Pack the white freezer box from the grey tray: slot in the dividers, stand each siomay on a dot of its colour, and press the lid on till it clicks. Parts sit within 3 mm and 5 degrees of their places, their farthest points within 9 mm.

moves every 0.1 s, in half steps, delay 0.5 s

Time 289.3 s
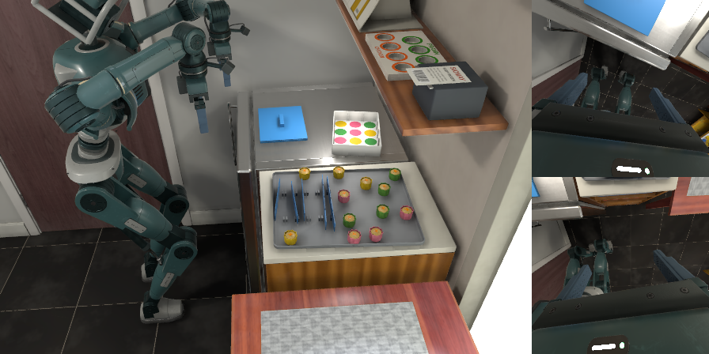C540 R450660498500600500522500402110e392620453 L456678591501600499522499402110e423639657

hold
B501499498
B504495491
B507489482
B511483474
B514478466
B517474458
B519470451
B522466446
B523463442
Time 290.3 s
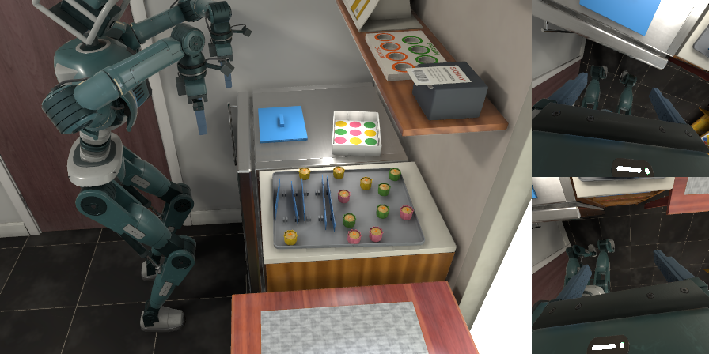C540 R450660493500600500518500402110e390620448 L460678585501600499519499402110e430639650

B524462439
B524460437
B524461438
B524461438
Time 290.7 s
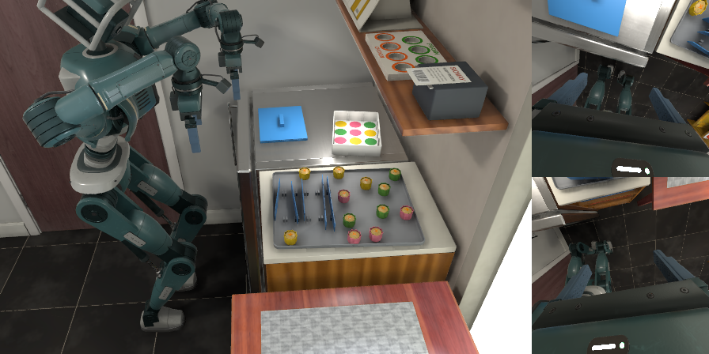C540 R448660472500600500506500400110e383620433 L470678562501600499506499400110e450639628

B523463440
B522465444
B520468449
B518472455
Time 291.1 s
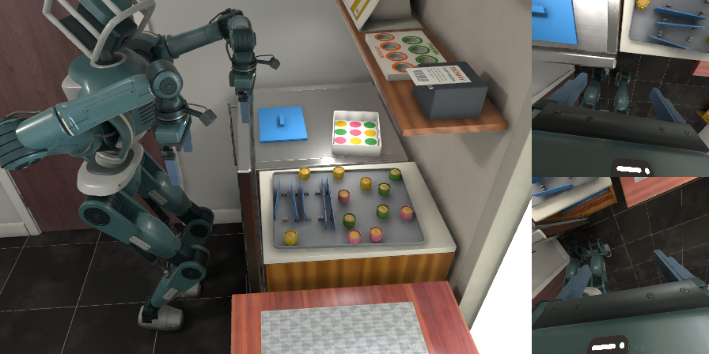C540 R442660442500600500488500401110e371620416 L480678527500600499488499401110e472639596

B515477462
B513481469
B509486478
B506492487
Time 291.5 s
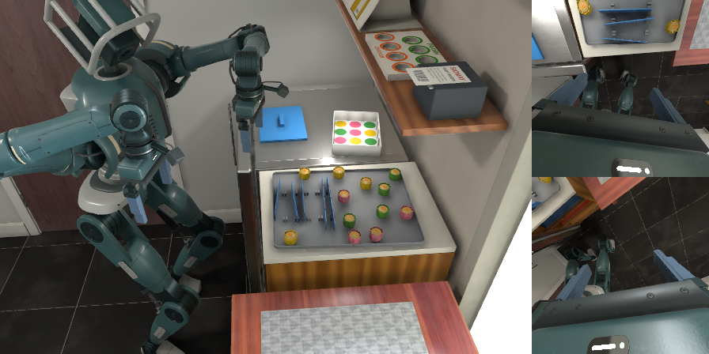C540 R431660415500600500471500404110e357620402 L483678493500600499472499404110e487639563

hold
hold
hold
hold
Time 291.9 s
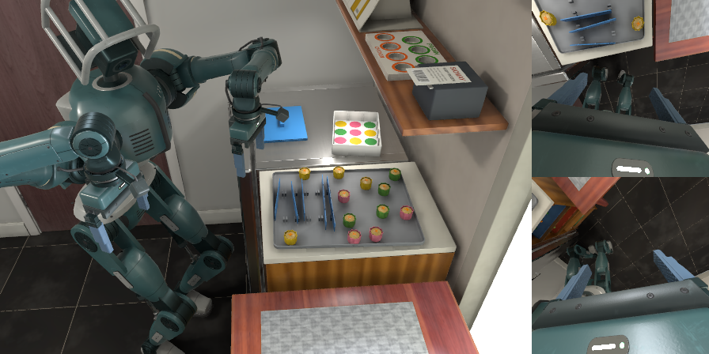C540 R422660400500600500461500408110e348620396 L481678472500600499462499408110e492639543

hold
hold
hold
hold
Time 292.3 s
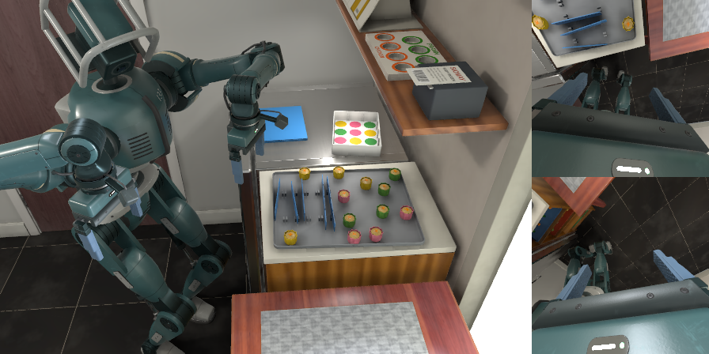C540 R421660399500600500460500408110e348620395 L481678469500600499460499408110e493639542

L503500503500498500500
L511500508500496500500
L521502515499492499500
L533502524497486500500
L541502532497482500500
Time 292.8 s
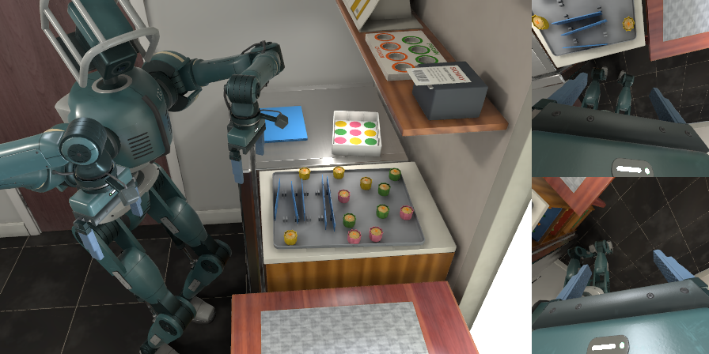C540 R421660398500600500460500408110e348620395 L481678469500600499460499408110e493639542

L551504542497478500500
L557506553497474500500
L563508562497470500500
L567510572497466500500
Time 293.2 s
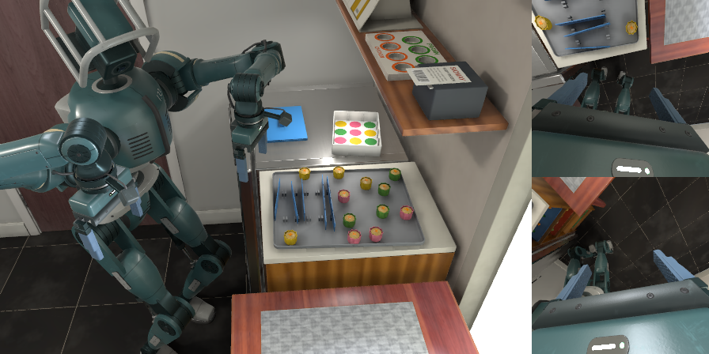C540 R421660398500600500460500408110e348620395 L485678472501600498466498406110e494640546

L570512583497462500500
L567514594497460500500
L566516604497458500500
L563520613497456500500e481518599
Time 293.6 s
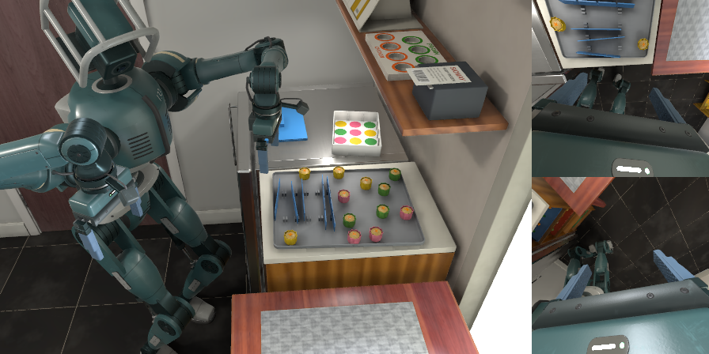C540 R421660398500600500460500408110e348620395 L497679483501600496483496401110e496642558

L558524624499452501500e473516602
L549526633499452501500e463522606
L539530637499450501500e454522604
L531532643499448501500
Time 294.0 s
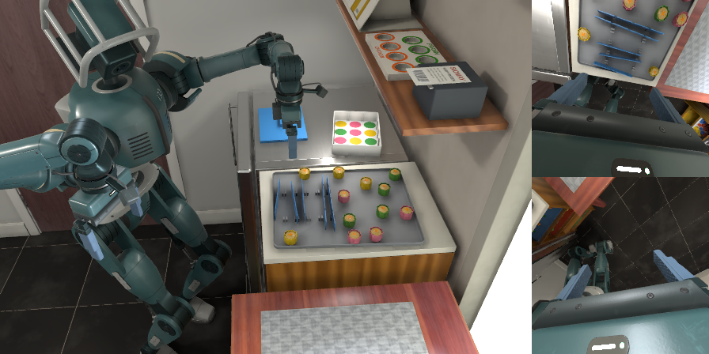C540 R421660398500600500460500408110e348620395 L511682502502600494512494401110e495646576

L518532641500450503500
L506534643500450503500
L494536640501450504500
L486536640503450503500
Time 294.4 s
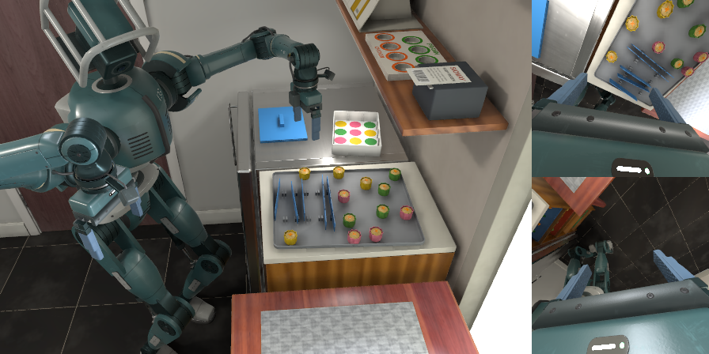C540 R421660398500600500460500408110e348620395 L522688529503600493546492411110e488651598

L476534633503452503500
L466532626503454503500
L459532616501456504500
L454530606501458504500
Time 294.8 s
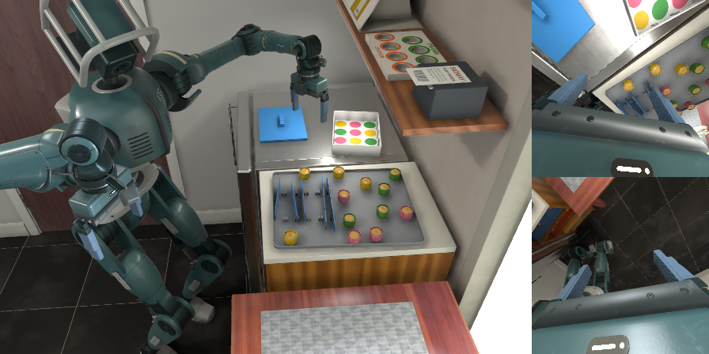C540 R421660398500600500460500408110e348620395 L524695559504600494575493434110e473656618

L451528598503460503500
L450524588503464503500e421514526
Re499504501 L450522577503468503500e427516520
L452520565503470503500
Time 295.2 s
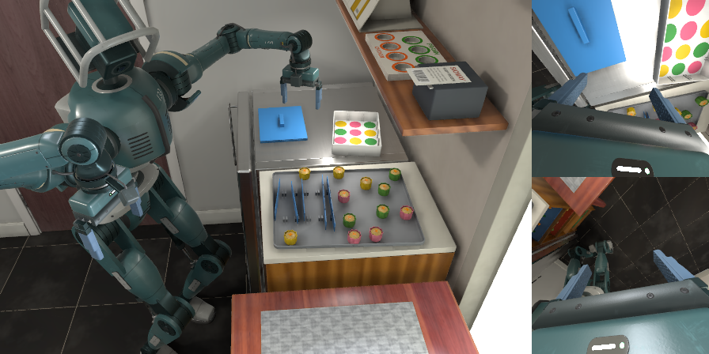C540 R421660398500600500460500408110e348620395 L517702586503600496593496462110e455660630

L457516556503474503500
L461514546501478504500
L468510536500484503500
L475508526501488501500
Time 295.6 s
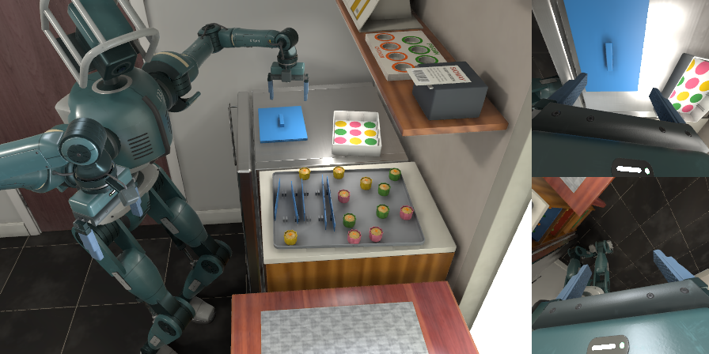C540 R421660398500600500460500408110e348621395 L507707605502600498599498488110e438663636

L485506516500492500500
L493502507500494500500
L497500503e499508499
hold
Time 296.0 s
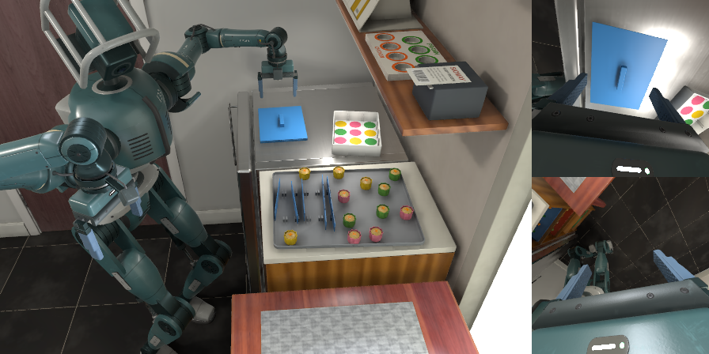C540 R421660398500600500460500408110e348621395 L498710615500600499600500505110e427663638

hold
hold
B502499497
L500500500 B511493485
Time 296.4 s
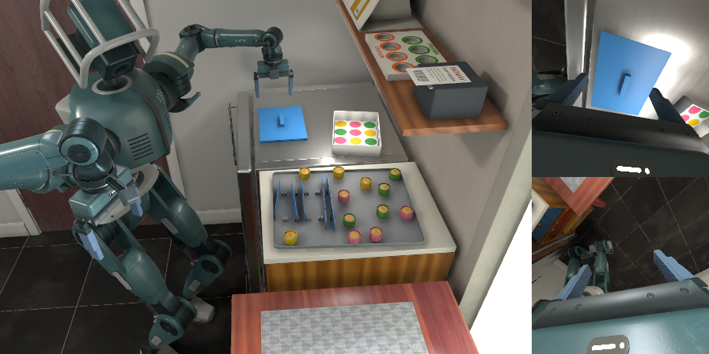C540 R421660398500600500460500408110e348621395 L496711617500600500600500510110e424664638

B524484466
B536475450
B541471443
B538474448
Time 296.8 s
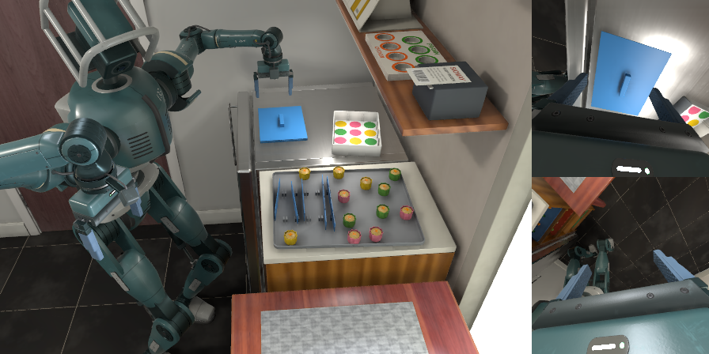C540 R421660398500600500460500408110e348620395 L496711617500600500600500509110e425664638

B529481460
B515490480
hold
hold
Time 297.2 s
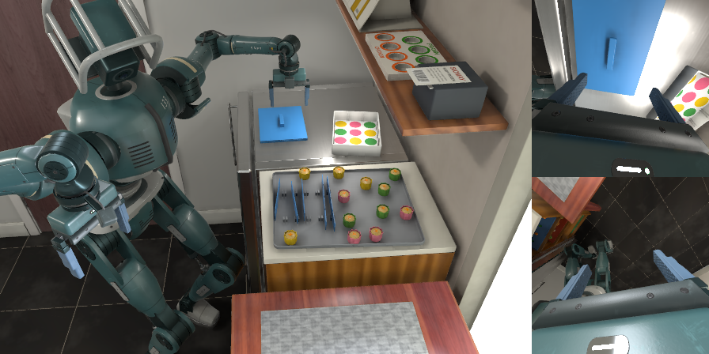C540 R415660381500600500449500414110e341620387 L517711589500600500600500497110e448664619

hold
hold
hold
hold
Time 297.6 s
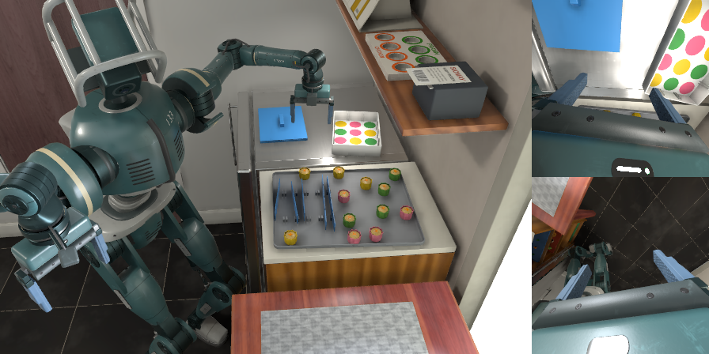C540 R410660371500600501442500418110e337620383 L527711570500600500599500489110e461664606

hold
R500506500 L500506500
R500516500e500516500 L500516500e500516500
R500520500e500522500 L500520500e500522500
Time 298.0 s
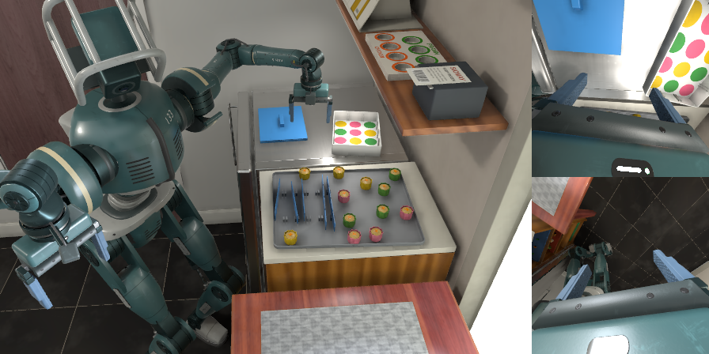C540 R410660372500600500443500418110e337620383 L526711572500600500599500490110e460664606

R500512500 L500512500e500518500
hold
hold
hold
E511499
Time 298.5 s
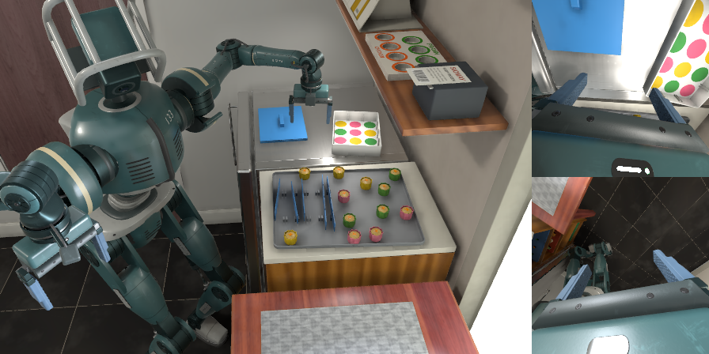C540 R410662372500600500443500418110e337623383 L526713572500600500599500489110e460666606

E535498
E568495
E601493
E629491
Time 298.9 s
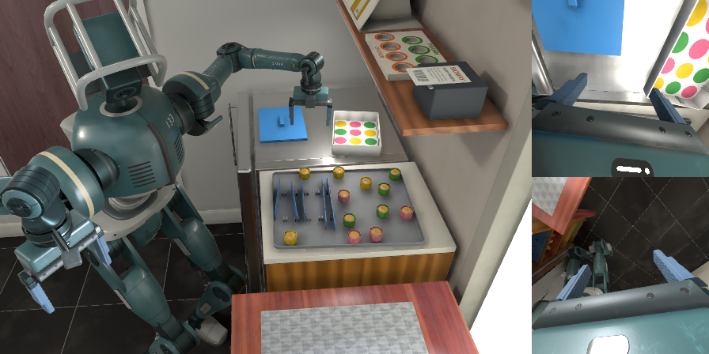C540 R410663372500600500443500418110e337623383 L526714571500600500599500489110e460667606

E647490
E656489
E652489
E638490
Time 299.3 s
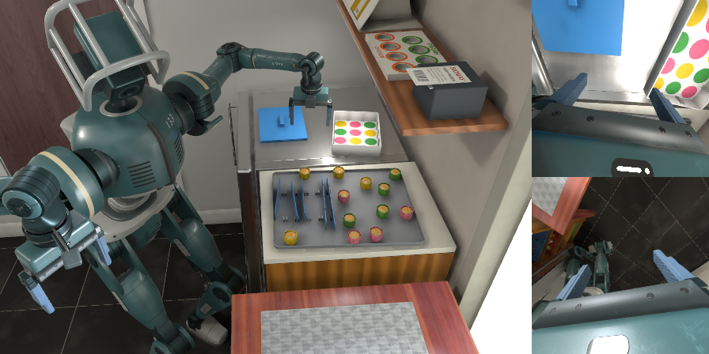C540 R410663372500600500443500418110e337624383 L526714571500600500599500489110e460667606

E614492
E581495
hold
hold
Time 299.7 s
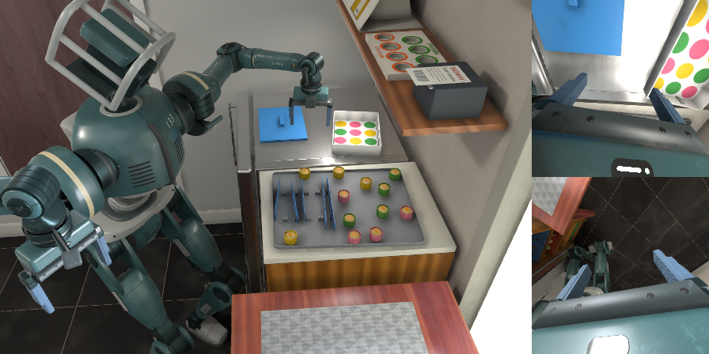C540 R410663372500600500443500418110e337624383 L526714571500600500599500489110e460667606

hold
hold
hold
hold
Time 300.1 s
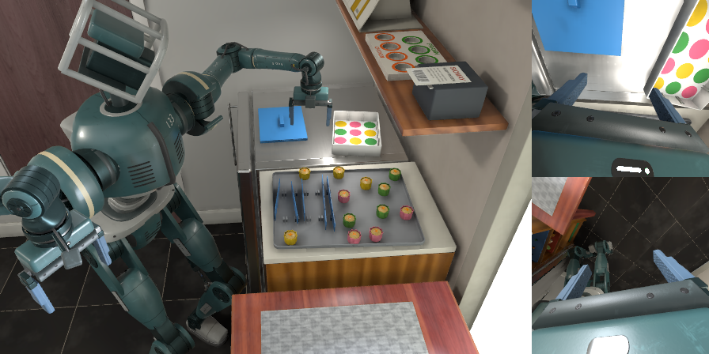C540 R410663372500600500443500418110e337624383 L526714571500600500599500489110e460667606

hold
L518506509500500500460
L541512518500500500460
L564518529500500500460
L577522535500500500460
L570520533500500500460
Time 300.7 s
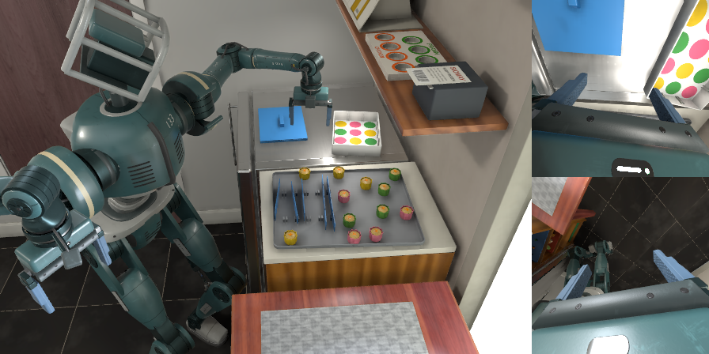C540 R410663372500600500443500418110e337624383 L526714571500600500599500489110e460667606

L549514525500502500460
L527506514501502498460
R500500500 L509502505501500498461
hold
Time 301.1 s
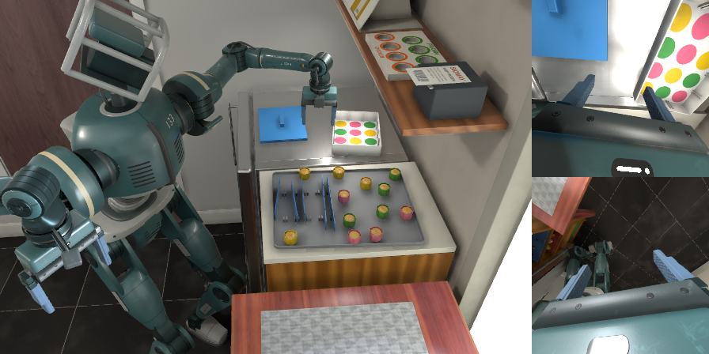C540 R410663372500600500443500418110e337624383 L538717577500600500599500490077e468665604

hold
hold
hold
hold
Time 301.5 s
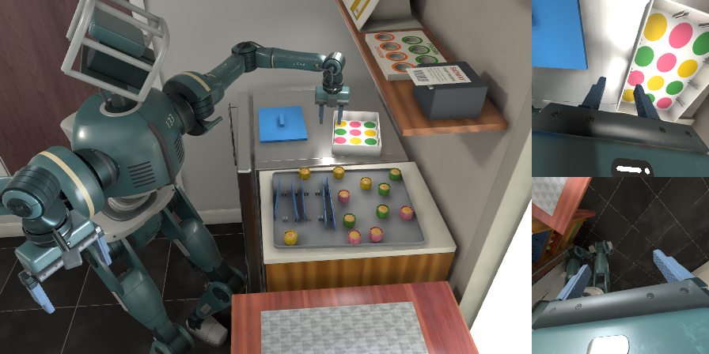C540 R410663372500600500443500418110e337624383 L545719581500600500599500489041e473665602

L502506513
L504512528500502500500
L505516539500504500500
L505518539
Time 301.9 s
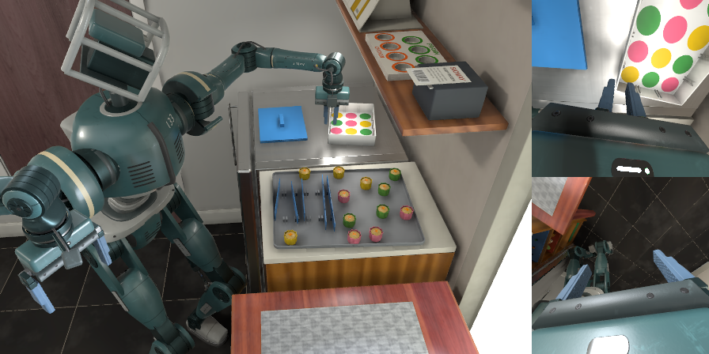C540 R410663372500600500443500418110e337623383 L545719581500600500599500489020e473665602

L504522530e498506499
L503528520e498510499
L502530509e500504500
L501528504
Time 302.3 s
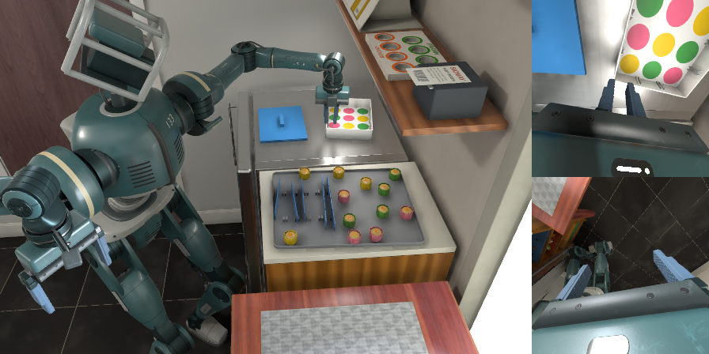C540 R410663372500600500443500418110e337623383 L545721585500600500599500488020e472665602

L499526502
L499526502499502502480
hold
L501526502
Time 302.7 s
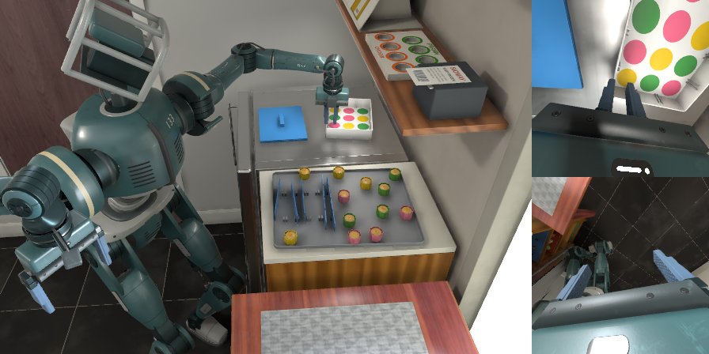C540 R410663372500600500443500418110e337623383 L546726590500600500599500487020e472666602

hold
hold
hold
hold
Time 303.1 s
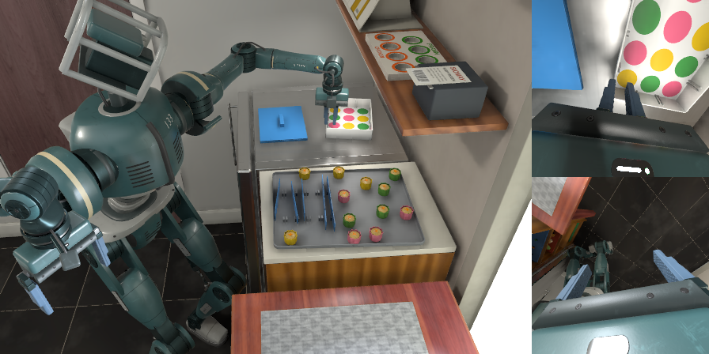C540 R409663371500600500443501418110e337623383 L545726590499600500599501487010e472665602

hold
L513504500
L513484506499500496520
L507468527
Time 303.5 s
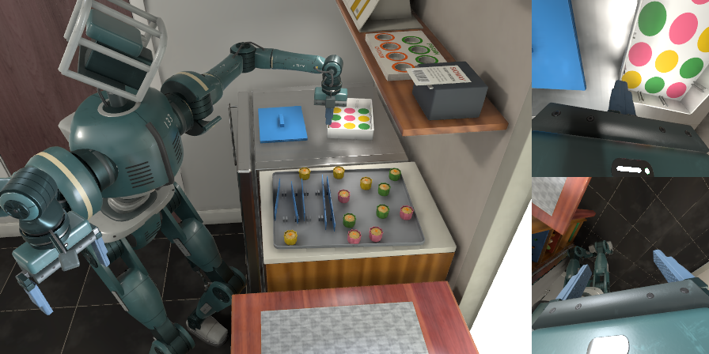C540 R409663371500600500443501418110e337623383 L544726590498600500599502487000e472665602

L496462551
L495480559
L499502552500502500500
L500506529
L499502510
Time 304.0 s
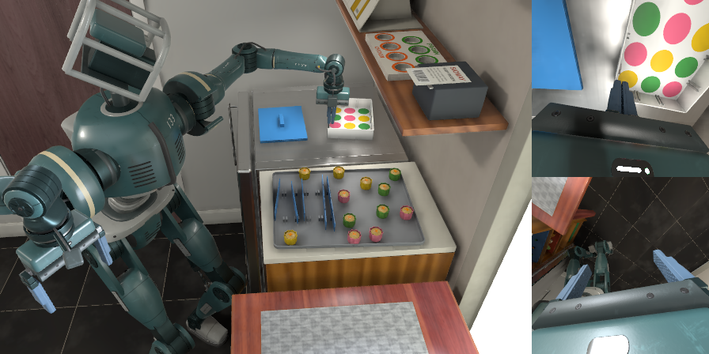C540 R410663372500600500443500418110e337623383 L546723592500600500599500487010e472665603

hold
hold
hold
L499518502
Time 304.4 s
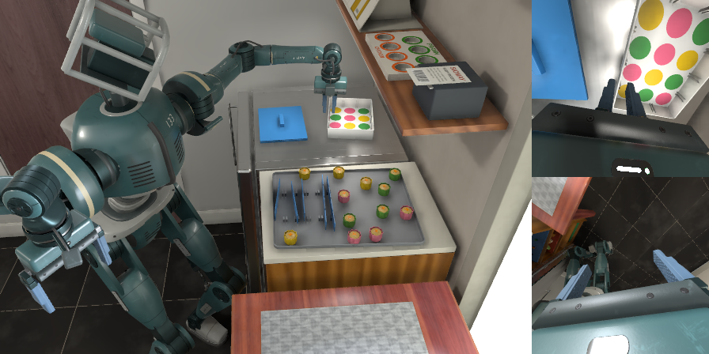C540 R410663372500600500443500418110e337623383 L546721602500600500599500486020e470665603

L499534502
L499542502e502506499
L502536501e501510498
L502522501e502506499
hold
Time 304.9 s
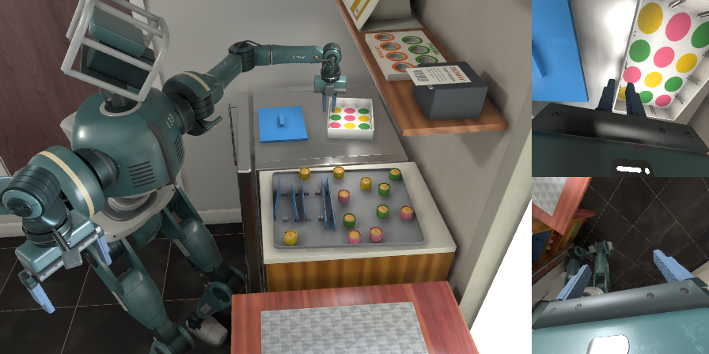C540 R410663372500600500443500418110e337623383 L545722603500600500599500486020e470665603

hold
hold
L498500499500498500480
hold
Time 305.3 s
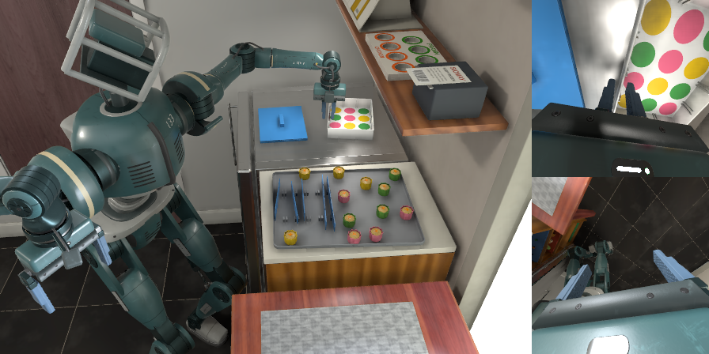C540 R410663372500600500443500418110e337623383 L546729603500600500599500486020e471666603

L500500500
hold
L500500500
hold
hold
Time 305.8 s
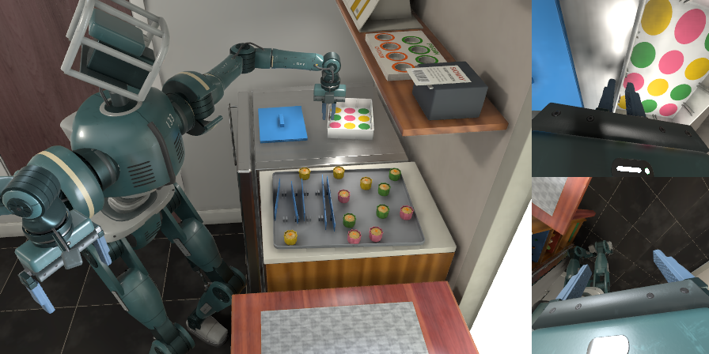C540 R410663372500600500443500418110e337623383 L545729603500600500599500487010e470666603

hold
L500480500
L498460493
L487448467500494500500
L474450438500490500500
L465468415501484498500
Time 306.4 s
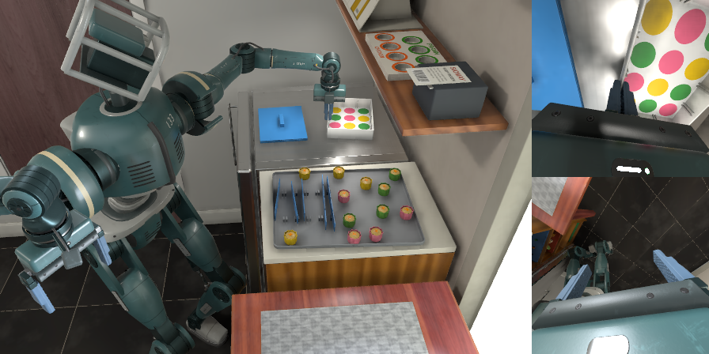C540 R410663372500600500443500418110e337623383 L545729603500600500599500487002e471666603

L460488401501482498500e477504508
L459504398500482500500e486508504
L463514406500484500500e493506502
L474534432498488499500
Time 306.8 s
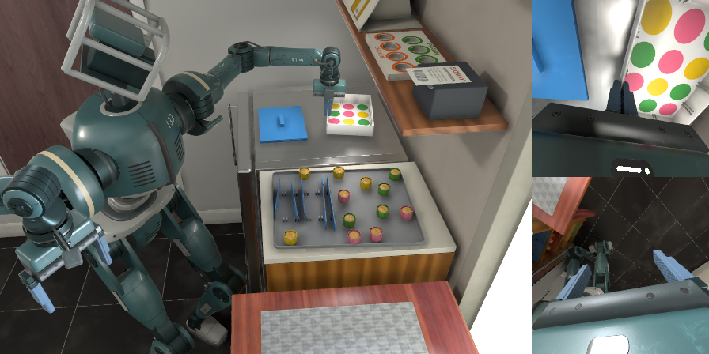C540 R410663372500600500443500418110e337623383 L543720597499600500600501491002e468665604

L484550462498492499500
L494546486
L499528496
L500512500
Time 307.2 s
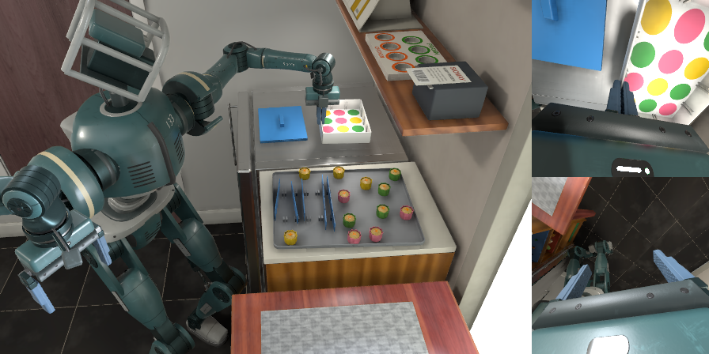C540 R410663372500600500443500418110e337623383 L535720576500600501600500504002e465666605

L499506502
hold
hold
hold
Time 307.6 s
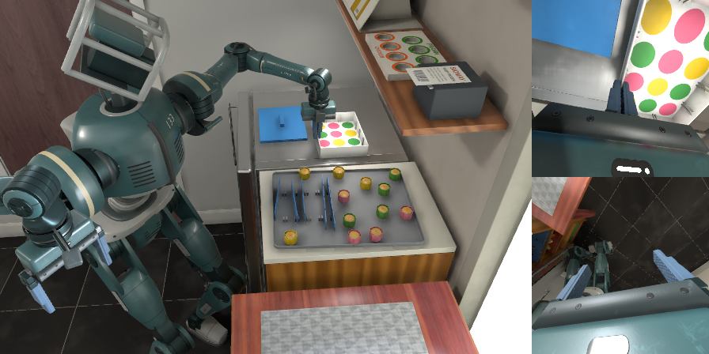C540 R410663372500600500443500418110e337623383 L533729571500600500600500507002e466666605

L499504502502500501514
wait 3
L500486500
L500462500
L500440485
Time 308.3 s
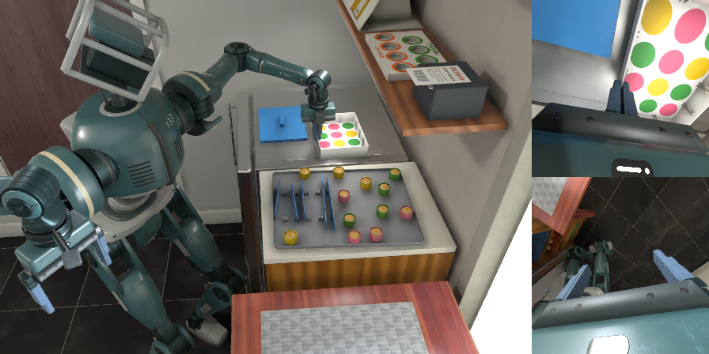C540 R410663372500600500443500418110e337623383 L532729571500600500600500507008e466666605

L501430461499502502500e519506493
L502444423499504502500
L503470384500504500500
L501494363500504500500
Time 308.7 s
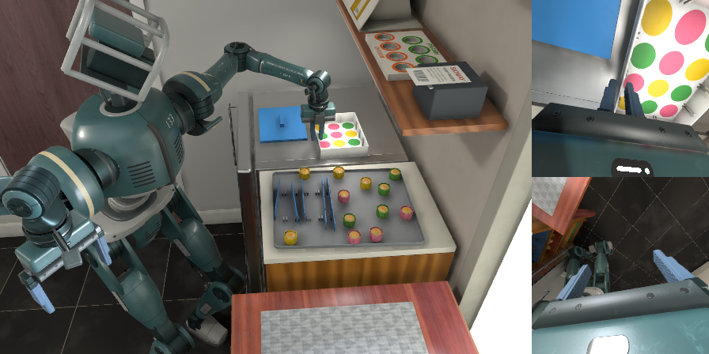C540 R410663372500600500443500418110e337623383 L533726572500600500600500507016e465665605

L502500357500506500500
L502500357500506500500
L502502357500504500500
L502502357500504500500
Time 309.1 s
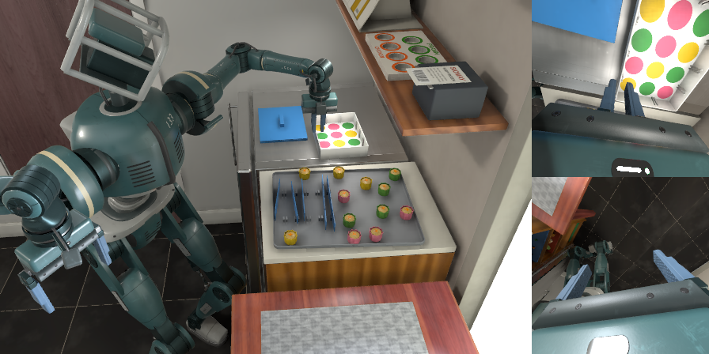C540 R410663372500600500443500418110e337623383 L533715560500600500600500506016e473665602

L503504363500504500500
L501508382
L500512415498502499500e544494436
L500512450
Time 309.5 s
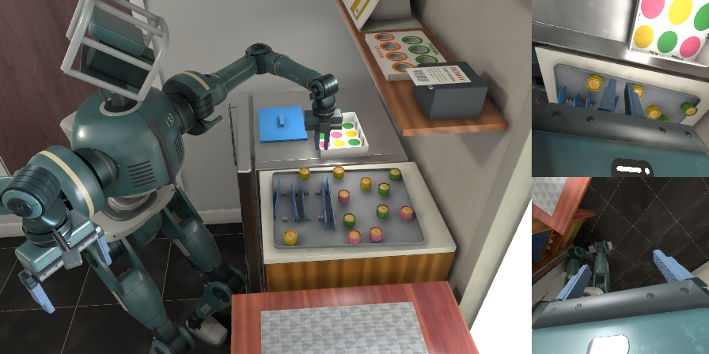C540 R410663372500600500443500418110e337623383 L533715530500600500600500502016e493663589

L502506480
hold
hold
hold
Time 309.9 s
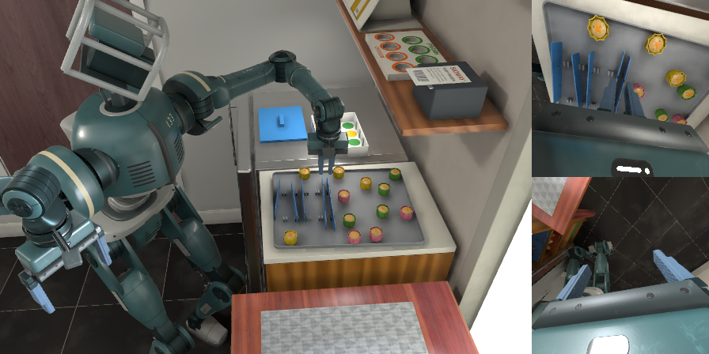C540 R410663372500600500443500418110e337623383 L534717503500600501600500500016e507662572

hold
hold
hold
L499500502
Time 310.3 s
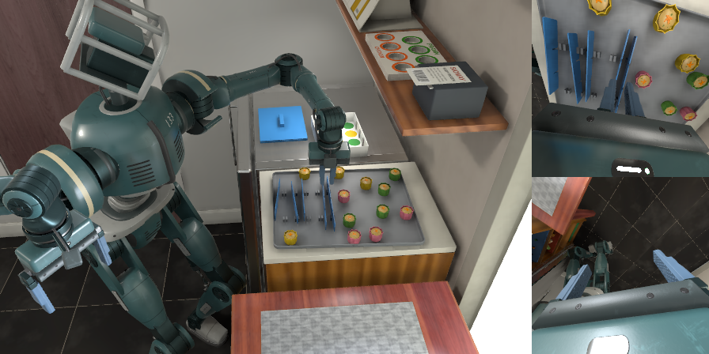C540 R410663372500600500443500418110e337623383 L534718499500600500600500499016e509662570

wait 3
L496510491500502500496
L492520479
L491524474500502500500
L492520477500504500500
L493512488
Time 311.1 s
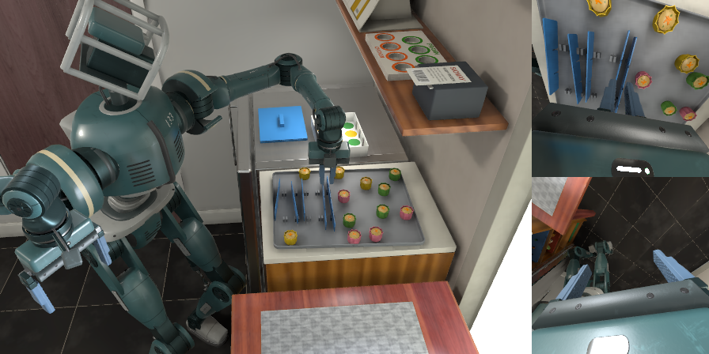C540 R410663372500600500443500418110e337623383 L534718499500600500600500499016e508662570

L497504495
hold
hold
hold
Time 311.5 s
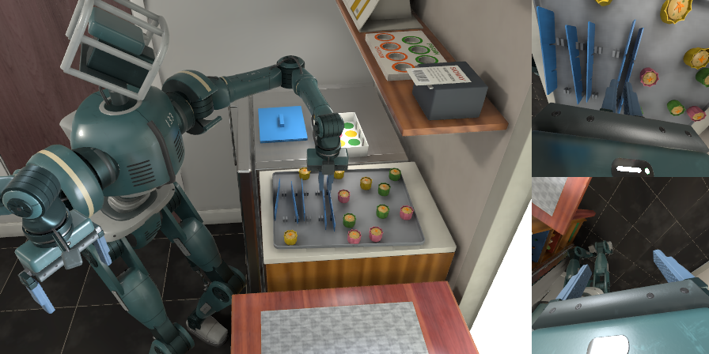C540 R410663372500600500443500418110e337623383 L532722495500600500600500497012e510663567

L498516499501500498500
L497534497
L497542497
L498538499
L500524500
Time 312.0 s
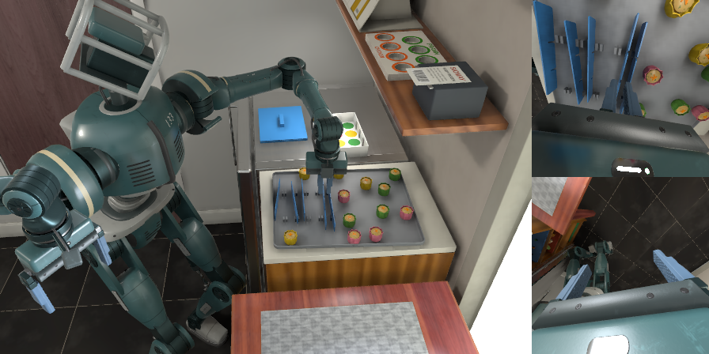C540 R410663372500600500443500418110e337623383 L532723494500600500600500497012e510663566

L500510500500500500488
L502500499
L504498499
hold
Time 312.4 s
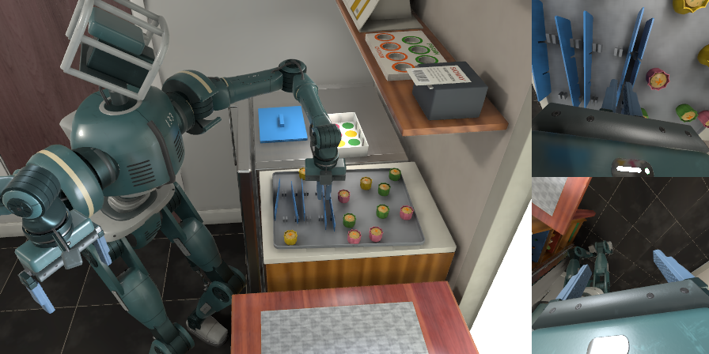C540 R410663372500600500443500418110e337623383 L531730494501600500600499497012e511665566

L502500501
hold
hold
L500474500
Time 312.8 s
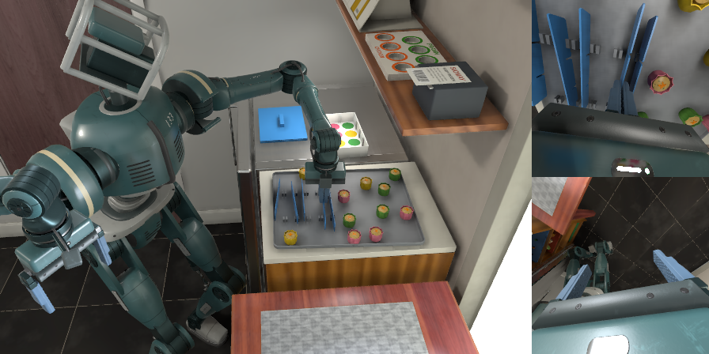C540 R410663372500600500443500418110e337623383 L531731494500600500600500497001e511666565

L501448504
L505428518500498500500
L511428541
L524450580500496500500
L536482617500496500500
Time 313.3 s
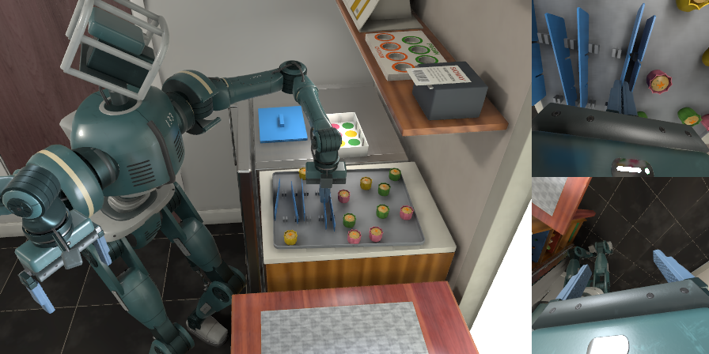C540 R410663372500600500443500418110e337623383 L532730494500600500600500497001e511665565

L544498636499496502500
L545500638499496502500
L545500636500494500500
L543502636500494500500
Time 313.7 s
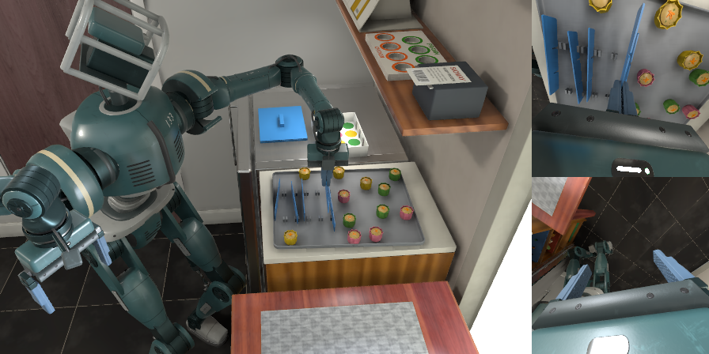C540 R410663372500600500443500418110e337623383 L535716506501600500600499499001e507662573

L543500638500494500500e453508540
L544500634e462508529
L543504631501496498500e473506521
L542508621501496498500e482502511
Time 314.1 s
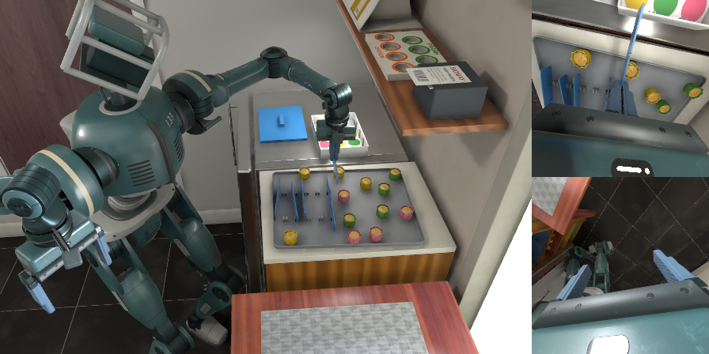C540 R410663372500600500443500418110e337623383 L544716531500600500600500502001e494662588

L531512594e492502506
L521514563e498500501
L512510531e500500500
L504504509e501500498
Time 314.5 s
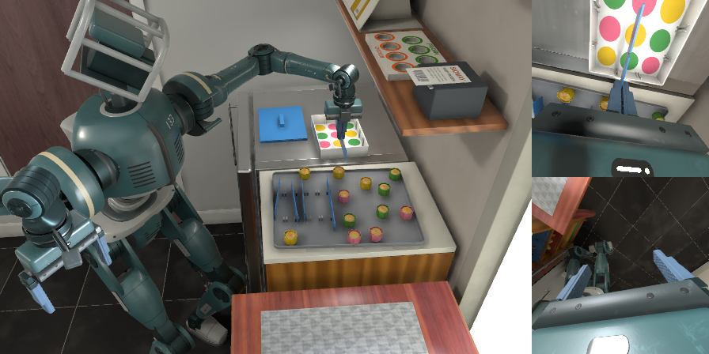C540 R410663372500600500443500418110e337624383 L553716560500600500600500505001e486664595

Le500500500
hold
L500500500500498500500
hold
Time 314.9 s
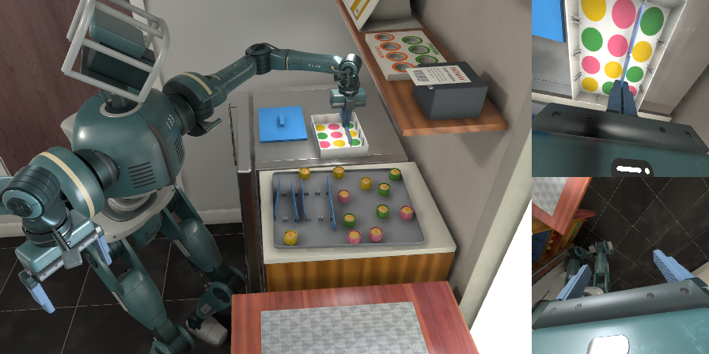C540 R410663372500600500443500418110e337624383 L557718575500600500600500506001e485664595

hold
hold
hold
L504502509
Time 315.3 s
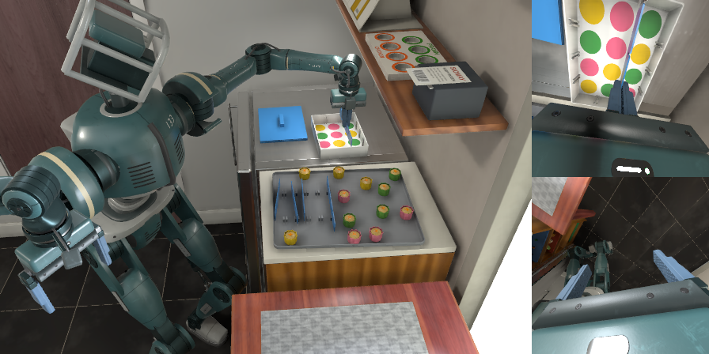C540 R410663372500600500443500418110e337624383 L557718575501600500600499507001e485664595

L507502519
L508502523
L506502521
hold
L501500504
L500500500502498501500
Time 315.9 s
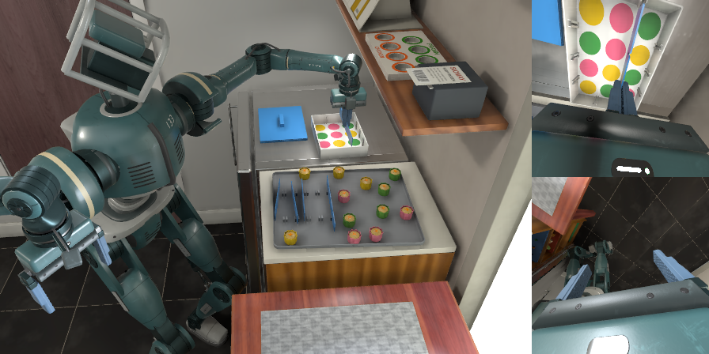C540 R410663372500600500443500418110e337624383 L558719577500600500600500507001e485664595

hold
L500500500500500500500
hold
hold
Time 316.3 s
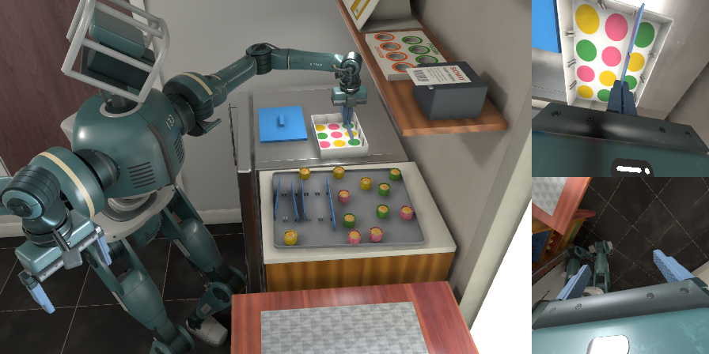C540 R410663372500600500443500418110e337624383 L559719579500600500600499507001e485664595

hold
L502508501
L501516502
L499520502
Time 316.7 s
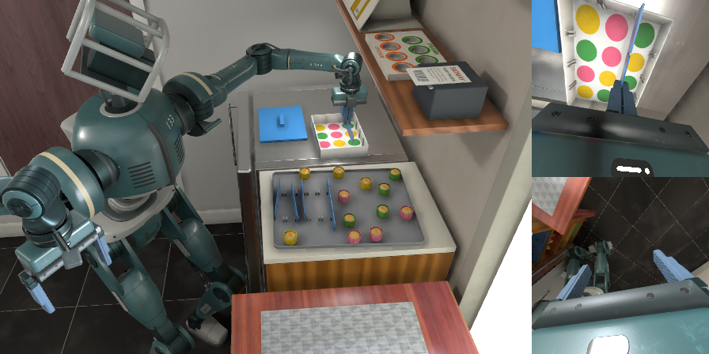C540 R410663372500600500443500418110e337624383 L559719579500600501600500507001e485664595

L499520502
L500520500
L500522500
L500530500
L502536501
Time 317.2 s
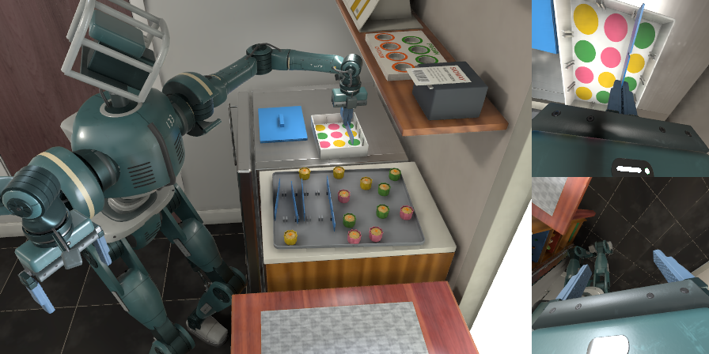C540 R410663372500600500443500418110e337624383 L559722580500600501600500507001e485664595

L502538501
L502534501
L500524500
hold
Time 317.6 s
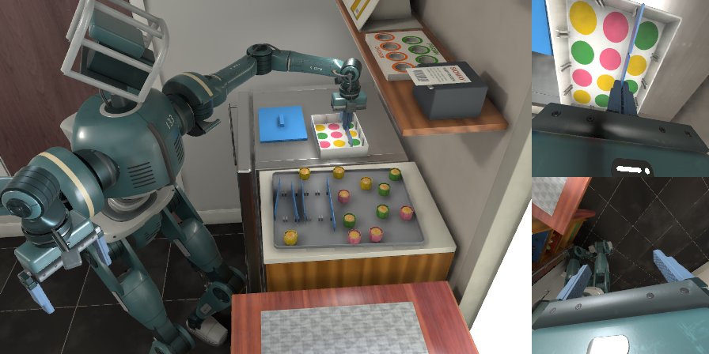C540 R410663372500600500443500418110e337624383 L559726580500600501600500507001e486664595

hold
hold
L501508502
L501504502500500500515
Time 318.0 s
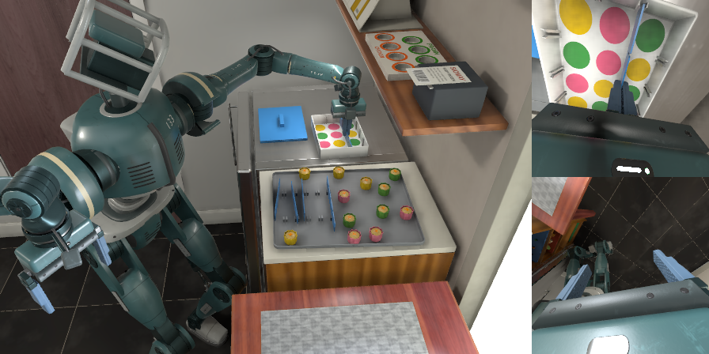C540 R409663372500600500443500418110e337624383 L559731580500600501600499507001e486664594

hold
L500502500
hold
L501496498
L500478500
L499456498
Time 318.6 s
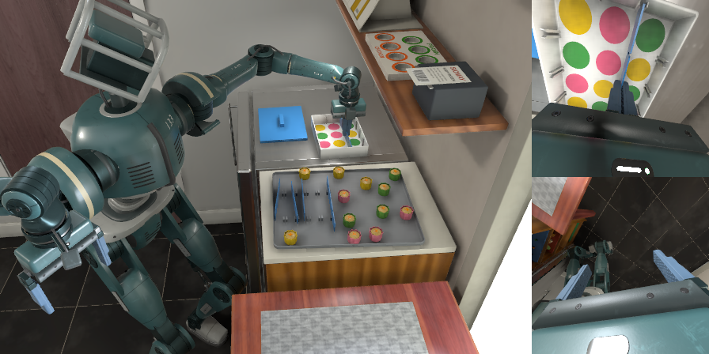C540 R410663372500600500443500418110e337624383 L559731580501600501600499507010e486664594

L494436484
L490432464500502500503
L482454428
L473484394500502500500
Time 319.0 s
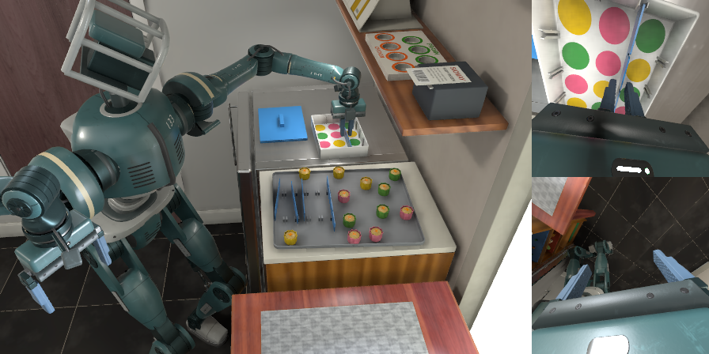C540 R410663372500600500443500418110e337624383 L559731580501600501600499507016e486664595

L468502376
L467504371499504502500
L467504371
L467504371
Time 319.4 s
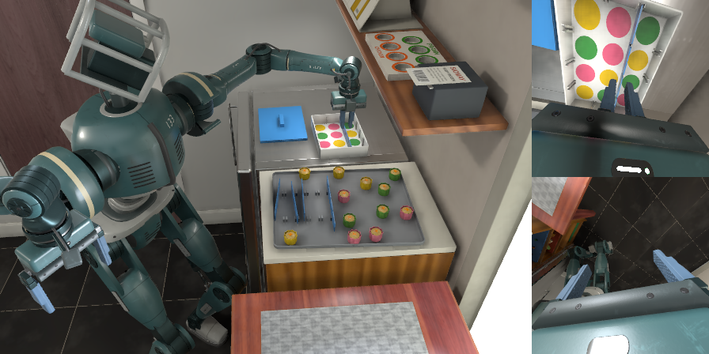C540 R410663372500600500443500418110e337624383 L558718574501600501600499507019e485663595

L467504371500502500500
Re500500500 L468504374500504500500e553500449
L468504374e555496439
L470502375500502500500
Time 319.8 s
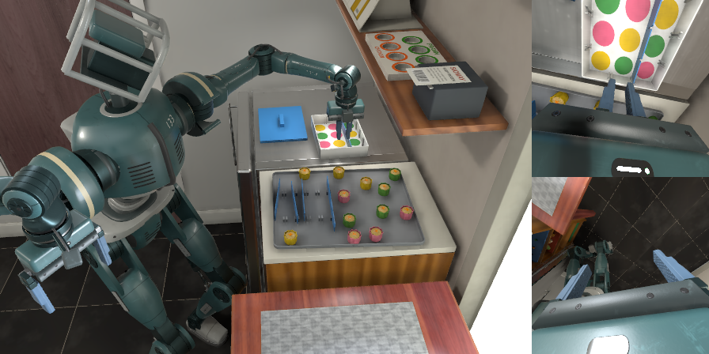C540 R410663372500600500443500418110e337624383 L551718549501600501600499505019e490664591

L467508378499504502500
L472512390
L479514417
L486516442
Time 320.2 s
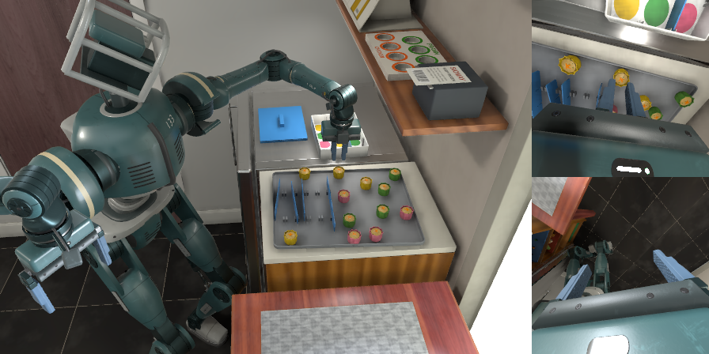C540 R410663372500600500443500418110e337624383 L544719522501600501600499503019e501664581

L493510473
L498504491
hold
hold
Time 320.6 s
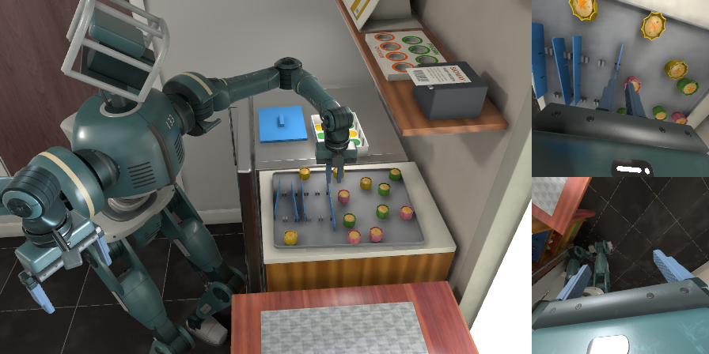C540 R410663372500600500443500418110e337624383 L538721498500600501600500501019e511666566

hold
L499516502
L500532500501500498500
L500542500
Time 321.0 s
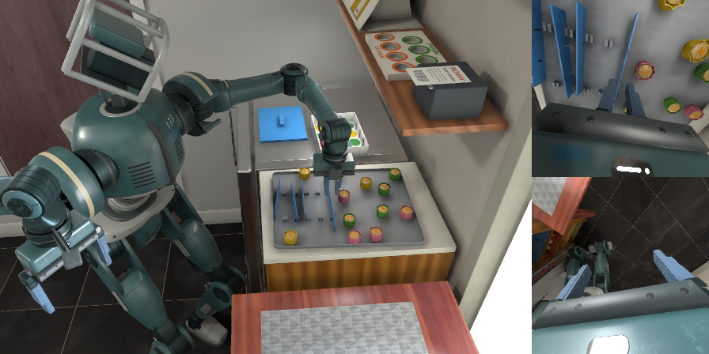C540 R410663372500600500443500418110e337624383 L537723492500600500600500501019e512666563

L500538500
L500522500
L500508500
hold
L500500500500500500481
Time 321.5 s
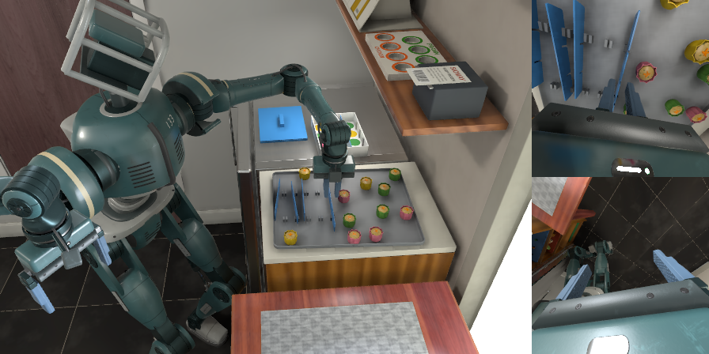C540 R410663372500600500443500418110e337624383 L537727492501600500600499501019e512668563

hold
hold
hold
hold
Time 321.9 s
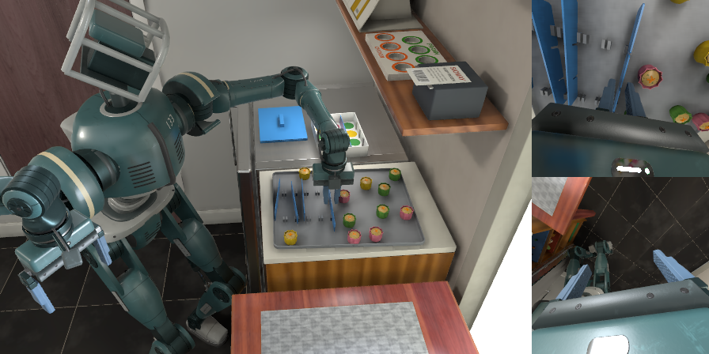C540 R410663372500600500443500418110e337624383 L537731492501600500600499501019e512669563

hold
L500478500
L499456502
L501432511
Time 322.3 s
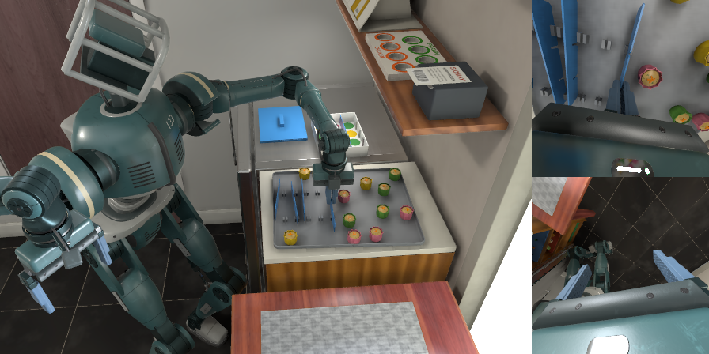C540 R410663372500600500443500418110e337624383 L537731492501600500600499501002e512669563

L501426525
L506448564
L511478605500498500500
L514496629
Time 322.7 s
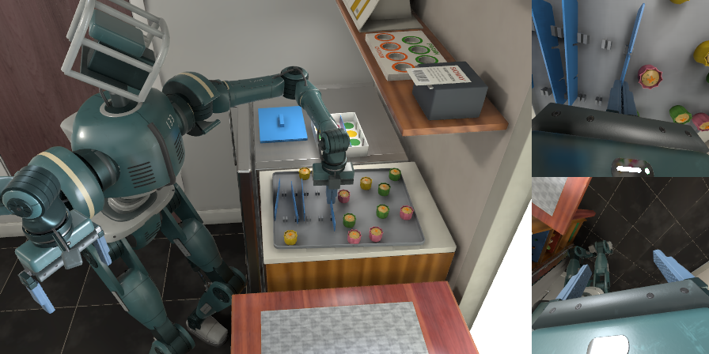C540 R410663372500600500443500418110e337624383 L537728492501600500600499501001e512668563

L514500629499498502500
L512500629499496502500
L512502629
L514500629500496500500
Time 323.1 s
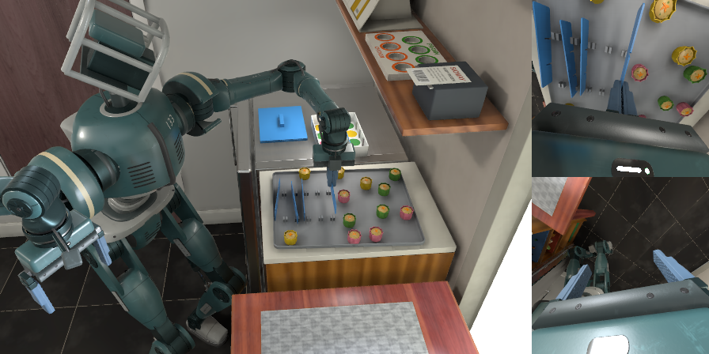C540 R410663372500600500443500418110e337624383 L537716501501600500600499501001e507665573

L514500629
L515500627500498500500e442500541
L515502627500498500500e448504535
L514506621500496500500e457502527
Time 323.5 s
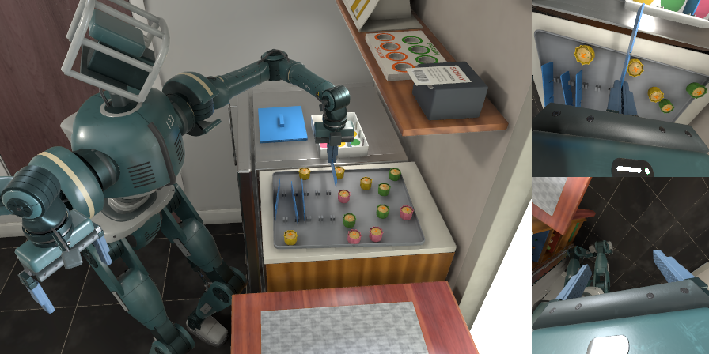C540 R410663372500600500443500418110e337624383 L540716529500600500600500504001e492664590

L513510612e465500519
L510514586
L506514558
L502508528
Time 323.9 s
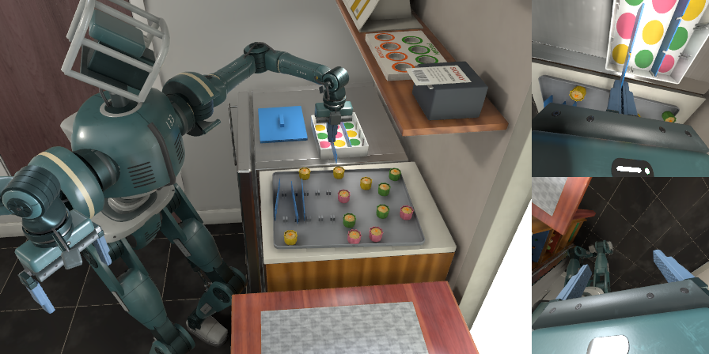C540 R410663372500600500443500418110e337624383 L543716556500600500600500505001e479664599

hold
L500500500
hold
hold
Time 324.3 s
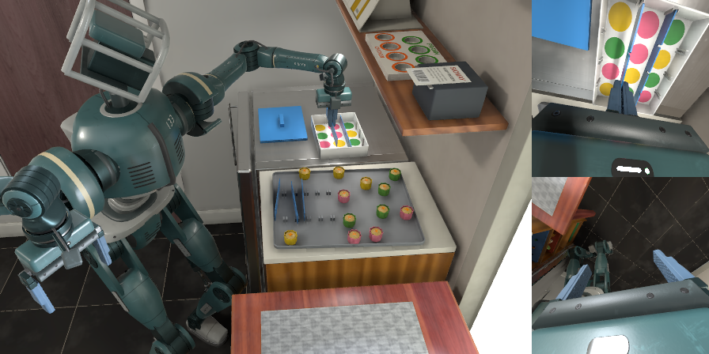C540 R410663372500600500443500418110e337624383 L546718577500600500600500507001e474663601

L501506496501498498500
L500514492502498499500
L499518496
L501520498
L500522500
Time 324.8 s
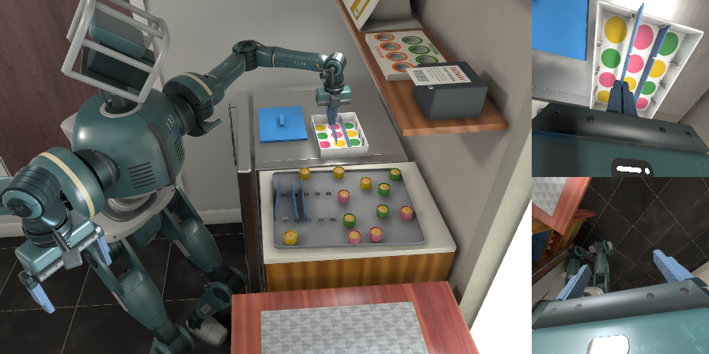C540 R410663372500600500443500418110e337624383 L546719579500600500600500507001e474663602

L500524500
L502530501
L502536501
L502538501
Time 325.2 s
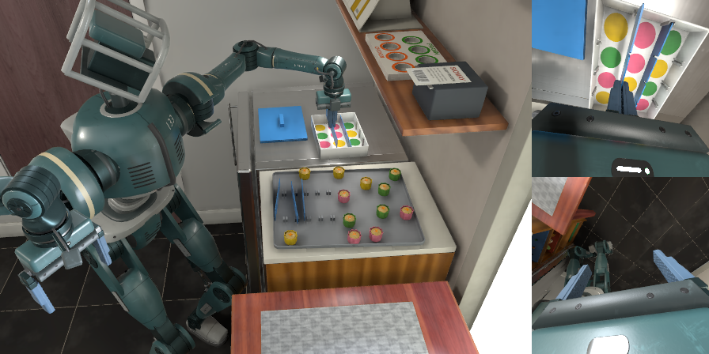C540 R410663372500600500443500418110e337624383 L546723578501600501600499508001e474663601

L502534501
L502524501
hold
hold
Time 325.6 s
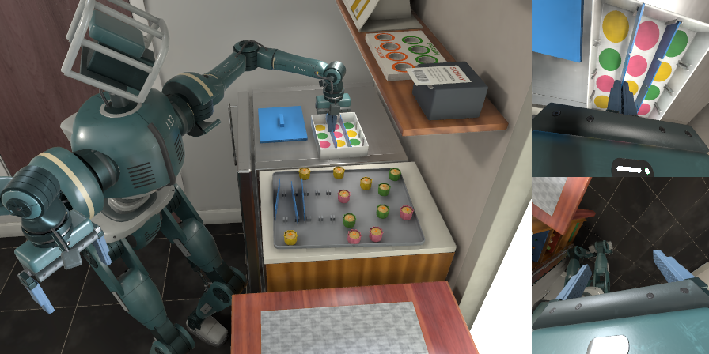C540 R410663372500600500443500418110e337624383 L546727578501600501600499508001e475663601

hold
L502508501
L502506501500500500515
L502504501
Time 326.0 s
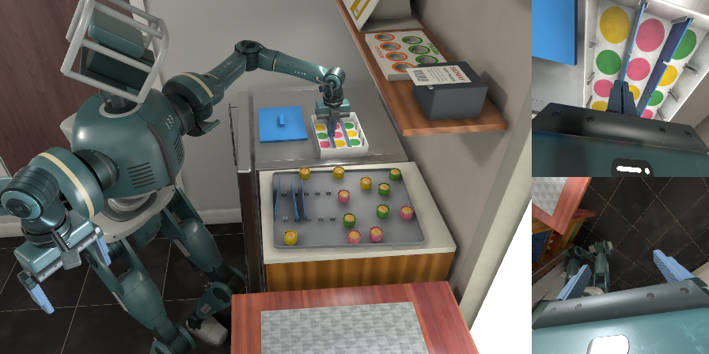C540 R409663372500600500443500418110e337624383 L546731578501600501600499508001e475663601

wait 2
L498496499
L500478500
L499454498
L489436482
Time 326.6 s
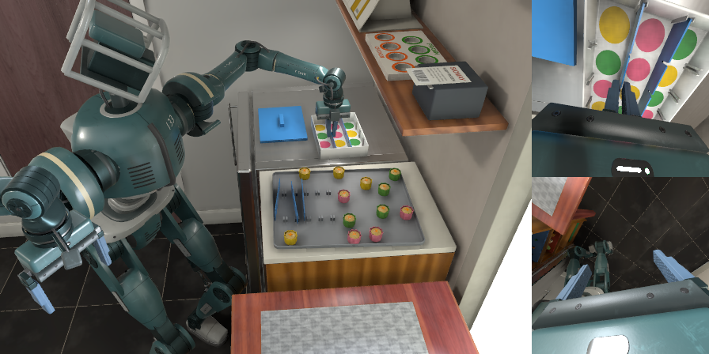C540 R410663372500600500443500418110e337624383 L546731579501600501600499508016e475663601

L474434461500502500503e490506507
L456456429500506500500e490508505
L442486400500508500500
L431504386499508502500
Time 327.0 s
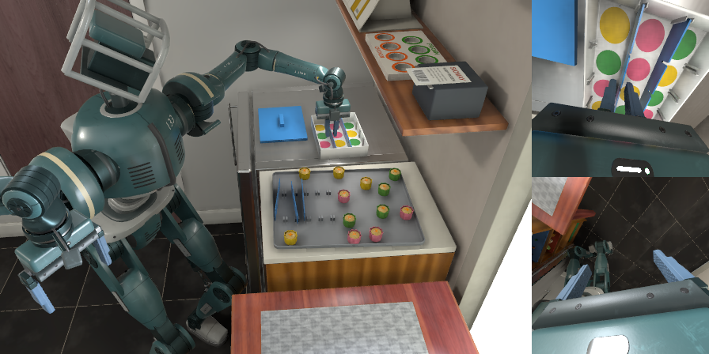C540 R410663372500600500443500418110e337624383 L546728579501600501600499508016e474663601

L430506384499508502500
L431506382499508502500
L431506382499508502500
L432506384499508502500
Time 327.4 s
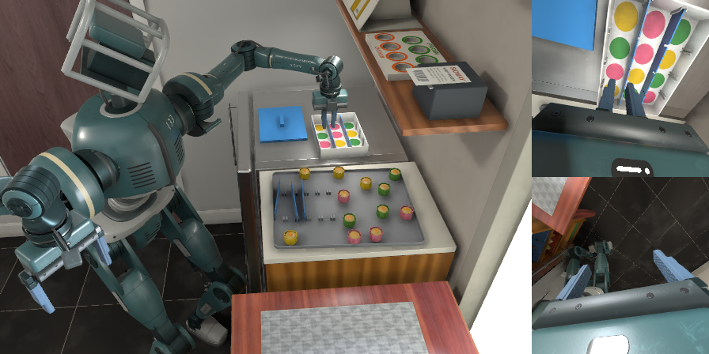C540 R410663372500600500443500418110e337624383 L538718565502600501600498504019e472664602

L432506382500508500500
L431506382500508500500
L432506384498508501500
L435508389498506501500e586506421
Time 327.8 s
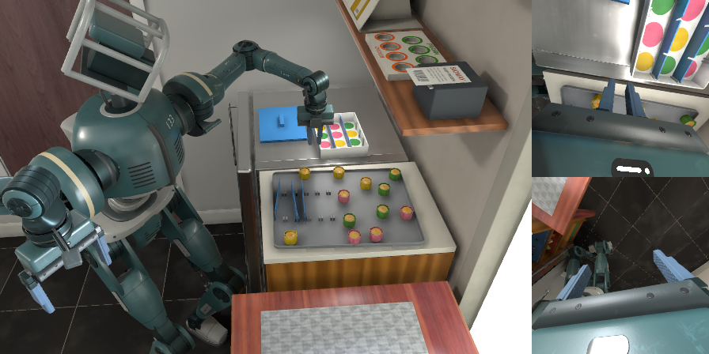C540 R410663372500600500443500418110e337624383 L525718543501600501600499499019e478663600

L440514399500506500500e582502412
L455516420
L470516447
L486510475498500501500
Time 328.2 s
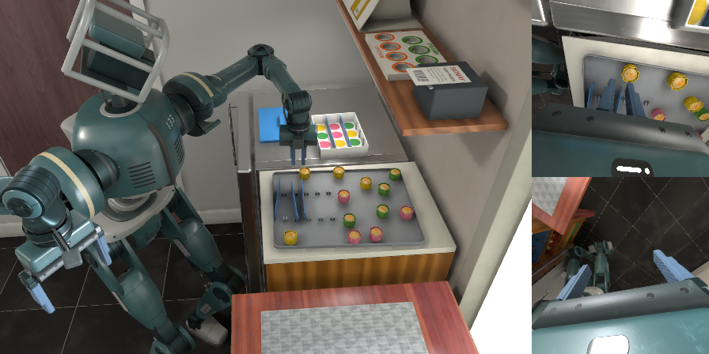C540 R410663372500600500443500418110e337624383 L510719518501600501600499493019e493665589

L496504493
hold
L500500500
hold
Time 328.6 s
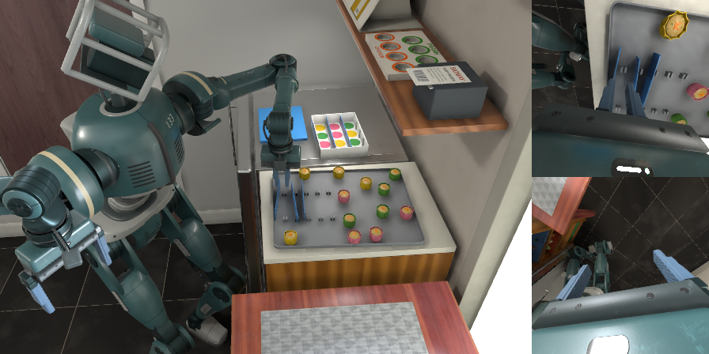C540 R410663372500600500443500418110e337623383 L499722499501600501599499490019e507666573

hold
L494510498
L490520499
L492526500
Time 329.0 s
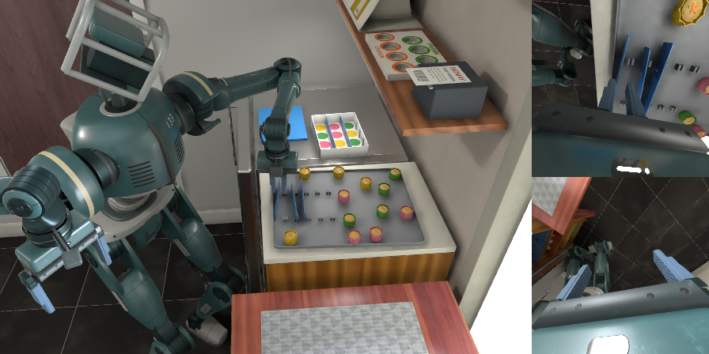C540 R410663372500600500443500418110e337623383 L498723497500600500599500490019e507666572

L498528499
L500528500
L500524500
L500514500
L500506500
hold
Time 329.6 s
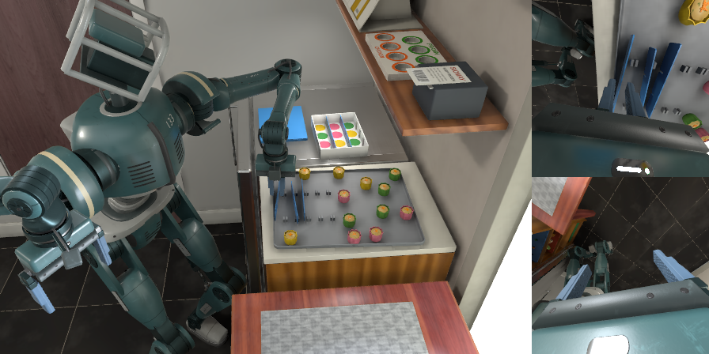C540 R410663372500600500443500418110e337623383 L497728497500600500599500490019e507668571

hold
L502500501500500500481
hold
hold
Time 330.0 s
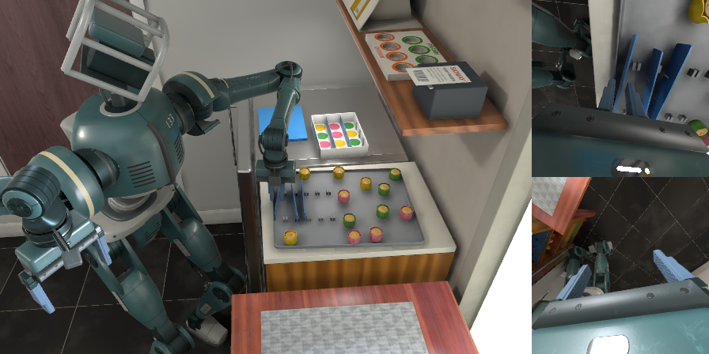C540 R410663372500600500443500418110e337623383 L497731497500600500599500490019e508669571

hold
hold
hold
hold
hold
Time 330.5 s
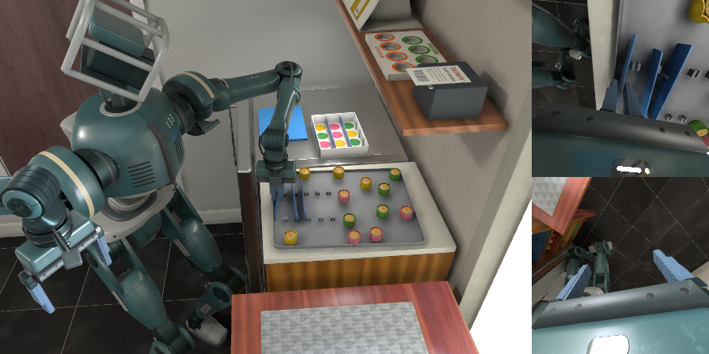C540 R410663372500600500443500418110e337623383 L497731497500600500599500490003e507669571

L500476500
L499450502
L507430512500494500500
L516426530502484501500
L537450567502462501500
L556482600500444500500
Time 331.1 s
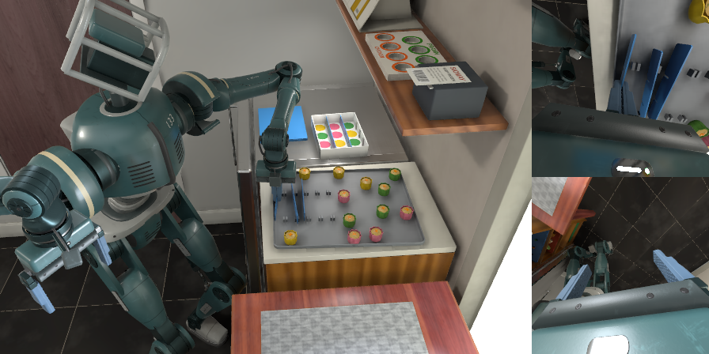C540 R410663372500600500443500418110e337623383 L497731497500600500599500490001e507668572

L567500620500436500500
L570500623500432500500
L569500620500432500500e414500564
L569500618500434500500e428504548
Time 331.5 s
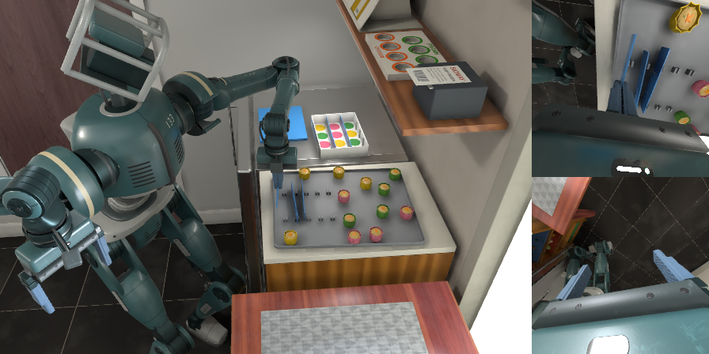C540 R410663372500600500443500418110e337623383 L499717502500600500600500498001e502664579

L569500620500434500500e440504534
L569500620500434500500e451500525
L571500621502432501500e468502518
L569500618502434499500e481502507
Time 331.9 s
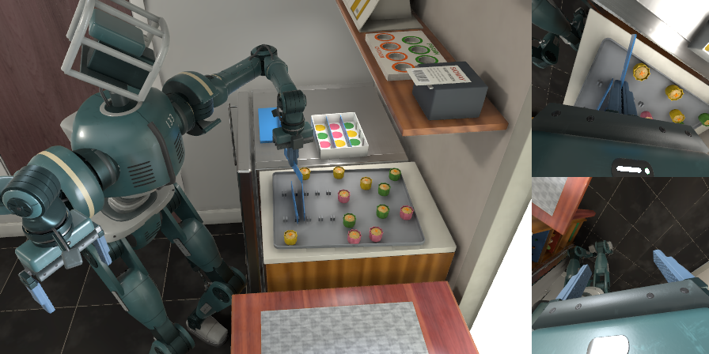C540 R410663372500600500443500418110e337624383 L513716526500600500590500543001e483663597

L569500618502434499500e493500502
L571502619501434498500e506500500
L569504612500440500500
L567508605500448500500
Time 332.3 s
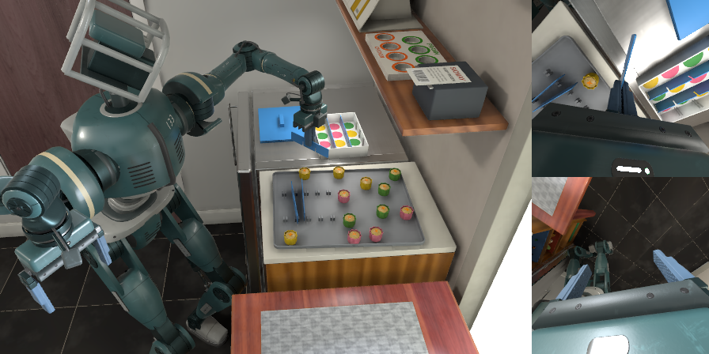C540 R410663372500600500443500418110e337624383 L528716551500600499560501580001e472664602

L551510582502464499500
L536512554502480499500
L519508527502492499500
hold
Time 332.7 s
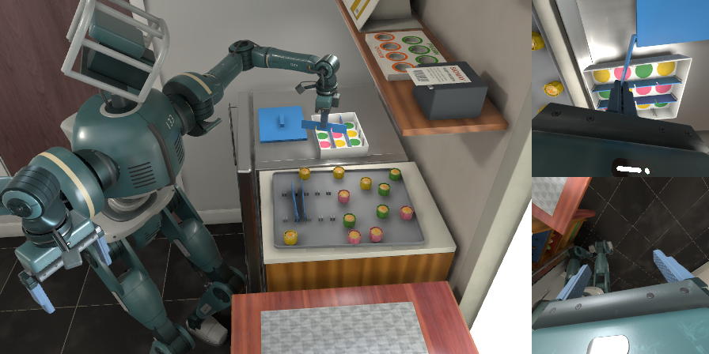C540 R410663372500600500443500418110e337624383 L542716577500600499516501599001e472664602

hold
hold
hold
L500508500
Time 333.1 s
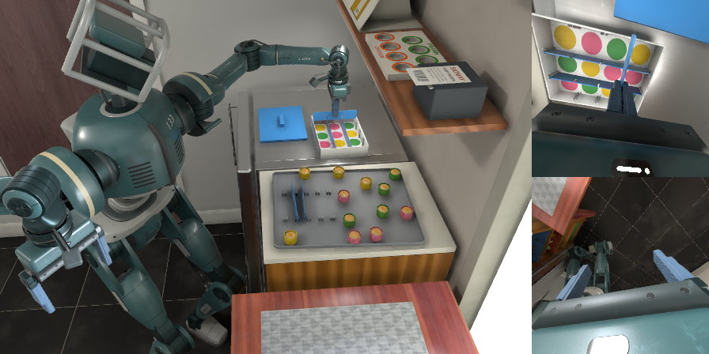C540 R410663372500600500443500418110e337624383 L551718592499600500493500600001e477663600

L500518500501498498500
L500522500
L500522500
L500522500
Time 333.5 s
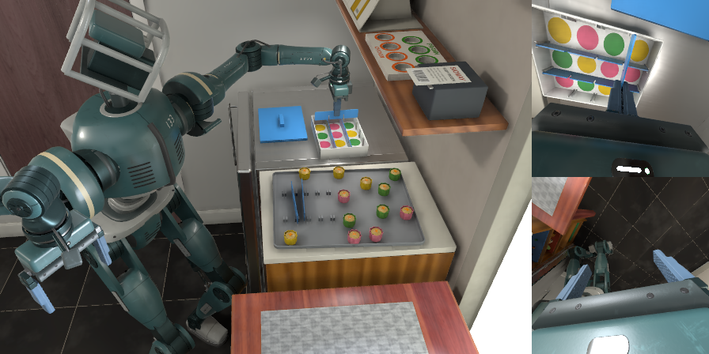C540 R410663372500600500443500418110e337624383 L551718593500600500493500600001e477663600

L502524499
L502530499
L502538499
L502540501
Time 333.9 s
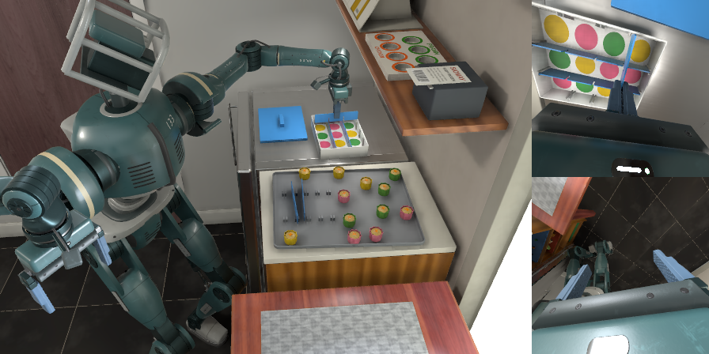C540 R410663372500600500443500418110e337624383 L551722593501600501492500600001e476663600

L502538501
L502524499
hold
hold
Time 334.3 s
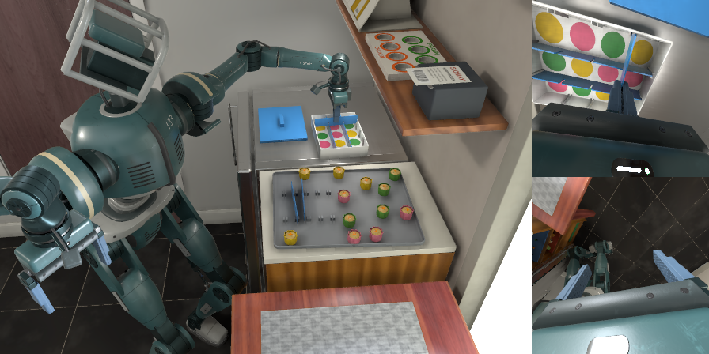C540 R410663372500600500443500418110e337624383 L551727593501600501492499600001e477663600

L501508498
L501506498500500500515
hold
hold
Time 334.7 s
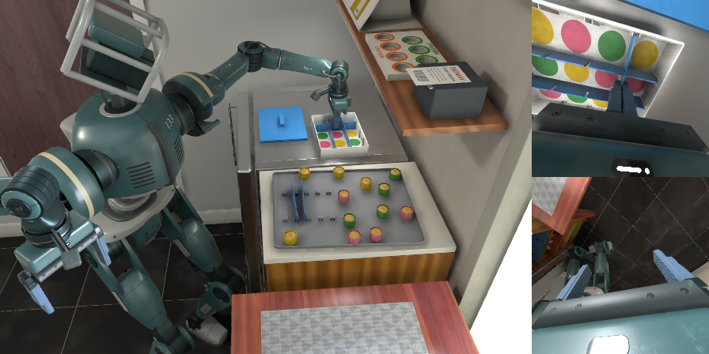C540 R409663372500600500443500418110e337624383 L551731593501600501492499600001e478663600

hold
L500494500
L500476500
L499454498500502500500e492504506
L492434485500508500500e492504506
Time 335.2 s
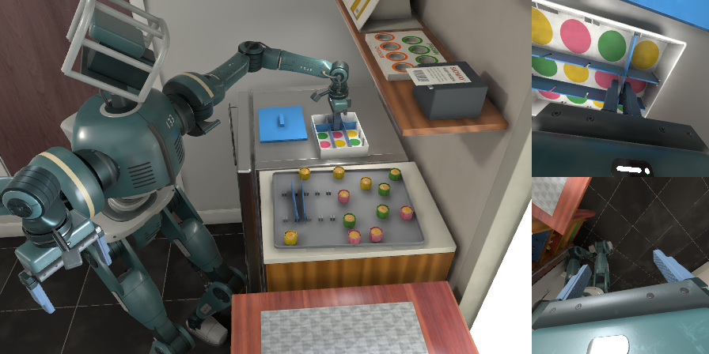C540 R410663372500600500443500418110e337624383 L552732592501600501492499600016e478663600

L484428464500518500500e488504507
L469454428500534500500
L456484395502550501500
L448500378501558502500
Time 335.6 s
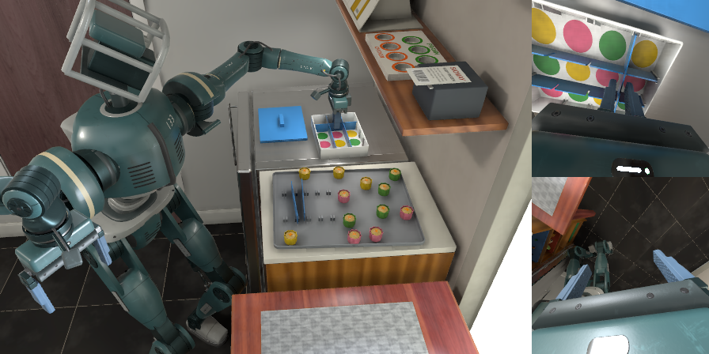C540 R410663372500600500443500418110e337624383 L551728592501600501493499600016e477663600

L445504373499560502500
L446504372498560501500
L445504373500560500500
L445504373500560500500
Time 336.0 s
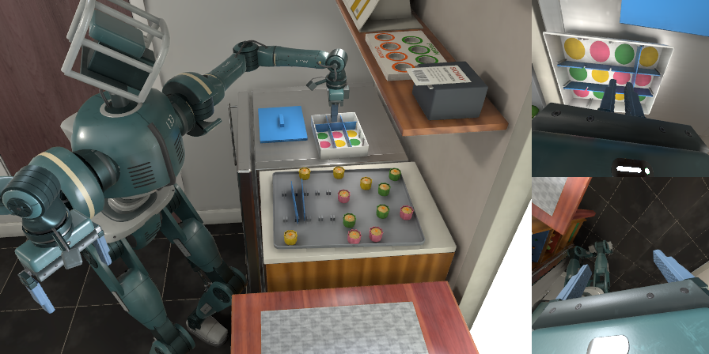C540 R410663372500600500443500418110e337624383 L546718578501600501515499599016e474664602

L447504374499560502500
L449506375499558502500
L449504375499558502500
L447504376499558502500
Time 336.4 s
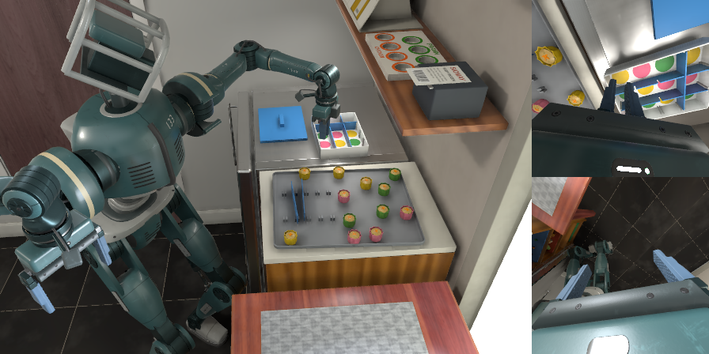C540 R410663372500600500443500418110e337624383 L535718552501600501555499583016e477663600

Re498500499 L447504376499560502500e580502426
L451508382498554501500e577498416
L455510389498546499500
L463516414500530500500
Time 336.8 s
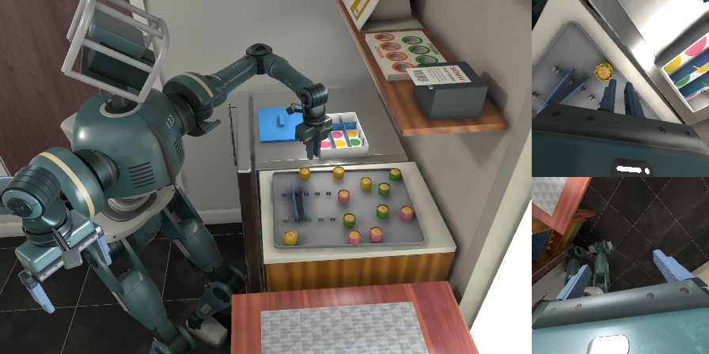C540 R410663372500600500443500418110e337624383 L522719522501600501588499548016e489664592

L475514443500518500500
L489510472
hold
hold
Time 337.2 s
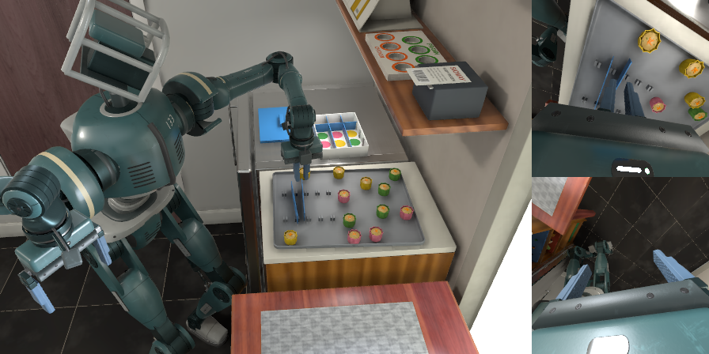C540 R410663372500600500443500418110e337624383 L513721501501600500599499516016e505665575

hold
L500500500
hold
hold
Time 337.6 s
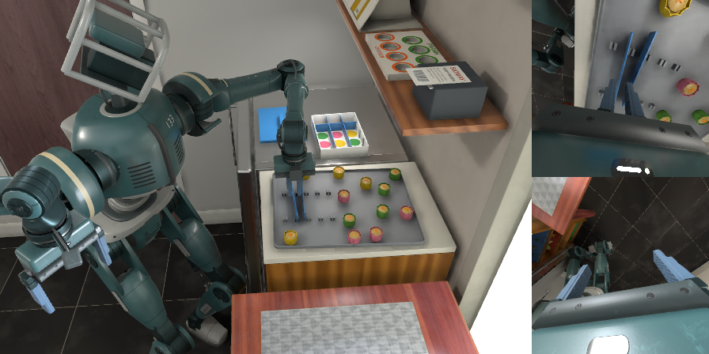C540 R410663372500600500443500418110e337624383 L510723493501600500600499508016e510666568

L499516504
L496532505499500502500
L496540505
L499536502
L500524500
L500510500
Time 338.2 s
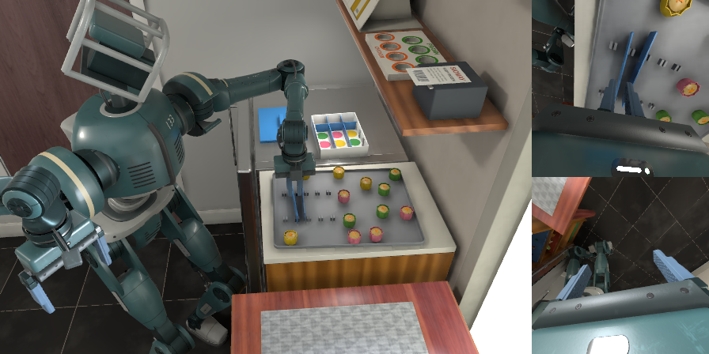C540 R410663372500600500443500418110e337624383 L510725493500600500600499509016e510666568

hold
hold
L500500500500500500484
L502500501
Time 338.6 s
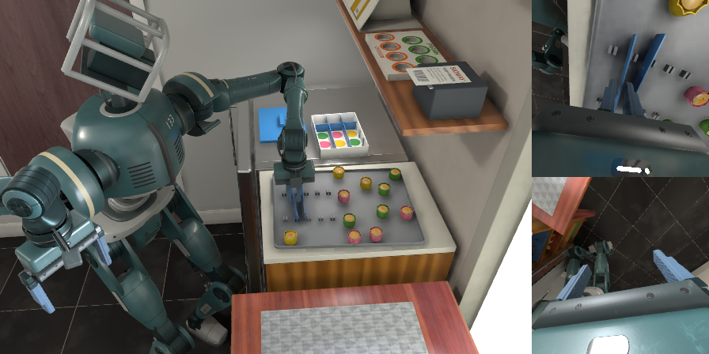C540 R410663372500600500443500418110e337624383 L509731494500600500600500509016e509668568

hold
hold
hold
hold
hold
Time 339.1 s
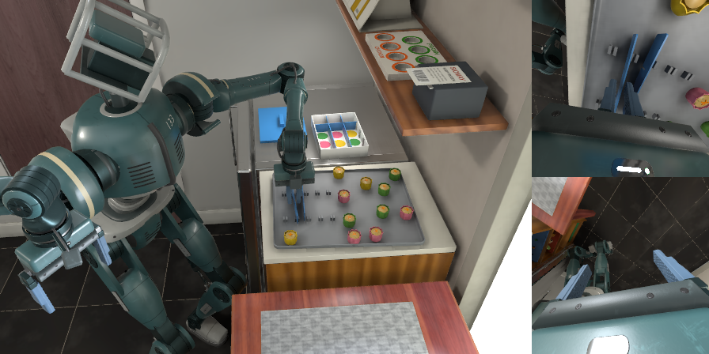C540 R410663372500600500443500418110e337624383 L509731494500600500600500508006e509668569

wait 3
L500474500
L501450502
L506428514500492500500
L515428534500482500500
L535452571500462500500
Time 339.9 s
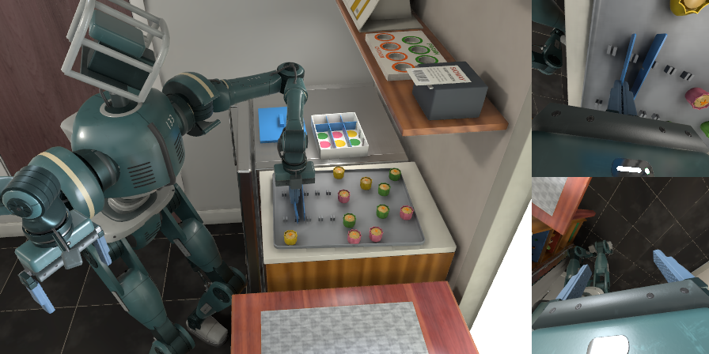C540 R410663372500600500443500418110e337624383 L509731494500600500600500509001e509668569

L553482605500442500500
L561498624500432500500
L561502626500432500500
L561502624500432500500
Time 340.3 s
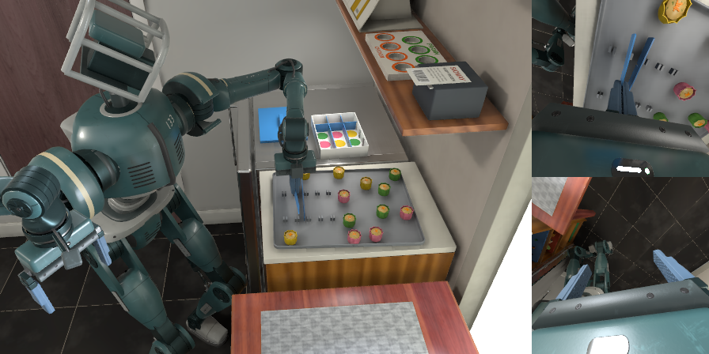C540 R410663372500600500443500418110e337624383 L511718497500600500599500515001e507665572

L562500622502432501500
L562500622502432501500
Re500500500 L562502622500432500500e459504526
L563502625500432500500e470508518
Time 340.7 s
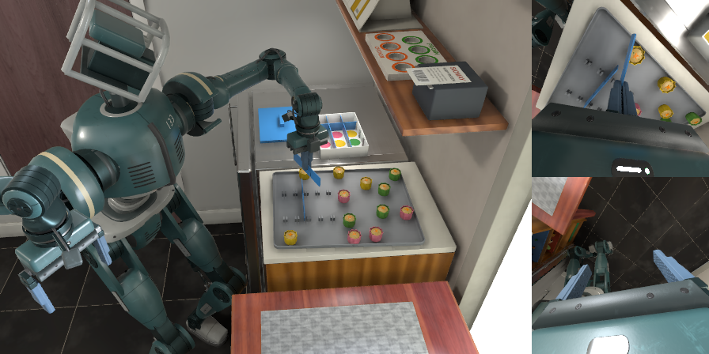C540 R410663372500600500443500418110e337624383 L523716521500600499583500556001e492664590

L564500623500432500500
L559504617502438501500
L557510611502446501500
L544514584502464499500
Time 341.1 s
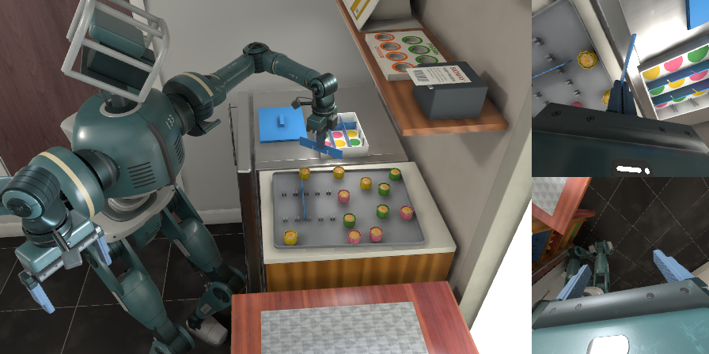C540 R410663372500600500443500418110e337624383 L536716547500600499546501589001e481663598

L531516557502480499500
L517510528502492499500
L506504508
hold
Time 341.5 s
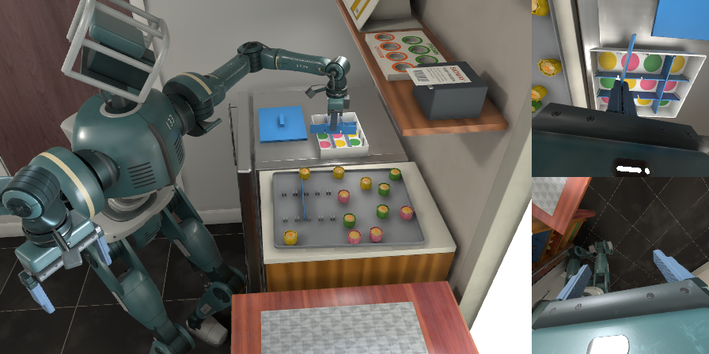C540 R410663372500600500443500418110e337624383 L548717572499600499502501600001e479664599

hold
hold
hold
L501506496
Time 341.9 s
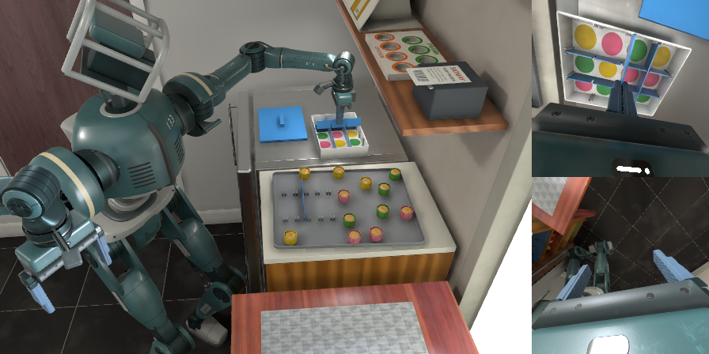C540 R410663372500600500443500418110e337624383 L552719580500600500492500600001e480664599

L502514492
L500520494
L501520498
L500520500
L502522501
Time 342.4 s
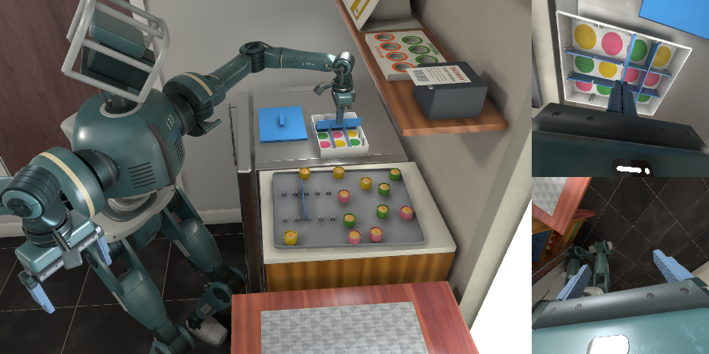C540 R410663372500600500443500418110e337624383 L552719580500600500493500600001e480664599

L502532499
L501538498
L501538498
L501536498
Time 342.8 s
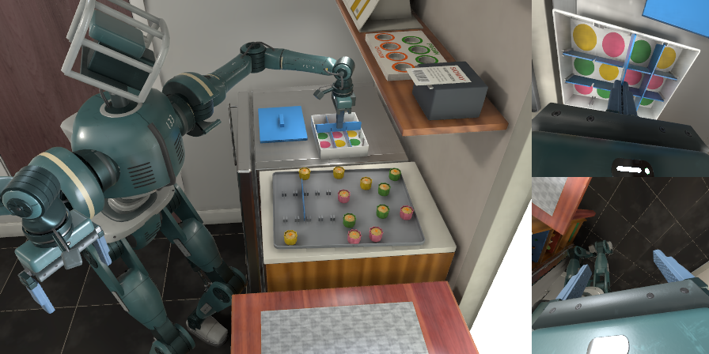C540 R410663372500600500443500418110e337624383 L552723579500600500493500600001e480663598

L502524501
hold
L502512501500500500500
hold
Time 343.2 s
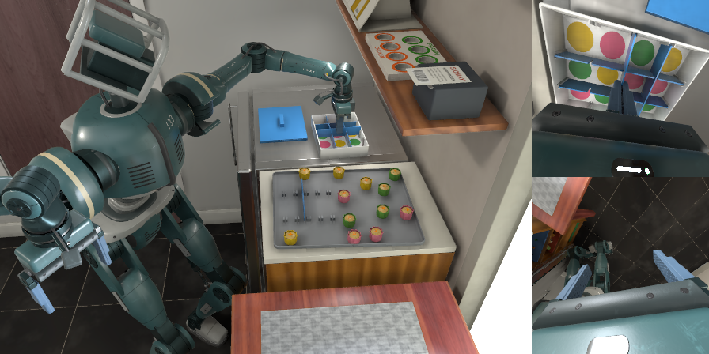C540 R410663372500600500443500418110e337624383 L552729579500600500493500600001e481664598

hold
L500508500
L500506500500500500515
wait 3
L500496500
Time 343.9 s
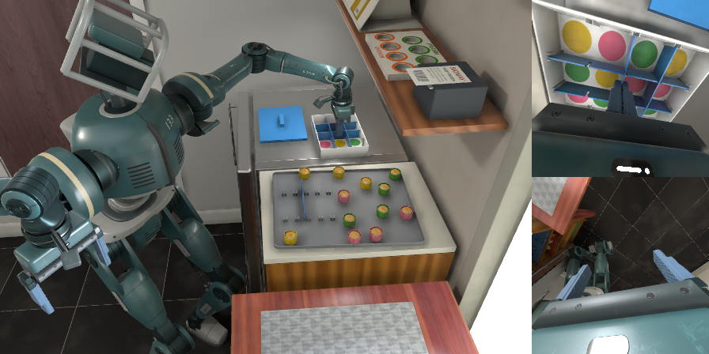C540 R409663372500600500443500418110e337624383 L552731579500600500493500600001e481664598

L502478501
L501454498500502500500
L492434485500510500503
L483430466500520500500
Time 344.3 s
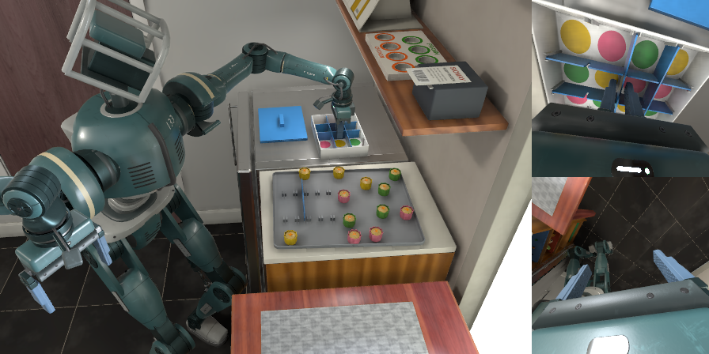C540 R410663372500600500443500418110e337624383 L552732579500600500493500600016e481664598

Re498500499 L469454428500542500500e493506504
L456484395500562500500
L448500380500572500500
L446504380500574500500
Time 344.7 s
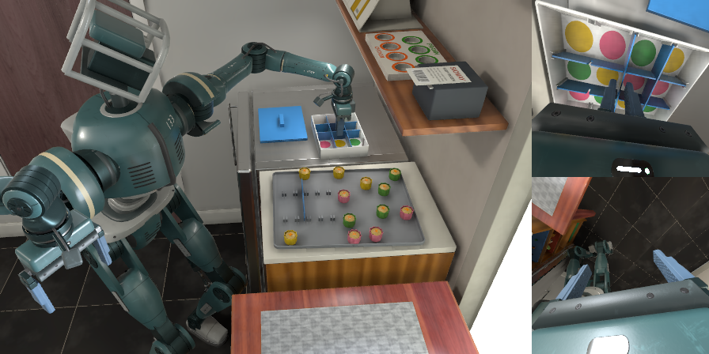C540 R410663372500600500443500418110e337624383 L553726579500600500494500600016e480663598

L446504378498574501500
L447506376499574502500
L447504376499574502500
L448504380500572500500
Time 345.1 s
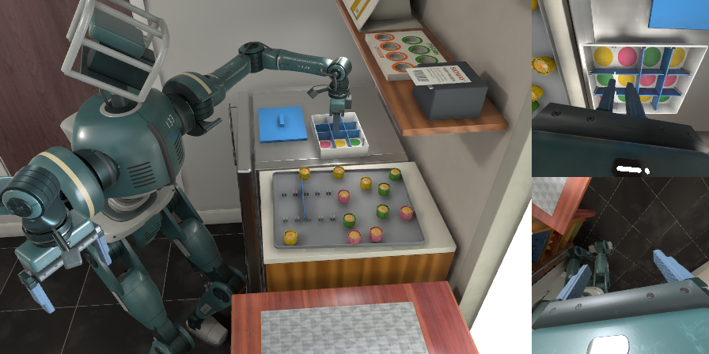C540 R410663372500600500443500418110e337624383 L545718562501600500527499596019e480664599

L446504380498572499500
L448504380498570501500
Re500500500 L449506383499566502500e568500426
L454512395500554500500e562498424
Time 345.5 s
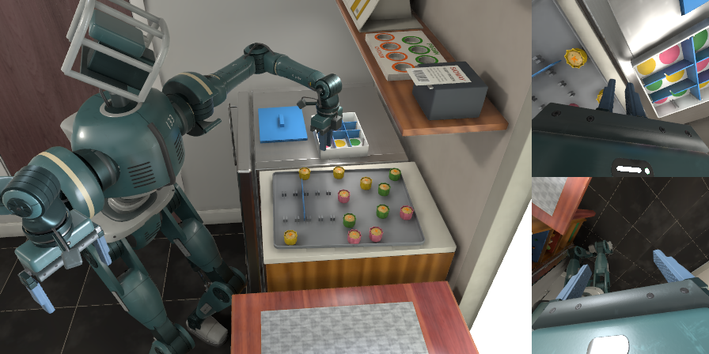C540 R410663372500600500443500418110e337624383 L534718537501600500573499569019e488664593

L464514416500536500500
L477516445499520502500
L489510474
L498504493498502499500
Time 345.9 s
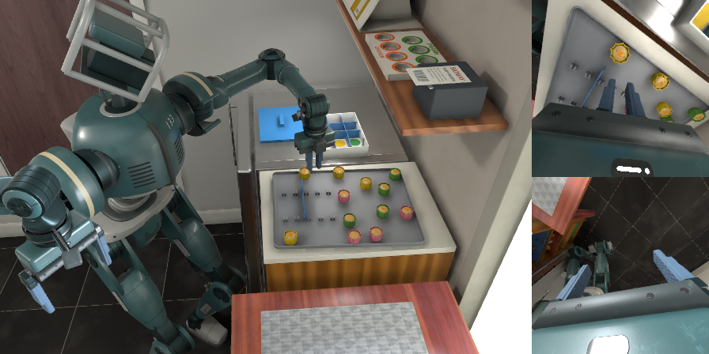C540 R410663372500600500443500418110e337624383 L523719511500600500597500524019e501665581

hold
hold
hold
L501510502
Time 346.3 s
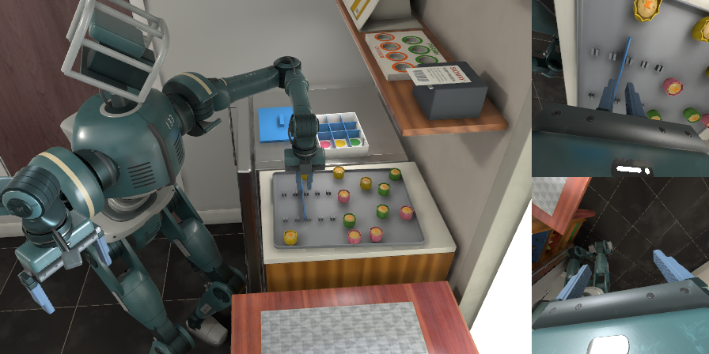C540 R410663372500600500443500418110e337624383 L516722496500600500600500500019e508665570

L500522506502498501500
L500528506
L501530502
L502530501
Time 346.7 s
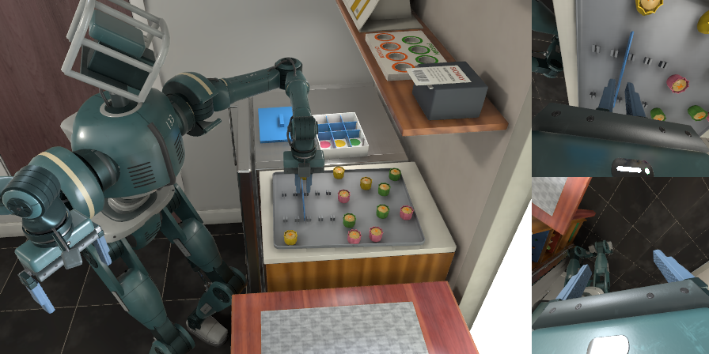C540 R410663372500600500443500418110e337624383 L516722496500600499600500500019e508665571

L500526500
L500516500
hold
hold
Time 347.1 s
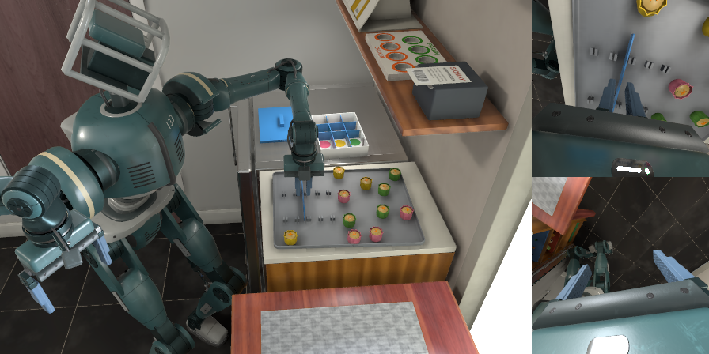C540 R410663372500600500443500418110e337624383 L516727496500600500600500501019e508667571

L500500500500500500481
hold
hold
hold
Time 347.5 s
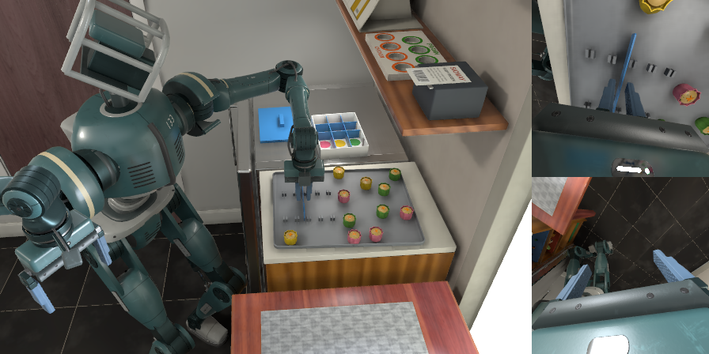C540 R410663372500600500443500418110e337624383 L516731496500600500600500501019e508668570

hold
hold
L500478500
L499454502
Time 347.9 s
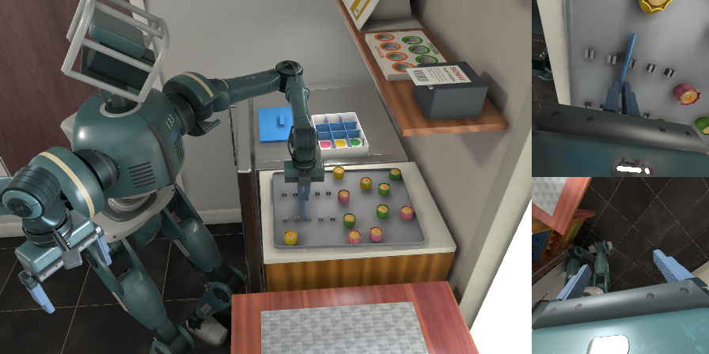C540 R410663372500600500443500418110e337624383 L516731496500600500600500501002e508668570

L502432507500496500500
L509426519500486500500
L528446552500462500500
L544478584500440500500
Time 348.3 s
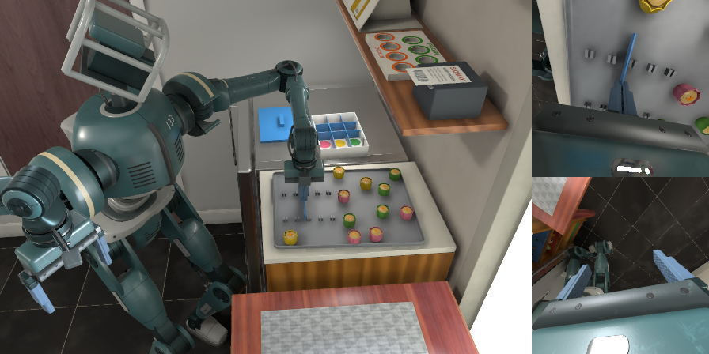C540 R410663372500600500443500418110e337624383 L516730496500600500600500501001e508667571

L554496601500428500500
L553500603500426500500
L555500604500424500500
L553502603500426500500
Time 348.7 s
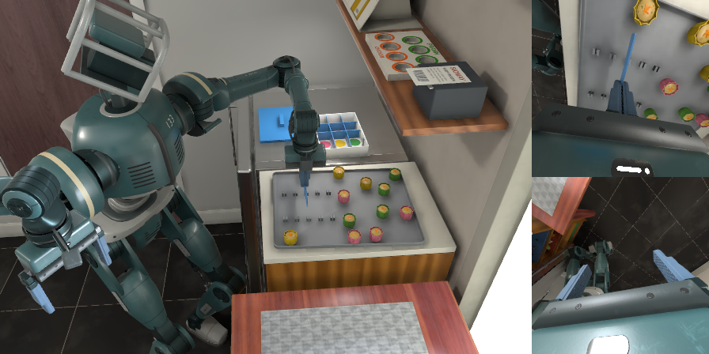C540 R410663372500600500443500418110e337624383 L519716501500600500599500513001e505664575

L555500604500426500500
L554500601502426501500
L554500599502426501500
L554502601502428501500
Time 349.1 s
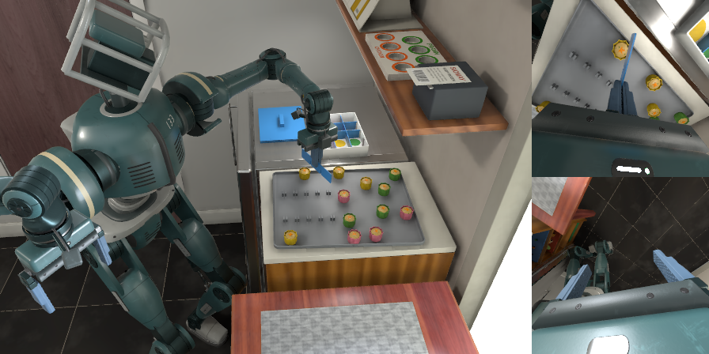C540 R410663372500600500443500418110e337624383 L530716523500600500579500561001e494664588

L552506599501434498500
L550510594501444498500
L541512574501462498500
L527514550502480501500
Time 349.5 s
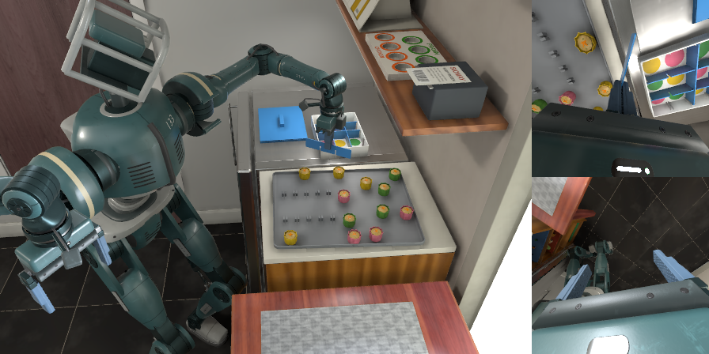C540 R410663372500600500443500418110e337624383 L542716545499600500535501594001e486663595

L514510523502492501500
hold
hold
hold
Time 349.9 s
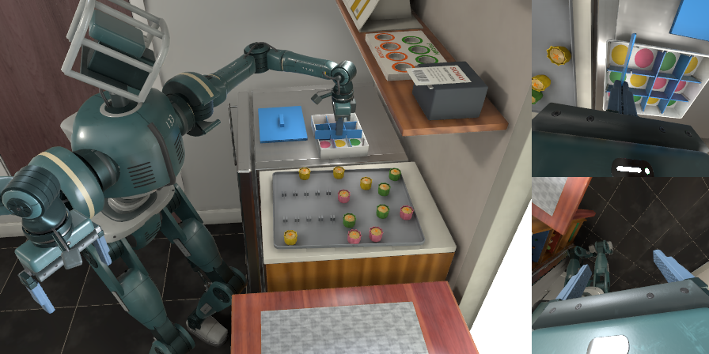C540 R410663372500600500443500418110e337624383 L552718565500600500494500600001e484663596

hold
hold
L501506496501502498500
L502514492
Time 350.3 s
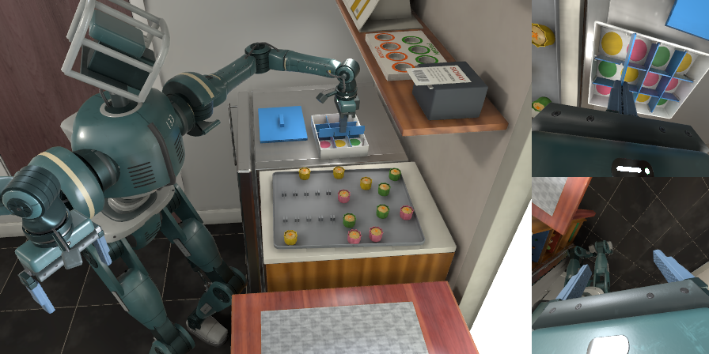C540 R410663372500600500443500418110e337624383 L553719567500600500492500600001e484663596

L500520494
L501522498
L500522500
L500522500
L500530500
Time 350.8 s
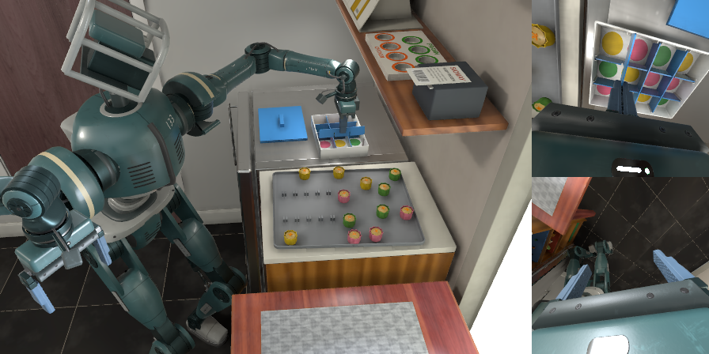C540 R410663372500600500443500418110e337624383 L554720566501600501493500600001e484663596

L500536500
L501540498
L502536499
L501524498498500499500
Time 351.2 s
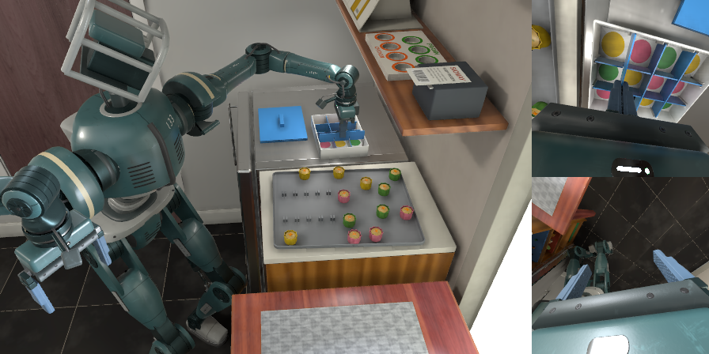C540 R410663372500600500443500418110e337624383 L554724566501600501493499600001e485663595

L500512500
hold
hold
L500508500
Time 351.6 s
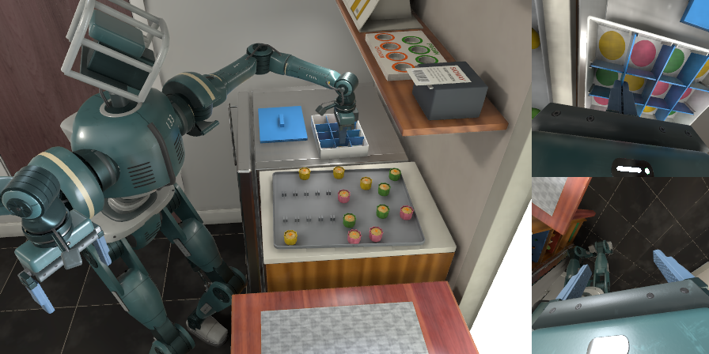C540 R410663372500600500443500418110e337624383 L554731566501600501493499600001e485664595

L500506500500500500515
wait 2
L501500498
L501494498
L500476500
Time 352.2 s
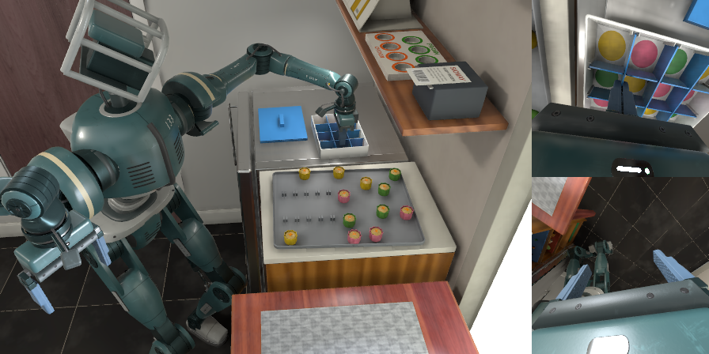C540 R409663372500600500443500418110e337624383 L554731566501600500493500600001e485664595

L499454498500502500527
L497436480500512500500
L496432457500526500500
L495456417500548500500
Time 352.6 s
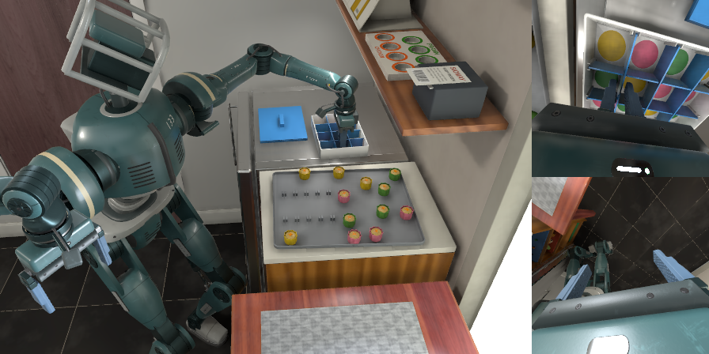C540 R410663372500600500443500418110e337624383 L554732566501600500493500600016e485664595

L492488385500568500500
L491506366502578501500
L492508364500578500500
L491506366500578500500
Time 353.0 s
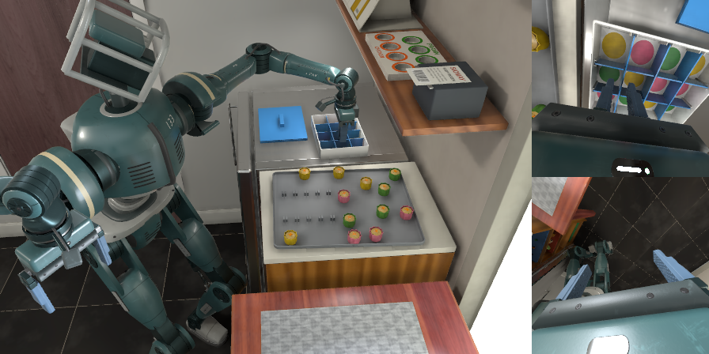C540 R410663372500600500443500418110e337624383 L553722563501600500498500600033e485663595

L491506366500580500500e562508431
L491506366500578500500e557504425
L491504366498578499500e556506414
L491506368500576500500e552506407
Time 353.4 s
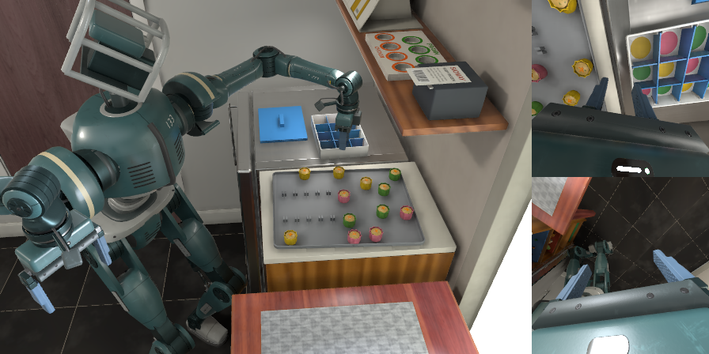C540 R410663372500600500443500418110e337624383 L552719539501600500545499589043e496665586

L491508366500576500500
L492510371498570499500
L493514383498560499500
L494516408500542500500
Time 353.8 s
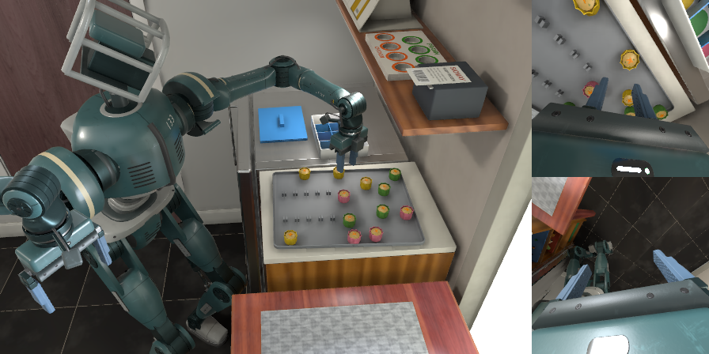C540 R410663372500600500443500418110e337624383 L550720511501600500586499551043e508667570

L495516438500522500500
L499510468498508499500
L500504492498502499500
hold
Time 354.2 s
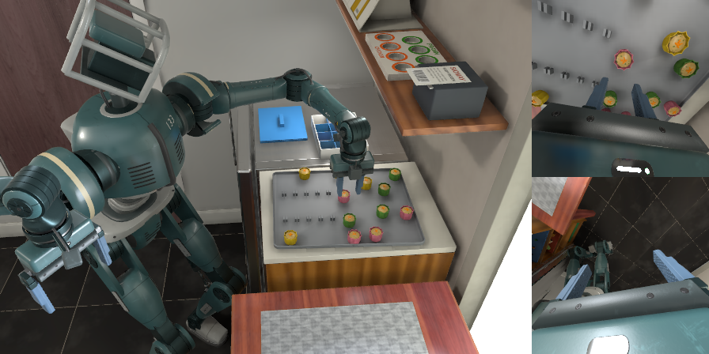C540 R410663372500600500443500418110e337624383 L548722484501600500600499501043e517669549

hold
hold
L501510502
L503520505
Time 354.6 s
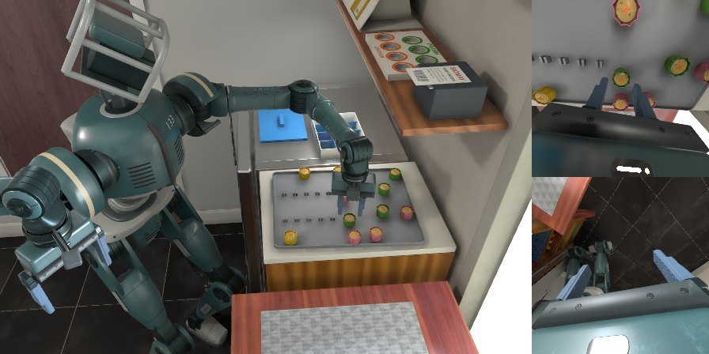C540 R410663372500600500443500418110e337624383 L548724472501600500599499485043e518670542

L503524505501500502500
L501520502
L500512500500500500500
hold
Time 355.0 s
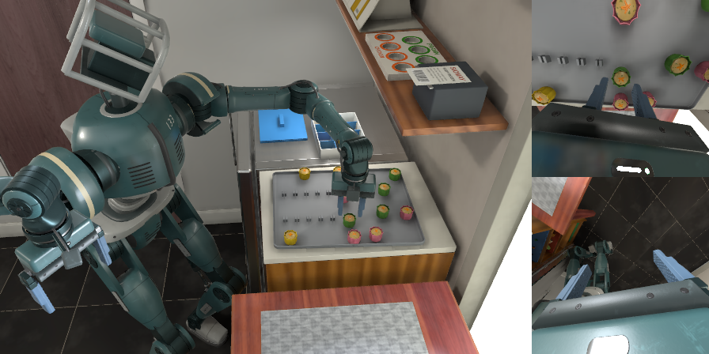C540 R410663372500600500443500418110e337624383 L548725473501600500599499485043e518670542

hold
hold
L500500500500500500486
hold
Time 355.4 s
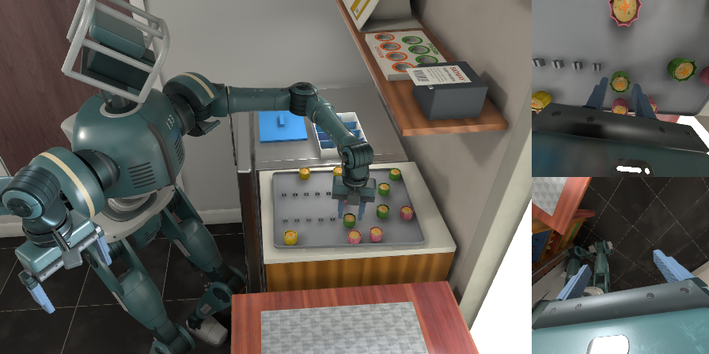C540 R410663372500600500443500418110e337624383 L548729473500600500599500485043e518672542

hold
hold
hold
hold
L500476500
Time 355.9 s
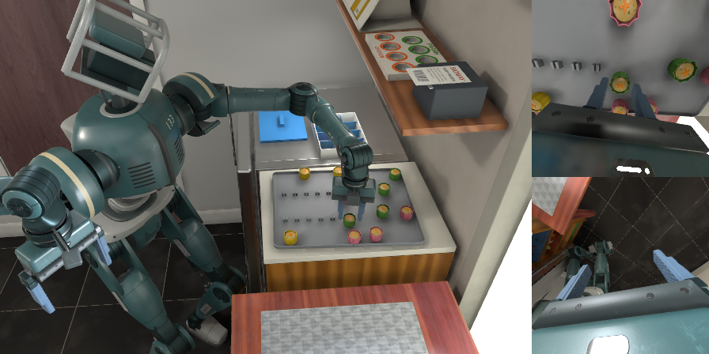C540 R410663372500600500443500418110e337624383 L548729473500600500599500485034e518672542

L499450504
L502426521500504500500
L506422550500506500500
L512444587500510500500
L516472617500514500500
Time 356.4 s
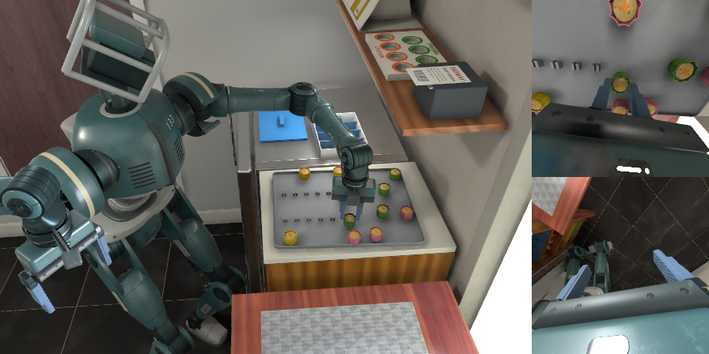C540 R410663372500600500443500418110e337624383 L548728473500600500599500485032e518671542

L517494634499518502500
L516500636499518502500
L518502639500518500500
L517500634502516501500
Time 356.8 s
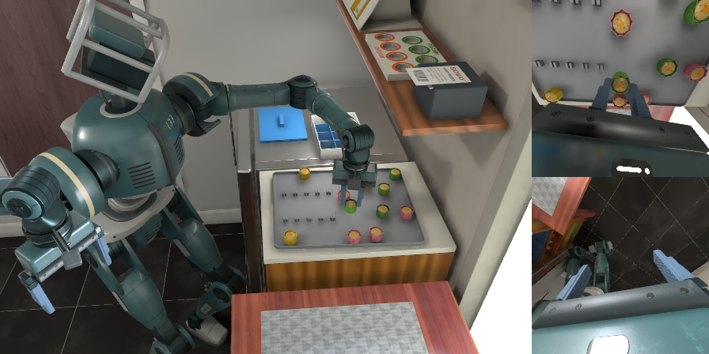C540 R410663372500600500443500418110e337624383 L549714480501600500598499482032e516666551

L517500634502516501500
L519500635500518500500
L519500635500518500500
L519500635500518500500
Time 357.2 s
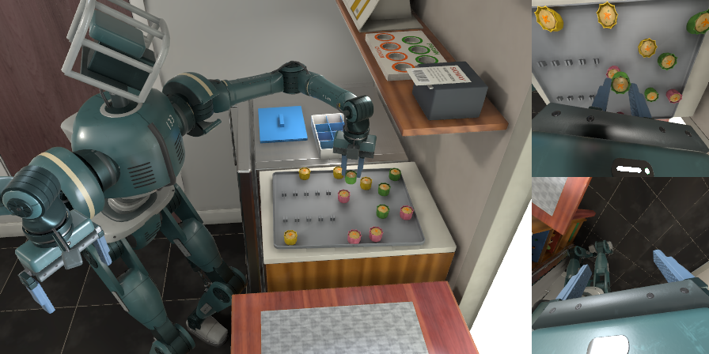C540 R410663372500600500443500418110e337624383 L552713508500600499595500470032e508666572

L518502637500518500500
L518502637500518500500
L518500637500518500500
L517500632501518498500
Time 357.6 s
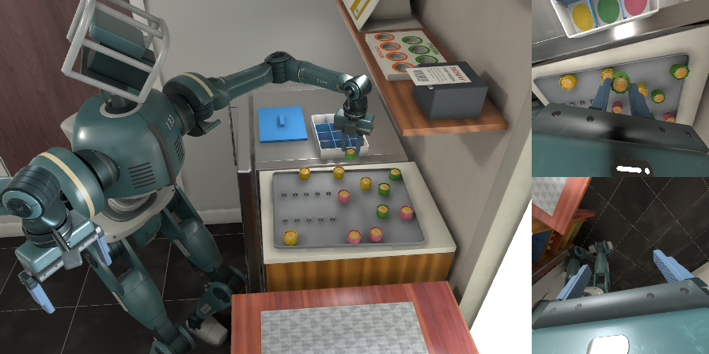C540 R410663372500600500443500418110e337624383 L556712537500600500591500459032e497665585

L519500635501518498500
L517504632501516498500
L515524606500514500500
L513546577500510500500
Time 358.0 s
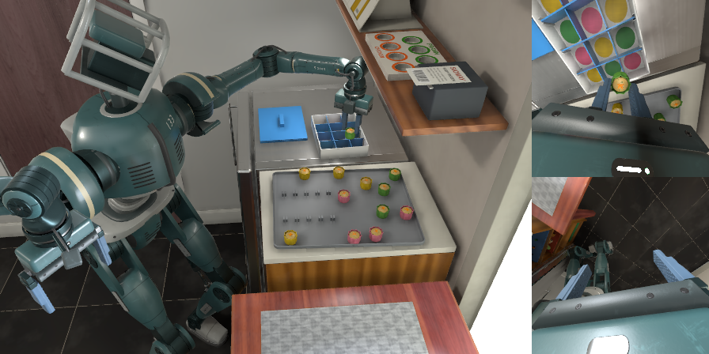C540 R410663372500600500443500418110e337624383 L560713565500600500585500447032e489664592

L509556540
L504550514
L500530500
hold
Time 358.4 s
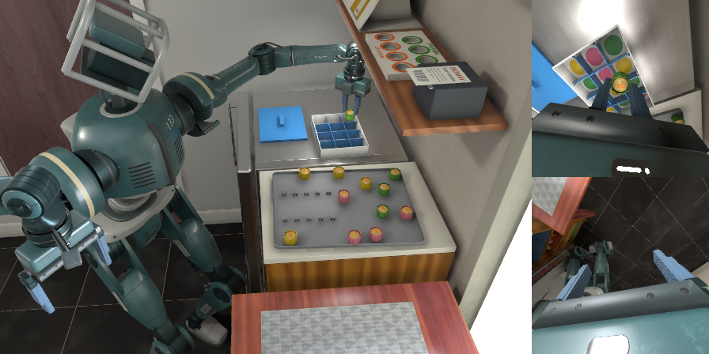C540 R410663372500600500443500418110e337624383 L563713593500600499578500438032e488663593

hold
L500500500500502500500
hold
hold
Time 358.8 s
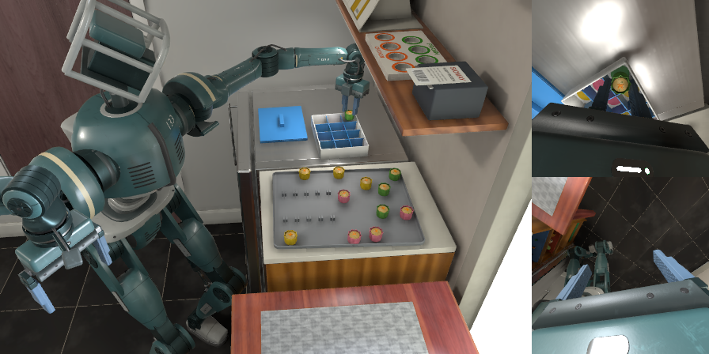C540 R410663372500600500443500418110e337624383 L564724601500600500576500435032e490665592

hold
hold
L501508498
L499516496501498498500
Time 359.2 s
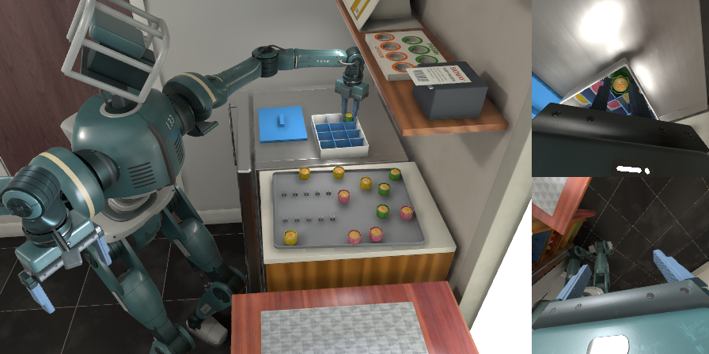C540 R410663372500600500443500418110e337624383 L564724601500600500576500435032e490665592

L499520498
L498518499
L498518499
hold
L500506500
hold
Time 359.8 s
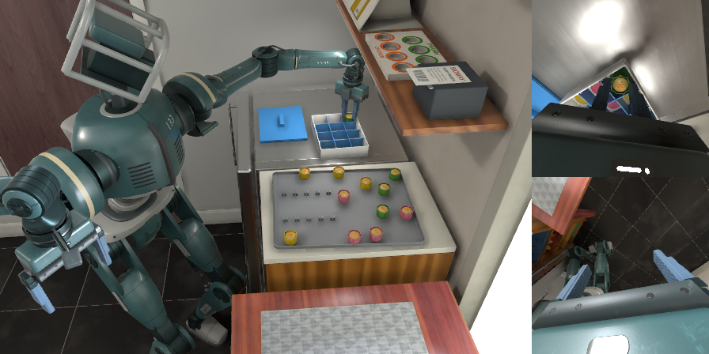C540 R410663372500600500443500418110e337624383 L564726600501600500576499435032e489664592

hold
hold
hold
L500500500500500500510
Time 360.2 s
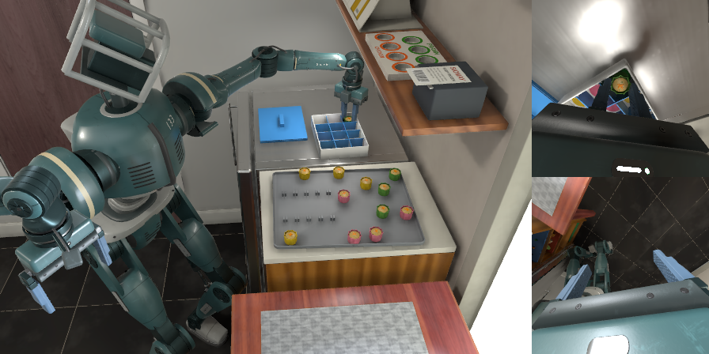C540 R410663372500600500443500418110e337624383 L564728600500600500576500435032e489665592

L500500500500500500503
L500500500500500500497
hold
hold
hold
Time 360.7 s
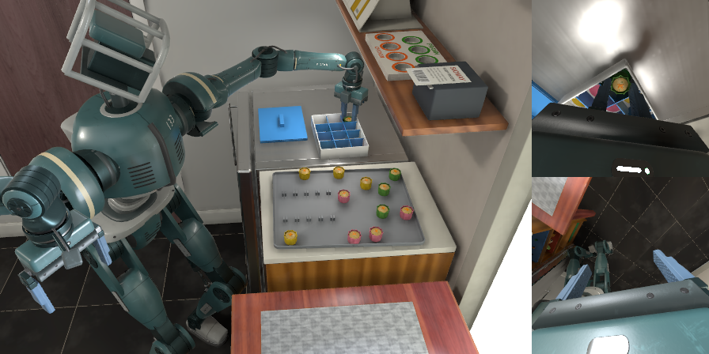C540 R410663372500600500443500418110e337624383 L564728600501600500576500435034e489665592

L500476500
L498452491500500500511
L492446458
L485458416
L479480386502498501500
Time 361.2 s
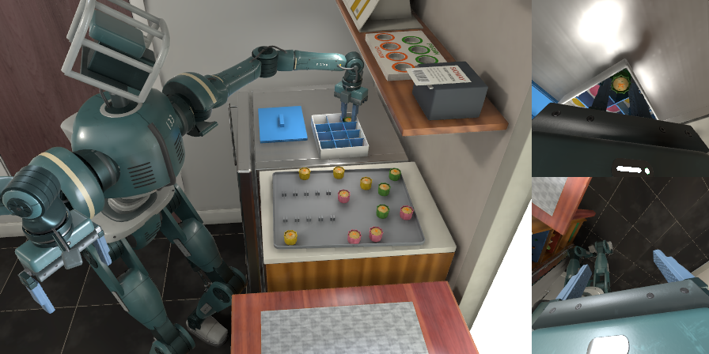C540 R410663372500600500443500418110e337624383 L564728600501600500576500435031e489665592

L478496369
L477506366499496502500
L476508362
L475508364499498502500
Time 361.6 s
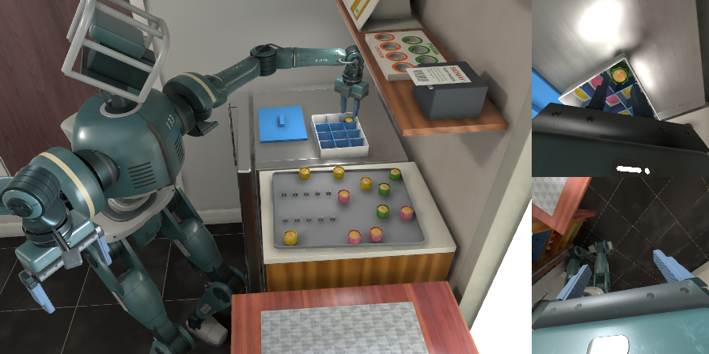C540 R410663372500600500443500418110e337624383 L563720595501600500576499435042e487663594

L477506360500498500500
L478504362500496500500
L478506362
L477506364499498502500e554514443
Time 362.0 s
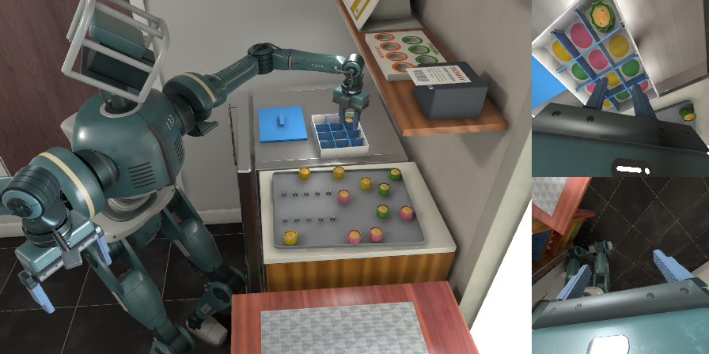C540 R410663372500600500443500418110e337624383 L558719564501600500578500437042e488664593

L477508364500498500500e555510435
L480508371500498500500
L480514377500498500500
L484516406
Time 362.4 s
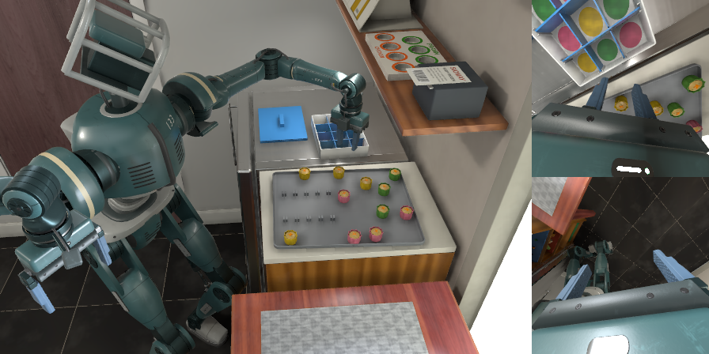C540 R410663372500600500443500418110e337624383 L554720538501600501579500438042e497667585

L489518436
L494512469
hold
hold
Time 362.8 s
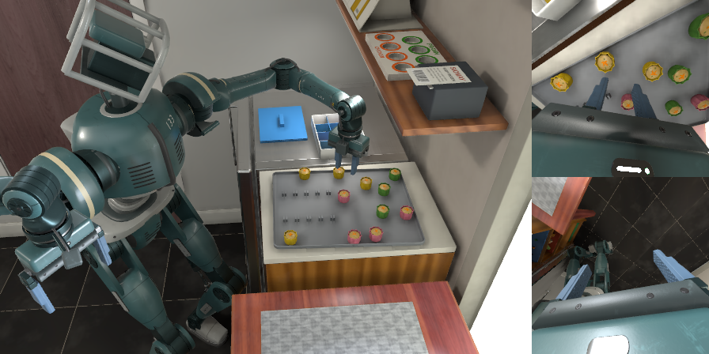C540 R410663372500600500443500418110e337624383 L549722510500600501580500439042e508670570

hold
hold
L500510500
L501520498
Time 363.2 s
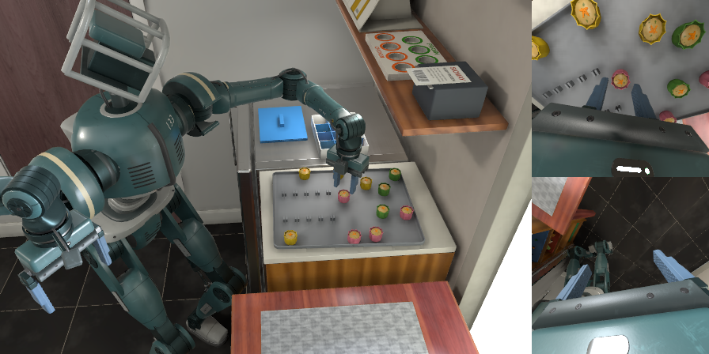C540 R410663372500600500443500418110e337624383 L547725499500600501580500440042e511672564

L501522498498498501500
L502518501
L501510502500500500500
L500504500
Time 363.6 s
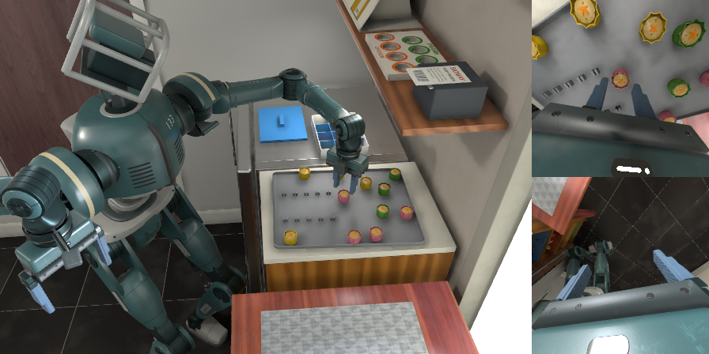C540 R410663372500600500443500418110e337624383 L547726499500600500580500440042e511672565

hold
hold
L500500500500500500486
hold
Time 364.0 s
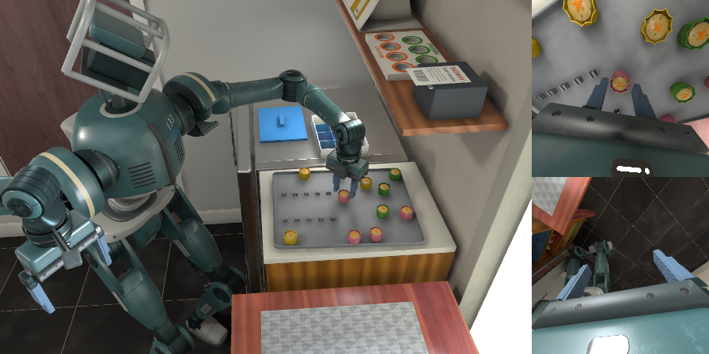C540 R410663372500600500443500418110e337624383 L547729499500600500580500440042e511673565

hold
hold
hold
hold
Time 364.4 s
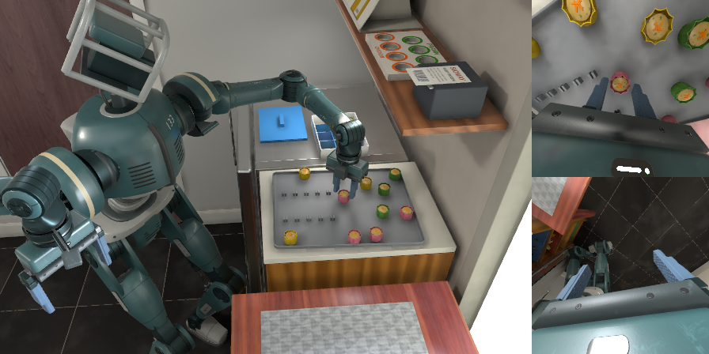C540 R410663372500600500443500418110e337624383 L547729499500600500580500440040e511673564

L500476500
L501450504
L501426525
L499420552
L503442590500502500500
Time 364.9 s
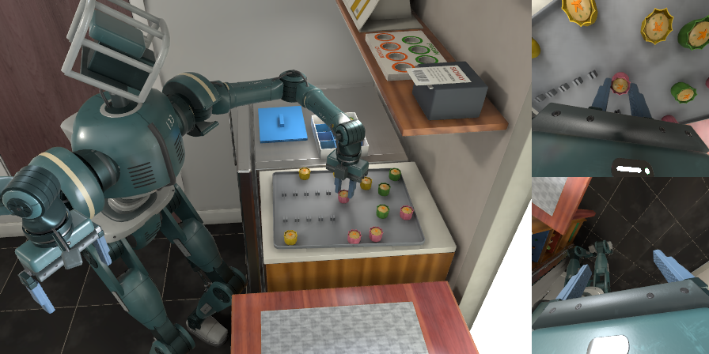C540 R410663372500600500443500418110e337624383 L547729499500600500580500440032e511673564

L502476620
L505496639500502500500
L504500641500504500500
L505502639
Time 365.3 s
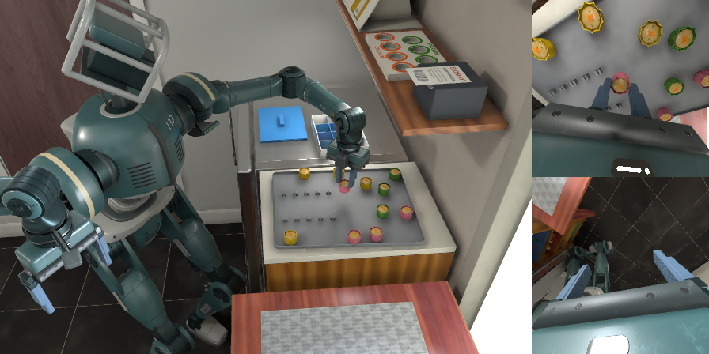C540 R410663372500600500443500418110e337624383 L547716504500600500580500440032e509669568

L504502637500502500500
L504502637500502500500
L505500639500502500500
L505500639500502500500e448490535
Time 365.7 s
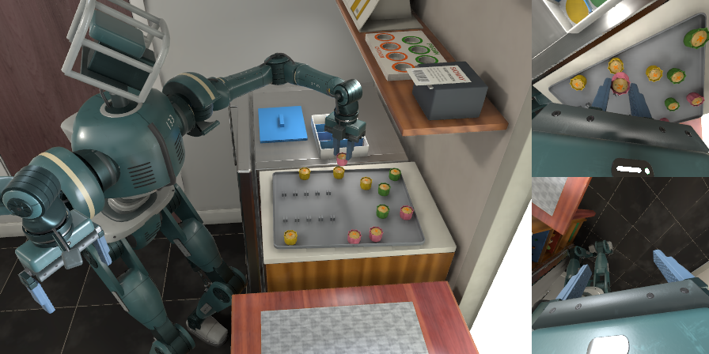C540 R410663372500600500443500418110e337624383 L548713531500600500579499438032e497666585

L505500639500502500500e457494525
L506502637500504500500e468496518
L505506633e478498512
L503526609
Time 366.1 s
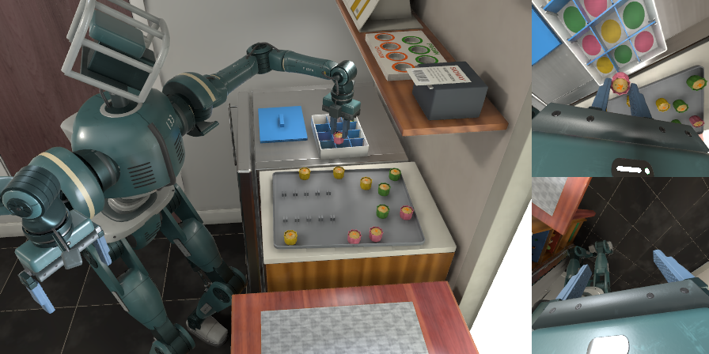C540 R410663372500600500443500418110e337624383 L549713560500600499578499437032e483662596

L504546580
L502556542
L502550513
L502530499
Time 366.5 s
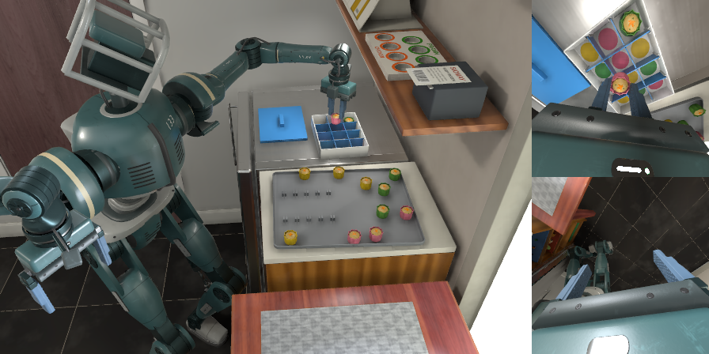C540 R410663372500600500443500418110e337624383 L550713589500600499577500436032e476661601

L501510498
hold
hold
hold
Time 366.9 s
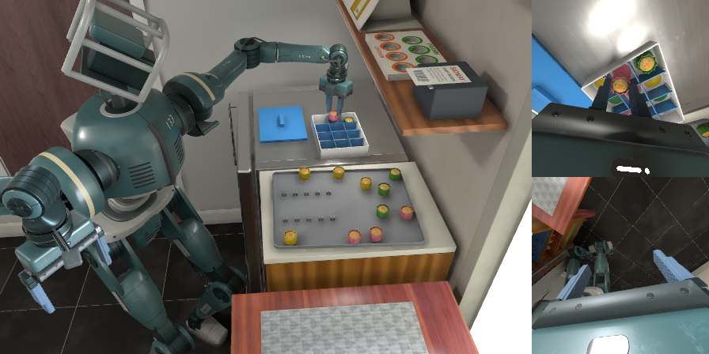C540 R410663372500600500443500418110e337624383 L550723600500600500576500435032e475661601

L503506497500502500490
L504514495
L503518497500502500500
L500516500
L500510500
hold
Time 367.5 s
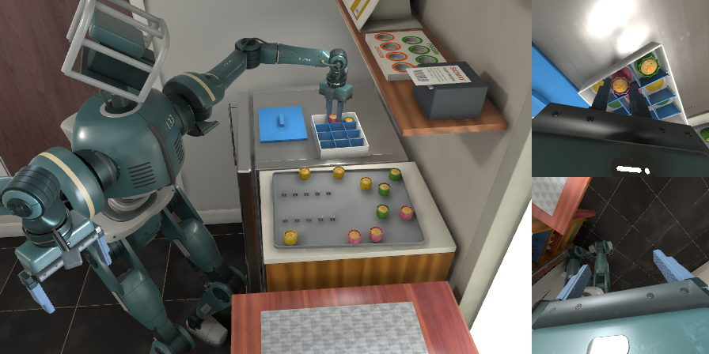C540 R410663372500600500443500418110e337624383 L550725600500600500576500435032e476661601

hold
hold
hold
L502500501500500500510
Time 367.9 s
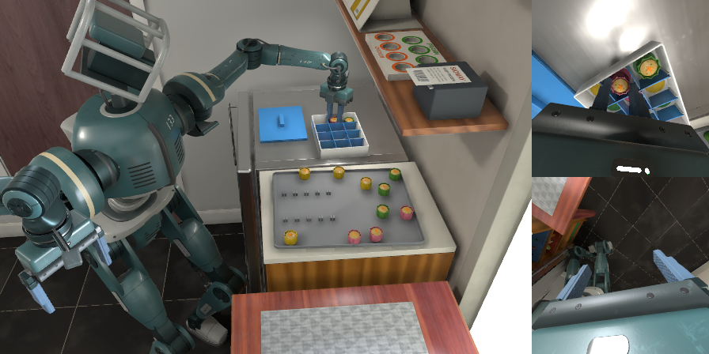C540 R410663372500600500443500418110e337624383 L551728599500600500575500434031e476661600

L502500501500500500504
hold
hold
L500500500500500500496
hold
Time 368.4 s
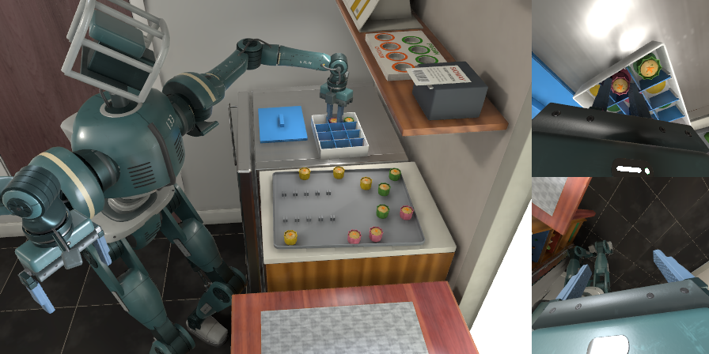C540 R410663372500600500443500418110e337624383 L551728599500600500575500434035e477661600

hold
hold
L500478500
L497458495500498500513
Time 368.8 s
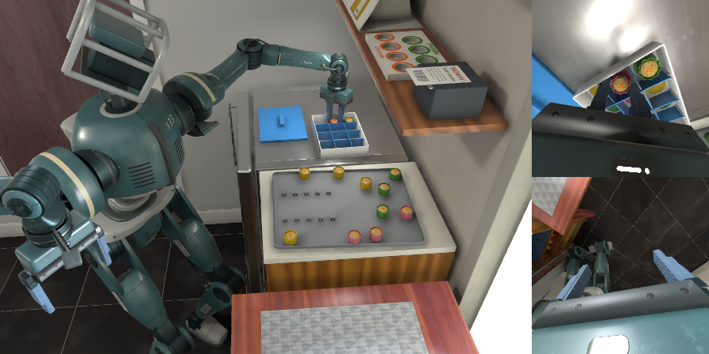C540 R410663372500600500443500418110e337624383 L551728599500600500575500434030e477661600

L484450468500490500500
L471456437500482500500
L458474410500476500500
L448494393500470500500e474498511
L446506386499468502500e486502506
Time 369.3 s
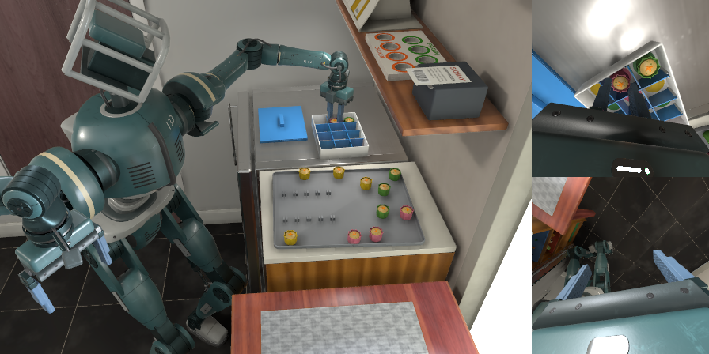C540 R410663372500600500443500418110e337624383 L551724599500600500576500435034e476661600

L447508382499466502500e498504501
L446508380499466502500
L446508380500466500500
L445508382500468500500
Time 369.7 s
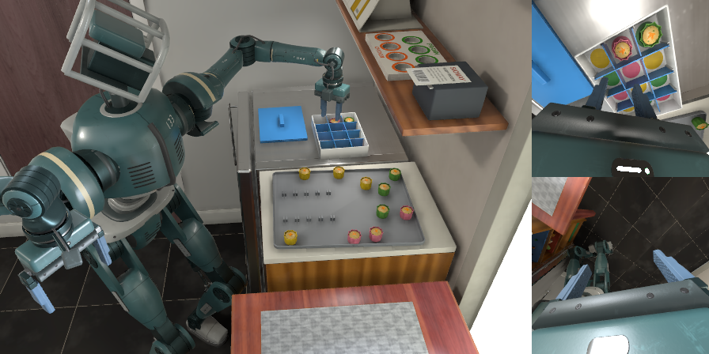C540 R410663372500600500443500418110e337624383 L543718582501600500585499448043e470659603

L446510384499468502500
L449512391499470502500
L453514397500474500500
L466516423500484500500
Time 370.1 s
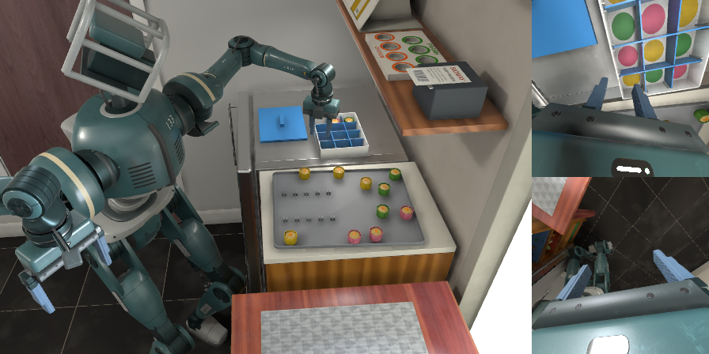C540 R410663372500600500443500418110e337624383 L532720557501600500595499470043e472659602

L476516447499492502500
L489510474
hold
hold
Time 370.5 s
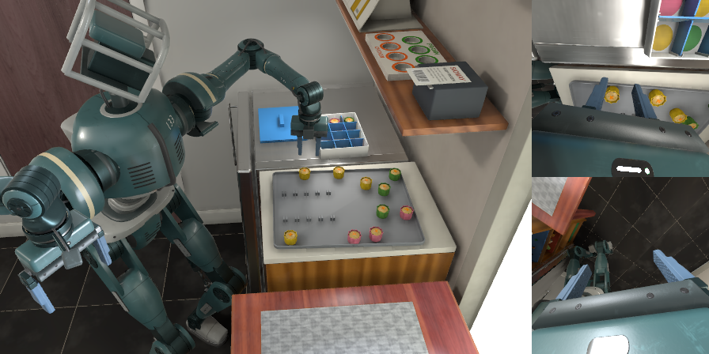C540 R410663372500600500443500418110e337624383 L520722532501600500600499492043e481662598

hold
hold
L506510500
L511522497501500498500
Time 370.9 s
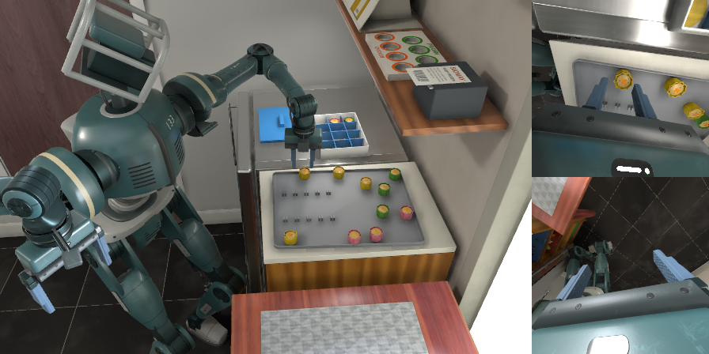C540 R410663372500600500443500418110e337624383 L518724527500600500600500494043e486663595

L509526496
L504520499
L500510500
L500504500
hold
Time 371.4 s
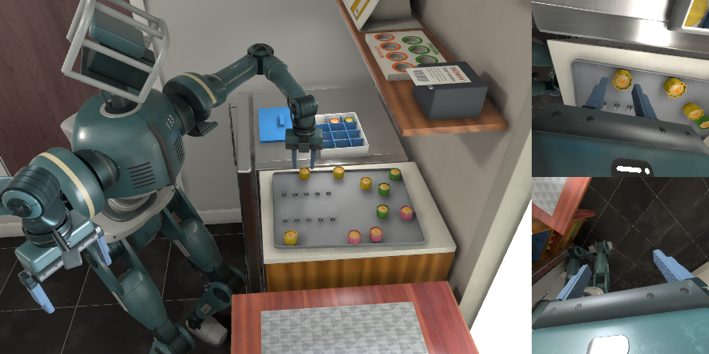C540 R410663372500600500443500418110e337624383 L519726527500600500600500494043e487664594

hold
L500500500500500500486
hold
hold
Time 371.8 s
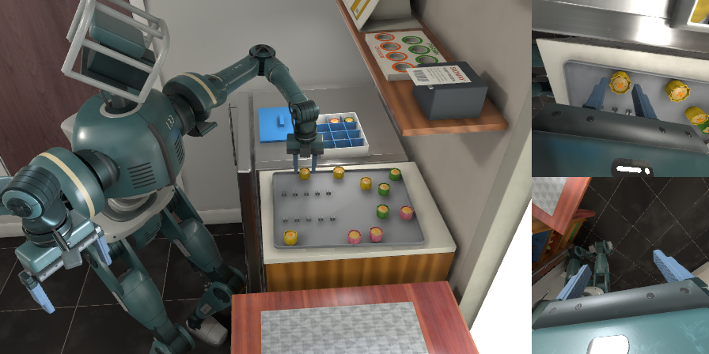C540 R410663372500600500443500418110e337624383 L519729526501600500600499494043e487664594

hold
hold
L500500500500500500496
hold
hold
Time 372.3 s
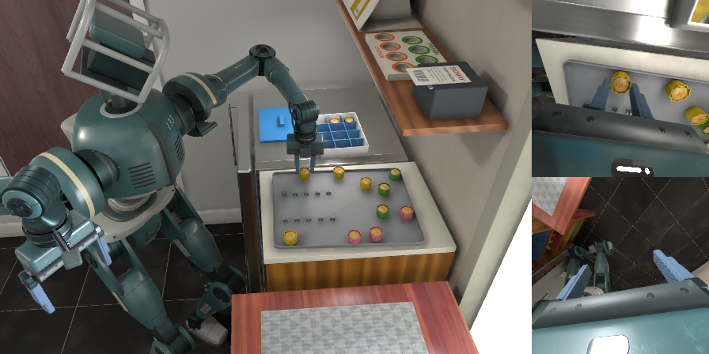C540 R410663372500600500443500418110e337624383 L519729526501600500600499494033e487664594

L499474502
L500448506500498500500
L505426526500490500500
L511420553500480500500
L523444592499466502500e439488538
L529476621499456502500e424490540
L533496637500450500500e420492537
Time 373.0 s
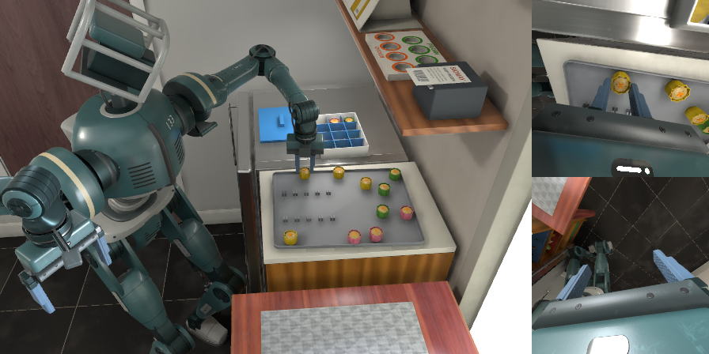C540 R410663372500600500443500418110e337624383 L519726527501600500600499494032e486663594

L534500639500448500500
L535500637500448500500
L535502637500450500500
L534502639500450500500e475498507
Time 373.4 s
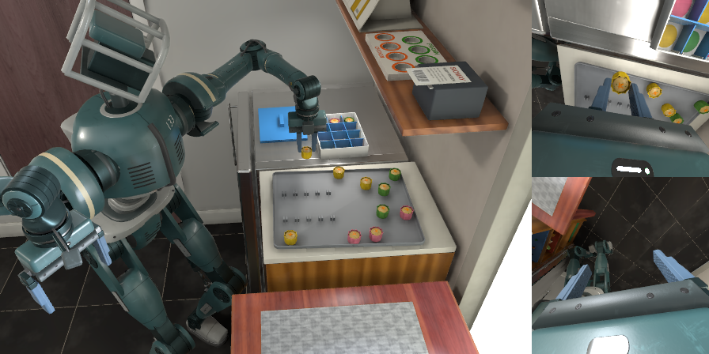C540 R410663372500600500443500418110e337624383 L523713541500600500599500512032e475661601

L533506635502450501500e489500503
L529526608502458499500e500500500
L522548580502470499500e509504498
L513554541501484498500
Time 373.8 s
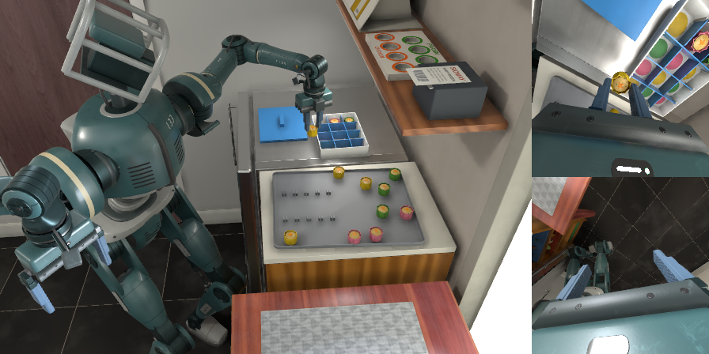C540 R410663372500600500443500418110e337624383 L530712570500600499588500547032e463658606

L506550514
L502532501
hold
hold
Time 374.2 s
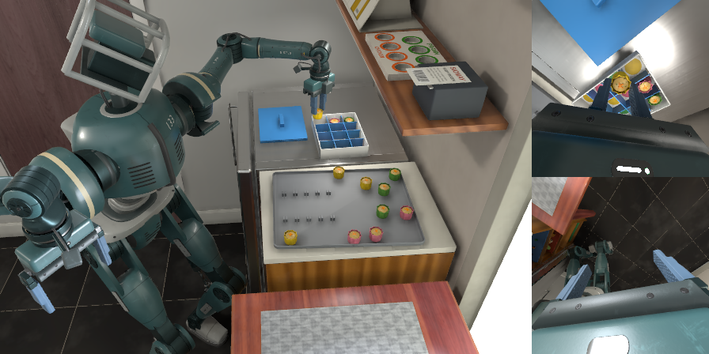C540 R410663372500600500443500418110e337624383 L536718597500600499567500574032e462659606

hold
hold
hold
L503506497501500502490
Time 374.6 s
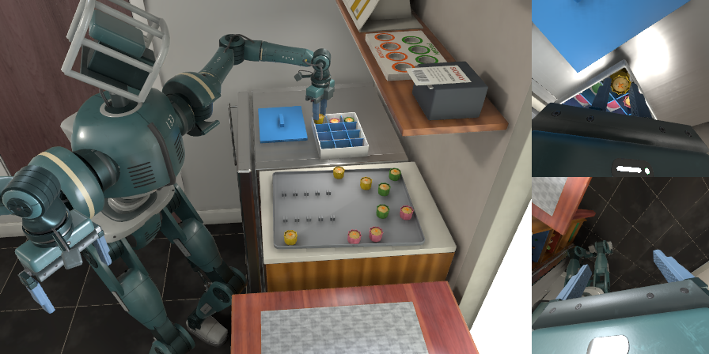C540 R410663372500600500443500418110e337624383 L537724599501600500565500576032e462659606

L506514493
L504518495501502502500
L501518498
hold
L500504500
hold
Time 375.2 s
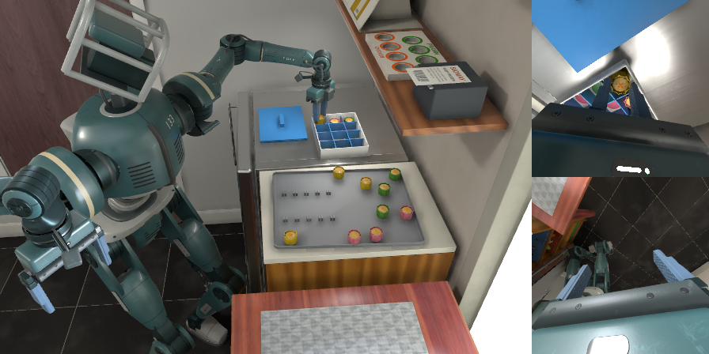C540 R410663372500600500443500418110e337624383 L538726598500600500565500576031e464659605

hold
L502500501
L502500499500500500510
L502500499500500500503
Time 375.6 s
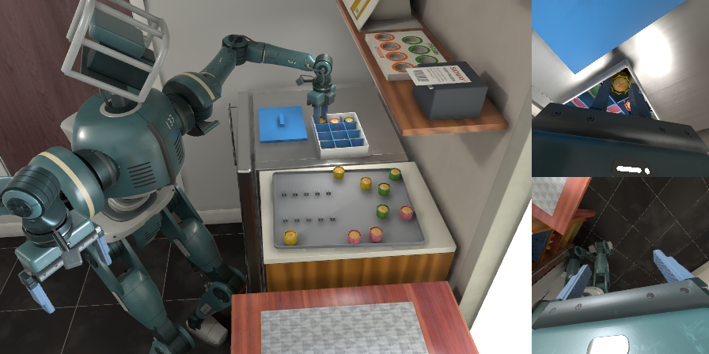C540 R410663372500600500443500418110e337624383 L538728598499600500566500575031e464659605

hold
L500500500500500500497
hold
hold
hold
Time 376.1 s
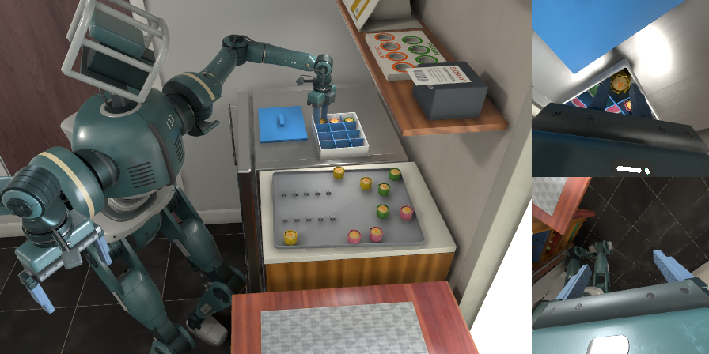C540 R410663372500600500443500418110e337624383 L538728598499600500566500575034e465659605

hold
L500476500
L504454493500500500512
L516448461
L533458424
L546480395
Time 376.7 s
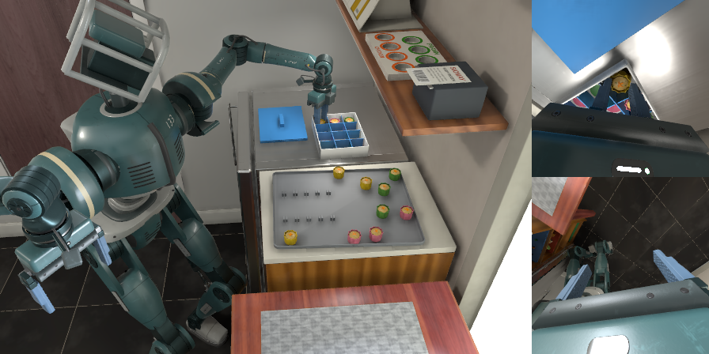C540 R410663372500600500443500418110e337624383 L538728598499600500566500575031e465659605

L551498384
L554506374
L554506372
L554506374
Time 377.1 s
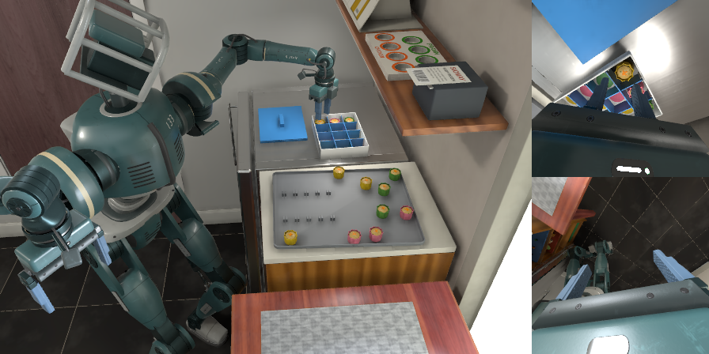C540 R410663372500600500443500418110e337624383 L541719590500600500566500575043e468659604

L551506375500498500500
L553506376
L554504374e579514417
L554504374
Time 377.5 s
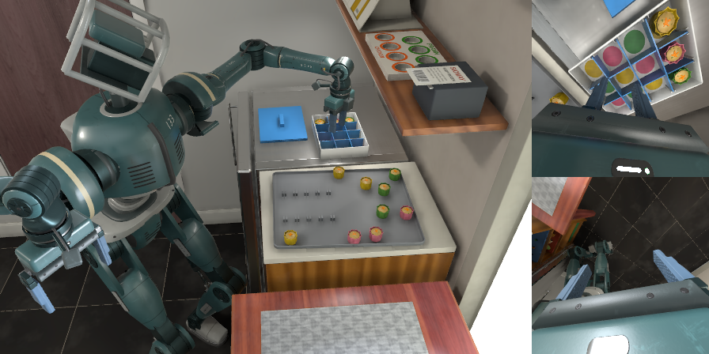C540 R410663372500600500443500418110e337624383 L553719564499600500566500575043e485662596

L556504375
L553510378
L548514387
L536516413
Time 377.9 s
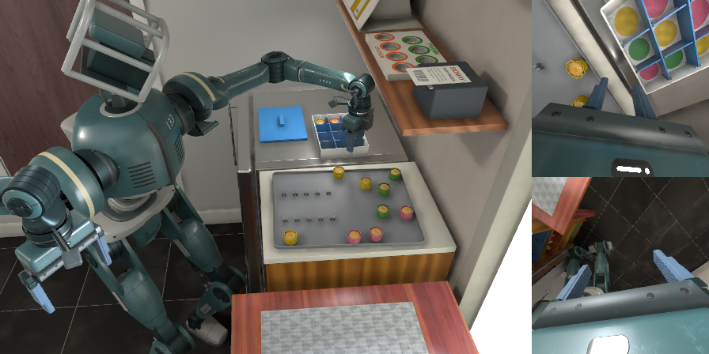C540 R410663372500600500443500418110e337624383 L563721538499600500565501576043e502667580

L525516443
L512512472
hold
hold
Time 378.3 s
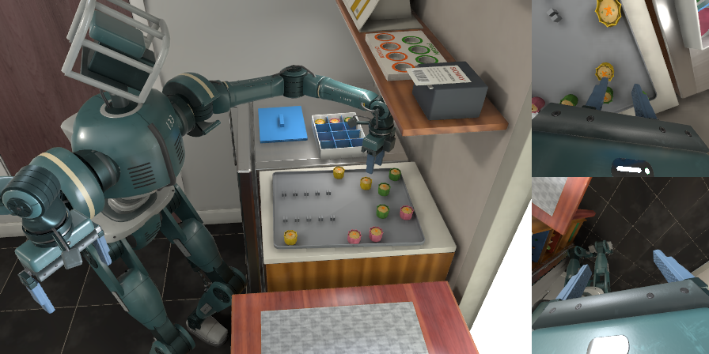C540 R410663372500600500443500418110e337624383 L574722513499600500565501576043e514669557

hold
hold
L506508502
L509518505
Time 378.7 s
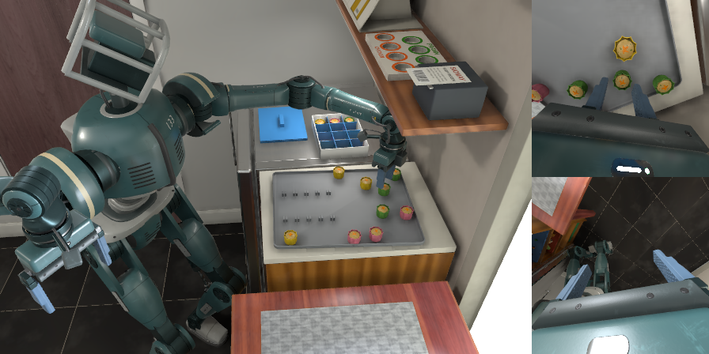C540 R410663372500600500443500418110e337624383 L578725505499600500565500576043e517670549

L508522502
L504520501
hold
hold
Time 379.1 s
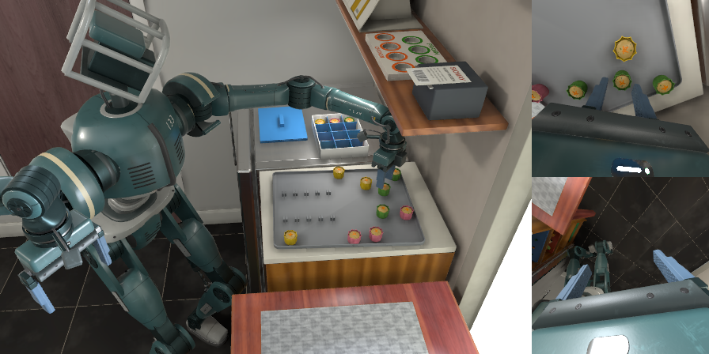C540 R410663372500600500443500418110e337624383 L578725506500600500565500576043e517670549

hold
L500500500501500498486
hold
hold
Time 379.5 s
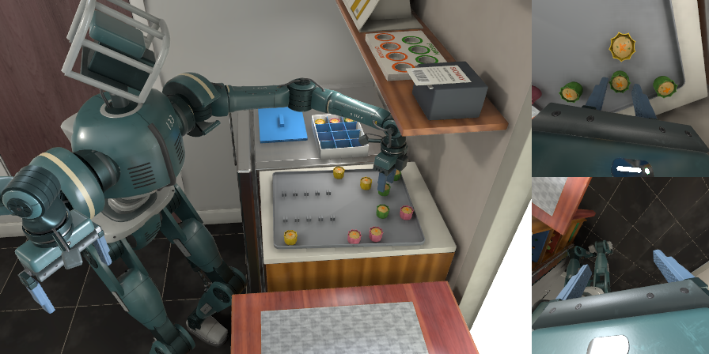C540 R410663372500600500443500418110e337624383 L579729506500600500565500576043e517672548

hold
hold
hold
L500476500
L497448503
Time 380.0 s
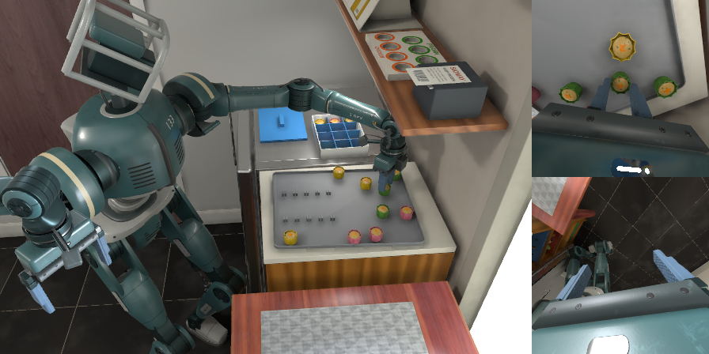C540 R410663372500600500443500418110e337624383 L579729506500600500565499576032e517672548

L487424523
L475420551
L458444586
L445476611
L436496625
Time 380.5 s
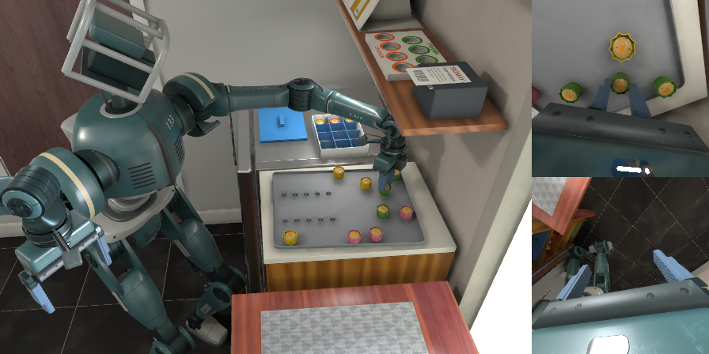C540 R410663372500600500443500418110e337624383 L579726506500600500565499576032e517670549

L435500629
L433502628
L435502629
L436502627499502502500
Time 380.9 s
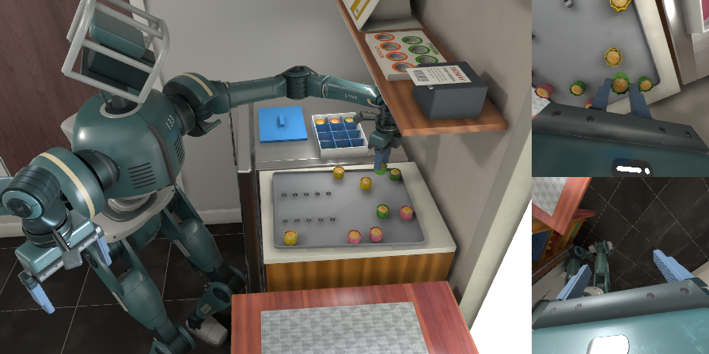C540 R410663372500600500443500418110e337624383 L572713518501600500565499576032e511666566

L436500627
L434500626
L437504623e406490551
L449526604
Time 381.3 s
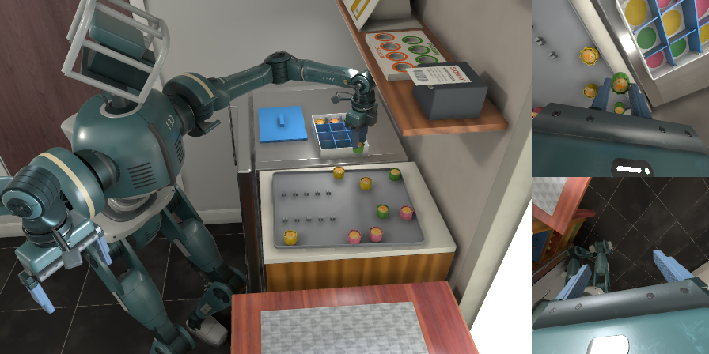C540 R410663372500600500443500418110e337624383 L559712545501600500565499576032e494665588

L464546573
L480556540
L492550514
L499530502
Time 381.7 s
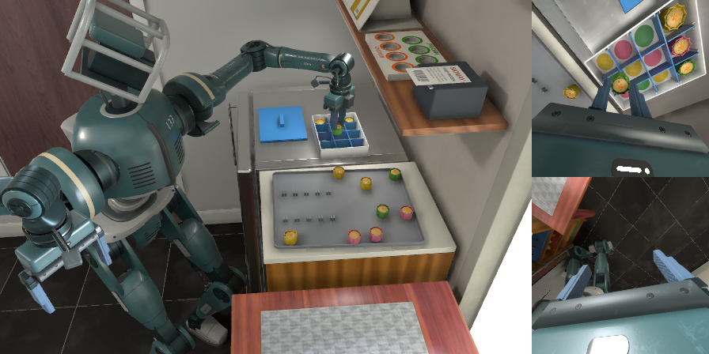C540 R410663372500600500443500418110e337624383 L545712572500600500566500575032e473661602

hold
hold
hold
hold
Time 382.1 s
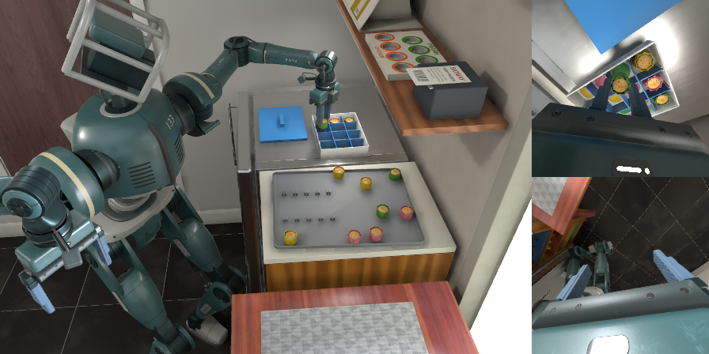C540 R410663372500600500443500418110e337624383 L538723585500600500566500575032e466660605

L502508499
L505516497498500499500
L505520497
L502518501
L500510500
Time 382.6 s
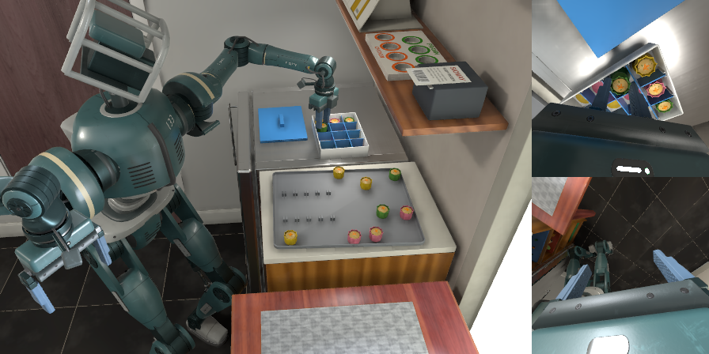C540 R410663372500600500443500418110e337624383 L538724585500600500566500575032e467660604

L498508501
hold
hold
L498502501499500502490
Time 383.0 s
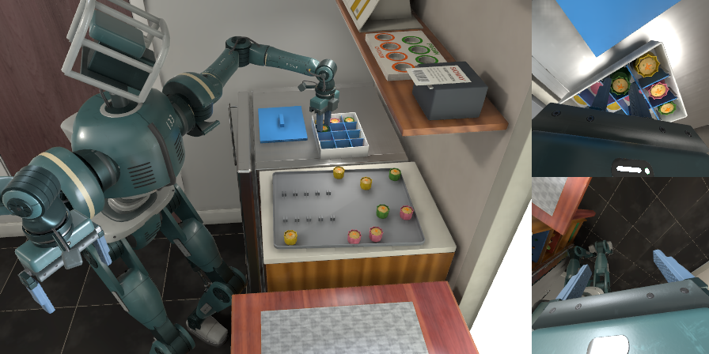C540 R410663372500600500443500418110e337624383 L539727585500600500566500575032e467660604

L498498501499500502490
L499502502500500500490
L500508500
hold
hold
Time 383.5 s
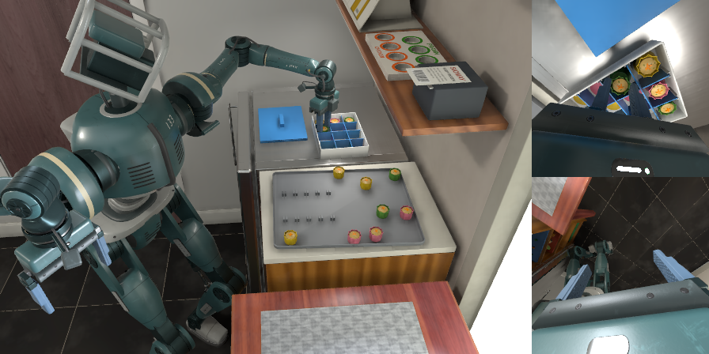C540 R410663372500600500443500418110e337624383 L539727585501600499566500575031e467660604

hold
hold
hold
L500500500500500500510
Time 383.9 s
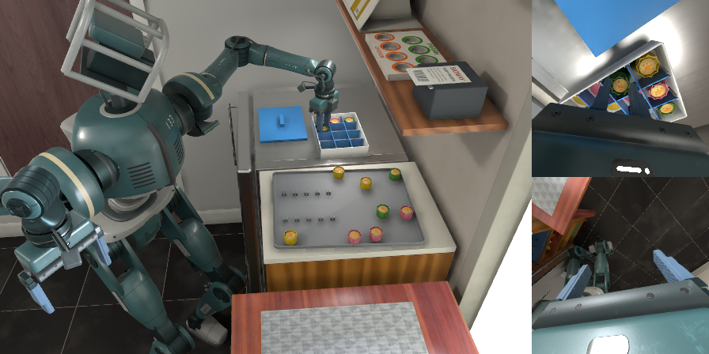C540 R410663372500600500443500418110e337624383 L539728585501600500566500575031e467660604

L499500502500498500504
L499500502500498500497
hold
hold
hold
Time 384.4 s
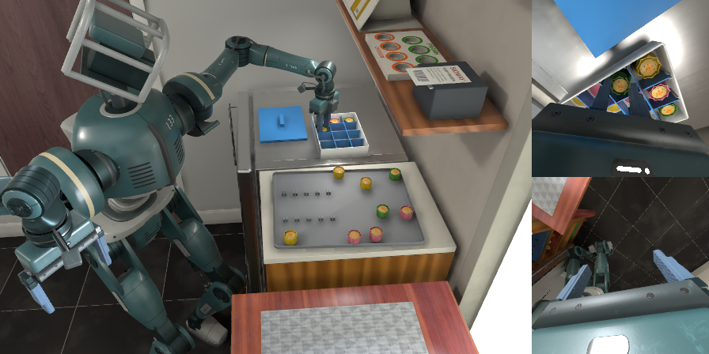C540 R410663372500600500443500418110e337624383 L539728585501600500566500575031e467660604

L500478500
L500456492500502500513e498506501
L504448459
L507456421
L510476388
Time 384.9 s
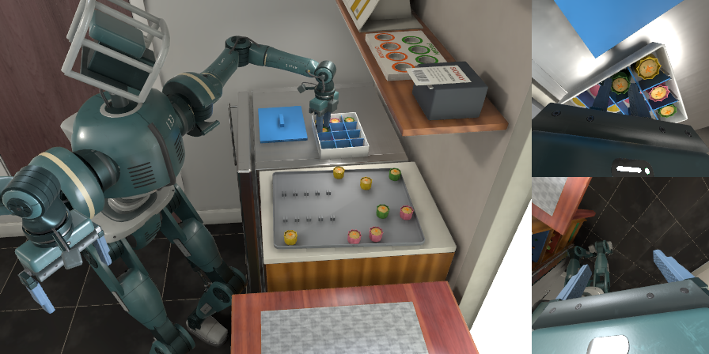C540 R410663372500600500443500418110e337624383 L539728585501600500565500576030e467660604

L512494372502502501500
L512504368
L512504366
L512504368500502500500
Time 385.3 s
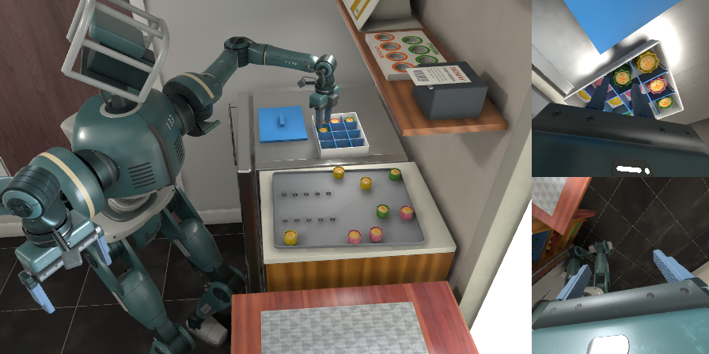C540 R410663372500600500443500418110e337624383 L540720580501600499566500575043e469661604

L513504364
L512504366
L512504366e579510421
L510504367500502500500
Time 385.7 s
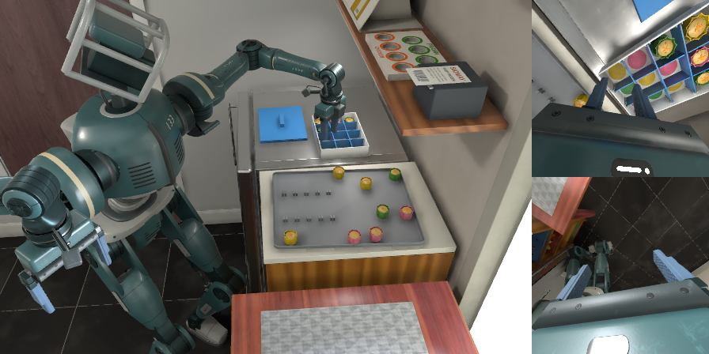C540 R410663372500600500443500418110e337624383 L542718553501600500566499575043e483663596

L513502364
L511504364500502500500
L513504364498502499500
L513504364498502499500
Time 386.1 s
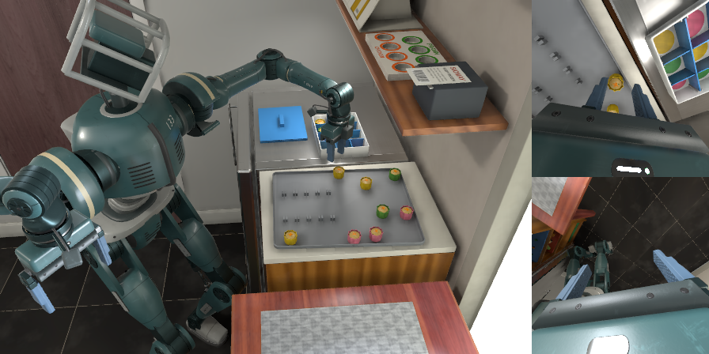C540 R410663372500600500443500418110e337624383 L545719525501600500567500574043e500666582

L512504366
L511508370500502500500
L510512380
L508516409
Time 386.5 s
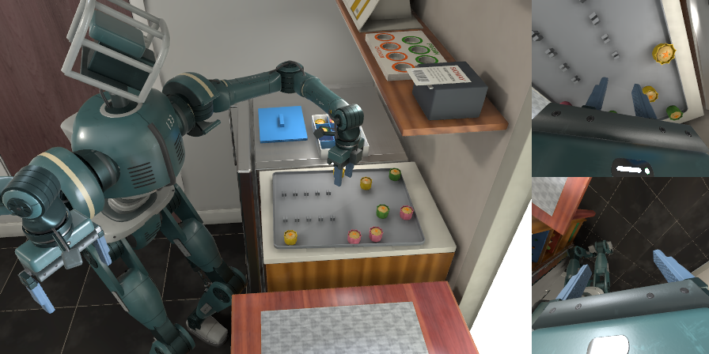C540 R410663372500600500443500418110e337624383 L547720496500600500568500573043e513668560

L505514439
L504510472
hold
hold
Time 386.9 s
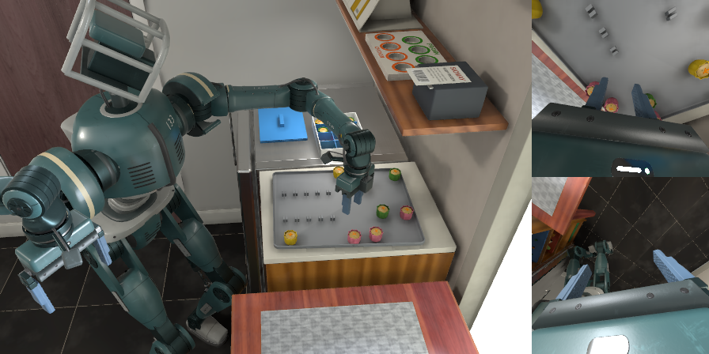C540 R410663372500600500443500418110e337624383 L549722469500600500569500573043e519670534

L500500500
hold
hold
hold
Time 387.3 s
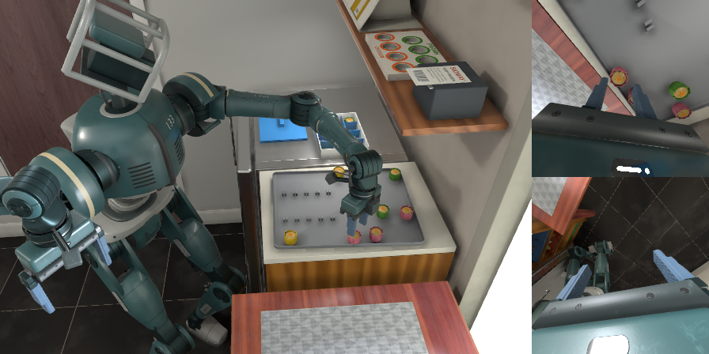C540 R410663372500600500443500418110e337624383 L550724458500600500569500573043e518670526

L496512499
L494524498
L494526500
L498522501
L500512500
hold
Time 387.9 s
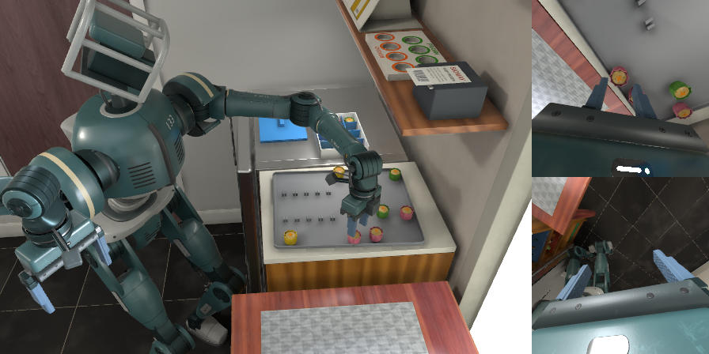C540 R410663372500600500443500418110e337624383 L550724458500600500569500572043e518671526

L500500500
L500500500500500500486
hold
hold
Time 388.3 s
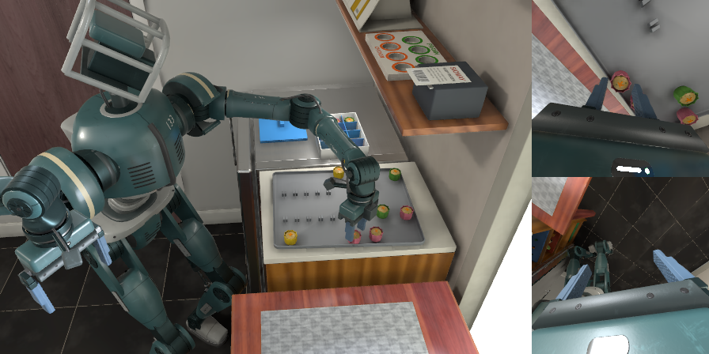C540 R410663372500600500443500418110e337624383 L549729458500600500569500572043e518673526

hold
hold
hold
L500476500500500500496
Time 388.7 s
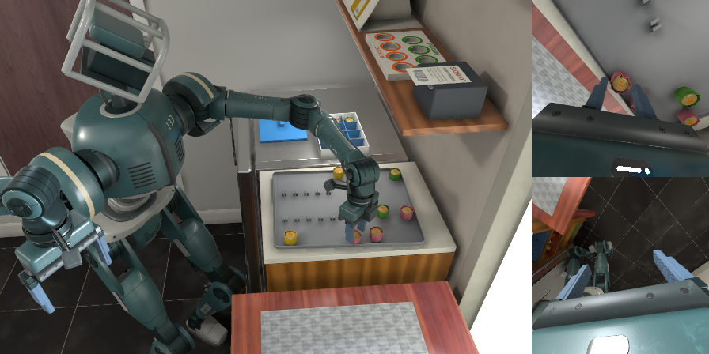C540 R410663372500600500443500418110e337624383 L549729457500600500569500572036e518673526

L501450504
L501426523
L500422550
L501442588
L503474618
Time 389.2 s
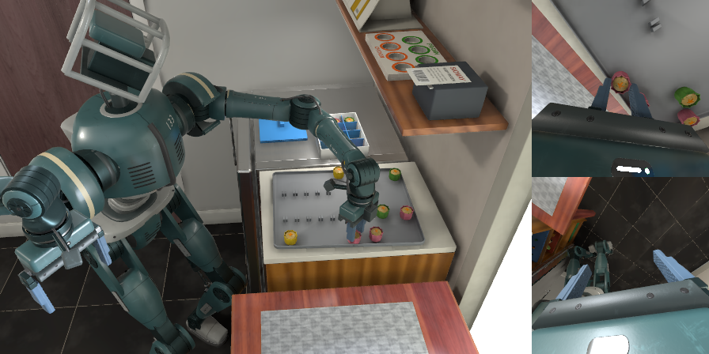C540 R410663372500600500443500418110e337624383 L549729457500600500569500572032e518672526

L504494637e480494625
L503500638499498502500e471494621
L503502638e462494614
L503502638
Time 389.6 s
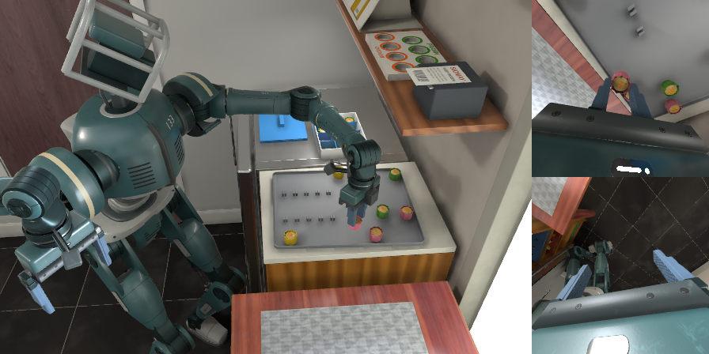C540 R410663372500600500443500418110e337624383 L549714464501600499569500572032e519666536

L504502637
L504500637502498501500
L503500638
L504500637500498500500
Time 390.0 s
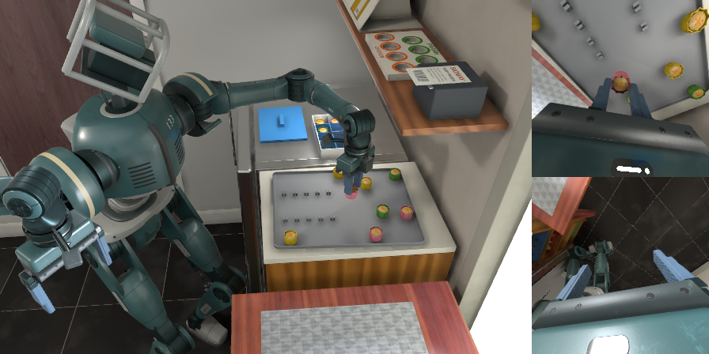C540 R410663372500600500443500418110e337624383 L550713492500600499568500573032e513665561

L504500635
L504500637500498500500
L504500637
L504500637
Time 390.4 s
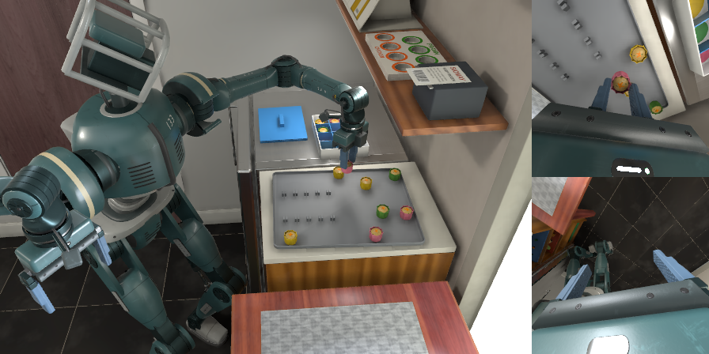C540 R410663372500600500443500418110e337624383 L551713521500600500568500574032e501665581

L504502637500498500500
L503506630
L504524607e473502519
L504544580
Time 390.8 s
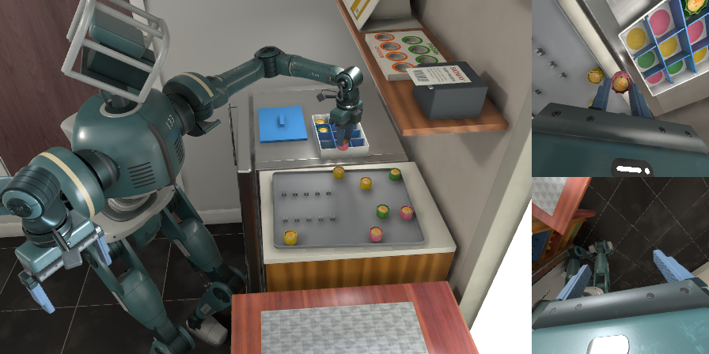C540 R410663372500600500443500418110e337624383 L551713550500600499567500574032e488663593

L504554543
L500548515
L500530500
L500510500
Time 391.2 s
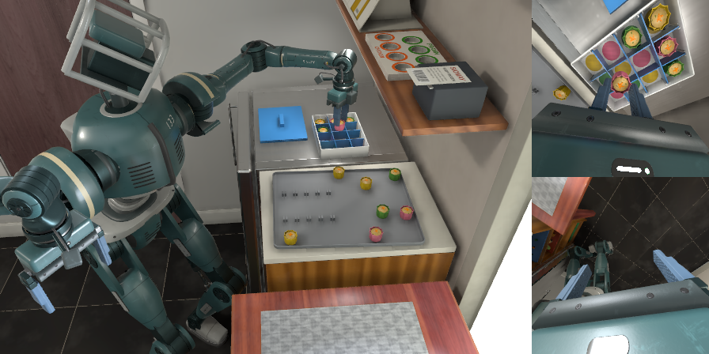C540 R410663372500600500443500418110e337624383 L552714578500600499566501575032e479662599

L500500500500498500500
hold
hold
hold
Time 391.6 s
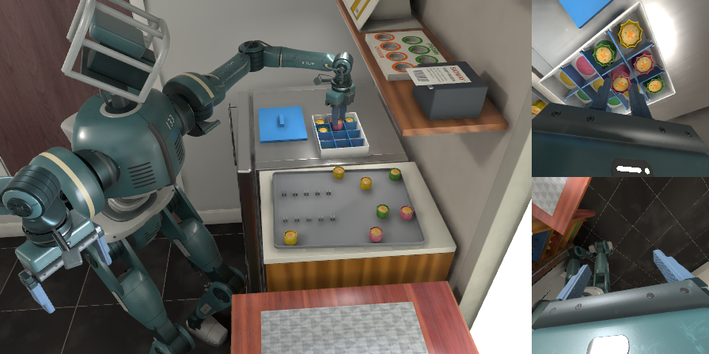C540 R410663372500600500443500418110e337624383 L552724586500600500566500575032e479663599

L500508500
L500516500
L500520500500498500500
L501516498
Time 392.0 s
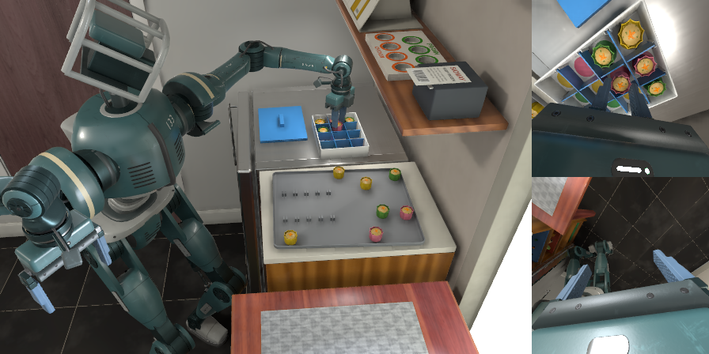C540 R410663372500600500443500418110e337624383 L552724586500600500566500575032e479663599

L501510498
hold
hold
hold
L498500501
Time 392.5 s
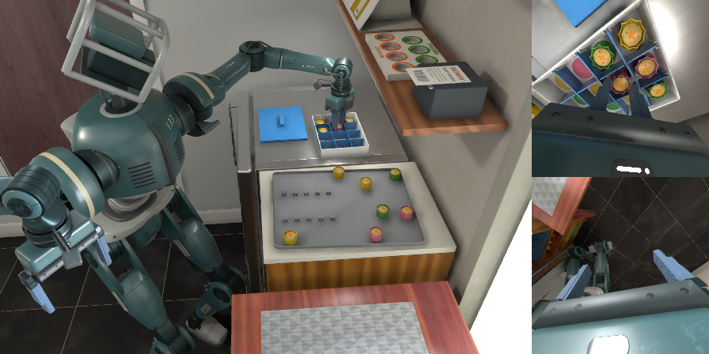C540 R410663372500600500443500418110e337624383 L552727586500600500565500576032e479663599

L498500501500500500510
L498500501500500500503
L500500500500500500497
hold
L500500500
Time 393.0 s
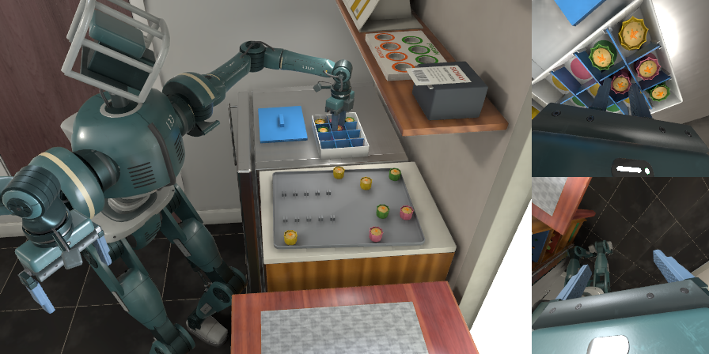C540 R410663372500600500443500418110e337624383 L552728586500600500565500576032e479663599

hold
hold
L500476500
L496452493500504500511
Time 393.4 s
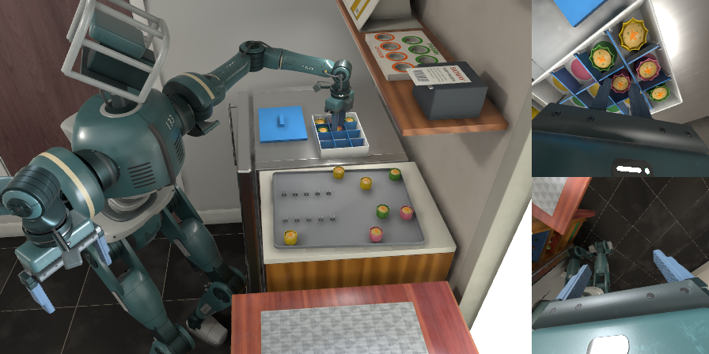C540 R410663372500600500443500418110e337624383 L552728586500600500565500576032e479663599

L483446458500516500500
L468460418500530500500
L459480386501540498500
L454496374500544500500
L452504367500548500500
L450506364500548500500
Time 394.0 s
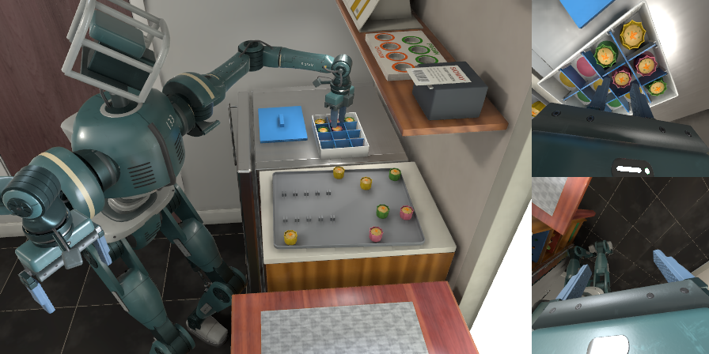C540 R410663372500600500443500418110e337624383 L551721583500600500568500573043e478662600

L452506365500548500500
L452506365499548502500
L453504368499548502500
L452504367499548502500
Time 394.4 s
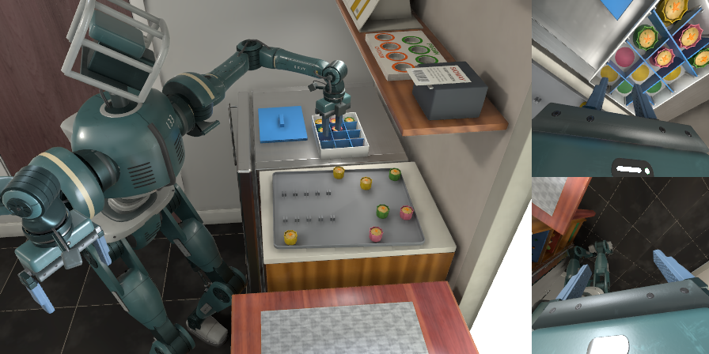C540 R410663372500600500443500418110e337624383 L542718557501600500588499548043e479662599

Re500500500 L450504366500548500500e575510428
L452504367500546500500
L453504368500546500500
L452506367499546502500
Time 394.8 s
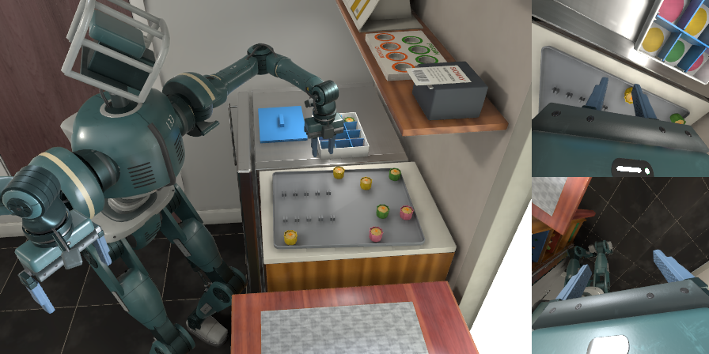C540 R410663372500600500443500418110e337624383 L532719529501600500599499516043e490664592

L453504368498546499500
L453504368498546499500e550506371
L452508371500544500500e540502372
L454512378500540500500
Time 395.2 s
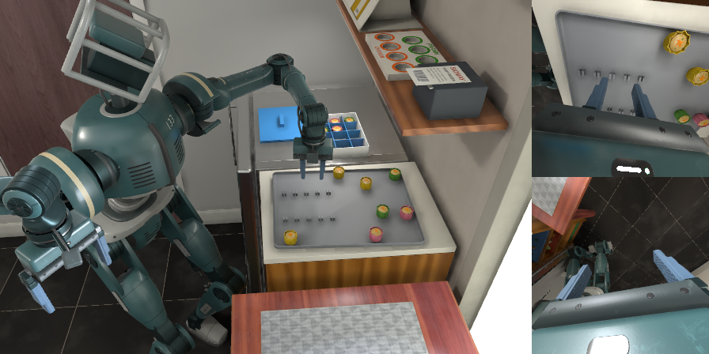C540 R410663372500600500443500418110e337624383 L521720501500600501598500481043e506667574

L467516407500528500500
L477516435498516501500
L490512470498508501500
L496504491
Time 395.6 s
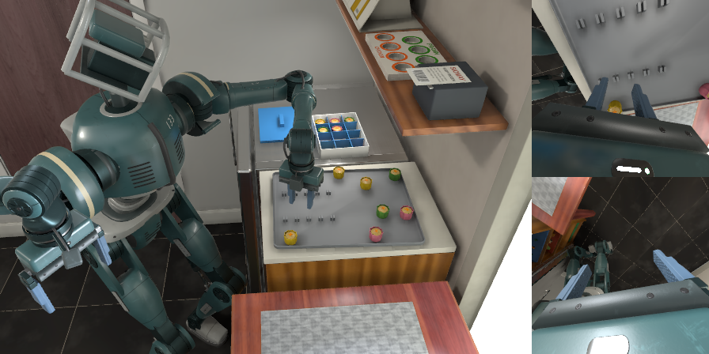C540 R410663372500600500443500418110e337623383 L511721473501600500587500450043e517668548

L500500500
hold
hold
L498510499
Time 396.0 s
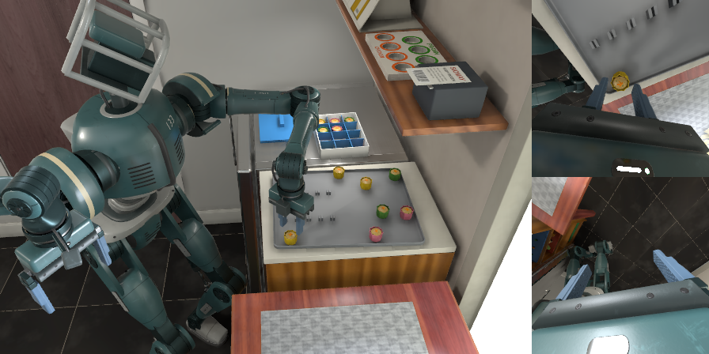C540 R410663372500600500443500418110e337624383 L506725458500600500579500438043e519670532

L497520497
L499524498
L501520498
L500512500
hold
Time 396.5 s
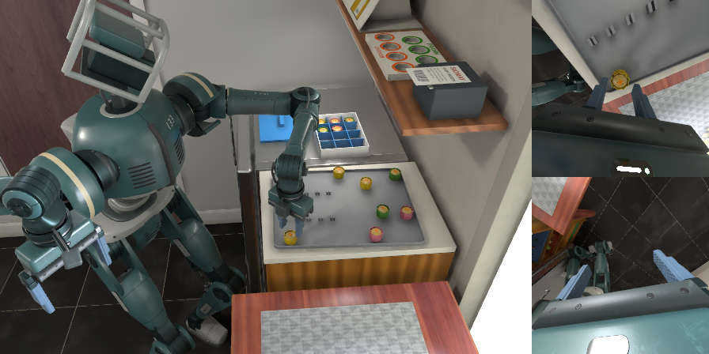C540 R410663372500600500443500418110e337624383 L506725458500600500578500438043e519671532

hold
L500498500500500500486
hold
hold
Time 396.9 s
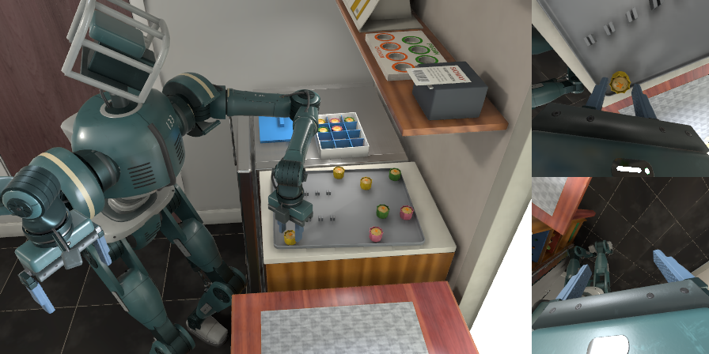C540 R410663372500600500443500418110e337624383 L505729458500600500578500438043e518673532

L500500500
hold
hold
L500476500
L501450504
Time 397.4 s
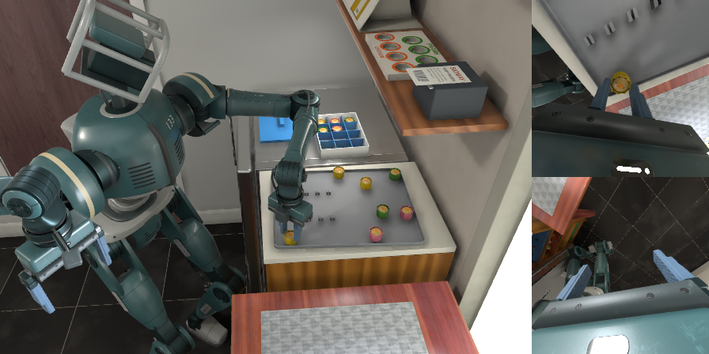C540 R410663372500600500443500418110e337624383 L505729458500600500578500438033e519673532

L508428521
L520422545
L538444578
L550474606
L556494623
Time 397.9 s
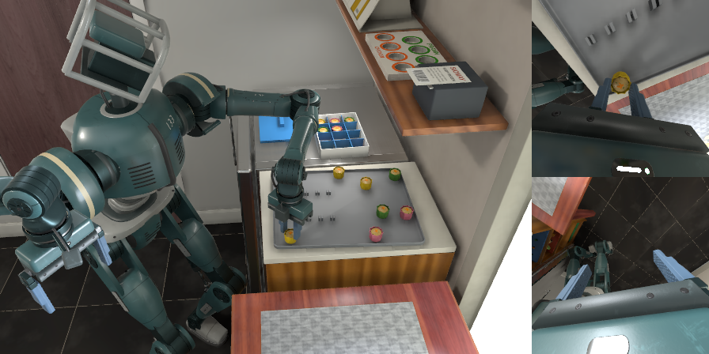C540 R410663372500600500443500418110e337624383 L505724458500600500578500438032e519670532

L557498625
L558500628502502501500
L557502625
L558502623500502500500
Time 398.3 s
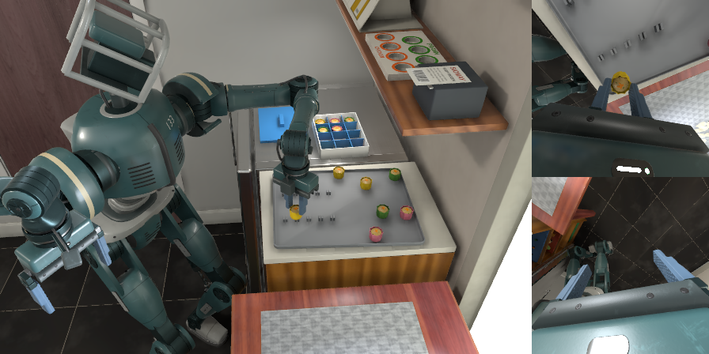C540 R410663372500600500443500418110e337624383 L512713473500600500578499438032e517666548

L558500623
L558500623
L558500623
L558500623
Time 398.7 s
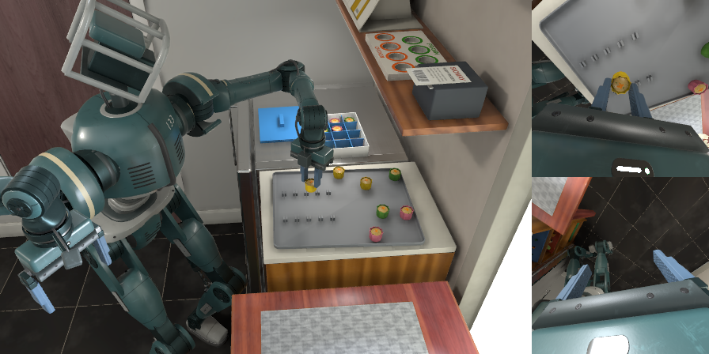C540 R410663372500600500443500418110e337624383 L524713499500600500578500437032e507666572

L557500625500502500500
L559500626
L558500623
L560500624
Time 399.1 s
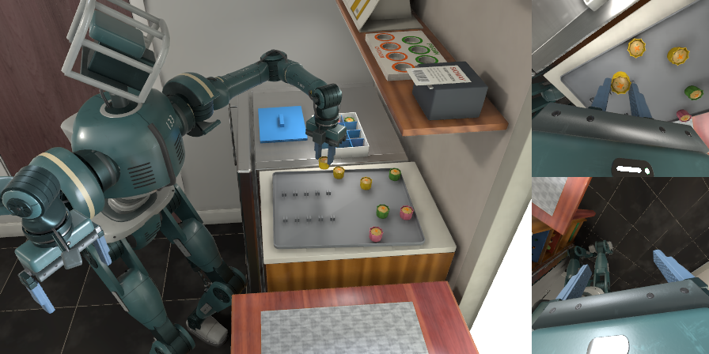C540 R410663372500600500443500418110e337624383 L537713525500600500578500437032e495665588

L560500624500502500500
L558500621
L557504619
L548524598501502498500
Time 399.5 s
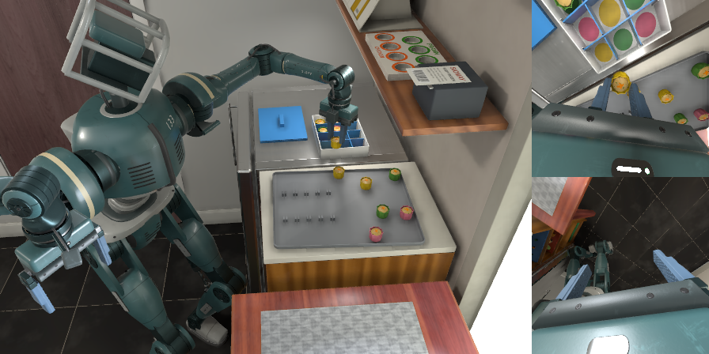C540 R410663372500600500443500418110e337624383 L550713555500600500577500436032e487663594

L535546571
L521556535
L509550511
L502530499
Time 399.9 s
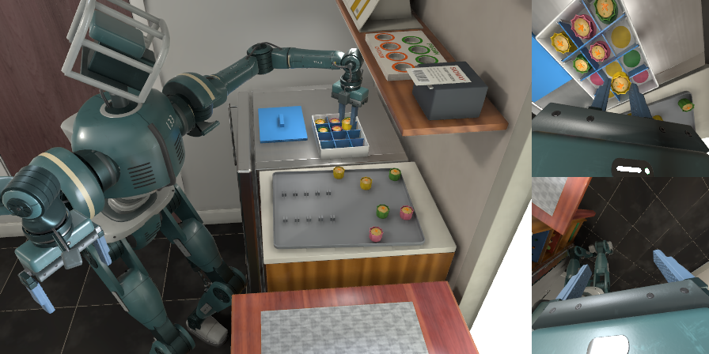C540 R410663372500600500443500418110e337624383 L562713581500600499577500436032e487663594

L501510498
hold
hold
hold
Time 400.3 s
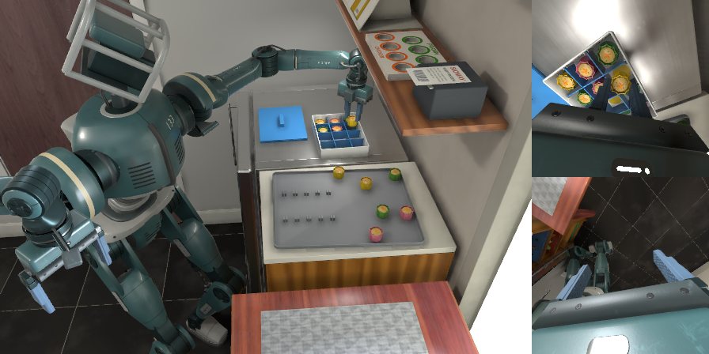C540 R410663372500600500443500418110e337624383 L565723588500600500576500435032e490665591

hold
hold
L501500498
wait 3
L499508496
L500516494
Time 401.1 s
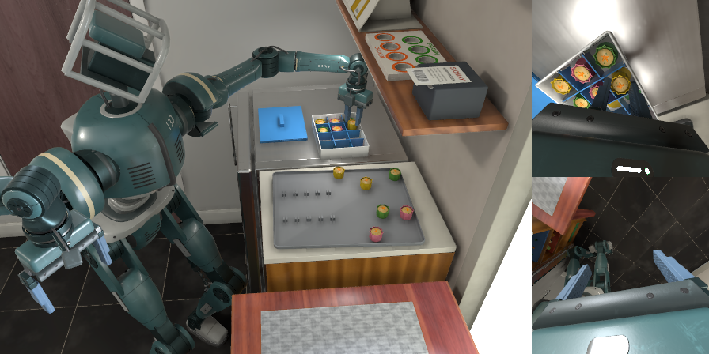C540 R410663372500600500443500418110e337624383 L565724588500600500576500435032e490665591

L501520496
L501518498
L500512500
hold
hold
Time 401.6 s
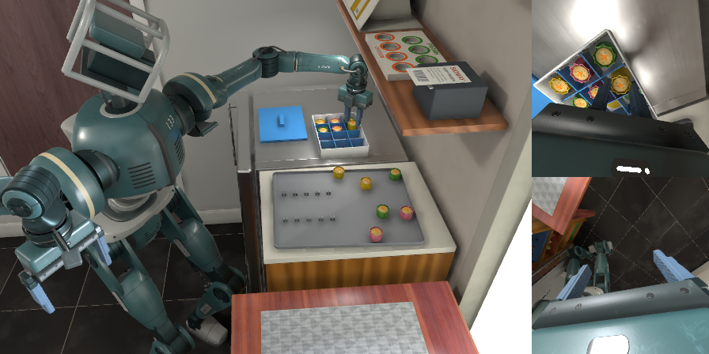C540 R410663372500600500443500418110e337624383 L565726587500600500576500435032e490665591

hold
hold
L499500502500500500510
L499500502500500500503
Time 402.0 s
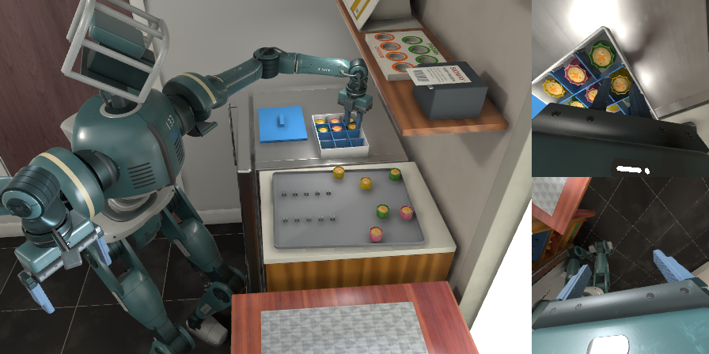C540 R410663372500600500443500418110e337624383 L565728587500600500576500435032e491665591

hold
hold
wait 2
L500500500500500500494
hold
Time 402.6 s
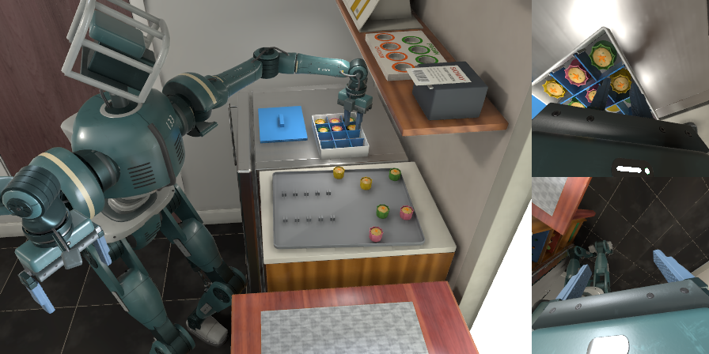C540 R410663372500600500443500418110e337624383 L565728587500600500576500435035e491665591

hold
hold
L500498500
L500496500
L500496500
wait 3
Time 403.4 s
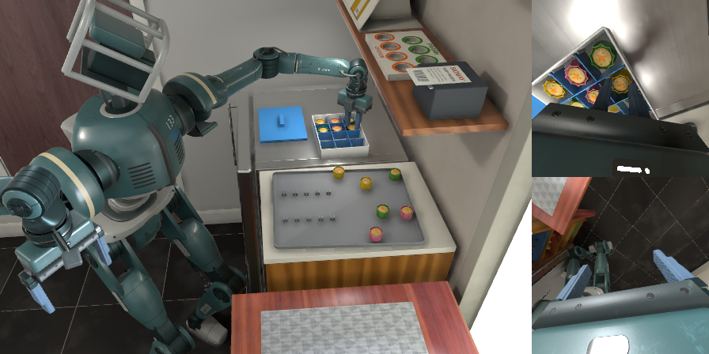C540 R410663372500600500443500418110e337624383 L565728587500600500576500435029e491665591

L500500500500500500507
hold
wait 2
L500500500500502500497
hold
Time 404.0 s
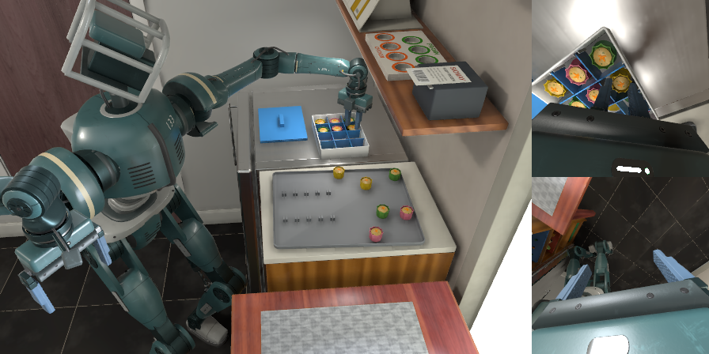C540 R410663372500600500443500418110e337624383 L565728587500600500576500435029e490665591

L500500500500500500500
hold
hold
hold
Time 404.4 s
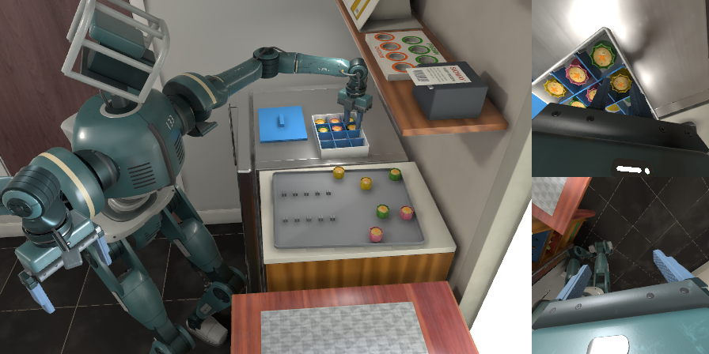C540 R410663372500600500443500418110e337624383 L565727587500600500576500435032e490665591

hold
L501476498
L501452490500500500511
L503450453
L506464410
L511484378
L512496366
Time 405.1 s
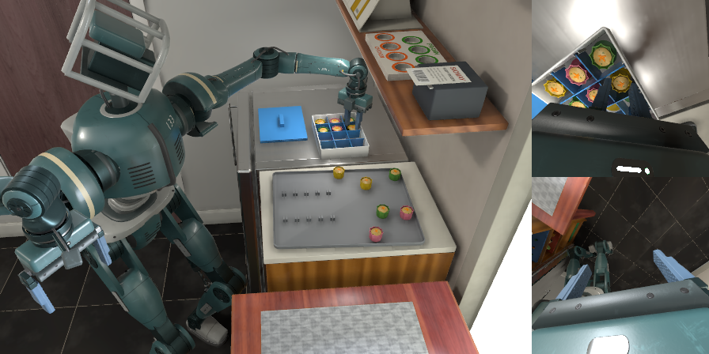C540 R410663372500600500443500418110e337624383 L565726587500600500576500435032e490665591

L511504362
L511506362
L512506360500498500500
L512506360
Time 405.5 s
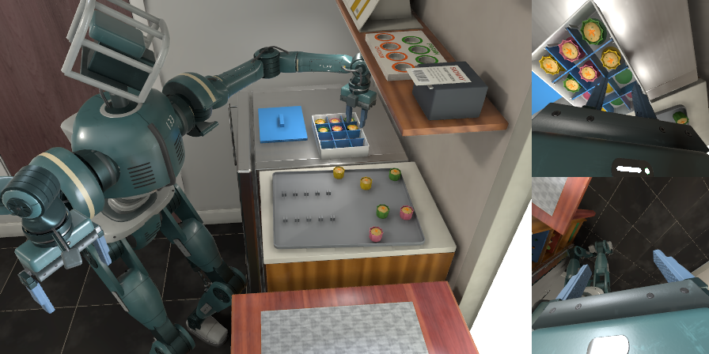C540 R410663372500600500443500418110e337624383 L567718571500600500576500435043e494665589

L514506360e553508418
L513506362e549502412
L512504360500500500500e546504401
L511506362
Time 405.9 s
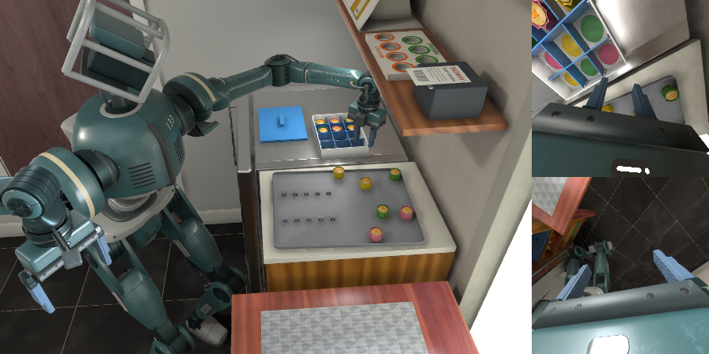C540 R410663372500600500443500418110e337624383 L569719541500600500576500435043e503669578

L512508366500500500500
L511512376
L508516402
L505516435
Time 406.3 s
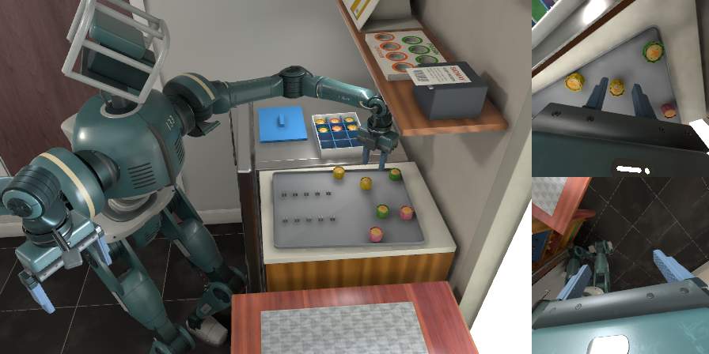C540 R410663372500600500443500418110e337624383 L572720512500600500577500436043e513670559

L503512470
L501504490
hold
hold
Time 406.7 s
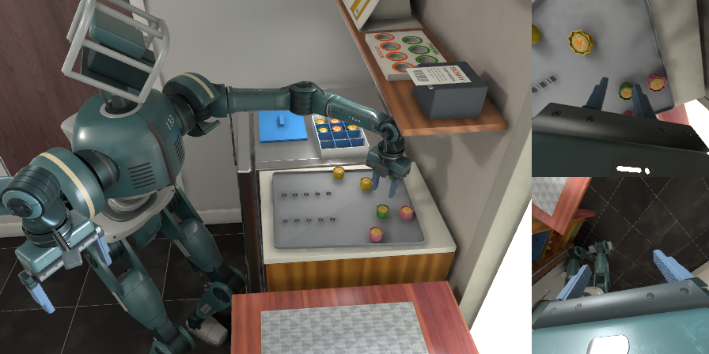C540 R410663372500600500443500418110e337624383 L574723487500600500577500436043e518671537

hold
hold
hold
hold
L501502502
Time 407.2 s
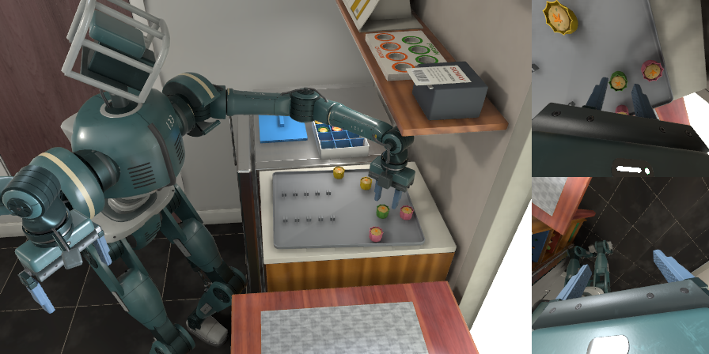C540 R410663372500600500443500418110e337624383 L574724483500600500577500436043e519672533

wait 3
L493510496
L488520492
L490524493
L497522497
hold
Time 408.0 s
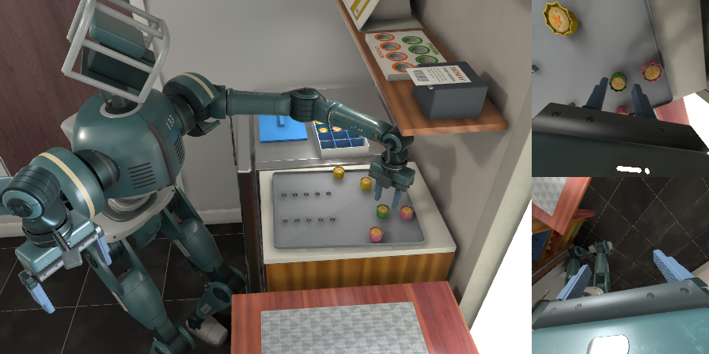C540 R410663372500600500443500418110e337624383 L574724483500600500577500436043e519672533

L500504500
hold
L500500500500500500486
hold
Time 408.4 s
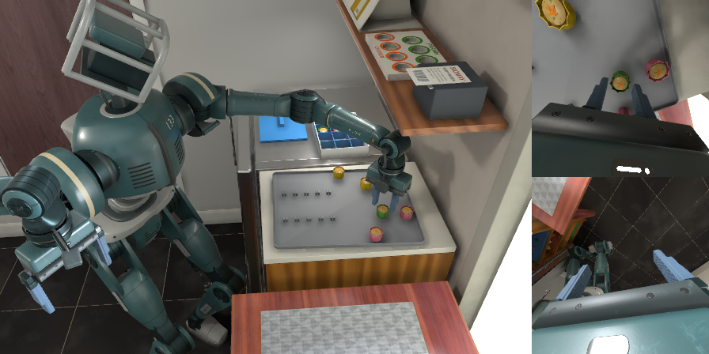C540 R410663372500600500443500418110e337624383 L573729482500600500577500436043e518674534

L500500500
hold
hold
hold
L500478500
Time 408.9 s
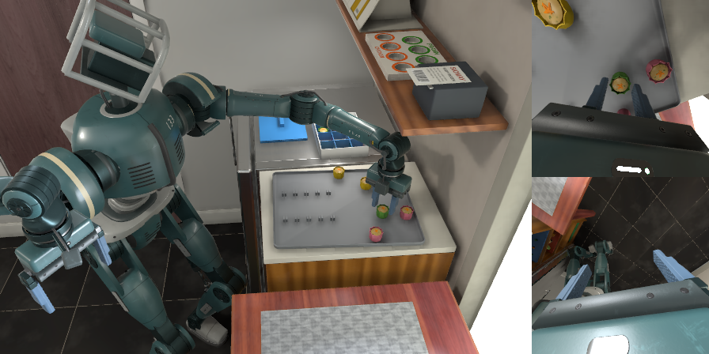C540 R410663372500600500443500418110e337624383 L573729482500600500577500436034e518674534

L499454502
L499430518
L496422541
L494440577
L491468608
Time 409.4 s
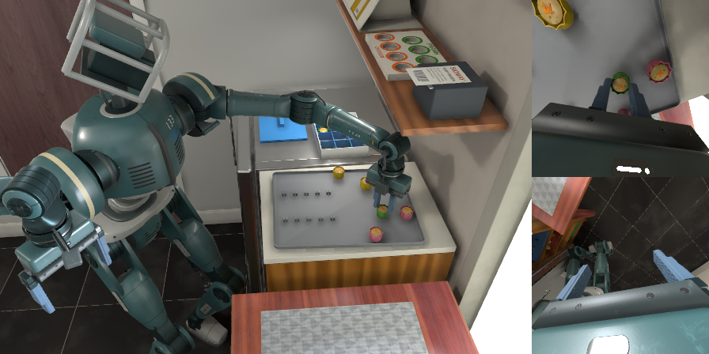C540 R410663372500600500443500418110e337624383 L573728482500600500577500436032e518674534

L490492626
L491500629
L491500631
L489500628
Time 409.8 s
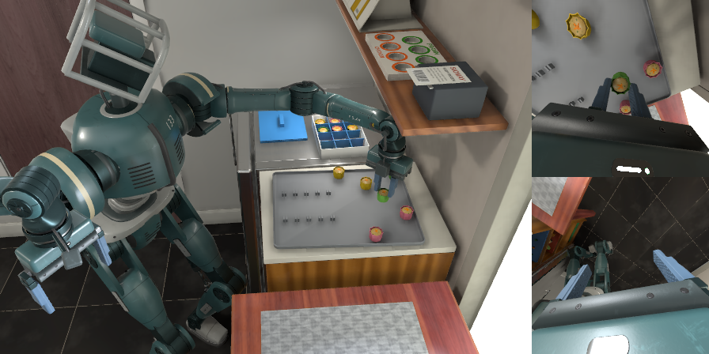C540 R410663372500600500443500418110e337624383 L572714490501600500577499436032e518668542

L489500630
L489500628500502500500
L491500631
L491500631
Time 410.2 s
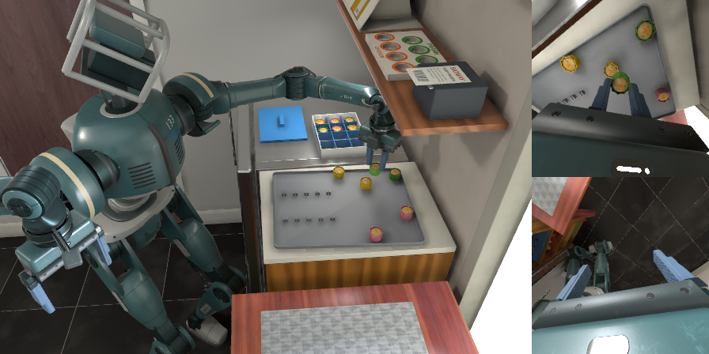C540 R410663372500600500443500418110e337624383 L570713517500600500577499436032e512668563

L491502629
L491506624
L492526598
L495548565
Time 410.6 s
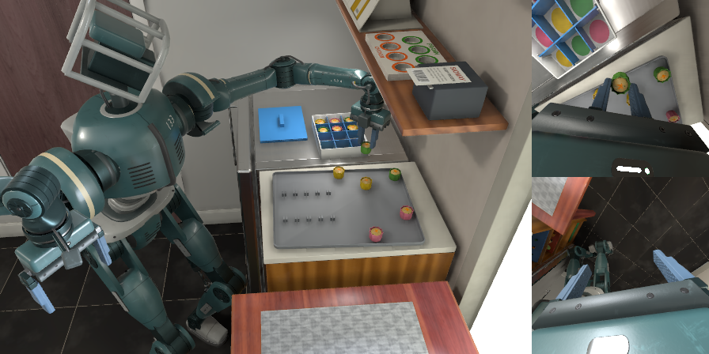C540 R410663372500600500443500418110e337624383 L568713544500600500576500435032e502667580

L499554533
L500548513
L500528500
hold
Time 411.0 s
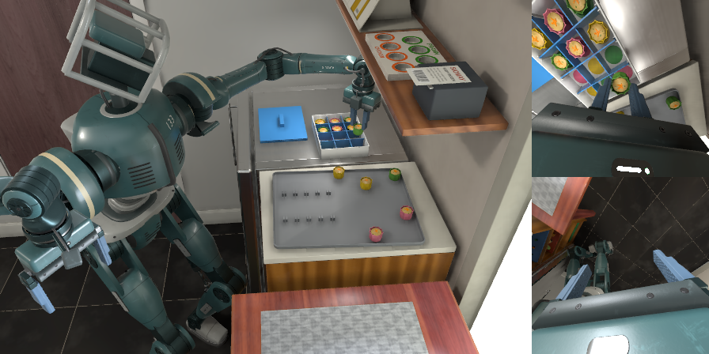C540 R410663372500600500443500418110e337624383 L566715569500600500576500435032e494665589

hold
hold
hold
L502508501498502499500
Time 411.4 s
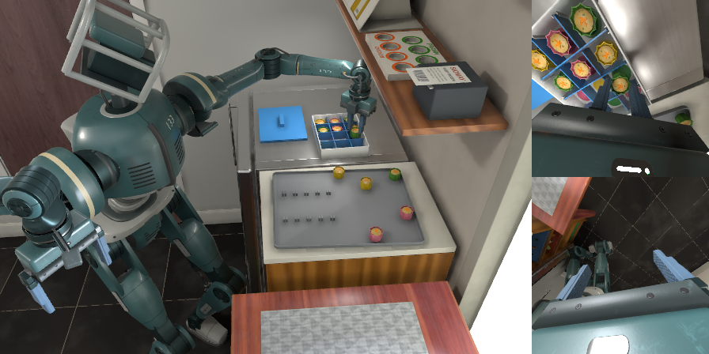C540 R410663372500600500443500418110e337624383 L566724574500600500576500435032e492666590

L504516499
L504520499
L502516499
L500510500
hold
L500506500501500502500
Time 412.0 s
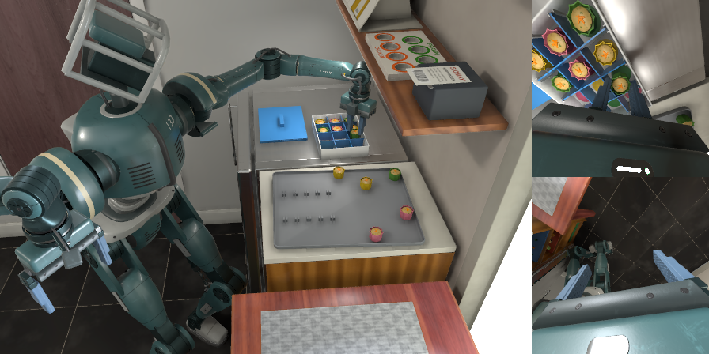C540 R410663372500600500443500418110e337624383 L566725573500600500576500434032e493666589

hold
hold
L500500500502500501490
L500498500
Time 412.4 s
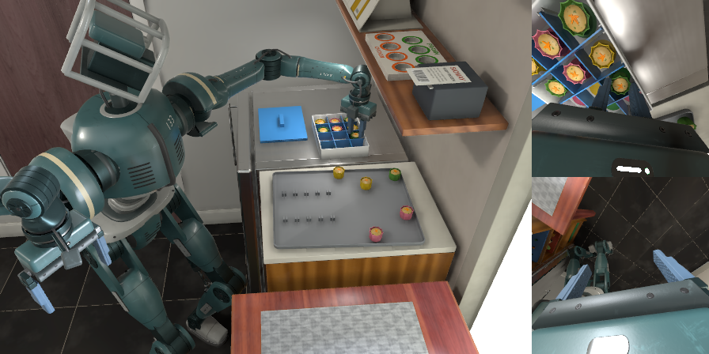C540 R410663372500600500443500418110e337624383 L566727573501600499575499434032e493666589

L500502500
L500506500
hold
L499506502
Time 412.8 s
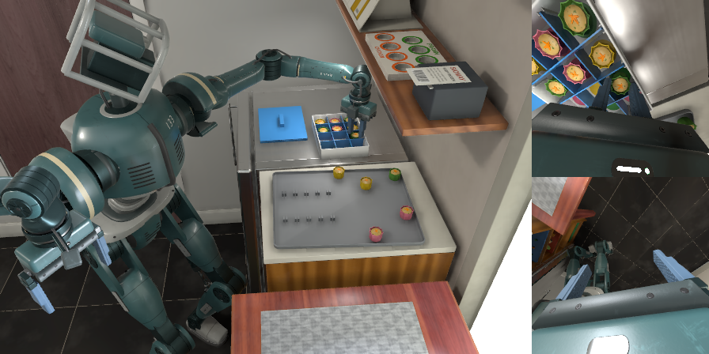C540 R410663372500600500443500418110e337624383 L566727573500600499575499434032e493666589

L500504500
hold
hold
hold
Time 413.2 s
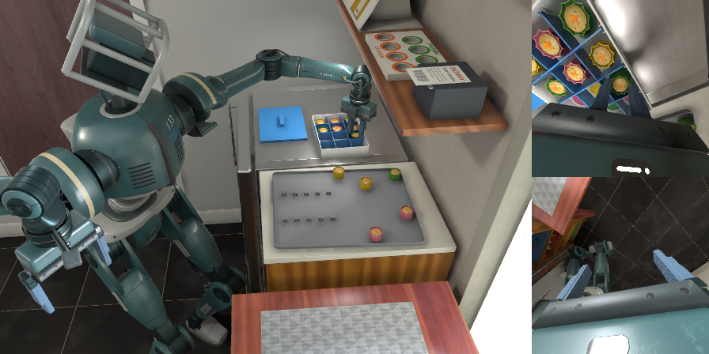C540 R410663372500600500443500418110e337624383 L566727573500600500576500434031e493666589

hold
L499498502500500500510
L499498502500500500504
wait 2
L500500500498500499497
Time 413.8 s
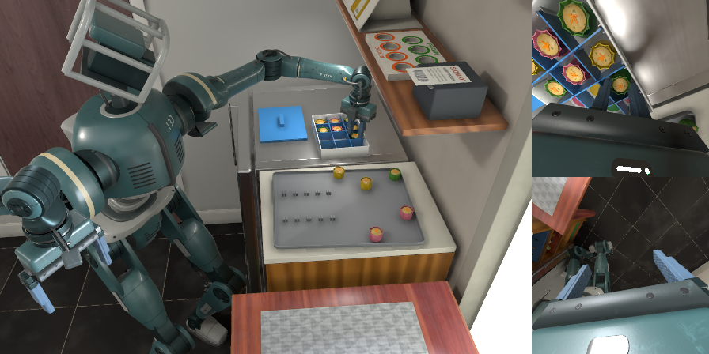C540 R410663372500600500443500418110e337624383 L566728573500600500575500434031e493666589

hold
hold
hold
L500480500
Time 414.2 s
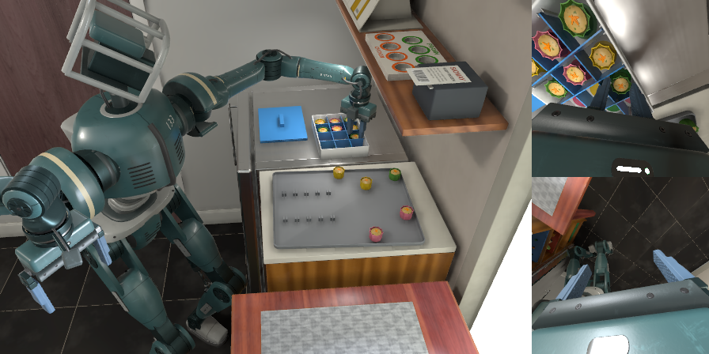C540 R410663372500600500443500418110e337624383 L566728573500600500575500434035e493666589

L497460495500500500511
L486450471
L474456440502502501500
L461478412
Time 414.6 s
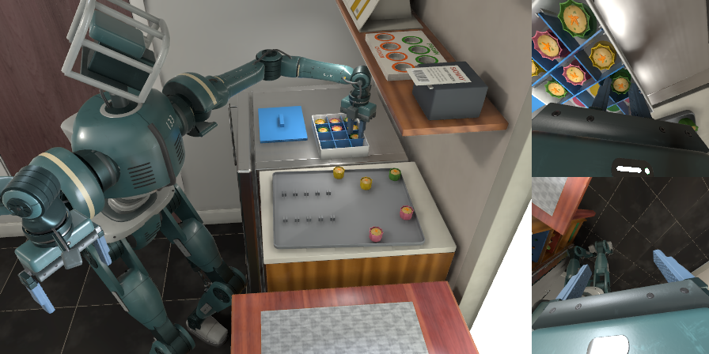C540 R410663372500600500443500418110e337624383 L566728573500600499575499434032e493666589

L454500393
L448510387499502502500
L448512385
L453516390500502500500
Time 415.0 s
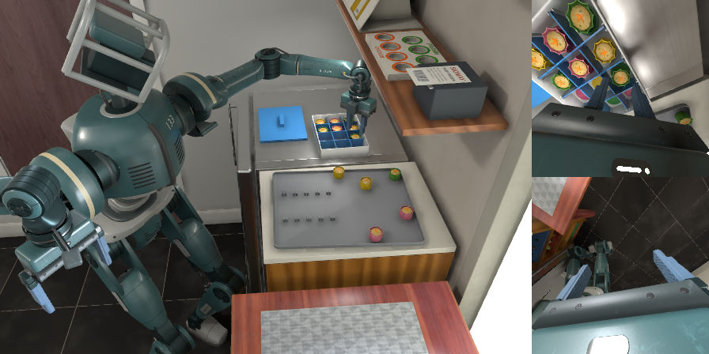C540 R410663372500600500443500418110e337624383 L564720569500600499575499434043e492665590

L458518402500502500500
L466518425
L477516450e517502486
L488510476e509496492
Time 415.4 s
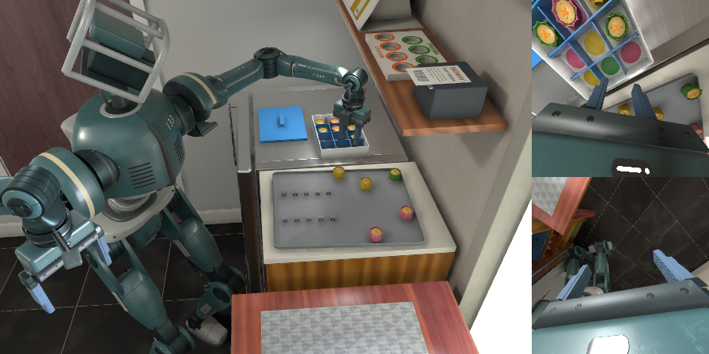C540 R410663372500600500443500418110e337624383 L555720547500600500574500433043e493666589

hold
hold
L502500501
hold
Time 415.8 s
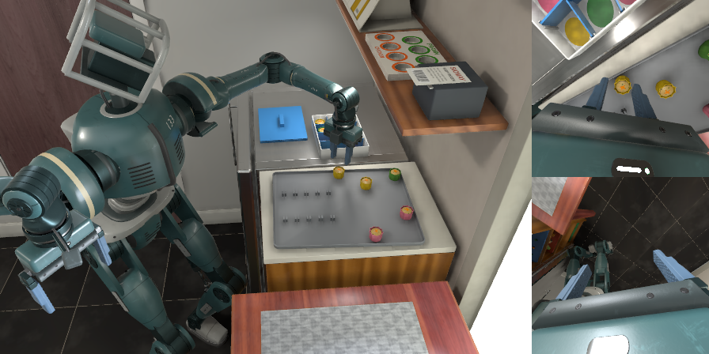C540 R410663372500600500443500418110e337624383 L547723529500600500574500432043e497668585

hold
hold
L502510499
L505520497502500501500
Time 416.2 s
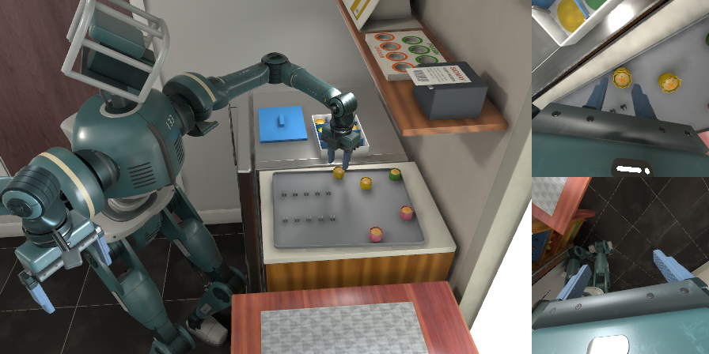C540 R410663372500600500443500418110e337624383 L546724527500600500574500432043e497667585

L504524499
L502522501
hold
hold
hold
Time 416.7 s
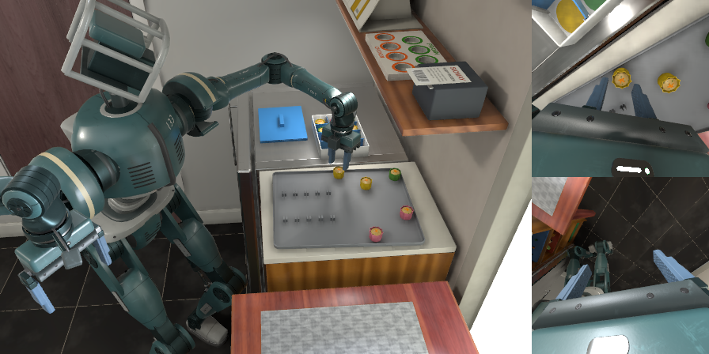C540 R410663372500600500443500418110e337624383 L546725527500600499574500432043e498668584

L500500500501500498486
hold
L500500500500500500500
hold
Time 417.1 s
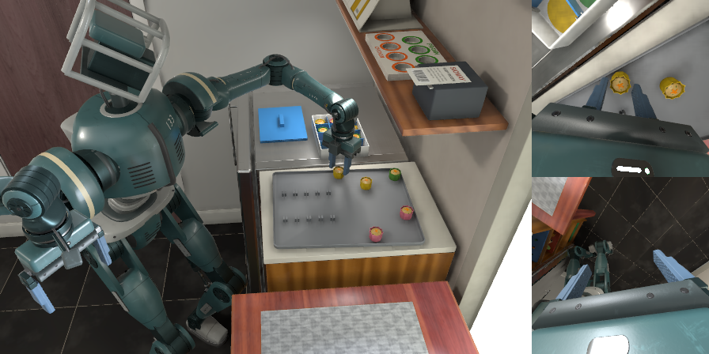C540 R410663372500600500443500418110e337624383 L547729527500600500574501432043e498668584

hold
hold
hold
hold
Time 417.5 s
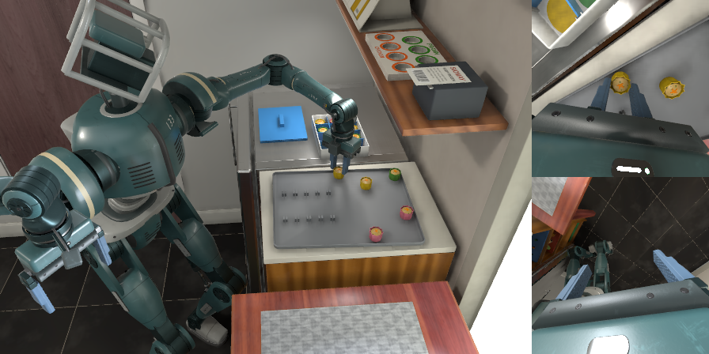C540 R410663372500600500443500418110e337624383 L547729527500600500574500432032e498668584

L500480500
L501458502
L502434513
L505424533
L509438567
L512466600500498500500
L516488617
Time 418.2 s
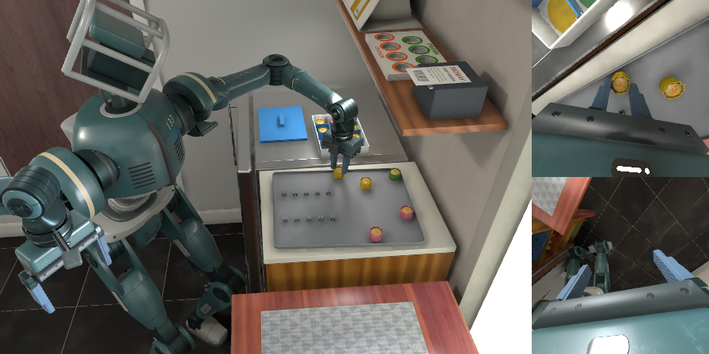C540 R410663372500600500443500418110e337624383 L547725527500600500574500432032e498668584

L518498622500498500500
L518502622500498500500
L516508615500498500500
L512528587500498500500
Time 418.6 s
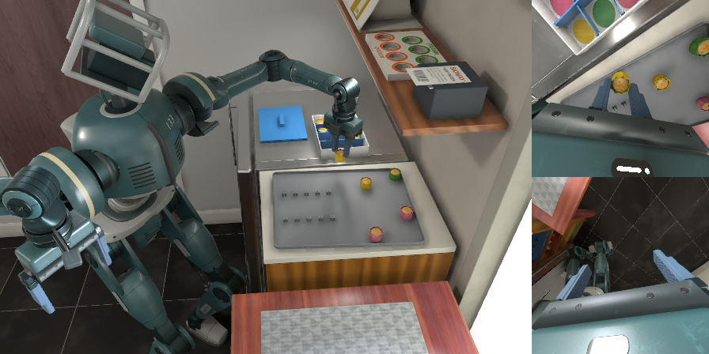C540 R410663372500600500443500418110e337624383 L548713537500600500574500433032e493665589

L508550557
L505554526
L502544509
L500526500
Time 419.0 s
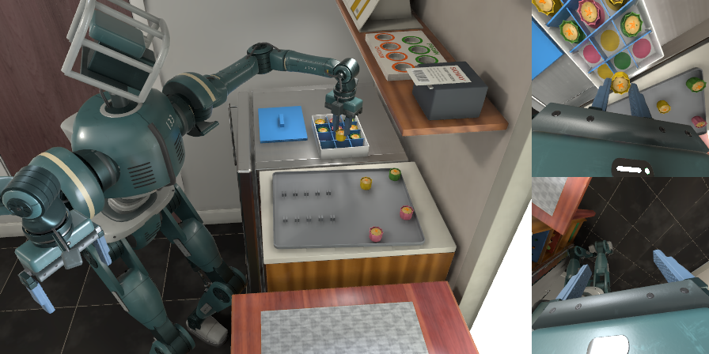C540 R410663372500600500443500418110e337624383 L552713562500600500575500434032e484662596

hold
hold
hold
hold
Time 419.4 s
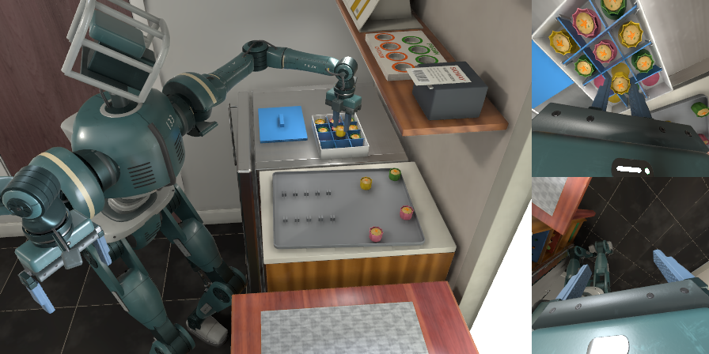C540 R410663372500600500443500418110e337624383 L553722573500600500575500434032e482661597

hold
L499508498
L499516498500498500500
L499520498
L500518500
hold
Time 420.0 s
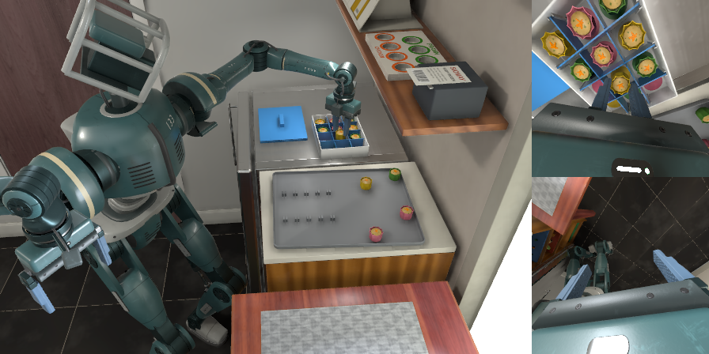C540 R410663372500600500443500418110e337624383 L553724573500600500575500434032e482662597

L498508501
hold
hold
L500496500500500500490
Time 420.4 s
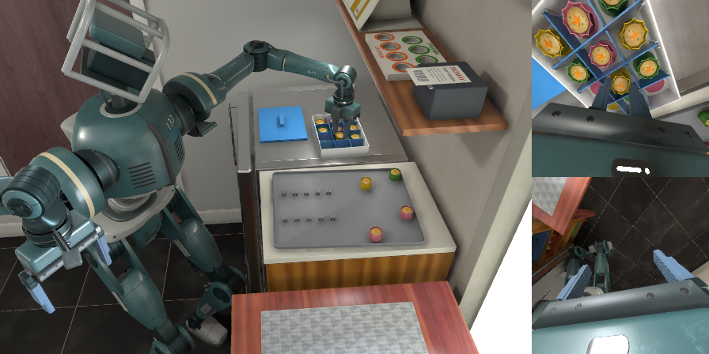C540 R410663372500600500443500418110e337624383 L553727572500600500576500435032e483662597

L500488500
L500494500
L500506500
L500508500
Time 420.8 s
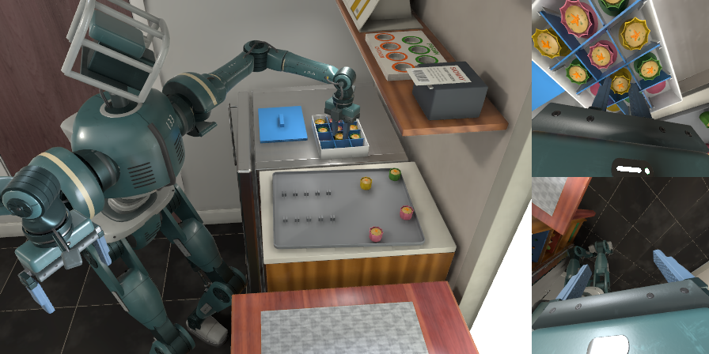C540 R410663372500600500443500418110e337624383 L553728572500600500576500435032e483662597

hold
hold
L502500501
L504500501500500500510
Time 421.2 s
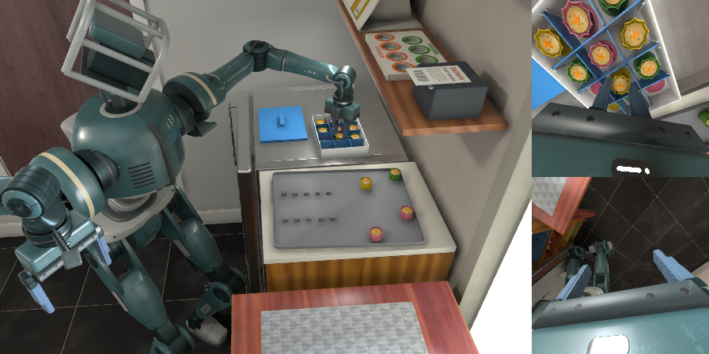C540 R410663372500600500443500418110e337624383 L553728572500600500576500435031e482662597

L502500501500500500504
hold
L500500500500500500496
hold
hold
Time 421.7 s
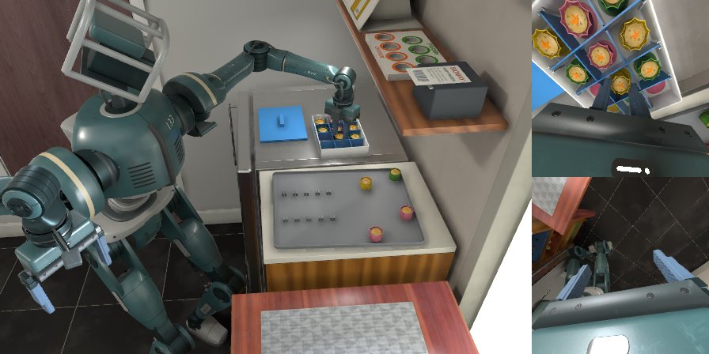C540 R410663372500600500443500418110e337624383 L553728572500600500576500435035e483662597

hold
L500478500e499506504
L500456494500500500512
L503448461500498500500
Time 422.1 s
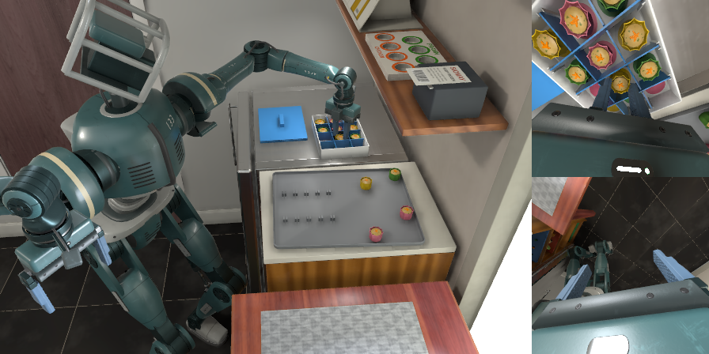C540 R410663372500600500443500418110e337624383 L553728572500600500576500435031e483662597

L508456423500496500500
L513476391500494500500
L514494375500494500500
L514504367500494500500
L513506364500494500500
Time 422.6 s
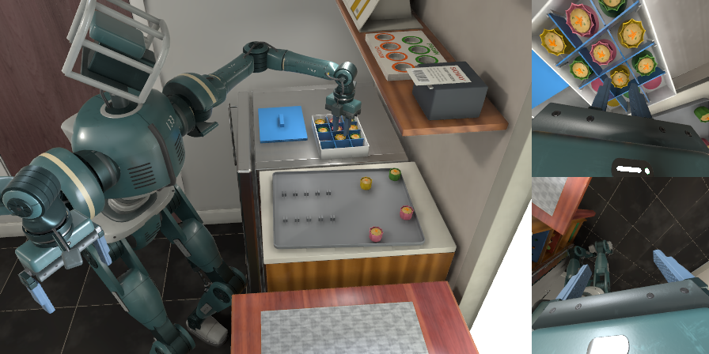C540 R410663372500600500443500418110e337624383 L553721570500600500576500435041e483663596

L514504367500492500500e567510428
L514504369500492500500
L514504367500494500500
L514506369500494500500
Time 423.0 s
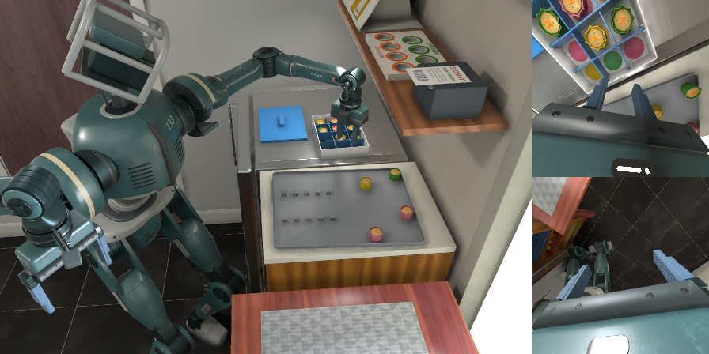C540 R410663372500600500443500418110e337624383 L556718544500600500579500439043e495666588

L514504367500494500500
L514504367500492500500
L514506369500492500500
L514506369498494499500
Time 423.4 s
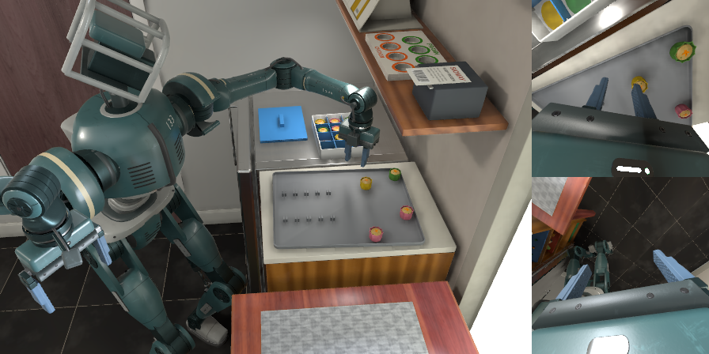C540 R410663372500600500443500418110e337624383 L559719516500600500582500443043e508669571

L512508372499496498500
L512512383501496498500
L508516410500496500500
L506516437
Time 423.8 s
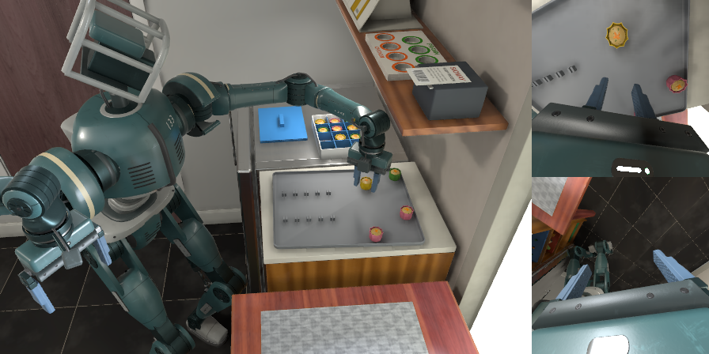C540 R410663372500600500443500418110e337624383 L562720488499600500585501447043e517671548

L505510470
hold
hold
hold
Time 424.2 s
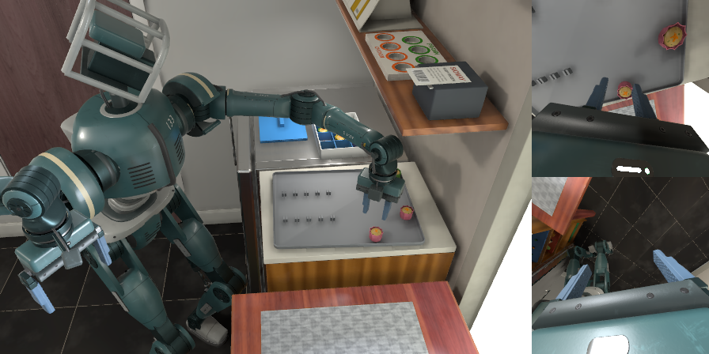C540 R410663372500600500443500418110e337624383 L564723464500600501587501450043e518671523

hold
L499512498
L495524496
L497528497
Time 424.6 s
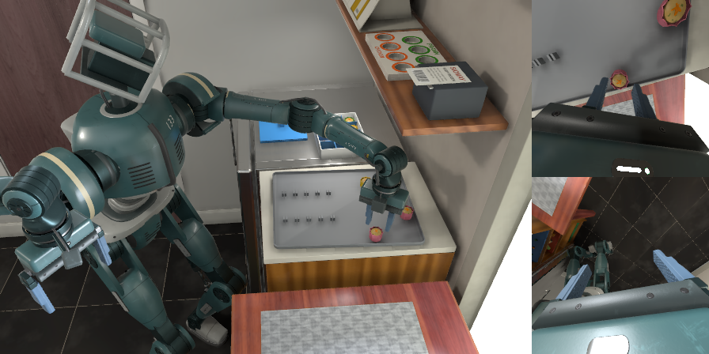C540 R410663372500600500443500418110e337624383 L565724461500600500587500450043e518671519

L498520499
L500510500
L500504500
hold
L500500500501500498486
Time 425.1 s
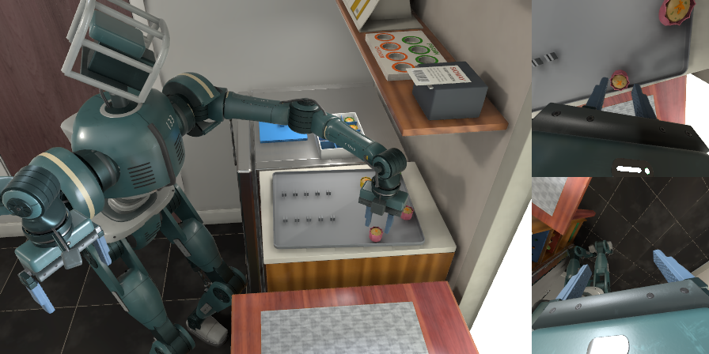C540 R410663372500600500443500418110e337624383 L564728460500600500587500450043e518673519

L500500500
hold
hold
hold
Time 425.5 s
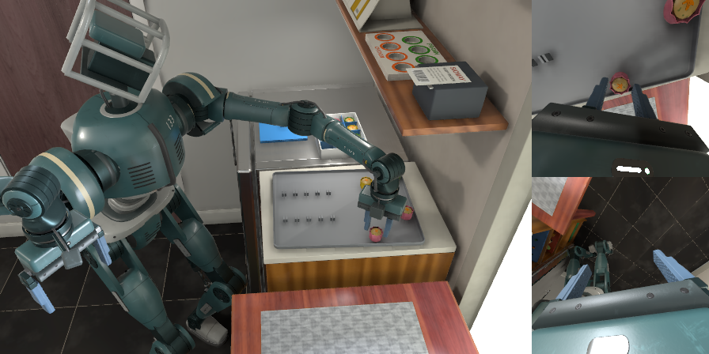C540 R410663372500600500443500418110e337624383 L564729460500600500587500450043e517674519

hold
L500476500
L499450504500498500500
L495424524500492500500
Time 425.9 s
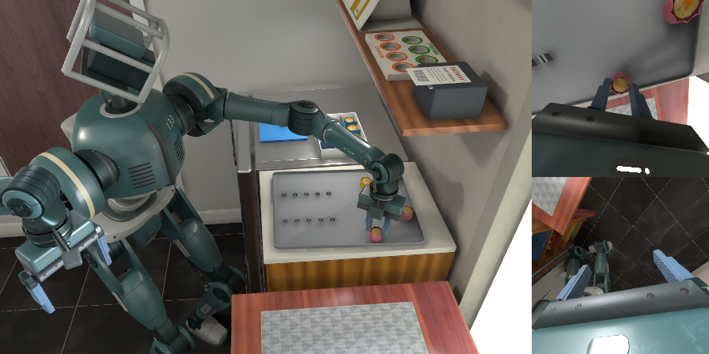C540 R410663372500600500443500418110e337624383 L564729460501600500587499450032e517674519

L490422549500482500500
L481442586499470502500
L474476617499460502500
L471494635500452500500
L470500639502450501500
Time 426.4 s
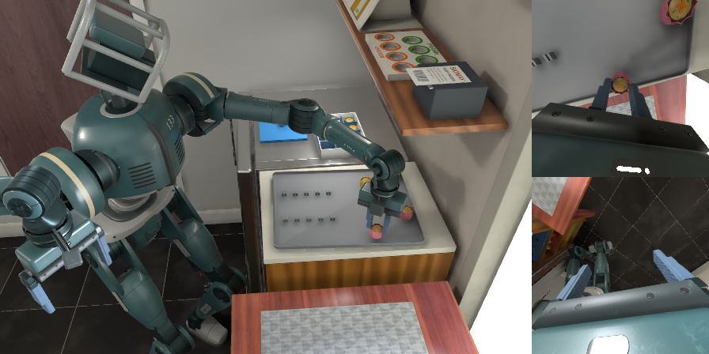C540 R410663372500600500443500418110e337624383 L564723461501600500587499451032e518670522

L468502637501452502500
L470502637499452502500
L470504637499452502500
L470502637501452502500
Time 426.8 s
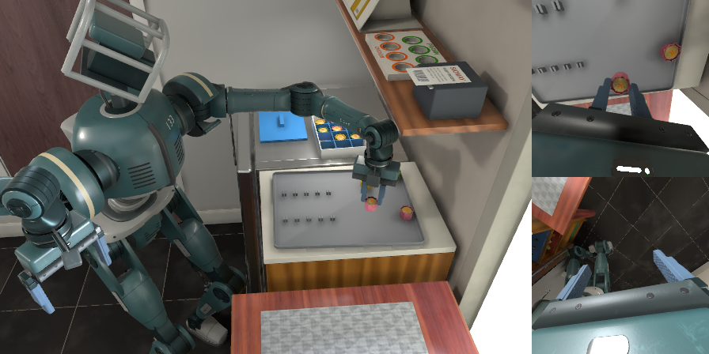C540 R410663372500600500443500418110e337624383 L560713480501600499596499473032e517668546

L469502635501452502500
L469502635500452500500
L471500635500452500500
L471500633500452500500
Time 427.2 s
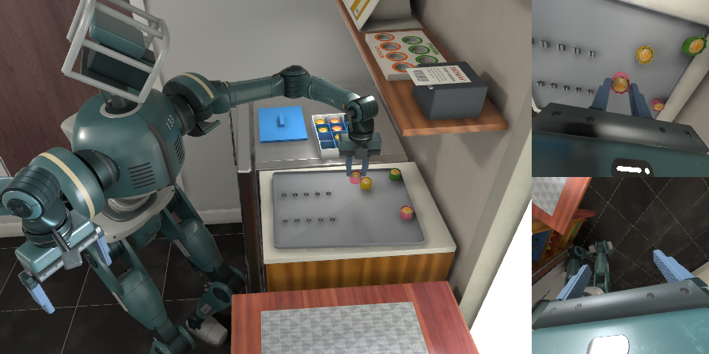C540 R410663372500600500443500418110e337624383 L554713508501600499600499508032e507668572

L471500635501452502500
L470506629501454502500e419486549
L478526604500462500500
L484548575500472500500
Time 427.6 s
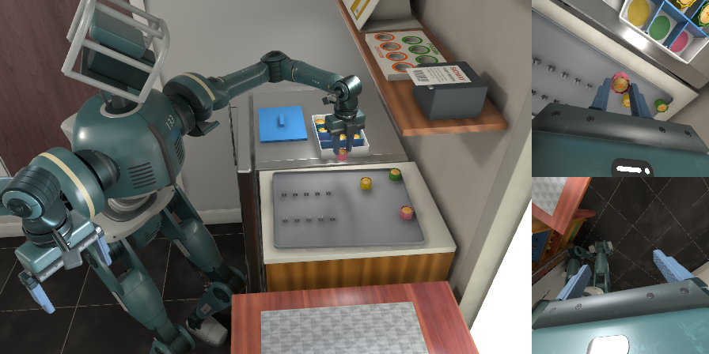C540 R410663372500600500443500418110e337624383 L547713537501600499591499541032e491664591

L492556541502486501500
L498550514500494500500
L500530500
hold
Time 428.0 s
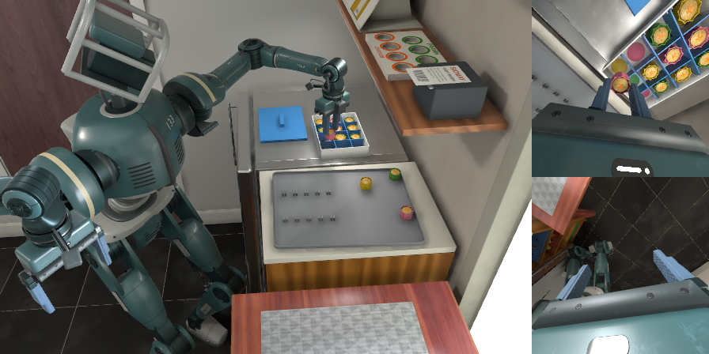C540 R410663372500600500443500418110e337624383 L541714564500600500572500569032e474661602

hold
hold
hold
hold
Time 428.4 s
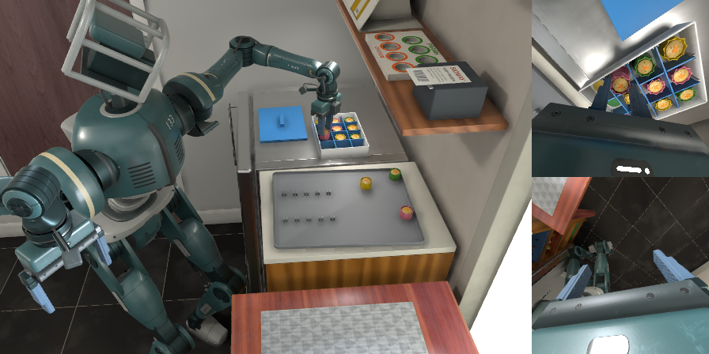C540 R410663372500600500443500418110e337624383 L539724572500600500565500576032e471660603

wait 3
L501506498502500501490
L502512499502502501500
L502516499
L502516501
L502514501
L500504500
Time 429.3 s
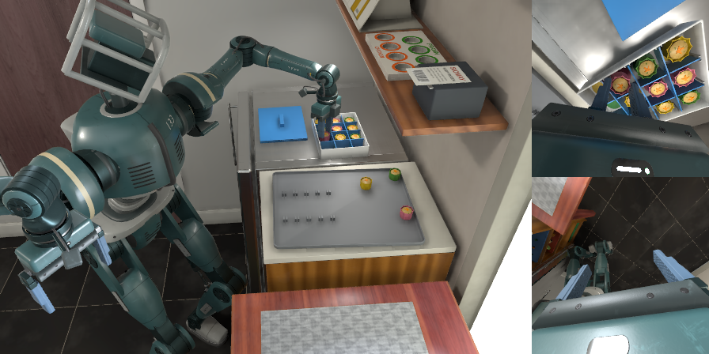C540 R410663372500600500443500418110e337624383 L539725572500600500565500576032e472660602

hold
hold
hold
hold
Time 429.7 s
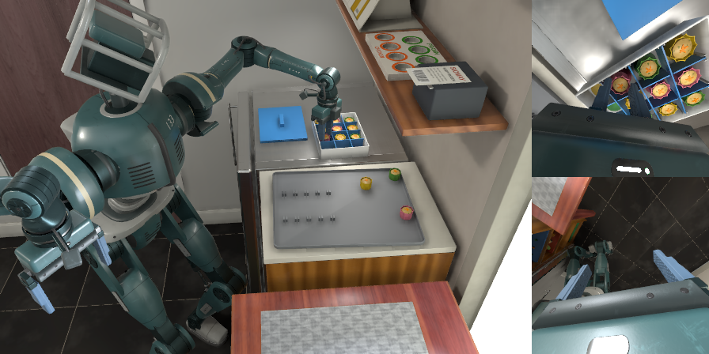C540 R410663372500600500443500418110e337624383 L540728571500600500566500575031e473660602

L502500501500500500510
L502500501500500500503
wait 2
L500500500500500500497
hold
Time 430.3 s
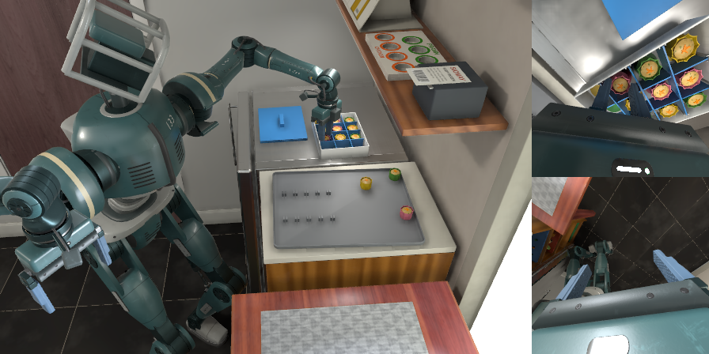C540 R410663372500600500443500418110e337624383 L540728571500600500566500575032e473660602

hold
hold
L500480500
L501460496500498500512
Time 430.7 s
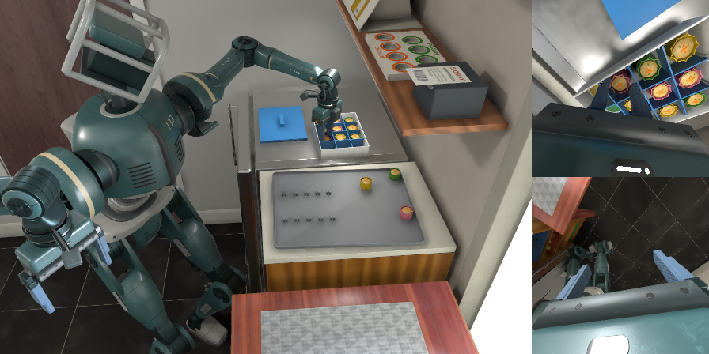C540 R410663372500600500443500418110e337624383 L540728571500600500566500575031e473660602

L513450470500490500500
L526454441500482500500
L539476409500474500500
L546498393502466501500
L548510385502464501500
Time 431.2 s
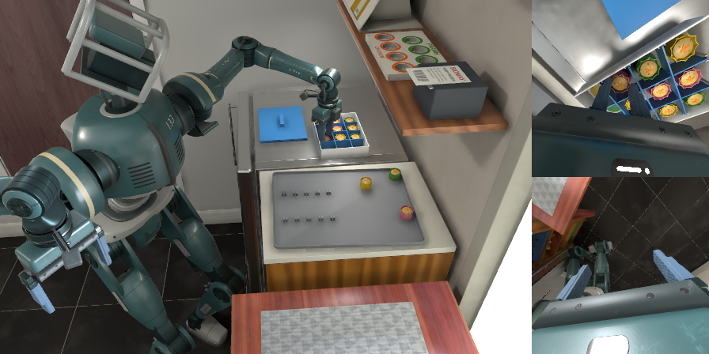C540 R410663372500600500443500418110e337624383 L540725571500600500566500575031e472660602

L549510383500464500500
L550508386500464500500
L550508386500466500500
L547512389500470500500e567516413
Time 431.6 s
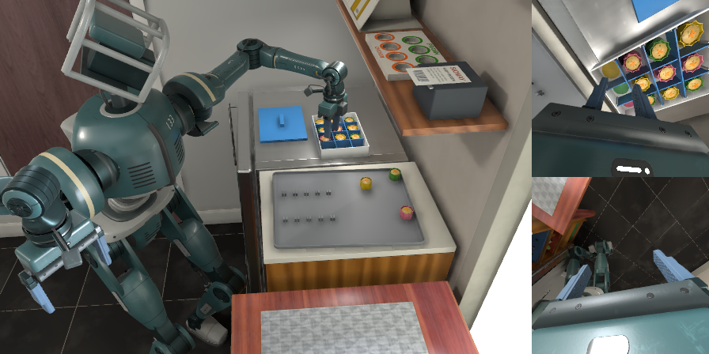C540 R410663372500600500443500418110e337624383 L546718557500600500554500584043e485663596

L542516400501476498500e556512416
L530516425501484498500e538510436
L521516450e524510455
L511510478498496499500e510504480
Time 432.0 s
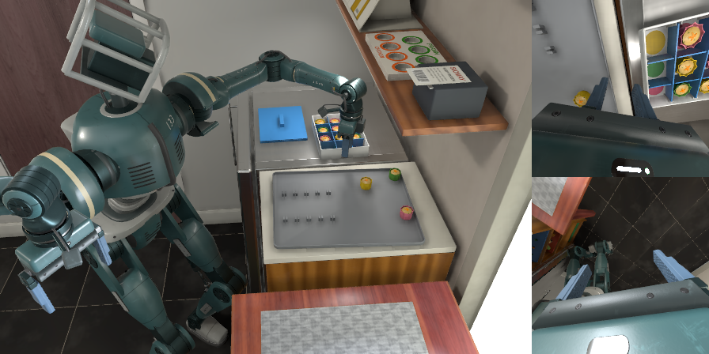C540 R410663372500600500443500418110e337624383 L557720533500600501530500595043e502668579

L505504491e501500496
hold
hold
hold
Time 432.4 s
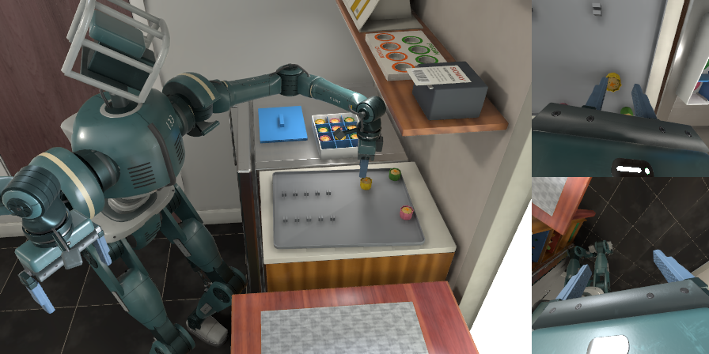C540 R410663372500600500443500418110e337624383 L564723514500600501515499599043e511671565

hold
hold
L499500502
hold
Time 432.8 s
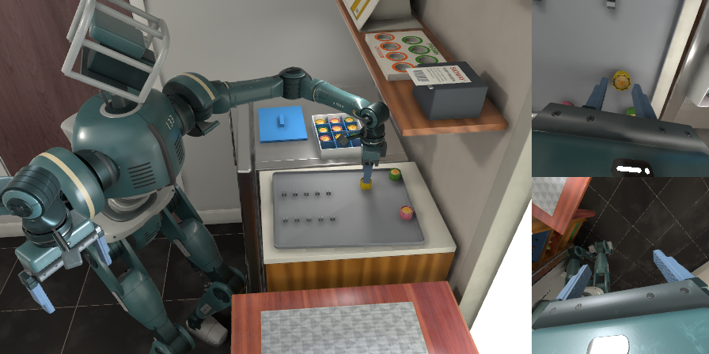C540 R410663372500600500443500418110e337624383 L565724513500600500514500599043e511671565

hold
hold
L505510504
L509520505
L507524504
L502520501
L500512500
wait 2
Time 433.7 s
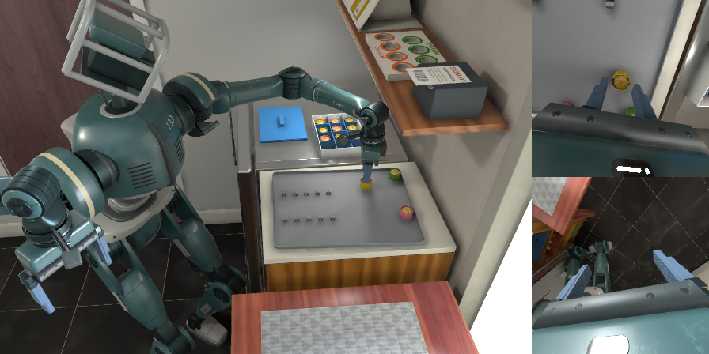C540 R410663372500600500443500418110e337624383 L566726513500600500514500599043e511671564

L500500500500500500486
hold
hold
hold
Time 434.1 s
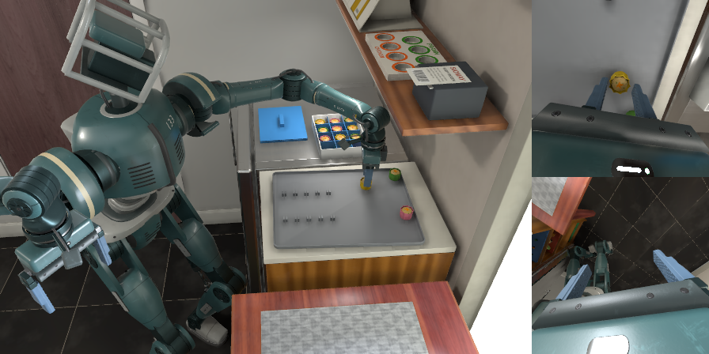C540 R410663372500600500443500418110e337624383 L566729514500600500514500599043e511672564

hold
hold
L500478500500500500496
L498454501
L489428516501490498500
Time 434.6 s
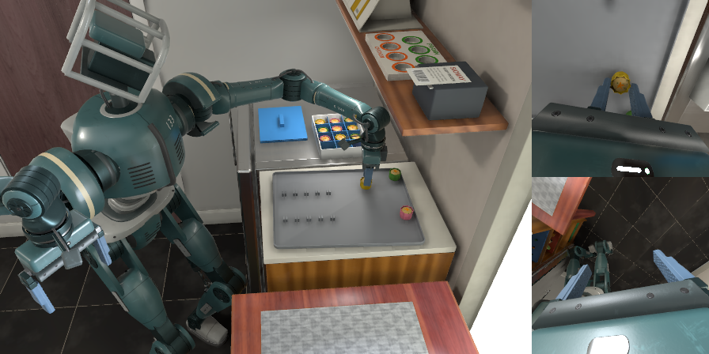C540 R410663372500600500443500418110e337624383 L566729514500600500514500599032e511672564

L479422536500478500500
L461440568500456500500
L445470596502438501500
L436492611502430501500
L435500614499428502500
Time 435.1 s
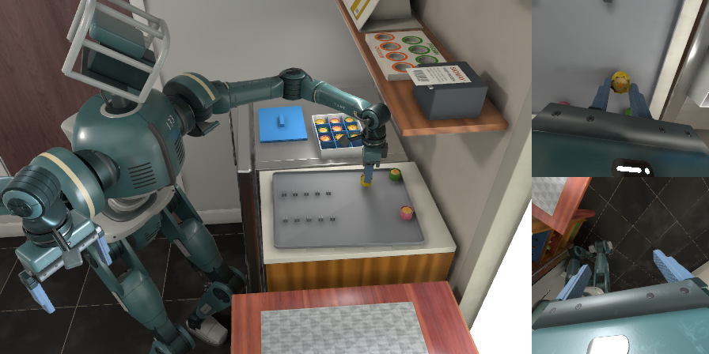C540 R410663372500600500443500418110e337624383 L566723514500600500514500599032e511670566

L435502614499426502500
L439506609499428502500
L450526585502444501500
L466548559502462501500
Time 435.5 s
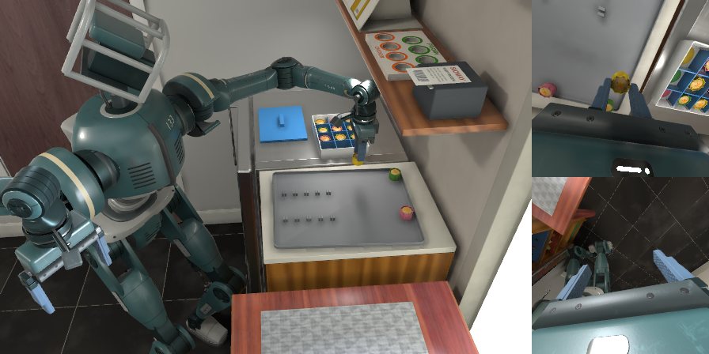C540 R410663372500600500443500418110e337624383 L557712529501600501479500598032e500666582

L483554528500480500500
L495546511
L499528502
hold
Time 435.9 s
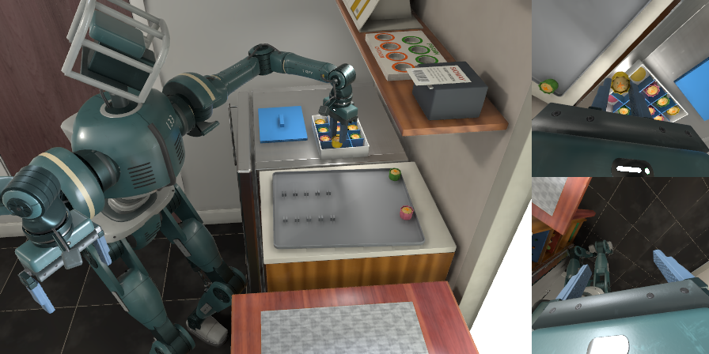C540 R410663372500600500443500418110e337624383 L544713552501600500433500575032e481662597

hold
hold
hold
hold
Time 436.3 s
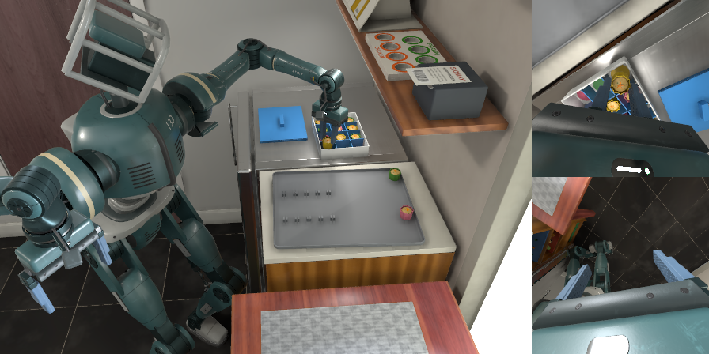C540 R410663372500600500443500418110e337624383 L541723558501600500424500566032e478661599

hold
L501500498
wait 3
L502508501499500502500
L502516501
L502520499
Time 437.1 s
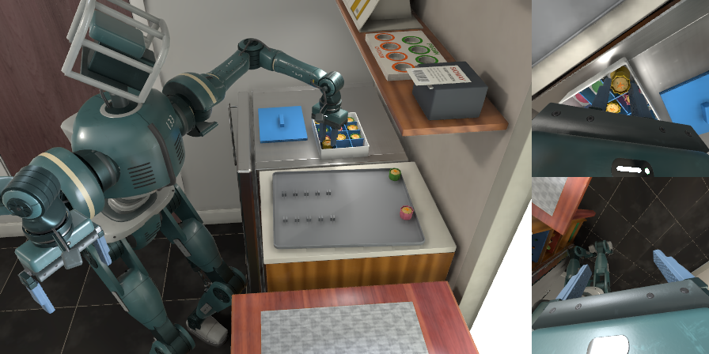C540 R410663372500600500443500418110e337624383 L541724558501600500425500566032e478661599

L500518500
L499518502
hold
hold
L499506502503498503490e504508499
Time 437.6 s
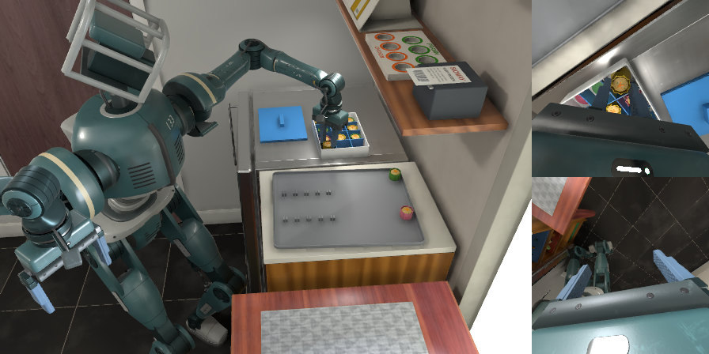C540 R410663372500600500443500418110e337624383 L541726558500600500425500566032e479661599

L499500502e502510501
L499506502503500503500
L499516502
L499518502
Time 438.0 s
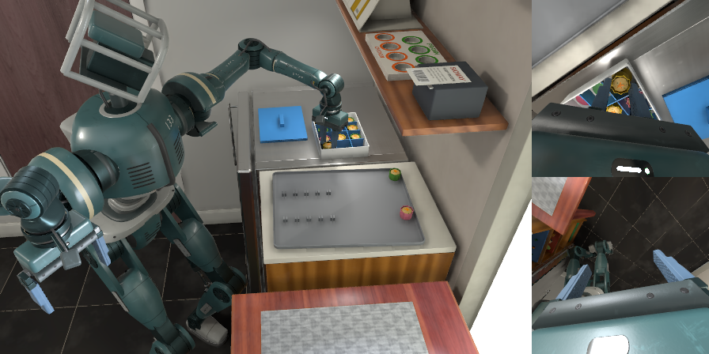C540 R409663372500600500443500418110e337624383 L541726558501600499425502566032e479661599

hold
hold
L500498500
L499476502
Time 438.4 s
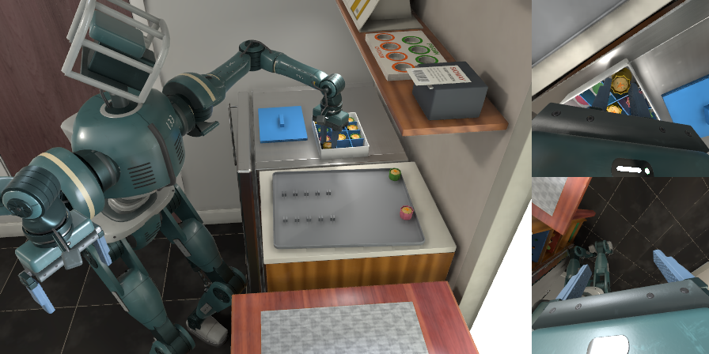C540 R410663372500600500443500418110e337624383 L541726558500600500424501566031e479662599

L499478510
L499492516
L500498513
hold
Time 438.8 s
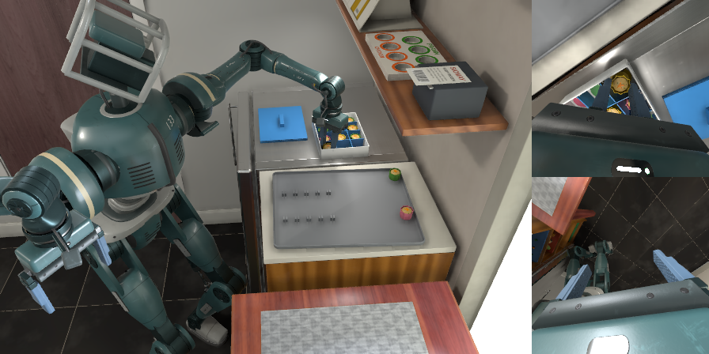C540 R410663372500600500443500418110e337624383 L541728558499600500424499566031e479662599

L500500500
hold
hold
hold
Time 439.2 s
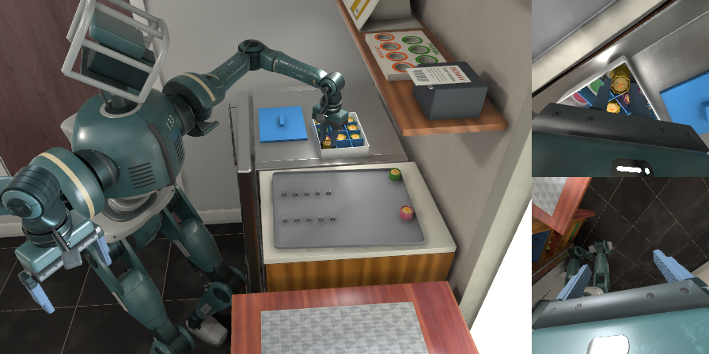C540 R410663372500600500443500418110e337624383 L541725560500600500424500565031e478661599

L501500490
L501500484
L500500485
hold
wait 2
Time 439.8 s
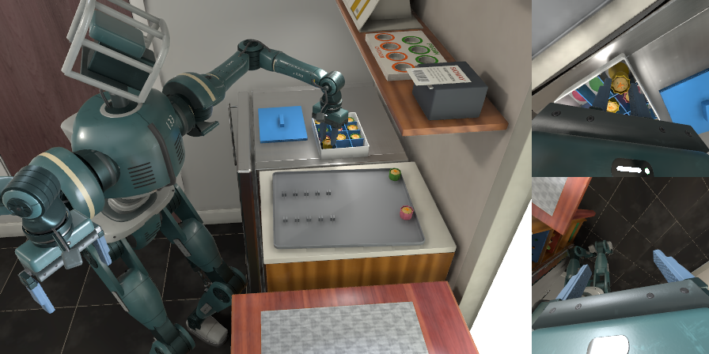C540 R410663372500600500443500418110e337624383 L541725560500600500424500565031e478662599

hold
L499506502
L499512502
L499516502
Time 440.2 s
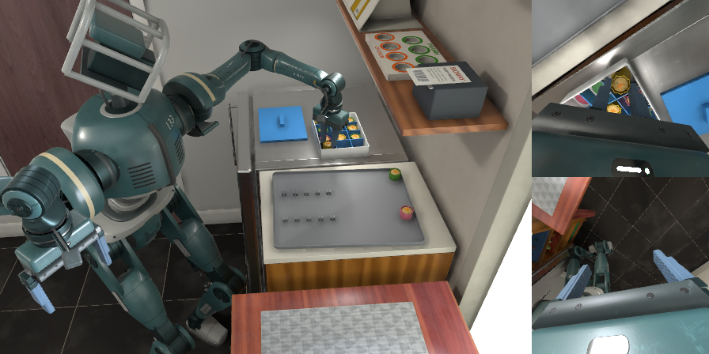C540 R410663372500600500443500418110e337624383 L541725558500600500424500566031e479662599

L500516500498500499500
L500510500
hold
hold
hold
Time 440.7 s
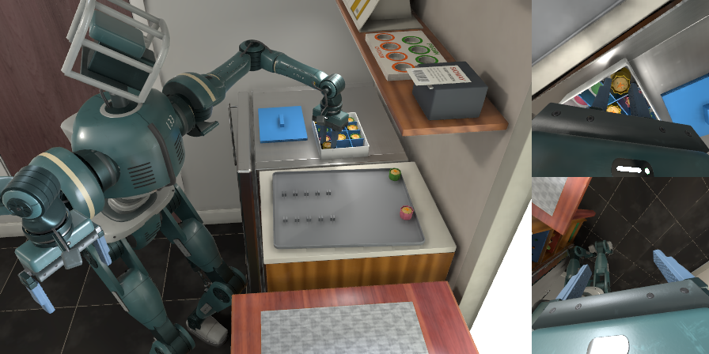C540 R410663372500600500443500418110e337624383 L541727558500600500424500565031e479662599

L500500500501500498510
L500500500501500498503
L502500501500500500500
hold
hold
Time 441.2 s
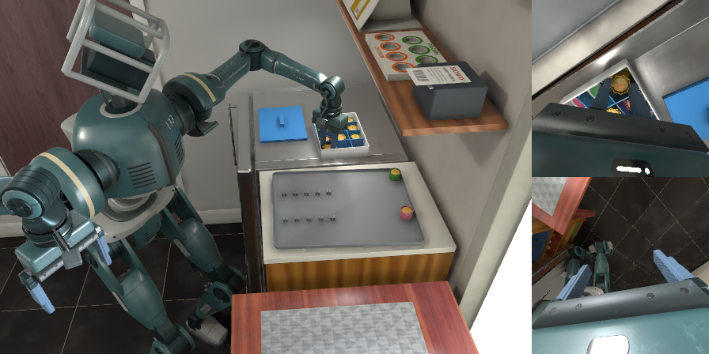C540 R410663372500600500443500418110e337624383 L541728558500600499424500566031e479662599

hold
L500500500500500500497
hold
L500500500
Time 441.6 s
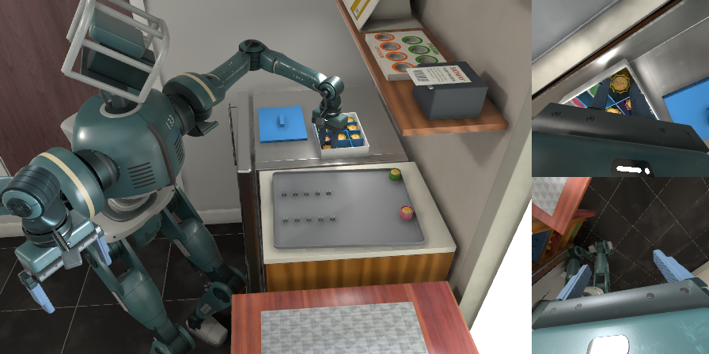C540 R410663372500600500443500418110e337624383 L541728558500600500424500566034e479662599

hold
hold
L500476500
L502452499500506500512
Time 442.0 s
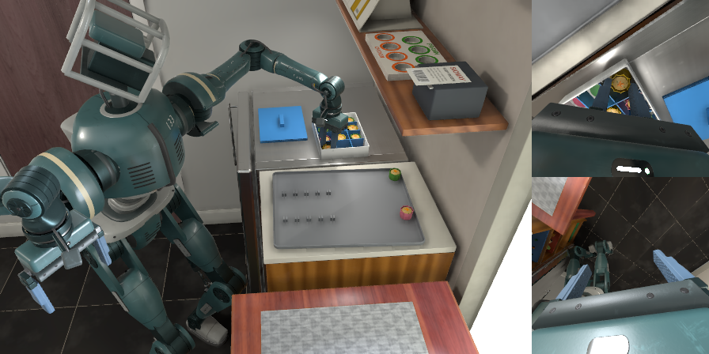C540 R410663372500600500443500418110e337624383 L541728558500600500424500566031e479662599

L514446489500528500500
L527458479499554502500
L536480471498572501500
L541496468498580501500
L541502468499582502500
L541502468499582502500
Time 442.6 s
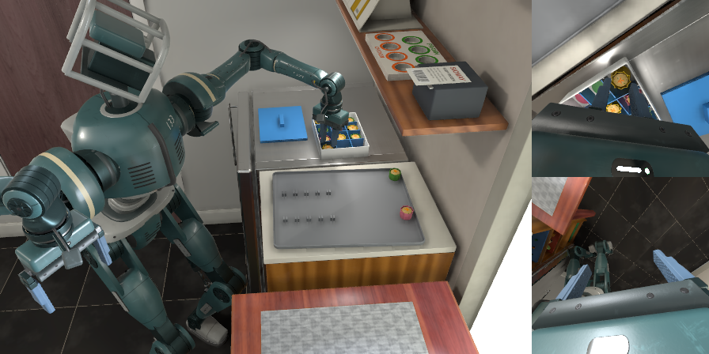C540 R410663372500600500443500418110e337624383 L542722558500600500427500568042e479662599

L540504470499582502500
L542504471499584502500
L542504471499584502500
L541504468499582502500
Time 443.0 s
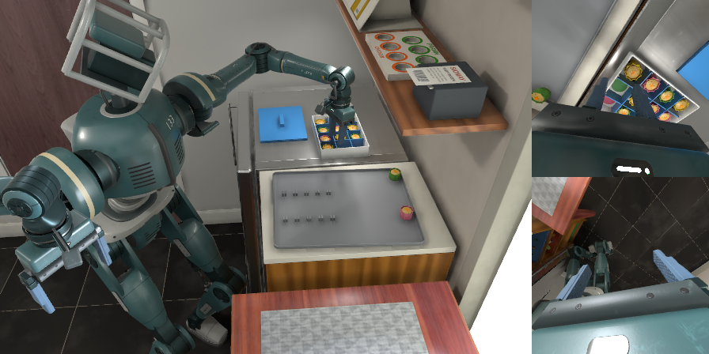C540 R410663372500600500443500418110e337624383 L549718552498600499470500595043e489664593

L540504470502582501500e540502457
L543504469502584501500
L544502471502582501500
L542504471502582501500
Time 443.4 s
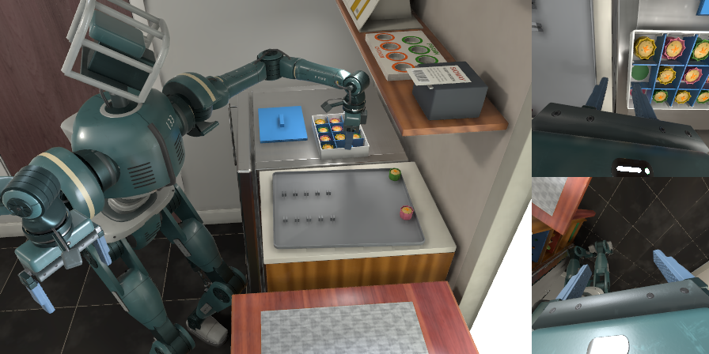C540 R410663372500600500443500418110e337624383 L558719546496600501529500596043e498667584

L542502471502584501500
L543502469502584501500
L543504469502582499500
L544504469501582498500
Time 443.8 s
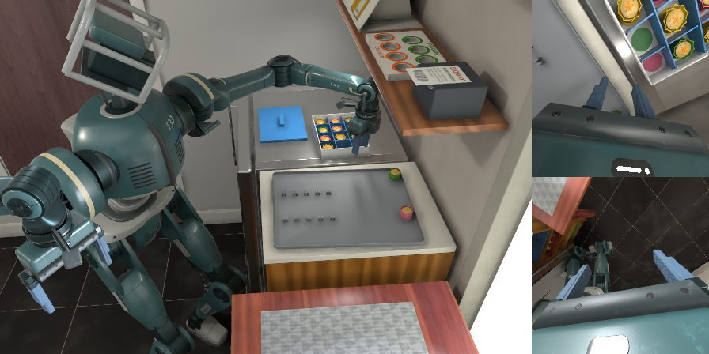C540 R410663372500600500443500418110e337624383 L567719539496600505578500563043e506667575

L549508467501582498500
L551512461502574499500
L551516461502556499500
L543516467501536498500
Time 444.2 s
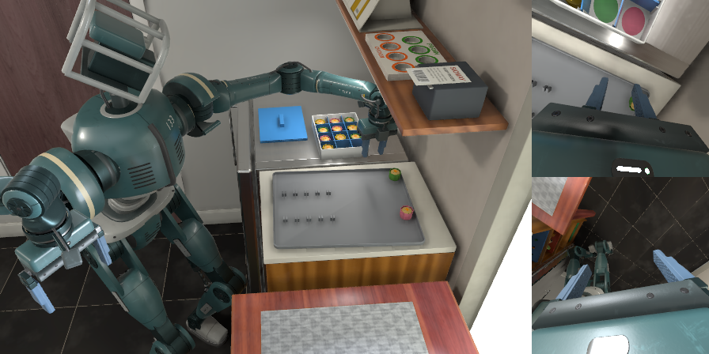C540 R410663372500600500443500418110e337624383 L576720532500600509600500502043e511668564

L526510483
L510504495
L502500501500500500500
L500500500
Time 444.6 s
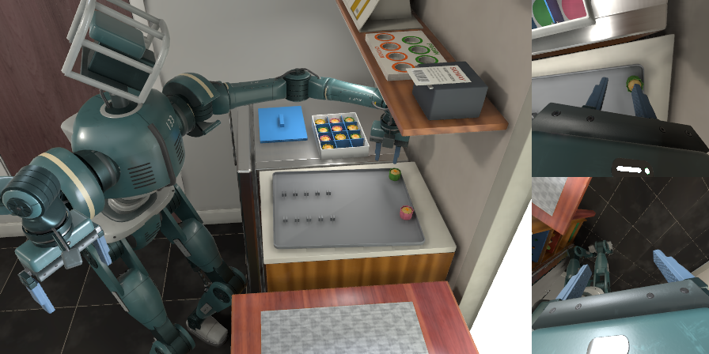C540 R410663372500600500443500418110e337624383 L587722525505599509588500452043e516669551

hold
hold
L498512499
L496522499
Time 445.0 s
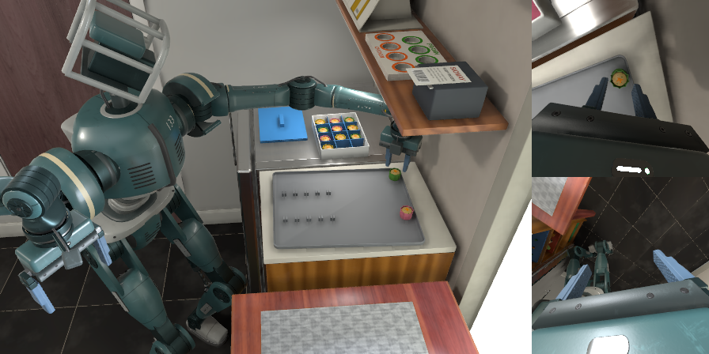C540 R410663372500600500443500418110e337624383 L590724522506599509584500446043e517669546

L496526501
L499522502
L500514500
hold
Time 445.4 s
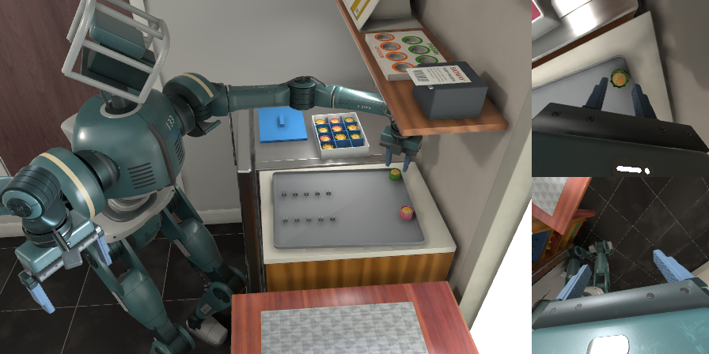C540 R410663372500600500443500418110e337624383 L590724522506599509584500446043e517669546

hold
hold
L499500502501500498486
hold
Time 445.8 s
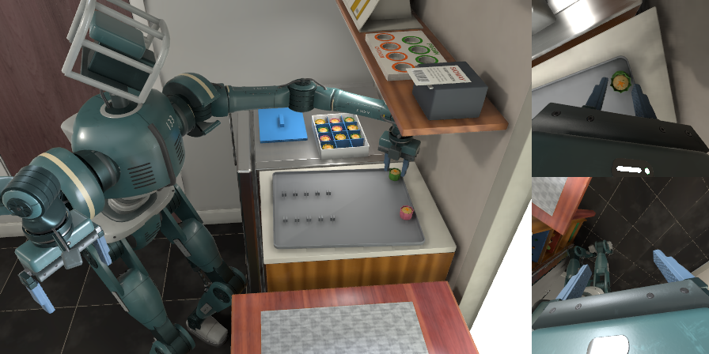C540 R410663372500600500443500418110e337624383 L590729522506599509584500446043e517671546

L500500500500500500500
hold
hold
hold
hold
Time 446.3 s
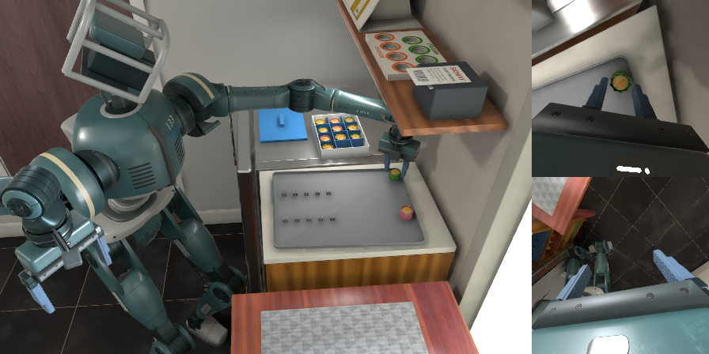C540 R410663372500600500443500418110e337624383 L590729522506599509584499446037e517671547

hold
L500476500
L497452503
L487426515498502499500
L472422531498504501500
L448440558497506503500
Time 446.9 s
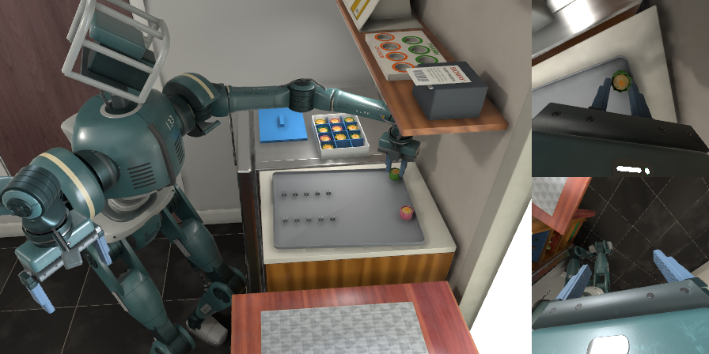C540 R410663372500600500443500418110e337624383 L590729522506599509584500446032e517671546

L424470582494510505500
L411492597494510505500
L408500600494510505500
L407502598494510507500
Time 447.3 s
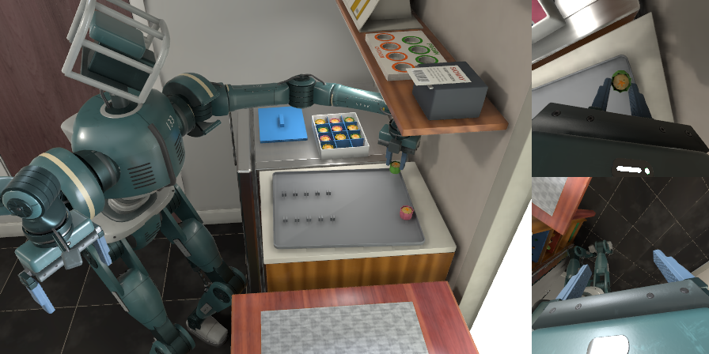C540 R410663372500600500443500418110e337624383 L588718524506599508584499445032e516666553

L410508592494510507500
L430530573494508505500
L452552550496506505500
L476558524
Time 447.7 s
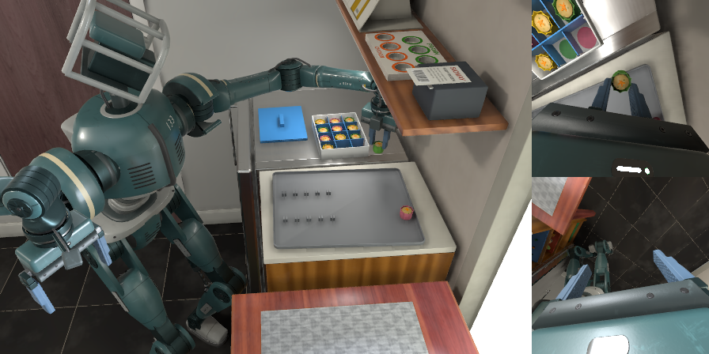C540 R410663372500600500443500418110e337624383 L570712543504600504580499439032e503666578

L493550508
L500528500
L500510500
hold
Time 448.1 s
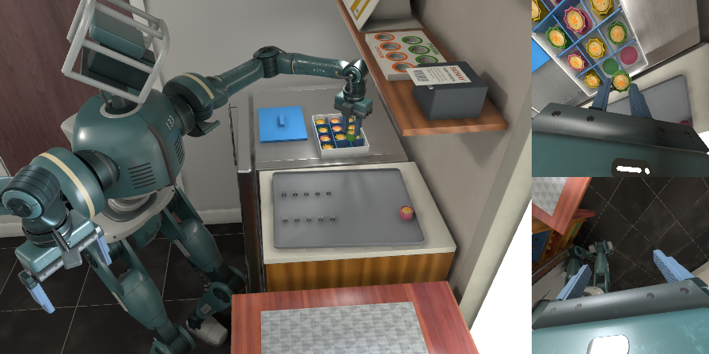C540 R410663372500600500443500418110e337624383 L556716558502600500576499435032e488664593

hold
hold
L501508498
L499516496
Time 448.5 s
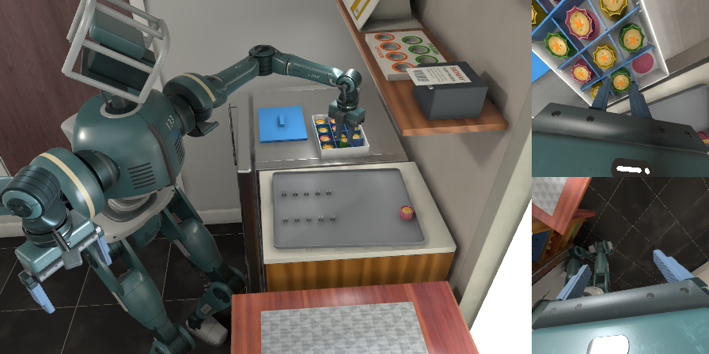C540 R410663372500600500443500418110e337624383 L554724560500600500576500434032e487664594

L499520496
L501518498
hold
L500504500
hold
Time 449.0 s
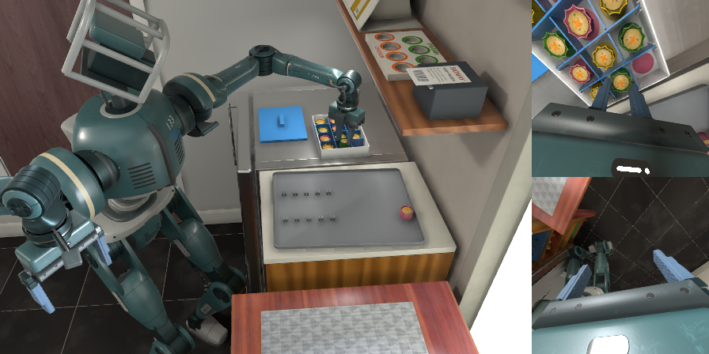C540 R410663372500600500443500418110e337624383 L554726559500600500576500435032e488664593

hold
hold
hold
L498500499500500500504
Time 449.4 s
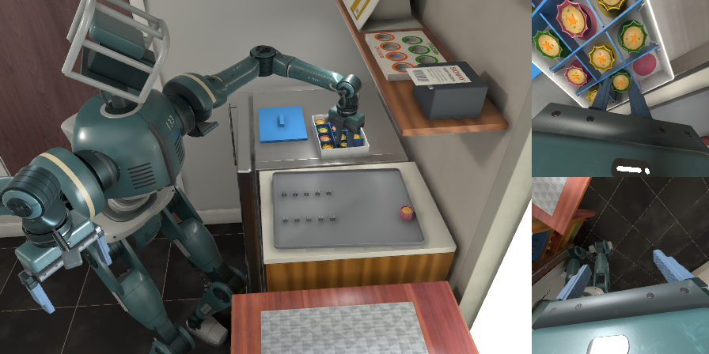C540 R410663372500600500443500418110e337624383 L554728559500600500576500434032e488664593

hold
hold
L500500500500500500497
hold
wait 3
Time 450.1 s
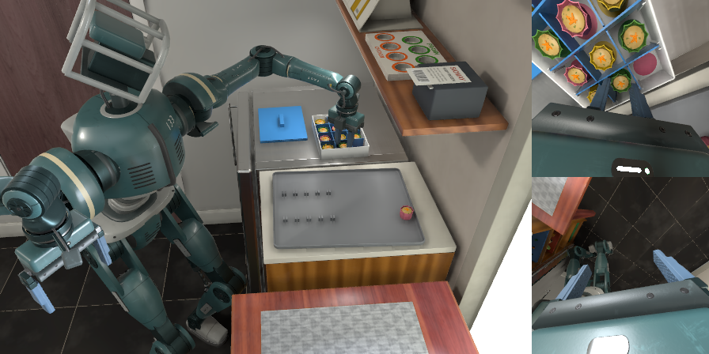C540 R410663372500600500443500418110e337624383 L554728559500600500576500434035e488664593

hold
L500494500500500500477
L500488500
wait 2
L504502501
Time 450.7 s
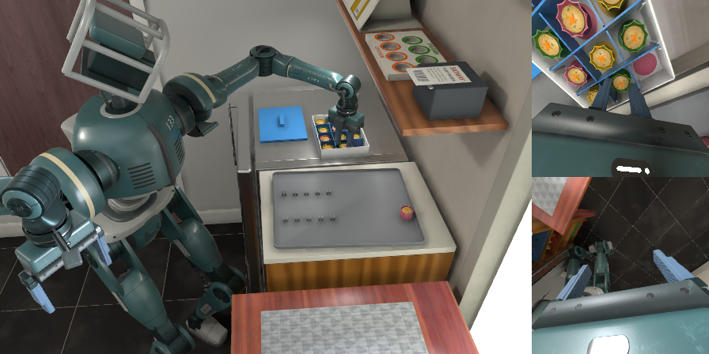C540 R410663372500600500443500418110e337624383 L554728559500600500576500434032e488664593

L505506504
L503510503
L502510501
L500506500
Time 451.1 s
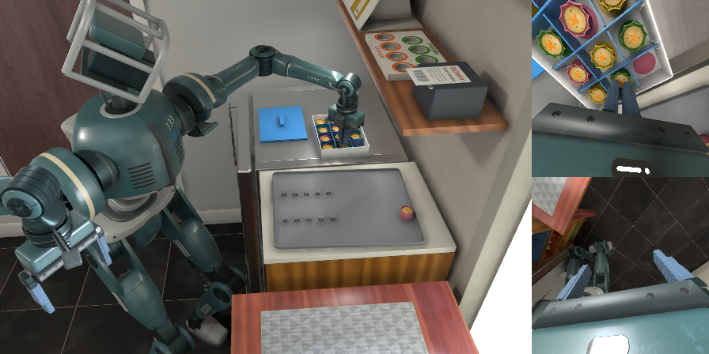C540 R410663372500600500443500418110e337624383 L554727559500600500576500434008e488664593

hold
L496504499
L495504496
hold
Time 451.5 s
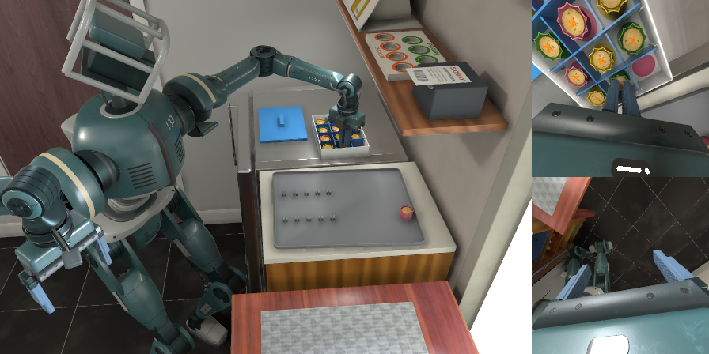C540 R410663372500600500443500418110e337624383 L555728560500600500576500435008e488664593

L499502498
L500492500
L500482500500500500535
L500474500
L500474500
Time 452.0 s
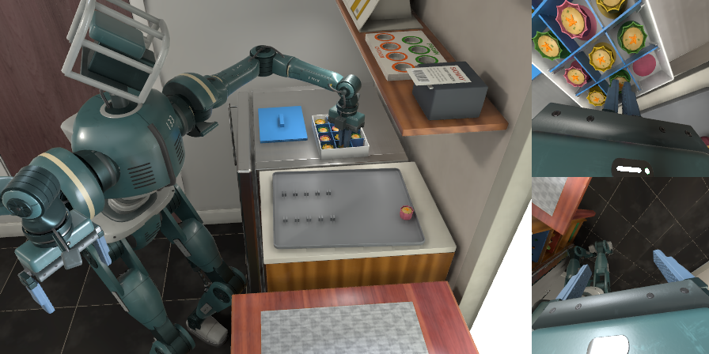C540 R410663372500600500443500418110e337624383 L554728559501600500576500434008e488664593

L500484500
hold
hold
hold
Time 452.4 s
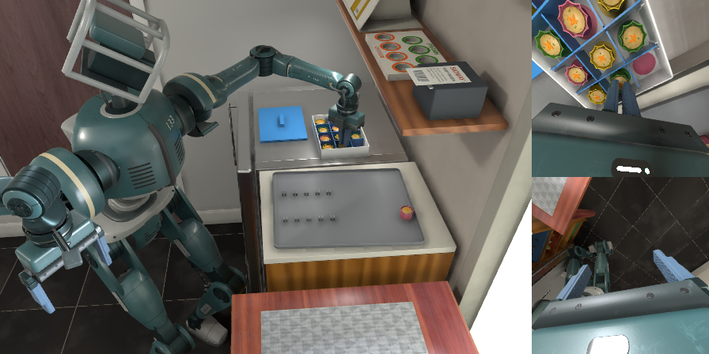C540 R410663372500600500443500418110e337624383 L554726559500600500576500434016e488664593

hold
hold
hold
L511500478500510500500
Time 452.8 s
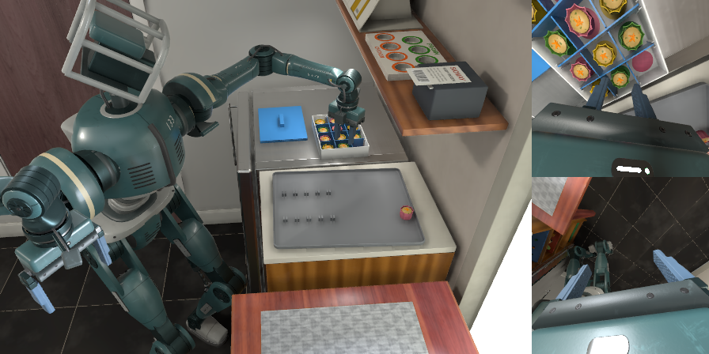C540 R410663372500600500443500418110e337624383 L554723559500600500576500435043e487664594

L523498450502520499500
L537498415503534497500
L547498391504542495500e569510437
L554498374504550493500e574508420
L557496371505552491500e573504409
L557500369502552492500
L557498369502550492500
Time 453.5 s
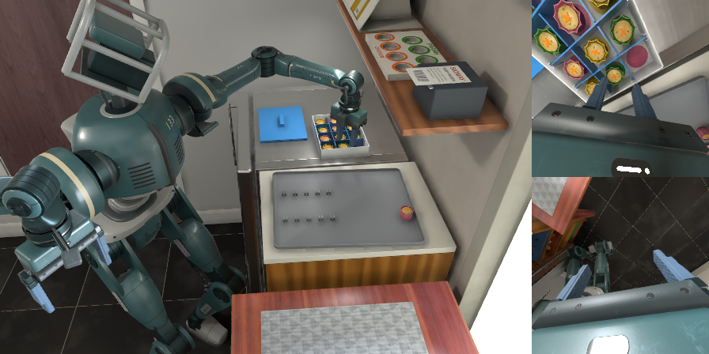C540 R410663372500600500443500418110e337624383 L557723552501600501569500428043e494666588

L558498367500552492500
L558498367501552490500
L555500370498548491500
L551504377498542493500
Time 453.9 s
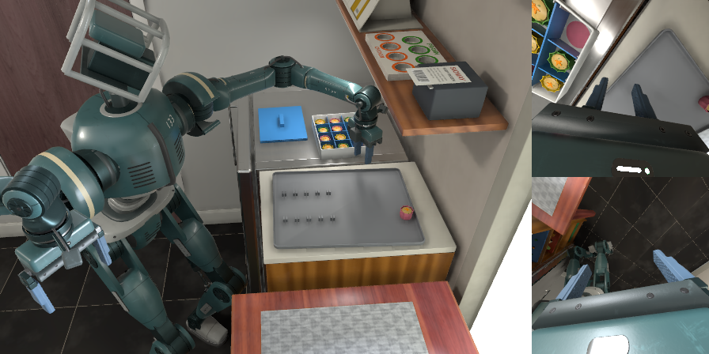C540 R410663372500600500443500418110e337624383 L569723526506600503539500408043e509667570

L540506407499528496500
L529508436499516496500
L515506469
hold
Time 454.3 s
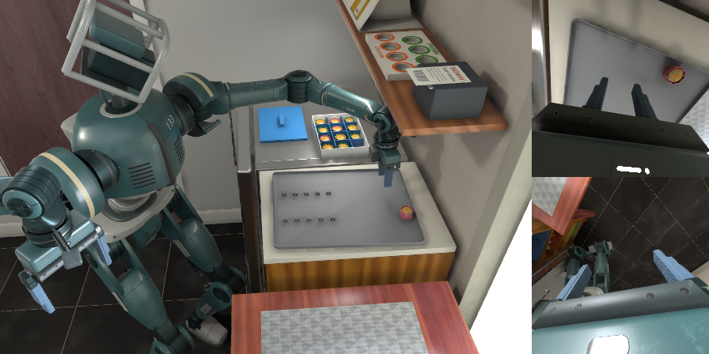C540 R410663372500600500443500418110e337624383 L581722499512599501503500400043e518668544

hold
hold
L500500500
hold
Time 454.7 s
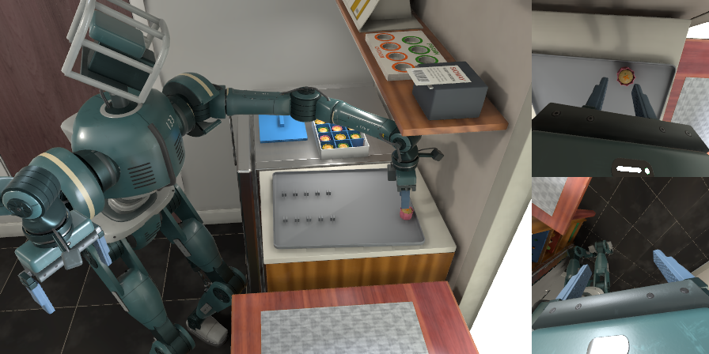C540 R410663372500600500443500418110e337624383 L588723481515599498484500401043e519668525

hold
L500512500
L498526499
L498530499
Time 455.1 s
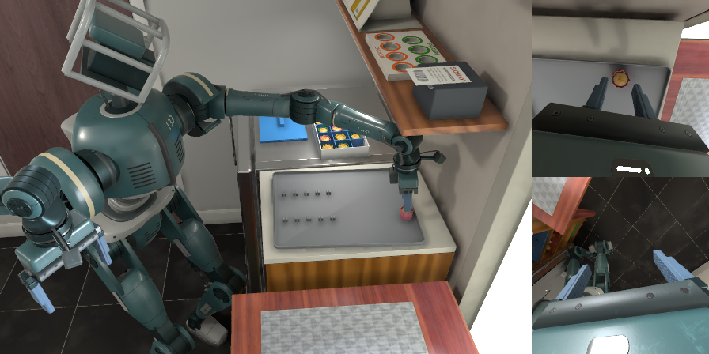C540 R410663372500600500443500418110e337624383 L588724480515599497484500401043e519668525

L500524500
L500512500
hold
hold
hold
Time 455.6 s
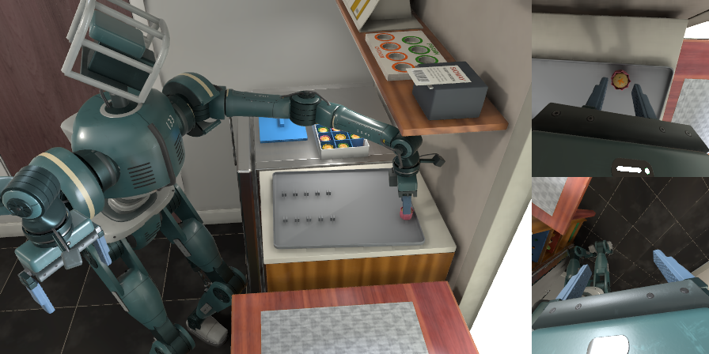C540 R410663372500600500443500418110e337624383 L588727480515599497484500401043e519670525

L500500500500500500486
hold
hold
hold
hold
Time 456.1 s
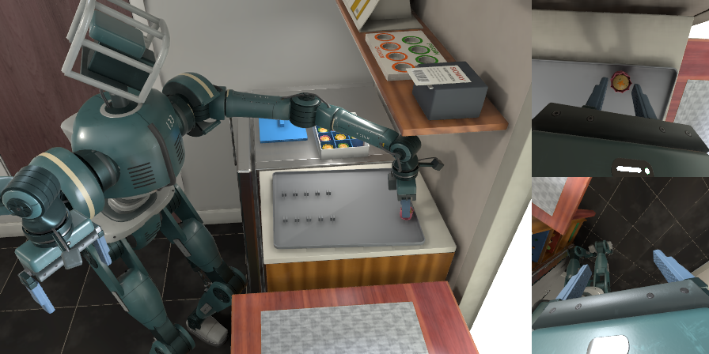C540 R410663372500600500443500418110e337624383 L588729480515599497484500401043e518671525

hold
L500478500
L499452504
L495424517500494500500
L490418541501486502500
L481438580501472504500
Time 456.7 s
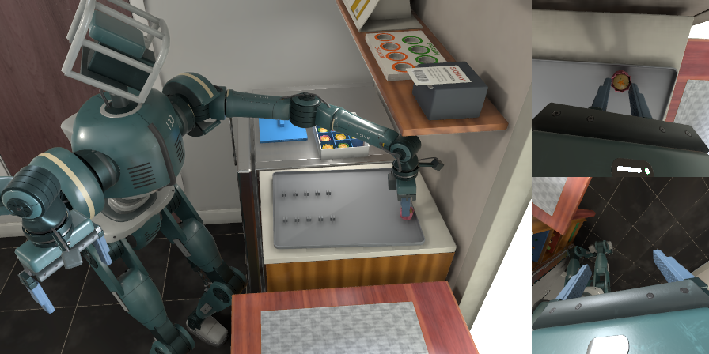C540 R410663372500600500443500418110e337624383 L588729480515599497484500401032e518671525

L471470612500460506500
L467492634500452508500
L466498636500450508500
L465502632500450508500
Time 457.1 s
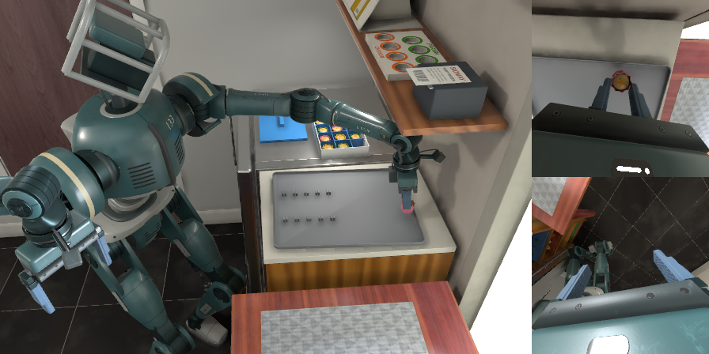C540 R410663372500600500443500418110e337624383 L587718483515599498487500401032e519665530

L465502632498450508500
L464502635497450510500
L465500634495452509500
L466500632496452507500
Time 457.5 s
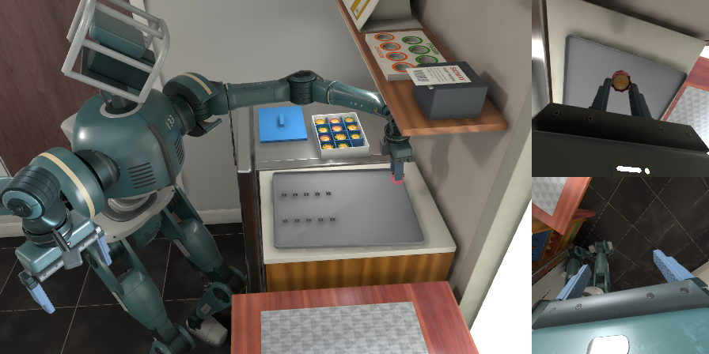C540 R410663372500600500443500418110e337624383 L582712506511599502516500401032e516664554

L468506624496454507500
L475528599498462506500
L482550568499474504500
L490556533499488502500
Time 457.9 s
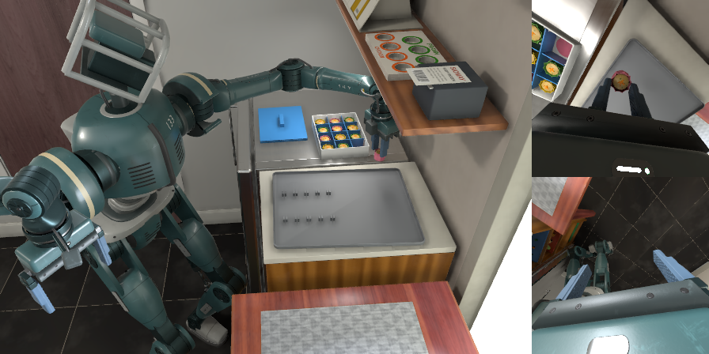C540 R410663372500600500443500418110e337624383 L574712534505600502550500413032e506665573

L497550512
L502528501
L501510498500500500500
hold
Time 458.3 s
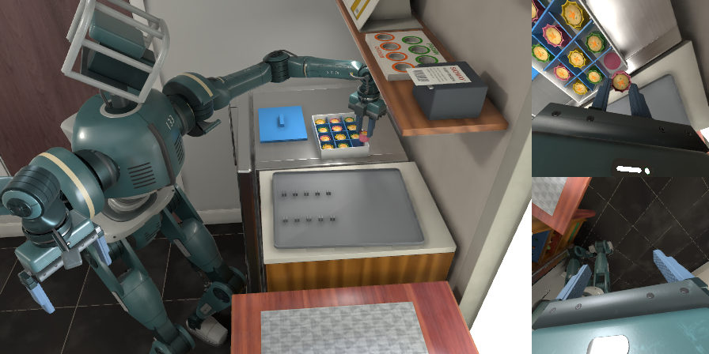C540 R410663372500600500443500418110e337624383 L568716557501600500573500432032e498665585

L500500500
hold
hold
hold
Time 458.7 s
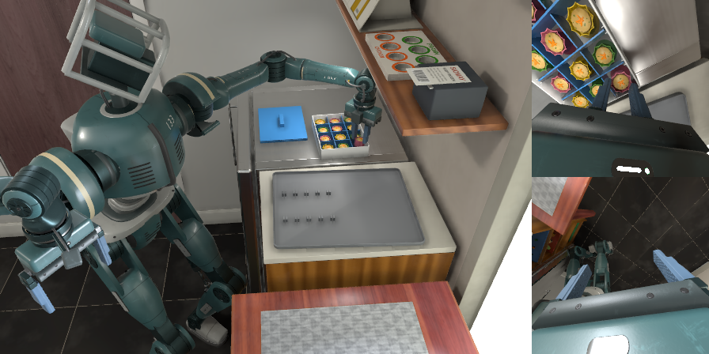C540 R410663372500600500443500418110e337624383 L568724560500600500576500435032e497666585

L499508502
L501516504
L501520504
L500518500
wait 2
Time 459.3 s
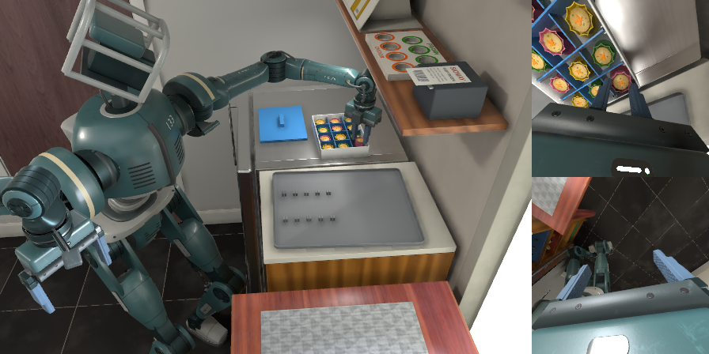C540 R410663372500600500443500418110e337624383 L568724560500600500576500435032e497666585

hold
L500498500
hold
hold
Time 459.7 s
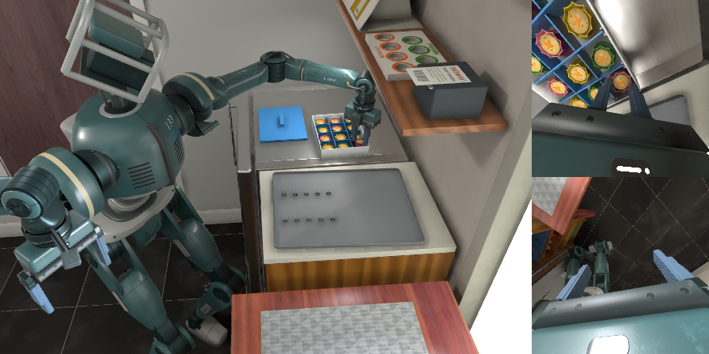C540 R409663372500600500443500418110e337624383 L567726560501600500576499435032e497667585

hold
L500500500500500500504
hold
L500500500500500500497
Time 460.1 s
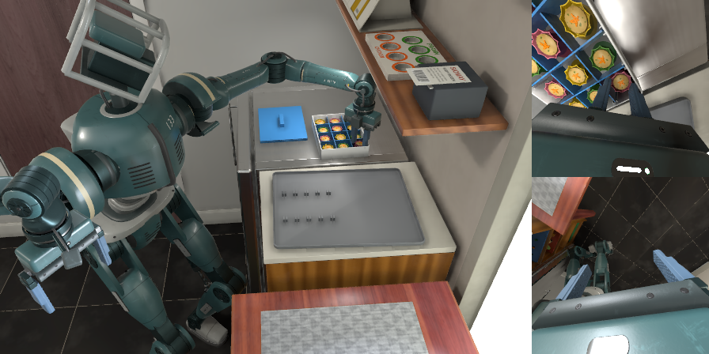C540 R410663372500600500443500418110e337624383 L567728560500600500576500435032e497667585

hold
hold
hold
hold
hold
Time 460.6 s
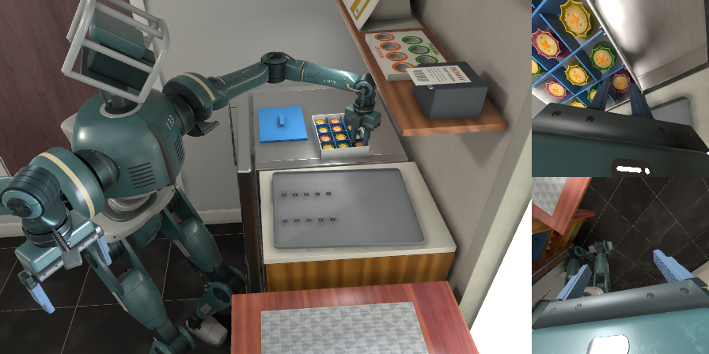C540 R410663372500600500443500418110e337624383 L567728560500600500576500435033e497667585

L499478502
L494458505500498500509
L471448521501490498500
L442454541500480500500
L417474561500470500500
L402494571500464500500e403486567
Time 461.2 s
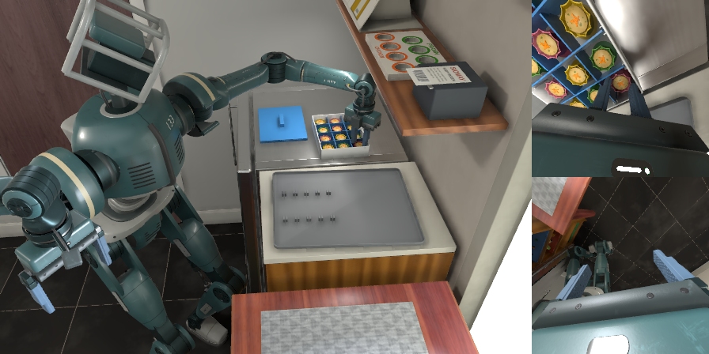C540 R410663372500600500443500418110e337624383 L567727560500600500576500435031e497667585

L396504576499462502500e392490562
L394504575499462502500e387490552
L394504575499462502500e386488541
L394504577499460502500e382490532
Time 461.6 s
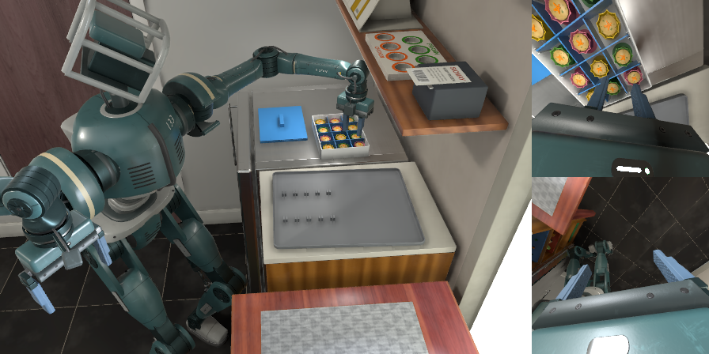C540 R410663372500600500443500418110e337624383 L557718568501600500584499445040e486663594

L394504577499460502500e383494522
L394504575500462500500
L400510571500468500500
L411514563499472502500e407496496
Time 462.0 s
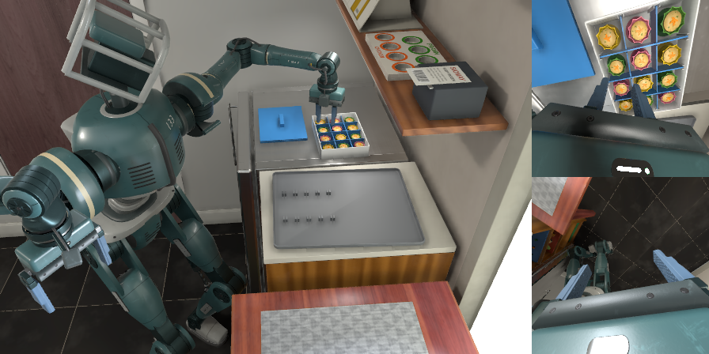C540 R410663372500600500443500418110e337624383 L535718584501600500595499470040e463661606

L432516549499482502500e433500493
L454514535500490500500e458506494
L478508519
L492504506
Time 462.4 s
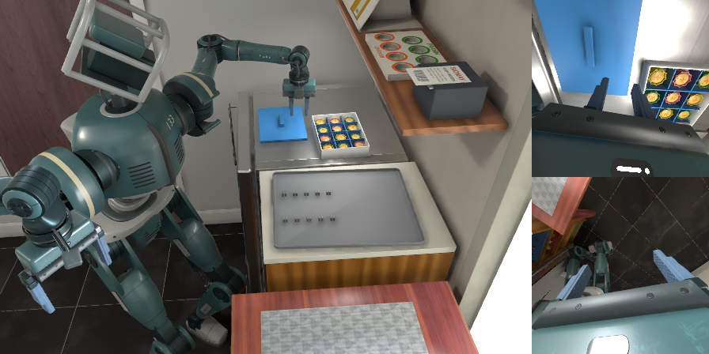C540 R410663372500600500443500418110e337624383 L511720601501600500600499499040e438659609

L500502500
hold
hold
hold
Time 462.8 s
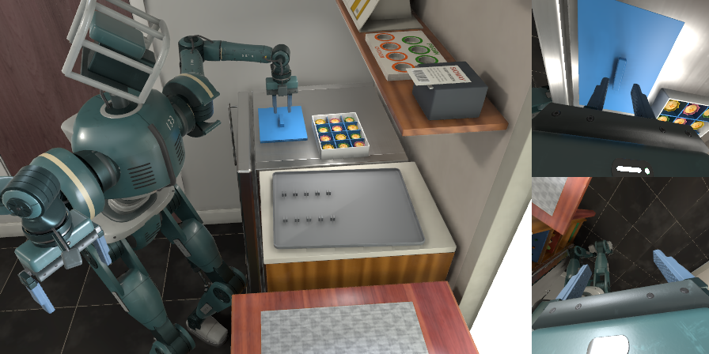C540 R410663372500600500443500418110e337624383 L502722607501600500600499506040e427660607

L500516500501500502500
L500532500
L500540500
L501538498
L500534500
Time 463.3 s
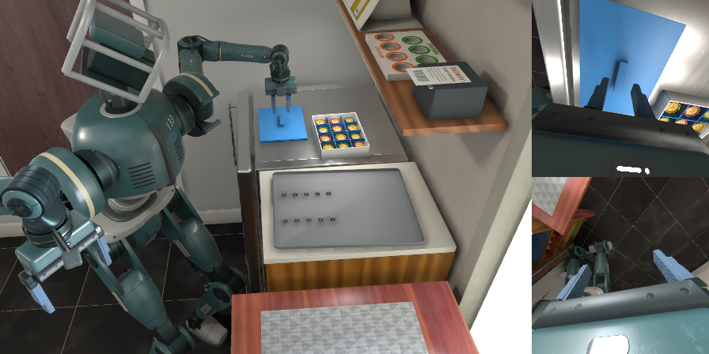C540 R410663372500600500443500418110e337624383 L502722607501600500600499506040e427660607

L500528500
L500516500
hold
hold
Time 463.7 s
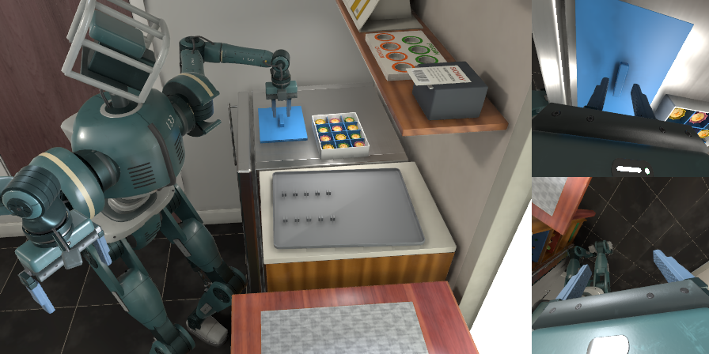C540 R410663372500600500443500418110e337624383 L502729607499600500600500505040e429661608

L500500500500500500460
hold
hold
hold
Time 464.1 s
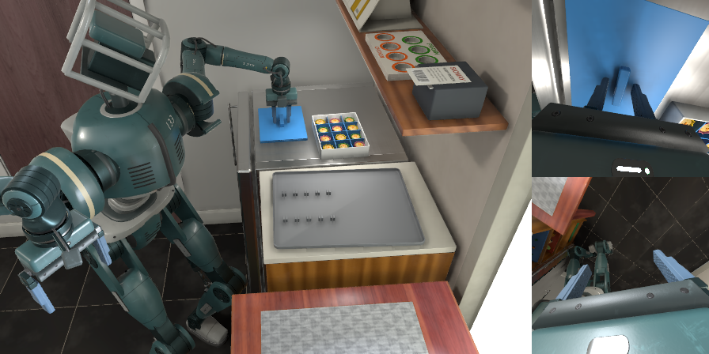C540 R410663372500600500443500418110e337624383 L502733607500600500600500505040e429661608

hold
hold
hold
hold
L500480500e498504499
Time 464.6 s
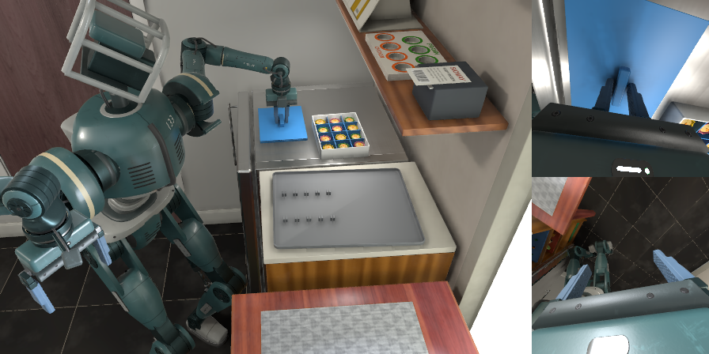C540 R410663372500600500443500418110e337624383 L502733607500600500600500505017e429661608

L500458500
L500434500
L506426495
L535438475e534490504
L566462453
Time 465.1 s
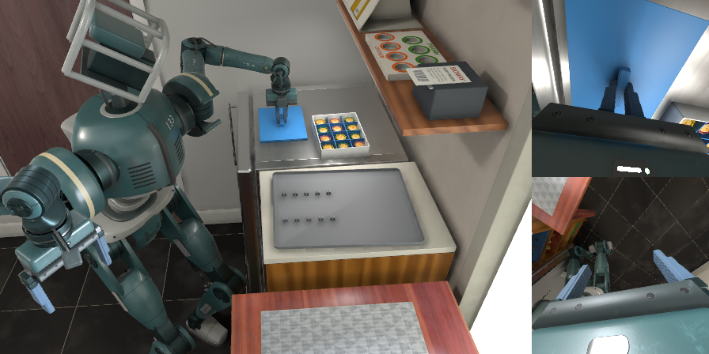C540 R410663372500600500443500418110e337624383 L502733607499600500600501505015e429662608

L591484437500498500500
L599498433
L597506433500498500500e609508492
L589510437500498500500e598512487
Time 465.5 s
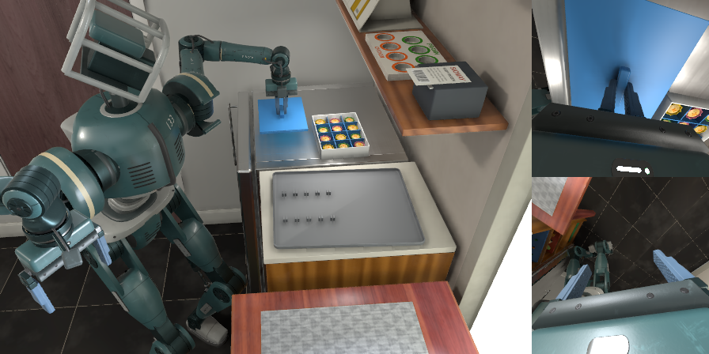C540 R410663372500600500443500418110e337624383 L503720606500600500600500506015e430658608

L568514451e577512485
L544512469e547506489
L521508485e523504494
Le504504499
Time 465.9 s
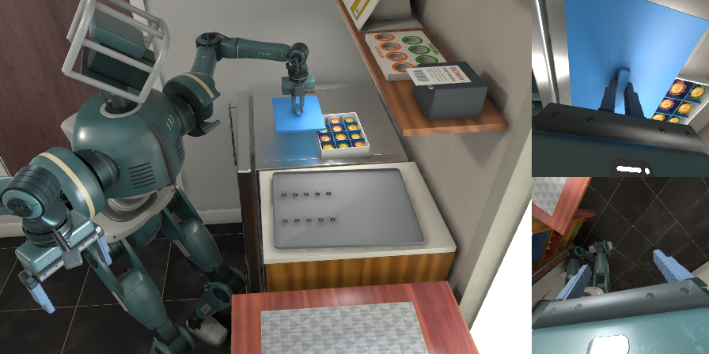C540 R410663372500600500443500418110e337624383 L525717592499600500600501507015e452659608

L500500500
hold
hold
L523500494
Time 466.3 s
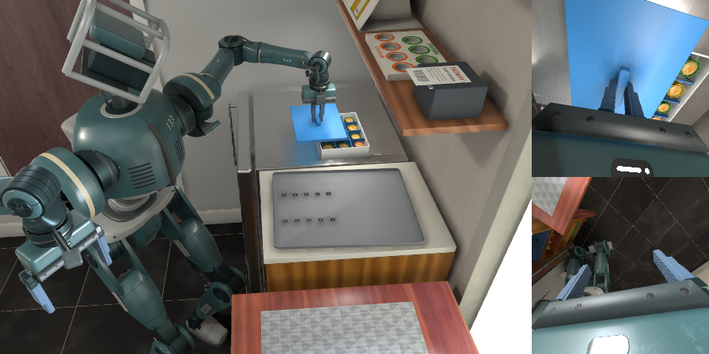C540 R410663372500600500443500418110e337624383 L535720584499600500600501507015e464660605

L548500487
L571500479499500498500
L575500478
L559506484
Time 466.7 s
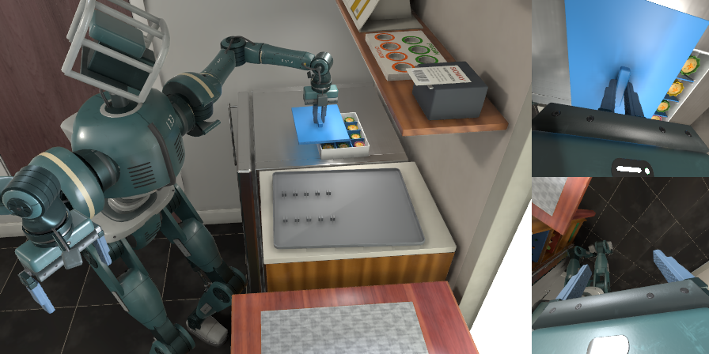C540 R410663372500600500443500418110e337624383 L535720584499600500600501507015e464661605

L536514490
L516520496
L504518499
L500512500
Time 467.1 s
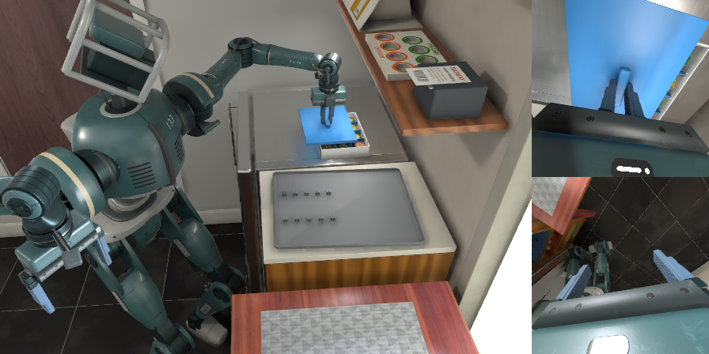C540 R410663372500600500443500418110e337624383 L546720581500600499600500508015e475662601

hold
hold
hold
hold
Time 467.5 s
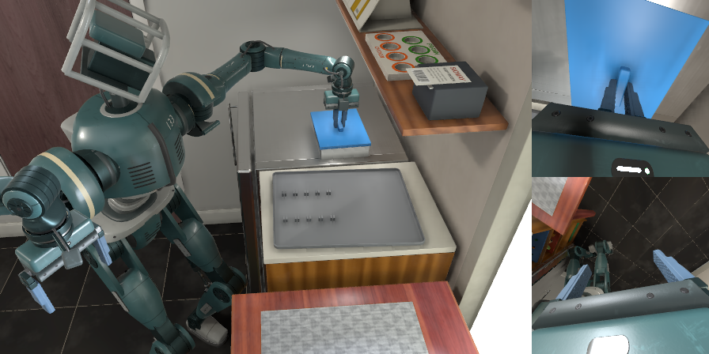C540 R410663372500600500443500418110e337624383 L553723579500600499600500507015e480663598

L500506500
L500514500
L500520500498500499500
L500526500
L500532500
L500536500
L500536500
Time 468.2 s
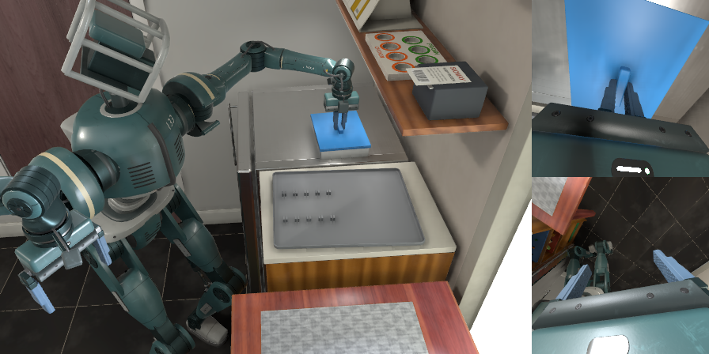C540 R410663372500600500443500418110e337624383 L553724579500600500600500507015e480662598

L500534500
L500524500
L500512500
L500504500
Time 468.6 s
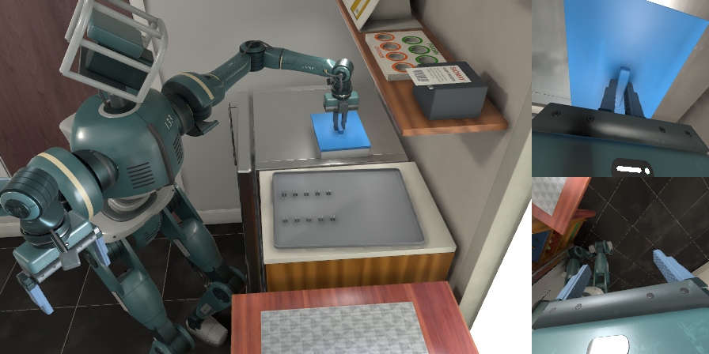C540 R409663371500600500443500418110e337624383 L553725579501600500600499507015e480662598

L500498500
L500496500
hold
hold
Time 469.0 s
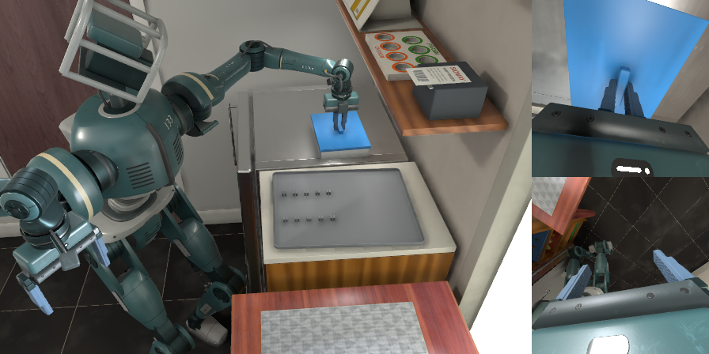C540 R409663372500600500443500418110e337624383 L553725579501600500600499507015e480662598

L500498500499500502521
hold
hold
hold
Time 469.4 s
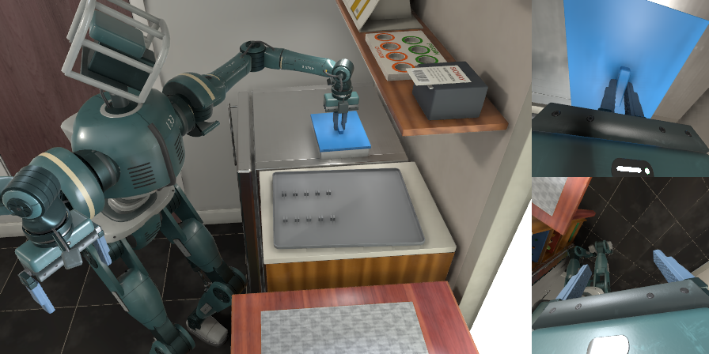C540 R410663372500600500443500418110e337624383 L553725579501600500600499507015e480662599

hold
hold
L498488499
L498466499
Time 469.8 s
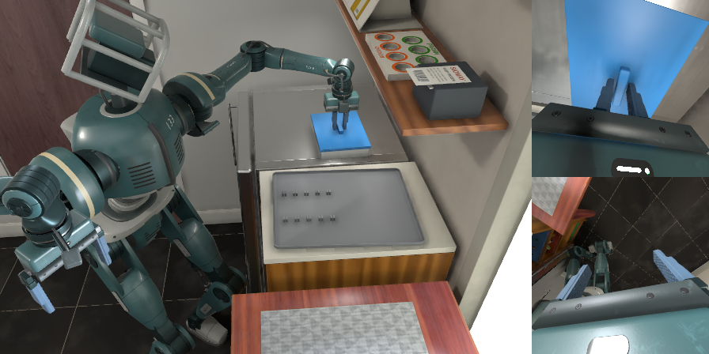C540 R410663372500600500443500418110e337624383 L553724579500600500600500507033e480662598

L488450497
L472444490
L450454479e463502520
L431476471
L427494470
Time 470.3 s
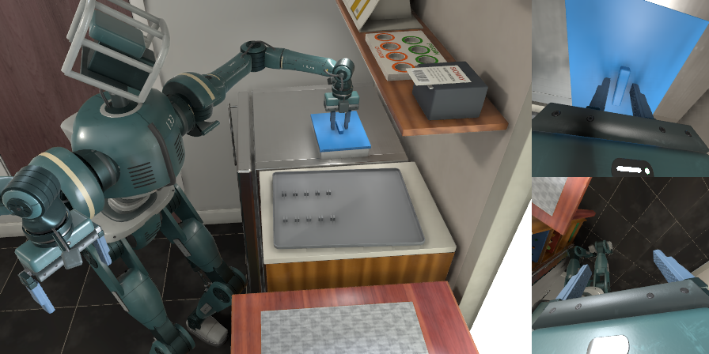C540 R410663372500600500443500418110e337624383 L553723579500600499600500507036e480662599

L439498474
L459498482
hold
hold
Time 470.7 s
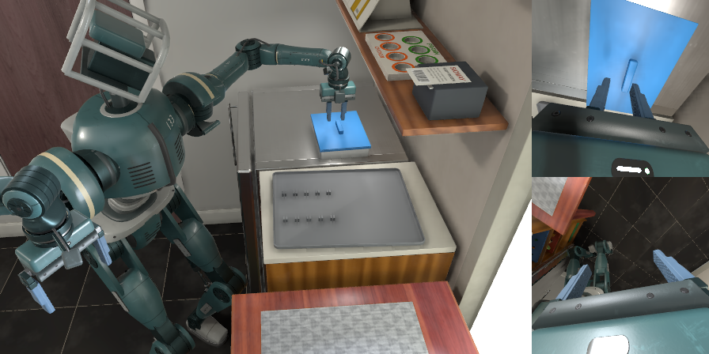C540 R410663372500600500443500418110e337624383 L543712575501600499600499508036e473662602

L500502500
hold
hold
hold
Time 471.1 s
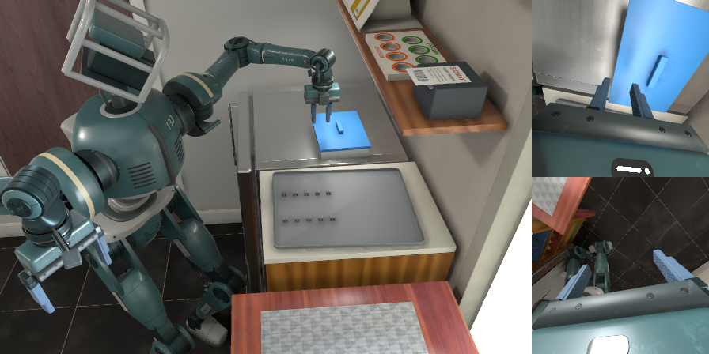C540 R410663372500600500443500418110e337624383 L534712571501600499600499508036e466661605

hold
hold
hold
hold
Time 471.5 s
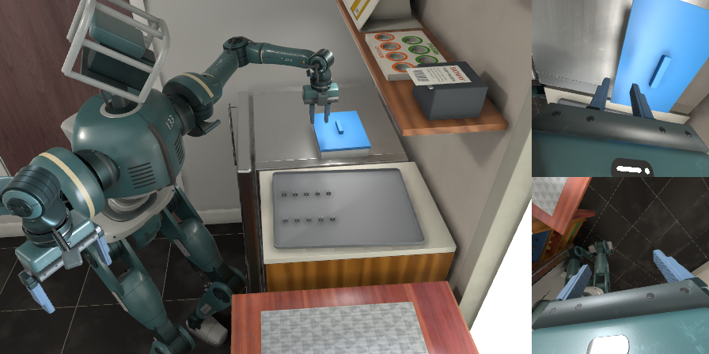C540 R410663372500600500443500418110e337624383 L534712571500600499600500508036e466661604

hold
hold
hold
hold
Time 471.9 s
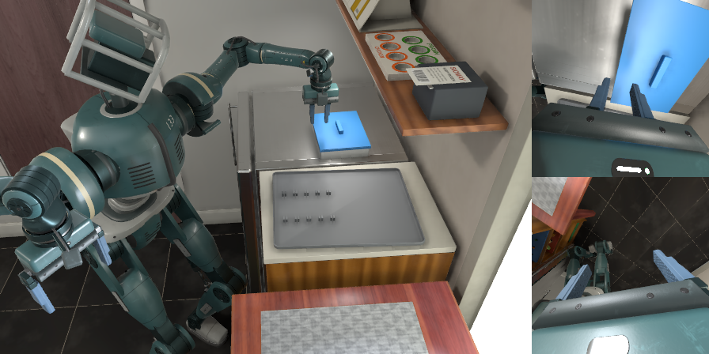C540 R410663372500600500443500418110e337624383 L534712571500600499600500508036e466661604

hold
hold
hold
hold
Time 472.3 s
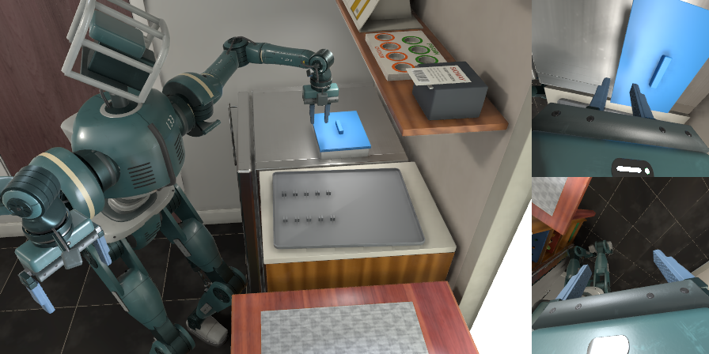C540 R410663372500600500443500418110e337624383 L534712571500600499600500508036e466661604

done
